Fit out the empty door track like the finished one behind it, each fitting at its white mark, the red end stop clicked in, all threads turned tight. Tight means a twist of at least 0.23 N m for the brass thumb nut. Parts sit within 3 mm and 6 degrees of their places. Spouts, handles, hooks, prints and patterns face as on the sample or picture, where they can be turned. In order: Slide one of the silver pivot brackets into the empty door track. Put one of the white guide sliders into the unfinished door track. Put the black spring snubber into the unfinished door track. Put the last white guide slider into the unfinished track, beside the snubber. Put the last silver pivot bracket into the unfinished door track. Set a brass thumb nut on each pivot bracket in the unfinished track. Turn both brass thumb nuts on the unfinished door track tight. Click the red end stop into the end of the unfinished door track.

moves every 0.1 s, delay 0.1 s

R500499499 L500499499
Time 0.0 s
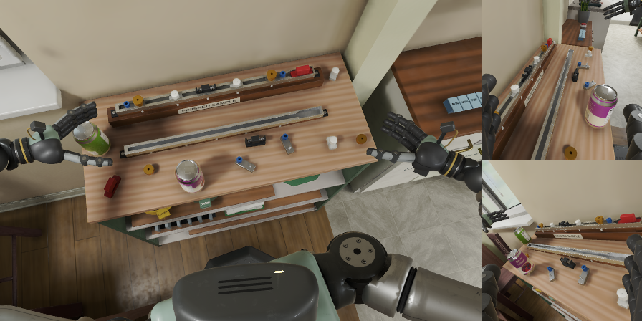C570 R594698337417519552555542572126t500425645i523574647m500574647r477574647e637648226 L417700338588531536537502407126t500576645i523426647m500426647r477426647e365690236

R500497499 L500497499
R500493499e500493501 L500492498e500493500
R500486498e501485501 L500486498e500486500
R500480498e501479501 L500480498e500479500
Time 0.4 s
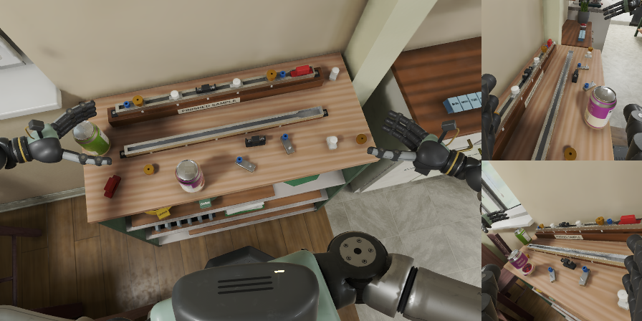C570 R594697337417519552555542572126t500425645i523574647m500574647r477574647e637647226 L417699338588531536537502407126t500576645i523426647m500426647r477426647e365689236

R501475498e500478500 L501475499e500477501
R500472499e499478498 L501472499e500477502
R500476499e500479500 L500476499e500479502
R500479499e500479501 L500479499e500479501
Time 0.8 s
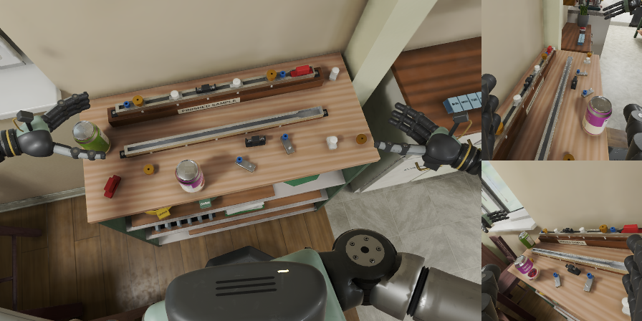C570 R594685337417519552555542572126t500425645i523574647m500574647r477574647e637638225 L417687338588531536537502407126t500576645i523426647m500426647r477426647e365679236

R500480499e500480501 L500480499e500480500
R500481499e501482501 L500481498e500482500
R500480498e501481500 L500480498e500481501
R500478498e501479501 L501478499e500479501
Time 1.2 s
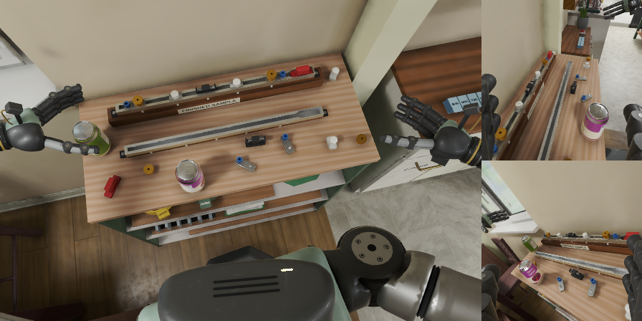C570 R594677337417519552555542572126t500425645i523574647m500574647r477574647e637629225 L417678338588531536537502407126t500576645i523426647m500426647r477426647e365670236

R501478498e500479501 L500478499e500478501
R501480499e500480501 L500479499e500480501
R500481499e501482501 L500481499e500482500
R500484499e502482502 L500484498e500483500
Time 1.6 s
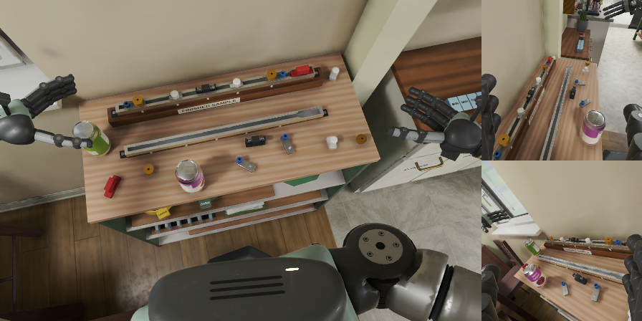C570 R594667337417519552555542572126t500425645i523574647m500574647r477574647e636620225 L417669338588531536537502407126t500576645i523426647m500426647r477426647e365661236

R500490499e502485503 L500489498e500486499
Re502493504
hold
hold
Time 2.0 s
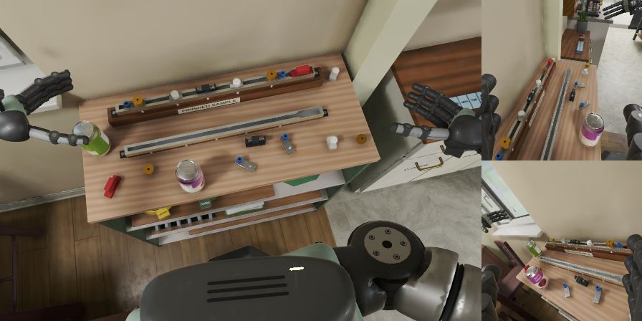C570 R594664337417519552555542572126t500425645i523574647m500574647r477574647e637614226 L417666338588531536537502407126t500576645i523426647m500426647r477426647e365655236

hold
R500498498
Li500499500r500499500
Li500494497r500494497
Li500484492r500484492
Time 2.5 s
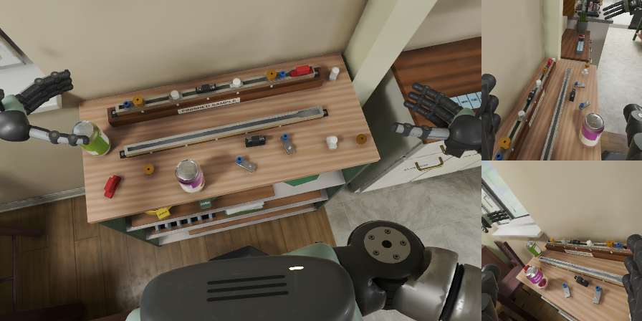C570 R594664337417519552555542572126t500425645i523574647m500574647r477574647e637614226 L417666338588531536537502407126t500576645i523425646m500426647r477425646e365655236

Li500480489r500480489
Li500482489r500482489
Li500487491r500487491
Li500490492r500490492
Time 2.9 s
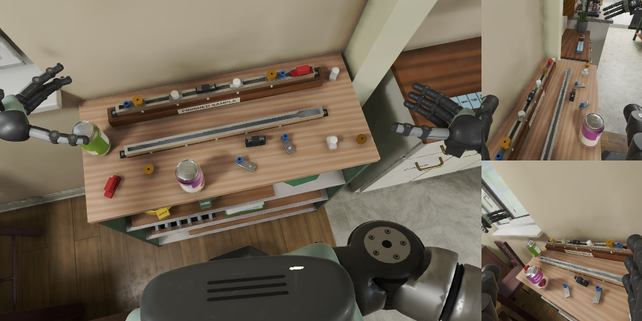C570 R594664337417519552555542572126t500425645i523574647m500574647r477574647e637614226 L417666338588531536537502407126t500576645i523406636m500426647r477406636e365655236

hold
hold
Ri500501500r500501500
Ri500507497r500507497
Ri500516492r500516492
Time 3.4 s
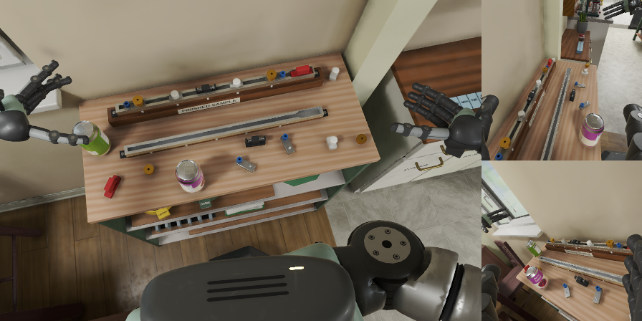C570 R594664337417519552555542572126t500425645i523574647m500574647r477574647e637614226 L417666338588531536537502407126t500576645i523398629m500426647r477398629e365655236

Ri500518490r500518490
Ri500520487r500520487
Ri500515490r500515490
Ri500510492r500510492
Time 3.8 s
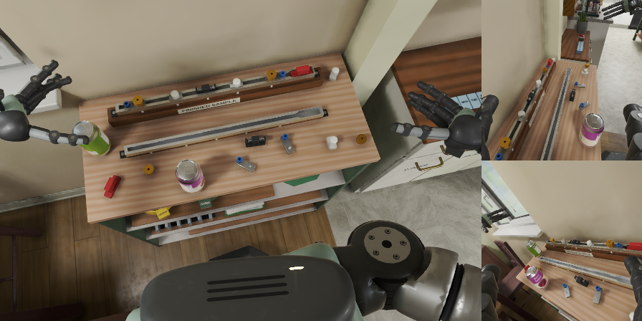C570 R594664337417519552555542572126t500425645i523592638m500574647r477592638e637614226 L417666338588531536537502407126t500576645i523397629m500426647r477397629e365655236

Ri500506495r500506495
hold
R499500500499500501500t500503500m500498500 L501501499t500498500m500503500
R496501503495501502500t500506500m500494500 L504505499500499501500t500494500m500506500
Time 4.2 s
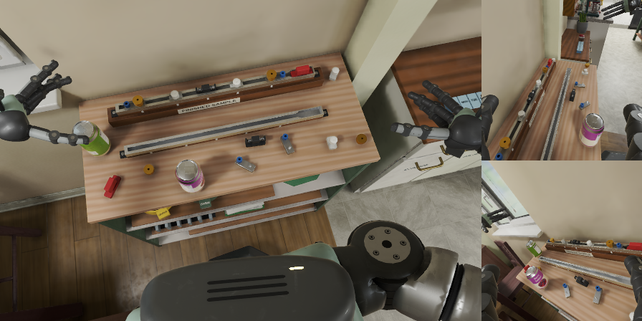C570 R594664337417519552555542572126t500424645i523601630m500574647r477601630e637614226 L417666338588531536537502407126t500576645i523397629m500426647r477397629e365655236

R492503507490502504500t500509500m500491500 L508511500t500491500m500509500
R487508512485502507500t500510500m500490500 L512518503500498502500t500489500m500510500
R482512517480503510500t500510500m500490500 L515526505499496503500t500490500m500511500
R478516522474506512500t500509500m500489500 L519533507499495503500t500492500m500511500
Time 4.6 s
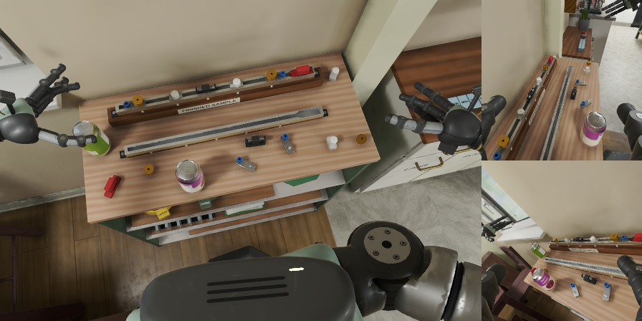C570 R590666340416521551553556564114t500433645i523602629m500565647r477602629e639615230 L420671339587533537539502408114t500567645i523397629m500435647r477397629e366658235

R473520523469507513500t500507499m500489499 L522540507500493503500t500494500m500511500
R469522523467508515500t500506499m500489499 L524544506500490502500t500494500m500511500
R467524521465510516500t500506500m500489500 L524547503499485502500t500494499m500511500
R465525518464510516500t500507500m500489500 L522549498498478501500t500493499m500511500e501515472
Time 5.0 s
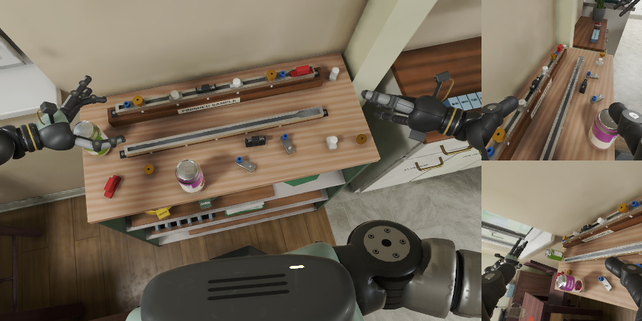C570 R579675351416526548542587526092t500442645i523603629m500552646r477602629e644620243 L429688343581537546548503412093t500559646i523397629m500448647r477397629e367666232

R464525516465511516500t500508500m500489500 L514546491497471501500t500492499m500511500
R463525513465512516500t500509500m500488500 L499537481495466500500t500492500m500512500
R464524510465512516500t500509500m500488500 L484527472493464499500t500491500m500511500
R463524508465512516500t500509500m500488500 L474522465491466500500t500491500m500505500
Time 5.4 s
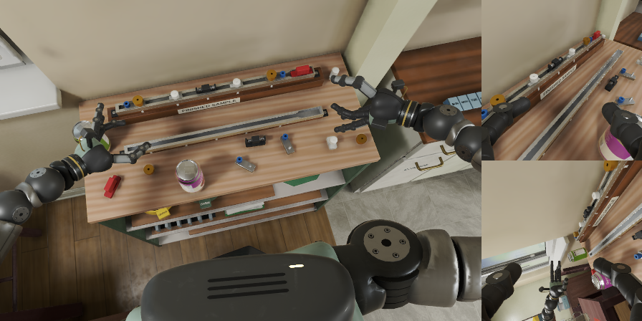C570 R563687359416530546517594471072t500449645i523603629m500539646r477602629e648629259 L434708340556542572579500439072t500551645i523397629m500461647r477397629e367669217

R463524506466513516500t500509500m500495500 L469521463491469501500t500491500m500505500
R463523504465514516500t500509500m500495500 L469523462491473502500t500491500
R465521502465514516500t500509500m500496500 L471525462492477502500t500491500
R466520500466515517500t500510500 L474526465493481502500t500499500m500503500
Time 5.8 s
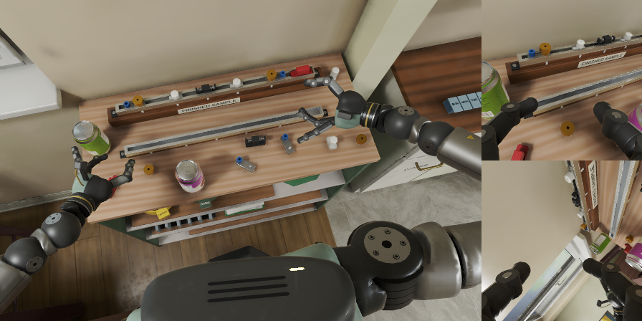C570 R548696362417532545490571430055t500457645i523603629m500530647r477602629e647638275 L423717326522551583597496477058t500543645i523397629m500467647r477397629e366659203

R467519498467516517500t500511500m500498500 L478526468493484502500t500491498i500503503m500515496r500503503
R469517496467516517500t500506499i500499501m500491498r500499501 L483523474495487502500t500498500i500500499m500500499r500500499
R469515495467516517500t500501499i500501500m500500501r500501500 L487519478496490502500t500495500m500497500
R471514494467516517500t500502499m500501500 L490514483497493501500i500499499r500499499
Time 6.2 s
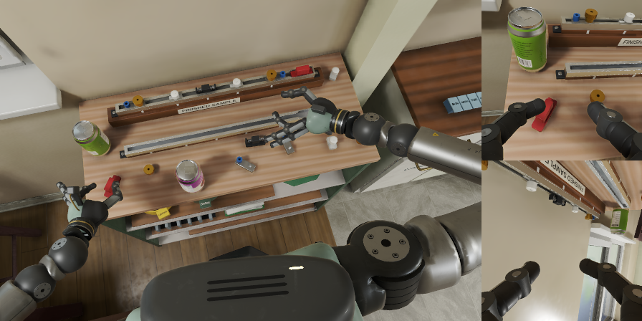C570 R532706362418534547455514412039t500469645i523602629m500525646r477602629e644646287 L411729311495561579600498507041t500535644i523398630m500477645r477398630e367654199

R473513493467517517500t500503500m500504501 L494509488498495501500
R474511493468518517500 L497504494i500498498r500498498
R476510492469518518500 Li500497497r500497497
R478509492469518518500
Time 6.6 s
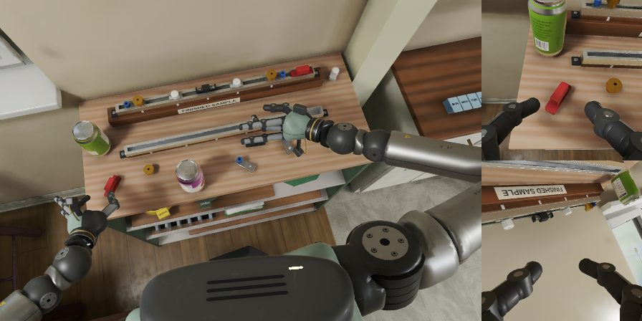C570 R519712360421537549439459432037t500471645i523602630m500526647r477602630e640654297 L407734306488563576599500515046t500533645i523400631m500469646r477400631e367655198

R480508492469519518500e488511519
R482507491469519518500e487512517
R483506491470520518500e487514515
R486508490470521518500
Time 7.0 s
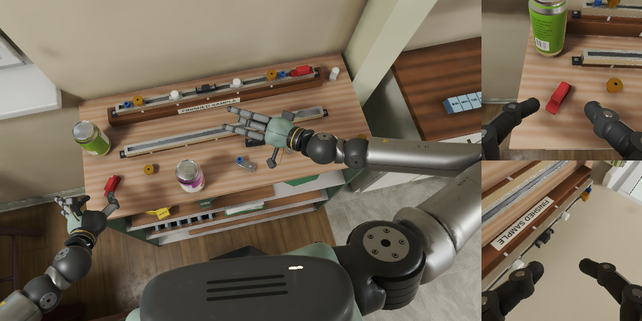C570 R510716357425539553444420479036t500472645i523602630m500526647r477602630e635660304 L407734306488563576599500515046t500533645i523400632m500469646r477400632e367655198

R488508491470521518500
R490509492471521518500
R492510491471522518500
R494511491472523518500
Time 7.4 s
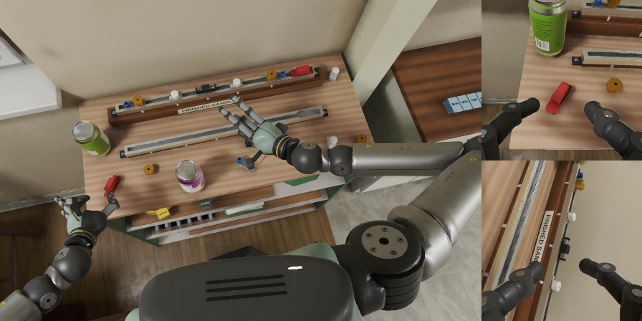C570 R504721354431544557470411534036t500472645i523602630m500526647r477602630e629666309 L407734306488563576599500515046t500533645i523400632m500469646r477400632e367654198

R495513491472524518500
R497515491472524517500
R500518490473525517500
R502521490474526517500e490514504
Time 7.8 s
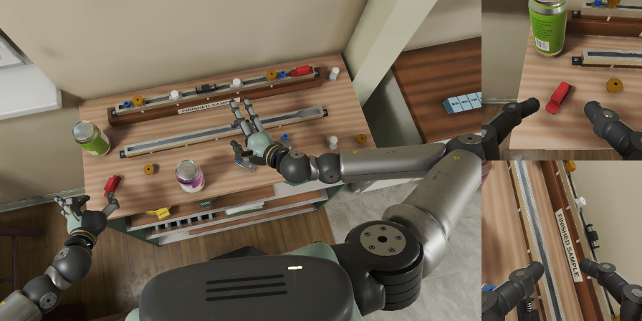C570 R502727350438552559512432572036t500472645i523602630m500526647r477602630e625672312 L407734306488563576599500515046t500533645i523400632m500469646r477400632e367654198

R503523489475526516500e490513504
R504524489476525515500
R506524489478524513500 L501500499
R506522491483520511500
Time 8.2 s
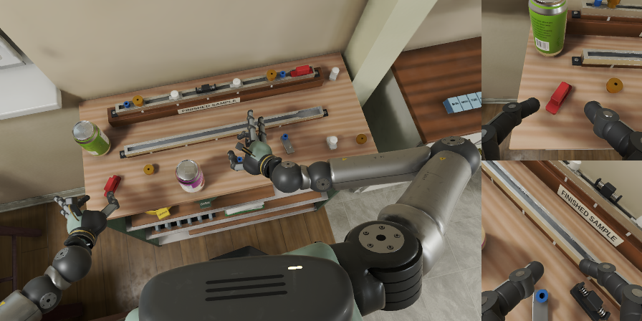C570 R503736346447560560551466579036t500472645i523602630m500526647r477602630e621679313 L407734306488563576599500515046t500533645i523400632m500469646r477400632e367654198

R505518492486517509500
R504513493490512506500
R504509495494508504500
R502505497497504502500
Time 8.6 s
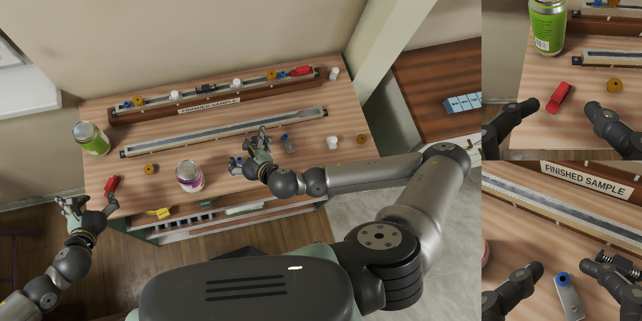C570 R505746343454567558576496565036t500472645i523602630m500526647r477602630e619683312 L407734306489563576599500515046t500533645i523400632m500469646r477400632e367655198

R501501499
hold
R501499499500500500500
hold
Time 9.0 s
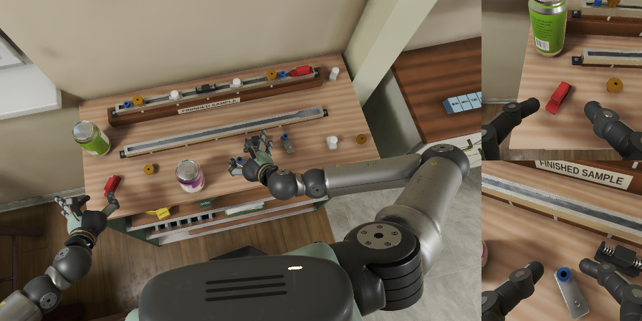C570 R506747342455568558579499562036t500472645i523602630m500526647r477602630e619684311 L407734306489563576599500515046t500533645i523400632m500469646r477400632e367655198

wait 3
L501499498
R501499498 L502498498
hold
L501499499
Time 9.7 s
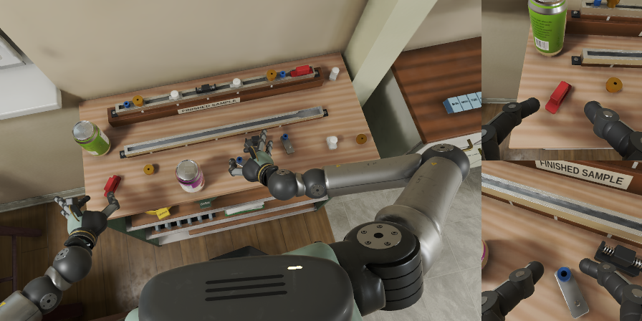C570 R506747342455568558579499562036t500472645i523602630m500526647r477602630e619684311 L408734305489564576599500515046t500533645i523400632m500469646r477400632e367654198

hold
R501500499i500501499m500499500r500501499
R501507500t500504500m500496500
R502516501500501500500t500505500m500495500
R501521501500502501500m500495500e494510500
R501521500t500505500m500495500e493510500
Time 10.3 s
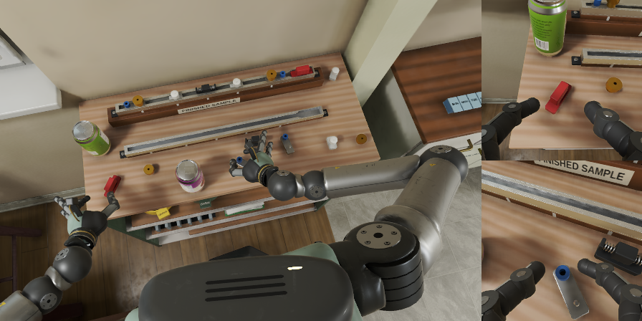C570 R506751342456568558579499561031t500474645i523601630m500523647r477601630e618686311 L408734305489563576599500515046t500533645i523400632m500469646r477400632e367654198

R501514499t500505500m500495500e495507499
Rm500495500
R501501499t500505500m500495500
Rt500504500m500495500
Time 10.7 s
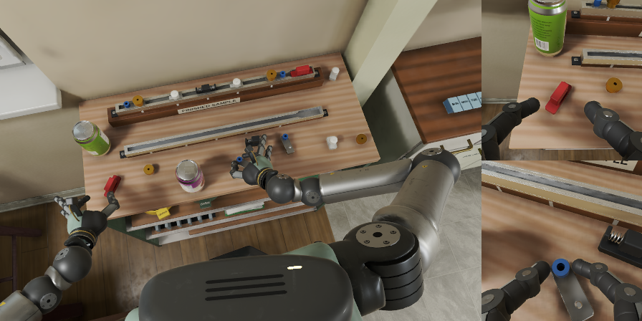C570 R506757343456568559580500560022t500479645i523601630m500519647r477601630e617689310 L408734306488563576599500515046t500533645i523400632m500469646r477400632e367654198

Rt500504500m500495500
Rt500505500m500495500
Rt500503499i500501499m500494498r500501499
Rt500508497i500498501m500487494r500498501
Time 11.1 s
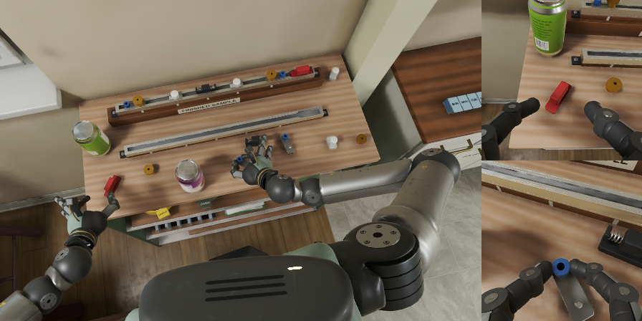C570 R506757343456568559580500560014t500483645i523601630m500514647r477601630e616689310 L408734305489563576599500515046t500533645i523400632m500469646r477400632e367654198

Rt500512494i500495504m500479489r500495504
R501499499t500513494i500493506r500493506
R501495499t500514494i500494504m500479490r500494504
R501489499i500496503m500480491r500496503
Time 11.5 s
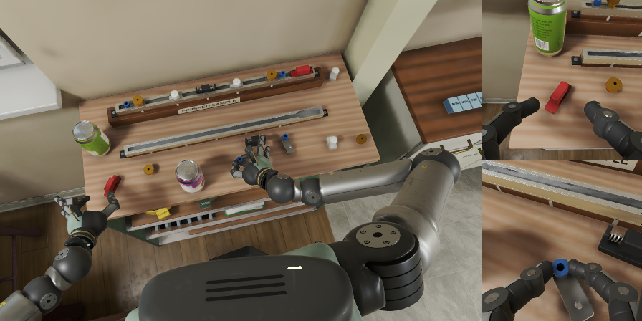C570 R506757343456568559580500560011t500484645i523596635m500512646r477596635e617689310 L408734305489563576599500515046t500533645i523400632m500469646r477400632e367654198

R504479502501499500500i500497502r500497502
R508470505500497500500i500495503r500495503
R519472512500493500500i500497502r500497502
R532479522500488500500i500497502r500497502
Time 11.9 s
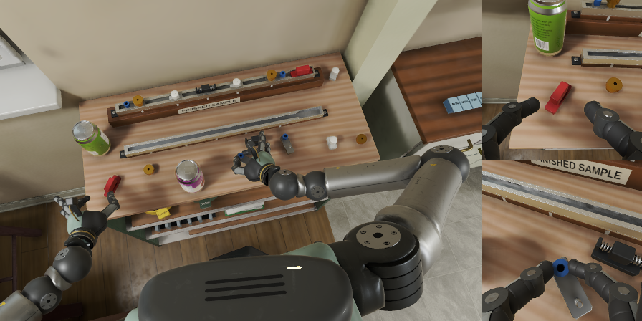C570 R507749344455568558579500562011t500484644i523590640m500512646r477590640e620683311 L408734305489563576599500515046t500533645i523400632m500469646r477400632e367654198

R541489527499485500500i500497502r500497502
R543496529499484500500i500498501r500498501
R543499530500484500500
R542499530500484500500
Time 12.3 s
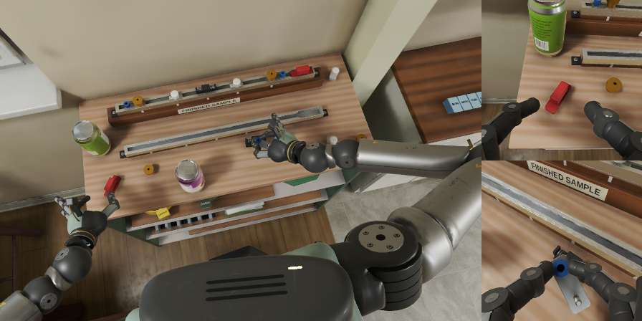C570 R523743355444568548564499577011t500484644i523586642m500512646r477586642e634664304 L408734305489563576599500515046t500533645i523400632m500469646r477400632e367654198

R542498530500484500500i500498501r500498501
R541498530500484500500
R540499529500485500500
R540499530500485500500
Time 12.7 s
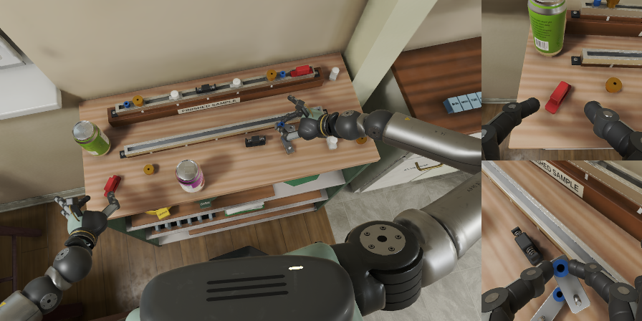C570 R541743369434568533543499590011t500484644i523585642m500512646r477585642e638657299 L408734305488563576599500515046t500533645i523400632m500469646r477400632e367654198

R536500526500485500500i500498501r500498501e492502514
R531501523500487500500
R521503516500491500500
R512506508
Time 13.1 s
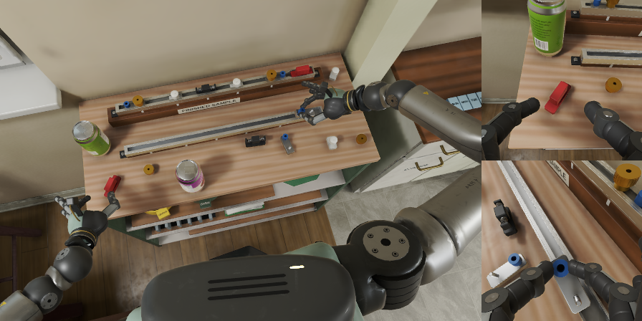C570 R557743381429568518523498597011t500484644i523583643m500512646r477583643e635657304 L408734306488563576599500515046t500533645i523400632m500469646r477400632e367654198

R505505502500498500500
hold
hold
hold
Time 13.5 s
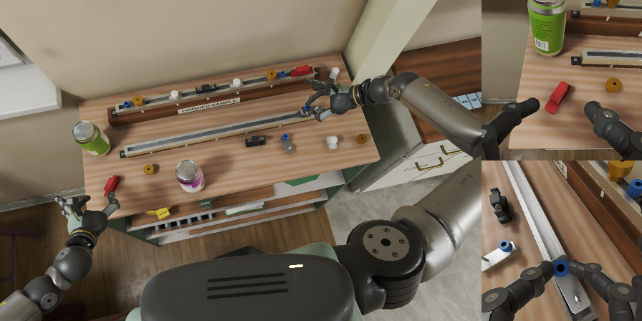C570 R561745383428568514518499598011t500484644i523582643m500512646r477582643e633659306 L408734306488563576599500515046t500533645i523400632m500469646r477400632e367654198

hold
hold
R499499499
hold
R499499499
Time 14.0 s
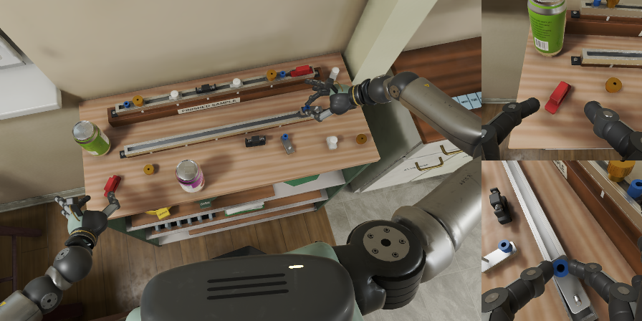C570 R560746383428568514518499598011t500484644i523582643m500512646r477582643e633659307 L408734306488563576599500515046t500533645i523400632m500469646r477400632e367654198

hold
hold
R500500499500501496500
R499500499500501492500
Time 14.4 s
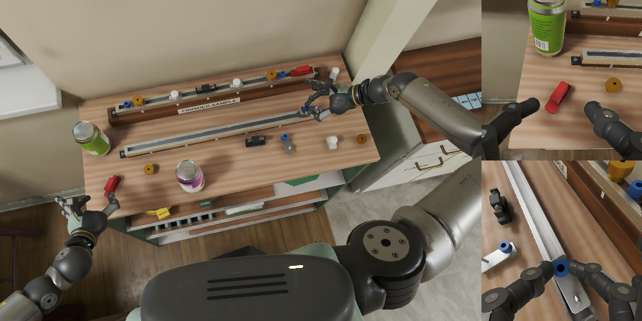C570 R560746383428568515519498598011t500484644i523582643m500512646r477582643e633659307 L408734306488563576599500515046t500533645i523400632m500469646r477400632e367654198

R499500499499501489500
R499500499499502487500
R499500499500502487500
R499500499500501490500
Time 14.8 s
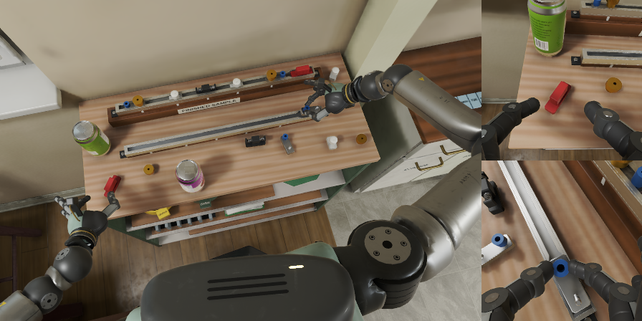C570 R560746383442580516521496598011t500484644i523582643m500512646r477582643e632658308 L408734306488563576599500515046t500533645i523400632m500469646r477400632e367654198

R500501499
R500504499499500498500
R500507498
R500509499500500500500
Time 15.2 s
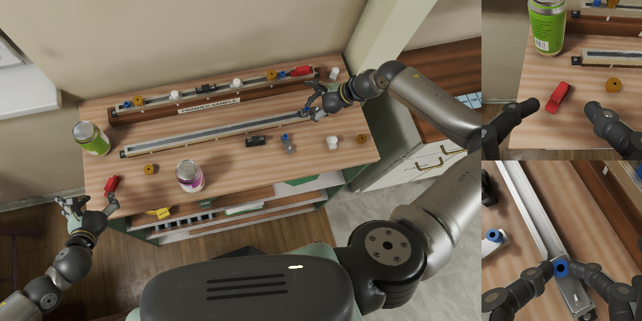C570 R560748383447584515521495598011t500484644i523582643m500512646r477582643e631658310 L408734306488563576599500515046t500533645i523400632m500469646r477400632e367654198

R501510499
R500509499
R499505499
hold
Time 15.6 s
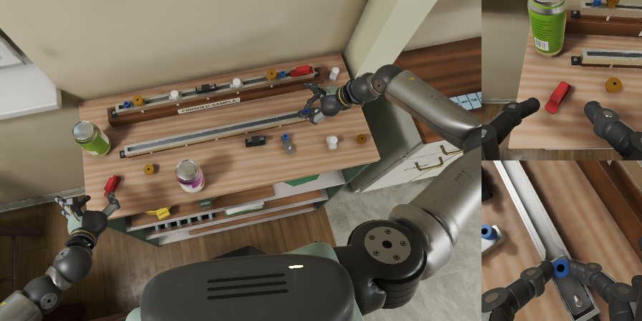C570 R560753384447584515521496598011t500484644i523582643m500512646r477582643e630660311 L408734306488563576599500515046t500533645i523400632m500469646r477400632e367654198

hold
hold
R495499498
R489499496
R481499495
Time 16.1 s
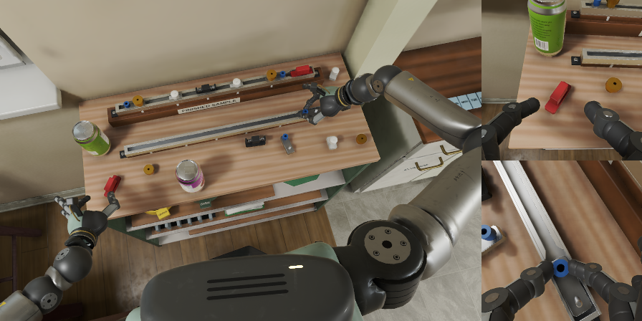C570 R560753383447584515521495598011t500484644i523582643m500512646r477582643e630660311 L408734306488563576599500515046t500533645i523400632m500469646r477400632e367654198

R475500494
R466500491
R457499489e487505513
R453499489
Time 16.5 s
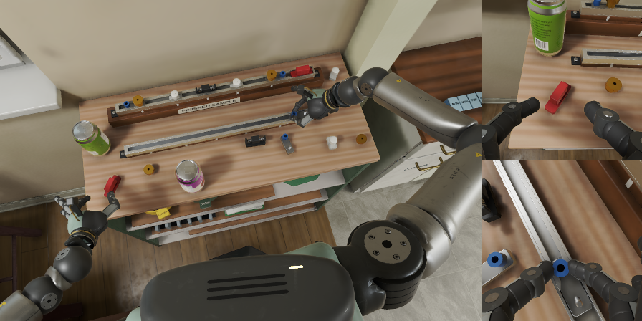C570 R548753381447584515521496598011t500484644i523582643m500513646r477582643e627662314 L408734305488563576599500515046t500533645i523400632m500469646r477400632e367654198

R451499489
R453499489
R453499488
R453499488
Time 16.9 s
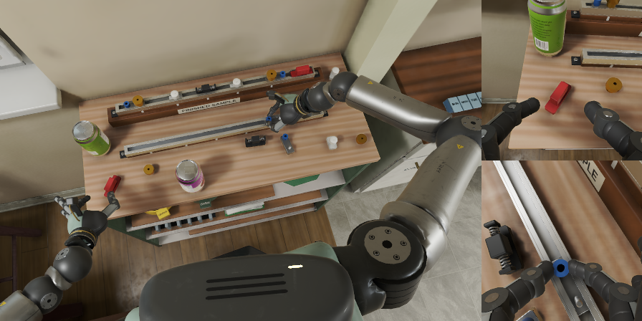C570 R527753376447584515521496598011t500484644i523582643m500513646r477582643e619666320 L408734306488563576599500515046t500533645i523400632m500469646r477400632e367654198

R452499488e473509518
R453499489e471508518
R453499489e468510517
R453499489e466511516
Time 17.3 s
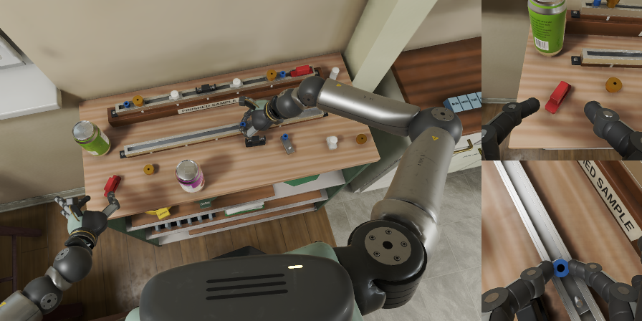C570 R506753372447583515521496598011t500484644i523582643m500513646r477582643e608670328 L408734305488564576599500515046t500533645i523400632m500469646r477400632e367654198

R453500489e464510515
R454500489
R454499488
R453499489
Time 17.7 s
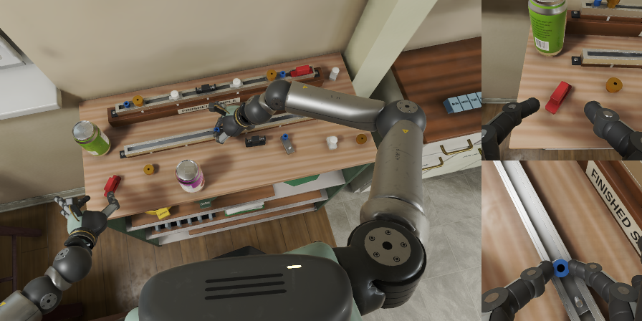C570 R484753367447583515522496598011t500484644i523582643m500513646r477582643e593675334 L408734305488563576599500515046t500533645i523400632m500469646r477400632e367654198

R452500489
R453499489e457515502
R453499488e456524495
R454499488e455526491
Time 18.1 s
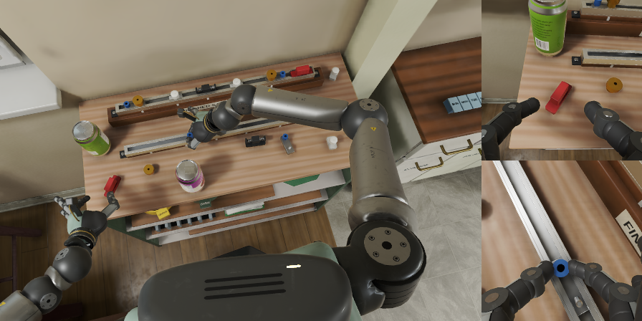C570 R463753362447584515522496598011t500484644i523582643m500513646r477582643e574680337 L407734306488563576599500515046t500533645i523400632m500469646r477400632e367654198

R454499489e454522489
R453500489e453517488
R454499489e453514486
R458499489e456507487
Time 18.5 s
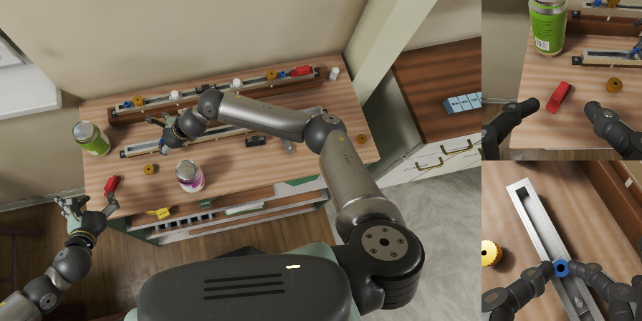C570 R442753358447584515522497598011t500484644i523582643m500513646r477582643e554690332 L407734305488564576599500515046t500533645i523400632m500469646r477400632e367654198

R462499490e461499491
R473499494
R484499496
R494499498
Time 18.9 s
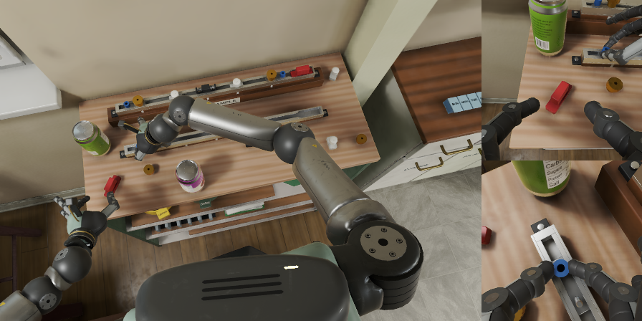C570 R426753354447584514522497598011t500484644i523582643m500513646r477582643e538691328 L407734305489564576599500515046t500533645i523400632m500469646r477400632e367655198

R499499499
hold
hold
hold
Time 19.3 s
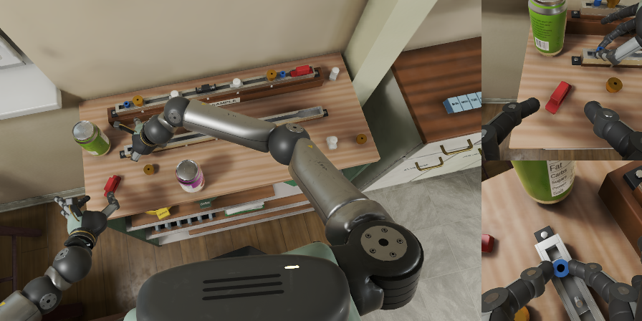C570 R423753353447584515522497598011t500484644i523582643m500513646r477582643e535690327 L407734305489563576599500515046t500533645i523400632m500469646r477400632e367655198

hold
R503499499
hold
hold
R502499500
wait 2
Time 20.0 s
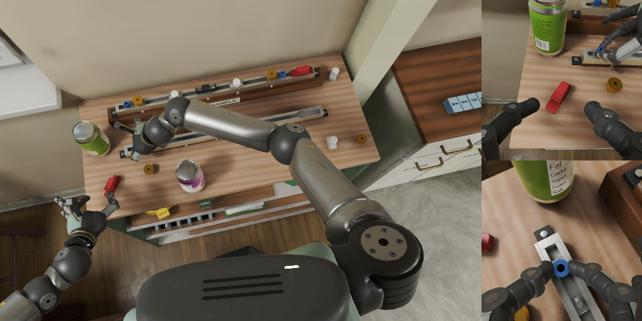C570 R423753353447584515522497598011t500484644i523582643m500513646r477582643e536691328 L407734305489563576599500515046t500533645i523400632m500469646r477400632e367654198

R501499499500500501500t500507498i500499500m500489496r500499500
Rt500499500i500499500m500499500r500499500
R502499499501500501500i500501500m500501500r500501500
Ri500501500r500501500
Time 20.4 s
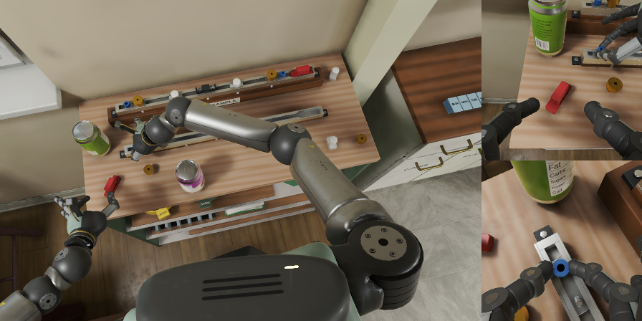C570 R423753354446583515522497597013t500483645i523581644m500514647r477581644e536691328 L407734305489563576599500515046t500533645i523400632m500469646r477400632e367654198

R501499499500500502500t500500499m500501500
Rt500499500
Rt500495500i500501499m500505500r500501499
R502499499501499501500t500491500i500510494m500509499r500510494
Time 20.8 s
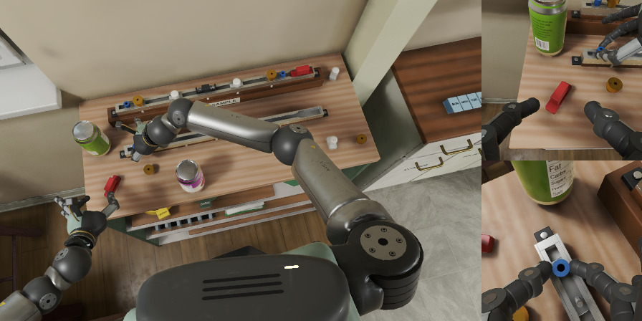C570 R423753353445582515522497597016t500482644i523583644m500515647r477583644e538692328 L407734305489563576599500515046t500533645i523400632m500469646r477400632e367654198

R502495499t500493500i500515490r500515490
R502489499500500500500t500496500i500515489m500505500r500515489e496500498
R501479499499501499500t500500501e493499498
R501471499t500501500i500507494r500507494
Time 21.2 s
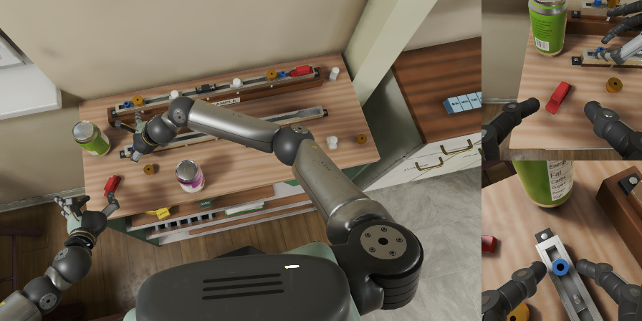C570 R423749353445582515522496598030t500475645i523595636m500523646r477595636e538692327 L408734306489563576599500515046t500533645i523400632m500469646r477400632e367654198

R501467500500500499500
R500468500e488493500
R500477499500500499500i500506495r500506495e488497497
R502486499500500498500i500503498
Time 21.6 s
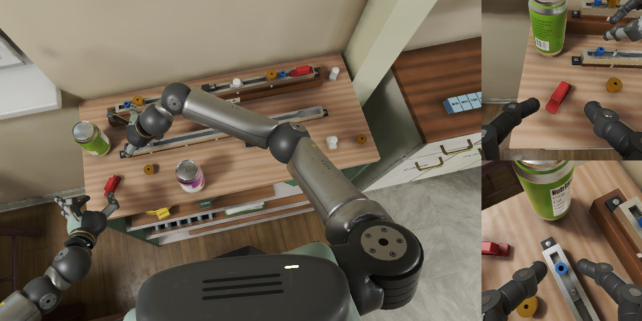C570 R423738354446583515522497597030t500476645i523598634m500523647r477598634e535690328 L407734305489563576599500515046t500533645i523400632m500469646r477400632e367654198

R502493499i500504496
R501497499
hold
hold
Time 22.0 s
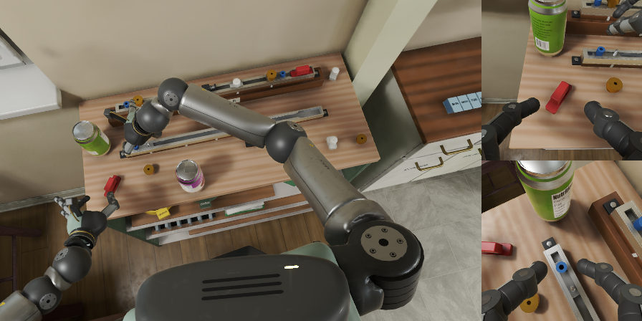C570 R423734353447584515522496597030t500476645i523601630m500523647r477602630e534688328 L407734305489563576599500515046t500533645i523400632m500469646r477400632e367654198

hold
Re501491506
Re503483511
Re503479513
R503499500e503478512
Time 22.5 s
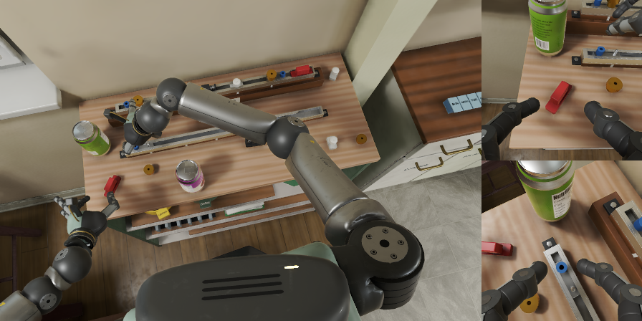C570 R423734353447583515522496598030t500476645i523602629m500523647r477602629e534685330 L407734305489563576599500515046t500533645i523400632m500469646r477400632e367654198

Re502477511
Re500479509
hold
hold
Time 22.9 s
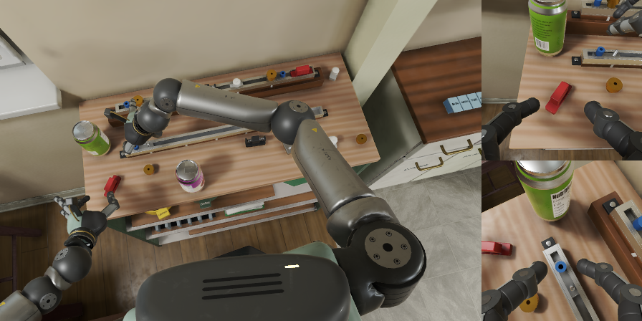C570 R423734353447583515522496598030t500476645i523602629m500523647r477602629e536676335 L407734305489563576599500515046t500533645i523400632m500469646r477400632e367654198

hold
R506497499t500496500m500503500
R514494500t500495500m500504500
R528494500500501501500e525514501
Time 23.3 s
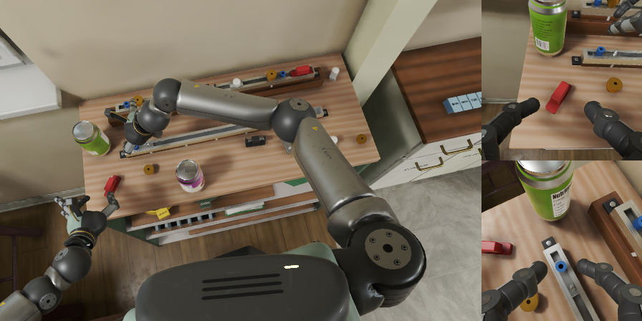C570 R424734353447583515522496598030t500475645i523602629m500524647r477602629e537675336 L407734305489563576599500515046t500533645i523400632m500469646r477400632e367654198

R540496500500502502500e537524499
R550499501500502503500e546526497
R554499501500502503500e550524494
R555499501500502502500e551520491
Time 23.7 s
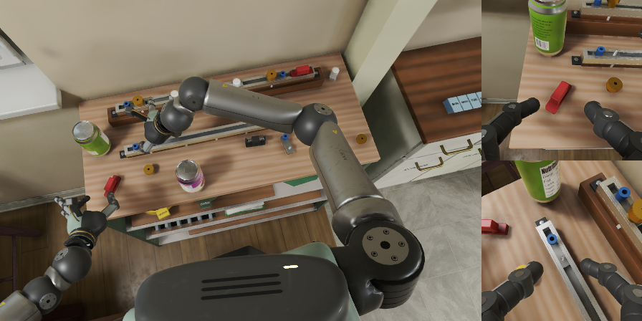C570 R439732354445582517524497597038t500471645i523602629m500527647r477602629e553683336 L408734305489563576599500515046t500533645i523400632m500469646r477400632e367655198

R554500501500502502500e550514490
R553500501500503502500
R554500501500503502500
R555500501500502503500
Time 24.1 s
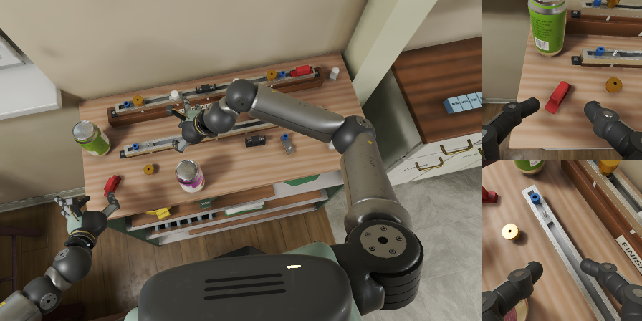C570 R463732355443580519528497596038t500471645i523602629m500527647r477602629e576690331 L408734305489563576599500515046t500533645i523400632m500469646r477400632e367654198

R555500501501502503500
R555499501501502502500
R554499500500502502500
R553500501500503503500
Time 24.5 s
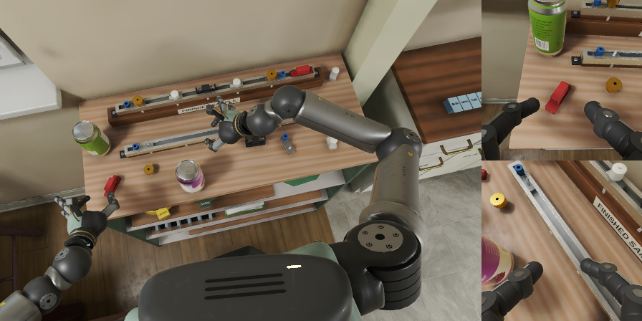C570 R487732356441578522532497595038t500471645i523602629m500527647r477602629e601689323 L408734305489563576599500515046t500533645i523400632m500469646r477400632e367654198

R554501501500503503500e552475471
R554500501500502502500
R554499501500502502500
R554500501501503503500
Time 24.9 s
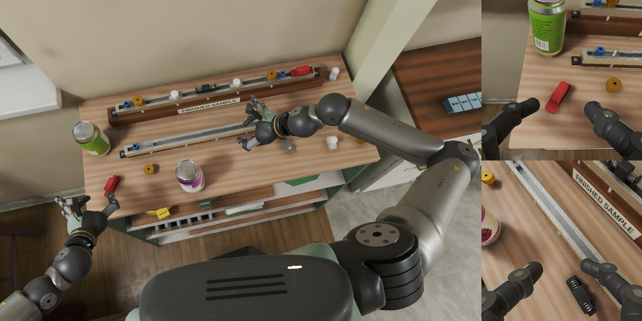C570 R511732357439575525535498594038t500471645i523602629m500527647r477602629e624678310 L408734305489563576599500515046t500533645i523400632m500469646r477400632e367654198

R553500501501503503500
R553500501501502503500
R554500501501502503500
R554500501500503502500
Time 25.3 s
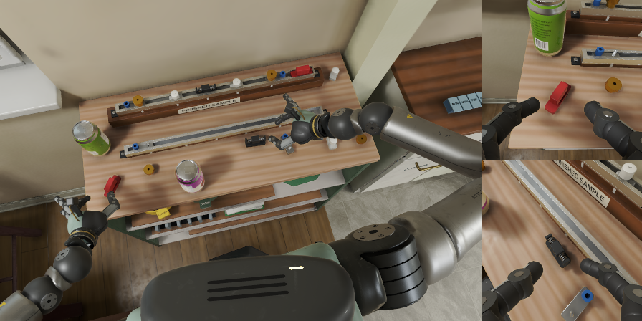C570 R535732357437573528539498592038t500471645i523602629m500527647r477602629e640658296 L408734305489563576599500515046t500533645i523400632m500469646r477400632e367654198

R554500501500503502500
R553499501501503503500
R553500501501503503500
R551503501501502502500
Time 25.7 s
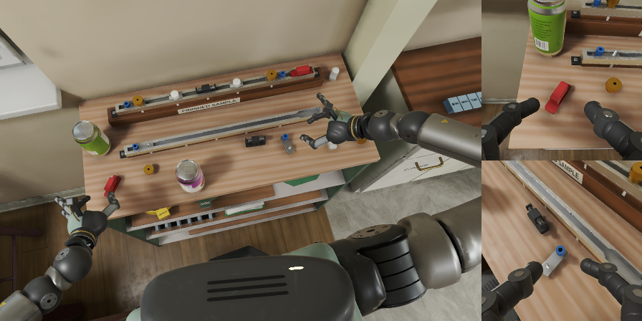C570 R559732358436570531543498590038t500471645i523602629m500527647r477602629e643635288 L408734306488563576599500515046t500533645i523400632m500469646r477400632e367655198

R546507501501502502500
R536516500501502502500
R524524500
R513528500500501501500
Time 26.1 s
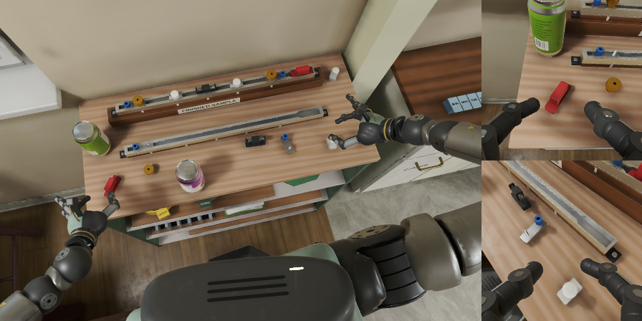C570 R579736359435568534545498589038t500471645i523602629m500527647r477602629e643629286 L408734305489563576599500515046t500533645i523400632m500469646r477400632e367655198

R505527499
R501522498
R499516499
R499508499
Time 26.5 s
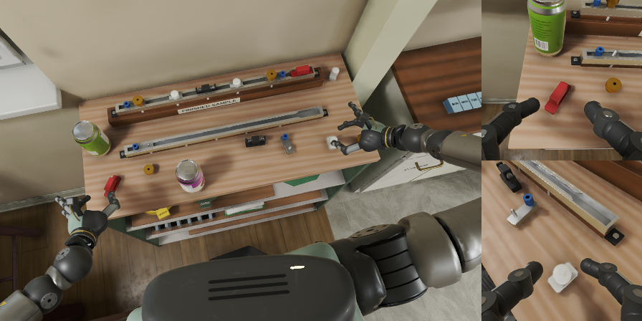C570 R582748359434567534546499589038t500471645i523602629m500527647r477602629e644638288 L408734306488563576599500515046t500533645i523400632m500469646r477400632e367655198

hold
hold
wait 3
R499499499
hold
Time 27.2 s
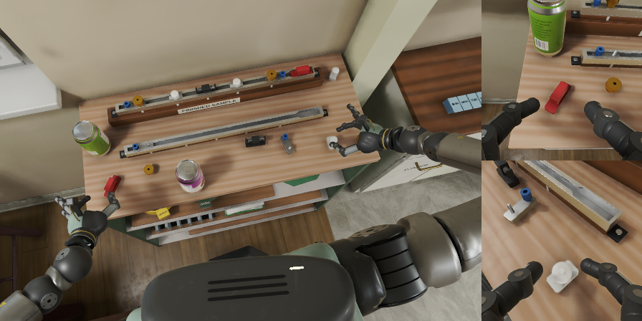C570 R582750359435567535546499589038t500471645i523602629m500527647r477602629e644640288 L408734306488563576599500515046t500533645i523400632m500469646r477400632e367655198

hold
hold
R500505499501500499500t500503500m500496500
R499512499t500504500m500495500
R499515498t500504500m500495500
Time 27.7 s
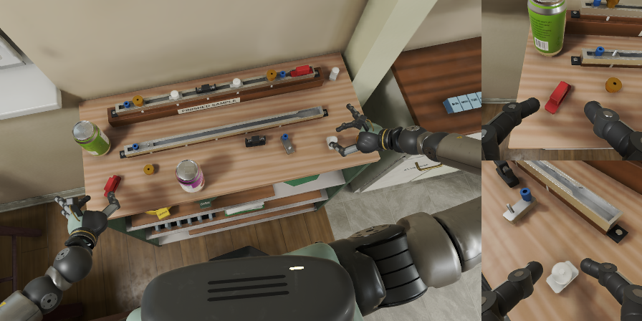C570 R582751359435568535546498589038t500471645i523602629m500527647r477602629e644640288 L408734305488563576599500515046t500533645i523400632m500469646r477400632e367655198

R500514498500501500500t500504500m500495500
R500508499t500504500m500495500
Rt500504500m500495500
Rt500504500m500495500
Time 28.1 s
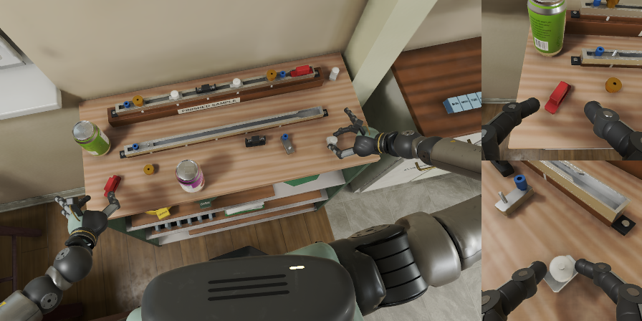C570 R582757359435568536547498588027t500476645i523602629m500521647r477602629e643645289 L408734306488563576599500515046t500533645i523400632m500469646r477400632e367655198

Rt500504500m500495500
Rt500500501m500499499
Rt500503499i500499501m500493497r500499501
Rt500507497i500496504m500488495r500496503
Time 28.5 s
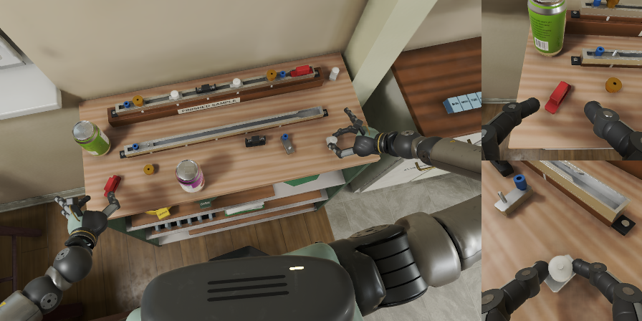C570 R582757359436568536547498588022t500478645i523602629m500518647r477602629e643645289 L408734305488563576599500515046t500533645i523400632m500469646r477400632e367655198

R500498499t500510496i500494505m500486494r500493506
R500492499i500494505r500493505
R500485499i500494505m500486495r500494505
R498477501500505500500i500494505r500494505
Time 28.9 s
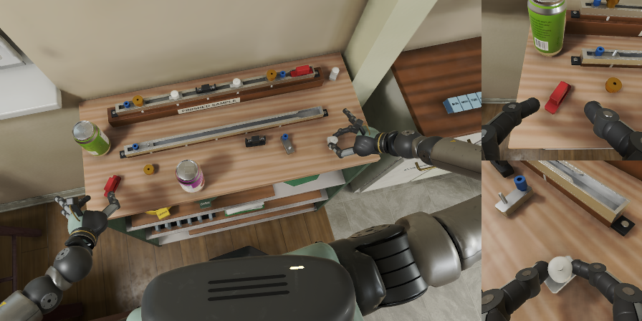C570 R582756359436568536547498588019t500479644i523597634m500516646r477597634e644644289 L408734306488563576599500515046t500533645i523400632m500469646r477400632e367655198

R495472503500511500500i500493505r500493504
R493478506500515500500i500493505r500494504
R492487507500517500500i500496503r500495503
R491494508500518500500i500496503r500493504
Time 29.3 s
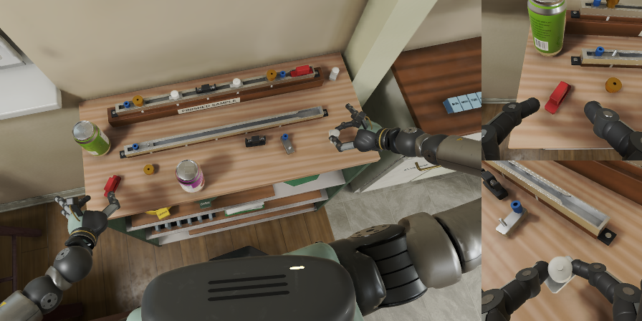C570 R580746361441568544559498581019t500479644i523590639m500516646r477589640e644636287 L408734305488563576599500515046t500533645i523400632m500469646r477400632e367655198

R491497508500519500500i500498501r500494503
R491499508500519500500i500499500
R492499507500518500500i500501499r500496502
R494499505500512500500r500496502
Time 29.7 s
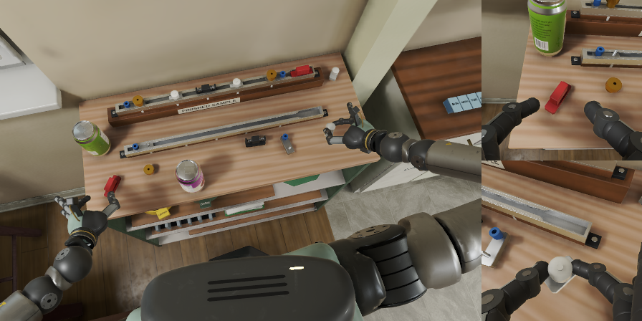C570 R577745366456568559579499561019t500479644i523585642m500516646r477583643e644638287 L408734306488563576599500515046t500533645i523400632m500469646r477400632e367655198

R496499502501507500500
R499499501501505500500
R500500501500505500500e502509497
R498500501500504500500e503513495
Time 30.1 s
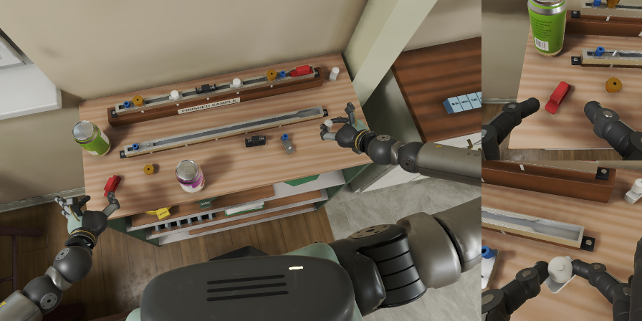C570 R575744368465568565587499549019t500479644i523584643m500516646r477579645e644641288 L408734306488563576599500515046t500533645i523400632m500469646r477400632e367655198

R496499501500503500500e502512496 Le500500500
R498500499500502499500e501508497
R499499500500501500500e501506497 Le501501500
R500499500500502500500e501506496 Le501501500
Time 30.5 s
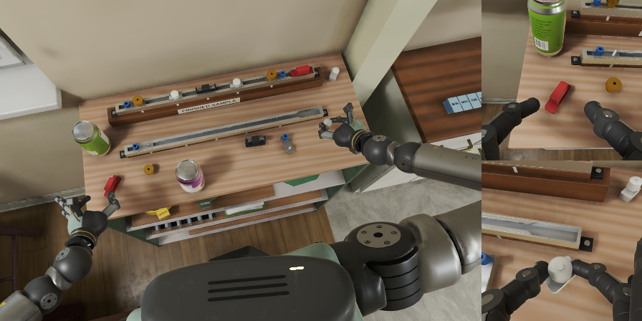C570 R575744368468568566590498544019t500479644i523584643m500516646r477579645e645645286 L408734305488564576599500515046t500533645i523400632m500469646r477400632e367655198

R499498501e500506498
R499500499500501500500e500506498 Le501501500
hold
hold
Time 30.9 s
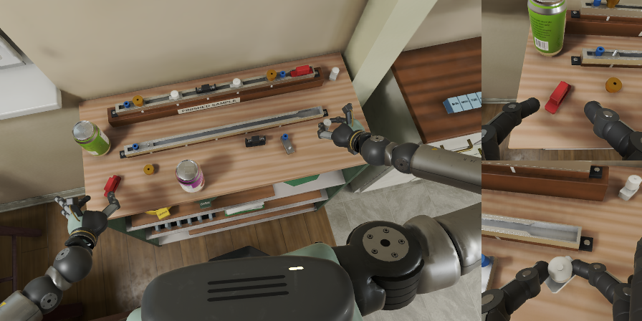C570 R574745369470568567590498543019t500479644i523584643m500516646r477579645e645647285 L408734306488563576599500515046t500533645i523400632m500469646r477400632e367655198

hold
hold
hold
R497497504502501499500
R493494511504502499500
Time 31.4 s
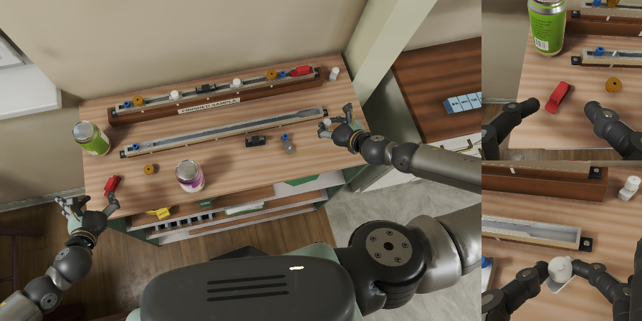C570 R574745369470568567591499542019t500479644i523584643m500516646r477579645e645647285 L408734306489564576599500515046t500533645i523400632m500469646r477400632e367655198

R487490521507502498500
R482486530510504496500
R478484533512506496500
R476484532512508498500t500509497m500487496r500499500
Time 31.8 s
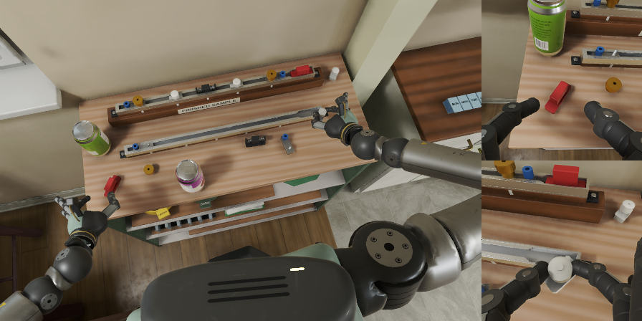C570 R569741378475562575592491538019t500479644i523584643m500516646r477579645e642651292 L408734305488563576599500515046t500533645i523400632m500469646r477400632e367655198

R476484529511512500500
R477486525509515502500
R483491517506517503500
R489496510503518504500t500507497m500489496
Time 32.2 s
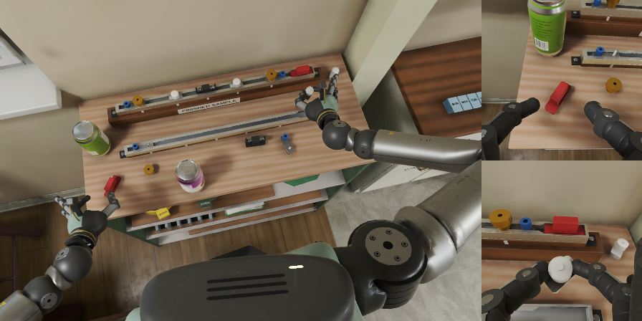C570 R559734392489549586597486520019t500479644i523584643m500516646r477578645e634659306 L408734306488563576599500515046t500533645i523400632m500469646r477400632e367655198

R495501503500517504500t500506498m500490497e484521513
R499504499498516504500t500503499i500505497m500495498r500501500e490531500
R503508494496515504500i500507495r500504498e493538491
R506510491495515504500i500508495r500506497e493539486
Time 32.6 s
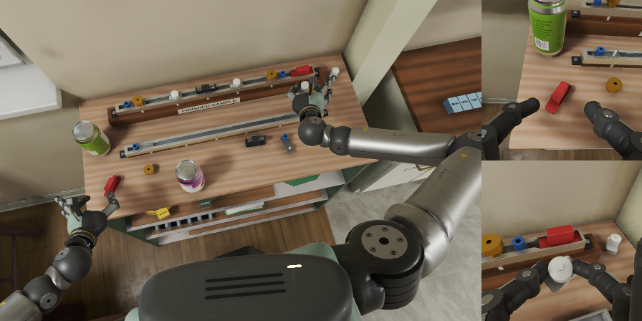C570 R556734394509549587600493494020t500479644i523584643m500517647r477578645e627669311 L408734306489564576599500515046t500533645i523400632m500469646r477400632e367655197

R507512489494516505500r500506497e492540484
R508515486493516505500e490542481
R509515485493515505500e488540480
R509515485493513505500
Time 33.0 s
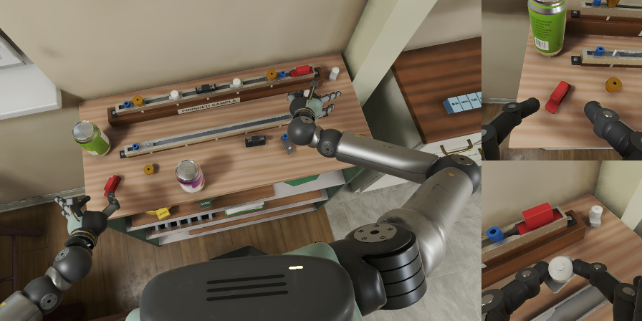C570 R560741389525559577596498471020t500479644i523591639m500517646r477584642e623687304 L408734305489564576599500515046t500533645i523400632m500469646r477400632e367655197

R508512486494511504500t500504499i500502498m500493498r500501499
R506508490496508502500t500505499i500501499r500499500
R504505494498504501500
R502502497499502501500i500501499r500498501
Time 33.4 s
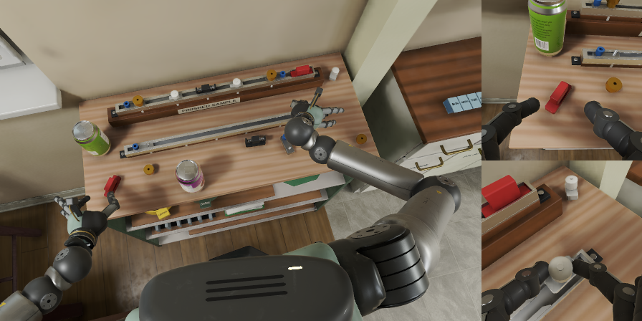C570 R563747383533567566590500456020t500479644i523590639m500517646r477585642e619698297 L408734305489563576599500515046t500533645i523400632m500469646r477400632e367655198

hold
hold
R502499500
R503501500
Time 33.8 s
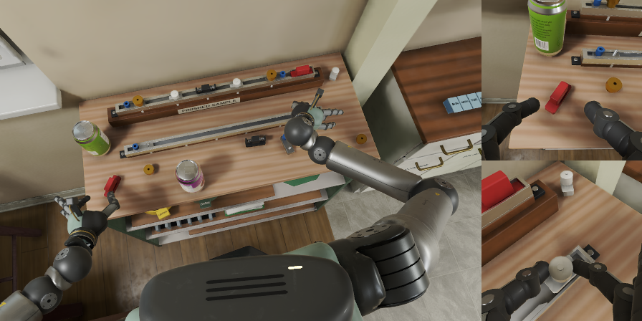C570 R564748382533568565589500454020t500479644i523587641m500517646r477583642e619699296 L408734306489563576599500515046t500533645i523400632m500469646r477400632e367655198

R502503500
R501504500e496500508
R500506499e496500507
R500508499m500491497r500499501
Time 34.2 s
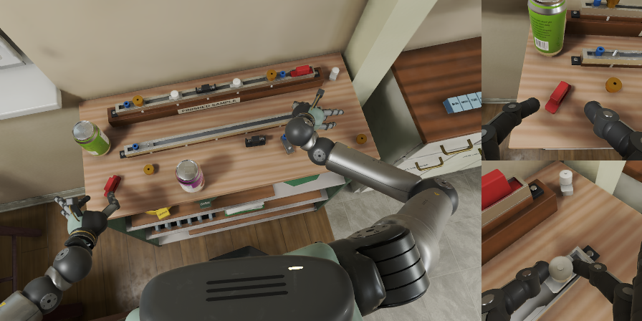C570 R564749383533568565589500454020t500479644i523587641m500517647r477583642e618699297 L408734305489563576599500515046t500533645i523400632m500469646r477400632e367655198

R501509499i500504497
R501508499r500498501
R500504499
hold
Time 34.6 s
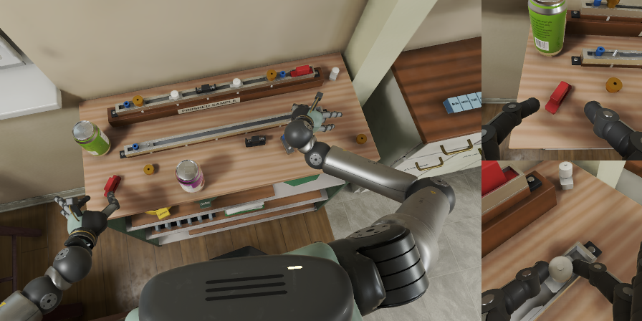C570 R564753383534568565589500454020t500479644i523586642m500517646r477582643e618700297 L408734305489563576599500515046t500533645i523400632m500469646r477400632e367655198

R501500499t500503499m500494499r500501499
Ri500506496r500503498
R500500499r500504498
R497500498i500507495m500494498r500504498
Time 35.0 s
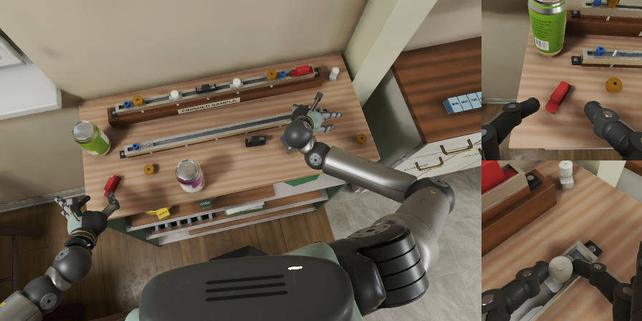C570 R564753383533568565589500454020t500479644i523586642m500517647r477582643e618700297 L408734305489563576599500515046t500533645i523400632m500469646r477400632e367655198

R493500498
R490500497
R487500496e490496518
R484500495e487496521
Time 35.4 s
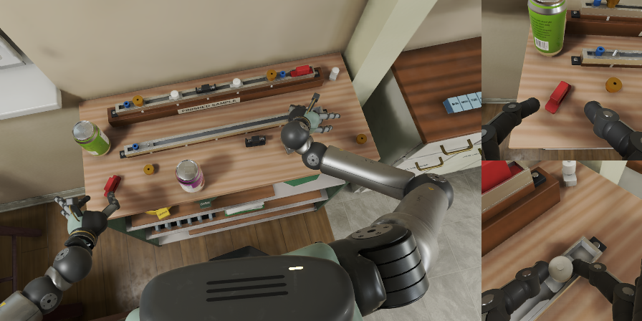C570 R562753382534568565589500454020t500479644i523590640m500517647r477585641e616699300 L408734305489563576599500515046t500533645i523400632m500469646r477400632e367655198

R484500495500500500500t500504499m500493498e489496518
R487500496t500505498i500503498m500492497r500499501
R491500497t500506498i500501499m500490497r500497502
R496500498t500505498m500492497r500495503
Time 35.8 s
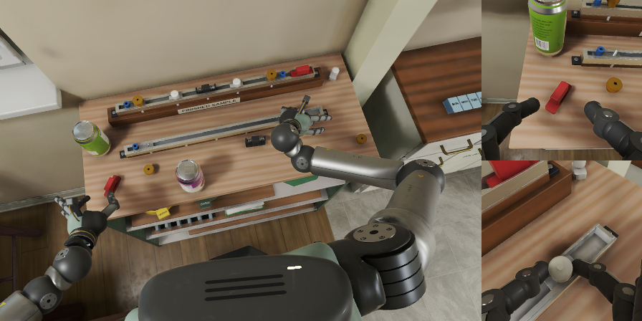C570 R554753381534568565589500454020t500479644i523590639m500517647r477585641e612697307 L408734306489563576599500515046t500533645i523400632m500469646r477400632e367655198

Rt500504499m500493498
Rt500505499i500498501m500492498r500498501
Rt500506498i500495503m500490497r500498501
Rt500505498i500496502m500492497
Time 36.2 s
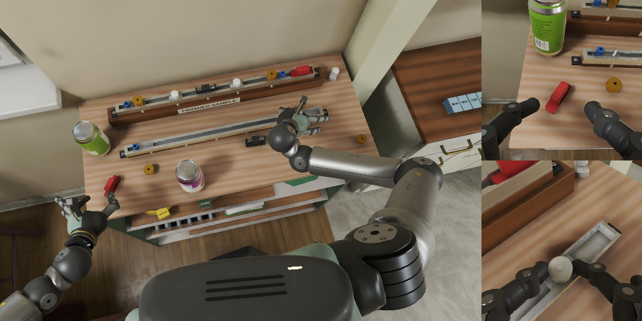C570 R553753380534568565589500454020t500479644i523589639m500517647r477581644e611697308 L408734305489563576599500515046t500533645i523400632m500469646r477400632e367655198

Rt500502499i500501500m500497499r500499500
R500500499501500500500t500499500i500503498m500501500r500501500
hold
R501500499501500499500t500499500i500501499m500501500
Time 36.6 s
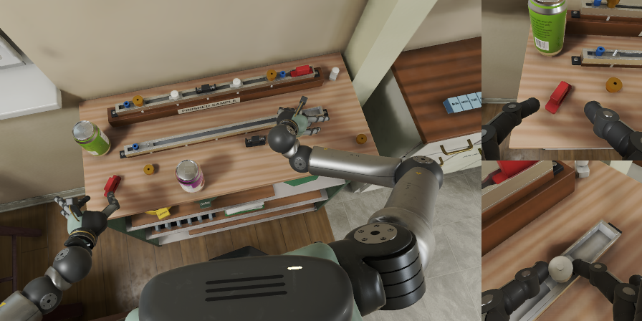C570 R553754380534568565589500454021t500479644i523590639m500518647r477580644e611696309 L408734305489563576599500515046t500533645i523400632m500469646r477400632e367655197

Rt500498500i500503498m500501500
R501499499501500499500t500496500i500506496m500503500e496495508
R501499499502501500500t500493500i500507495m500508500r500507496
R501498500i500511491m500507500r500511493
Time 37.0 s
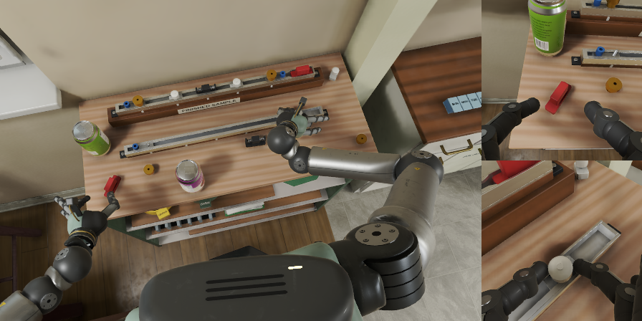C570 R553754380535566567589500454026t500476644i523589640m500520647r477582644e611694311 L408734305489563576599500515046t500533645i523400632m500469646r477400632e367655198

R501495499t500497501r500512492
R501490498500499500500i500508494r500512492
R502486499500496499500r500511491
R502485500500492499500
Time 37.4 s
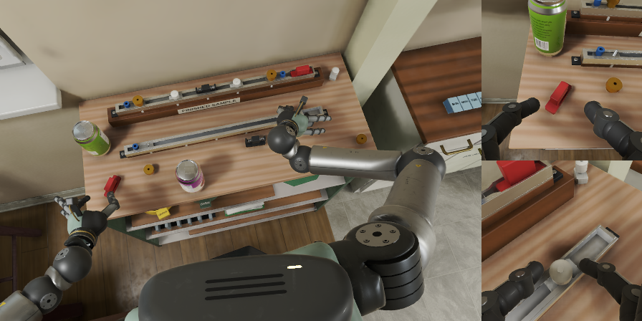C570 R553751380534566567589500455036t500472645i523595636m500526647r477596635e611692313 L408734306489563576599500515046t500533645i523400632m500469646r477400632e367655198

R503490500500489500500i500504497r500504496
R503497501501487500500i500504496r500502498
R504499501501486500500i500504496r500505496
R504499501501487500500
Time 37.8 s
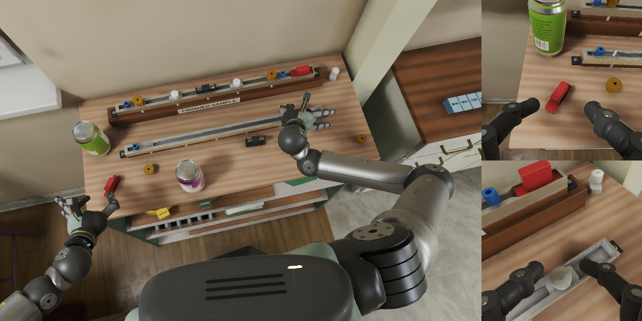C570 R554748381524565572595500468036t500472645i523599633m500526647r477598634e616696303 L408734305489563576599500515046t500533645i523400632m500469646r477400632e367655197

R506499502502487499500i500502498
R506498503502486499500
R507499503502484500500r500502498
R508499503502482500500i500505495
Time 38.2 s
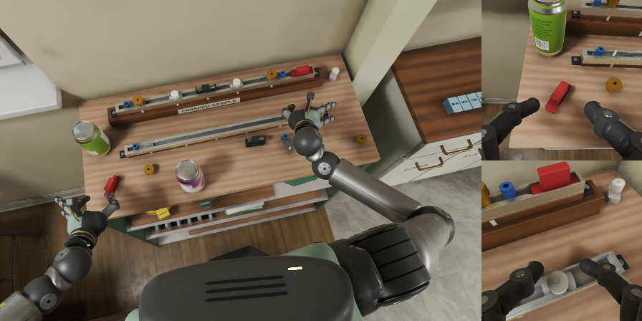C570 R556747382508564576600498492036t500472645i523597634m500526647r477601630e618707281 L408734305489563576599500515046t500533645i523400632m500469646r477400632e367655197

R508499502501481500500
R508499502501481500500r500502498
R508500503501481500500
R508501503500481500500r500503497
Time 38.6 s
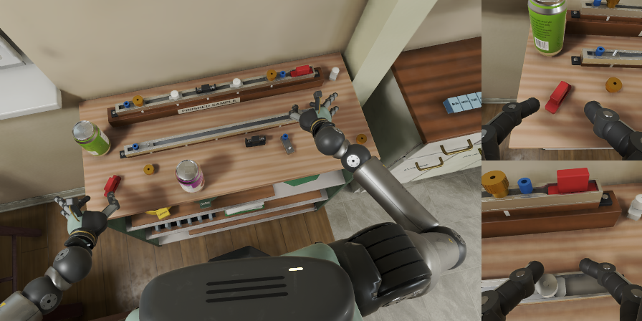C570 R559747384486562577598498520036t500472645i523598634m500526647r477601631e622707269 L408734305489563576599500515046t500533645i523400632m500469646r477400632e367655198

R507500502500481500500
R507499502501481500500
R507499503501481500500
R507499503501482501500
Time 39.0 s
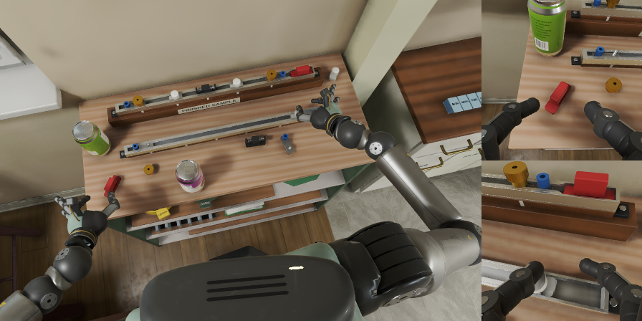C570 R561747385467562572590497544036t500472645i523598633m500526647r477601631e630699271 L408734306489563576599500515046t500533645i523400632m500469646r477400632e367655198

R507499503501482501500
R507499503501481500500e508482517
R507499504501481500500e506482520
R506500504501483501500e502487519
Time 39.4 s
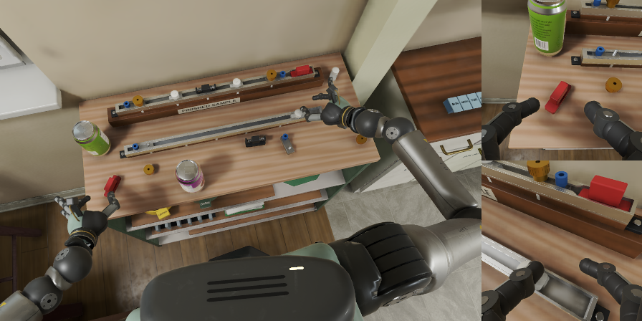C570 R564747387446560559571496570036t500472645i523598633m500526647r477601631e634691277 L408734305489563576599500515046t500533645i523400632m500469646r477400632e367655198

R505504503501486501500e499493517
R502507501501490500500
R497511499
R489509496
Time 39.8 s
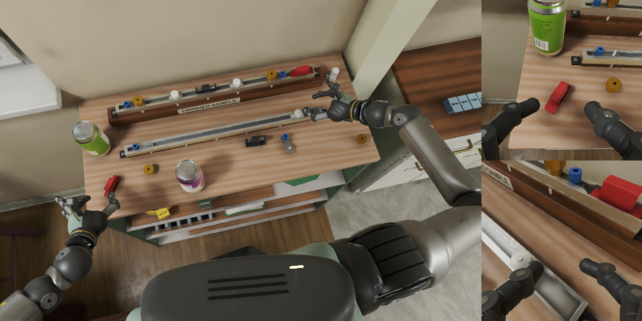C570 R565750389436559548557495582036t500472645i523598633m500526647r477601631e634687284 L408734306488564576599500515046t500533645i523400632m500469646r477400632e367655198

R480504494
R470500492
R460499491
R454499489
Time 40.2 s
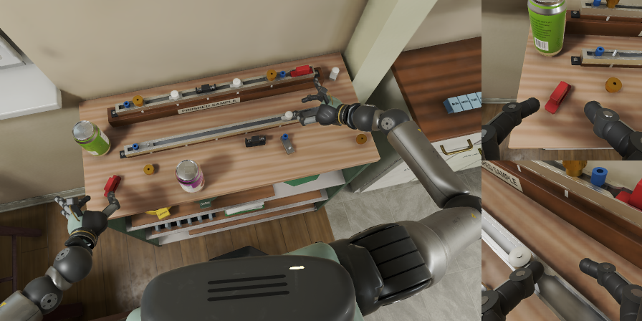C570 R554752386436559548557495582036t500472645i523598633m500526647r477601631e631692284 L408734305488563576599500515046t500533645i523400632m500469646r477400632e367655198

R451499489
R450499488
R450498488e479519508
R451498488
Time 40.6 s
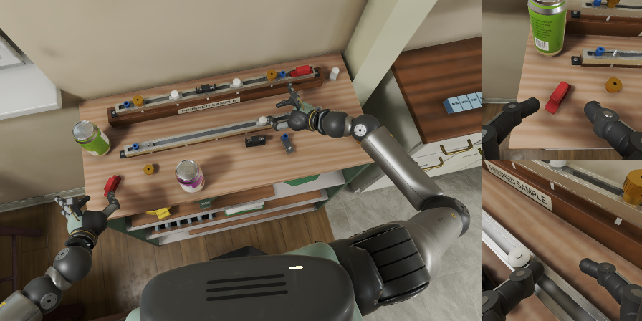C570 R535752382436560548557495582036t500472645i523598633m500526647r477601631e624701285 L408734306488564576599500515046t500533645i523400632m500469646r477400632e367655198

R450499488499500500500
R450499488
R451499488
R451499488
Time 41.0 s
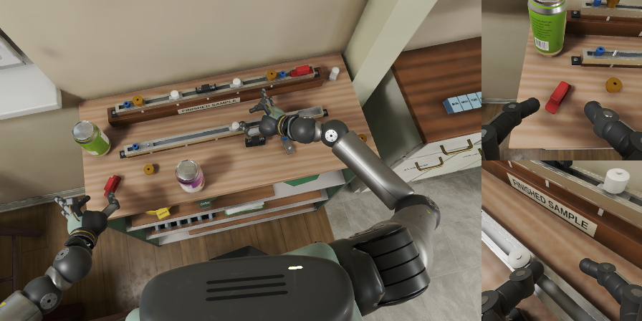C570 R513752378436560548558496582036t500472645i523598633m500526647r477601631e613709289 L408734305488563576599500515046t500533645i523400632m500469646r477400632e367655198

R451499488
R451499488e467515508
R451499488
R456499490
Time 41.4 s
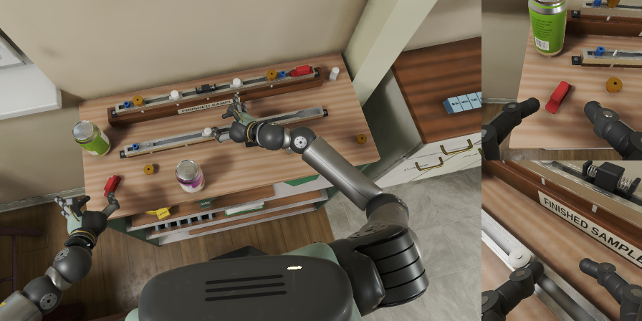C570 R488752372436560548557496582036t500472645i523598633m500526647r477601631e598717291 L408734305488564576599500515046t500533645i523400632m500469646r477400632e367655198

R464499491
R473498493
R483499495
R492499497
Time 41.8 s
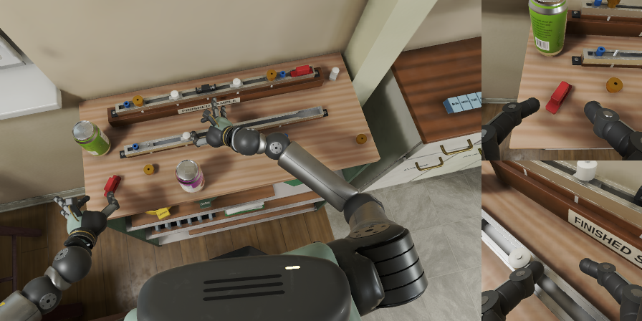C570 R473752369436560548558497582036t500472645i523598633m500526647r477601631e585722293 L407734305489563576599500515046t500533645i523400632m500469646r477400632e367655197

hold
hold
hold
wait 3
R502500500
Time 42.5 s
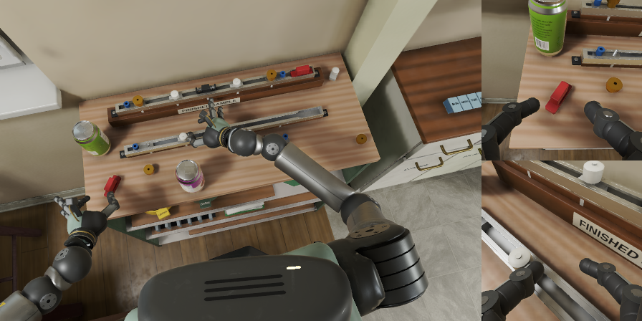C570 R471752368436560548558497582036t500472645i523598633m500526647r477601631e584722293 L408734305489563576599500515046t500533645i523400632m500469646r477400632e367655197

R503500500
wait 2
R501499499
R501498499
R502493499
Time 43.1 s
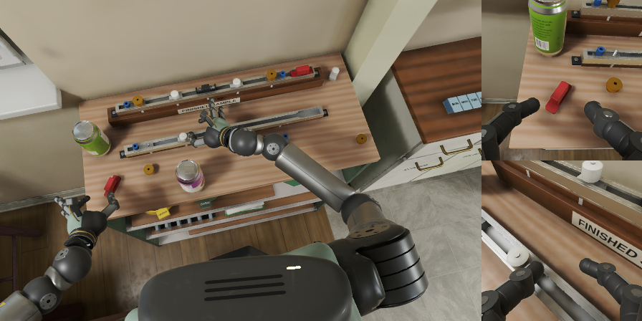C570 R472752369436560548558497582036t500472645i523598633m500526647r477601631e584722293 L408734305489563576599500515046t500533645i523400632m500469646r477400632e367655197

R506487500500499499500
R515483498501494498500e512490511
R524481496501490498500e522486513
R532486495502487497500
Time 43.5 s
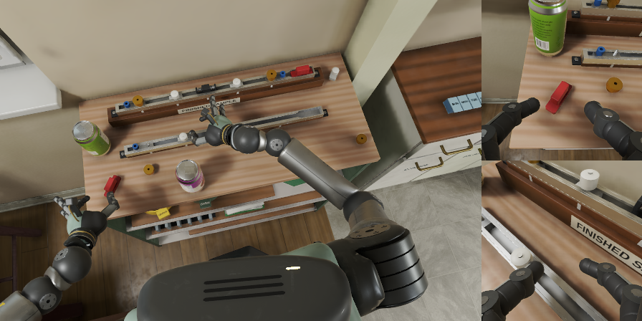C570 R473749368436561546556496583036t500472645i523598633m500526647r477601631e586720295 L407734305489563576599500515046t500533645i523400632m500469646r477400632e367655197

R537492494502484496500
R539496494502483496500
R539499494503483497500
R540500494503482497500
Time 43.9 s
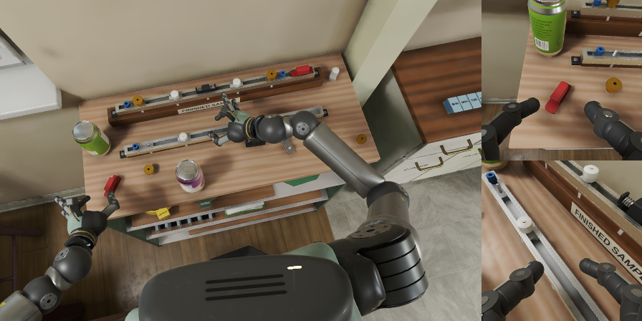C570 R489743366430563533534490593036t500472645i523598633m500526647r477601631e600713298 L408734305489563576599500515046t500533645i523400632m500469646r477400632e367655197

R540499494503483497500
R540499494504483498500
R539501494504483498500
R537506494503484498500
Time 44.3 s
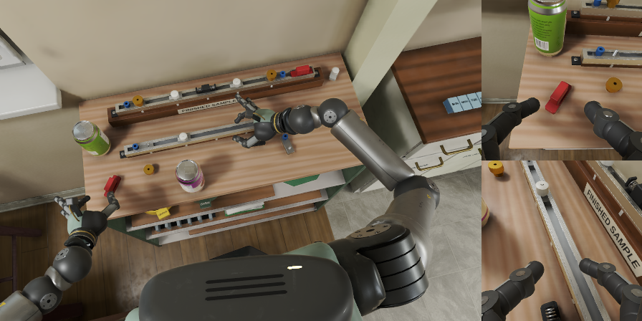C570 R506743363426565518508483598036t500472645i523598633m500526647r477601631e613703299 L408734305489563576599500515046t500533645i523400632m500469646r477400632e367655197

R531510495503487498500
R519512497502492499500
R508511498501496500500
R502507498
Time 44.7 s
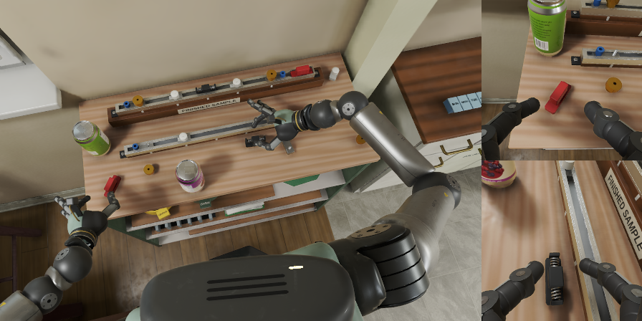C570 R519748361425566506489478597036t500472645i523598633m500526647r477601631e619697299 L408734306489563576599500515046t500533645i523400632m500469646r477400632e367655197

R500502499
hold
hold
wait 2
R499499499
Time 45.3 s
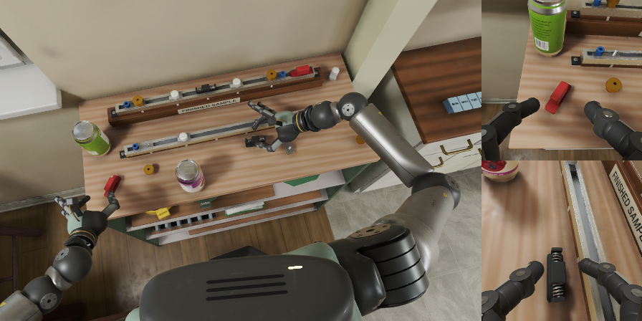C570 R520749361425566506488478597036t500472645i523598633m500526647r477601631e619697299 L408734306489563576599500515046t500533645i523400632m500469646r477400632e367655198

hold
hold
hold
R501506499t500504500m500496500r500502498
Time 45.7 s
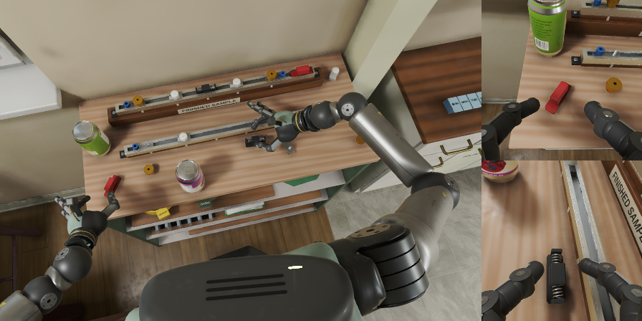C570 R519749361425566506488478597036t500472645i523598633m500526647r477601631e619697299 L408734306489563576599500515046t500533645i523400632m500469646r477400632e367655198

R501512499t500506500m500494500
R500515498
R500514499t500506500m500494500
R501508499t500506500m500494500
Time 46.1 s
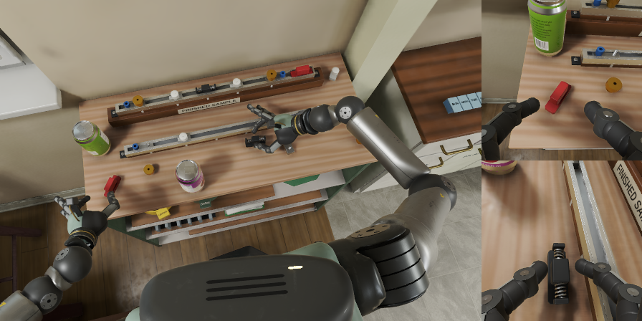C570 R519755361425566505488478597026t500477645i523598633m500521647r477600632e618699298 L408734305489563576599500515046t500533645i523400632m500469646r477400632e367655197

Rt500506500m500494500
Rt500506500m500494500
Rt500506500m500494500
Rt500504498i500504496m500493497r500502498
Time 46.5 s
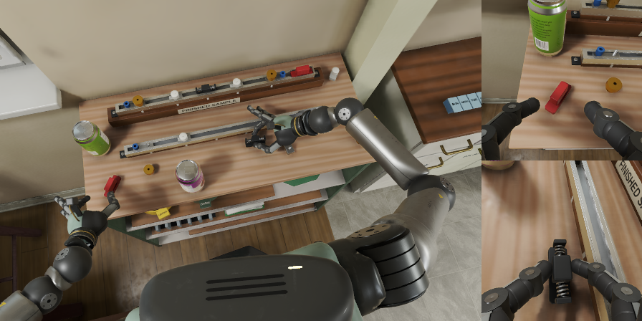C570 R519756361425566506488478597017t500482646i523598633m500516648r477600632e617699298 L408734305489563576599500515046t500533645i523400632m500469646r477400632e367655197

Rt500507496i500502499m500487494r500499500
Rt500510495i500498502m500482491r500496503
R500498499i500495504m500484493r500494504
R500493499t500512496i500493505r500495504
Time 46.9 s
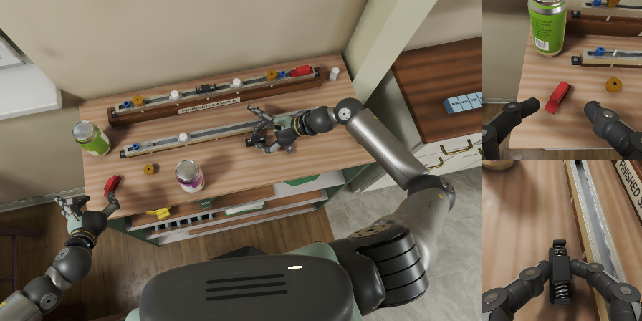C570 R519756361425566506488478597014t500482645i523597634m500514646r477594636e617699298 L408734306489563576599500515046t500533645i523400632m500469646r477400632e367655197

R502486500i500494505r500497502
R510476504
R520471509500499500500i500495503r500499500
R532478515500498500500r500498501
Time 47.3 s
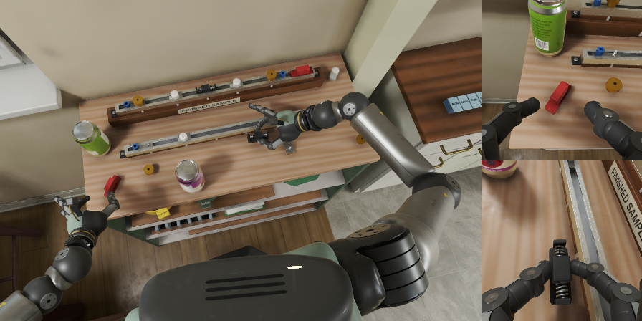C570 R521750362425566506488478597014t500483645i523591639m500514646r477589640e619697299 L408734306489563576599500515046t500533645i523400632m500469646r477400632e367655197

R543488521500498500500m500484494r500496502
R548495524500498500500i500496502r500494503
R549498525500497500500
R547500524t500511496i500496502r500495503e501481516
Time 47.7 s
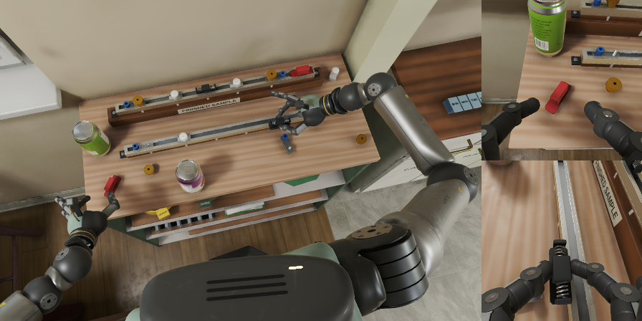C570 R541744372425567503484478596014t500483645i523585642m500515646r477585642e624688301 L408734305489563576599500515046t500533645i523400632m500469646r477400632e367655197

R545500523500498500500i500496502r500495502e500477519
R543501521500498500500e497476521
R537502517i500496502e494481521
R525505512500499499500r500498501e491488516
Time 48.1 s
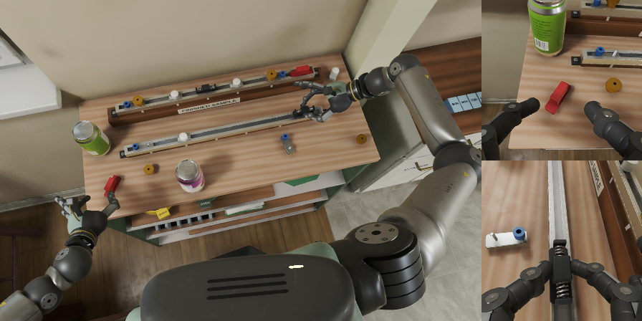C570 R560745382425566500481478596014t500483645i523581644m500515646r477579644e624679309 L408734306488563576599500515046t500533645i523400632m500469646r477400632e367655197

R512507505e492495511
R504504501e496498505
hold
hold
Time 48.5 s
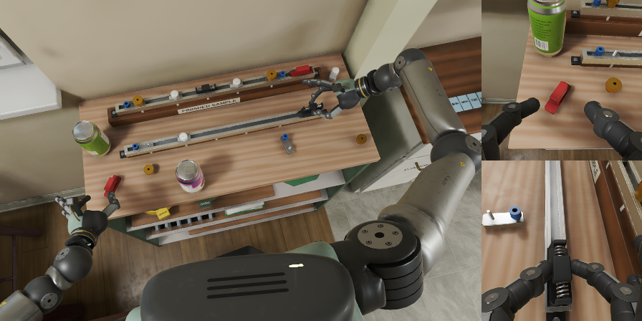C570 R566747385426567500480478595014t500483645i523579645m500515646r477578645e622675314 L408734306489564576599500515046t500533645i523400632m500469646r477400632e367655197

hold
hold
hold
R499500499
hold
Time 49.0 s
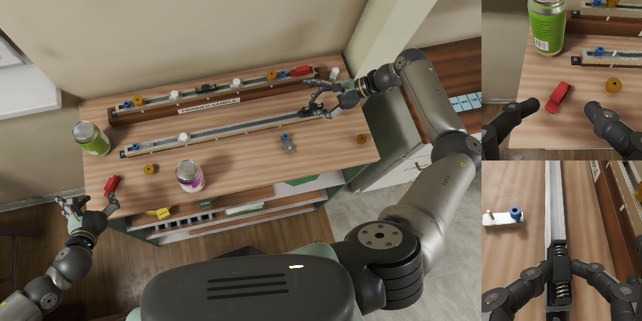C570 R566747385426567500480478595014t500483645i523579645m500515646r477577645e622675314 L408734306488563576599500515046t500533645i523400632m500469646r477400632e367655197

hold
R500499498
hold
hold
R499500498498501500500
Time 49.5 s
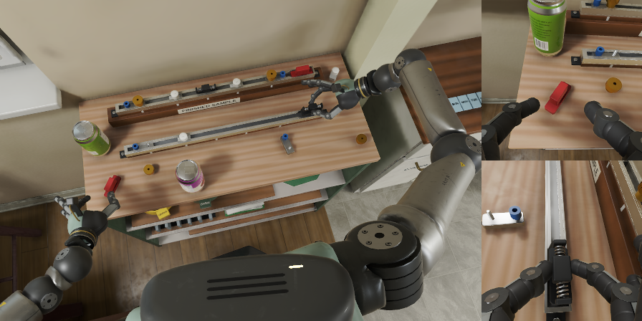C570 R565747385426567500480478595014t500483645i523579645m500515646r477577645e622675314 L408734306488563576599500515046t500533645i523400632m500469646r477400632e367655197

R499501497496502500500
R499503498e498497503
R500504499e499496502
R501505499
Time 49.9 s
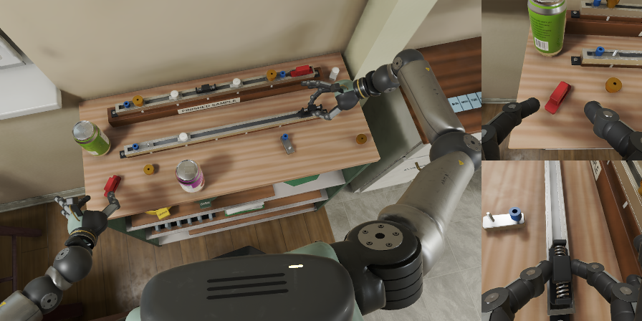C570 R565749384426567498482482597014t500483645i523579645m500515646r477577645e621675314 L408734306488563576599500515046t500533645i523400632m500469646r477400632e367655197

R500507498
R499507498
R500507498
R500504499
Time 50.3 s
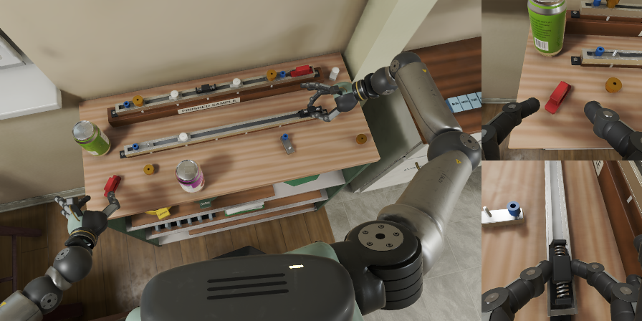C570 R565752384426567499482482597014t500483645i523579645m500515646r477577645e620676315 L408734306488563576599500515046t500533645i523400632m500469646r477400632e367655197

R500501499
R500500498
hold
R499500498
R494500497
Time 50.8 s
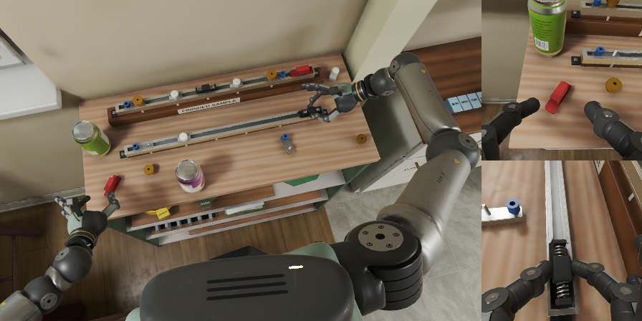C570 R565753384426567499482481597014t500483645i523579645m500515647r477577645e620676315 L408734305489563576599500515046t500533645i523400632m500469646r477400632e367655197

R488501496
R478501494
R468501492
R458501490
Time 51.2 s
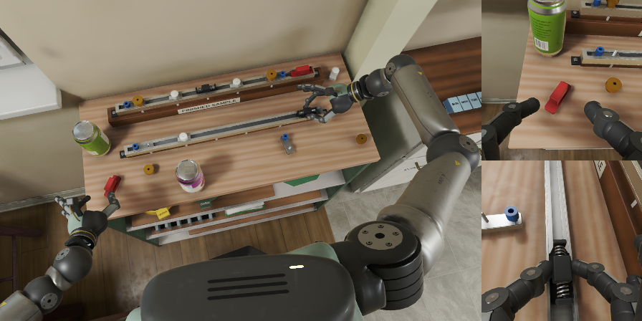C570 R560753383426567499482481597014t500483645i523579645m500515647r477577645e620677314 L408734306488563576599500515046t500533645i523400632m500469646r477400632e367655198

R452500488
R448500487
R448500488
R448500488
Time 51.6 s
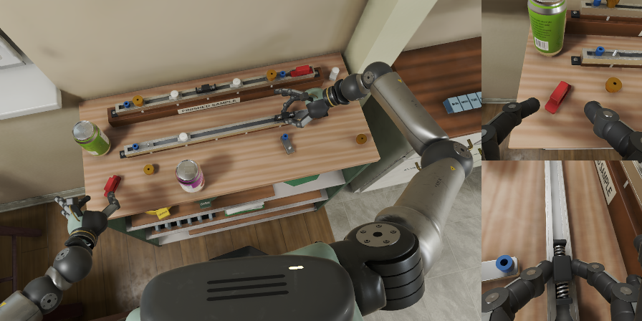C570 R541753379426567499482482597014t500483645i523579645m500515647r477577645e619683312 L408734306488563576599500515046t500533645i523400632m500469646r477400632e367655198

R448500487
R448500487
R448500488
R449500488e476513509
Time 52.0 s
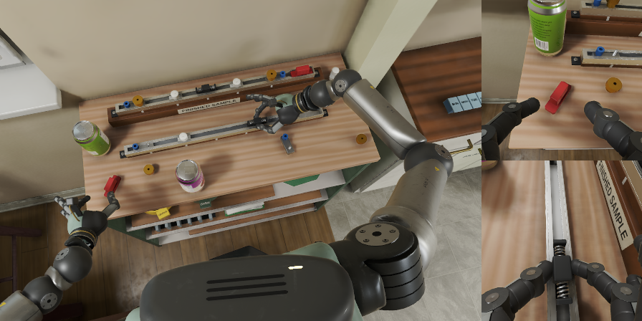C570 R518752374425567499482482597014t500483645i523579645m500515647r477577645e612690314 L408734306488563576599500515046t500533645i523400632m500469646r477400632e367655198

R450500488e475512509
R453500488e473512509
R456500489
R468500492
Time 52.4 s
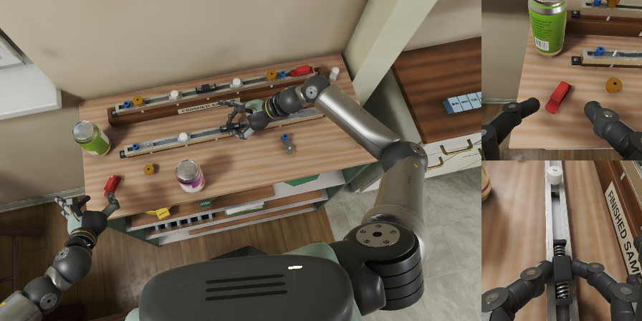C570 R496752370425567499482482597014t500483645i523579645m500515647r477577645e601695318 L408734305488563576599500515046t500533645i523400632m500469646r477400632e367655198

R481500495
R492500497
hold
R501500499
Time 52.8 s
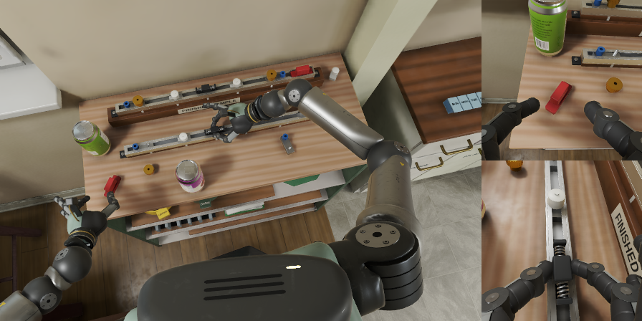C570 R486752367425567499482482597014t500483645i523579645m500515647r477577645e595698319 L408734305489563576599500515046t500533645i523400632m500469646r477400632e367655197

hold
Rt500508497i500499500m500487495
Rt500503499m500496499
Rt500499500i500501500m500501500
R501500500499500501500i500501500
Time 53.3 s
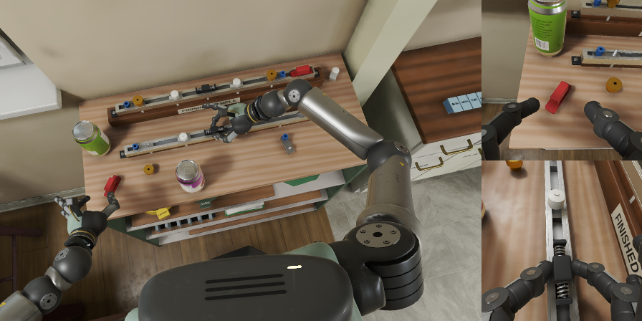C570 R486752367425566499482482597014t500483645i523578645m500516647r477577645e595698319 L408734305489563576599500515046t500533645i523400632m500469646r477400632e367655197

Rt500499500
R501499500500500501500t500499500m500500499
R501499499500500502500t500497500m500502500
Rt500492500i500507496m500507500r500508496
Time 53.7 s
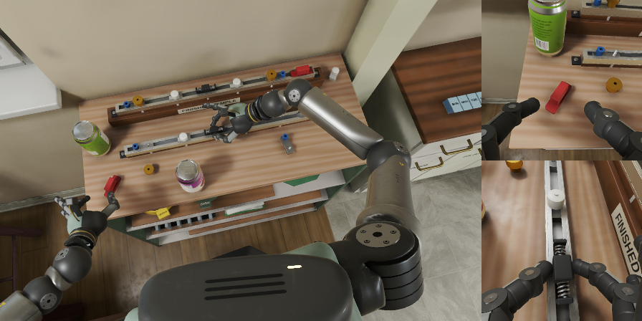C570 R486753367425566498482483597018t500482645i523580645m500517647r477577645e595698319 L408734306489563576599500515046t500533645i523400632m500469646r477400632e367655197

R501498499500500501500t500489500i500513492m500510500r500515491
R501492499i500517489r500520488
R502484498i500513491r500516490
R509474494500502500500i500511492r500511492
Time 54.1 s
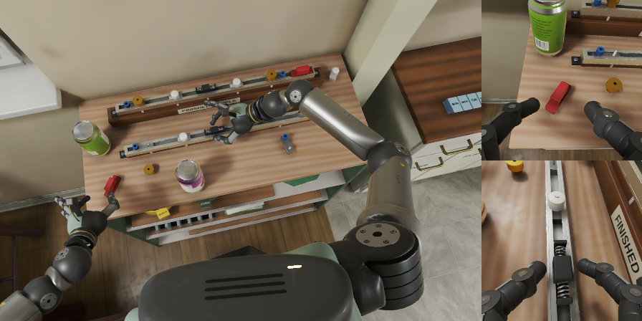C570 R486751367424564498483483597034t500473645i523590639m500525647r477590639e596698318 L408734305489563576599500515046t500533645i523400632m500469646r477400632e367654197

R518467490500505500500t500499500i500508494r500506495
R526471493500511500500
R531480498499516500500r500504496
R532488504498518500500r500503497
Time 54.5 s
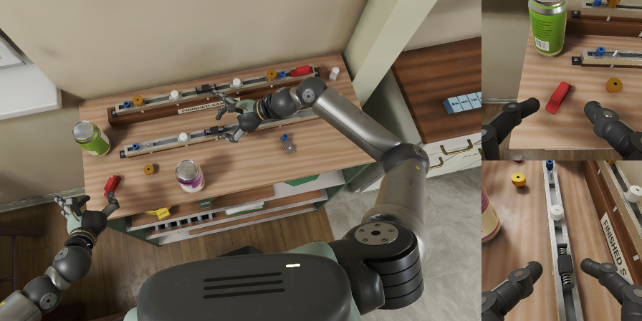C570 R491740365424564503489482598039t500471645i523601630m500528647r477599632e606694315 L407734306489563576599500515046t500533645i523400632m500469646r477400632e367654197

R530494509499518500500
R527497512499518500500r500504497
R526498512499519500500
R526499512499519500500r500503497e517491488
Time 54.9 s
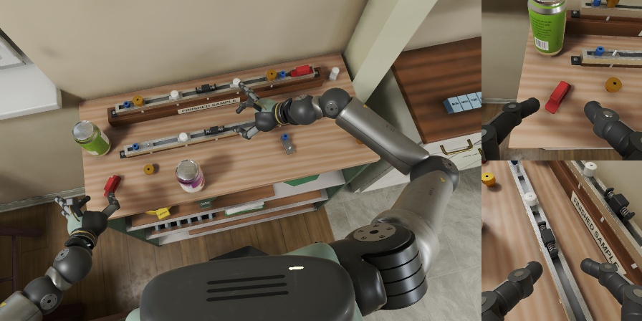C570 R506736369428565525519485597039t500471645i523602629m500528647r477600631e618691306 L408734305489563576599500515046t500533645i523400632m500469646r477400632e367655197

R527499511499519500500r500501499
R527499512499519500500
R527499512498518500500
R527499512498518500500
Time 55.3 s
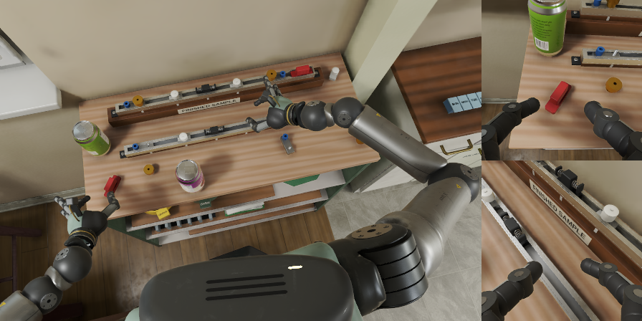C570 R518736375438566543546487588039t500471645i523602629m500528647r477603628e625687301 L408734305489563576599500515046t500533645i523400632m500469646r477400632e367655197

R526499513499519500500
R526499513499519500500
R526498512499519500500
R527499512499519500500
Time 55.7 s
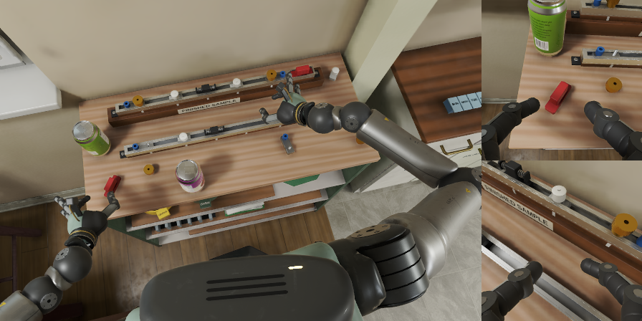C570 R530735381452567557569489571039t500471645i523602629m500528647r477603629e629685298 L408734306489563576599500515046t500533645i523400632m500469646r477400632e367655198

R527499513499519500500
R526499513499519500500
R526499513499519500500e494513497
R525498514499518501500e486530490
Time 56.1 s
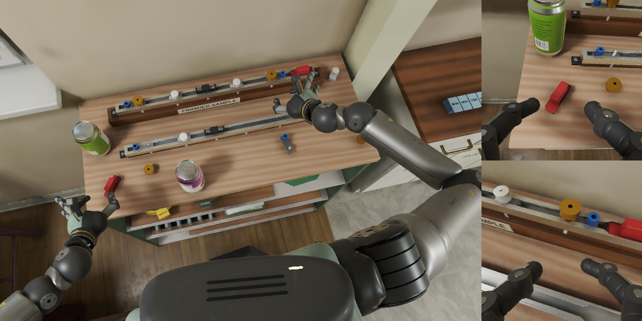C570 R542735387470568567587491549039t500471645i523602629m500528647r477603629e630685296 L408734305489563576599500515046t500533645i523400632m500469646r477400632e367655198

R525498514499518501500e478541487
R526498513499519500500e474540488
R526498513499519500500e473535492
R525498514500519501500e472530495
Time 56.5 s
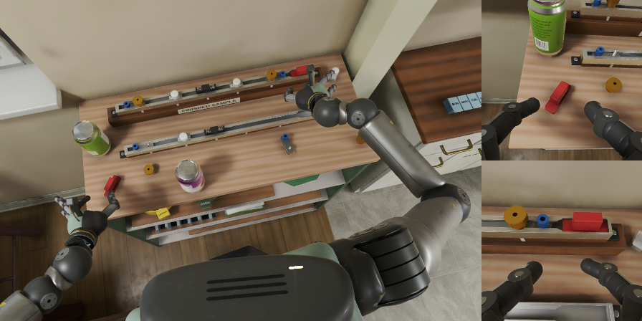C570 R555735394488569571597493522039t500471645i523602629m500528647r477603629e622699292 L408734305488563576599500515046t500533645i523400632m500469646r477400632e367655197

R526498515500519501500e471528496
R526498514500519501500e472523498
R526498514500519501500e477516501
R526498514500519501500e484508505
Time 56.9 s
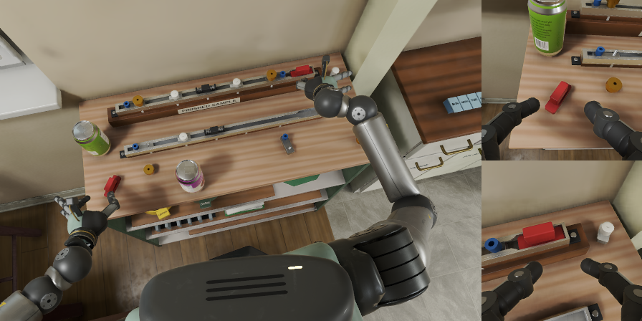C570 R567735400507570571600495494039t500471645i523602629m500528647r477603629e610711289 L408734306489563576599500515046t500533645i523400632m500469646r477400632e367655198

R526497515500520501500e491501509
R526497515500519501500e497497512
R527499515500519501500e499493515
R525503516500519501500e500490519
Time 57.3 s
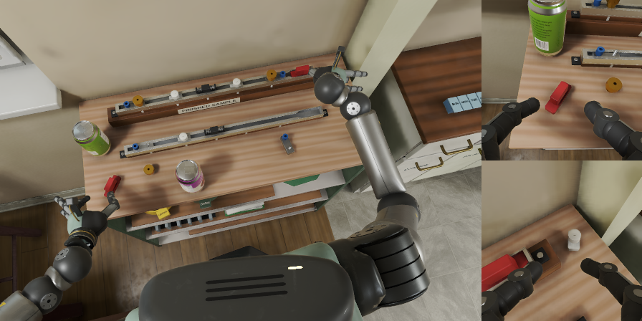C570 R578735407526571565594497466039t500471645i523602629m500528647r477603629e604714292 L408734305489563576599500515046t500533645i523400632m500469646r477400632e367655198

R522507518500519501500e498489522
R517514519500518501500e494489524
R511519519500516502500e489490525
R505522518500512502500e484493522
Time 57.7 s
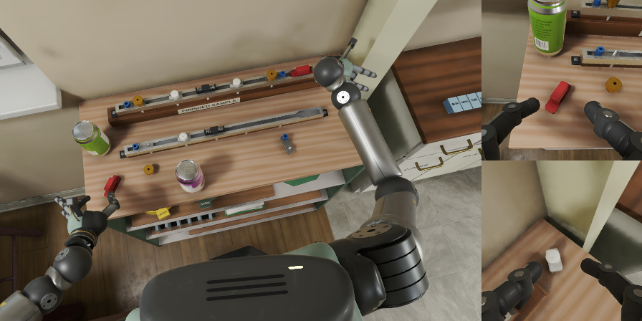C570 R587738413540573556582499443039t500471645i523602629m500528647r477603629e602710301 L408734305489563576599500515046t500533645i523400632m500469646r477400632e367655197

R500522515500509501500e479497519
R498518511500506501500e480499515
R498513507500504501500e484500511
R499506503
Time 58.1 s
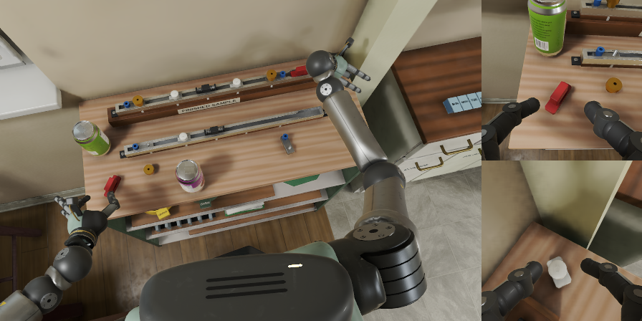C570 R589748421547574547571500429039t500471645i523602629m500528647r477603629e594708309 L408734306489564576599500515046t500533645i523400632m500469646r477400632e367655197

R500501500
hold
hold
hold
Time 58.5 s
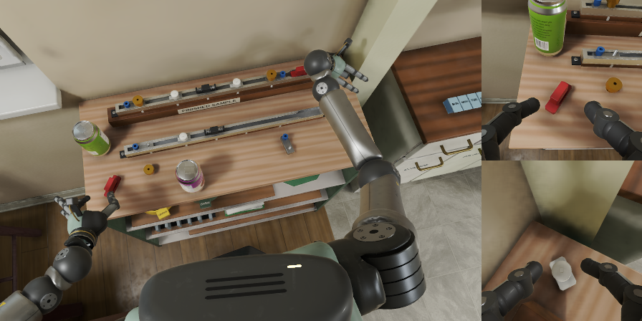C570 R589750422548574546569500428039t500471645i523602629m500528647r477603629e592708311 L408734306489563576599500515046t500533645i523400632m500469646r477400632e367654197

hold
R500506500t500504500m500496500
R500513500t500505500m500495500
R500515499t500505500m500495500
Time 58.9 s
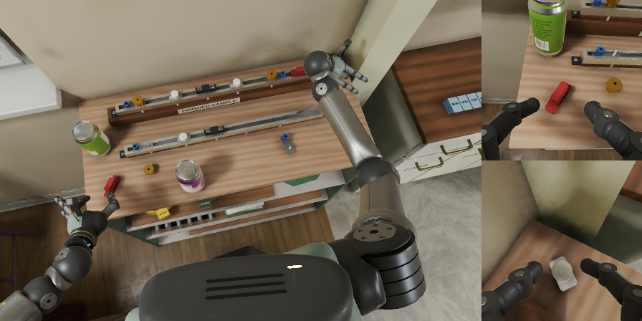C570 R589752423548574547569500428037t500472645i523602629m500526647r477603629e592708311 L408734305489563576599500515046t500533645i523400632m500469646r477400632e367655197

R500514499t500505500m500495500
R501508499t500505500m500495500
R501502499500500500500t500505500m500495500
Rt500505500m500495500
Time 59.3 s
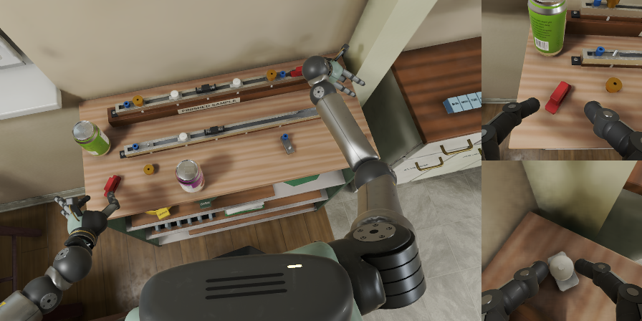C570 R589757423548574547569500428025t500477645i523602629m500520647r477603629e590709310 L408734306489563576599500515046t500533645i523400632m500469646r477400632e367655197

Rt500505500m500495500
Rt500502499m500496499r500499501
Rt500505498i500498501m500491496r500496503
Rt500508497i500495504m500485494r500494505
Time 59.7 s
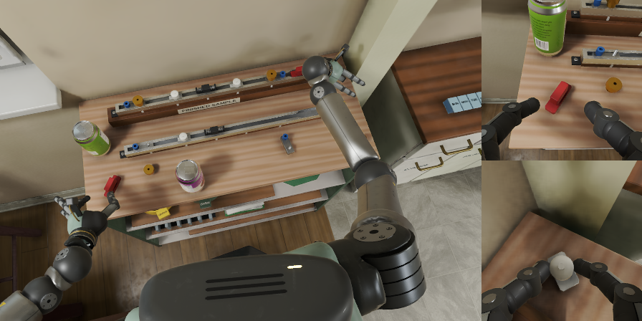C570 R589757423548574546569500428021t500480645i523602630m500519647r477603629e590709310 L408734305489563576599500515046t500533645i523400632m500469646r477400632e367654197

R500498499t500509496i500494505r500494505
R500492499t500510497i500494505m500486495r500494505e496500501
R501484499i500494505r500494505
R500474496500497500500i500493505r500493505
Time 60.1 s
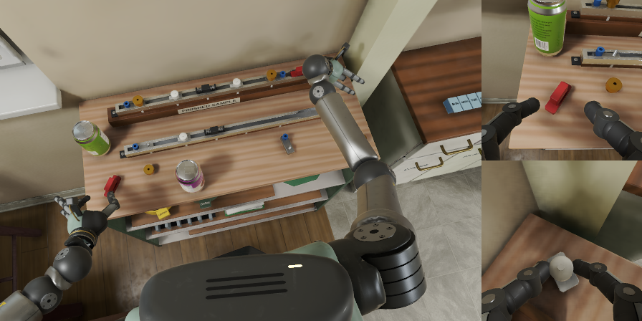C570 R588755423548574546570500428019t500480645i523596635m500517646r477596635e590709310 L408734306489563576599500515046t500533645i523400632m500469646r477400632e367654197

R498466494500493500500i500493505r500493504
R496471491500488500500i500493504m500485495r500493504
R495481488500484500500i500494504r500493504
R494489487500482500500i500495503r500493504
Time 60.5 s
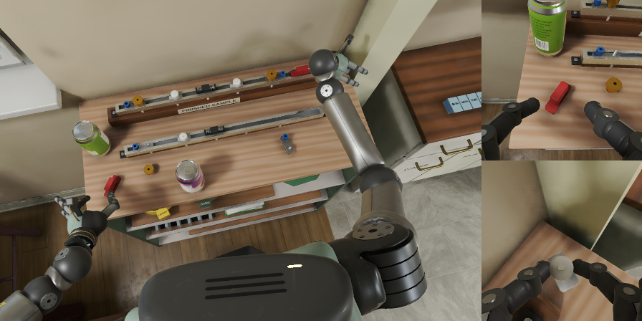C570 R587743420541575553579500438019t500481645i523588640m500517647r477588640e593710307 L408734306489563576599500515046t500533645i523400632m500469646r477400632e367654197

R494494487500481500500i500495503r500493504
R494497487500481499500i500498501m500485494r500494503
R494499488500482499500
R494499488500482500500i500499500r500497501
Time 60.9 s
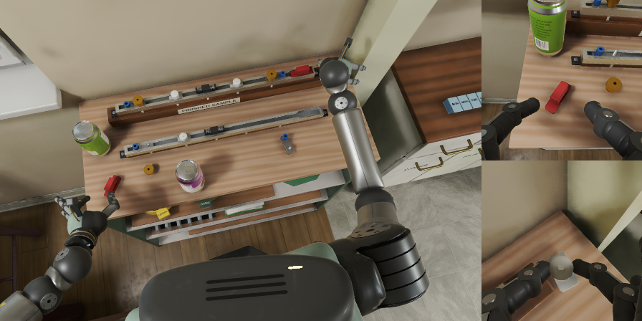C570 R584741415525574562593499463019t500481645i523583643m500517647r477580644e591718295 L408734305489563576599500515046t500533645i523400632m500469646r477400632e367655197

R495499487500482500500
R495499487500482500500i500498501e470513488
R495499488500481500500i500497501
R495499489500481500500
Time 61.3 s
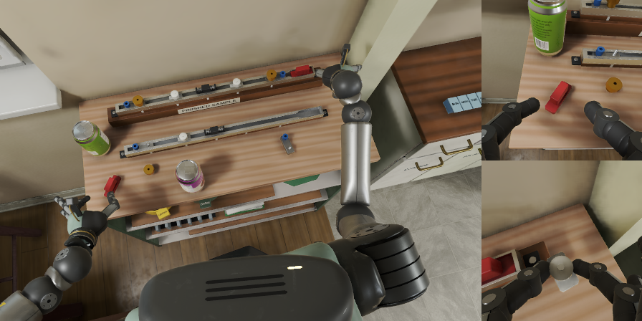C570 R581741410507575566600499490019t500480645i523582643m500517647r477578645e580725287 L408734305489563576599500515046t500533645i523400632m500469646r477400632e367655198

R495499489500482500500
R496499488500482500500i500498501
R496500488500482500500e466490525
R496499488500482500500e467482534
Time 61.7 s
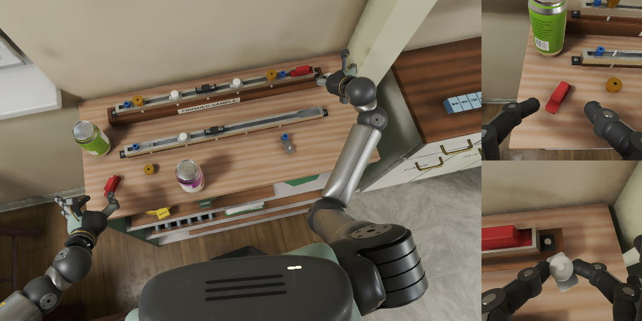C570 R578741405488574566598499519019t500480645i523579645m500517647r477578645e562726290 L408734306489563576599500515046t500533645i523400632m500469646r477400632e367655198

R499498489500482499500e459470546
R499498491500484499500e451457552
R497499492499486499500e455452548
R495499492499487499500e467452541
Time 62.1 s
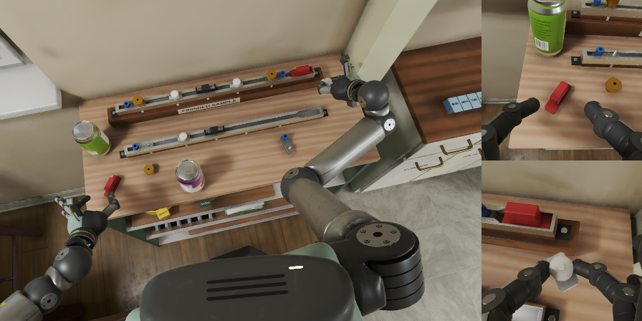C570 R577741401474574563592498540019t500480645i523578645m500517647r477578645e544714308 L408734306488563576599500515046t500533645i523400632m500469646r477400632e367655198

R496499490499485499500e480457533
R497499488499483500500e489465525
R497498488499482500500e496477516
R497499488499481499500e500488509
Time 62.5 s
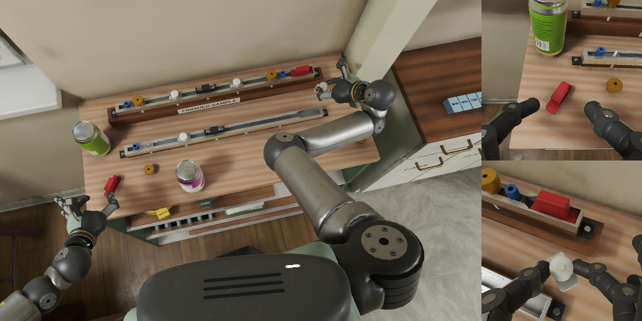C570 R572741396458573553577499563019t500480645i523578645m500517647r477578645e532694323 L407734305489563576599500515046t500533645i523400632m500469646r477400632e367654197

R496499488499481499500e502494505
R496499489499482499500e501506496
R497500491500485499500e499518487
R497500492500488499500e499524482
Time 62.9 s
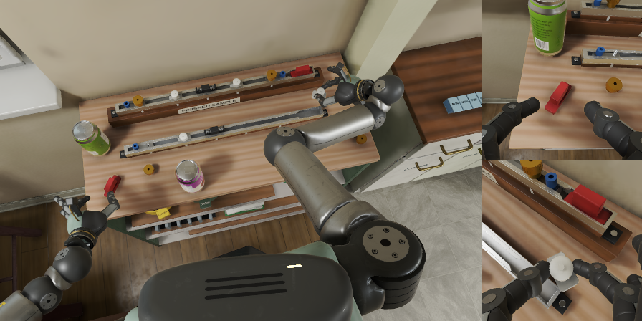C570 R570741392446574541559499581019t500480645i523578645m500517647r477578645e532691326 L408734306489563576599500515046t500533645i523400632m500469646r477400632e367654197

R497499493500489500500e503528478
R498500494500490500500e509532475
R497502495500493500500e513531476
R498501497500497500500e509519485
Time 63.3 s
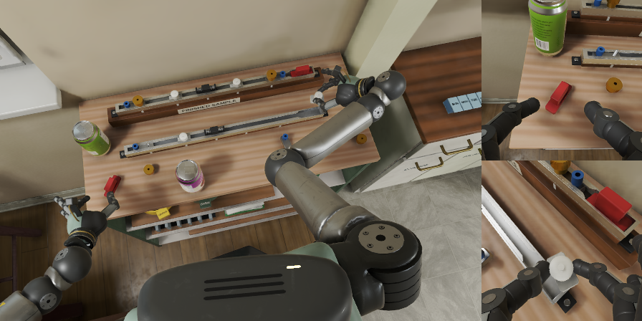C570 R568741389440574530543498590019t500480645i523578645m500517647r477578645e533703316 L408734305489563576599500515046t500533645i523400632m500469646r477400632e367654197

Re503506495
R501499500
hold
hold
hold
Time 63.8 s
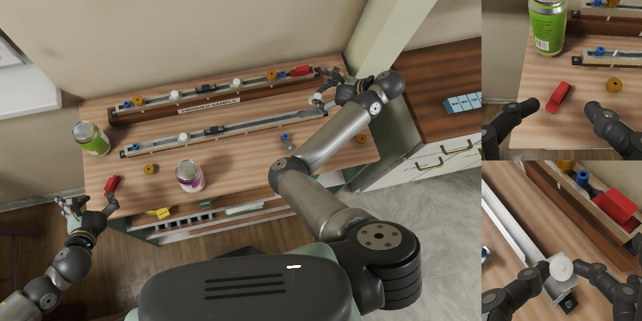C570 R568742388440574529542498591019t500480645i523578645m500517647r477578645e536708312 L408734305489563576599500515046t500533645i523400632m500469646r477400632e367655197

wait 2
R502500499501501500500
R505500499501503500500
R509501498500506500500e498497502
R514502498500510501500e496495503
R517501500500514501500e494495503
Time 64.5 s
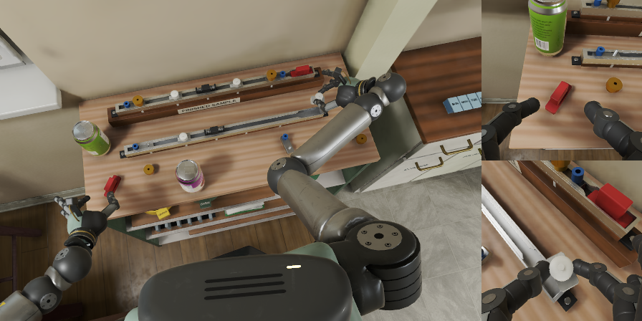C570 R570742388441574532546498589019t500480645i523578645m500517647r477578645e535707313 L408734305489563576599500515046t500533645i523400632m500469646r477400632e367654197

R519501499500517500500e493495502
R520499500500519500500e491494501
R518496500500520500500e491494501
R516494500500521500500e491496499
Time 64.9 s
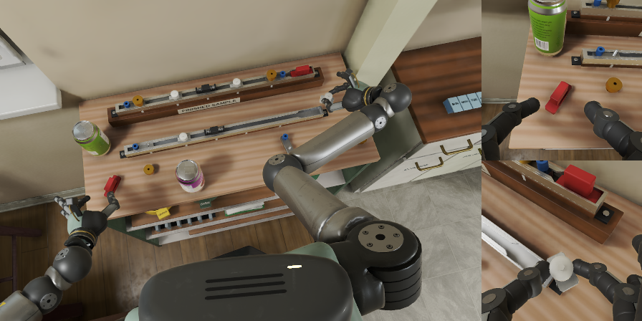C570 R578743389451574546566498575019t500480645i523578645m500517647r477578645e532705314 L408734306489563576599500515046t500533645i523400632m500469646r477400632e367654197

R513493501500520500500e491498497
R511492501500519500500e493501495
R508491500500518500500e494505492
R505491500500516501500e496508489
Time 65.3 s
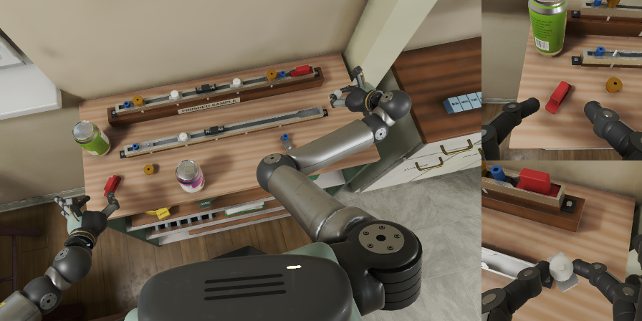C570 R584740389467575558586498551019t500480645i523578645m500517647r477578645e528703313 L408734305489563576599500515046t500533645i523400632m500469646r477400632e367655197

R502491500501514501500e499510487
R500491499501513500500e502513485
R498492498500511500500e506516484
R496492498500510501500e508517483
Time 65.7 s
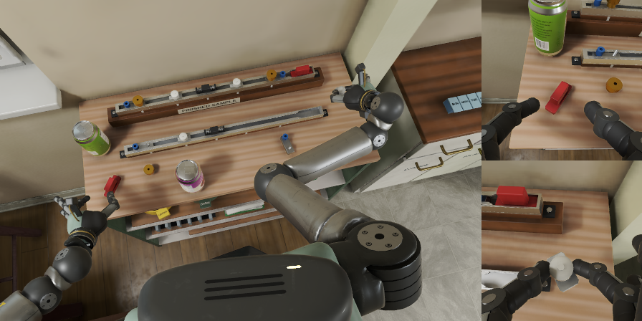C570 R585736390481575564595498530019t500480645i523578645m500517647r477578645e527708307 L408734305489563576599500515046t500533645i523400632m500469646r477400632e367655197

R495493498501509501500e511517483
R495494497501508501500e514517483
R494495497500507501500e515517483
R493495497500506501500e516515484
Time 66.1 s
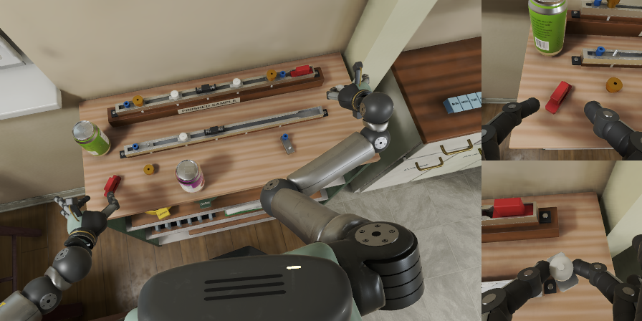C570 R583733389491574566599497517019t500480645i523578645m500517647r477578645e531715300 L408734305489563576599500515046t500533645i523400632m500469646r477400632e367655197

R493496496500505501500e517513486
R493496496501504501500e517511487
R494497496501503501500e516510489
R494498496500503501500e514508491
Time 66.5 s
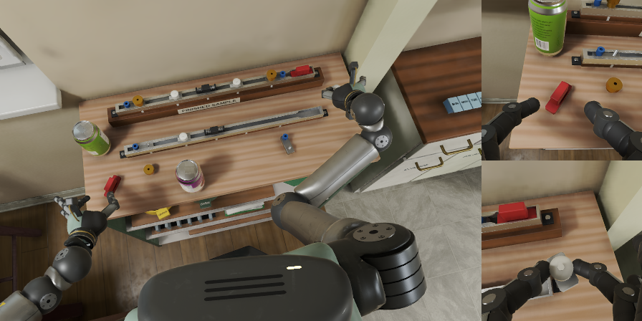C570 R580731388496574567600498508019t500480645i523578645m500517647r477578645e539721293 L408734305489563576599500515046t500533645i523400632m500469646r477400632e367655198

R495498497e511508493
R496499497500501500500e510505494
R497499497500501500500e508504496
Re505502498
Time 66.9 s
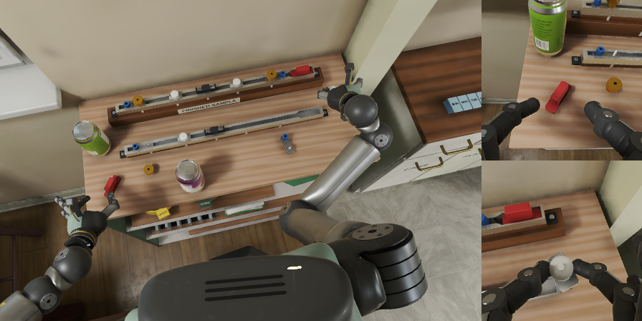C570 R577730387499574567600498505019t500480645i523578645m500517647r477578645e544724289 L408734305489563576599500515046t500533645i523400632m500469646r477400632e367655198

hold
R501499499500500501500
hold
hold
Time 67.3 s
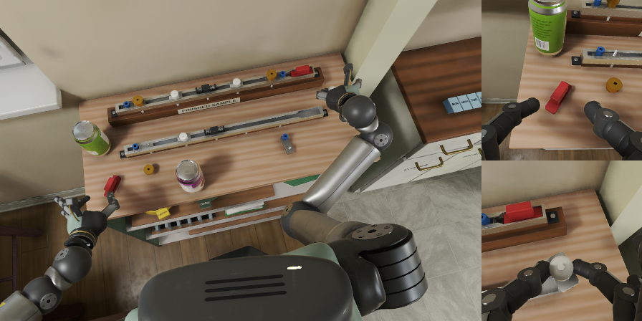C570 R576730386499574567600498504019t500480645i523578645m500517647r477578645e544724289 L408734305489563576599500515046t500533645i523400632m500469646r477400632e367655198

hold
hold
R503499499
R504499499
hold
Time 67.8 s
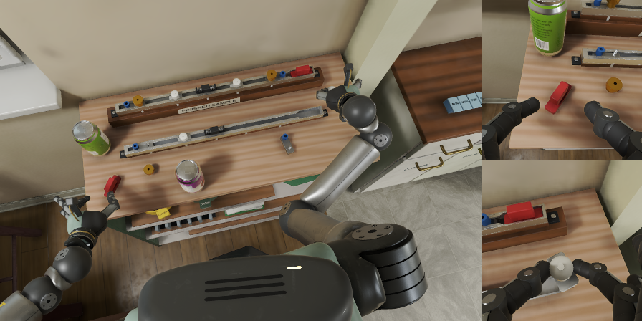C570 R576730386498574567600498504019t500480645i523578645m500517647r477578645e543724289 L408734305489563576599500515046t500533645i523400632m500469646r477400632e367655198

hold
R499499498502499498500
R495500497503498496500
R490503495504496494500
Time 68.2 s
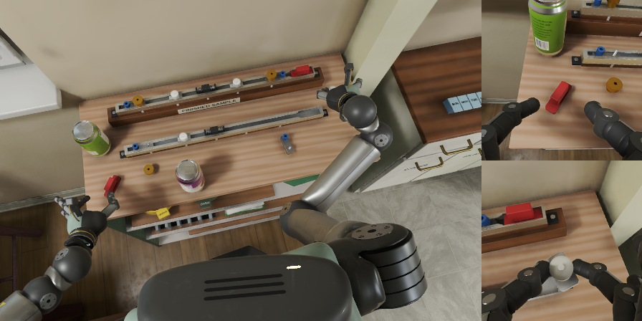C570 R576730387499573568600497504019t500480645i523578645m500517647r477578645e547726287 L407734306489564576599500515046t500533645i523400632m500469646r477400632e367655197

R484506494505494493500
R480508493506493492500e600492454
R478508494507492492500e597477468
R478509494508492492500e590464487
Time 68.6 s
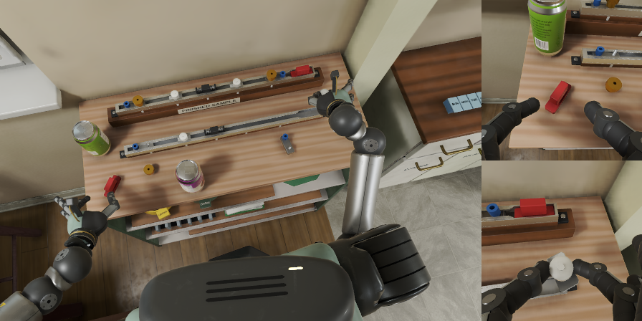C570 R571732385502570572599487510019t500480645i523578645m500517647r477578645e584729267 L408734305489563576599500515046t500533645i523400632m500469646r477400632e367654197

R478509493508491491500e579456505
R480509492508491491500
R487506494507494494500
R493503496505497496500
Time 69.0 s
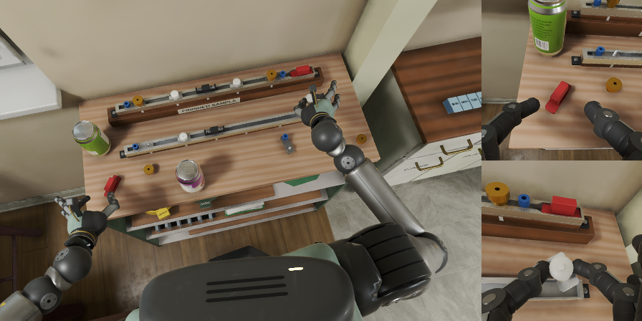C570 R560736383501560580593470521019t500480645i523578645m500517647r477578645e617712268 L408734305489563576599500515046t500533645i523400632m500469646r477400632e367655198

R497501498503498498500e507492508
R499499499
hold
hold
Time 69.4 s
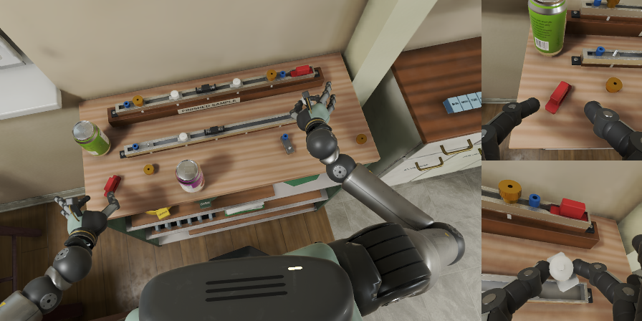C570 R558737382501556583591465523019t500480645i523578645m500517647r477578645e622707271 L408734305489563576599500515046t500533645i523400632m500469646r477400632e367655198

hold
hold
hold
R500499499
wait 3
R500499500499497501500
R502500500498494502500
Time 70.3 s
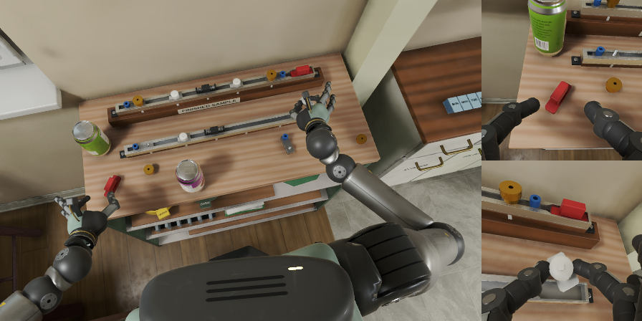C570 R558737382501556583591465523019t500480645i523578645m500517647r477578645e622707271 L408734305489563576599500515046t500533645i523400632m500469646r477400632e367655198

R504502500497490502500
R506503499496486503500
R507504499495484504500
R507504499494483503500
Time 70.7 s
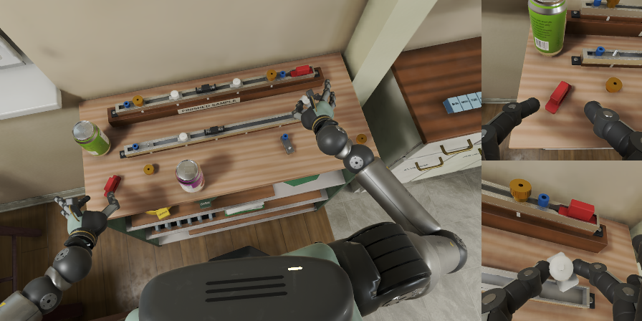C570 R559737383487559580588469537019t500480645i523578645m500517647r477578645e623707267 L408734305489563576599500515046t500533645i523400632m500469646r477400632e367655198

R507504499494482503500
R507503500494482503500
R506503500493482502500
R506502501493483502500
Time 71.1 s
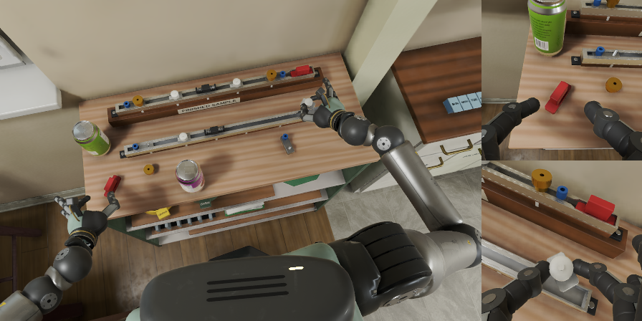C570 R561739383464564568576477561019t500480645i523578645m500517647r477578645e629699271 L408734306489563576599500515046t500533645i523400632m500469646r477400632e367655198

R506502501494483502500
R506502501494482501500
R506502501494483500500
R505502501494483500500
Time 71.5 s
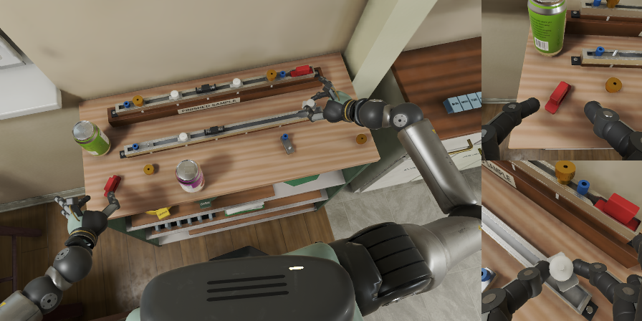C570 R563741384447569550557486581019t500480645i523578645m500517647r477578645e633691280 L408734306489563576599500515046t500533645i523400632m500469646r477400632e367655198

R505502501494482500500
R506502501494483499500
R505505501494484499500
R504509501495485499500e487490532
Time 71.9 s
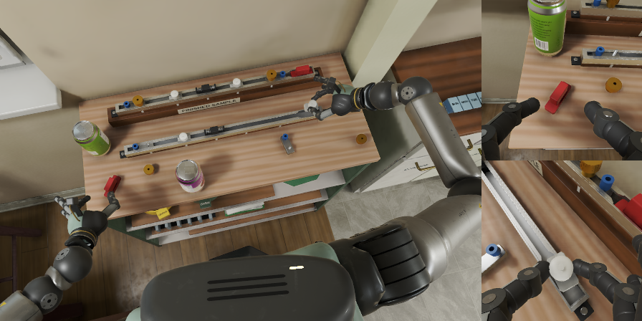C570 R565742384437572528534493594019t500480645i523578645m500517647r477578645e631685293 L408734306488563576599500515046t500533645i523400632m500469646r477400632e367655198

R502512500497491499500e491491522
R502512499499497499500e495497510
R500507498500499500500
hold
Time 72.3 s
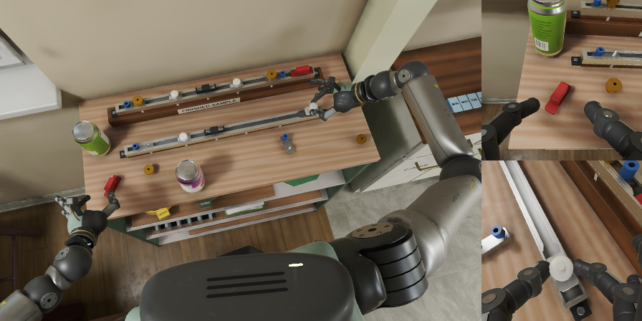C570 R566747385435574515520498598019t500480645i523578645m500517647r477578645e628681302 L408734306488564576599500515046t500533645i523400632m500469646r477400632e367654198

R500499499
hold
hold
R499500499500501500500
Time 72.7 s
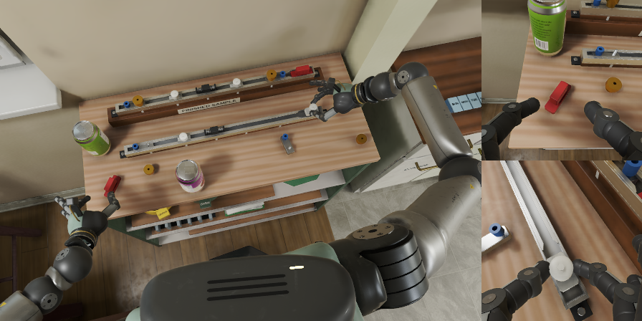C570 R566748384434574514519498598019t500480645i523578645m500517647r477578645e627682302 L408734305489564576599500515046t500533645i523400632m500469646r477400632e367655198

R498501498501502500500
R499502498
R500503499
R500506499
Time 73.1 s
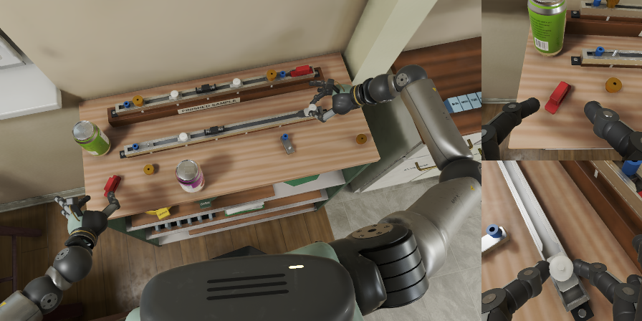C570 R565749384435574516521497598019t500480645i523578645m500517647r477578645e628682301 L408734305488563576599500515046t500533645i523400632m500469646r477400632e367655198

R500507499
R500508499
R500507499
hold
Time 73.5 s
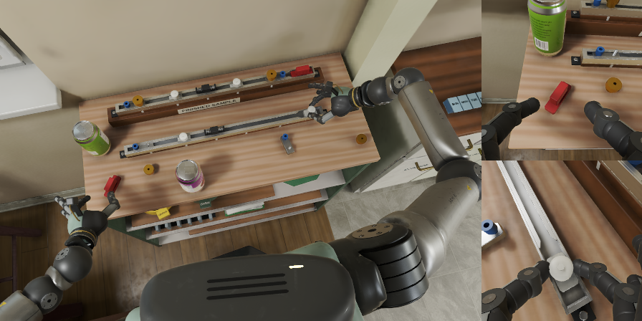C570 R565753384435574516521497598019t500480645i523578645m500517647r477578645e627684302 L408734306488564576599500515046t500533645i523400632m500469646r477400632e367655198

R500500498500500499500
hold
hold
R495501498
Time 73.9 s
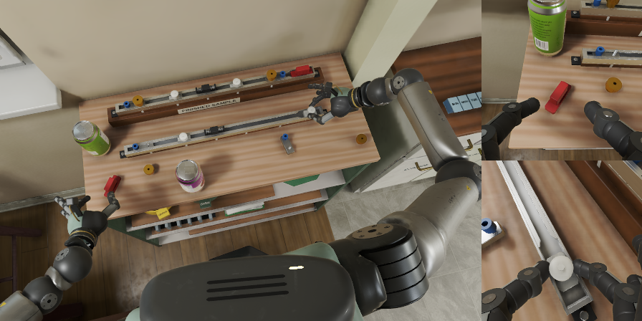C570 R565753384435574516521497598019t500480645i523578645m500517646r477578645e627684302 L408734305489563576599500515046t500533645i523400632m500469646r477400632e367655198

R490501496
R486501495
R482501494
R475501493
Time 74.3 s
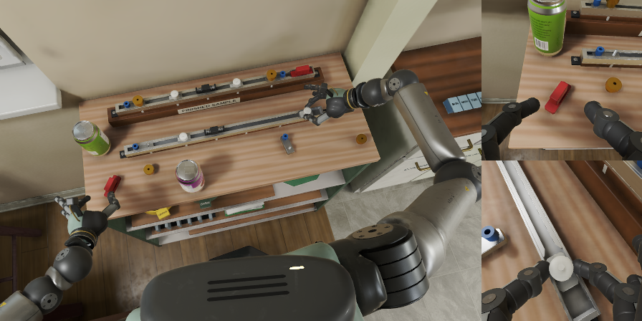C570 R561753383435574516521497598019t500481645i523578645m500517646r477578645e626685301 L408734305488563576599500515046t500533645i523400632m500469646r477400632e367655198

R469501492
R462501491
R456501489
R453500489
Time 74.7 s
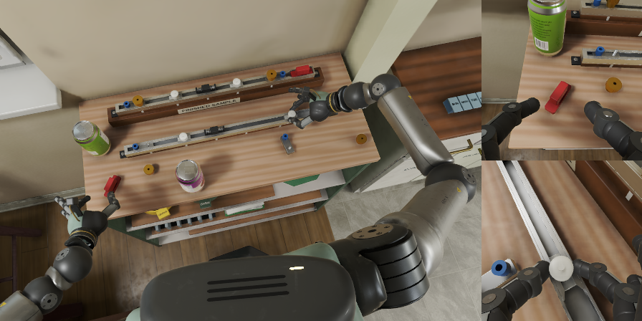C570 R547753380435574516521497598019t500481645i523578645m500517646r477578645e623689302 L408734305488563576599500515046t500533645i523400632m500469646r477400632e367655198

R454500489
R454500488
R454500488
R457500490
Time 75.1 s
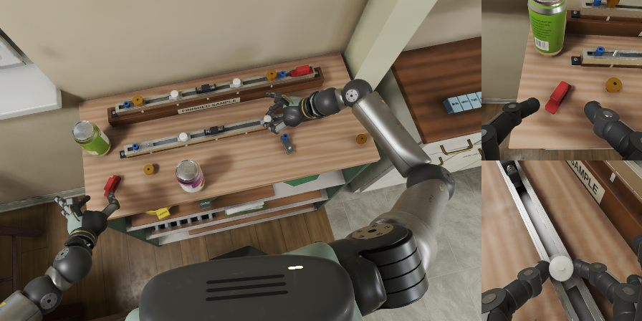C570 R526753376435574516521498598019t500480645i523578645m500517646r477578645e616696303 L408734306488563576599500515046t500533645i523400632m500469646r477400632e367655198

R463500491
R473500493
R483500495
R493500497
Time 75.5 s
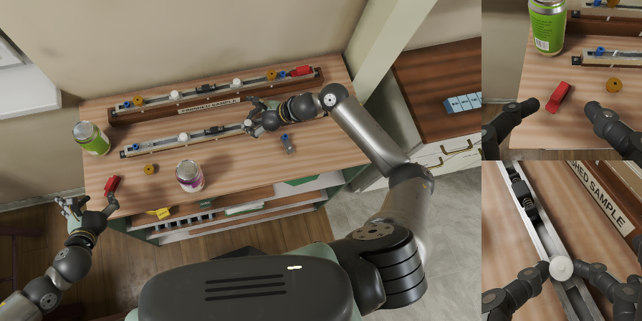C570 R512753373435574516522498598019t500480645i523578645m500517646r477578645e608701306 L408734305489563576599500515046t500533645i523400632m500469646r477400632e367655198

hold
hold
R501500499500500501500t500507497m500489496
Rt500502499m500496499
R501501500500500501500t500499500m500501500
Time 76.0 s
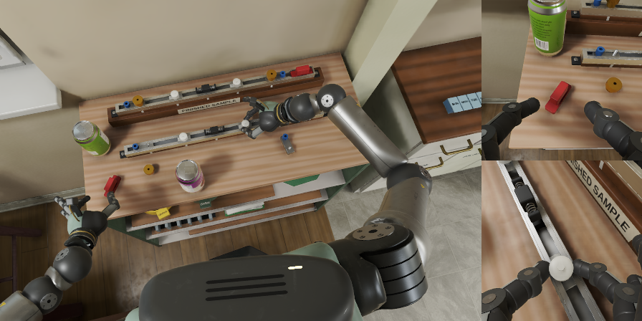C570 R511753373435574516521498598019t500480645i523578645m500517646r477578645e607702306 L408734305489563576599500515046t500533645i523400632m500469646r477400632e367655197

R501501500501500501500
R501500499501500501500t500499500m500501500
R501499499500500501500t500499500
R501499499500500502500t500497500m500503500
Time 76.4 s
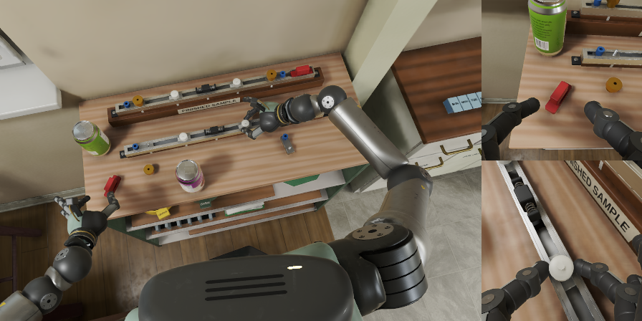C570 R511753373434573517521497598022t500479645i523578645m500519647r477578645e608702305 L408734305489563576599500515046t500533645i523400632m500469646r477400632e367655197

R500498499t500493500i500508496m500507500r500508496
R501492499i500514492r500516491
R502486499500499499500t500496500i500517490r500517490
R510482498501493498500t500498500i500513491r500516490
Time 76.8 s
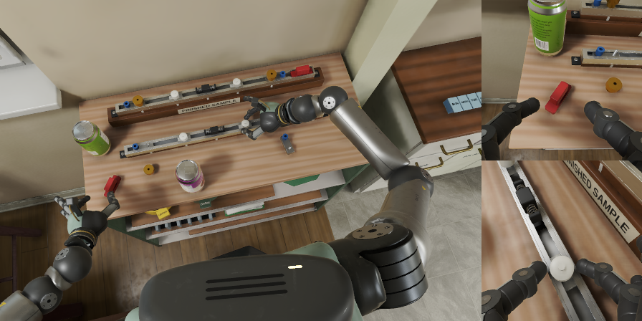C570 R511753373433572516521498598030t500475645i523581644m500523647r477581643e608702305 L408734306489563576599500515046t500533645i523400632m500469646r477400632e367655197

R518481495501487497500i500512491r500510492
R523486494501484497500r500507494
R524492493502482497500i500506495r500504496e509476515
R525496493502481496500e511471516
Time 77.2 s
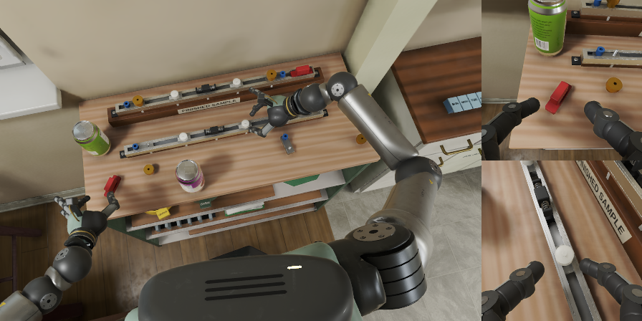C570 R516746371433574509508496600036t500472645i523598633m500526647r477599632e611696309 L408734305489563576599500515046t500533645i523400632m500469646r477400632e367655197

R526498494502482496500r500502499e509470516
R525499494502482497500e507472514
R524499493502482497500e505473513
R524500493503482497500e502475513
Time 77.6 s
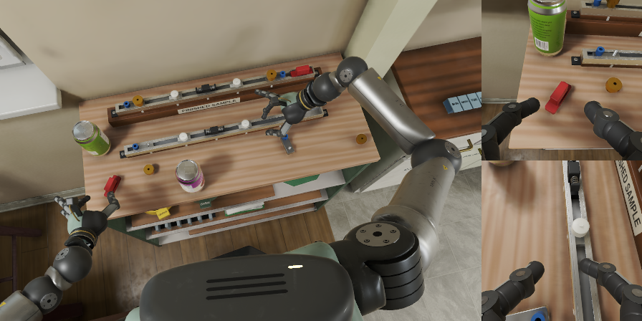C570 R528745368438578491477492597036t500472645i523602629m500526647r477603629e616683315 L408734306488563576599500515046t500533645i523400632m500469646r477400632e367655197

R525501493503482498500e501477511
R524505493503482498500e499481509
R521509493503484498500e496489509
R514511495502489498500e496492507
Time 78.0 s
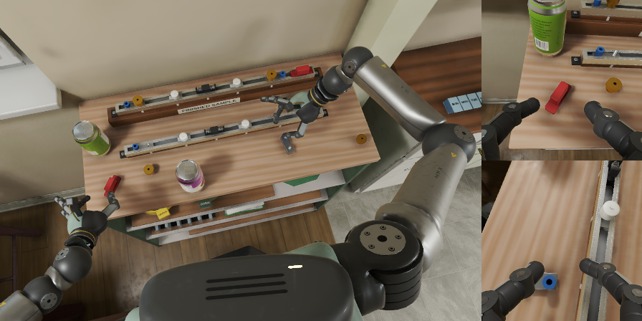C570 R539746365445581479451489586036t500472645i523602629m500526647r477603629e617673319 L408734306489563576599500515046t500533645i523400632m500469646r477400632e367655197

R507512497501495499500e497495504
R502508499e497498503
hold
hold
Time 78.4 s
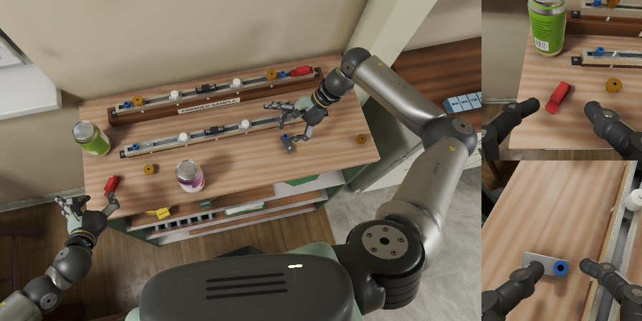C570 R543751364449582475442488580036t500472645i523602629m500526647r477603629e617670321 L408734306488563576599500515046t500533645i523400632m500469646r477400632e367654197

hold
hold
R500506499t500502500m500498500
R500512499501499500500t500505500m500495500
R500515499
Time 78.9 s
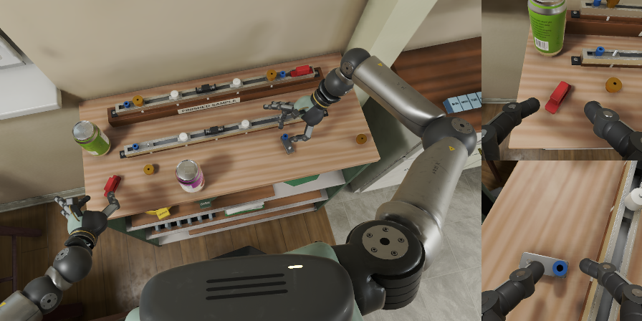C570 R543752364449582475442488581036t500472645i523602629m500526647r477603629e616671321 L408734305489563576599500515046t500533645i523400632m500469646r477400632e367655197

R500513499t500505500m500495500
R500508498t500505500m500495500
Rt500505500m500495500
Rt500505500m500495500
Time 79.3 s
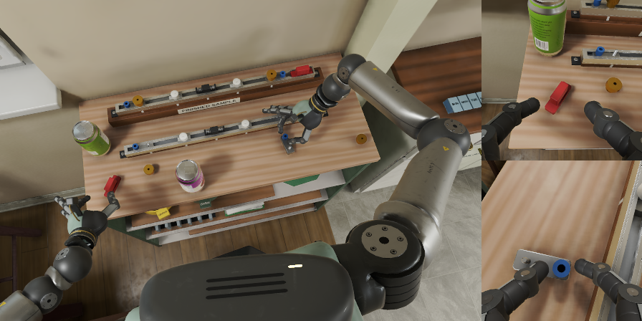C570 R543757364449583475441488580026t500477645i523602629m500521647r477603629e615673321 L408734306489564576599500515046t500533645i523400632m500469646r477400632e367655197

Rt500505500m500495500
Rt500505500m500495500
Rt500505500m500494500
Rt500502499m500496498
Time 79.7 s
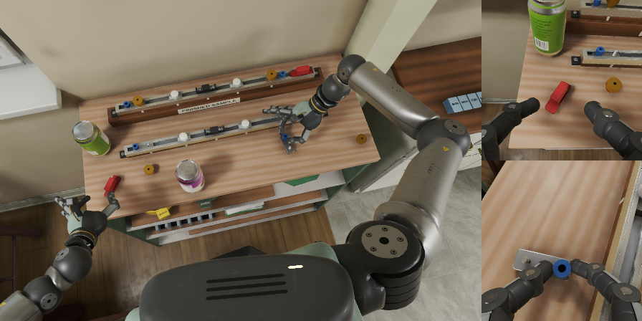C570 R543758364449583475441488580014t500483645i523602629m500515647r477603629e615673321 L408734306489563576599500515046t500533645i523400632m500469646r477400632e367655197

Rt500507497i500497503m500488495r500498502
Rt500512495i500494505m500481491r500495505
R501498499t500509496i500494505m500486494r500492506
R501493499t500505498i500494505m500492497r500493506
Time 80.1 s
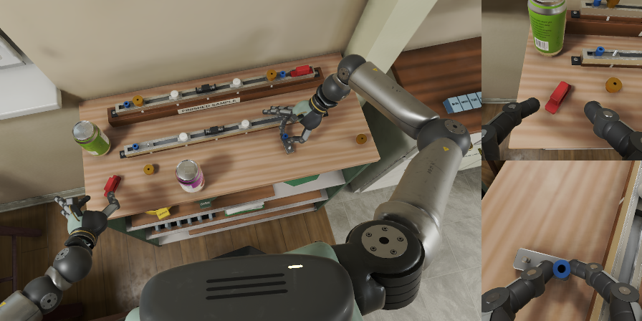C570 R543758364449583475441488580011t500484645i523599632m500513646r477600632e615673321 L408734306489563576599500515046t500533645i523400632m500469646r477400632e367655197

R500487498500501500500i500494505r500494505
R499483494500507500500i500493505r500493505
R500481490500513500500t500506498i500493505r500494504
R501486487500516500500
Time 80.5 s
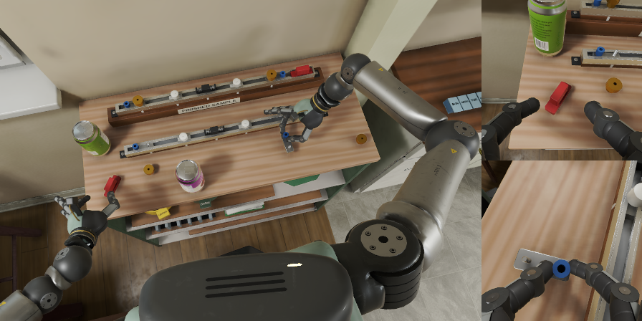C570 R542752363448583479447488584012t500484645i523592638m500514646r477591638e618671319 L408734306489564576599500515046t500533645i523400632m500469646r477400632e367654197

R500492486500517500500i500494504r500496502
R499496486500518500500r500496503
R499498486500518500500i500497502r500495503
R499499486500518501500
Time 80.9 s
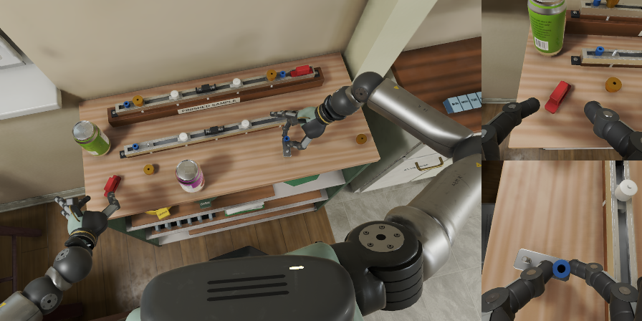C570 R542749357444583494471488595012t500484645i523586642m500514646r477587641e629668309 L408734305489563576599500515046t500533645i523400632m500469646r477400632e367654197

R499500486500518501500r500501499
R499499486500518501500i500501499r500500499
R499499486500518500500r500499500
R499499486500518500500
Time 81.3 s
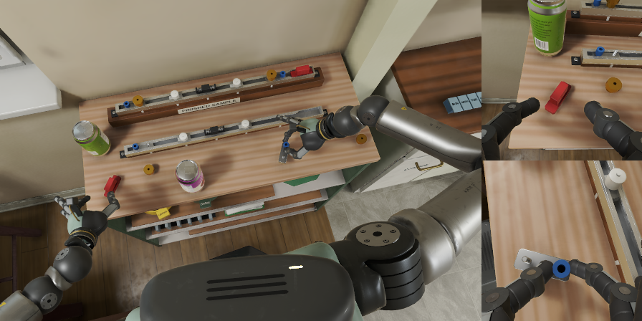C570 R542749352444582509499488599012t500484645i523585642m500514646r477585642e636663301 L408734306489563576599500515046t500533645i523400632m500469646r477400632e367655197

R498500486500518501500i500498501r500495502
R499501486500518501500
R499502487500518500500
R499506487500517500500i500497501r500498501
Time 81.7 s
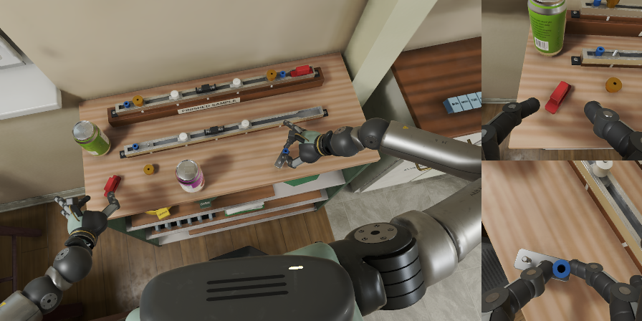C570 R541749347448582524526489596012t500484645i523584642m500514646r477580644e639659297 L408734305489563576599500515046t500533645i523400632m500469646r477400632e367655198

R499511488501515500500
R499513492501509500500
R500512496500504500500i500497501
R500507499
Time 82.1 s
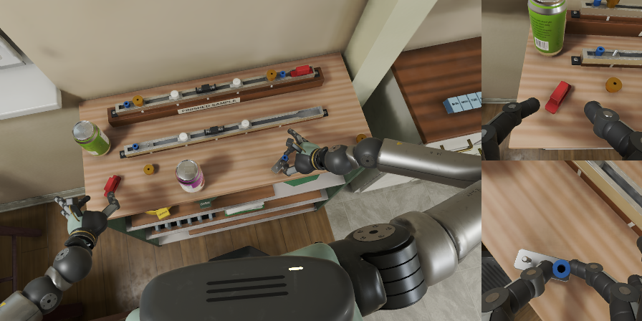C570 R541754343453582534544488589012t500484645i523582643m500514646r477579645e639660295 L408734305489563576599500515046t500533645i523400632m500469646r477400632e367655198

hold
hold
hold
R500501499500497502500
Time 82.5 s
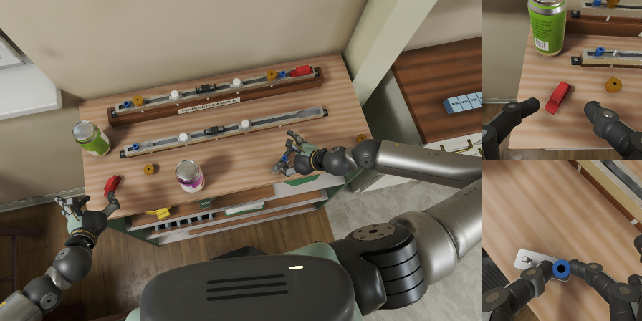C570 R541755343454582534544489589012t500484645i523579644m500514646r477579645e639662295 L408734306489563576599500515046t500533645i523400632m500469646r477400632e367655198

R500502499499495503500
R501502499499496502500
R501502500
R500503499500500501500
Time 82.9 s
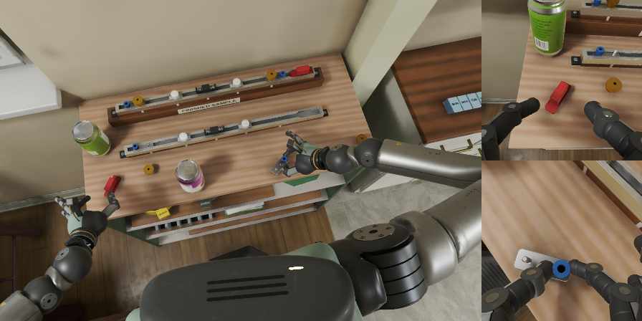C570 R541756343450581530540490591012t500484645i523579644m500514646r477579645e639661295 L408734306489563576599500515046t500533645i523400632m500469646r477400632e367655198

R500502498
R500501498
hold
hold
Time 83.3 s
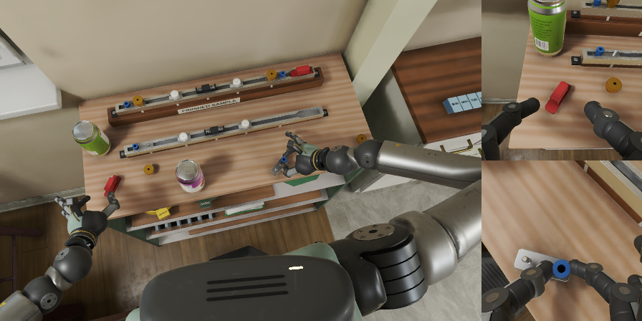C570 R541757343449580531540491591012t500484645i523579644m500514646r477579645e639662295 L408734306489563576599500515046t500533645i523400632m500469646r477400632e367655198

hold
Rt500503499m500496499
Rt500499500m500499500
R501499499501500501500m500501500
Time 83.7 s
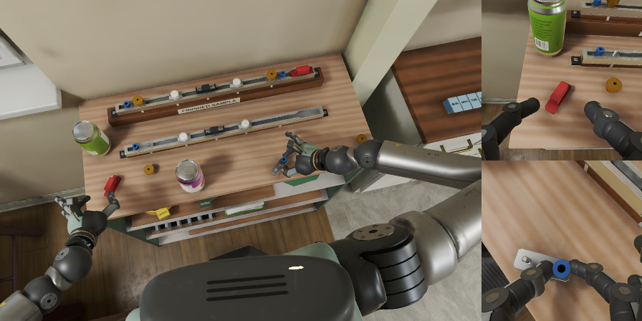C570 R541757343449581531540491591013t500483645i523579644m500514647r477579645e639662295 L408734306489563576599500515046t500533645i523400632m500469646r477400632e367655198

Rt500499500
R500500499500500501500t500499500m500501500
R500500499500500502500t500499500m500501500
Rt500495500i500502499m500505500r500502499
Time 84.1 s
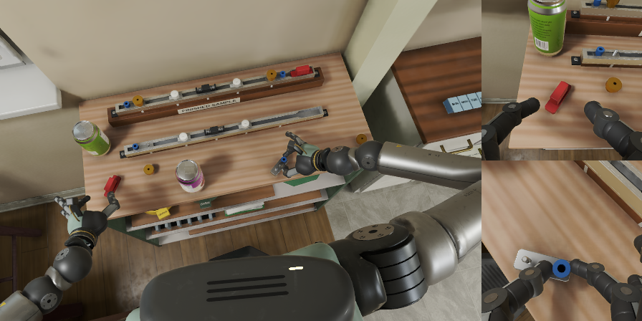C570 R541757343448579531540491591016t500482645i523579644m500515647r477579645e639662295 L408734305489563576599500515046t500533645i523400632m500469646r477400632e367655198

R501498499501500501500t500492500i500511494m500509500r500512494
R500492500t500490500i500514492r500514492
R500487500500498500500t500494500i500514492r500514492
R500484500500492501500t500498500i500512492r500513491
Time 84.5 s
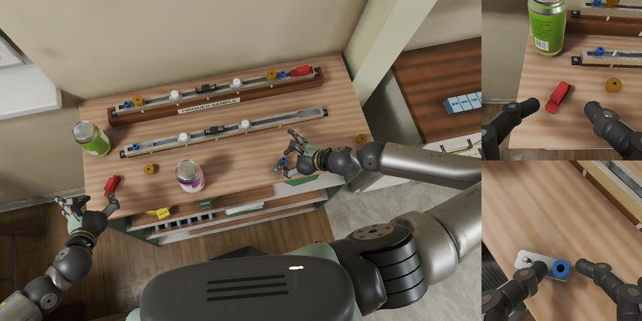C570 R541755343447579531540491591031t500475645i523590639m500523647r477589639e640660294 L408734306488563576599500515046t500533645i523400632m500469646r477400632e367655198

R501485500500486503500i500510493r500511492
R502490501499483504500i500507494r500507494
R502494501499482504500
R501497500499482504500i500502498r500502498
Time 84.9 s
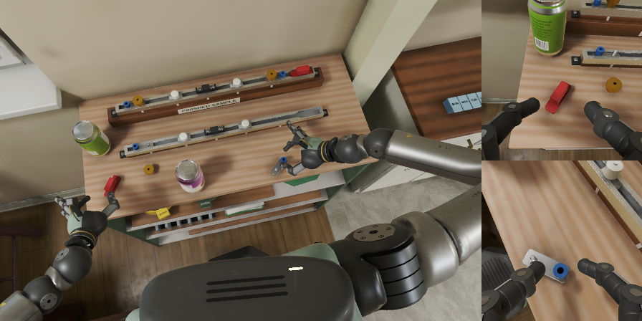C570 R541750343438576518520492598033t500474645i523600631m500524647r477600631e641657294 L408734305489563576599500515046t500533645i523400632m500469646r477400632e367655198

R500499501499482504500r500503497
R500500501498482503500i500503498
R501499501498482503500i500504496
R501499501498482503500i500503497
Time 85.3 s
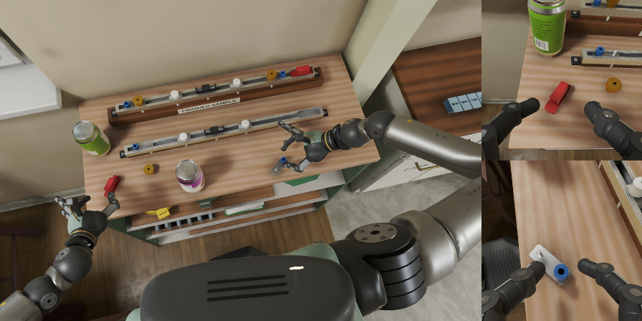C570 R541750344432573499492495600033t500474645i523601631m500524647r477600632e639660297 L408734306488563576599500515046t500533645i523400632m500469646r477400632e367655198

R500500501498482503500e486515518
R500500501498482503500
R500500501498483503500
R500500500498487502500
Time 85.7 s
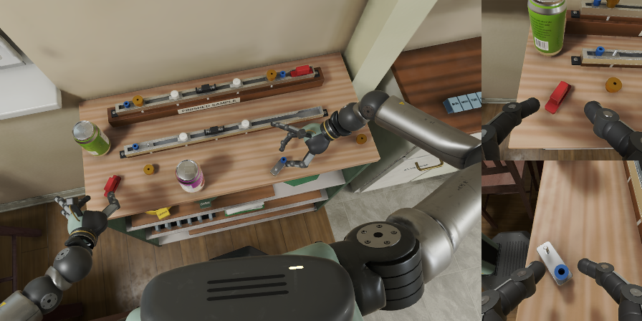C570 R541750344432570478466496594033t500474645i523603629m500524647r477600632e633666304 L408734306488564576599500515046t500533645i523400632m500469646r477400632e367655198

R500499499498492500500r500504496
hold
R500499498500499500500r500503498
hold
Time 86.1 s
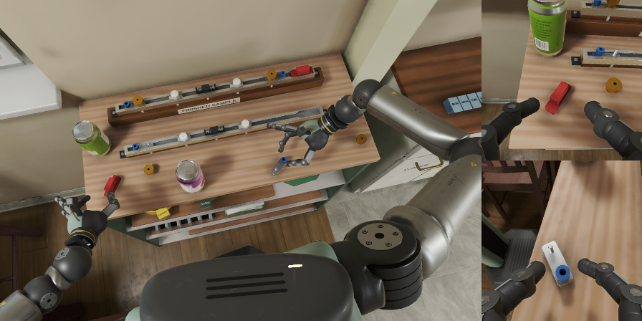C570 R541750344434568469456498590033t500474645i523603629m500524647r477600631e628670309 L408734306488564576599500515046t500533645i523400632m500469646r477400632e367655197

hold
R499507500t500502500m500498500
R499513500500499500500t500505500m500494500
R499515500t500505500
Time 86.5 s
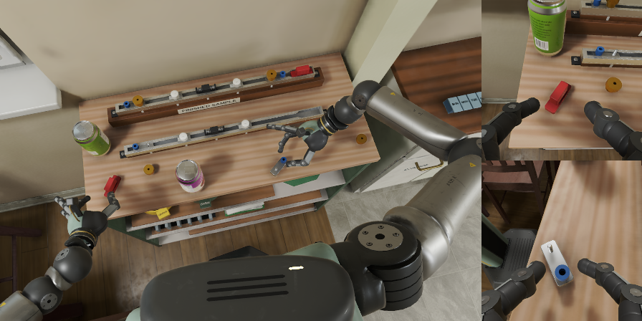C570 R541753344434568469456498590032t500474645i523603629m500524647r477602629e628671309 L408734305489563576599500515046t500533645i523400632m500469646r477400632e367655197

R500514500t500505500m500494500
R501509499t500505500m500494500
Rt500505500m500494500
R500499498t500505500m500494500
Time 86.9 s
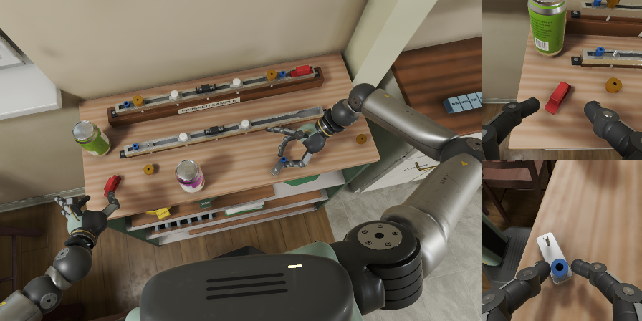C570 R541757345434568468455498589020t500479645i523603629m500518647r477603629e626674311 L408734306488563576599500515046t500533645i523400632m500469646r477400632e367655197

Rt500505500m500494500
Rt500501499m500498499
Rt500505498i500498502m500490496r500498502
Rt500510496i500494505m500483492r500494505
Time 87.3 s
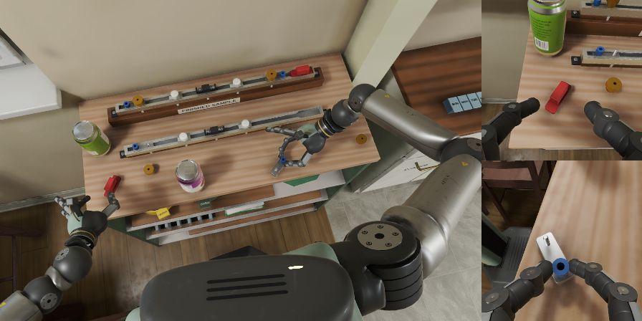C570 R541757344434568469455498589014t500482645i523603629m500514647r477603629e626673311 L408734305489563576599500515046t500533645i523400632m500469646r477400632e367655197

Rt500514494m500479489
R500494499i500494505m500480490r500494505
R501487499t500514494i500494505r500494505
R503477503500501500500i500494505r500494505
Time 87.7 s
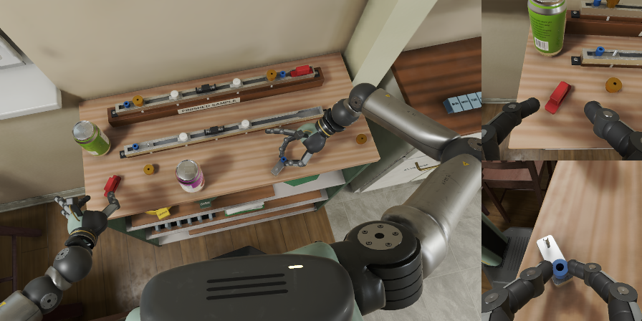C570 R540756344434568469455498589011t500483645i523597634m500512646r477597634e626673310 L408734306489563576599500515046t500533645i523400632m500469646r477400632e367655197

R507470508500504500500i500493505r500493505
R515474518500509500500i500493504
R522481528500514500500
R526490533500516500500i500494504r500497502
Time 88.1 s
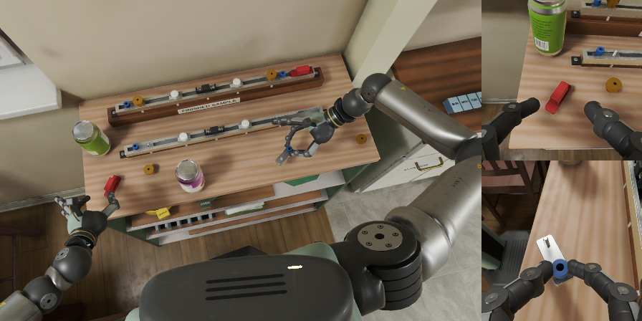C570 R544746349432568473462498592011t500483644i523590639m500512646r477590639e630668308 L408734306489563576599500515046t500533645i523400632m500469646r477400632e367655197

R527496535500517500500i500493504r500496502
R527500535500517500500
R526499534500517501500i500497501
R526499533500517501500i500498501r500496502
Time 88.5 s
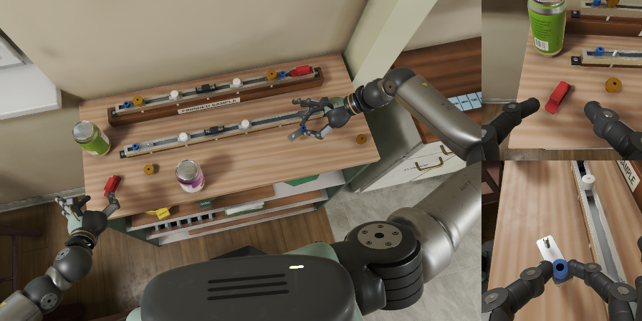C570 R557744367427568493489498599011t500483644i523582644m500512646r477585642e633665305 L408734306488564576599500515046t500533645i523400632m500469646r477400632e367655197

R526500533501516500500i500498501r500496502
R523501530501515500500
R519503526500513500500i500498501r500497501
R513506517500509500500
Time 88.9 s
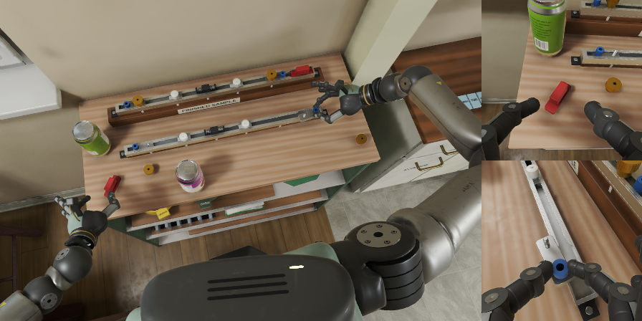C570 R568744382427567511513498599011t500483644i523580644m500512646r477581644e634664304 L408734306488563576599500515046t500533645i523400632m500469646r477400632e367655197

R506507508r500497501
R502504502501502499500
hold
hold
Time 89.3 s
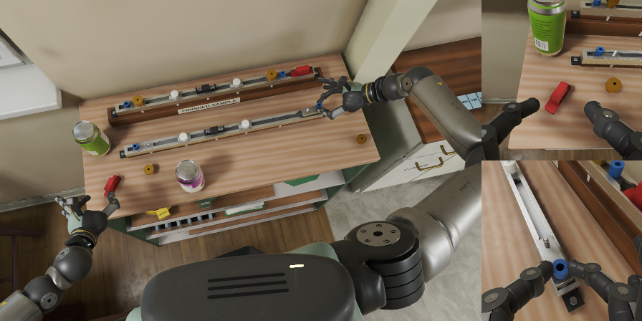C570 R571747386428568515519498598011t500483644i523579645m500512646r477579645e633666304 L408734306488564576599500515046t500533645i523400632m500469646r477400632e367655197

hold
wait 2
R499499498
hold
R499498499
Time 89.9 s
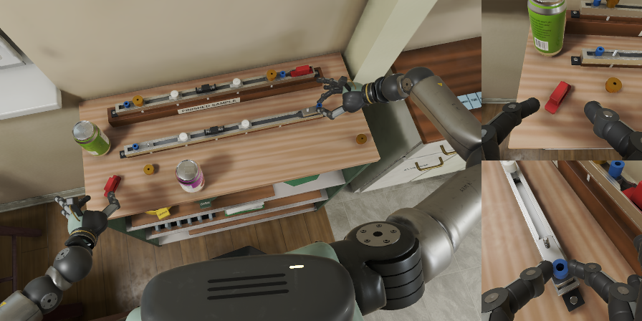C570 R571747386428568516519498598011t500483644i523579645m500512646r477578645e633666304 L408734306488564576599500515046t500533645i523400632m500469646r477400632e367655197

R499498499
hold
hold
R500501499501501504500
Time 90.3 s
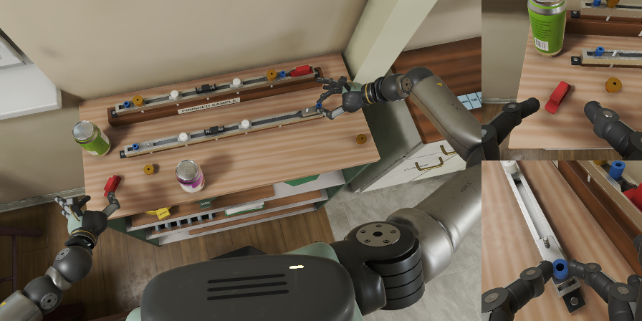C570 R570746385428568516519498598011t500483644i523579645m500512646r477578645e633666304 L408734306488563576599500515046t500533645i523400632m500469646r477400632e367655197

R500503499501501506500e500500498
R501504499501501504500
R501504499
R500507498
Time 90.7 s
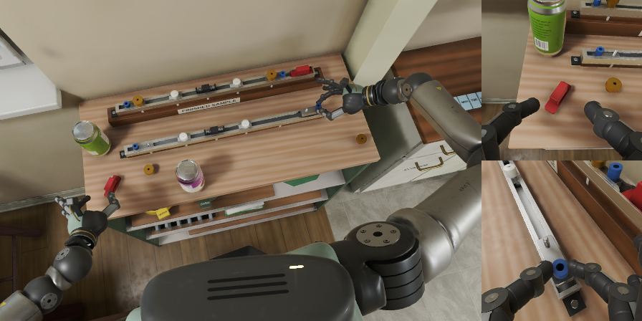C570 R570748386425564517520498598011t500483644i523579645m500512646r477578645e634666303 L408734306488563576599500515046t500533645i523400632m500469646r477400632e367655197

R499509499
R499510499
R500509499
R500505498
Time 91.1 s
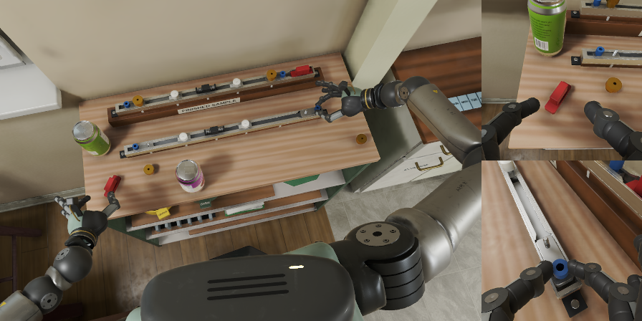C570 R570752386425563517521498598011t500483644i523579645m500512646r477578645e632668304 L408734306488563576599500515046t500533645i523400632m500469646r477400632e367655197

R500501498
hold
hold
R495499498
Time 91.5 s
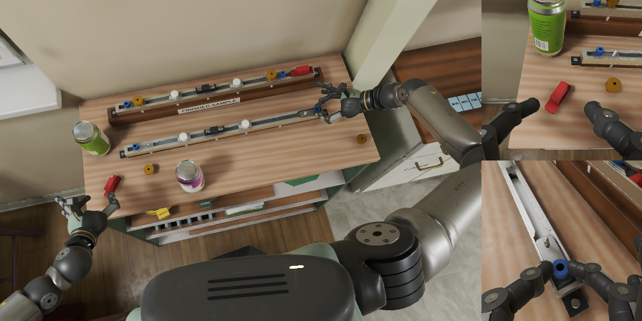C570 R570753386425563517521498598011t500483644i523579645m500512646r477578645e632669304 L408734306488563576599500515046t500533645i523400632m500469646r477400632e367655197

R488499497
R479499494
R472499493
R466499491
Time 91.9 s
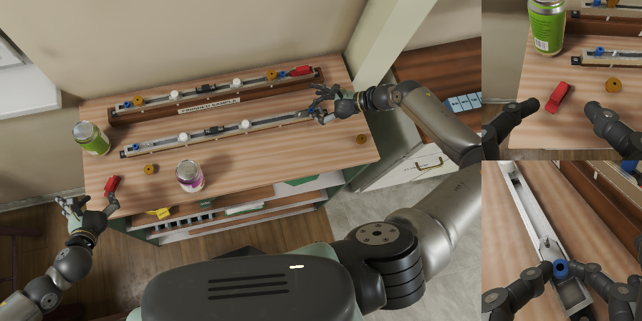C570 R564753384425563517521498598011t500483644i523579645m500512646r477578645e632670304 L408734306488564576599500515046t500533645i523400632m500469646r477400632e367655197

R463499491
R471499493
R482499495
R493499497
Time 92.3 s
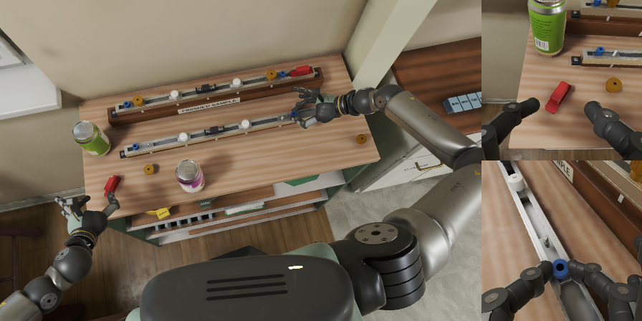C570 R550753382425563518521498598011t500483644i523579645m500512646r477578645e631672304 L408734306488563576599500515046t500533645i523400632m500469646r477400632e367655197

hold
hold
hold
hold
hold
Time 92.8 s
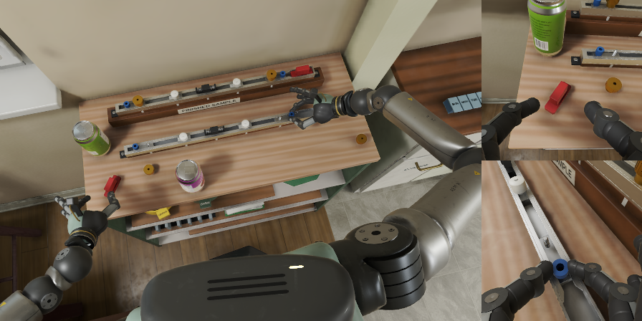C570 R549753381425563518521498598011t500483644i523579645m500512646r477578645e631673304 L408734306488563576599500515046t500533645i523400632m500469646r477400632e367655197

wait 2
R501499499500500501500t500507497m500490496 L503500502500502500500t500503500m500497500
Rt500501500m500499500 L506501506499505501500
R500499499500500501500t500499500m500501500 L510503511499509501500
Rt500499500 L515504516500513501500e500513509
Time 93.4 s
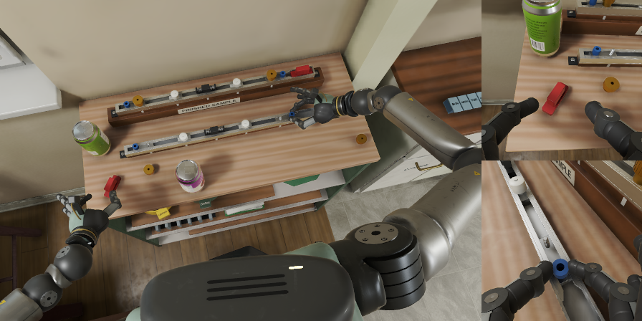C570 R549753381424563518521498598012t500483644i523579645m500513646r477578645e631673304 L409734307491564576599501511049t500534645i523400632m500468646r477400632e367656198

R500500499501500501500t500499500 L518504519500516502500e500515513
R500500499501500502500t500499500m500500499 L518505520500517503500
Rt500495500i500502499m500505500r500502499 L519506521500517502500
R500498499500500501500t500490500i500512493m500512500r500512494 L519505521500516502500
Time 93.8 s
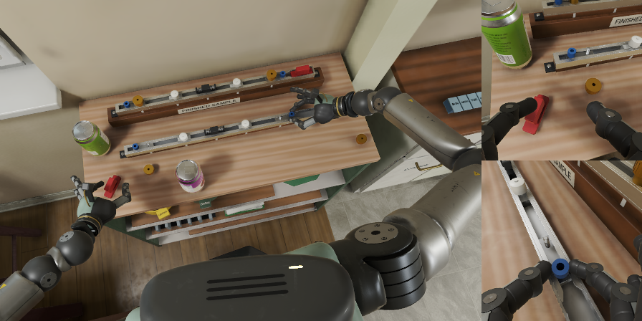C570 R549753381423561518521498598015t500481645i523579645m500514647r477578645e631673304 L415736314504564577600503492051t500535645i523400632m500467646r477400632e367662203

R500492499t500487500i500514492m500514500r500514492 L519505521500516502500
R503486498t500487500i500514492m500513500r500514492 L519505521500517502500
R513481494500503498500i500513491m500509500r500513491 L519508521501517502500
R526480489501505497500t500496500i500509493r500511492 L518512520501516502500
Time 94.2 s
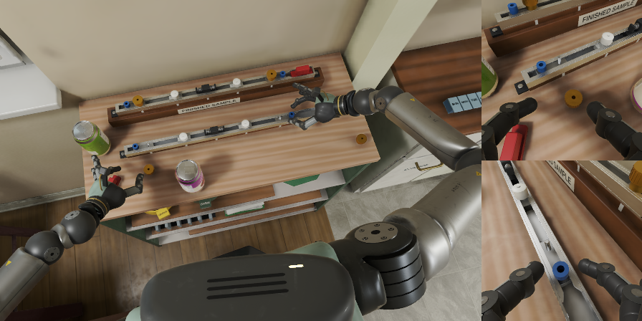C570 R550751381422560518521498598038t500471645i523592638m500527646r477591638e632671303 L426739326523564573593507464051t500536645i523400632m500467646r477400632e368672211

R539485483501507496500i500504496r500508494 L515518515501513502500
R547492481501509496500i500504496 L510521510501509501500
R550497480501510496500i500503497r500502498 L505519504
R549499480500510496500 L501513500500501500500
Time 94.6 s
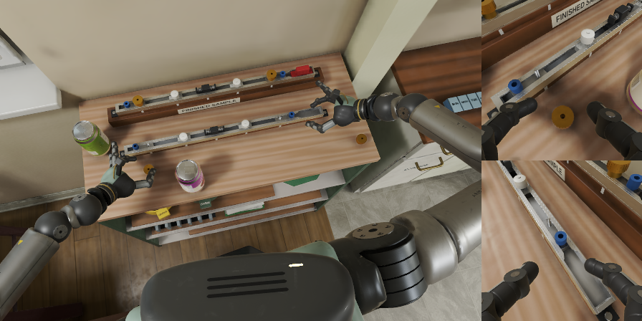C570 R566745376429565527531495595047t500466645i523599632m500532646r477601631e641656294 L432747333536564568584509446051t500536645i523400632m500467646r477400632e371681219

R548499481500509495500 L499507499
R547499481500509495500r500503497
R548500481500510496500
R544502482500509496500
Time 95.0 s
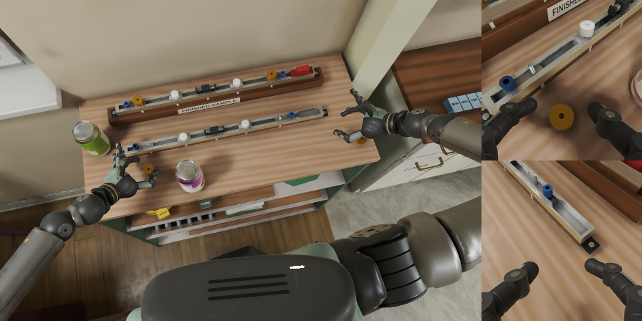C570 R588745368438569537544492589047t500466645i523602629m500532646r477600631e644637288 L433751333537564567583509445051t500536645i523400632m500467646r477400632e372683220

R537509485500507496500
R528516489500506497500
R515517494 L500500499
R504514497500501499500
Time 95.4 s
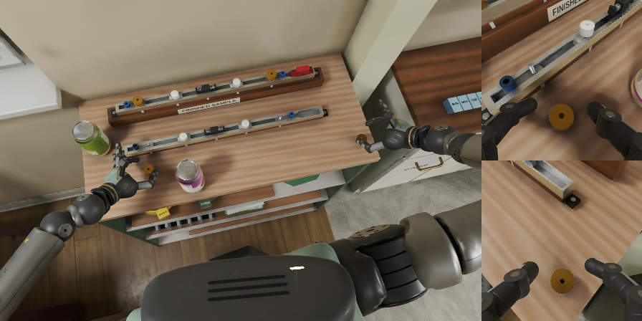C570 R604749362446573543554490584047t500466645i523602629m500532646r477601631e644632286 L433751333537564567583509446051t500536645i523400632m500467646r477400632e372683220

R500508498
hold
R499498499
hold
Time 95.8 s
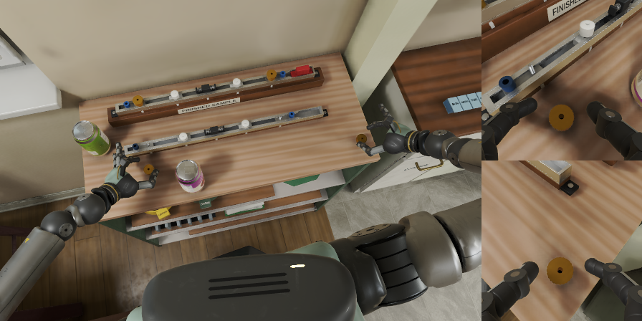C570 R606753361447573544555490583047t500466645i523602629m500532646r477601631e644635287 L433751333537564567583509446051t500536645i523400632m500467646r477400632e372683220

hold
hold
L499499499
R499498499 L498499499
hold
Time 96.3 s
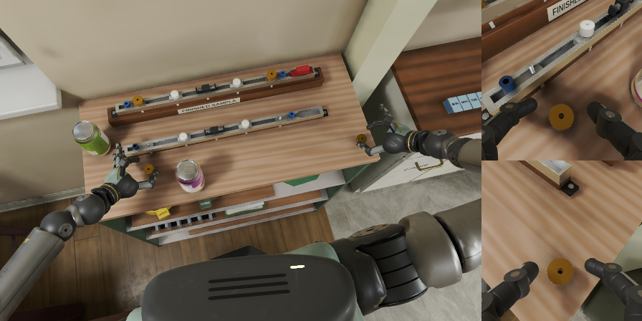C570 R606753361447573544555490583047t500466645i523602629m500532646r477601631e644635287 L433751333537564567583509446051t500536645i523400632m500467646r477400632e372683220

hold
hold
R500506499t500504500m500497500r500502498 L500509499t500497500i500497497m500503500r500497497
R500513499t500505500m500495500 L499519499t500495500m500505500
R500515499t500505500 L500523499
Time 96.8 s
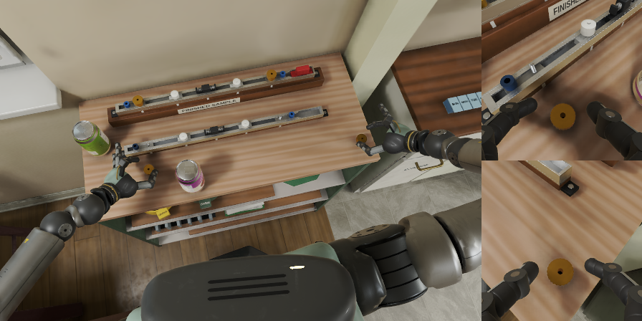C570 R606754361448573544555489583047t500467645i523602629m500531646r477601631e644635287 L432753333537564567583509446051t500535645i523400632m500467646r477400632e373684220

R499513499t500505500m500495500 L500521499t500495500m500505500
R499508498t500505500m500495500 L499512499t500495500m500505500
Rt500505500m500495500 Lt500495500
R500499498t500505500m500495500 Lt500495500m500504500
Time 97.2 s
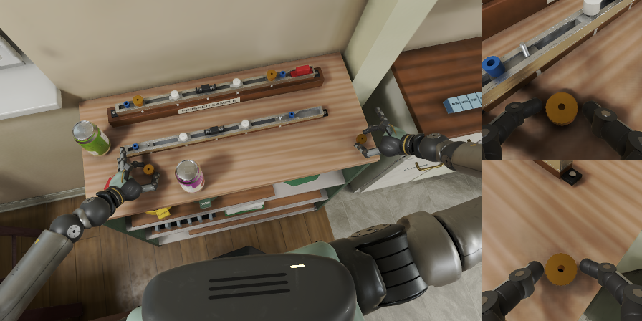C570 R606760361447573544555490583035t500472645i523602629m500526646r477600632e644641288 L432761334537564567583509446040t500530645i523401632m500473646r477401632e375688221

Rt500505500m500495500 Lt500495500m500504500
Rt500505500m500495500 Lt500495500m500504500
Rt500502499m500497499 L500500499t500495500m500504500
Rt500505498i500497502m500492497r500501499 Lt500495500m500504500
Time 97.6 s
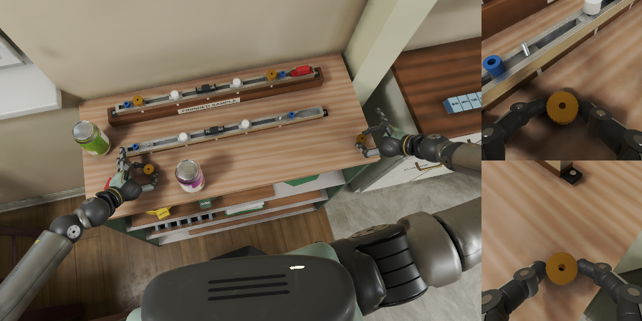C570 R606760361447573544555490583027t500476645i523602629m500522647r477600632e644641288 L432761333537564567583509446030t500525645i523401632m500477646r477401632e375688221

R500498499t500507497i500494505m500487495r500497502 L500499499t500499500m500501500
R500493499t500508497i500494505r500494505 L500494498t500497499i500497497m500505498r500497497
R499485499t500509497i500494505m500487496r500494505 L499487499t500494498i500500499m500511497r500500499
R495474500i500494505r500495503 L499476501500501500500t500492497i500504503m500514495r500504503
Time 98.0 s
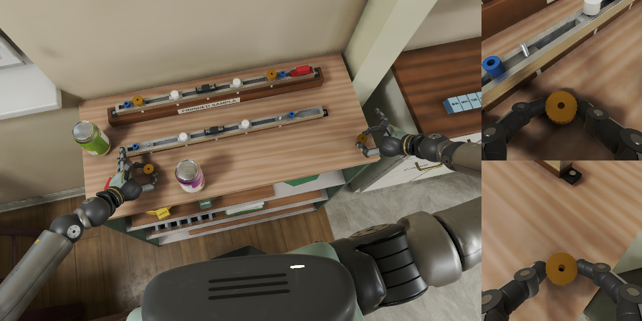C570 R606759361448573544555490583025t500477645i523598633m500521646r477595636e644640288 L432760333537564567583509446027t500523645i523401632m500478647r477401632e375688220

R488465501500499500500t500508498i500493505r500496503 L499467506500503500500t500492497i500506504m500512496r500505504e492485508
R474468505500497500500i500493504 L497470519500508500500t500491497i500505504m500512496r500505504
R461477510500495500500i500493504r500495503 L496478532500513500500r500503502
R453489513500494500500i500493504r500498501 L496489538500514500500i500501500
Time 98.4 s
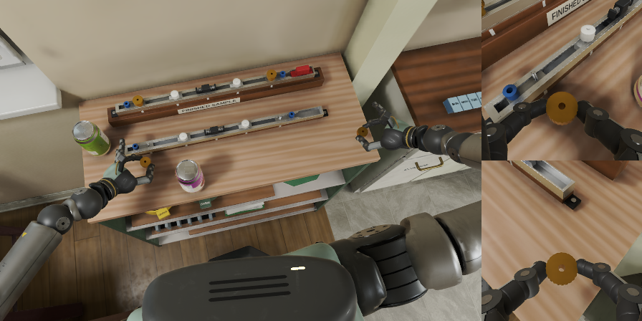C570 R600746362447573543553489584025t500477645i523590639m500521646r477591639e643631286 L432749338540564565580510441025t500522645i523410639m500480646r477408638e372683224

R450496513500494500500i500493504 L496497537500513500500r500502501
R450499512500494500500i500493504r500498501 L498503524500509500500i500501500r500503502
R451498511500494500500i500493503r500496502 L500505510500505500500i500505503r500504502
R451497510500495500500 L500504500i500507504r500504502
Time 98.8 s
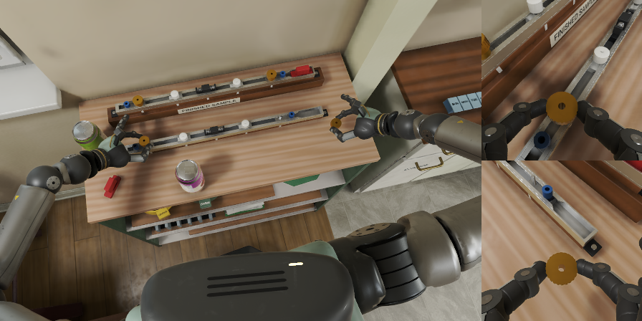C570 R581744368444573538546490588025t500477645i523583642m500521646r477588640e643639289 L431747352551564557569509428025t500522645i523412640m500480646r477411640e376685240

R449497510500495500500r500496502
R450499511500494500500r500496502 Lr500504502
R451499512500494500500e483543521
R456501512500495500500 Li500502501r500504502
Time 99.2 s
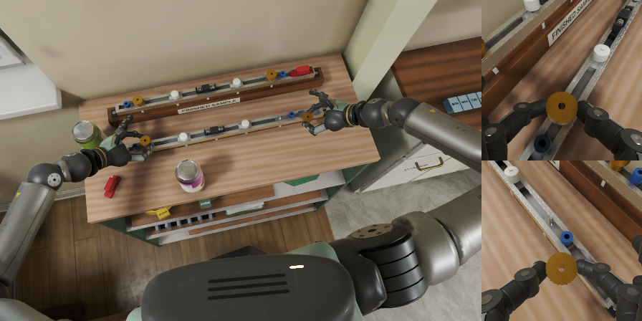C570 R557743374440573532538490592025t500477645i523577645m500521646r477583643e640657295 L431748353553564555566509426025t500522645i523418643m500480646r477416642e376685241

R463502510501496500500r500497501
R475505504
R488506500500499500500 L500498498i500502501r500503501
R496504499
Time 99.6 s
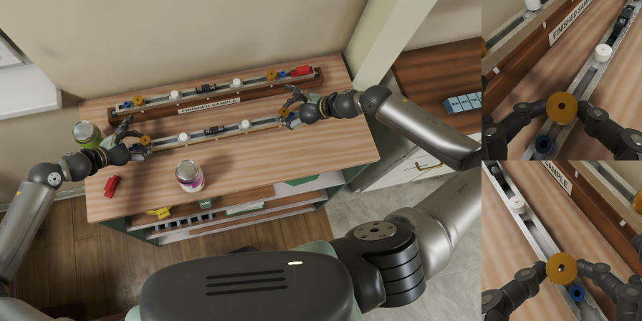C570 R540745379438573529532490594025t500477645i523577645m500521646r477579645e633670302 L431748353553565555567509426025t500522645i523419644m500480646r477419644e376685241

hold
hold
hold
hold
hold
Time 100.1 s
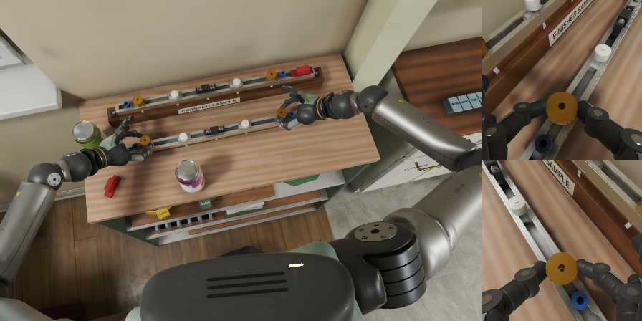C570 R539746379438573529532490594025t500477645i523577645m500521646r477579645e632671303 L431748353553564555567509426025t500522645i523421645m500480646r477422645e376685241

hold
R501499498
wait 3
R499500499 L499500499
R499501499501500499500 L499501499501500499500
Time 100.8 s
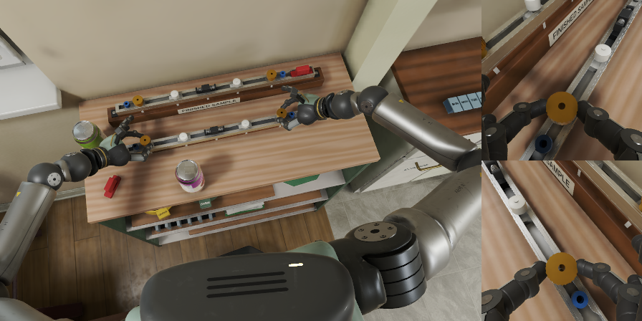C570 R540746379438573529532490594025t500477645i523577645m500521646r477579645e632671303 L431748353553564555567509426025t500522645i523421645m500480646r477422645e376685241

R500501499 L500502499
R500502499 L500503499
R500504499 L500503499
R500505499 L500505499
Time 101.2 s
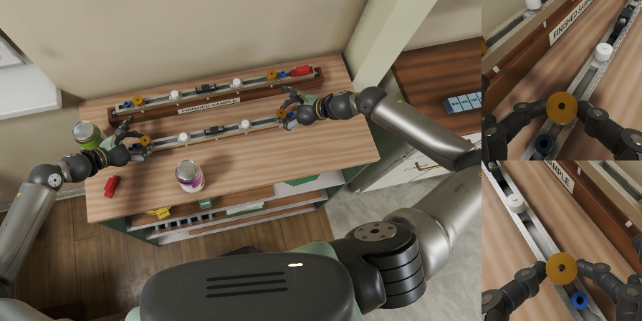C570 R539748379439574529532489594025t500477645i523577645m500521646r477579645e632672303 L431749353553564556567509426025t500522645i523421645m500480646r477422645e377686241

R500505499 L500505499
R500505499 L500505499
R500503498 L500503499
hold
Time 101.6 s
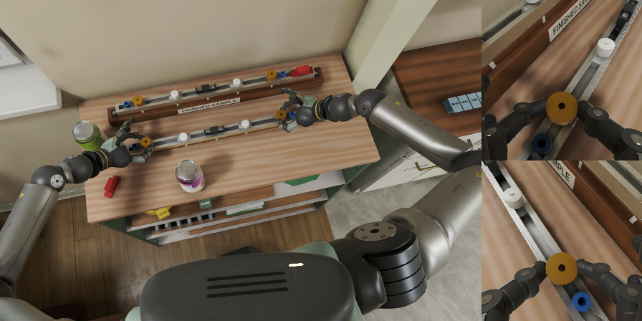C570 R540750379439574529532489594025t500477645i523577645m500521646r477579645e631673303 L431752353553564556567509426025t500522645i523421645m500480646r477422645e377687241

hold
hold
Rt500506498m500490497r500499500 Lt500493498m500509497
R500500499500500501500t500502499m500497499r500499500 L500500499501500499500t500498499m500503499
Rt500499500m500501500r500501500 Lt500501500m500499500
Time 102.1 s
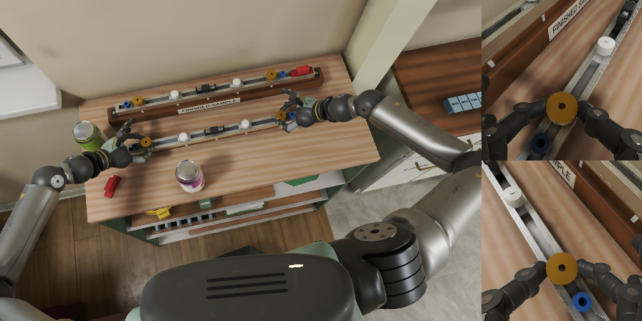C570 R540751379439573529532489594025t500478645i523577645m500521646r477578645e631673303 L431752353553564556567509426025t500522645i523421645m500480646r477422645e377687241

R500499499501500501500r500501500
R500499499501500501500t500499500 L500500499501500499500t500501500m500499500
Rt500499500m500501500 Lt500501500m500499500
R500499499500500501500t500496500i500502499m500503500r500501499 L500499499501500499500t500503500m500497500
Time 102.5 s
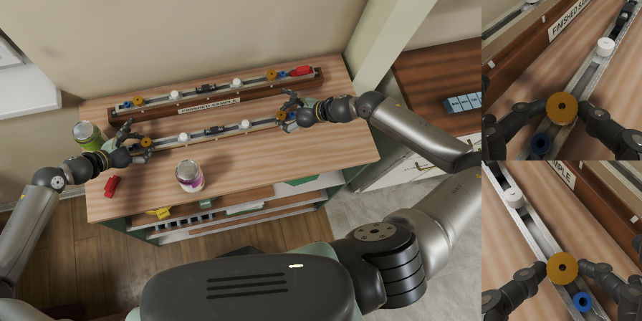C570 R539751379438572530532489594028t500476645i523577645m500523646r477579645e631673303 L431752353554562556567509426028t500524645i523421645m500478646r477422645e377688241

R500498499500499502500t500492500i500509495m500507500r500509495 L500498499t500508500i500492496m500494500r500492496
R500493499i500514493m500507500r500514492 L500493499t500509500i500487492m500493500r500486492
R500485499i500518490m500505500r500514492 L501486498t500506500i500486492r500486492
R500474498499496498500i500513492r500513491 L501474497497501502500i500488492r500487491
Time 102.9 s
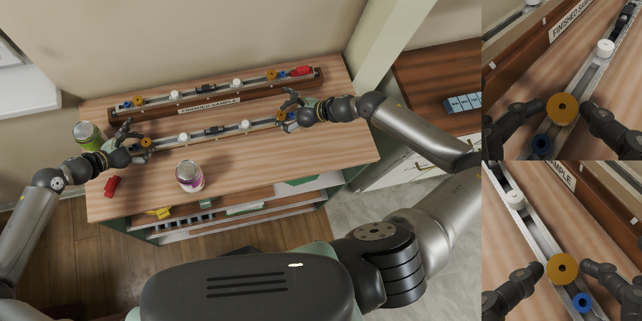C570 R539750379436571529531490594039t500471645i523584641m500528647r477585641e632673302 L431751353555561557567509426038t500529645i523415642m500473646r477416642e377687240

R501468496498492497500i500511492r500511492 L501467495494501504500i500489492r500489492
R501475496497488496500i500507494r500509493 L501473494490502507500i500494495r500491493
R501486495496484495500 L503485492486503509500
R501494495496482494500 L503494492485504511500i500496496r500496497e504482533
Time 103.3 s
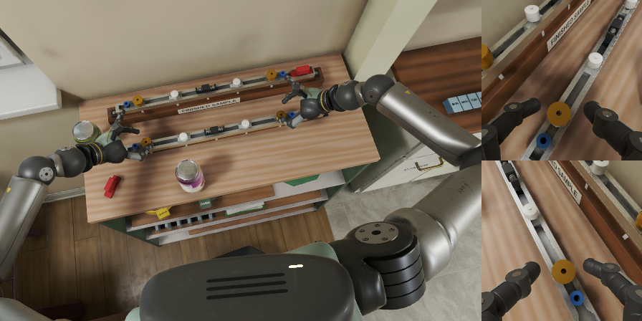C570 R540739377436574520520491597044t500468645i523600631m500530647r477600631e632669305 L431740351552569550565506424044t500532645i523401633m500471646r477402632e375681243

R501497495496482493500i500502498 L503498492484504513500
R501500494496481493500i500503497 L503500495485505516500
R500501493497482491500e475497528 L503502498486507518500
R498501494501486485500e476488528 L504502500486508520500e524474553
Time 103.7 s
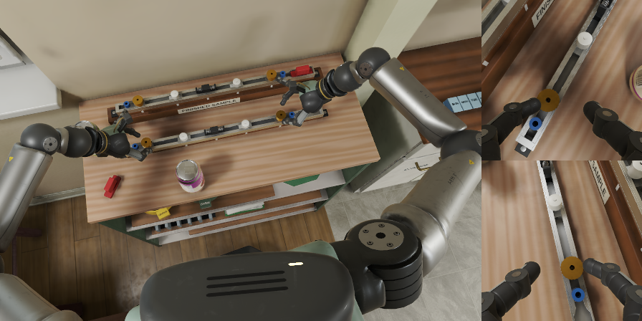C570 R540738376440580501496495600044t500468645i523600632m500530647r477602630e623670314 L432739349541585532561501421044t500532645i523398630m500470646r477397629e378674258

R498501496505490479500i500504497e476483527 L504502501487507522500e528466554
R497501497507492476500e473482528 L502507506488504523500e538466555
R496500498508491475500i500503498e469481528 L501514510488502522500e548472553
R497501500510483477500e467477528 L499514511492499514500e539481536
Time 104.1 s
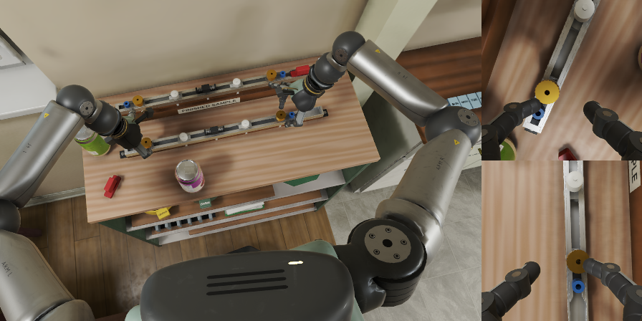C570 R540739374467594494474497597044t500468645i523602630m500530647r477602630e614664325 L432742350511599509552502414044t500532645i523398629m500470646r477397629e390662281

R499502501510473480500e469471524 L498510508498497506500e521490518
R502501503508462488500i500499501e478466517 L498506503500497501500e509496507
R504500504504453495500e486462510
R507500505501449499500e489468507 Le503500503
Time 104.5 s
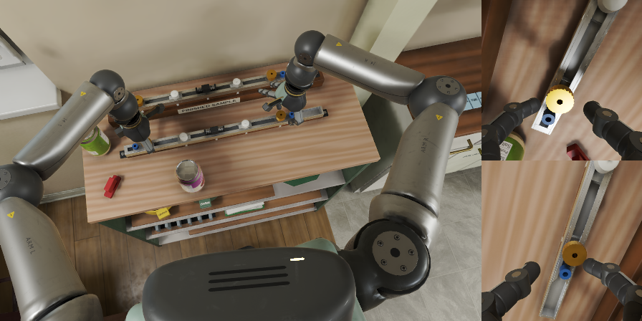C570 R540741375495600502437495578044t500468645i523602630m500530647r477602630e603651335 L431747354498600501554502416044t500532645i523398629m500470646r477397629e401656290

R507501506500448500500e488480505
R504502507500449500500e489491505
R501501508500449500500e486493506
R498501507500448500500
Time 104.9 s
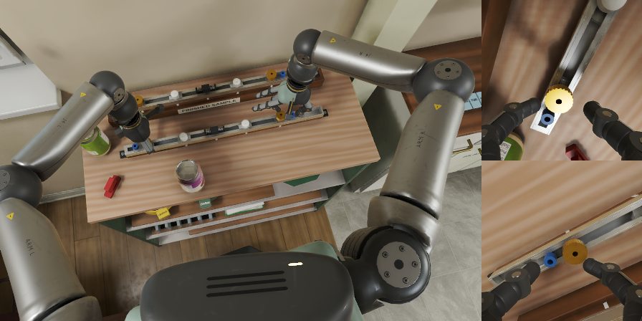C570 R542741378496600500402496521044t500468645i523602629m500530647r477602630e600641336 L432747353498600501554502416044t500532645i523398629m500470646r477397629e401656291

R496500505501448500500 L499499498
R495500504501448500500
R494500505501448500500
R493501503501447500500
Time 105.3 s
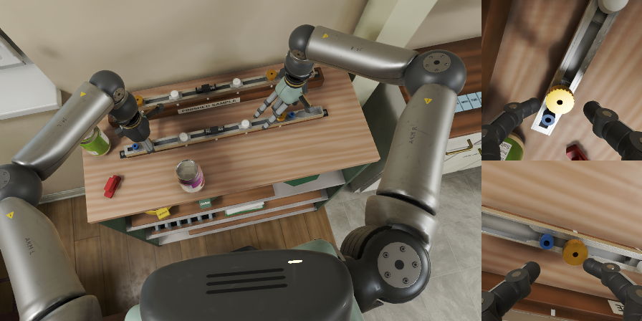C570 R541742382497600498422497437044t500468645i523602629m500530647r477602630e595638339 L432747354498600501554502416044t500532645i523398629m500470646r477397629e401655291

R493501502501448500500
R492500501500449500500
R491500499500448500500e483498505
R491501497501448500500e486500504
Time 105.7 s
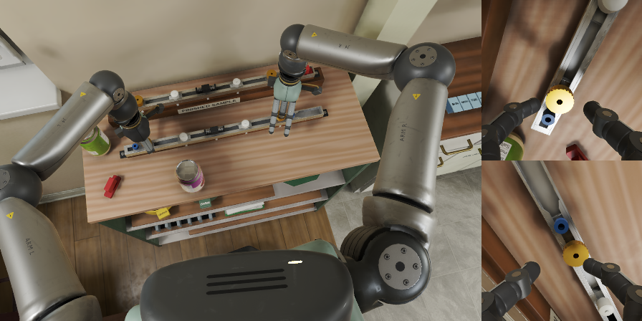C570 R538743383499600498491498400044t500468645i523602629m500530647r477602630e588636340 L432747354498600502554502416044t500532645i523398629m500470646r477397629e401655291

R492501496501448500500e490501503
R493500494500448500500e493500502
R495500493500449500500
R496501492500449500500e496500501
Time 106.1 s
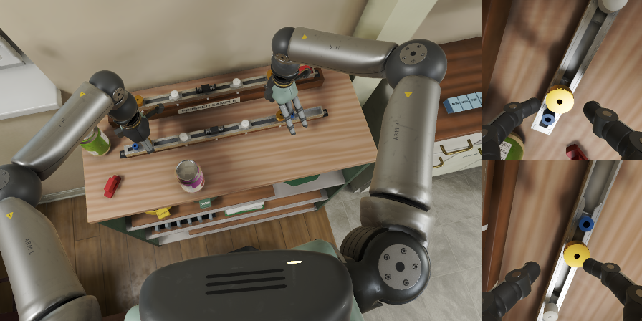C570 R534743382501600499565499424044t500468645i523602629m500530647r477602630e585635341 L432747354498600502554502416044t500532645i523398629m500470646r477397629e401655291

R497501492500448500500e497501501
R500502492500447500500e502504500
R503502495500449500500e502503500
R507503495500450500500e505505499
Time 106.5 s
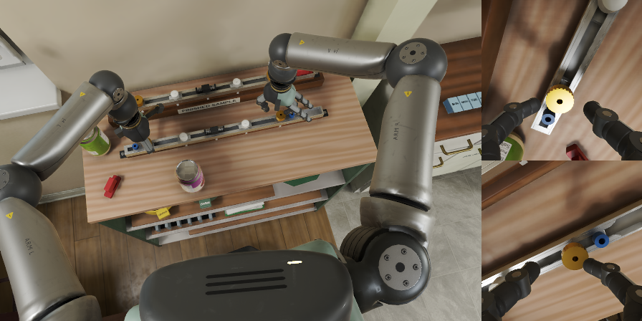C570 R533744380501600501600499492044t500468645i523602629m500530647r477602630e586635341 L431747354498600502554502416044t500532645i523398629m500470646r477397629e400655291

R508503496500453500500e507501498
R507502496500464500500e503500499
R504500498500478500500
R501500499500489500500
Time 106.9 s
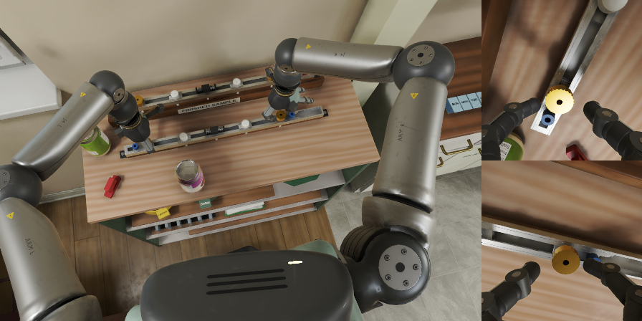C570 R536746378501600503583498556044t500468645i523602629m500530647r477602630e589635340 L432747354498600502554502416044t500532645i523398629m500470646r477397629e400655291

hold
R500499498
hold
hold
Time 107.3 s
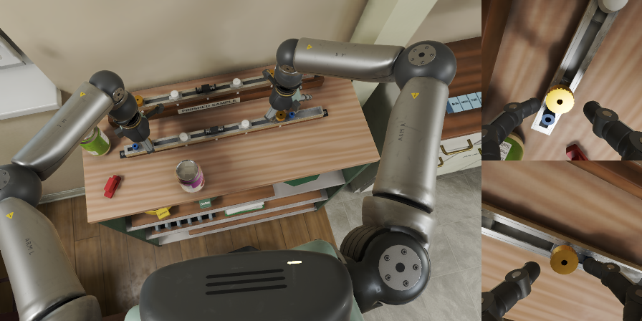C570 R537746378501600503577498564044t500468645i523602629m500530647r477602630e589635340 L431747354498600501554502416044t500532645i523398629m500470646r477397629e401655291

hold
L500499498
hold
L500499498
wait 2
R500502499t500501500m500498500 L499503499t500498500m500501500
R501506500t500505500m500495500 L498507499t500495500m500504500
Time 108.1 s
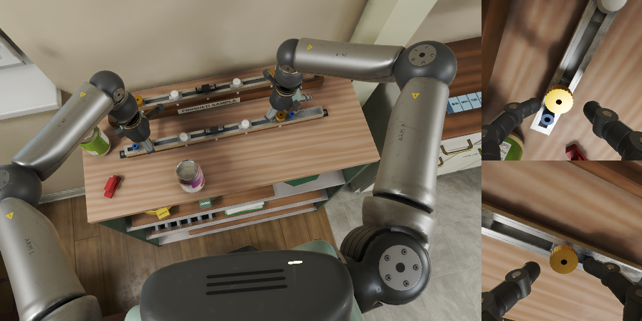C570 R537746378501600503577498564044t500468645i523602629m500530647r477602630e589635340 L432747354498600502554502416044t500532645i523398629m500470646r477397629e400655290

R502508501t500508500 L498509500t500491500e506500505
R501507501t500505500m500495500 L498508501t500495500m500504500e506498505
Rt500505500m500495500 L499504500t500495500m500504500e504498503
R500500498500501500500t500504500m500495500 L500500498500502500500t500496500m500504500e503500502
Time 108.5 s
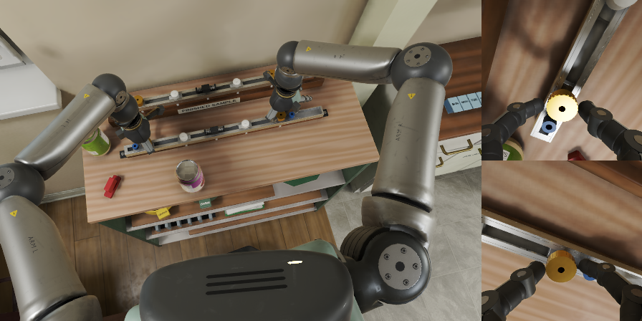C570 R537750379501600502577498564033t500474645i523602629m500525647r477602630e588636341 L431751354498600501554502416034t500526645i523398629m500474646r477397629e402656291

R500499498500511500500t500502500m500497500 L499498498500511500500m500504500e503498503
R500499498500524500500t500505499i500498501m500493498r500497502 L499499498500523500500t500499500m500501500
R500499499500537500500t500508498i500495504m500487496r500494505 L500499499501536500500t500496499i500502502m500506499r500502502e502489504
R500499499500548500500t500509497i500494505m500486495r500494505 L500499499500546500500t500492497i500505504m500511496r500505505e504481503
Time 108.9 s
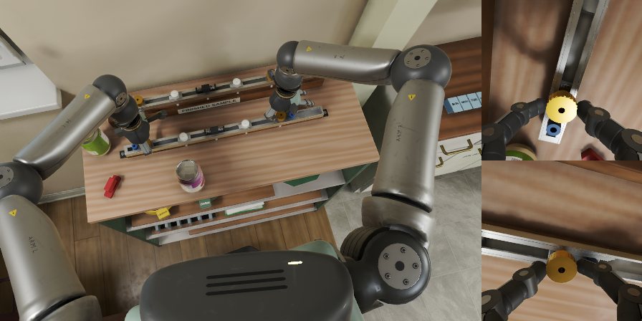C570 R537750379501600502591498542027t500476645i523601631m500521646r477600631e589638341 L431751354499600502531502405029t500524645i523398629m500477646r477397629e401654291

R500500498500553500500t500510497i500494505m500487496r500494505 L500499499500550500500t500490497i500506505m500514496r500506505
R499500499500554500500t500510497i500494505r500494505 L500499499500551500500i500506505m500511496r500507505
R499499499500554500500i500494505r500493505 L500499500500551500500t500489497i500506505m500511497r500506505
R499499498500554500500i500493505m500487496r500493504 L500499500501551500500t500490497i500507505r500507505
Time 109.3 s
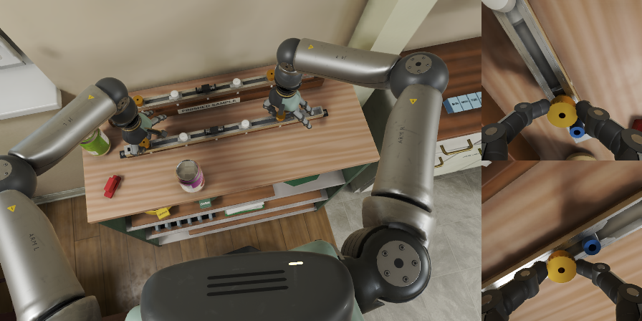C570 R537750379501600500593499464024t500478644i523594636m500520646r477594636e590643340 L431751354500600501457501410024t500523645i523404634m500481645r477405635e402648292

R500500499500554500500i500494504r500495503e500509501 L501499501501551500500i500507504m500510497r500507504
R500500499500554500500i500497502r500494503 L501499502500551500500i500507504m500509497r500507504
R500500499500555500500i500497502r500493504 L502499503500552500500t500490497i500507504m500507497r500507504
R500500499500555500500 L502499503501552499500i500507504m500506498r500507504
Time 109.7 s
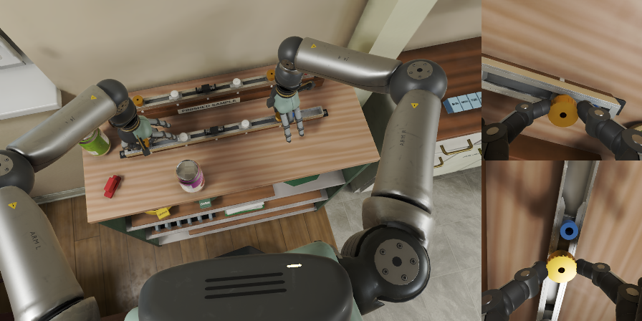C570 R537750379500600499537499407024t500478644i523589640m500520646r477586641e592647340 L430751353501600499406501465024t500524645i523412640m500482645r477412640e404643293

R500500499500554500500r500494503 L503499504501552499500t500490497i500507504r500507504
R500500499500554500500 L504499504501552500500t500488497i500507503m500507498r500506503
R501500500500554501500e502507499 L504499504501552500500i500505503m500509498r500504502e509500505
R501500500500555501500r500497501 L505499503500552499500m500509497r500503501e506505504
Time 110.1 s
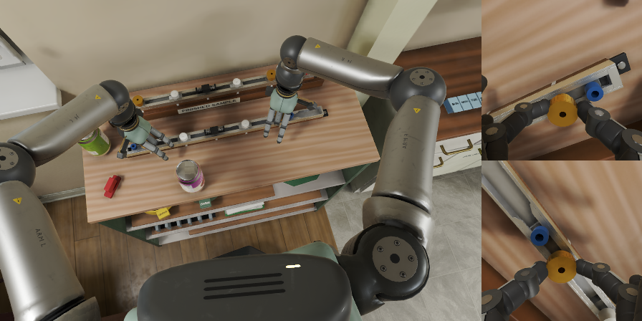C570 R537750378498600499457499410024t500478644i523587641m500520646r477580644e594652339 L430751353501600498409501542025t500523645i523420644m500481646r477420644e407638295

R501500499499555500500 L503499502500551500500t500490497m500511497r500502501e504507503
R500500499499554500500e499504500 L502499501501551500500t500492498m500510497
R500499499500553500500e500499500 L501499500500551500500t500494498m500509497e506500504
R500499498501554500500 L500500499500551501500t500495498m500508498e503504503
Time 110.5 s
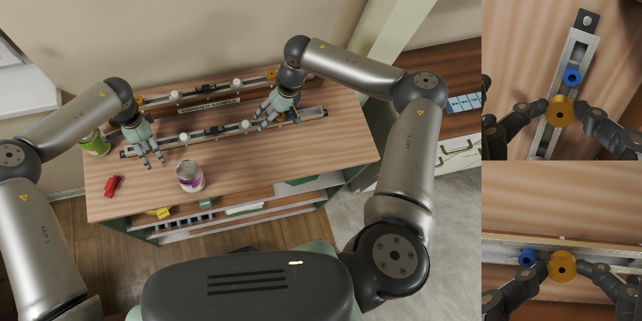C570 R537750379496600500404497471024t500478644i523587642m500520646r477577645e596654338 L431751354500600497465503594024t500521645i523422645m500479646r477422645e408639296

R500500499500555500500 L500500498500551500500t500496498i500499499m500506498r500499499e503506502
R500500499500554500500e497501501 L500499498500551500500i500498498r500497499
R500500499500554500500 L500500497500551500500i500497498r500496498e504500502
R500499499500553500500e497502501 L499500497500551500500t500492498m500508498r500498499e499505500
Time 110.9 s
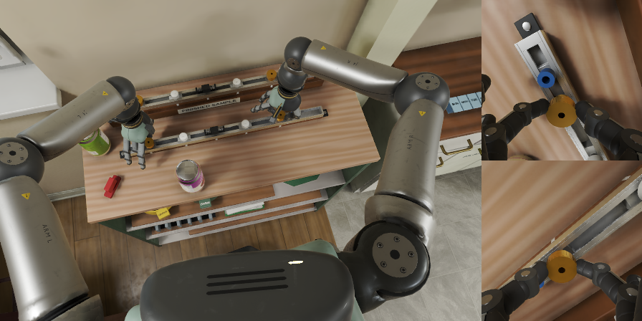C570 R537750379497600503414496551024t500478644i523587642m500520646r477577645e597655337 L431751355498600498541503591025t500523645i523421644m500480646r477420644e409639297

R500500498500554500500e496498502 L499500496500551500500t500489497i500499500m500510497r500501500e502503501
R499500499500553500500 L499500496500552501500i500501501r500502501e502501501
R499499499500543500500 L498500495499552501500i500502501r500502501e499503500
R499500498500530500500 L497500494499549501500t500489497i500503501m500506498r500502501e500502500
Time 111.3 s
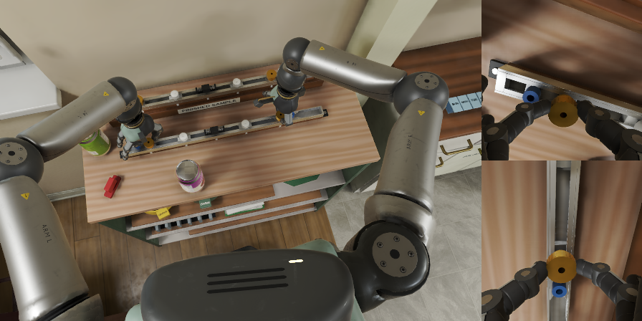C570 R538750379498600503475496597024t500478644i523587642m500520646r477577645e596655337 L432751355497600500593503536024t500524645i523420644m500482645r477420644e409639296

R499500498501517500500 L497500494499541501500t500490497m500505499
L496500494499529501500m500504499
L497500494499515500500t500492498m500504499
L496500494500505500500m500504499
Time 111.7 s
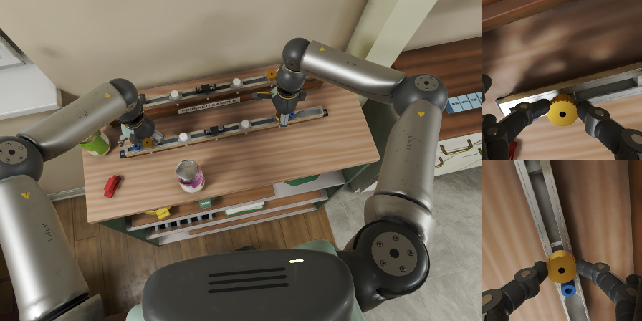C570 R538750379499600504497496600024t500478644i523587642m500520646r477577645e597656337 L432751355497600501598504483025t500524645i523422645m500481646r477422645e409637296

Lt500493498i500498499m500503499r500499499
Li500497499r500498499
Lt500494498i500496498m500503499r500496498
Rt500506498m500491497 L498500496i500495498r500495498
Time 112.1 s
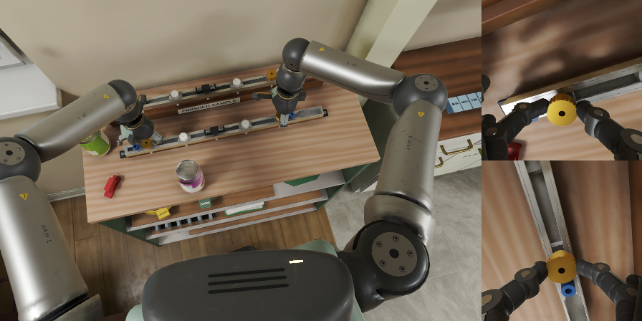C570 R538750379499600504497496600024t500478644i523587642m500520646r477577645e596656337 L431751355497600501598504480025t500523645i523420644m500480646r477421644e409637296

R499499499500499500500t500502499m500497499 Lr500496498
R499499499500498500500t500499500m500501500 Lm500504499
R499498498 Lt500493498m500505498r500500499
R499498498500499500500m500501500 Li500502501m500506498r500502501
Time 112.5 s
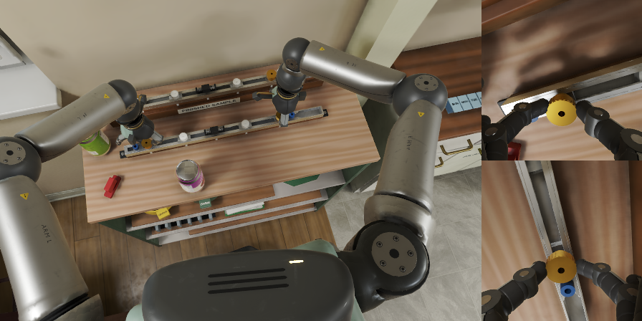C570 R538750379499600504496496600026t500477644i523587642m500521646r477577645e596656337 L431751355497600501598504480025t500523645i523416642m500480646r477417642e409637296

R499498498500499500500t500499500m500501500 Li500503501
R499496498500497500500t500497500m500503500 Lt500492497i500504502m500507498r500503502
R499493499500487500500t500496500m500504500e497489502 Lt500491497i500504502r500503502
R499490499500475500500m500503500e495482504 Lr500503501
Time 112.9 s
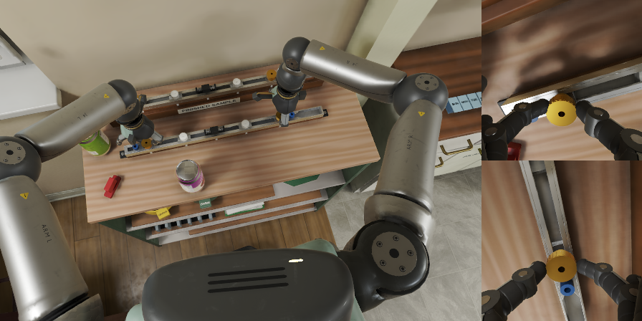C570 R537749379498600504490496599030t500475645i523587642m500523646r477577645e597656337 L431751355497600501598504480025t500523645i523419644m500480646r477419644e409637296

R499492498500462500500i500508495m500503500r500512494e496486503 Lm500508497
R500497497500451500500i500512491r500514492e497492502 Lr500502501
R500499498501447500500t500499500r500514492 Li500501500
R499498499501446500500i500508494r500513491 Lt500491497m500509497
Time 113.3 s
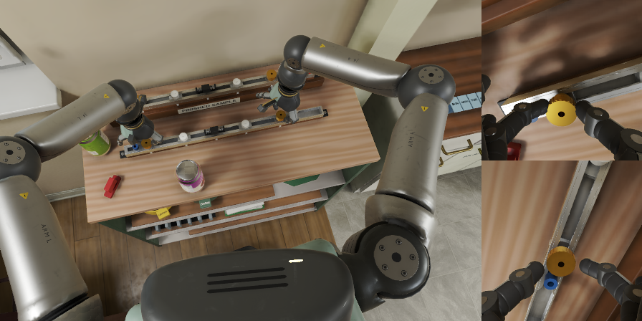C570 R538747379497600503434496575036t500472645i523594636m500526646r477587640e597649338 L431751355497600501598504480025t500523645i523421645m500480646r477422645e409637296

R500499498500445500500i500506495r500510493 Lt500490497m500511497
R500499498500445500500r500509494e493492503
R499499498501445500500i500503498r500506495
R499498499501446500500r500504497e491489504
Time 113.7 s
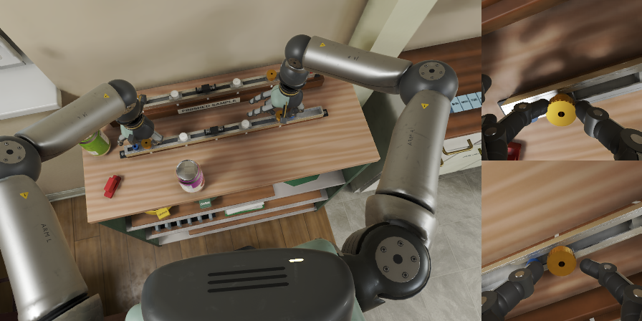C570 R538747379496600501400496501037t500472645i523600631m500527646r477600632e596646338 L431751355497600501598504480024t500522645i523422645m500480646r477422645e409637296

R499499498500445500500 Lm500510497
R499498499501445499500 Lt500491497m500509497
R499499498501446500500
R499499498500446500500 Lm500508498
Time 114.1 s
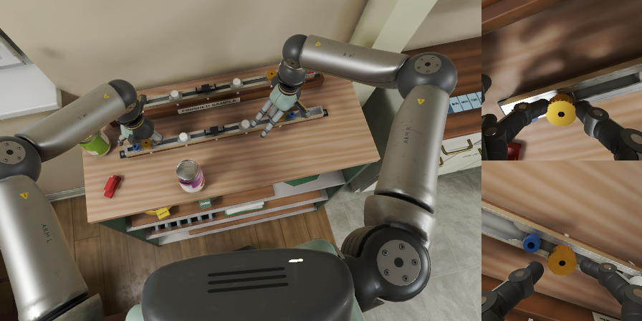C570 R537747379496600500425497434037t500472645i523602629m500527646r477603629e593642339 L431751355497600501598504480024t500522645i523422645m500480646r477422645e409637296

R499499499500445500500 Lt500492498
R499499498501445500500
R500499498501446500500
R499499498501445500500
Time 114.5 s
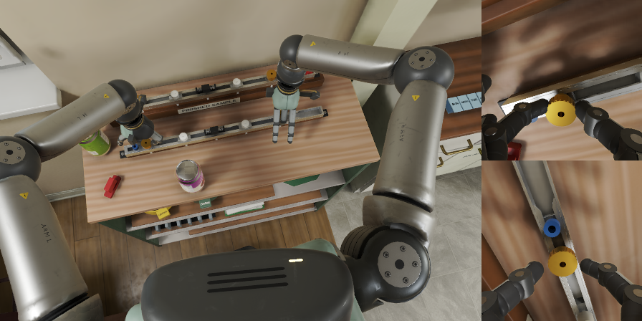C570 R537748379498600498509499400037t500472645i523602629m500527646r477603629e590639340 L431751355496600501598504480025t500522645i523422645m500480646r477422645e409637296

R499499498501446499500e491500503 Lt500493498m500507498
R499498498501445499500
R499499498500445500500e497502501 Lt500494498i500499500m500506499r500499499
R499499498500447500500 Li500498499m500505499r500498499
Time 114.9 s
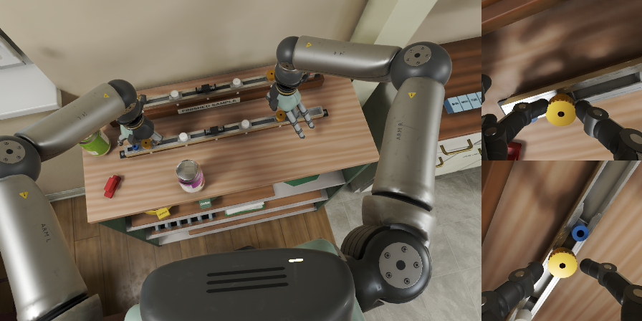C570 R537748379501600500580499440037t500472645i523602629m500527646r477603629e588636341 L431751355496600501598504480025t500522645i523422645m500480646r477422645e409636296

R500503497500457500500e494504502 Li500497499r500497498
R499505498500469500500e497508502 Lt500495498i500497499r500496498
R499505498500484500500e497509502 Li500496498m500505498r500496498
Li500497498m500504499r500496498
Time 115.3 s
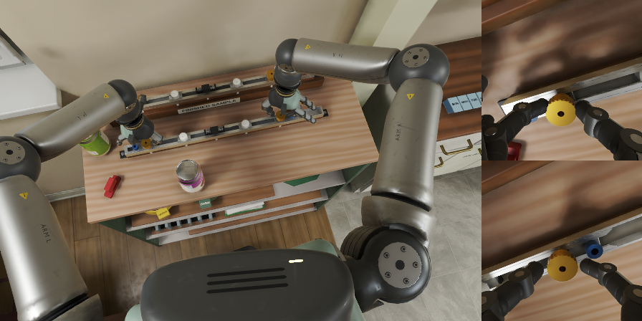C570 R537750379501600500600499493037t500472645i523602629m500527646r477603629e588638341 L431751355497600501598504480025t500522645i523419644m500480646r477419643e409637296

Li500497498m500505499
Lt500493498i500499500m500507498r500499500
Lt500492497i500502501m500509497r500502501
Li500504502r500504502
R499498498 Li500505502r500505502
Lt500491497i500504502m500510497
Lr500503501
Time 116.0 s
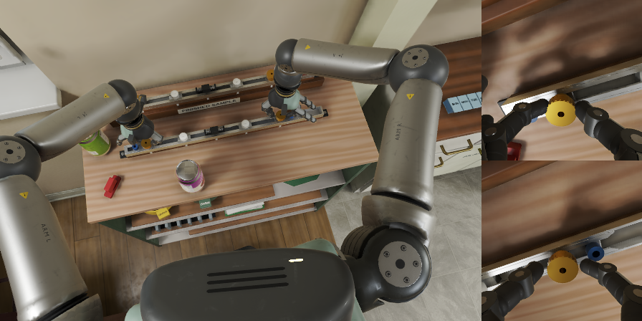C570 R537750379501600500600499494037t500472645i523602629m500527646r477603629e588639341 L431751355496600501598504480024t500522644i523420644m500480646r477421644e409636296

R499498498 Lm500511497
Lr500501501
hold
R500499497501500500500t500503500m500497500
Rt500504500m500496500
Rm500496500
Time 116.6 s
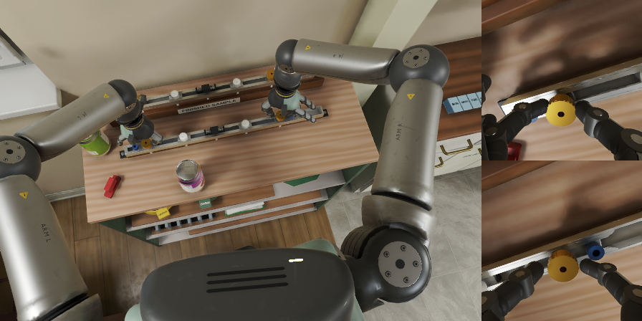C570 R537750379501600501600499494035t500473645i523602629m500526646r477603629e588638341 L431751355496600501598504480024t500522645i523422645m500480646r477422645e409636296

Rt500504500m500496500
R500498498501507499500t500501500m500498500 Lm500509497
R500498498501518499500t500504499i500498502m500493498r500499501
R499499498500531500500t500508498i500494505m500488496r500495504
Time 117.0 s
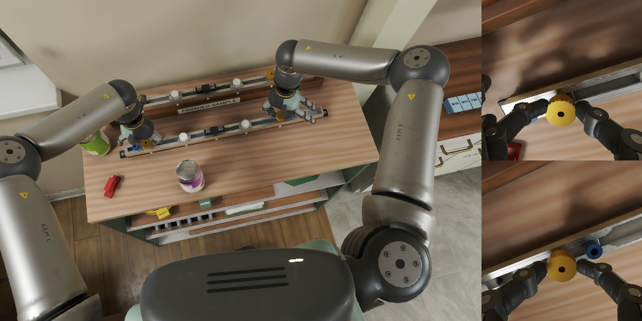C570 R537750379502600502599498486028t500476645i523602629m500522646r477603629e588639341 L431751355496600501598504480024t500522644i523422645m500480646r477422645e409636296

R499499498500544501500t500509497m500486495r500492506
R499499498500552501500t500509497i500494505m500487496r500493506
R499499498500555500500i500494505r500494505
R499499498500555500500i500493505r500493505
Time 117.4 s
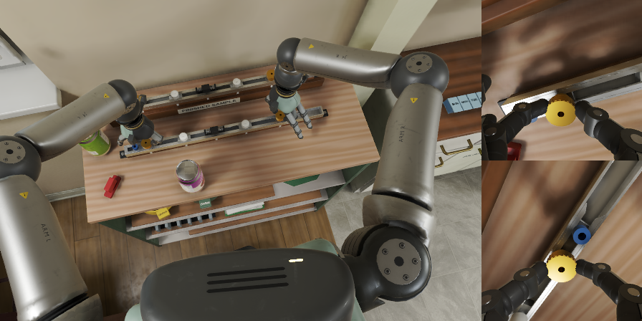C570 R537750379501600500575500434025t500477644i523597634m500520646r477596635e590643340 L431751355496600501598504480024t500522644i523422645m500480646r477422645e409636296

R499499498500555500500i500493505m500487496e500509500 Lm500510497
R500499498500555500500i500493504
R500498498500555501500i500493504r500495503
R500499498500555501500i500494504r500494503
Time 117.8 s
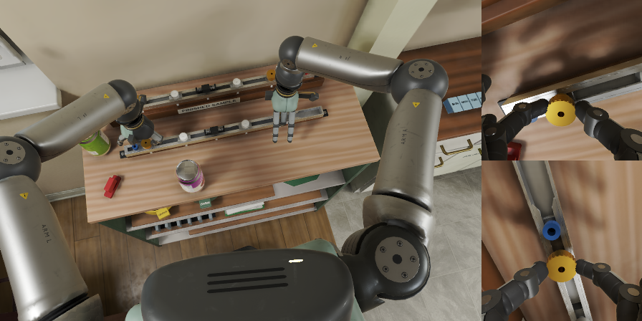C570 R537750379499600499490499400025t500477644i523588640m500520646r477589640e592647340 L431751355496600501598504480024t500522645i523422645m500480646r477422645e409637296

R499499498500555500500i500494503
R499499498500555500500r500496502e501509499
R499499498500554500500i500498501r500495502
R499499498500555500500i500497501r500495502
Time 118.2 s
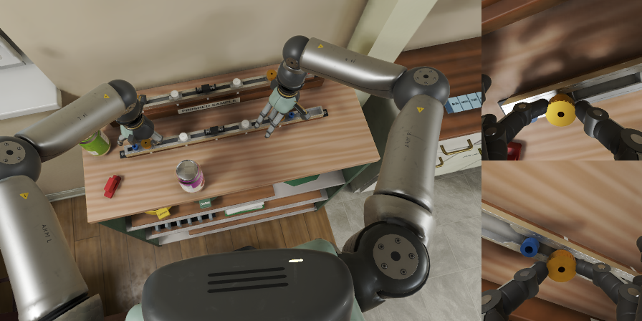C570 R537750379497600500420497440025t500478644i523581644m500520646r477583643e595652338 L431751355496600501598504480024t500522644i523422645m500480646r477422645e409637296

R499499498500555500500e501507498
R499499498500555501500e498502501
R499499497500555501500e497499502
R499498497500555500500
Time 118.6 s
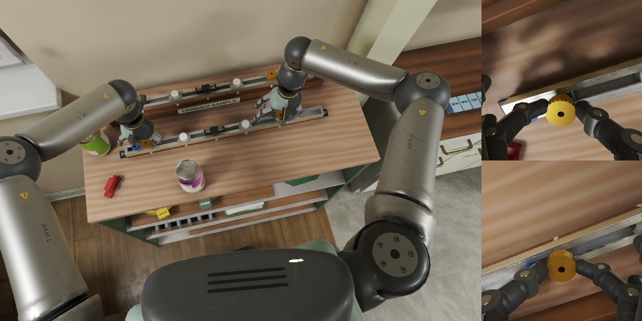C570 R537750379496600502402496520025t500478644i523579645m500520646r477579644e597654337 L431751355496600501598504480024t500522644i523422645m500480646r477422645e409637296

R499499498500555500500e498503500
R499499498500555500500e495500502
R499498498500555500500
R499499498500549500500
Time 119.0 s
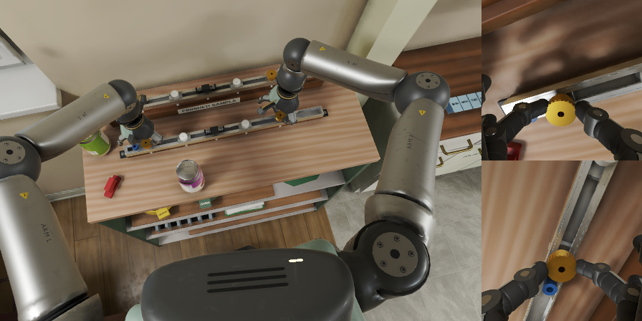C570 R537750379498600504449496586025t500478644i523579645m500520646r477579644e597654337 L431751355496600501598504480024t500522644i523422645m500480646r477422645e409637296

R499499498500537500500e496504501
R499499498501524500500
hold
R500498498500502500500
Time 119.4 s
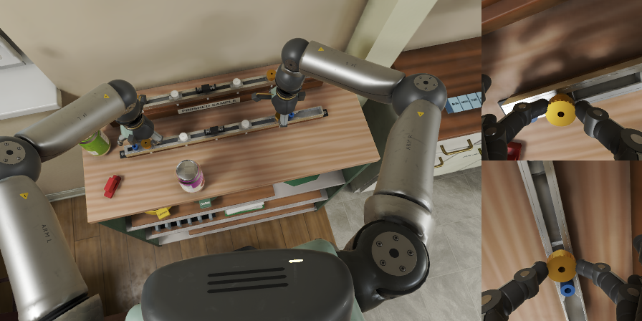C570 R537750379499600505496495600025t500478644i523579645m500520646r477579644e596656337 L431751355496600501598504480024t500522644i523422645m500480646r477422645e409637296

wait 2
R499499498
Rt500504499m500493498
R499498498500499500500t500500501m500500501
R499497498t500499500m500501500
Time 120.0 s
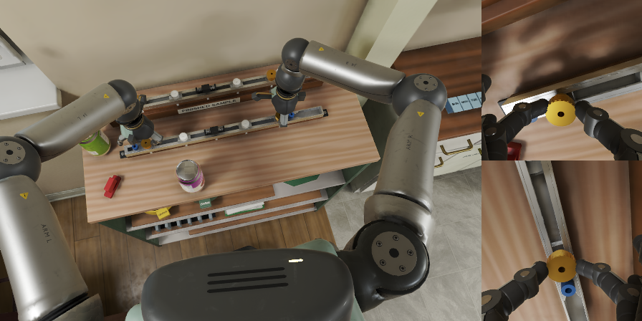C570 R537750379499600504496496600025t500478644i523579645m500521646r477579644e596656337 L431751355496600501598504480024t500522644i523422645m500480646r477422645e409637296

R499497498500499500500
Rt500499499m500501499
R500497498500499500500e498496501
R500495498500493500500t500497500m500503500e496489503
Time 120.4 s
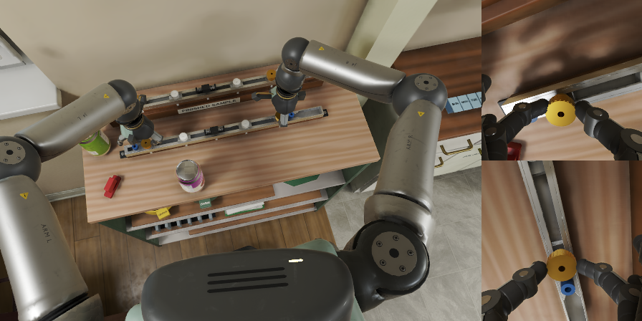C570 R537750379499600504494496600029t500476644i523579645m500522646r477579644e596656337 L431751355496600501598504480024t500522644i523422645m500480646r477422645e409637296

R499491498501483500500e498487502
R498491498501470501500i500507497r500507497e500489501
R499495498500457500500t500498500i500515491m500502500r500515492
R500498499500449499500t500498501i500516490r500516490
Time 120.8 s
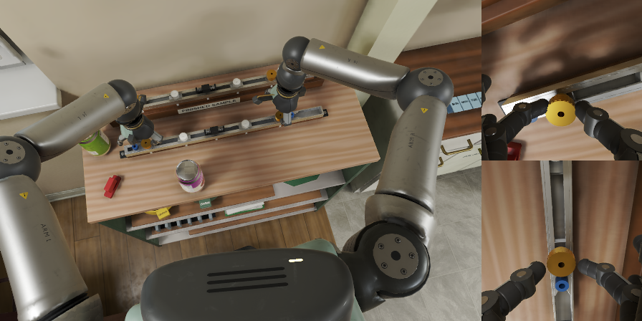C570 R537747379497600504469495595033t500474644i523580644m500525646r477579644e597651338 L431751355496600501598504480024t500522644i523422645m500480646r477422645e409637296

R500499499500447499500i500513491r500513491
R500499499501447500500i500511492m500501501r500511492
R500499498501447500500t500499500i500507495e496493502
R500499498500447500500i500506496r500505496
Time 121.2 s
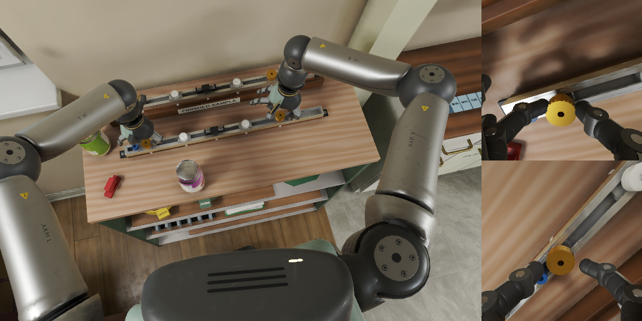C570 R537747379496600503411495545036t500472645i523597634m500526646r477597634e597649338 L431751355496600501598504480024t500522644i523422645m500480646r477422645e409637296

R499499498500447499500r500502498e490491505
R499499499501446499500
R498499499501447500500r500503497
R499499498500447500500i500502498
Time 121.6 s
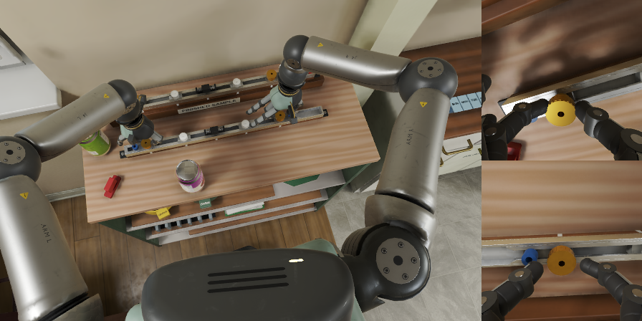C570 R537747379496600501406497465038t500471645i523601630m500527647r477600632e595644339 L431751355496600501598504480024t500522644i523422645m500480646r477422645e409637296

R500499498500447499500
R499498499501447500500
R499498498501447500500
R499499498501447499500e487490504
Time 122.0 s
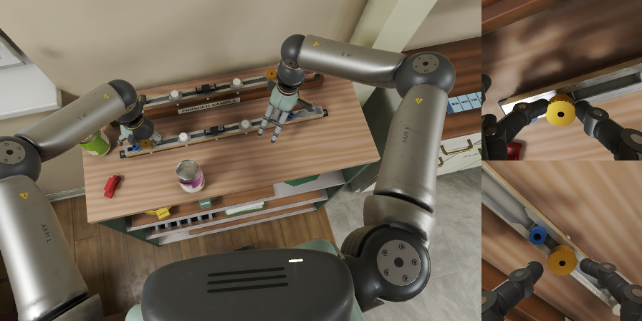C570 R537747379497600499460498408038t500471645i523601631m500527647r477600632e592641340 L431751355496600501598504480024t500522644i523422645m500480646r477422645e409637296

R499499498500447499500
R499499498500447500500
R499499498501447500500
R499500498501453500500e494503502
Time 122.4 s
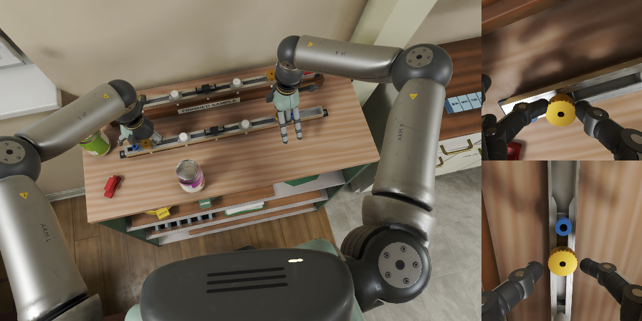C570 R537748379499600499540499408038t500471645i523601631m500527647r477600632e589637340 L431751355497600501598504480024t500522644i523422645m500480646r477422645e409637296

R499504497500464500500
R500506497500477500500
R499502499501490500500
hold
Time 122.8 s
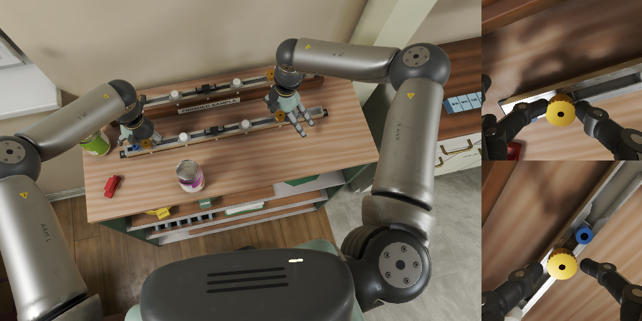C570 R537749379500600500582500443038t500471645i523601631m500527647r477600631e588637341 L431751355496600501598504480024t500522644i523422645m500480646r477422645e409636296

hold
hold
R500499497500501499500t500503500i500502498m500496500r500503498
Rt500505500m500494500
R500500497500500499500
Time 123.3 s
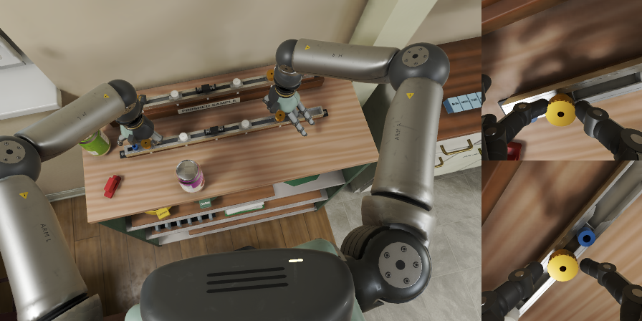C570 R537750379501600500583499444037t500471645i523601631m500526647r477600631e587637341 L431751355496600501598504480024t500522644i523422645m500480646r477422645e409636296

R500499498500502499500t500505500i500502498
R499499498500511500500t500502500m500496499
R499499498500523500500t500505499i500500499m500490497r500497503
R500499498500538500500t500508498i500497503m500485495r500494505
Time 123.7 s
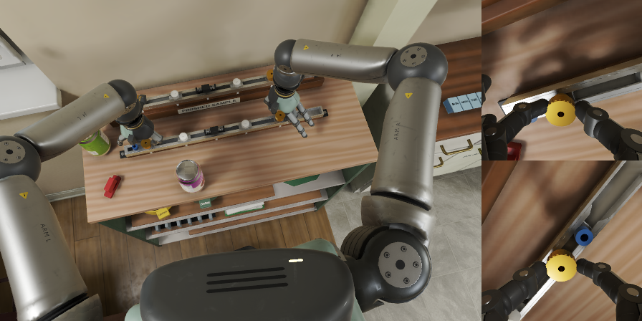C570 R537750379501600500579499439028t500476645i523600631m500522647r477602629e587638341 L431751355496600501598504480024t500522644i523422645m500480646r477422645e409636296

R500498499500548500500t500509497i500494505
R500499499501552500500i500494505r500494505
R500499498501553500500t500508498i500494505m500489497r500494505
R500498498500553501500t500506498i500495504m500490497r500493505
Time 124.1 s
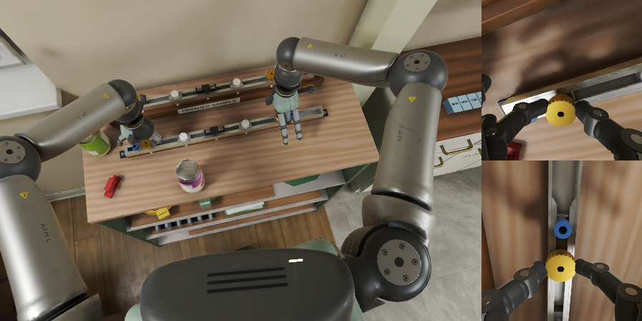C570 R537750379500600499523499403025t500477645i523595636m500520646r477597634e590643340 L431751355496600501598504480024t500522644i523422645m500480646r477422645e409636296

R500499498500553501500r500493505e504509499
R500499498500554500500m500491497r500496503
R500498498500554500500t500505499m500492498r500496502
R500498498500553500500i500501499r500499501
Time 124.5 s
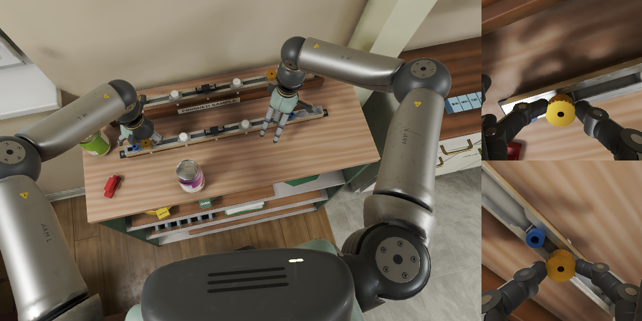C570 R537750379498600499445498416025t500477645i523590639m500520647r477590639e593647339 L431751355496600501598504480024t500522644i523422645m500480646r477422645e409637296

R499499497500554500500
R499499498500554500500r500499500e499507500
R499499498500553500500t500505499i500499501m500493498r500503498
R499499497501553500500t500504499m500494498r500504497
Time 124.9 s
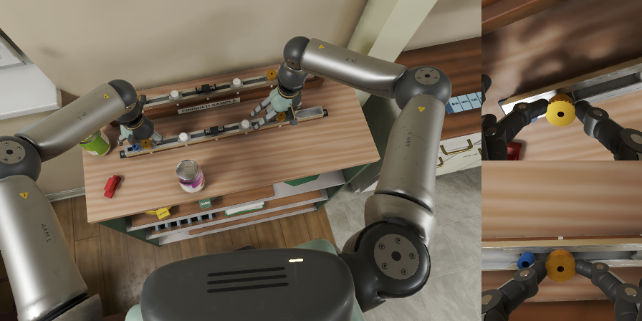C570 R537750379497600501402497483025t500476645i523590639m500520647r477589640e596651338 L431751355496600501598504480024t500522644i523422645m500480646r477422645e409636296

R499499497500553500500i500499500m500495498r500507495
R499499497500554500500t500503499i500504497r500506496
R499499498500554500500i500505496m500495499r500506496e497502501
R499498498500553500500t500505498m500493498e496497502
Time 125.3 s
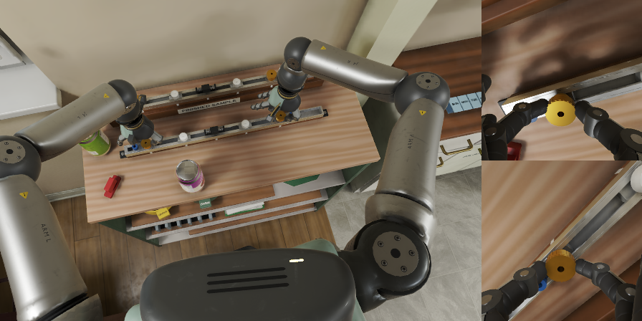C570 R537750379497600503420496560026t500476645i523588640m500520647r477590639e597655337 L431751355496600501598504480024t500522644i523422645m500480646r477422645e409636296

R499498498500552500500t500506498i500504497m500491497r500501499
R499499498500542500500i500502499m500490497r500498501
R499499498501530500500i500501499r500496503e495502502
R499498498501516500500t500506498m500490497r500494504
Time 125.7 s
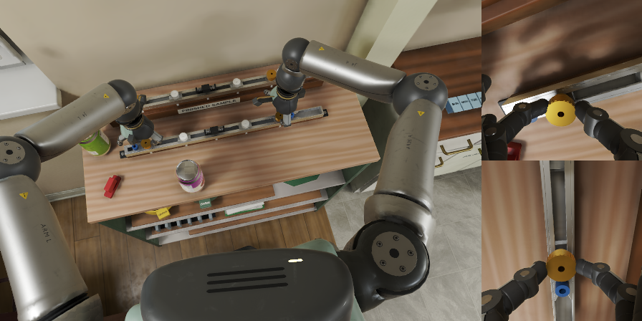C570 R537750379499600504482496598025t500477645i523590639m500520647r477593637e596656337 L431751355496600501598504480024t500522644i523422645m500480646r477422645e409637296

Ri500499501m500489497r500494504
R499498498500501500500i500495503r500497502
Rr500497502
hold
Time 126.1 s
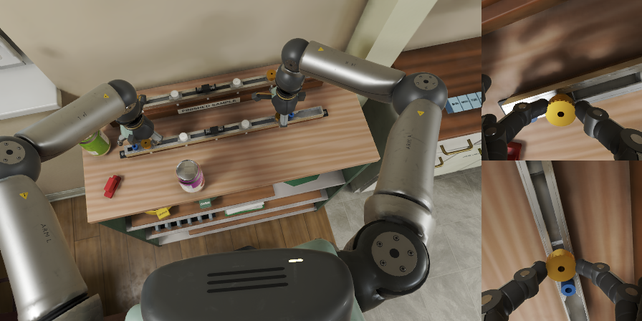C570 R537750379499600504496496600025t500477644i523590639m500520647r477588641e596655337 L431751355496600501598504480024t500522644i523422645m500480646r477422645e409637296

Rt500504499i500499501m500492498r500499501
R499498498500499500500t500501499i500501499m500497499r500501500
Rt500499500i500502499m500501500
R500497498500499500500
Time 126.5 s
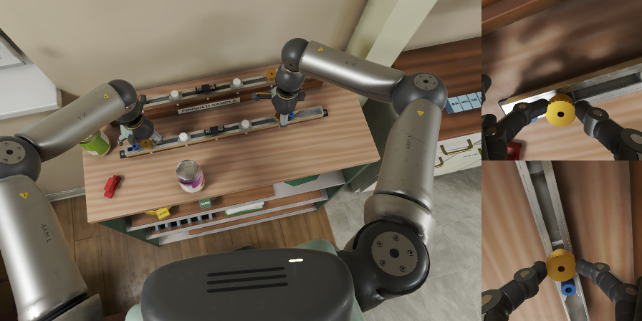C570 R537750379499600504496496600026t500477645i523587641m500520647r477587641e596655337 L431751355496600501598504480024t500522644i523422645m500480646r477422645e409637296

Rt500499500m500501500r500502498
R500497498500499500500t500499500m500501500
R499496498500497500500t500497500m500503500r500502498
R498493498501488500500t500495500i500504497m500505499e496490503
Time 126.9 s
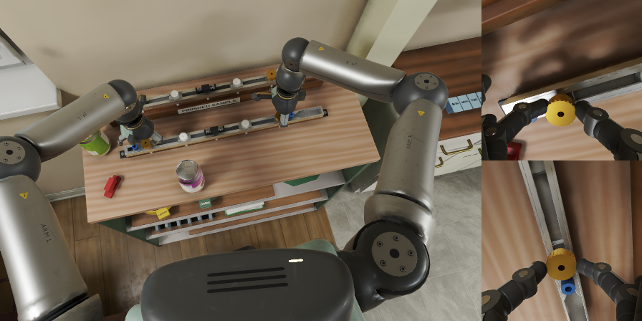C570 R537750379499600504495496600029t500476645i523589640m500522647r477585642e596655337 L431751355496600501598504480024t500522644i523422645m500480646r477422645e409637296

R498490498501476500500t500496500i500509493r500510493e498485502
R499492498500462500500t500498500i500510492m500503500r500517488e499489501
R500497498500452500500i500509493r500518487e498492501
R500499498500447500500i500507494r500513490
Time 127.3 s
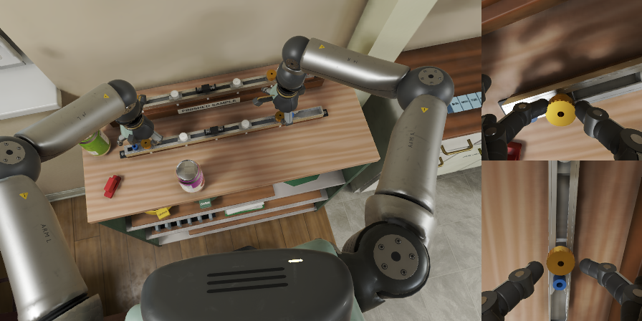C570 R537747379498600504468495595037t500472645i523593637m500526646r477586642e597650338 L431751355496600501598504480024t500522644i523422645m500480646r477422645e409637296

R500500498500446500500r500507494
R500501497500446499500r500503497e493494503
R500498499501446499500r500502498
R499498499501446500500i500501499r500503497
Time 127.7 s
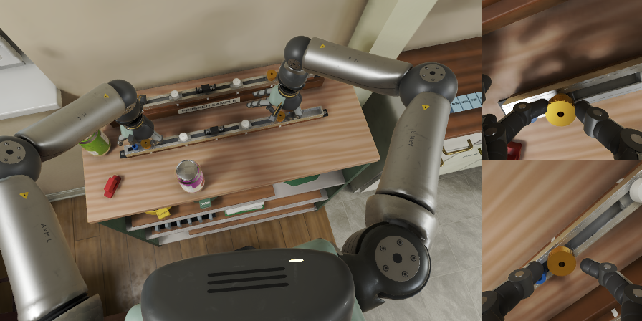C570 R537747378496600502406496533038t500471645i523601630m500527647r477600631e596647338 L431751355496600501598504480024t500522644i523422645m500480646r477422645e409637296

R499499499500446500500e492491505
R499499498500446500500
R499498498501446500500
R499499498501446499500
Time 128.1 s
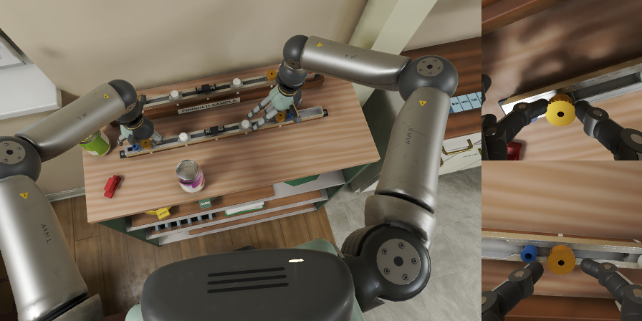C570 R537747379496600500412496453038t500471645i523602629m500527647r477600631e594643339 L431751355496600501598504480024t500522644i523422645m500480646r477422645e409637296

R499499498501445499500
R499499498500446500500
R499499499500447500500
R499499498501446499500e486490504
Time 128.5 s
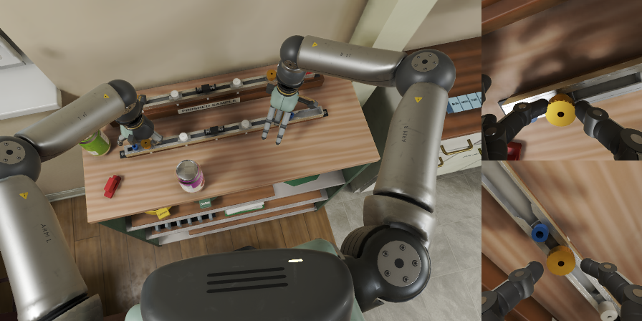C570 R537747379498600499475498403038t500471645i523602629m500527647r477600631e591640340 L431751355496600501598504480024t500522644i523422645m500480646r477422645e409637296

R500499498501446499500
R499499498500446500500e493499502
R499499498500448500500
R500503497501458500500
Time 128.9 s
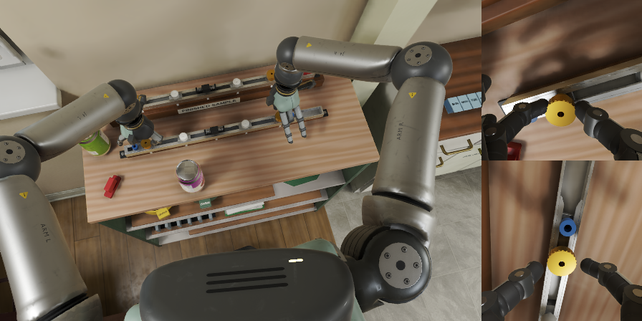C570 R537748379500600499554499416038t500471645i523602629m500527647r477600631e588637341 L431751355496600501598504480024t500522644i523422645m500480646r477422645e409637296

R499505498501470500500e495506502
R499504498500484499500e497508502
hold
hold
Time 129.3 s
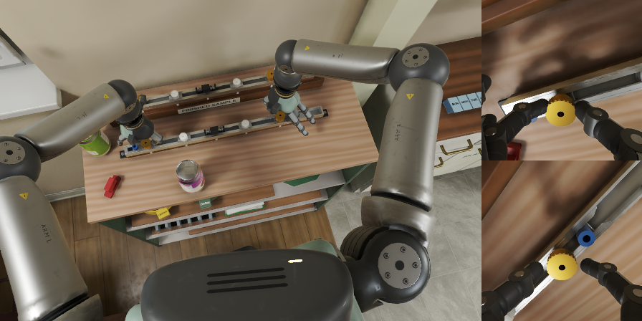C570 R537750378501600500586499450038t500471645i523602629m500527647r477600631e588638341 L431751355496600501598504480024t500522644i523422645m500480646r477422645e409637296

R499498498500500500500
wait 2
R500499498t500501500m500498500r500502498
R500500498t500504500m500494500
hold
R499499499500502500500t500504500m500495500r500503497
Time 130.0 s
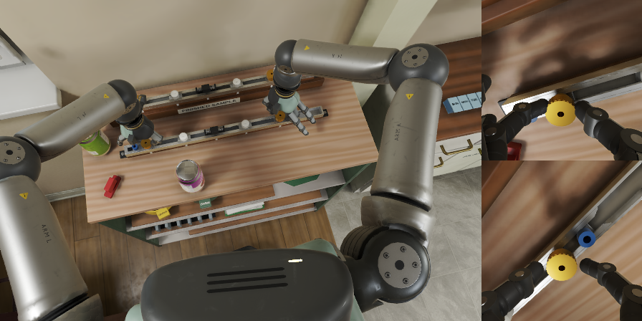C570 R537750378501600500587499450037t500472645i523602629m500527647r477600632e588638341 L431751355496600501598504480024t500522644i523422645m500480646r477422645e409637296

R499499499500511500500t500504500
R500499498501523500500i500499501m500494498r500503498
R500499498501538500500t500506498i500496503m500489496r500500499
R500499498500550500500t500509497i500494505m500484494r500496503
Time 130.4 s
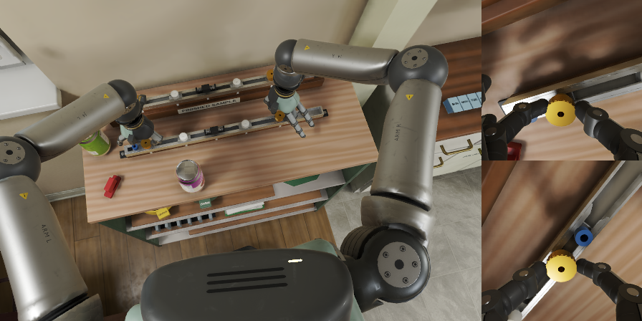C570 R537750379501600500577499436027t500476645i523602629m500521647r477600632e588639341 L431751355496600501598504480024t500522644i523422645m500480646r477422645e409637296

R500498499500554500500i500494505m500486495r500494505
R500498499500554500500t500509497i500494505r500494505e502510500
R500498498500554501500i500494505r500494505
R500498498500555501500i500493505r500493505
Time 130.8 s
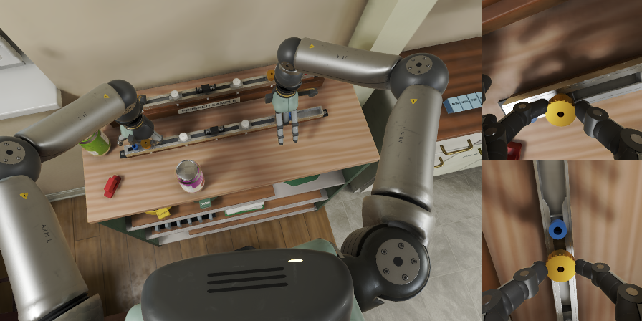C570 R537750379500600499509499400025t500477644i523596634m500520646r477596635e591644340 L431751355496600501598504480024t500522644i523422645m500480646r477422645e409637296

R500499498500554500500i500493504r500494504
R500499498500554500500i500493504r500497502e501509500
R500498498500554500500i500493504r500497502
R499498497500554500500i500493504r500497502
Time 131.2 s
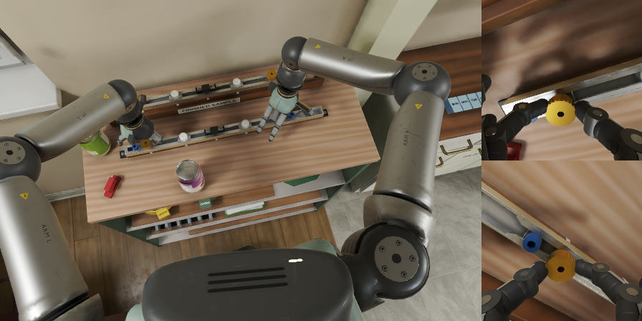C570 R537750379497600499441498420025t500477644i523589639m500520646r477589640e594648339 L431751355496600501598504480024t500522644i523422645m500480646r477422645e409637296

R499499497500555500500i500493504
R499498498500555501500e500507500
R499498498500554501500i500495502r500500499
R499498497500554500500
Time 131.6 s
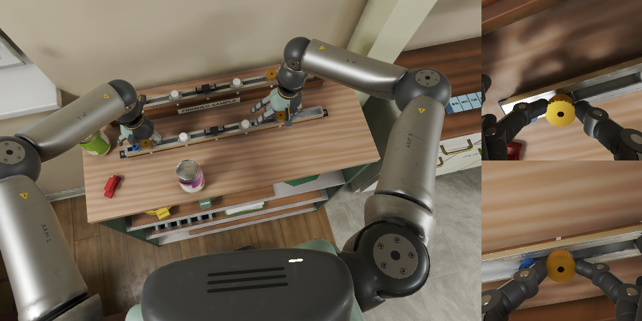C570 R537750379496600501400496500025t500477644i523581644m500520646r477586642e596652338 L431751355496600501598504480024t500522644i523422645m500480646r477422645e409637296

R499498497500554500500r500499500
R499498498500555500500r500495502e497499501
R500498498500555500500r500493503
R499498498500552500500
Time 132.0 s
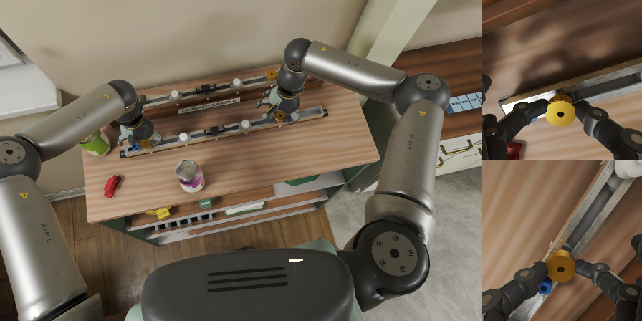C570 R537750379497600503433496574025t500477644i523577645m500520646r477585642e597654337 L431751355496600501598504480024t500522644i523422645m500480646r477422645e409637296

R499498498500543501500r500496502e495504502
R499498498500531500500
R499498498500517500500 Lt500492498m500511496
hold
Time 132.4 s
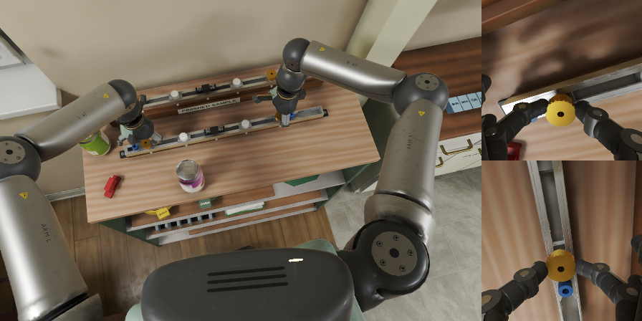C570 R537750379499600504491496600025t500477644i523577645m500520646r477579645e597656337 L431751355496600501598504480024t500522644i523422645m500480646r477422645e409637296

hold
Rt500507498m500490497
R499497498501499500500t500502499m500496499
Rt500499500m500501500
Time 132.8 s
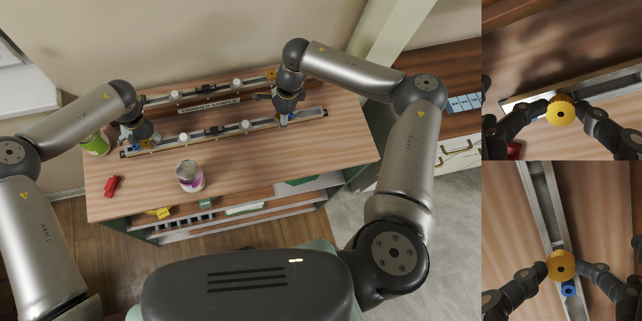C570 R537750379498600504496496600025t500477644i523577645m500520646r477578645e597656337 L431751355496600501598504480024t500522645i523422645m500480646r477422645e409637296

R500496498500498500500 Lt500493498m500510497
Rt500499500m500501500
R499496498500497500500t500499500
R499494497500488500500t500497500m500503500e496490503 Lm500509497
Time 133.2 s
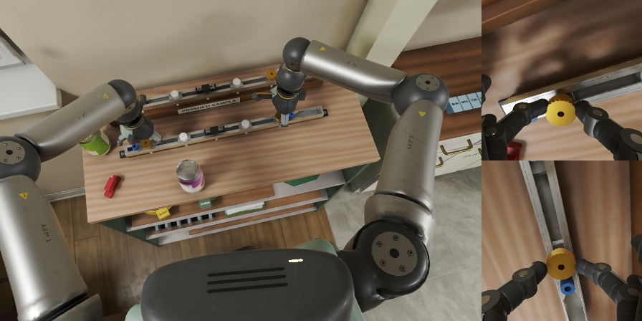C570 R537749379498600504494496600028t500476644i523577645m500522646r477578645e597655337 L431751355496600501598504480024t500522645i523422645m500480646r477422645e409637296

R499492497500477500500t500496500e495485504
R499494498501462500500t500498500i500503499m500503500r500503499e495488504
R499498498501451499500t500498500i500513493m500503500r500513493
R500499498500447499500i500514492r500514492
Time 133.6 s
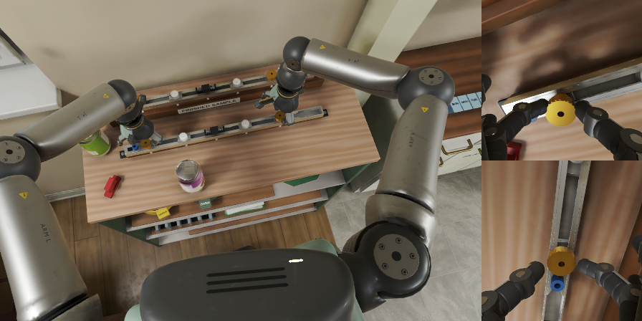C570 R537747378497600504450495587034t500473644i523578645m500525647r477580644e597650338 L431751355497600501598504480025t500522645i523422645m500480646r477422645e409636296

R500499498500446500500i500514492m500502500r500514492
R500498499500445500500i500512492r500513491e495492502
R500499498500445499500i500510493r500510492
R499499499501446500500i500509493
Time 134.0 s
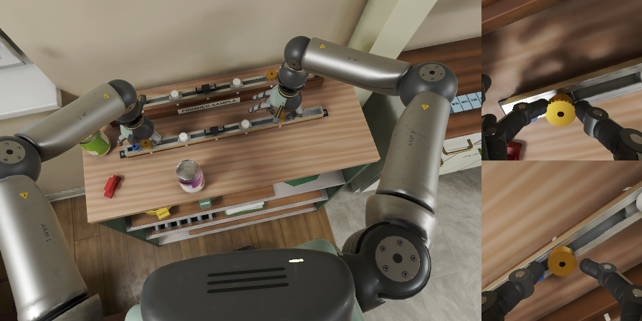C570 R537747378496600502403496522037t500472644i523595635m500527647r477597634e596647338 L431751355496600501598504480025t500522645i523422645m500480646r477422645e409636296

R499499499500446500500r500504496e491492504
R500499499500445499500r500504496
R499499498501446500500r500504496
R499499498500445500500
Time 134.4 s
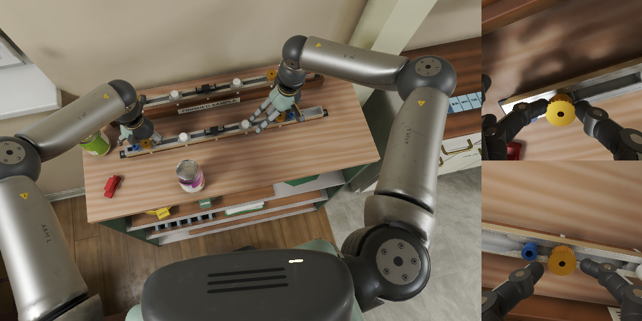C570 R537748379497600500418497443037t500472644i523602629m500527647r477597634e594644339 L431751355496600501598504480025t500522645i523422645m500480646r477422645e409637296

R499498498500445499500
R499499498501446500500
R499499498501446500500
R499499498500445499500r500504497e486489504
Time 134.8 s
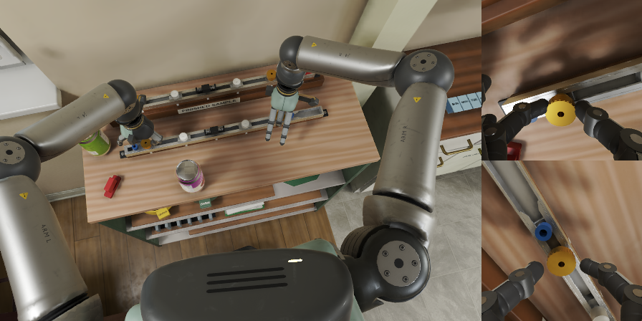C570 R537748378498600499487499401037t500472644i523603629m500527647r477597634e591641340 L431751355497600501598504480025t500522645i523422645m500480646r477422645e409637296

R499499498500445499500
R499498498500446500500e493496502
R500499498500447500500r500504496e497502501
R500503498500458500500
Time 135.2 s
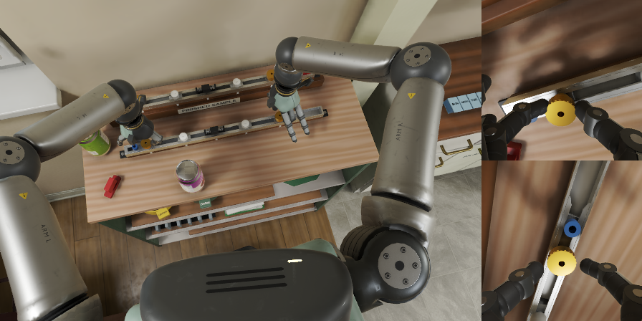C570 R537748378501600499564499423037t500472644i523603629m500527647r477599632e588637341 L431751355497600501598504480025t500522645i523422645m500480646r477422645e409637296

R499506498500469500500r500504497e496505502
R498504498501483500500e496506502
hold
hold
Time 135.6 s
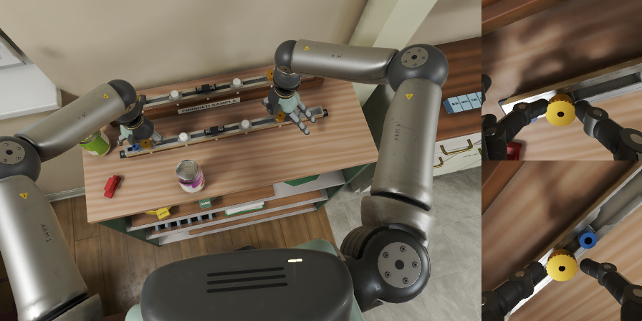C570 R537750378501600500589499454037t500472644i523603629m500527647r477602630e588638341 L431751355497600501598504480025t500522645i523422645m500480646r477422645e409637296

hold
Rt500502500m500497500
Rt500504500m500495500
R500499498
R500499498500502500500t500504500m500495500
R500499498500512500500t500500501m500499500
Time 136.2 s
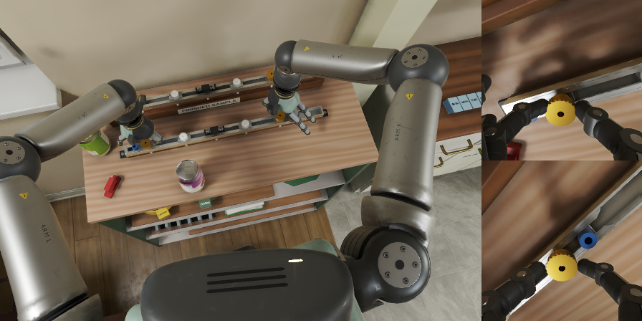C570 R537750378501600500589499454031t500475644i523603629m500523647r477603629e588638341 L431751355497600501598504480025t500522645i523422645m500480646r477422645e409637296

R500499499500524500500t500503499i500499501m500494498r500498502
R500499499500538500500t500507498i500496503m500489496r500494505
R500498499500549500500t500510497i500493506m500485495
R500498498500554500500r500494505
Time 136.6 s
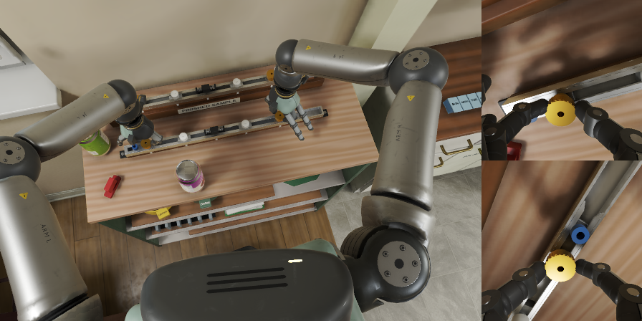C570 R537750378501600500573499432027t500476645i523602629m500520646r477603629e589641341 L431751355497600501598504480025t500522645i523422645m500480646r477422645e409637296

R500498498500555500500i500494505r500494505
R500498498500554500500i500494505r500494505e502508499
R500499498500555500500i500493505r500493505
R499498498500555500500r500493505
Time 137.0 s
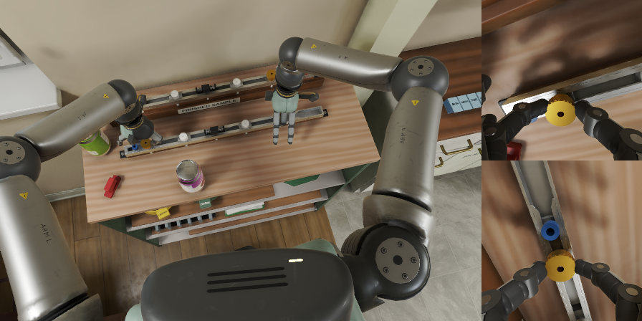C570 R537750379499600499491499400025t500477644i523594636m500519646r477595636e592645340 L431751355496600501598504480025t500522645i523422645m500480646r477422645e409637296

R500499498500555500500
R500499498500555500500r500496503
R500498498500555500500r500498501e501508499
R500498497500555500500r500500499
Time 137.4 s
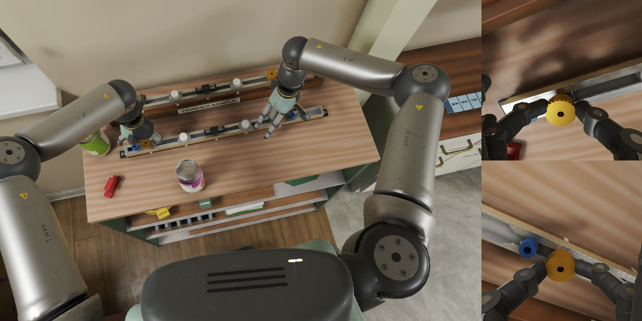C570 R537750379497600500420497440025t500477644i523586642m500519646r477588641e595650338 L431751355496600501598504480025t500522645i523422645m500480646r477422645e409637296

R499499497500555500500
R499498497500555500500
R499498497500555500500e499507500
R499499497501555500500
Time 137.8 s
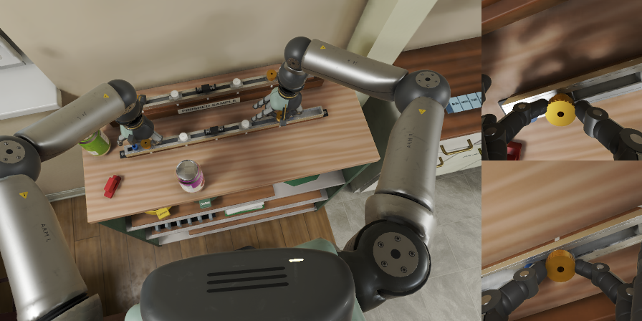C570 R538750379497600502402496520025t500477644i523586642m500519646r477584643e597654337 L431751355496600501598504480025t500522645i523422645m500480646r477422645e409636296

R498498497501555500500e496499502
R498498497500555501500
R498498497500553501500e494497503
R499498497500543500500
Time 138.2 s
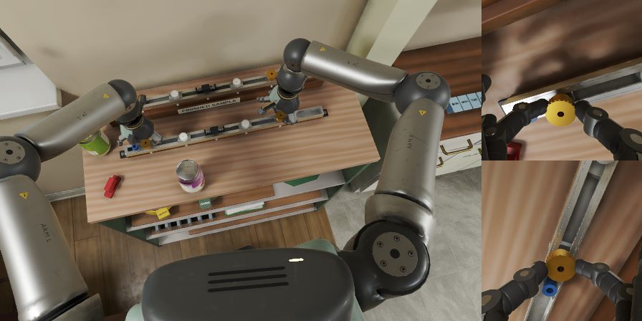C570 R537750379498600504449495586025t500477644i523586642m500519646r477583643e597655337 L431751355496600501598504480025t500522645i523422645m500480646r477422645e409637296

R499498497500531500500
R499498498500517500500e495500502
hold
hold
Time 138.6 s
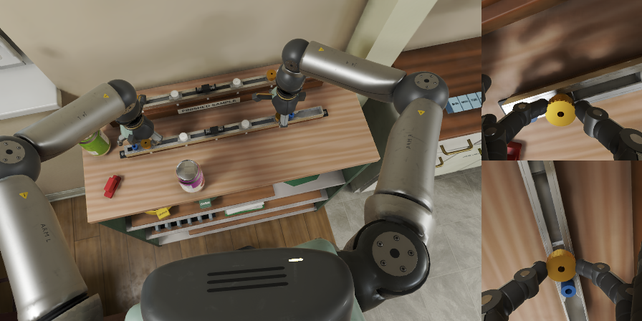C570 R537750379499600504495496600025t500477644i523586642m500520646r477583643e596654338 L431751355497600501598504480025t500522645i523422645m500480646r477422645e409636296

hold
Lt500496499m500505499
L499499496499499500500t500501500m500501500
L499498496499498500500m500499500
Lt500501500
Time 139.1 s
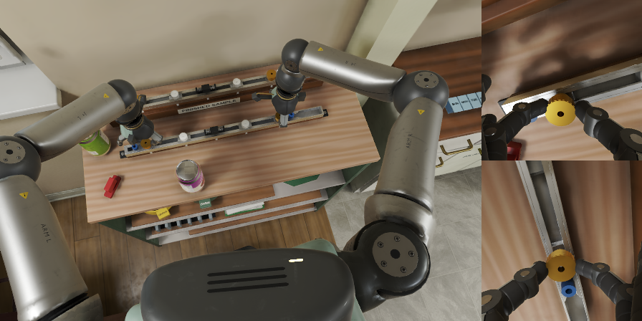C570 R537750379499600504496496600025t500477644i523586642m500520646r477583643e596654338 L431751355496600500598504481026t500522645i523422645m500479646r477422645e409636296

L499498497500498500500t500501500m500499500
L499497497500496500500t500501500
L500494497500488500500t500504500m500496500
L500491497501477500500t500505499m500496499
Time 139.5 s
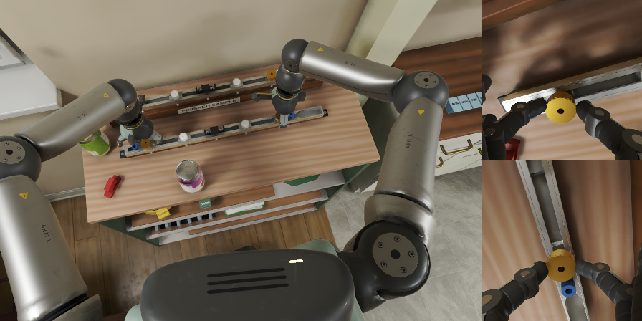C570 R537750379499600504496496600025t500477644i523586642m500520646r477583643e596654338 L431750354496600500599504484029t500524645i523422645m500477646r477422645e409636296

L500493497501462500500t500504499m500496499
L500498498500451499500t500502500i500492496m500499500r500492496
L499500498500447499500i500485491r500486492
L499500498500447500500i500483490m500500501r500484491
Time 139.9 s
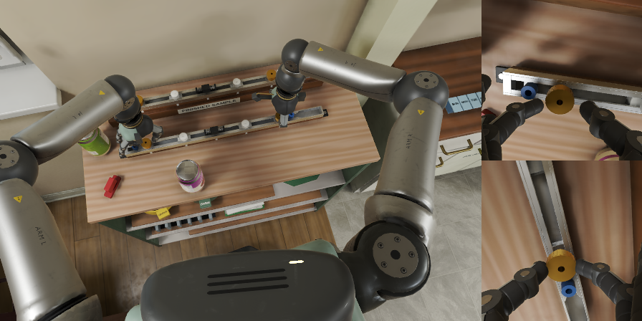C570 R537750379499600504496496600025t500477644i523586642m500520646r477583643e596654338 L431748354497600499593504537037t500528644i523421645m500473646r477421645e407639295

L500500498500446500500i500485490r500485490
L500500498501446500500i500489492r500488491
L499499498501446500500i500493494r500494495e499509500
L499499498500447500500i500495496r500494494e502506501
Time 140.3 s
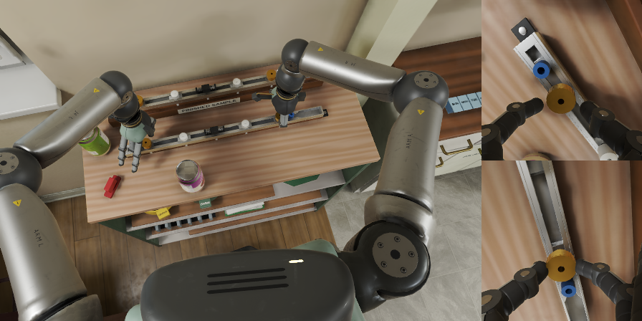C570 R537750379499600504496496600025t500477644i523586642m500520646r477583643e596654338 L432748354498600497536503593038t500528645i523402633m500473647r477403634e405646294

L500499498500447500500r500496496e503502501
L500500498500446499500r500496496e500504500
L500500499501447499500e499504500
L499500498500447500500r500496496e501503500
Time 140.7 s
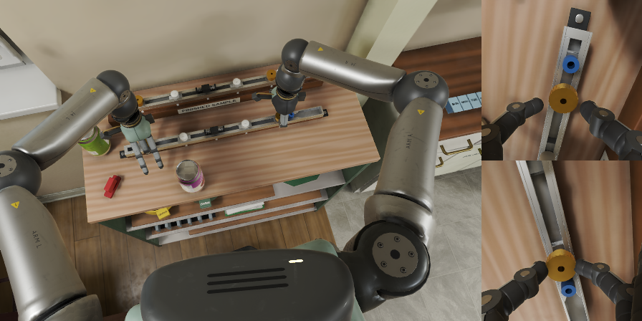C570 R537750379499600504496496600025t500477644i523587642m500520646r477583643e596654338 L432748354500600497457503590038t500528645i523397629m500473647r477402633e404647293

L499499498500446500500e500503500
L499500497500446500500e499504498
L499499498500446500500e500505500
L500499499501447500500r500496496e500502499
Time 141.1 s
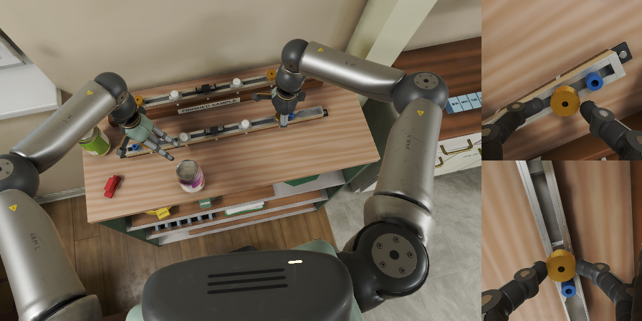C570 R537750379499600504496496600025t500477644i523587642m500520646r477583643e596654338 L432749354501600499405502530038t500528645i523397629m500473647r477402633e402648292

L500500498501447500500e500503500
L499499498500446499500e500502499
L499499498500446499500e501503501
L499501498500448500500r500496496e503502502
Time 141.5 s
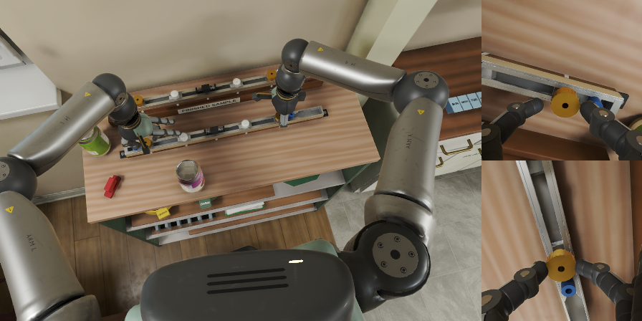C570 R537750379499600504496496600025t500477644i523587642m500520646r477583643e596654338 L432749354501600501413501451038t500528645i523397629m500473647r477402633e401649292

L499504498501457500500
L499506498501470500500
L499504498500484500500
Lr500496496
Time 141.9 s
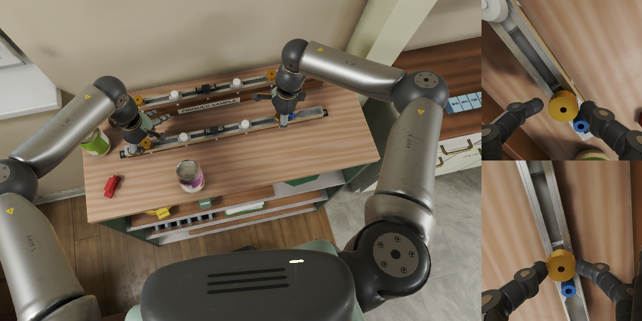C570 R537750379499600504496496600025t500477644i523587641m500520646r477583643e596654338 L431750354500600502460502409038t500528645i523397629m500473647r477402633e401651291

L500499498
hold
Lt500498500m500502500r500495495
L498499498t500495500m500505500
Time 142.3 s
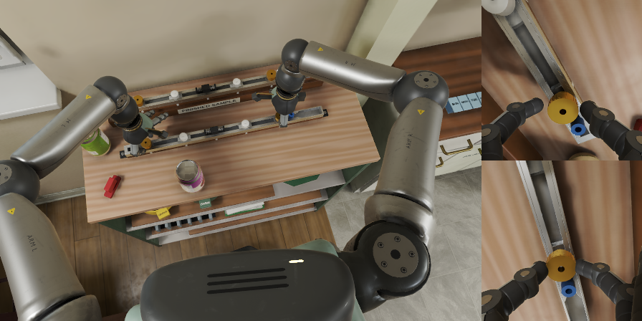C570 R537750379499600504496496600025t500477644i523587641m500520646r477583643e596654338 L432751354500600502464502407038t500528645i523397629m500473647r477403634e401652291

L497499498500501499500
L497499498t500495500m500505500
L498500498500502500500t500497499m500504499r500496496
L499500498500511500500t500494498i500502502m500509497r500498498
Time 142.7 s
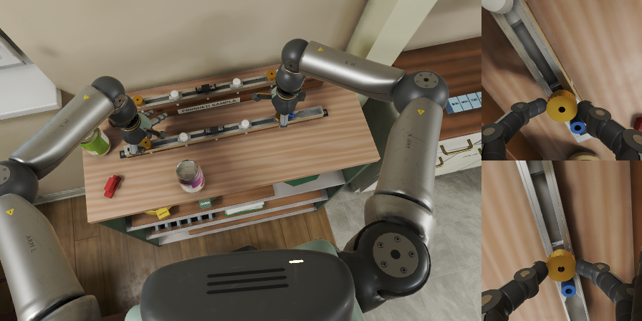C570 R537750379499600504496496600025t500477644i523587641m500520646r477583643e596654338 L431751354500600502463502407029t500524645i523397629m500478647r477402633e400652291

L500499499500523500500t500491497i500506505m500514495r500501501
L500499499501538500500i500507506m500514495r500504503e504490503
L500499498501549500500t500491498i500507506m500513496r500505504
L500498498500552500500i500506505r500505504
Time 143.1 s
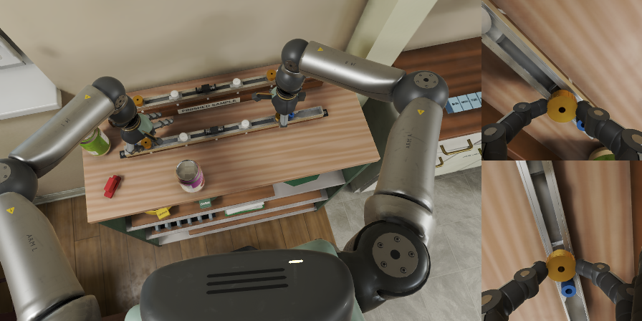C570 R537750379499600504496496600025t500477644i523587641m500520646r477583643e596654338 L431751354501600502434502425025t500522644i523402633m500480646r477404635e401649291

L500498498500553500500i500507505r500505504
L500499498500554500500e511486507
L500499498500554500500
L500498499500554500500i500504502
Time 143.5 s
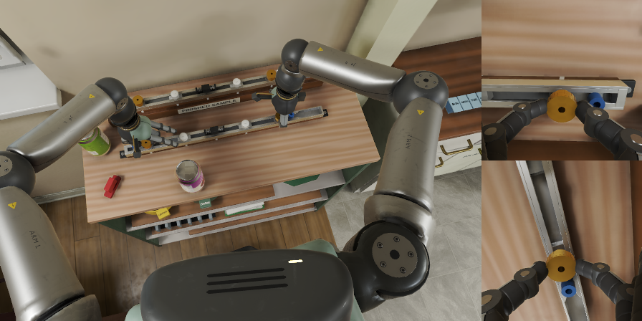C570 R537750379499600504496496600025t500477644i523587641m500520646r477583643e596654338 L431751354502600500400502497025t500522645i523409639m500480646r477410640e403644293

L500499498500554500500
L499499498500554500500t500493497i500504502m500512496e511495506
L500499498500554500500t500493498i500505503m500511497e506502504
L499499498501554500500i500506503e506504503
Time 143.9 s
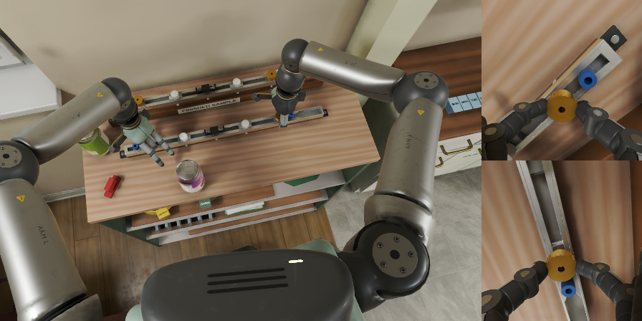C570 R537750379499600504496496600025t500477644i523587641m500520646r477583643e596654338 L431751354501600497429503571025t500522645i523414641m500480646r477413641e407639295

L499499498501554500500e505500503
L499499498500554500500e504501503
L500499498500554501500i500503501e504504503
L500499498500555501500t500494498i500503501m500510497
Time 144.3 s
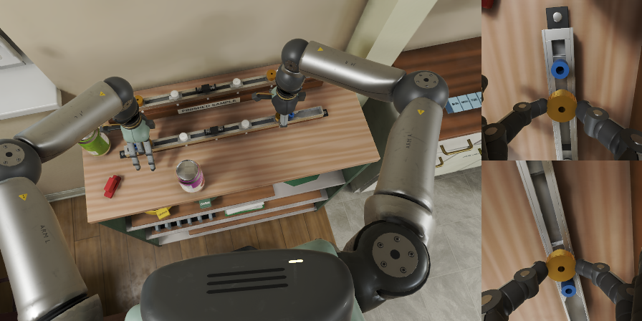C570 R537750379499600504496496600025t500477644i523587641m500520646r477583643e596654338 L431751354500600497504503600025t500522645i523419644m500480646r477413641e408639296

L499499498500554500500m500509497e503499502
L499499498500554500500e499504500
L499499498500554500500e499504500
L499499498500554500500
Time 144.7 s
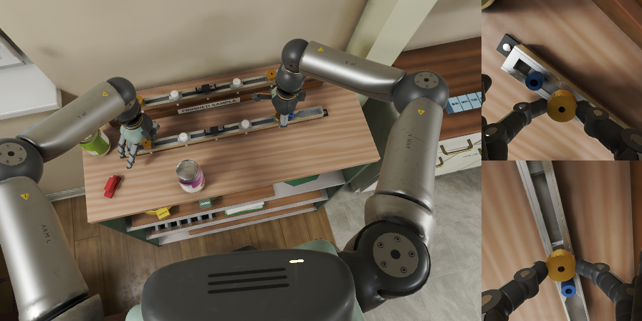C570 R537750379499600504496496600025t500477644i523587641m500520646r477583643e596654338 L431751354497600498576504565025t500522645i523422645m500480646r477413641e409639296

L499499498500552500500e502500501
L500499498500543500500
L499499498500531500500
L499499498500517500500
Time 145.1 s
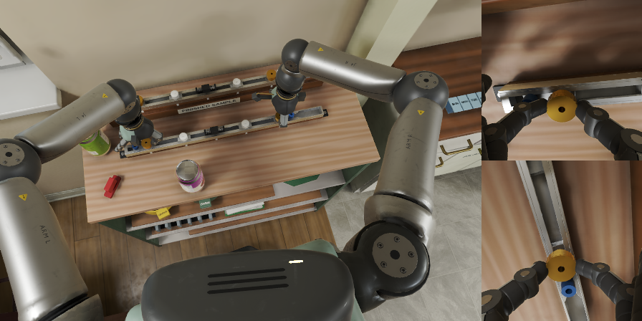C570 R537750379499600504496496600025t500477644i523587641m500520646r477583643e596654338 L431751354497600499600503502025t500522645i523422645m500480646r477413641e408638296

hold
hold
hold
hold
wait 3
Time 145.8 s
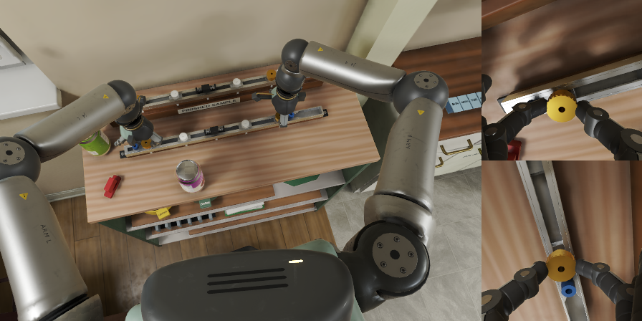C570 R537750379499600504496496600025t500477644i523587641m500520646r477583643e596654338 L431751354497600500598503481025t500522645i523422645m500480646r477413641e409637296

L499498498t500497499m500505499r500499499
Lt500499500m500501500r500499500
L499498498501499500500t500501500m500499500
L499497498r500499499
L499497498500499500500t500501500m500499500
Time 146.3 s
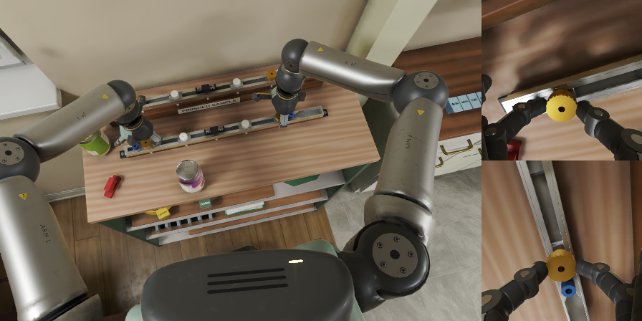C570 R537750379499600504496496600025t500477644i523587641m500520646r477583643e596654338 L431751354497600500598503481027t500523645i523422645m500478647r477414642e408636296

L500497498500497500500t500501500r500501501
L500494498500487499500t500505500m500496500r500502502
L499492498500476499500t500504500r500501501
L499494498500462499500i500495498r500497498
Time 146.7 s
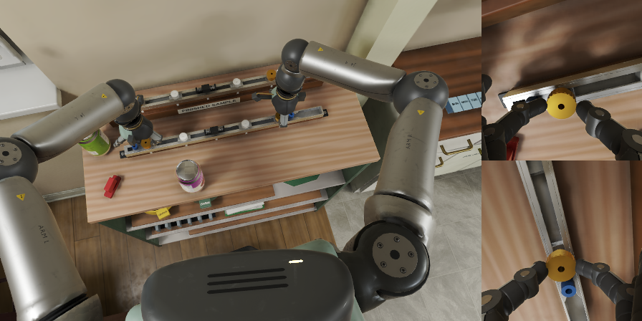C570 R537750379499600504496496600025t500477644i523587641m500520646r477583643e596654338 L431749354497600500599503491030t500525645i523422645m500477647r477413641e408636295

L499498498500451500500i500487493m500498500r500491494
L499500499500446500500t500501500i500486492r500493495
L500500499500446500500i500486492r500489492
L499500499500446500500i500488491r500494495
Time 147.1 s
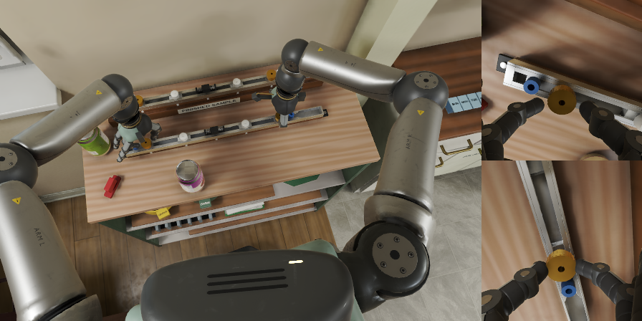C570 R537750379499600504496496600025t500477644i523587641m500520646r477583643e596654338 L431748354497600498583503555037t500528645i523413640m500474647r477408638e406641295

L499500498500445499500i500490492r500493494
L498499498500446499500r500494495e499509500
L499499498500446500500i500493494
L500499498500446500500e501503501
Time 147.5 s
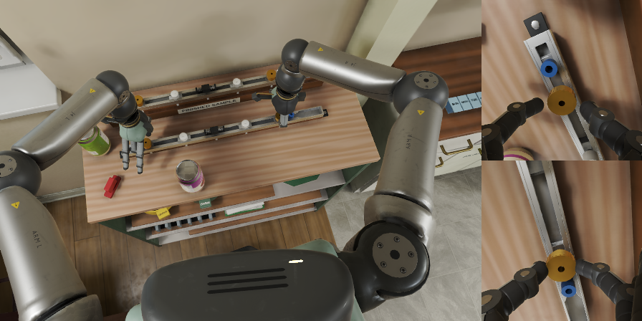C570 R537750379499600504496496600025t500477644i523587641m500520646r477583643e596654338 L431748354500600497516503599037t500528645i523403634m500474647r477401632e404647294

L500500498500446500500r500499499e502501500
L499499498500446500500i500498498e501500501
L499500498500446500500
L498500497500447500500e499506500
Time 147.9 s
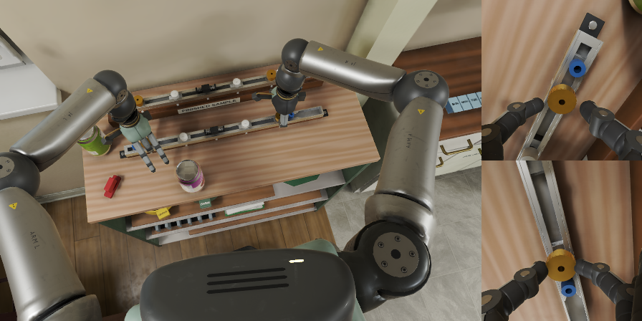C570 R537750379499600504496496600025t500477644i523587641m500520646r477583643e596654338 L431748354501600498438502578037t500528645i523397629m500474647r477398630e403647293

L499499498500446499500r500498498e499503500
L500499498501446499500e498502500
L500500497500446500500e499505498
L499500498500445499500e499507500
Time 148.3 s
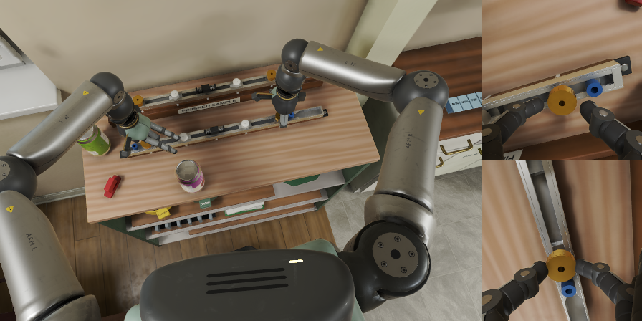C570 R537750379499600504496496600025t500477644i523587641m500520646r477583643e596654338 L431748354502600499402502519037t500528645i523398629m500474647r477399631e401649292

L499500498500447499500e500502500
L499503498500457500500
L500506498500470500500
L500505498500484500500
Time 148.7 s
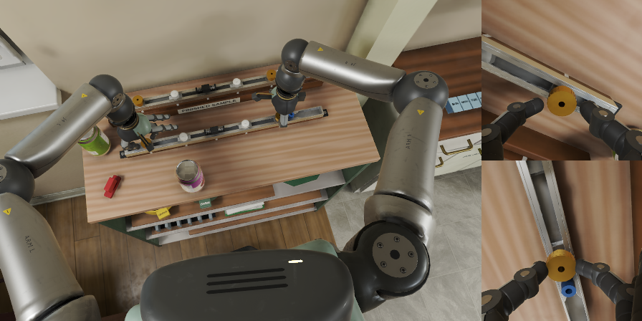C570 R537750379499600504496496600025t500477644i523587641m500520646r477583643e596654338 L431749354501600501422502437037t500528645i523398629m500474647r477399631e400650291

hold
hold
hold
Lt500496500m500504500r500498498
Lt500495500m500505500
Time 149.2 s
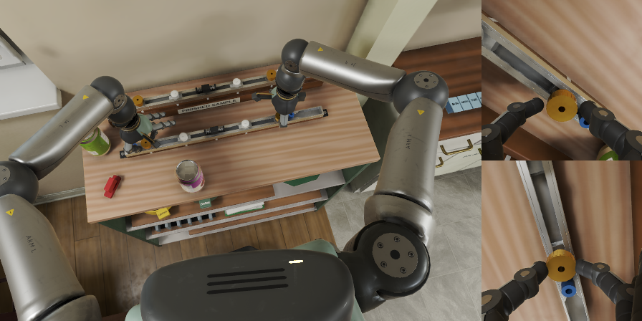C570 R537750379499600504496496600025t500477644i523587641m500520646r477583643e596654338 L431751354501600501432502427037t500528645i523398629m500474647r477399631e400652291

L499499498t500495500m500505500
L499499498501502500500t500498499m500503499r500498498
L499499498501511500500t500495499i500502502m500508498r500499499
L499499498500523500500t500492498i500506505m500513496r500503502
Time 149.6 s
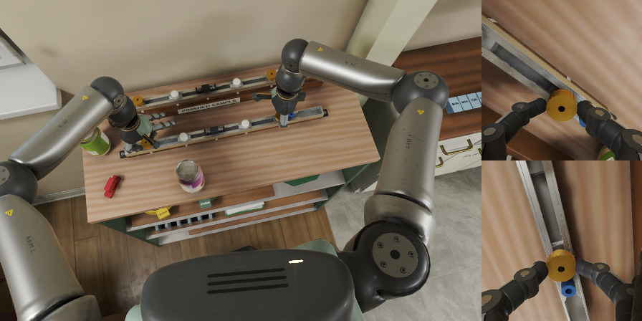C570 R537750379499600504496496600025t500477644i523587641m500520646r477583643e596654338 L431751354501600502431502428029t500524645i523398629m500477647r477399631e400652291

L500499498500538500500t500491497m500515495r500506505
L500499498500549500500i500506505r500507505e508486507
L500498499500553501500t500491497i500506505r500505504
L500498499500554501500i500506505r500504503
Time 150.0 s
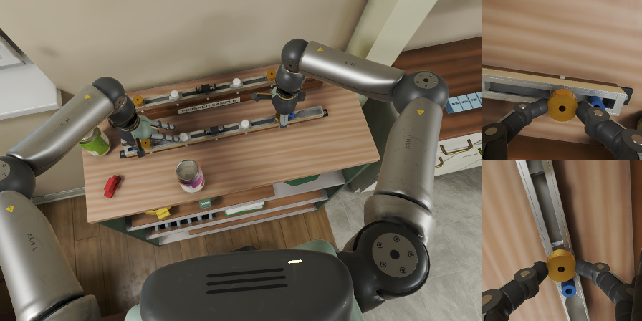C570 R537750379499600504496496600025t500477644i523587641m500520646r477583643e596654338 L431751354502600500401502483025t500523644i523404634m500480646r477408638e401648292

L501499499500553500500i500507505
L500499498500554500500
L500498498500555501500
L500498498500554501500i500502501m500514495r500501500
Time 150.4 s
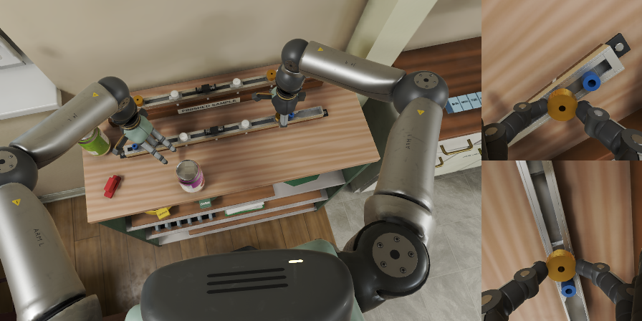C570 R537750379499600504496496600025t500477644i523587641m500520646r477583643e596654338 L431751354501600498421502561025t500523644i523411640m500480646r477410640e405643294

L500499499500553500500i500503502
L500499499500554500500e506498504
L499498498501554500500i500503502r500504502e504502502
L499498498500554500500i500501500r500506504e503501502
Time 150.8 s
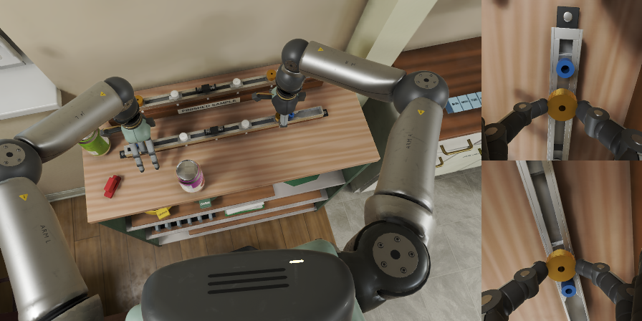C570 R537750379499600504496496600025t500477644i523587641m500520646r477583643e596654338 L431751354499600497490503599025t500522644i523413641m500480646r477412640e408639296

L499498498500554501500e503502502
L499498499500554501500e503504502
L499499499500554500500i500503502r500501500
L499498498500554500500i500505502r500499499e502498501
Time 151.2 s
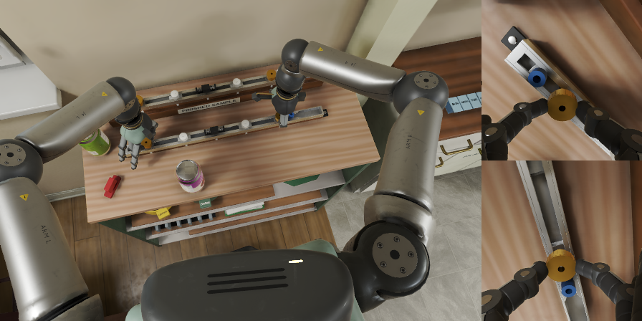C570 R537750379499600504496496600025t500477644i523587641m500520646r477583643e596654338 L431751354497600498566503575025t500523644i523414642m500480646r477417644e408639296

L500498498501554500500e500502500
L500498498501552500500i500502501r500501500e500501500
L500498498500543500500t500491497i500503501
L499498498500531500500r500503501
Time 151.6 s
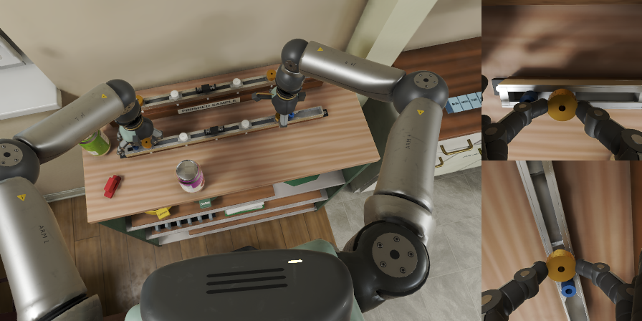C570 R537750379499600504496496600025t500477644i523587641m500520646r477583643e596654338 L431751354497600500600503505025t500522644i523419644m500480646r477417643e408638296

L500498499500516500500r500504501
hold
hold
L499498498
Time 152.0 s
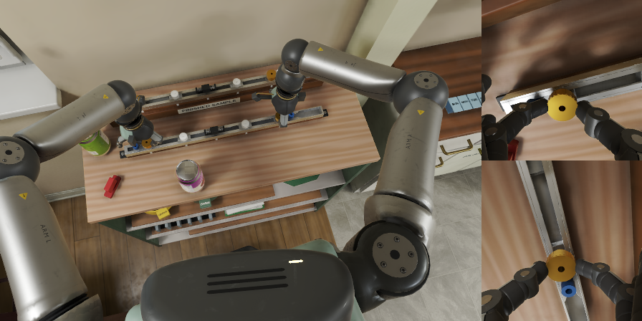C570 R537750379499600504496496600025t500477644i523587641m500520646r477583643e596654338 L431751354497600500599503484025t500522644i523422645m500480646r477422644e409636296

Lt500493498m500510497
Lt500498499m500503499
Lt500501500m500499500
L499497498500499500500
L499497498t500501500m500499500
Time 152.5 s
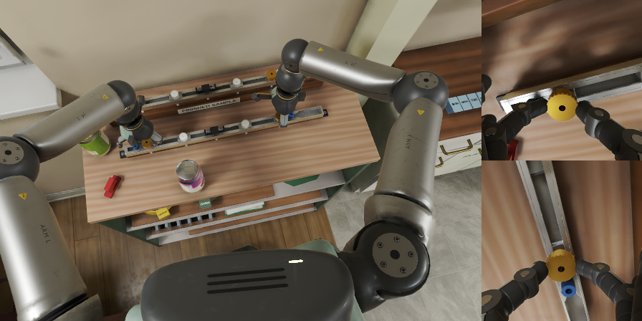C570 R537750379499600504496496600025t500477644i523587641m500520646r477583643e596654338 L431751354497600500599503485026t500523644i523422645m500479646r477422644e409636296

L499498498500499500500t500501500
L499498498500497500500t500503500i500498499m500497500r500498499
L499494498500488500500t500504500m500496500
L500492499500476500500i500496498r500496498
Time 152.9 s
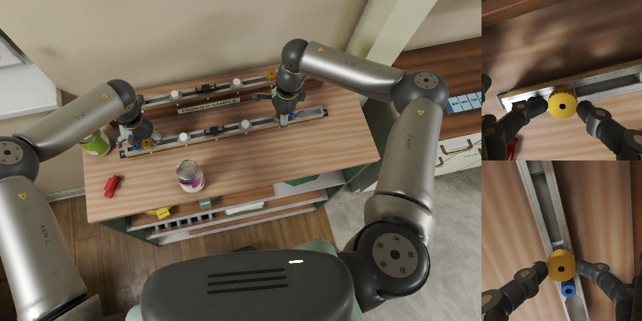C570 R537750379499600504496496600025t500477644i523587641m500520646r477583643e596654338 L431750354497600500599503488030t500525645i523422645m500478646r477422644e409636296

L500494499500462499500t500502500i500488494m500497500r500489494
L499498498500452499500i500486492r500483490
L499500498500448500500i500487492
L499500498500447500500i500487491r500490494
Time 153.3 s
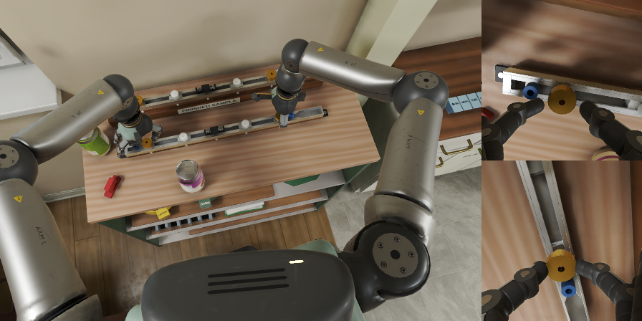C570 R537750379499600504496496600025t500477644i523587641m500520646r477583643e596654338 L431748354498600499592503540037t500528645i523412640m500474647r477412639e407639295

L500500498500446500500t500501500i500490492r500493495
L500500498500446500500i500493494r500494495
L499500498500446500500r500495496e500513500
L499500498500447499500i500498498e500506500
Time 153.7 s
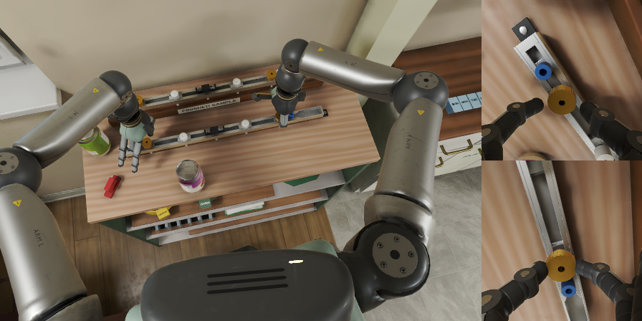C570 R537750379499600504496496600025t500477644i523587641m500520646r477583643e596654338 L431748354498600497533503594037t500528645i523401632m500473647r477401632e405646294

L499499499500447500500i500498498e502504500
L499499499500447500500e502501502
L499499498500447500500i500495496
Rt500507498m500485495 L499499498500446500500e500503499
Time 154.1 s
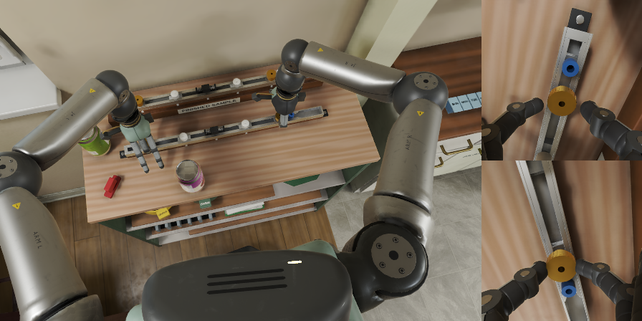C570 R537750379499600504496496600025t500477644i523587641m500520646r477583643e596654338 L431748354500600497454503589038t500529645i523403634m500473647r477397629e404647294

L499501497500446499500
L499498498501447499500e497502500
L499500497500447500500i500498498
L500499498500447500500e501503501
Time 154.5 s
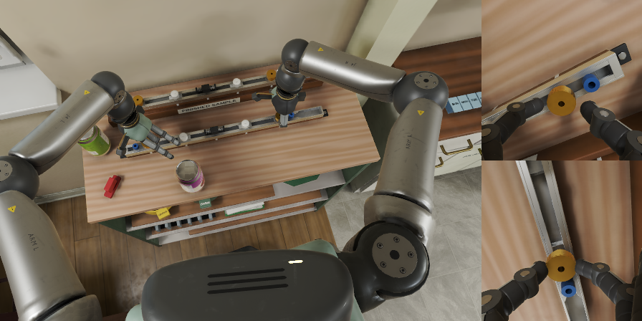C570 R537750379499600504496496600025t500477644i523587641m500520646r477583643e596654338 L431748354502600499404502527038t500529645i523399630m500473647r477397629e402649292

L500500497500446499500e499503499
Rm500487495 L499499498500448499500i500498498e500501501
L499504498500458500500i500497497e503503502
Rt500507498 L500506498500470500500e504505503
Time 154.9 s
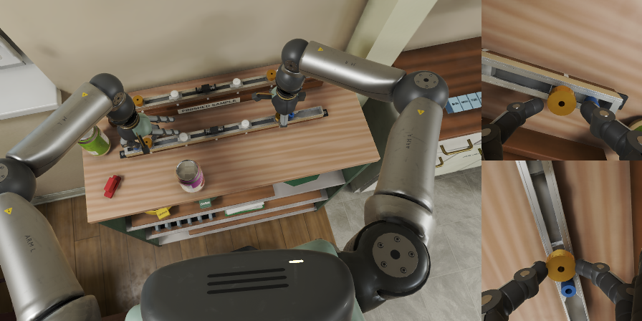C570 R537750379499600504496496600025t500477644i523587641m500520646r477583643e596654338 L431749354502600501414502449038t500529645i523400631m500473647r477397629e401650291

L500505498500484500500
L499501498500495500500
hold
hold
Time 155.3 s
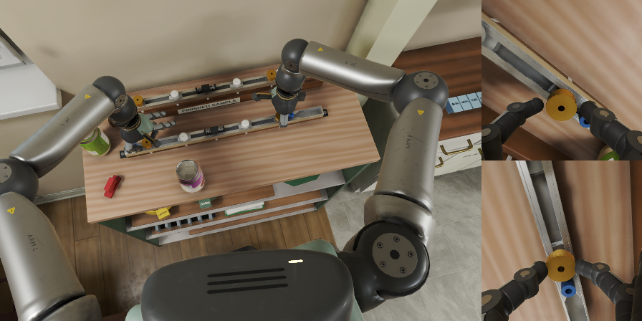C570 R537750379499600504496496600025t500477644i523587641m500520646r477583643e596654338 L431751354501600501432502427038t500529645i523399631m500473647r477397629e401651291

L499499498501500500500t500499500i500498498m500502500
Lt500496500m500505500
L500498498
L500498498500502500500t500496500m500505500
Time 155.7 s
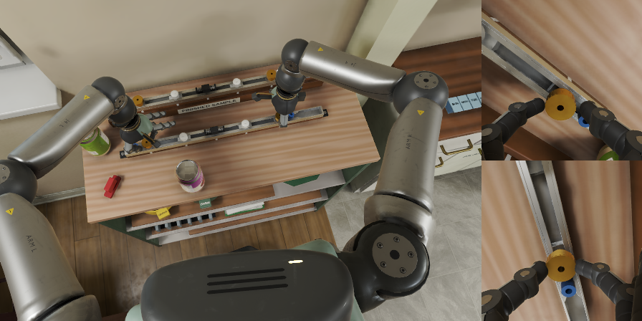C570 R537750379499600504496496600025t500477644i523587641m500520646r477583643e596654338 L431751354501600502432502427034t500527645i523400631m500476647r477397629e400651291

L500499499500511500500t500496500m500501500
L499500499500523500500t500499500i500498498m500504499
L499499498501536500500t500496499i500500499m500508497r500503502
L499499498501546500500t500493497i500503503m500514495r500506505
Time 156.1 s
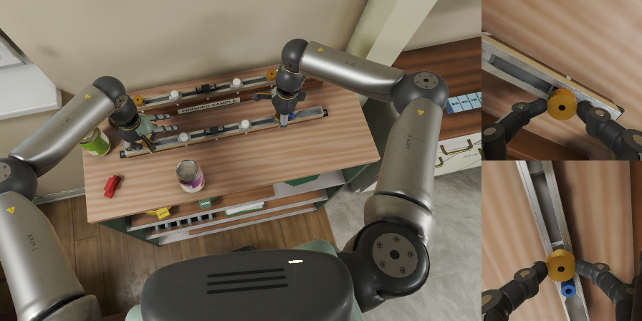C570 R537750379499600504496496600025t500477644i523587641m500520646r477583643e596654338 L431751354502600501416502446028t500524645i523401632m500478646r477397629e401650291

L499499498500551501500i500505504r500506505e510487507
L500499499500551501500t500491497i500506504m500513496r500506505
L500498499500552501500i500506504r500506505
L499498498500552500500t500491498i500506504r500507505
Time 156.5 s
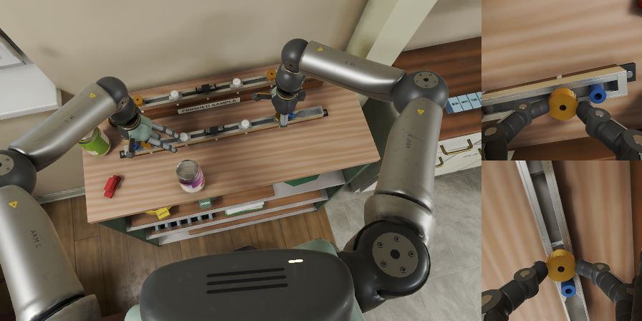C570 R537750379499600504496496600025t500477644i523587641m500520646r477583643e596654338 L431751354502600500402502519025t500523644i523407637m500481645r477404635e403645293

L499498498500552500500i500507504r500507505
L500499499500552501500i500507504
L500499499500551501500i500506503r500505503
L500499499500551500500i500506503e507500504
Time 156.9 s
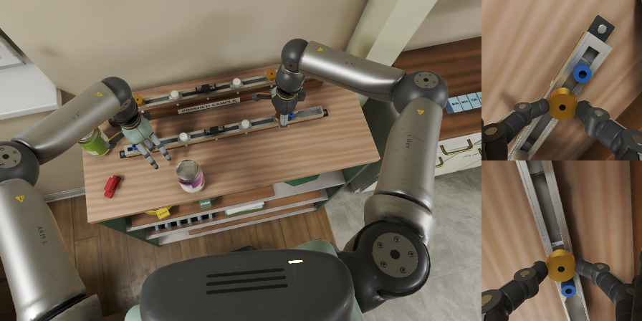C570 R537750379499600504496496600025t500477644i523587641m500520646r477583643e596654338 L431751354501600498437502578025t500523644i523414641m500480646r477411640e407640295

L499499498500552500500e503505502
L499499498501552500500i500505502r500503502e504502502
L499498498501552500500e504500502
L500499498500552501500e502503502
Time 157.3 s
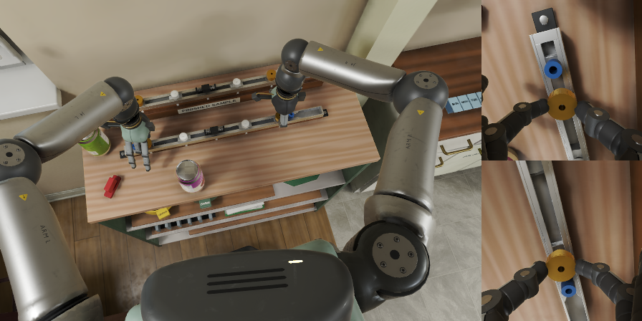C570 R537750379499600504496496600025t500477644i523587641m500520646r477583643e596654338 L431751354499600498520502598025t500523644i523420644m500480646r477415642e408639296

L500499499500552501500
L500499499500552500500r500499499e503502502
L499498498500552500500e499503500
L499499498501550500500e498501499
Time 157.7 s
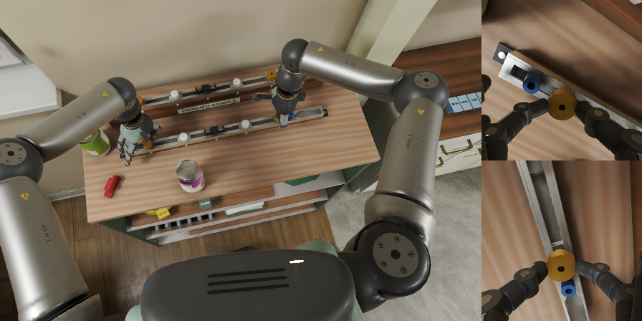C570 R537750379499600504496496600025t500477644i523587641m500520646r477583643e596654338 L431751354497600498583503555025t500523644i523422645m500480646r477416643e409638296

L499499498501541500500r500502501
L499498498500529500500e499503500
Rm500486495 L499499499500515500500
L499499499500505500500
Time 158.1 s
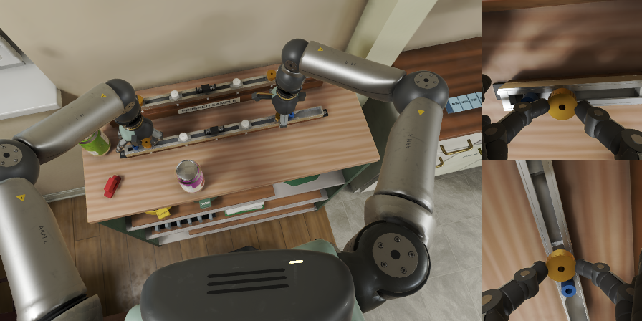C570 R537750379499600504496496600025t500477644i523587641m500520646r477583643e596654338 L431751354497600500600503504025t500523644i523422645m500480646r477417643e408638295

hold
hold
hold
L499498498500499500500t500494498m500510497r500501500
Lt500498499m500503499
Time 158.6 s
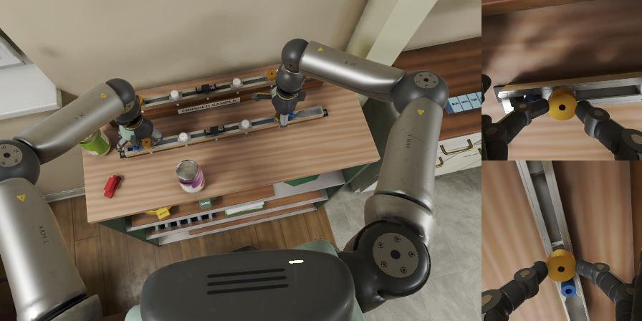C570 R537750379499600504496496600025t500477644i523587641m500520646r477583643e596654338 L431751354497600500600503502025t500523644i523422645m500480646r477418643e408639295

L500497498501499500500t500501500m500499500r500499500
L500497498501498500500r500499500
Lt500501500m500499500
L499497498500497500500t500501500
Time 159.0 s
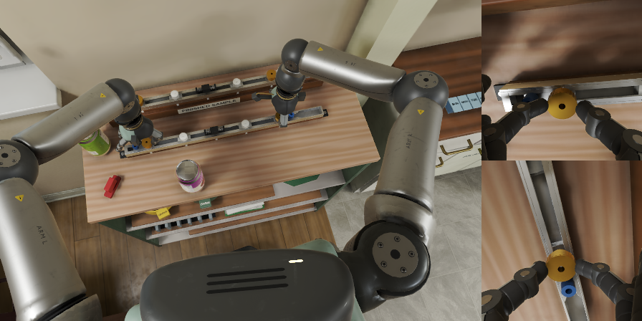C570 R537750379499600504496496600025t500477644i523587641m500520646r477583643e596654338 L431750354497600501600503504028t500524645i523422645m500478646r477417643e407638295

L499495499499488500500t500503500m500497500
L499493499499477499500t500504500i500497499m500496500r500498498
L500496498499465499500i500488494m500496500r500490494
L499498498500455500500i500486492m500497500r500485490
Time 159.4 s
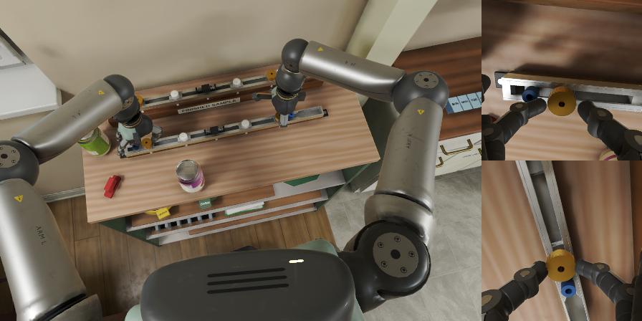C570 R537750379499600504496496600025t500477644i523587641m500520646r477583643e596654338 L431748354497600499596503529033t500527645i523420644m500476646r477417643e407639295

L499500498500450500500i500486492r500485489
L499500498500449500500i500487491r500490492
L500500498500450500500i500489492r500493494
L500499498500449500500e501509502
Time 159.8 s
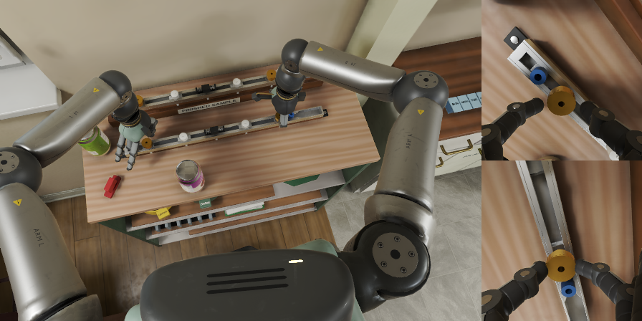C570 R537750379499600504496496600025t500477644i523587641m500520646r477583643e596654338 L431748354498600497558503581037t500528645i523404635m500474646r477404635e405645295

L499499498500449500500e502503501
L499499498500449500500i500497497r500496496e502501501
L499499499500449500500
L499500498500449500500e501503500
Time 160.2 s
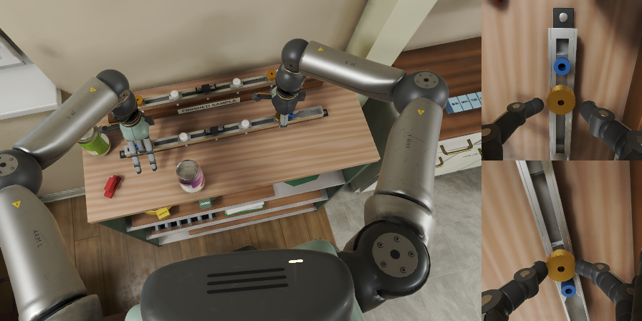C570 R537750379499600504496496600025t500477644i523587641m500520646r477583643e596654338 L431748355500600497475503597037t500528645i523399631m500473646r477400632e405647294

L499500497500449500500i500497497
L499499498500449500500e499506498
L499500498500449500500e500503499
Re497499501 L500499499501449500500
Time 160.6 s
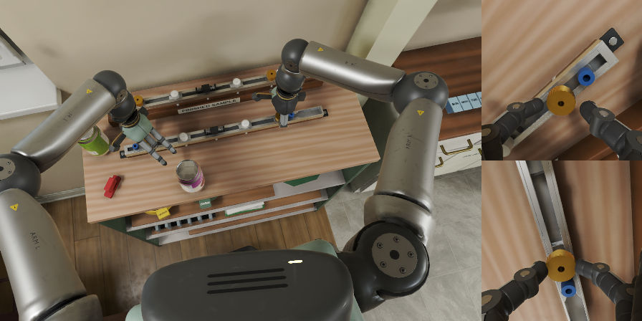C570 R537750379499600504496496600025t500477644i523587641m500520646r477583643e596654338 L431749354501600498414502551037t500528645i523400631m500473646r477401632e403649293

L500498498501449499500e498501500
L499499497500449499500
L499500497500450500500e501503501
L499500498500450500500
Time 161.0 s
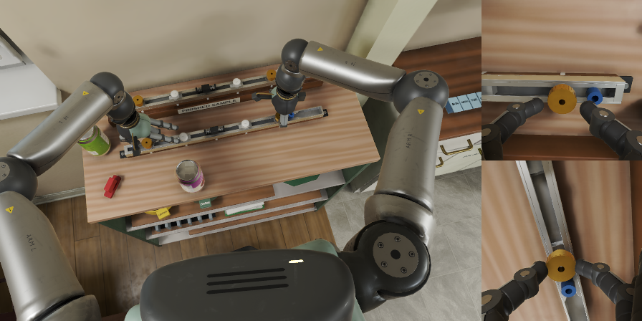C570 R537750379499600504496496600025t500477644i523587641m500520646r477583643e596654338 L431748354502600500401502486037t500528645i523400631m500473646r477401632e401649292

L500499498500449499500e501502502
L499501497500450499500e501501501
L499503499500460500500
L500506498500472500500
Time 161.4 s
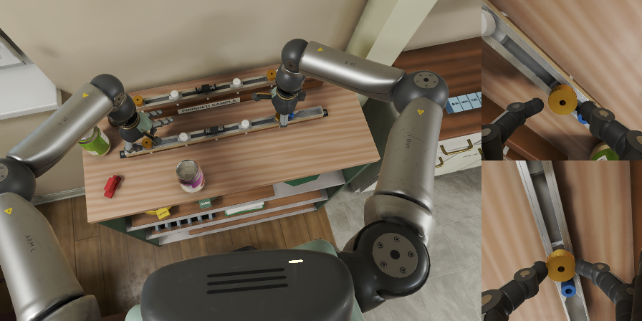C570 R537750379499600504496496600025t500477644i523587641m500520646r477583643e596654338 L431749354501600502444502417037t500528645i523400631m500473647r477401632e401650291

L500504498500485500500
hold
hold
hold
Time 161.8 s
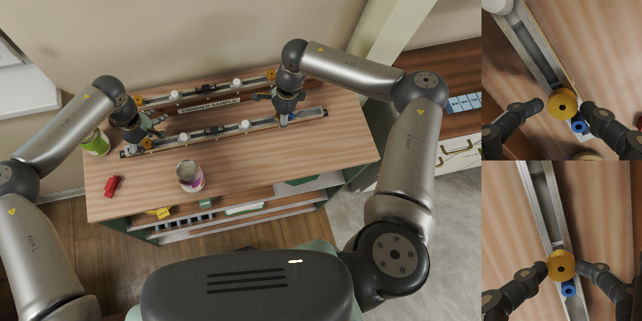C570 R537750379499600504496496600025t500477644i523587641m500520646r477583643e596654338 L431751354500600501461502408037t500528645i523400631m500473646r477401632e401653291

L500500498t500497500i500498498m500503500r500497497
L500500497t500496500m500505500
Lt500496500
L499499498501502500500t500496500m500504500
L499499498501512500500t500499500m500503499
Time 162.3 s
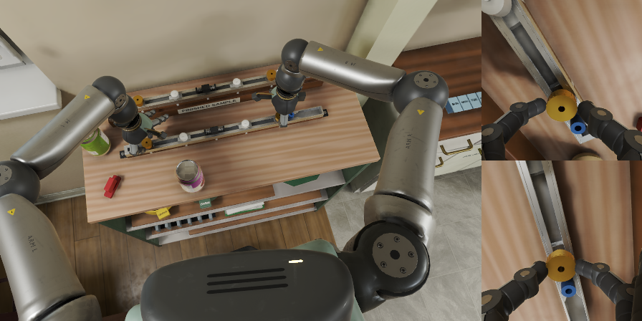C570 R537750379499600504496496600025t500477644i523587641m500520646r477583643e596654338 L431751354500600502461502408031t500525645i523400632m500477647r477402633e401653291

L499499498500524500500t500496499i500499499m500508498r500498498
L500499499500537500500t500493498i500502502m500513496r500501501e506490504
L500499499500548500500t500492498i500505504m500513496r500504503
L499498498500553500500t500491498i500507505m500513496r500505504
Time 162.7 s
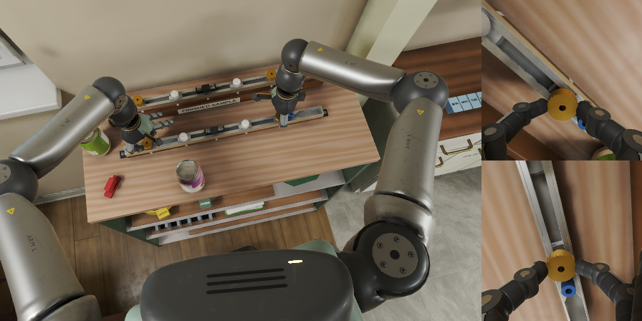C570 R537750379499600504496496600025t500477644i523587641m500520646r477583643e596654338 L431751354501600502439502421027t500524644i523401632m500479646r477402634e401650291

L499499498500553500500i500507505m500513496r500506504
L499499498501554500500t500491498i500506504r500506504e509486506
Re497502501 L500498499501553500500t500491497i500507504
L500499499500553501500i500506504r500505503
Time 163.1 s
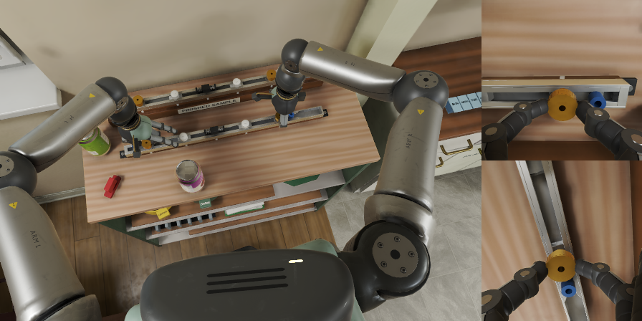C570 R537750379499600504496496600025t500477644i523587641m500520646r477583643e596653338 L431751354502600500400502499025t500523645i523409638m500480646r477409639e403644293

L499499498500553501500t500493498i500506503m500512496r500505503e515487508
L499499499500555500500t500494498i500505503m500511496r500505503e510491506
L499498499500554500500m500510497r500504502e506499504
L499499498500554500500t500494498i500504502e504503503
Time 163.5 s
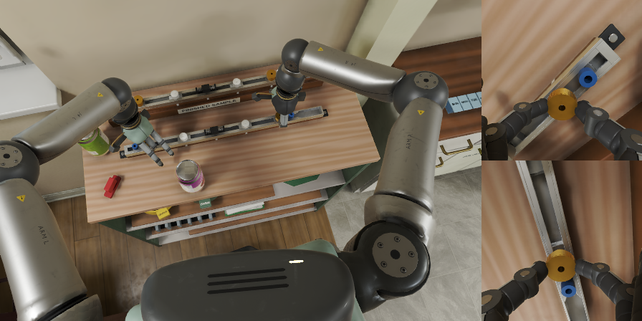C570 R537750379499600504496496600025t500477644i523587641m500520646r477583643e596654338 L431751354501600498431502572025t500522645i523416643m500480646r477414642e407639295

L499499498501553500500i500502501r500503501e506501503
L500499498501553500500t500495498r500503501e506501503
L500499499500554501500i500501500m500509497r500503501e507501504
L500499498500554501500r500504502e505501503
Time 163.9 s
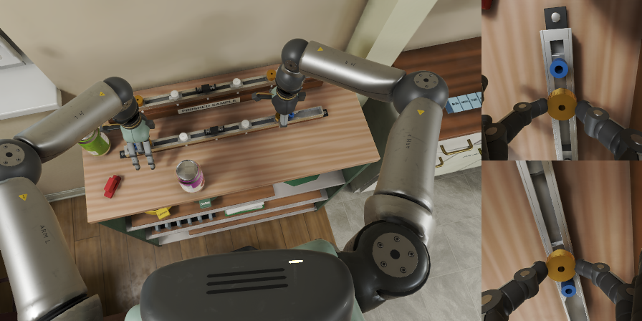C570 R537750379499600504496496600025t500477644i523587641m500520646r477583643e596654338 L431751354500600497505503600025t500522645i523419644m500480646r477419644e408639296

L500498498500553500500i500502500m500510497e501503501
L499499499500553500500t500493498i500502501m500512496r500502501e501504501
L499499499501554500500
L499498498501554500500t500492498m500513496e500498500
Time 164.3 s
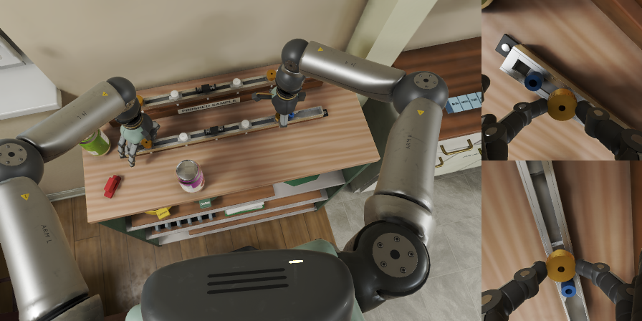C570 R537750379499600504496496600025t500477644i523587641m500520646r477583643e596654338 L431751354498600497569503572025t500523644i523421644m500480646r477422645e409639296

L499498498500551500500
L499499499500542500500
L500499499500531500500
L500498499500516500500t500493498m500511496
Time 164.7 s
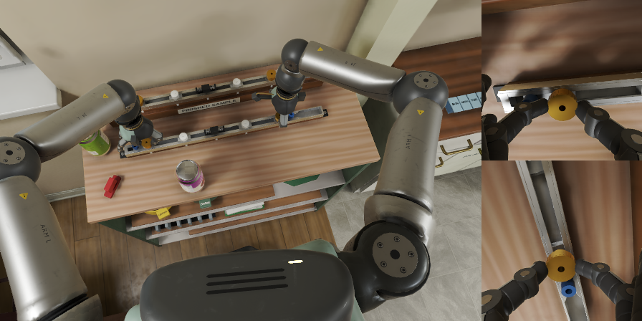C570 R537750379499600504496496600025t500477644i523587641m500520646r477583643e596654338 L431751354497600500600503496025t500523645i523422645m500480646r477422645e409636296

L500499499500505500500
Lt500494498m500510497
hold
Rt500505499i500501499m500489497r500504497 L499498498t500496499m500507498
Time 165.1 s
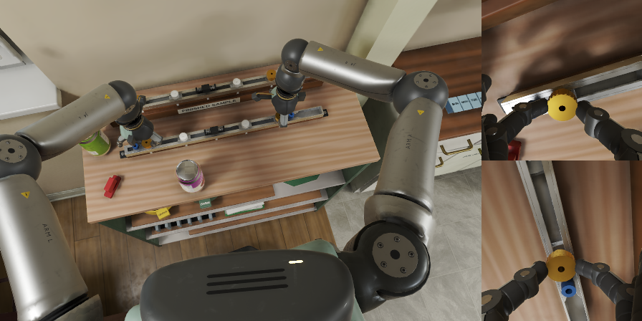C570 R537750379499600504496496600025t500477644i523587641m500520646r477583643e596654338 L431751354497600500598503481025t500523645i523422645m500480646r477422645e410635296

Rt500502500m500496499r500502499 Lt500498499m500503499
R500498498500499500500t500499500i500501500m500501500r500501500 L499498499501499500500t500501500m500499500
R500497498i500502499 L500498499501498500500
R500497498500499500500t500499500m500501500 L500497498m500499500
Rt500499500 L499498498500499500500t500501500m500499500
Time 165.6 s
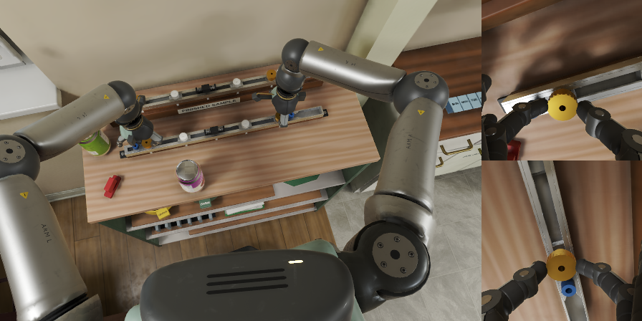C570 R537750379499600504495496600028t500476645i523586642m500522647r477584643e596654338 L431751354497600501598503482028t500524645i523422645m500479647r477422645e409635296

R499497498500497500500t500497500i500503498m500503500r500503498 L499497498500497500500t500503500m500497500
R499493498501488500500t500496500m500505500 L500495498500488499500t500505500m500496500
R499491498501477500500t500497500 L500492499500476499500i500496498m500496500r500495498
R499493498500464500500t500498500i500507495m500502500r500509494 L499495498500462499500t500502500i500486492m500497500r500486492
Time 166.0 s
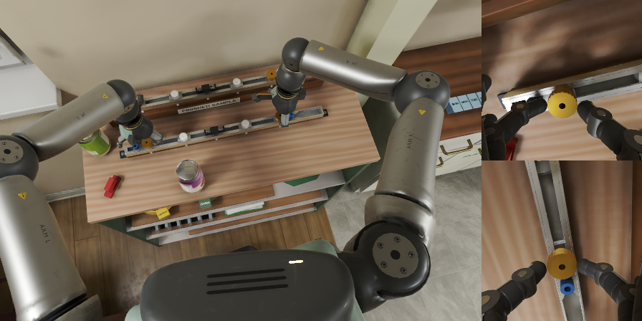C570 R537749378498600504486496599032t500474645i523588641m500524647r477585642e597653337 L431749354497600500600503491032t500526645i523422645m500476647r477422645e409635296

R500497499500453500500i500509493m500501500r500511492e496491503 L499498498500451500500i500484491r500486492
R500499499501449500500t500499500i500507495r500510493 L499501498499447500500i500485490r500486492
R499499499501448500500r500508493 L500500499500446499500i500487491r500488491
R500500499500447499500i500504497r500507494 L500500499500445499500i500491493r500490492
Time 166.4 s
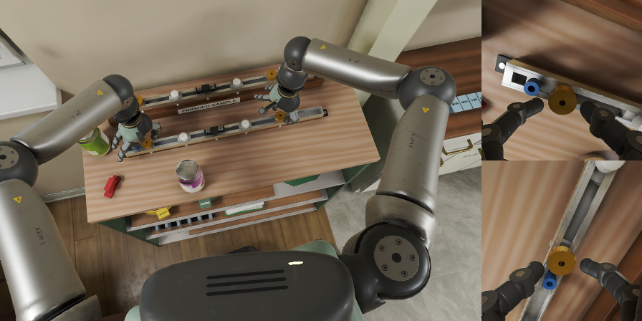C570 R537747378497600504436495577037t500472645i523593637m500527647r477594637e597650337 L431748354497600499588503547037t500529645i523409638m500474647r477411639e407640295

R500499499500447499500i500504496e492492504 L500500499500446500500i500494495r500493494
R500499499500447499500i500504496r500503498 L499500498500446500500i500497497r500495496
R499499499501448500500i500504497r500504496 L499500498500446499500e499509500
R499499498501448500500 L499499499500446499500
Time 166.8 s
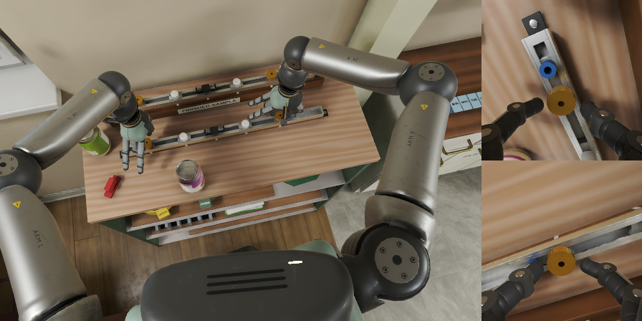C570 R537747378496600501400496497037t500472645i523596635m500527647r477599633e596646338 L431749354499600498515502599037t500529645i523399630m500473647r477399630e404647294

R500499498500447500500r500503497 L500500498500445500500e501504501
R501499499500448499500i500504496e489491504 L500500497499445500500e501504499
R500499499501448499500i500504496 L500499499500448499500e500501501
R499499499501447500500 L499504499500457499500
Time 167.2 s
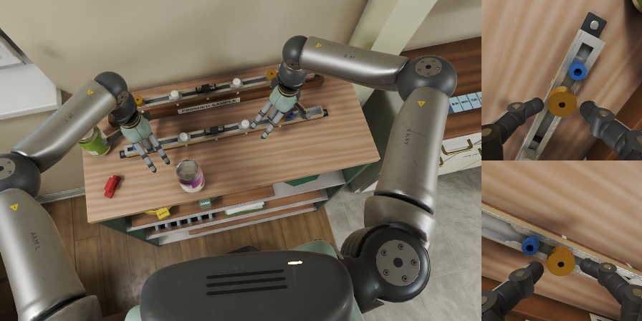C570 R537748378497600499432497426037t500472645i523599633m500527647r477602629e593643339 L431749354501600498437502578037t500529645i523398629m500473647r477397629e403649293

R499499498500448500500 L499506498500470500500e502506500
R499499498500448499500 L499504498500484500500
R499499498501448499500
R500499499501448500500
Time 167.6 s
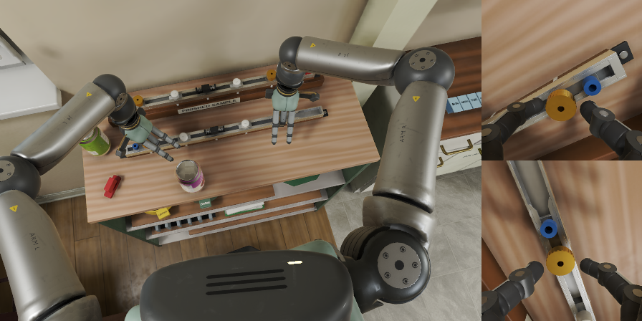C570 R537748378499600499506499400037t500472645i523598633m500527647r477602629e590638340 L431751354502600499408502539038t500529645i523398629m500473647r477397629e402650292

R500499499500447499500e493497502
R499499498500447499500e495504502
R499501498500450500500
R500504498500458500500e498505501
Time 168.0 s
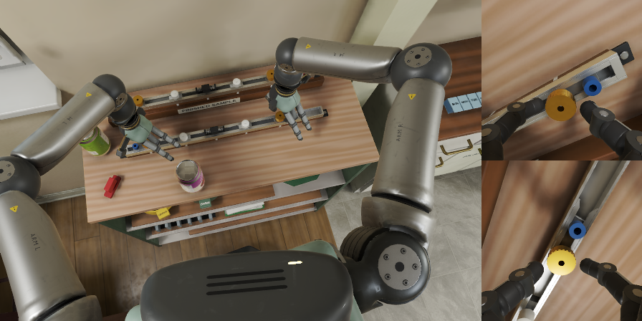C570 R537748378501600500576499435037t500472645i523598633m500527647r477602629e588637341 L431751354502600499408502539038t500529645i523398629m500473647r477397629e402650292

R500506499501470500500e496507502 L500500498
R500504498500484500500e496505502
R500500499e497501501
Re496503501
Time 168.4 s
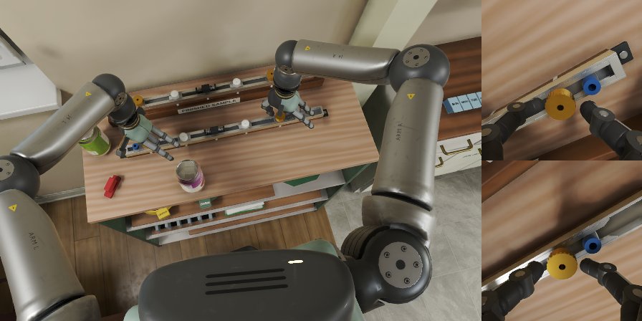C570 R537750378501600501597499476037t500472645i523598633m500527647r477602629e588638341 L431751354502600499408502539037t500529645i523398629m500473647r477397629e403649292

hold
hold
hold
hold
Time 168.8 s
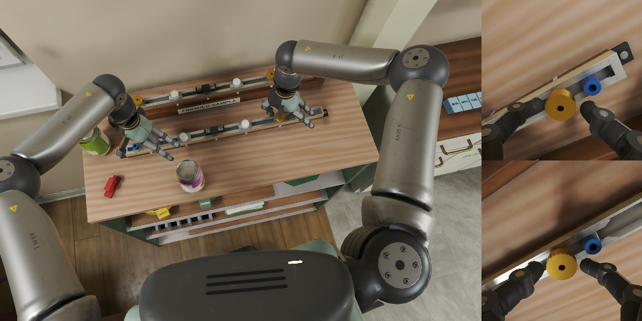C570 R537750378501600501597499477037t500472645i523598633m500527647r477602629e588638341 L431751354502600499408502539037t500529645i523398629m500473647r477397629e402650292

L501499499
hold
hold
hold
R499500499501500499500t500503500m500496500 L500501498t500497500m500504500
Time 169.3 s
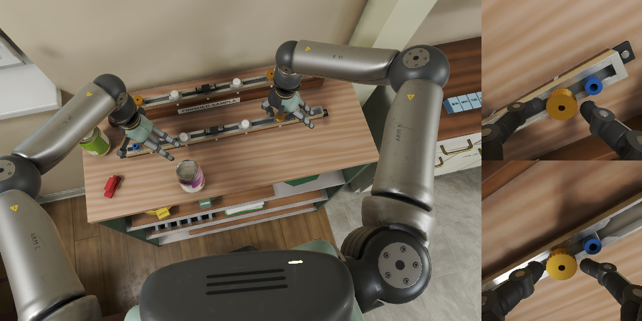C570 R537750378501600501597499476037t500472645i523598633m500527647r477602629e588638341 L431751354502600499408502539037t500529645i523398629m500473647r477397629e403650293

R500502499t500505500m500495500 L500502498t500495500m500505500
R500502499m500495500 Lm500505500
Rt500505500m500495500 Lt500495500m500505500
Rt500501500m500499500 Lt500495500m500505500
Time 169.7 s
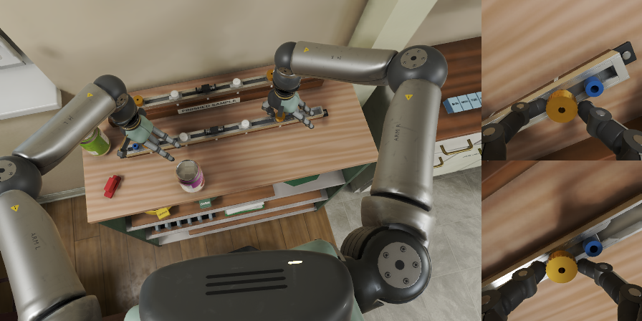C570 R537751378502600501597499476030t500475645i523598633m500523647r477602629e588639341 L431752354502600499408502539029t500525645i523398629m500478647r477397629e403650293

R500499499500502500500t500511497i500503497m500482494r500498502 L500499498500502500500t500499500m500502499
R500499499500513500500t500522491i500500499m500466484r500495505 L500499498500511501500t500489496i500503503m500518493r500503503
R500499499500524500500t500528487i500497503m500458476r500494505 L500499498500524501500t500479491i500505504m500532484r500506505
R501499499500529500500t500526488i500495503m500461478r500494505 L500499498500538500500t500475489i500506505m500536481r500506505
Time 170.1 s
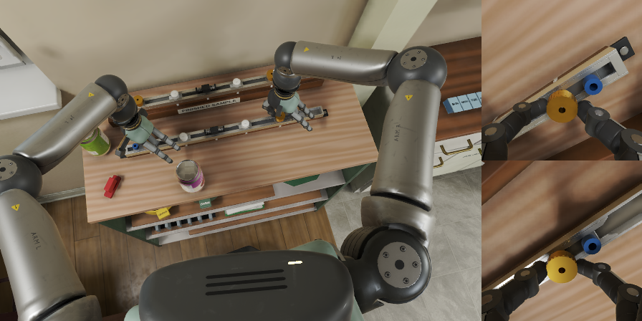C570 R537751378502600501593499464025t500478644i523596635m500520646r477600631e588639341 L431752354501600499414502550026t500523645i523399630m500480646r477398630e403650293

R501498499500527500500t500525489i500496503m500463480r500494505 L500499498500547500500i500506505m500535483r500506505
R500498499500517500500t500524490i500495503m500464482r500494505 L500498498500543500500t500477490i500506505m500534483r500506505
Rt500523490i500493504m500465482r500493505 L500498498500532500500i500507505r500506505
R500498498t500522491i500494504m500466483 L500498498500517500500i500507505m500533484r500507505
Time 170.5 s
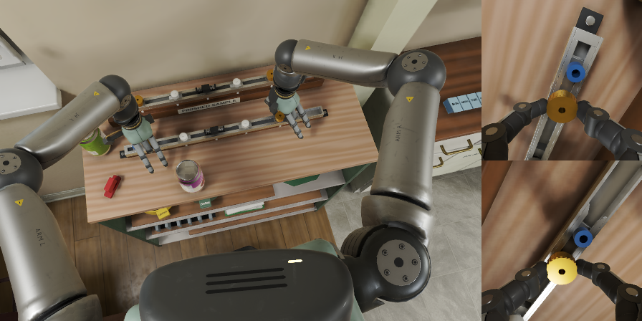C570 R537751379502600500577499436023t500479644i523591639m500520646r477593637e589642341 L431752354501600497458503591025t500522644i523406636m500480646r477405636e405646294

Ri500494504 Lt500478491i500507504
Rt500521491i500494503m500467484r500497502 Li500507504
Ri500498501r500496502 Li500507504r500502501
R500498498500503500500i500499500m500468484 L499499498501502501500i500507504r500502501
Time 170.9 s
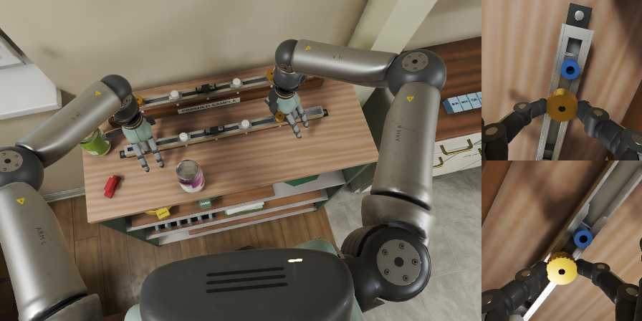C570 R537751379502600500577499437023t500479644i523584643m500520646r477589640e589642341 L432752354501600497467503594025t500522644i523413641m500480646r477411640e406645295

R500498498500513500500i500498501 L499499497501509501500
R501498498500524500500t500521492r500497502 L498498497500515500500i500504502m500532484r500503502
R501498498500530500500i500497501r500496502 L498498498500518500500
R500499498500528500500 L497499498500517500500t500479491i500502501m500531485r500503502
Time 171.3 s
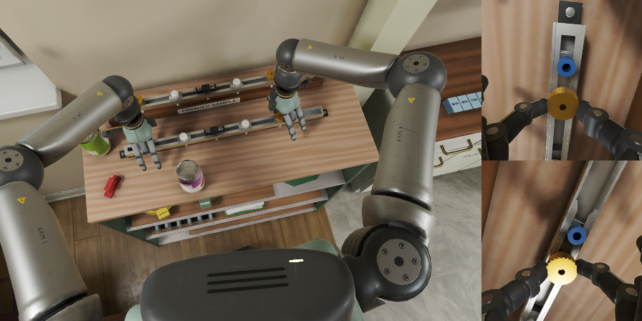C570 R537751379501600499560499420023t500479644i523581644m500519646r477584643e590643341 L432752354500600497481503598023t500522644i523420644m500481646r477414641e406644295

R500499498501518500500i500498500m500469485r500499500 L496498498500511501500t500481492i500502501m500530485r500501500
Rt500520492i500498501m500470486r500498500 Lm500530486
Rr500498501
Rr500497501 L497499498m500529486r500503501
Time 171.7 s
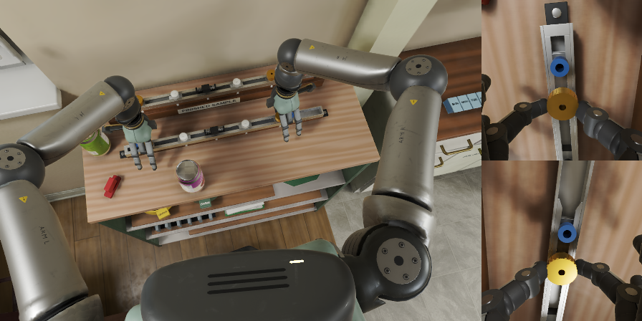C570 R537751379500600500542499409023t500478644i523578645m500519646r477580644e591645340 L432752354499600497494503600023t500522644i523422645m500480646r477416642e407643296

R500498498500502500500m500471486 L497499498501502500500t500481493r500504502
R500498498500509500500r500498501 L497499498501508500500
R500499498500516500500 L497499498500515500500t500482493m500529487r500504502
R500499498500519500500 L498499497500518500500
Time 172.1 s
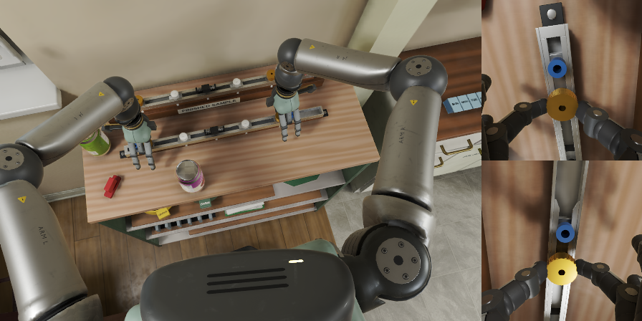C570 R537751379500600499535499406023t500478644i523578645m500519646r477578645e591645340 L432752354500600498503502600023t500522644i523422645m500481646r477419644e407643295

R500499498500518500500 L499499497500517500500
R499499498500512500500 L499499497500511500500
Lm500527488r500501500
hold
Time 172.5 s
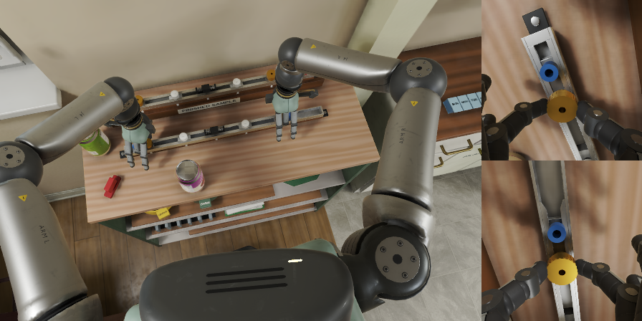C570 R537751379500600499516499401023t500478644i523578645m500520646r477578645e592647340 L431752354499600497521503598024t500522644i523422645m500481646r477421645e408641296

hold
R500498498500509500500 L500499497500509500500e507497503
R500498498500517500500e497501502 L500499497500517500500
R500499498500520500500 L500499497500519500500
R500499498500519500500 L500499497500518500500e501505501
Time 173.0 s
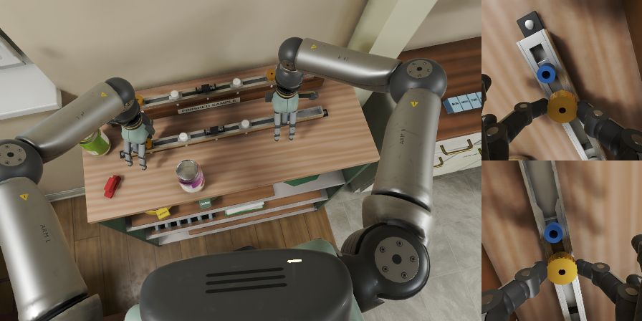C570 R537751379500600499504499400024t500478644i523578645m500520646r477578645e592647340 L431752354499600497532503595024t500522644i523422645m500481646r477422645e408639296

R500499498500512500500m500469485 L501499497500512500500
hold
R498498498 L501499497500503500500
hold
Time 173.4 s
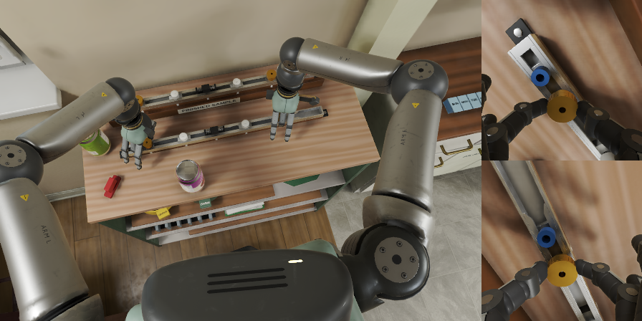C570 R538751378499600498487498401023t500478644i523578645m500519646r477578645e593648339 L431752354498600498546503589025t500523645i523422645m500480646r477422645e408640296

hold
R498498498500508500500
R498498498500516500500
R497498498501518501500
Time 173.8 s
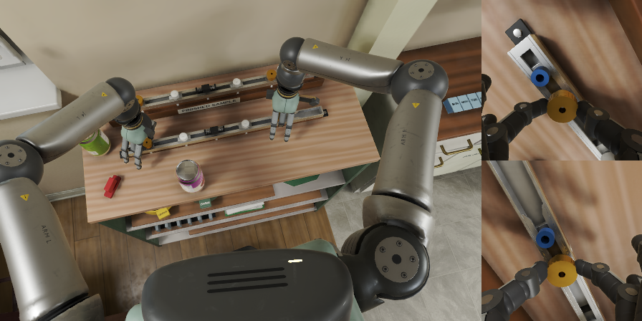C570 R538751378499600498482498402023t500478644i523578645m500519646r477578645e593648339 L431752354498600498547503588025t500523645i523422645m500480646r477422645e408640296

R496498498501517501500m500471487
R496498499500511501500t500519492m500472487
Rm500474488
hold
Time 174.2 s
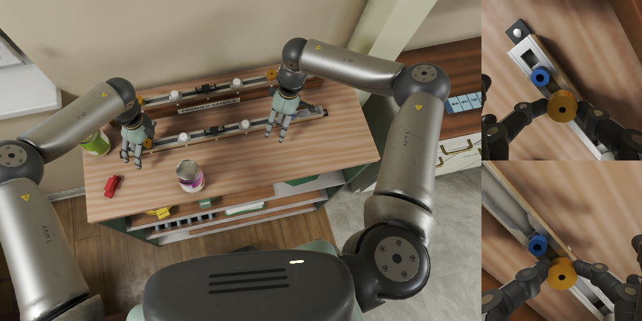C570 R539751378499600498461498408021t500479644i523578645m500518646r477578645e594649339 L431752354498600498547503588025t500523645i523422645m500481646r477422645e408640296

Rt500518493m500475489
Rt500513495m500481492
Rt500505499m500493498
R495497500501500500500t500499500m500500501
R495496500501499500500m500501500
Rt500499500
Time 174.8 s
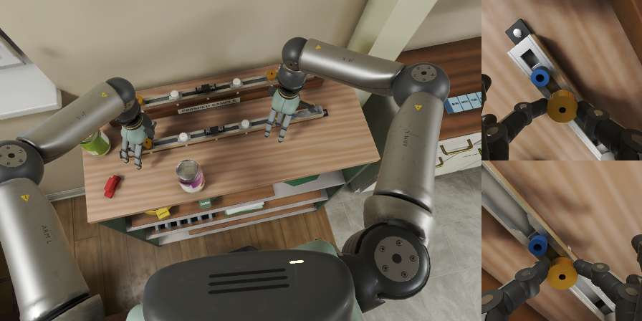C570 R539751378499600498460498408023t500478644i523578645m500519646r477578645e594649339 L431752354498600498547503588025t500523645i523422645m500481646r477422645e408640296

R496497499501499501500m500500499
R497496499500497501500t500498500m500501499
R498492499500488500500t500495500i500508496m500504500r500508496
R498489499501478500500t500494500i500514492m500505500r500514492 L500499497
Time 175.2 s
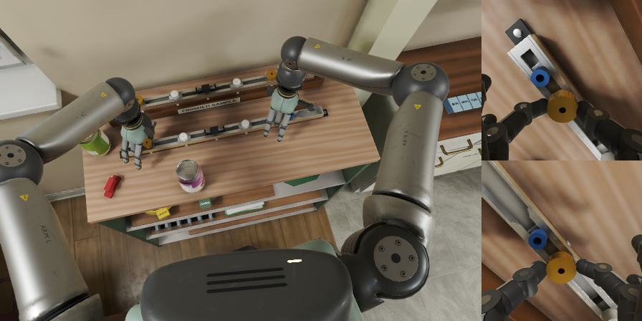C570 R537750378498600498465498406029t500475645i523578645m500522646r477578645e594649339 L431752354498600498547503588025t500523645i523422645m500481646r477422645e408640296

R498493498501465500500i500519488m500505500r500514492e493490504
R499498498500454500500t500498500i500515490m500503500r500513491e489488504
R499499499500450500500i500511492r500512492
R500500498500452500500i500507494r500510493
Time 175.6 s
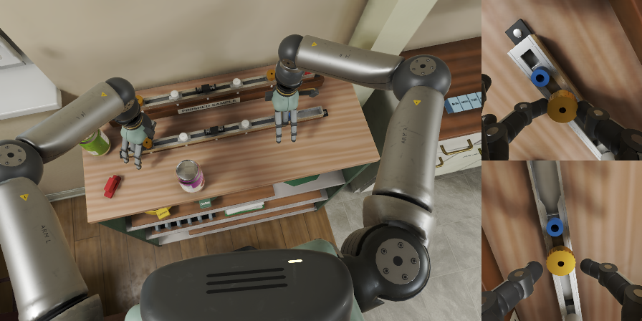C570 R537748378499600499522499403039t500471645i523596634m500527646r477593636e592644340 L431752354498600498547503588025t500523645i523422645m500481646r477422645e408640296

R500504498500460500500i500505496r500507494
R500506498501471500500
R500504498501485500500
hold
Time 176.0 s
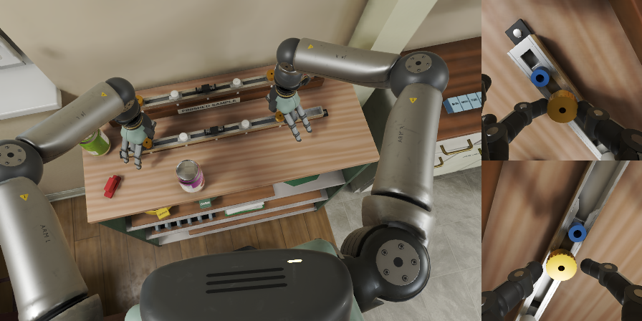C570 R537750378500600499567499426039t500471645i523602629m500527646r477601630e590642340 L431752354498600498547503588025t500523645i523422645m500481646r477422645e408640296

hold
R500500499500500499500t500502500m500499500
R500502499500499499500t500505500m500496500
R499501498500499500500m500492500
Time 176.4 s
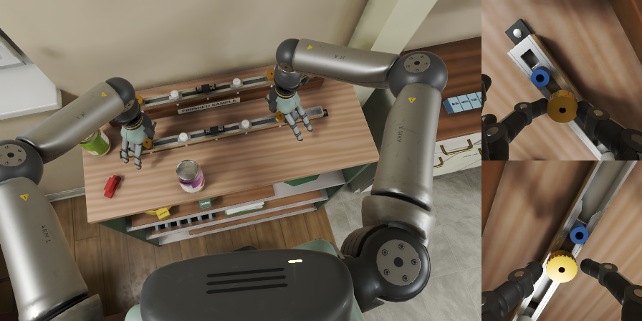C570 R537750379501600500570499428038t500471645i523603629m500527646r477602629e590643341 L431752354498600498547503588025t500523645i523422645m500481646r477422645e408640296

Rt500505500m500496500
Rt500505500m500496500
R500499499500501500500t500505500m500501500
R500499499500508500500t500505499m500492498r500500501
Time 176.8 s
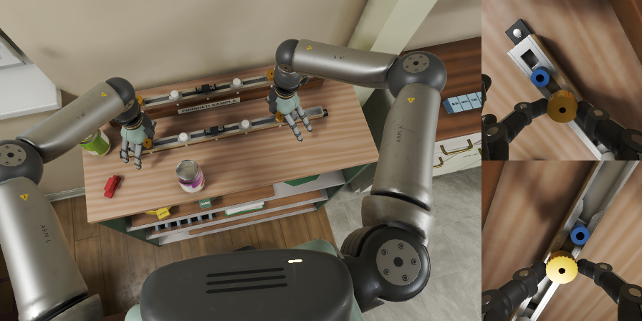C570 R537751379501600499570499429028t500476645i523602629m500523646r477602629e589643341 L431752354498600498547503588025t500523645i523422645m500481646r477422645e408640296

R500499498500515500500t500516494i500497503m500474490r500498502
R500499498500518500500t500525488i500494505m500459478r500494505
R500499498500517500500t500527487i500494505m500459477r500494505
R500498499500511500500i500494505m500460478r500494505
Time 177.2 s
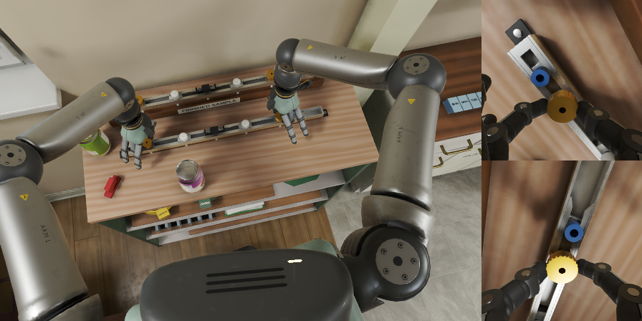C570 R537751379500600499554499416025t500478645i523599632m500521646r477599632e590644340 L431752354498600498547503588025t500523645i523422645m500481646r477422645e408640296

R501498499t500525489i500494505m500462480r500494505
R501498499501501500500t500524489i500494505m500463481r500493505
Rt500524490i500494504m500464482r500493505
Rt500523490i500496503r500493504
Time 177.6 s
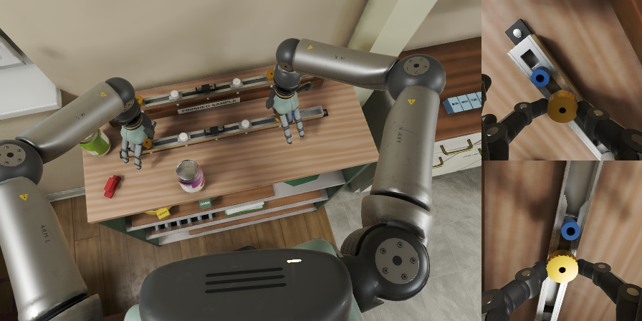C570 R537751378500600499549499413024t500478644i523592638m500520646r477592637e590645340 L431752354498600498547503588025t500523645i523422645m500481646r477422645e408640296

R501498499500502500500i500497502m500465482r500493504
R501498499500508500500i500496502m500465483r500493504
R501498499500515500500i500499501m500466483r500493504
R501498499501518500500i500498501r500494503
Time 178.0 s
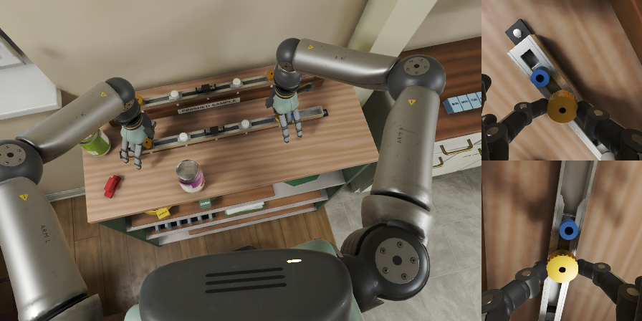C570 R537751379500600499544499410024t500479644i523588640m500520646r477585642e590645340 L431752354498600498547503588025t500523645i523422645m500481646r477422645e408640296

R501498499501517500500t500522491i500497502
R500498499500511500500t500521491i500498501m500467484
Ri500498501r500498501
hold
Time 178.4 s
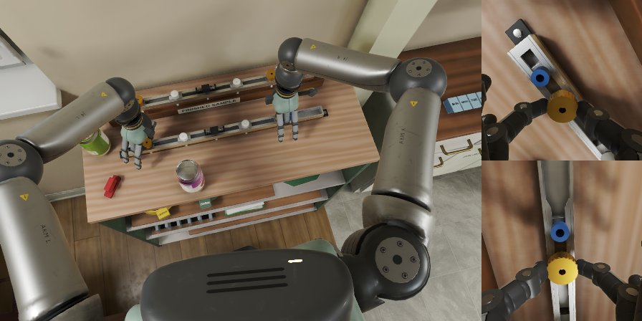C570 R537751379500600499523499403023t500479644i523585642m500520646r477579645e591647340 L431752354498600498547503588025t500523645i523422645m500481646r477422645e408640296

R499498498500501500500t500520492i500498501m500468485
hold
R499498499500502500500i500498501m500469485
R499498498501509500500
R499498498501516500500t500519492
R500498499500519500500
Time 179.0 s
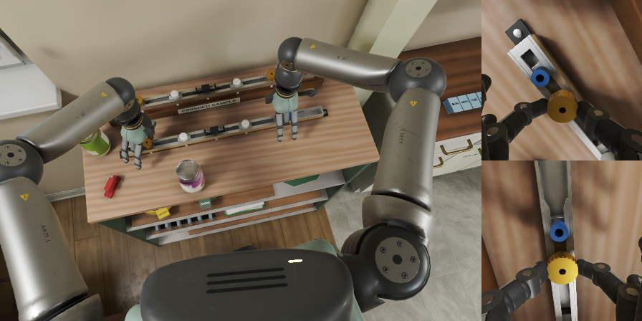C570 R537751379500600499518499402023t500479644i523583643m500520646r477578645e592647340 L431752354498600498547503588025t500523645i523422645m500481646r477422645e408640296

R500498499500518500500
R500498498500512500500
Re496497501
hold
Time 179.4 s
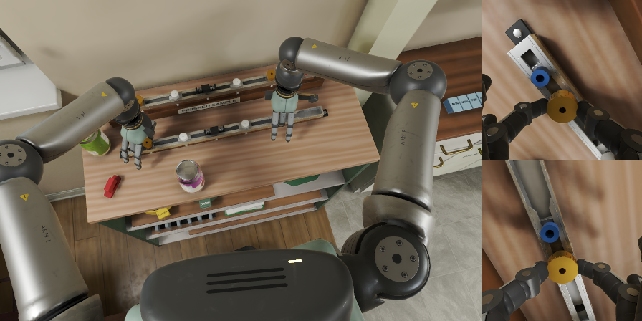C570 R537751379499600499497499400024t500479644i523583643m500520646r477578645e592648340 L431752354498600498547503588025t500523645i523422645m500481646r477422645e408640296

hold
R500499499500509500500t500521491i500498501m500467484
R500499499500517500500
R500498498501521500500
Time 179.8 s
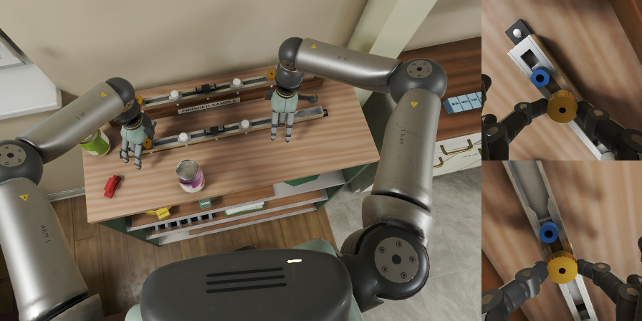C570 R537751379499600498492498400024t500479644i523583643m500521646r477578645e592647340 L431752354498600498547503588025t500523645i523422645m500481646r477422645e408640296

R500499498501520500500
R500499499500513500500
hold
hold
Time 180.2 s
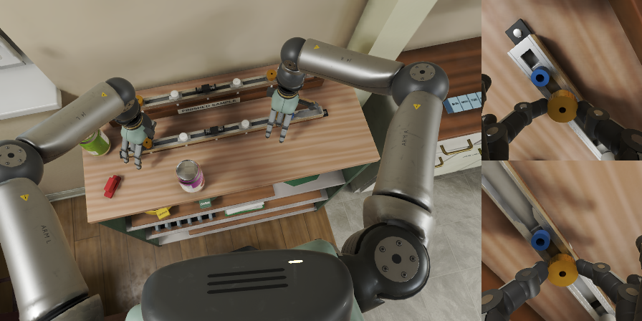C570 R538751378499600499468498405023t500479644i523581644m500520646r477578645e593649339 L431752354498600498547503588025t500523645i523422645m500481646r477422645e408640296

Rt500516494m500474489 L501499497500501500500t500485495m500521492
R497498499501499501500t500505498m500491497 Lt500495499m500507498
Rt500499500m500500501 L501499498500501500500t500501500m500499500
R497498500500499500500m500501500
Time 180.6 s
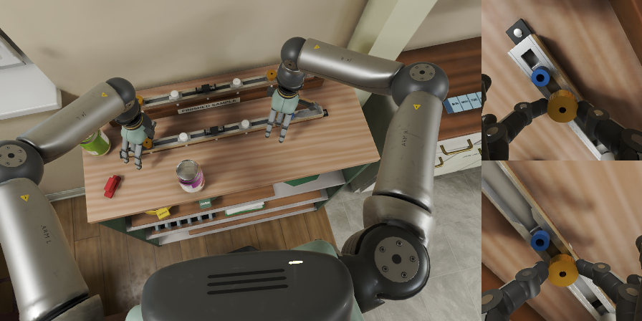C570 R538751378498600499468498405024t500479644i523581644m500521646r477578645e594649339 L431752354498600498547503588025t500523645i523422645m500480647r477422645e408640296

R496499499500499500500t500499500 L500499498500500500500t500501500
R496498499m500500499 L499499498500499500500m500500499
R497492499t500497500m500502500 L499493498t500502500m500497500
R499486499500503500500t500493500i500507496m500506500r500508496 L499487499501496499500t500506500i500492496m500492500r500492496
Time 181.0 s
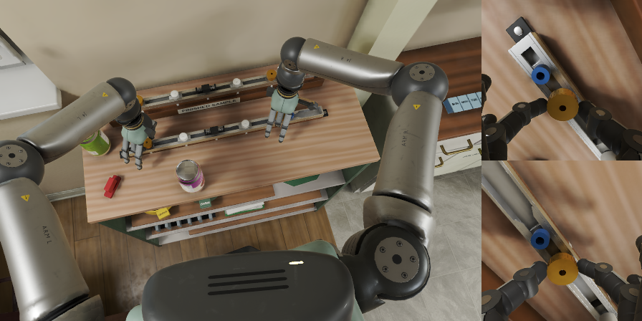C570 R538751379498600499468498405029t500477644i523581644m500523647r477578645e593649339 L431752354498600497546503589029t500526645i523422645m500479647r477422645e408640296

R504484501500520500500t500487500i500512492m500510499r500514492 L498483504501480498500t500507499i500486492m500493500r500486492
R508486502500537500500t500487501i500516489m500512500r500517489e504492499 L497485508500463497500t500504500i500486492r500486492
R509490502500547500500i500513491r500516489e505494499 L496488508500453496500t500501500i500487491r500487491
R508492501500551500500i500510493r500511492e506500498 L495490507500450496500i500488491r500490493
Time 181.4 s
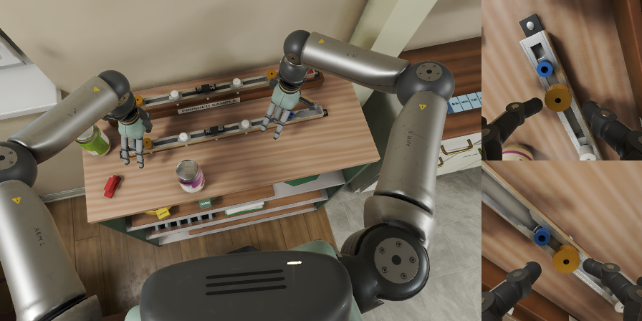C570 R539745380497600499442498418047t500467645i523591638m500532646r477589639e595646338 L431746356501600498519502598041t500531645i523411639m500472646r477411639e406639295

R505495496500552500500i500507495m500502500r500507494e506499497 L494493502500449496500i500490492r500492494
R503495492500552500500r500504496e506498498 L494493498500449496500
R501495490500552500500r500503497 L493494493499449495500r500496497
R499495490500552500500i500502498r500502499 L493492493499449494500r500497498
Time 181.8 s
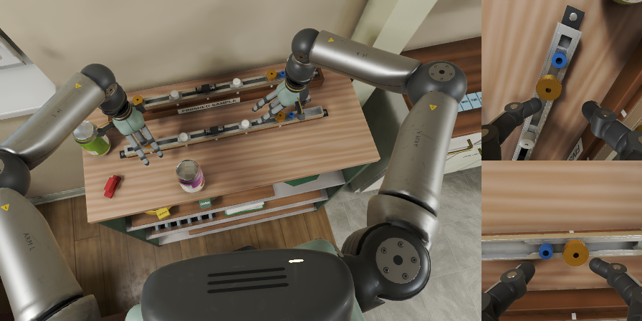C570 R542743380497600501404497474056t500462645i523601630m500537647r477600631e600645337 L429743358506600501452502588042t500531645i523400631m500471646r477402632e400644291

R497496490500552500500i500502498e500497501 L494494491497449494500r500497498
R495495491500551501500 L496494491497450493500
R493494492499552501500 L498494490497449493500e485504486
R492495491497548503500 L499494490496450493500e488499489
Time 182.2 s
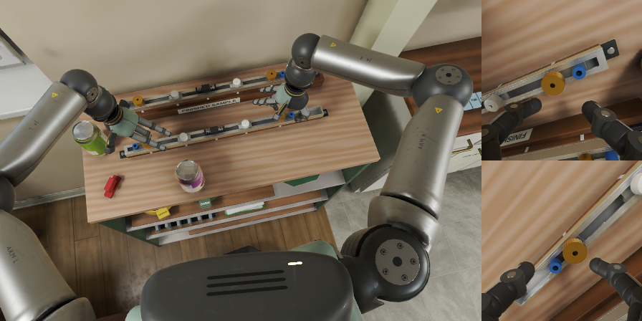C570 R541741376497600503419495558057t500462645i523601631m500537647r477603629e602645335 L427740355512599507403511520042t500530645i523398630m500471646r477397629e392649284

R489494493493535512500 L501493491495450492500e490504490
R487494495490521521500r500500499 L503494490495449491500e489510488
R487494497490509524500 L506494491494449492500e493505492
R488495498490502525500r500501499 L507494492493450492500e495501493
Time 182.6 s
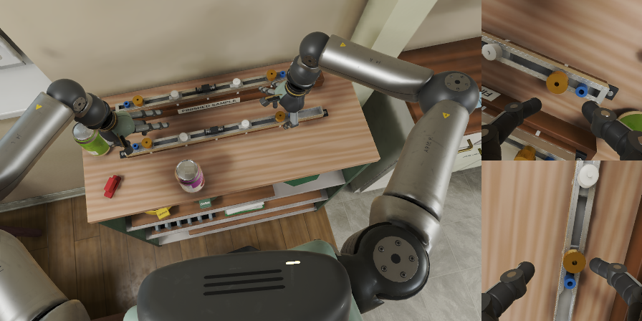C570 R535739373480598497462495592057t500462645i523601631m500537647r477602630e607648332 L427737352517598512418520446042t500530645i523398630m500471646r477397629e386651278

R488495499491500526500 L506493494493450491500e495503493
R488496498492500525500 L505494495493450490500e496508495
R486495498492500525500 L505493496492450490500
R486495498491500525500 L503492495492452489500
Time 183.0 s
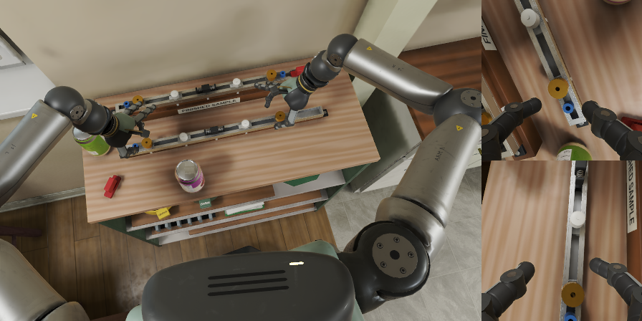C570 R530737372446583485465494594057t500462645i523601631m500537647r477603629e615654327 L430735349518597516482519403042t500530645i523398630m500471646r477397629e383652274

R484496498492500525500 L495486492494458486500
R479496496493501524500 L485478487497466482500
R466496492494504521500 L472471483501477481500
R455496490496507517500 L462468480505487482500e473497446
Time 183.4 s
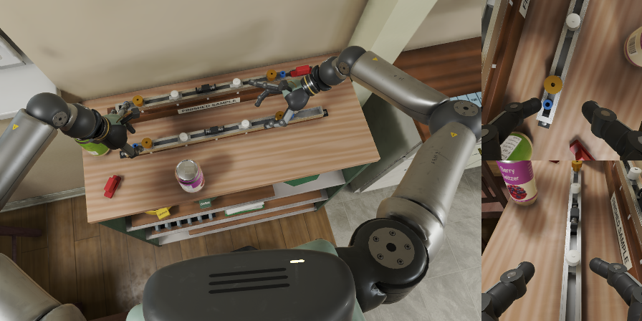C570 R522735372420555476467494594057t500462645i523601631m500537647r477603629e615662325 L428728347527594521547506412042t500530645i523398630m500471646r477397629e377656265

R448496489499509510500 L454474480506492485500e478497447
R445497489501511503500 L449483484506494488500
R445498490502512499500 L448492488506495491500
R446498491502512498500 L446495491505495493500
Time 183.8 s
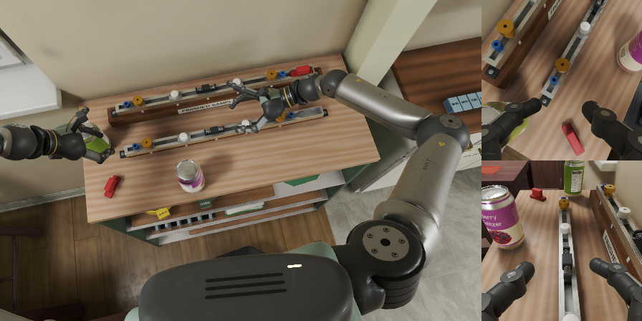C570 R500733368410540485480492598057t500462645i523601631m500537647r477603629e613673323 L410718339543584533561500421042t500530645i523398630m500471646r477397629e367655242

R446498490502512498500e479515508 L446497491505495494500
R446497490502512498500 L447498491505495494500
R446497489502512498500 L447498490505495495500
R447498488502511498500 L448498490505495495500
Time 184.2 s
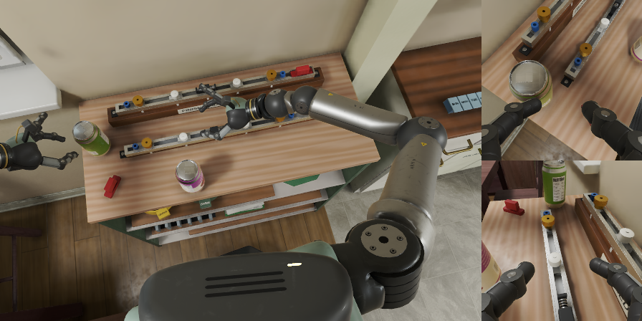C570 R476732365410543502498490600057t500462645i523601631m500537647r477603629e605680325 L386716336548576543567500426042t500530645i523398630m500471646r477397629e365654230

R447497489502511498500e460516511 L452498490505495496500
R447497490501512497500e455515511 L458497492504496496500
R447497490501512497500e451516508 L470498494503497497500
R448498489502511498500e448515505 L483498497
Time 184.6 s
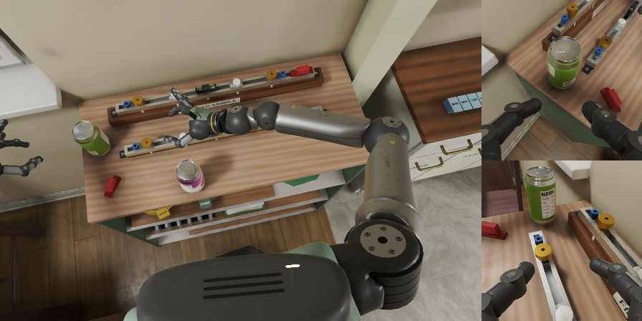C570 R451731360413546518515489598057t500462645i523601631m500537647r477603629e588687330 L364715332550569552572500431042t500530645i523398630m500471646r477397629e364654228

R449499485501511497500e445513502 L493498498501499500500
R452500480500510496500e443511499
R455502471499508495500e444509495
R461504464497506494500e448515487
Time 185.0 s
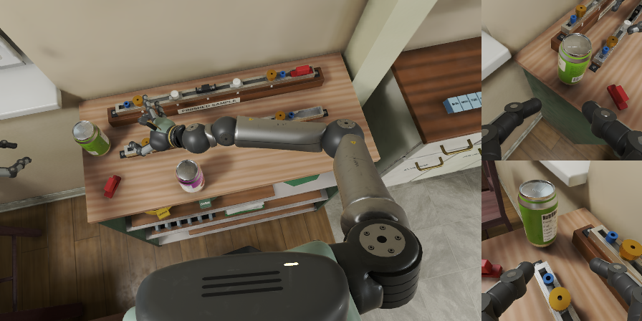C570 R428731354419550532530487595057t500462645i523601631m500537647r477603629e565693331 L358715331551567554573500432042t500530645i523398630m500471646r477397629e364654229

R467507458496504493500e452522478
R473509455496503492500e457525470
R477511455495502492500e460521470
R480514458495501492500e462515471
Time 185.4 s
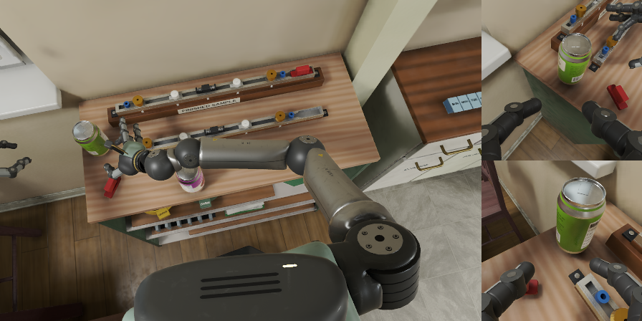C570 R412735337428560534535489593057t500462645i523601631m500537647r477603629e544702322 L358715331550567554573500432042t500530645i523398630m500471646r477397629e364654229

R485520470495501492500e469509477
R491525481496501492500
R497522492497501494500
R500515497498500496500
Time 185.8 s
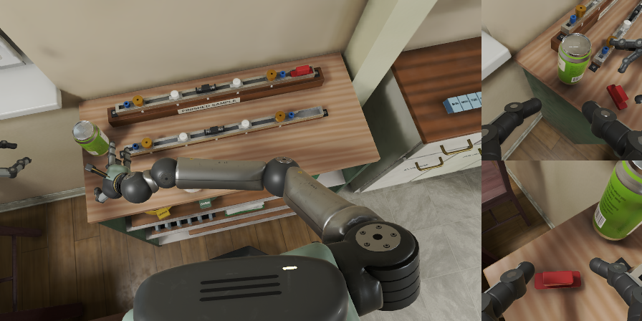C570 R405744323436571531536492593057t500462645i523601631m500537647r477603629e531707312 L358715331550567554573500432042t500530645i523398630m500471646r477397629e364654229

R502507500
hold
hold
R501499499
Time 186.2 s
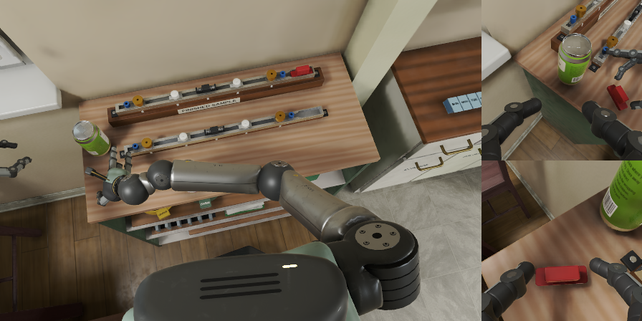C570 R405749323439574529536492593057t500462645i523601631m500537647r477603629e530707310 L358715331550567554573500432042t500530645i523398630m500471646r477397629e364654229

hold
hold
R502499500 L503499499
R503499500 L504499500
R503499500
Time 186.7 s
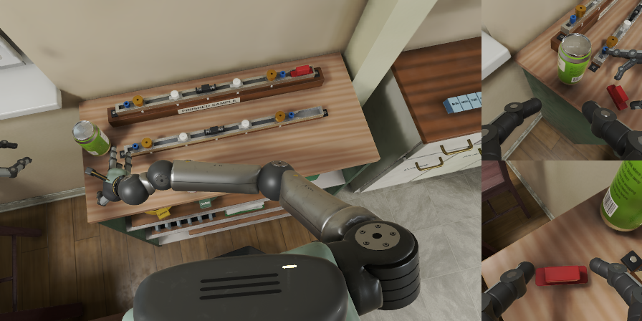C570 R405749323439574529535492593057t500462645i523601631m500537647r477603629e530707310 L359715331550567554573500432042t500530645i523398630m500471646r477397629e364654229

hold
hold
hold
R502505499t500504500i500502498m500497500
R502512499t500505500m500495500
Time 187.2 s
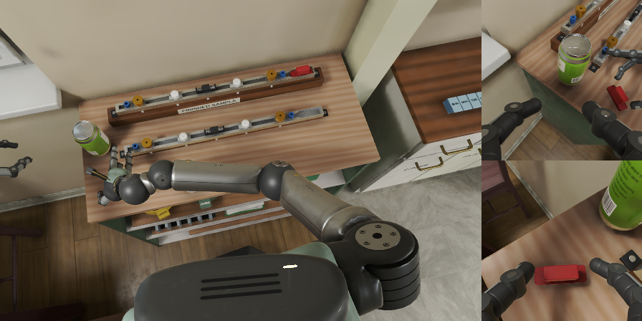C570 R405749323439574529535492593057t500462645i523601631m500537647r477603629e530707310 L359715331550567554573500432042t500530645i523398630m500471646r477397629e364654229

R502515500t500505500
R502514499t500506500m500495500
R502508499t500506500m500495500e498498502
Rt500506500m500495500
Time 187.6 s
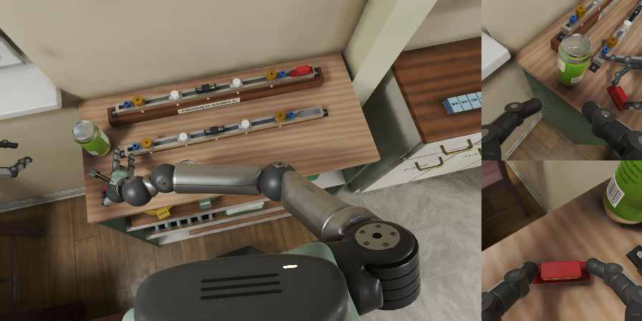C570 R405755323439574529535492593049t500466645i523600631m500533647r477603629e531708309 L359715331550567554573500432042t500530645i523398630m500471646r477397629e364654229

Rt500506500m500495500
Rt500506500m500495500
Rt500504499i500502498m500495499r500499501
R501498499t500508497i500499500m500487496r500496504
R501493499t500512496i500496503m500480494r500494505
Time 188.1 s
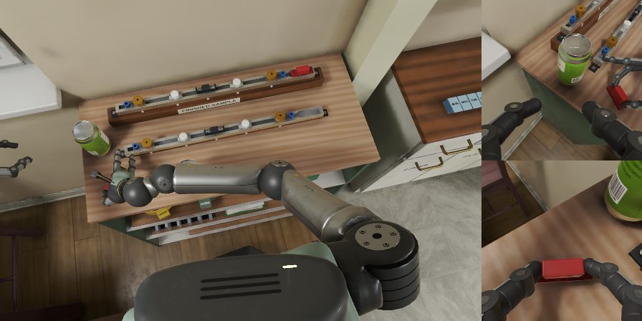C570 R406756323439574529535492593039t500472646i523600632m500529647r477603629e531707310 L359715331550567554573500432042t500530645i523398630m500471646r477397629e364654229

R502485500t500513496i500494504m500479494r500494505
R503472502501501500500t500514496i500495504m500479494r500494505
R506462505501503500500i500497502r500494505e497505492
R514462515500506500500i500499501r500494505
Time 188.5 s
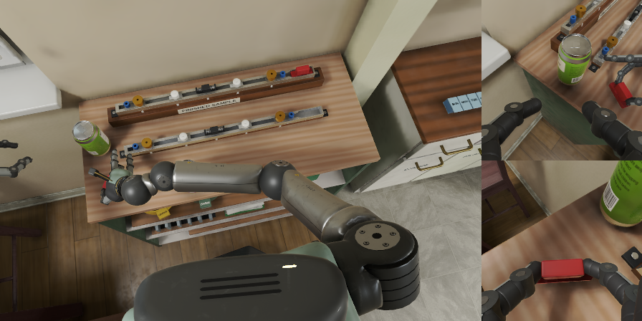C570 R406750324439574530536492593037t500473645i523591639m500527646r477597634e531707310 L359715332550567554573500432042t500530645i523398630m500471646r477397629e364654229

R523468527499509500500r500494504
R528477535500512500500i500498501
R530484538500514500500e511506498
R532489539500514500500r500496502e513506498
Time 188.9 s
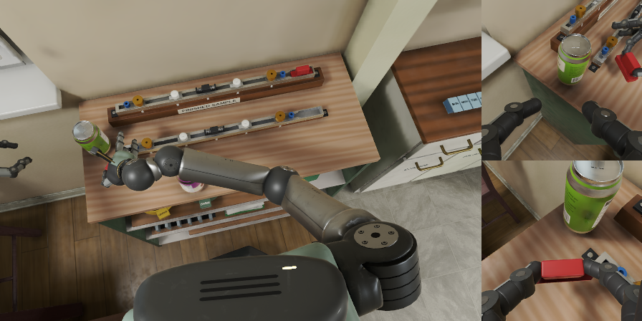C570 R415736334444574537548492588037t500473645i523589640m500527646r477589640e534711308 L359715331550567554573500432042t500530645i523398630m500471646r477397629e364654229

R534490538500513500500i500497502r500495503e515504502
R538492534500513500500e517503504
R542494529500512500500i500496502r500495503
R546496524501511500500i500499500
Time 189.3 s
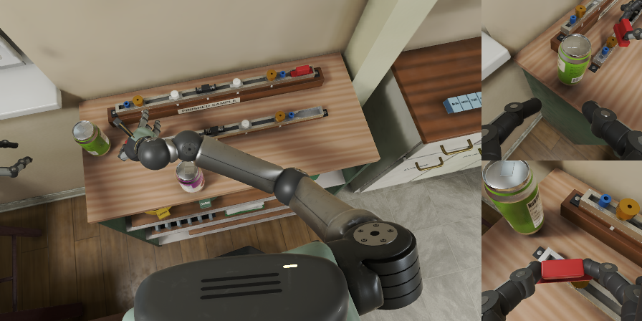C570 R430732351452574547565493576037t500473645i523586642m500527646r477585642e541714307 L359715332550567554573500432042t500530645i523398630m500471646r477397629e364654229

R548498518501510500500
R550500513500508500500i500498501r500499500
R552502510500507500500i500496502
R552503509500507500500
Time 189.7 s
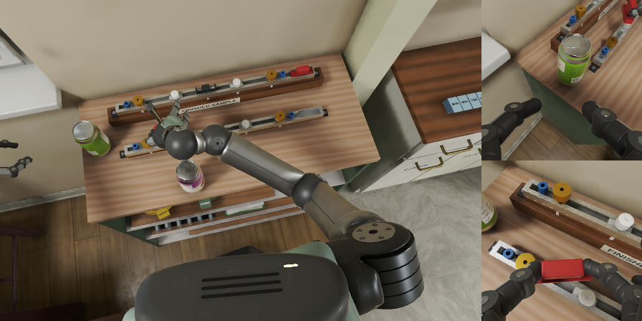C570 R451732361460574554575493566037t500473645i523585642m500527646r477582644e553719304 L359715332550567554573500432042t500530645i523398630m500471646r477397629e364654229

R551502509500507500500r500498501
R551502509500507500500i500498501r500497501e527507487
R552503509501507500500e527505486 L502499499
R552503510500507500500e523507481
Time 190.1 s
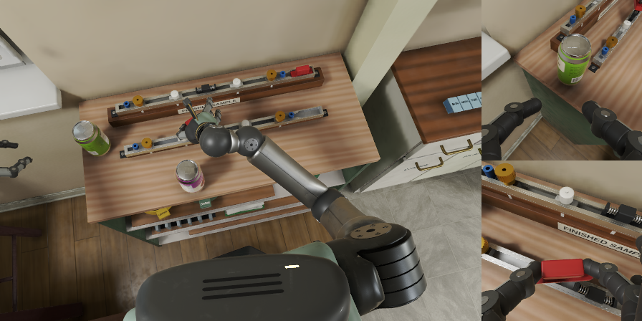C570 R474733365466574558582493557037t500473645i523581644m500527646r477580644e566723296 L359715331550567554573500432042t500530645i523398630m500471646r477397629e364654229

R552503509500507500500e518507477
R552502509500507500500e516506478
R552502509500507499500e513506477
R551502509500507499500e509505478
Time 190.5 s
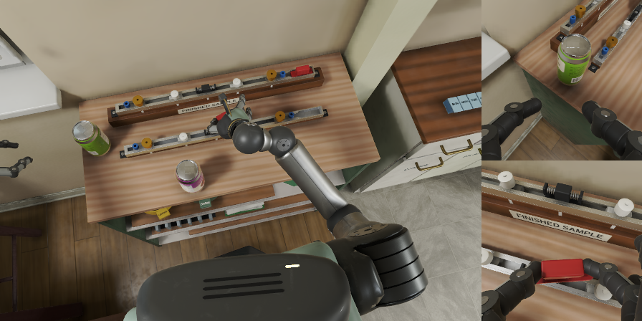C570 R497735369472574561587493549037t500473645i523580644m500527646r477578645e576727285 L359715331550567554573500432042t500530645i523398630m500471646r477397629e364654229

R551503509500507500500e506505479
R552502510500507500500e502505480
R552502510500507500500e497504483
R552502510500507500500e496504487
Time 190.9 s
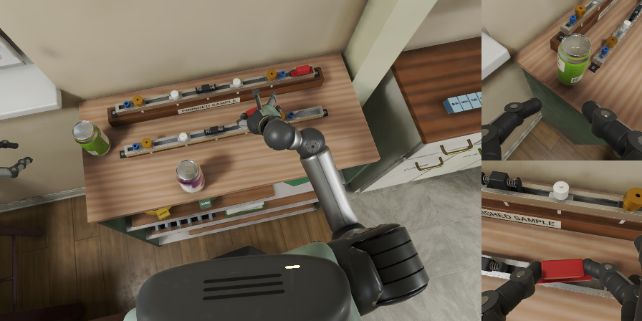C570 R519736374478574564592493539037t500473645i523580645m500527646r477578645e577729274 L359715331550567554573500432042t500530645i523398630m500471646r477397629e364654229

R552502510501507500500e495503491
R553502509500507500500e496502495
R552502509500507499500
R550503510500507499500
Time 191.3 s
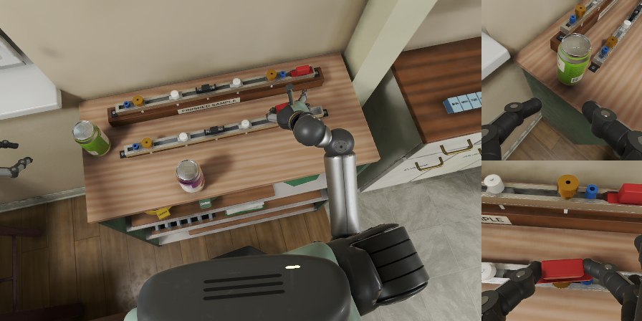C570 R542738378485574566595493530037t500473645i523580645m500527646r477578645e575731269 L359715331550567554573500432042t500530645i523398630m500471646r477397629e364654229

R547506509500506500500
R538511506500505500500
R528515504500504500500
R515515502e526495489
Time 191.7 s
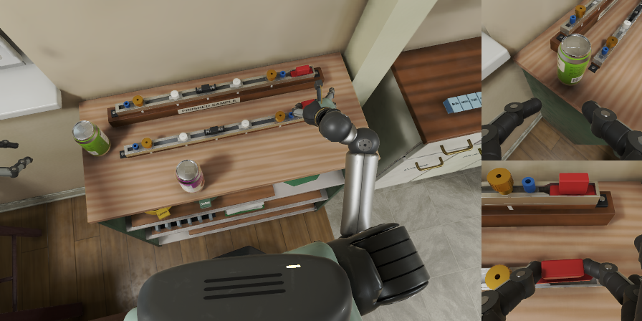C570 R561741382491574567597493521037t500473645i523580645m500527646r477579645e580730268 L359715331550567554573500432042t500530645i523398630m500471646r477397629e364654229

R506513501e521496491
R502507500e510498494
Re503500498
hold
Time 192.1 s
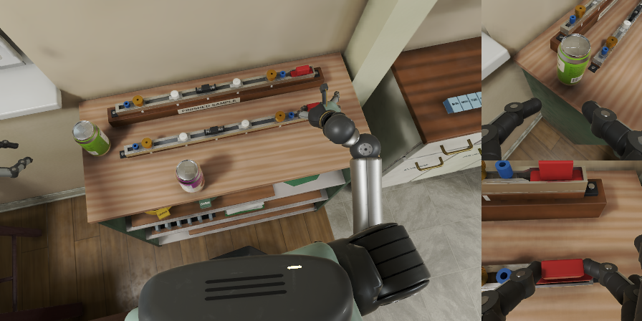C570 R565747383492574567598493520037t500473645i523580645m500527646r477579645e588728264 L359715331550567554573500432042t500530645i523398630m500471646r477397629e364654229

hold
R501501498500501500500
R501502498
R501503499500500499500
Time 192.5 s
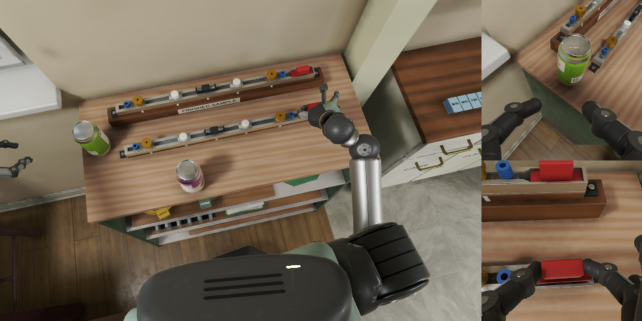C570 R565747383493574567598492519037t500473645i523580645m500527646r477579645e588728263 L359715331550567554573500432042t500530645i523398630m500471646r477397629e364654229

R501504500
R501507500
R501510499500500501500
R501511499
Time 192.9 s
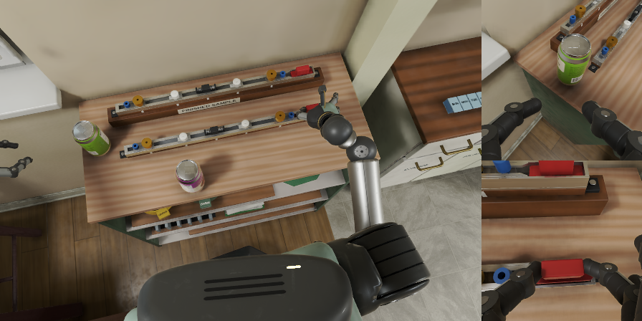C570 R565749383493574567598491519037t500473645i523580645m500527646r477579645e590727262 L359715331550567554573500432042t500530645i523398630m500471646r477397629e364654229

R501510499
R501505499
hold
hold
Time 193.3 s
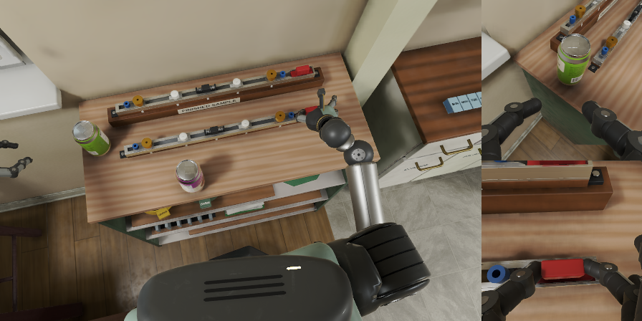C570 R565753383493574567598492519037t500473645i523580645m500528646r477579645e591727261 L359715331550567554573500432042t500530645i523398630m500471646r477397629e364654229

hold
Rt500516495i500499500m500475492
Rt500522492m500466486
R502503499t500523491i500499500m500465485
R502506499i500499500r500499500
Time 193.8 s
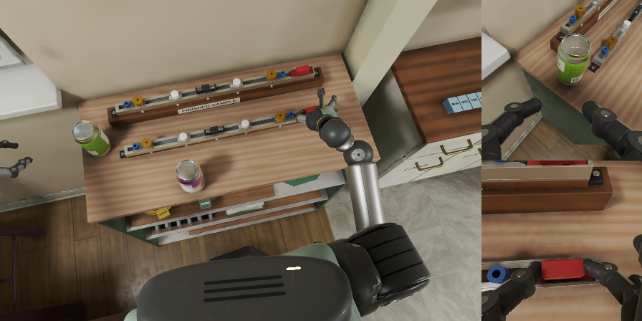C570 R565753383493574567598492519036t500473645i523579645m500527646r477579645e592727261 L359715331550567554573500432042t500530645i523398630m500471646r477397629e364654229

R502508499t500523492
R502511498m500464485
R502515498t500524492m500463484
R502517498t500524491e507499499
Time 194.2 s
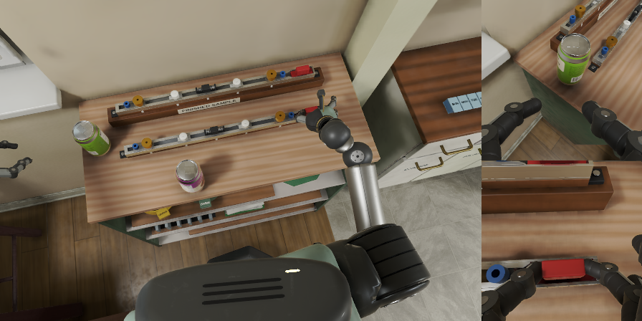C570 R565753383493573568598492519036t500474644i523578645m500527646r477577645e592727260 L359715331550567554573500432042t500530645i523398630m500471646r477397629e364654229

R502520498
R502523498
R503525497t500524491m500461484
Rt500526490m500458482
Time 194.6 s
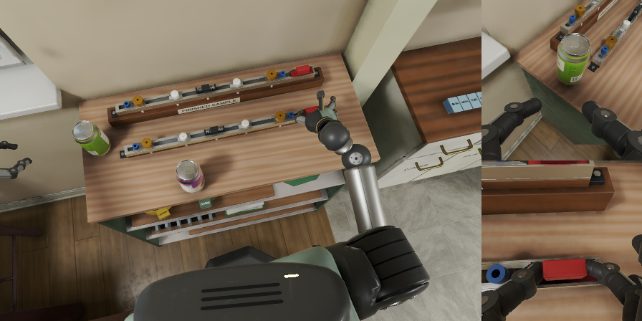C570 R565754383493572570598492519035t500475644i523578645m500529645r477577645e594726259 L359715331551567554573500432042t500530645i523398630m500471646r477397629e364654230

Rt500527489m500455480
Rt500528489m500455479
R503524497
R503523497t500526490m500457481
R503519498t500523491m500461484
R503514498t500521493m500464486
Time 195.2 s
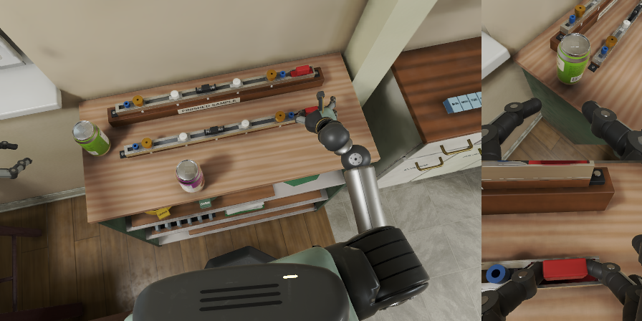C570 R565754383493571570598492519035t500476643i523578645m500529645r477577645e594726259 L359715331550567554573500432042t500530645i523398630m500471646r477397629e364654230

R503507499t500520494m500466488
R503500499t500519494m500467488
R503498499t500519494m500468489
R502497499t500519494m500470490
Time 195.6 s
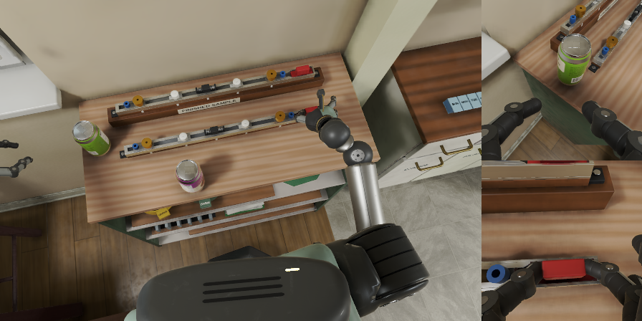C570 R565753383493574567598492519036t500474644i523578645m500528646r477577645e592727260 L359715332550567554573500432042t500530645i523398630m500471646r477397629e364654230

R502497499t500518494m500472490
Rt500518494m500473491
Rt500517495m500475492
Rt500516495m500476492
Rt500512497m500482495
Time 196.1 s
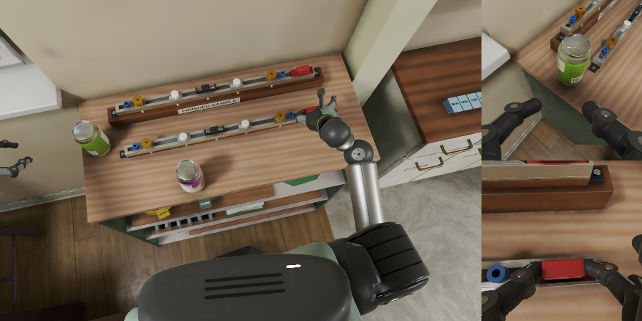C570 R565753383493574567598492519036t500474644i523578645m500528646r477577645e591728261 L359715331550567554573500432042t500530645i523398630m500471646r477397629e364654229

Rt500504499m500494499
R502498499501500500500t500500499m500501500
Rt500500499
R501499499501500500500t500500499m500501500
R501500499502500500500m500501500
Rt500497500i500503499m500503500r500503499
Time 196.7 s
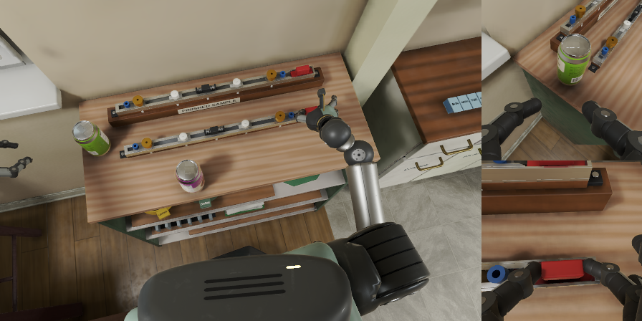C570 R565752383493573568598492519041t500471644i523578645m500529646r477577645e592727260 L359715331550567554573500432042t500530645i523398630m500471646r477397629e364654229

R501500499501500501500t500492500i500510495m500507500r500510495
R501499499t500488500i500514492m500508500r500514493
R501496499t500491500i500514492m500505500r500514492
R501490499t500495500i500513491r500513492
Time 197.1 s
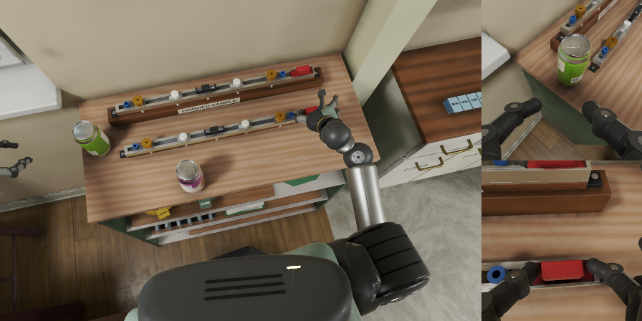C570 R565752383493572569598492519051t500465644i523585641m500535646r477585641e593727259 L359715331550567554573500432042t500530645i523398630m500471646r477397629e364654229

R501480498i500510493r500511492e493502509
R501472496501500500500i500508493r500509493
R502467489505499501500i500506495
R501467481509499502500r500503497
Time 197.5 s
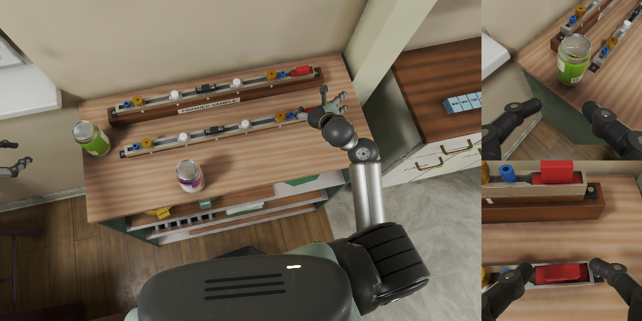C570 R565746382493572569598492519058t500461644i523598633m500537646r477599632e590728262 L359715331550567554573500432042t500530645i523398630m500471646r477397629e364654229

R501472477511499502500
R501477478512499502500
R501485484509499502500r500503497
R501491491505500501500r500503497
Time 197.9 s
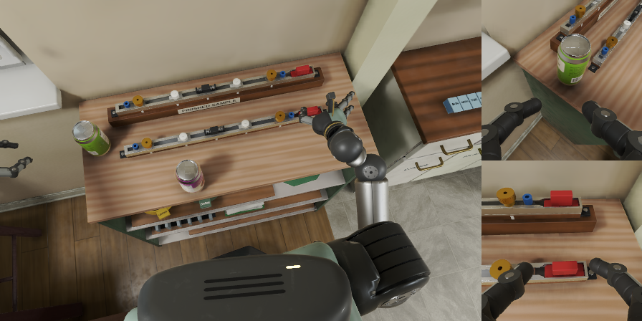C570 R565733375490561578598492519058t500461644i523603629m500537646r477600631e590727248 L359715331550567554573500432042t500530645i523398630m500471646r477397629e364654229

R502496497502500501500r500503497
hold
Rr500503498
hold
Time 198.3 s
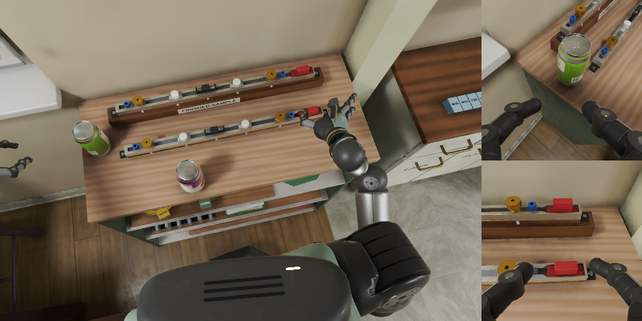C570 R565729371489556582598492519058t500461644i523603629m500537646r477599632e589727243 L359715332550567554573500432042t500530645i523398630m500471646r477397629e364654230

Rr500504496
Rr500502498
R501500499
R500501499
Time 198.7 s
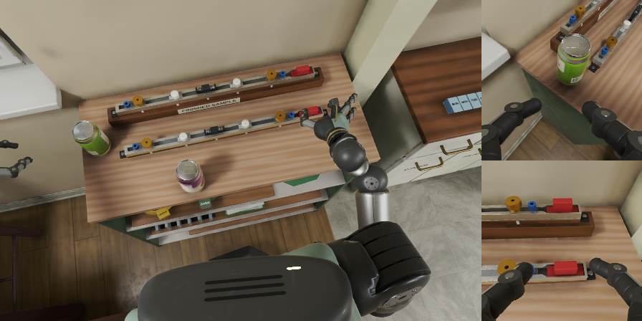C570 R565729371489556582598492519058t500461644i523603629m500537646r477602629e589727243 L359715331550567554573500432042t500530645i523398630m500471646r477397629e364654229

hold
hold
hold
hold
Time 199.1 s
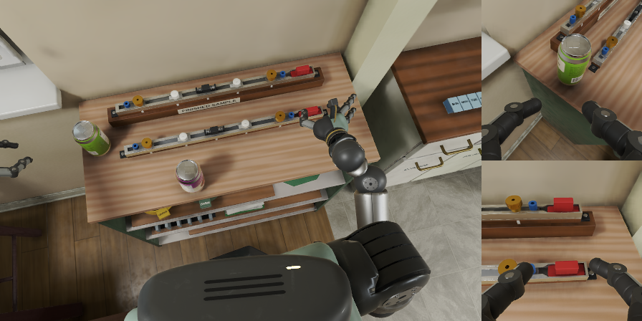C570 R565729371489556582598492519058t500461644i523603629m500537646r477603629e589727243 L359715331550567554573500432042t500530645i523398630m500471646r477397629e364654229

hold
hold
hold
hold
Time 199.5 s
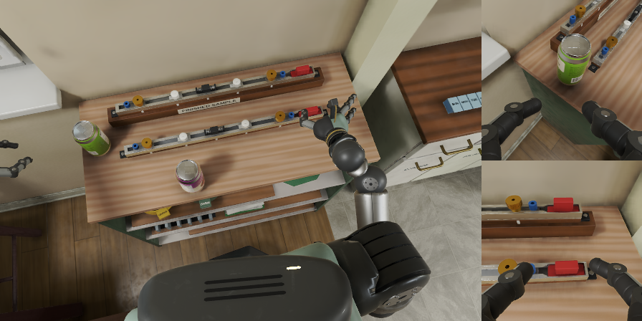C570 R565729371489556582598492519058t500461644i523603629m500537646r477603629e589727243 L359715331550567554573500432042t500530645i523398630m500471646r477397629e364654229

hold
hold
hold
hold
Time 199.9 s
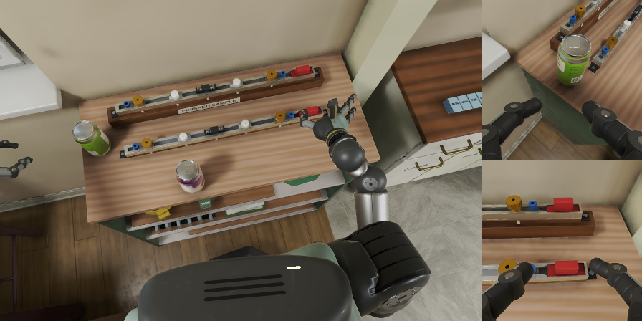C570 R565729371489556582598492519058t500461644i523603629m500537646r477603629e589727243 L359715331550567554573500432042t500530645i523398630m500471646r477397629e364654229

done
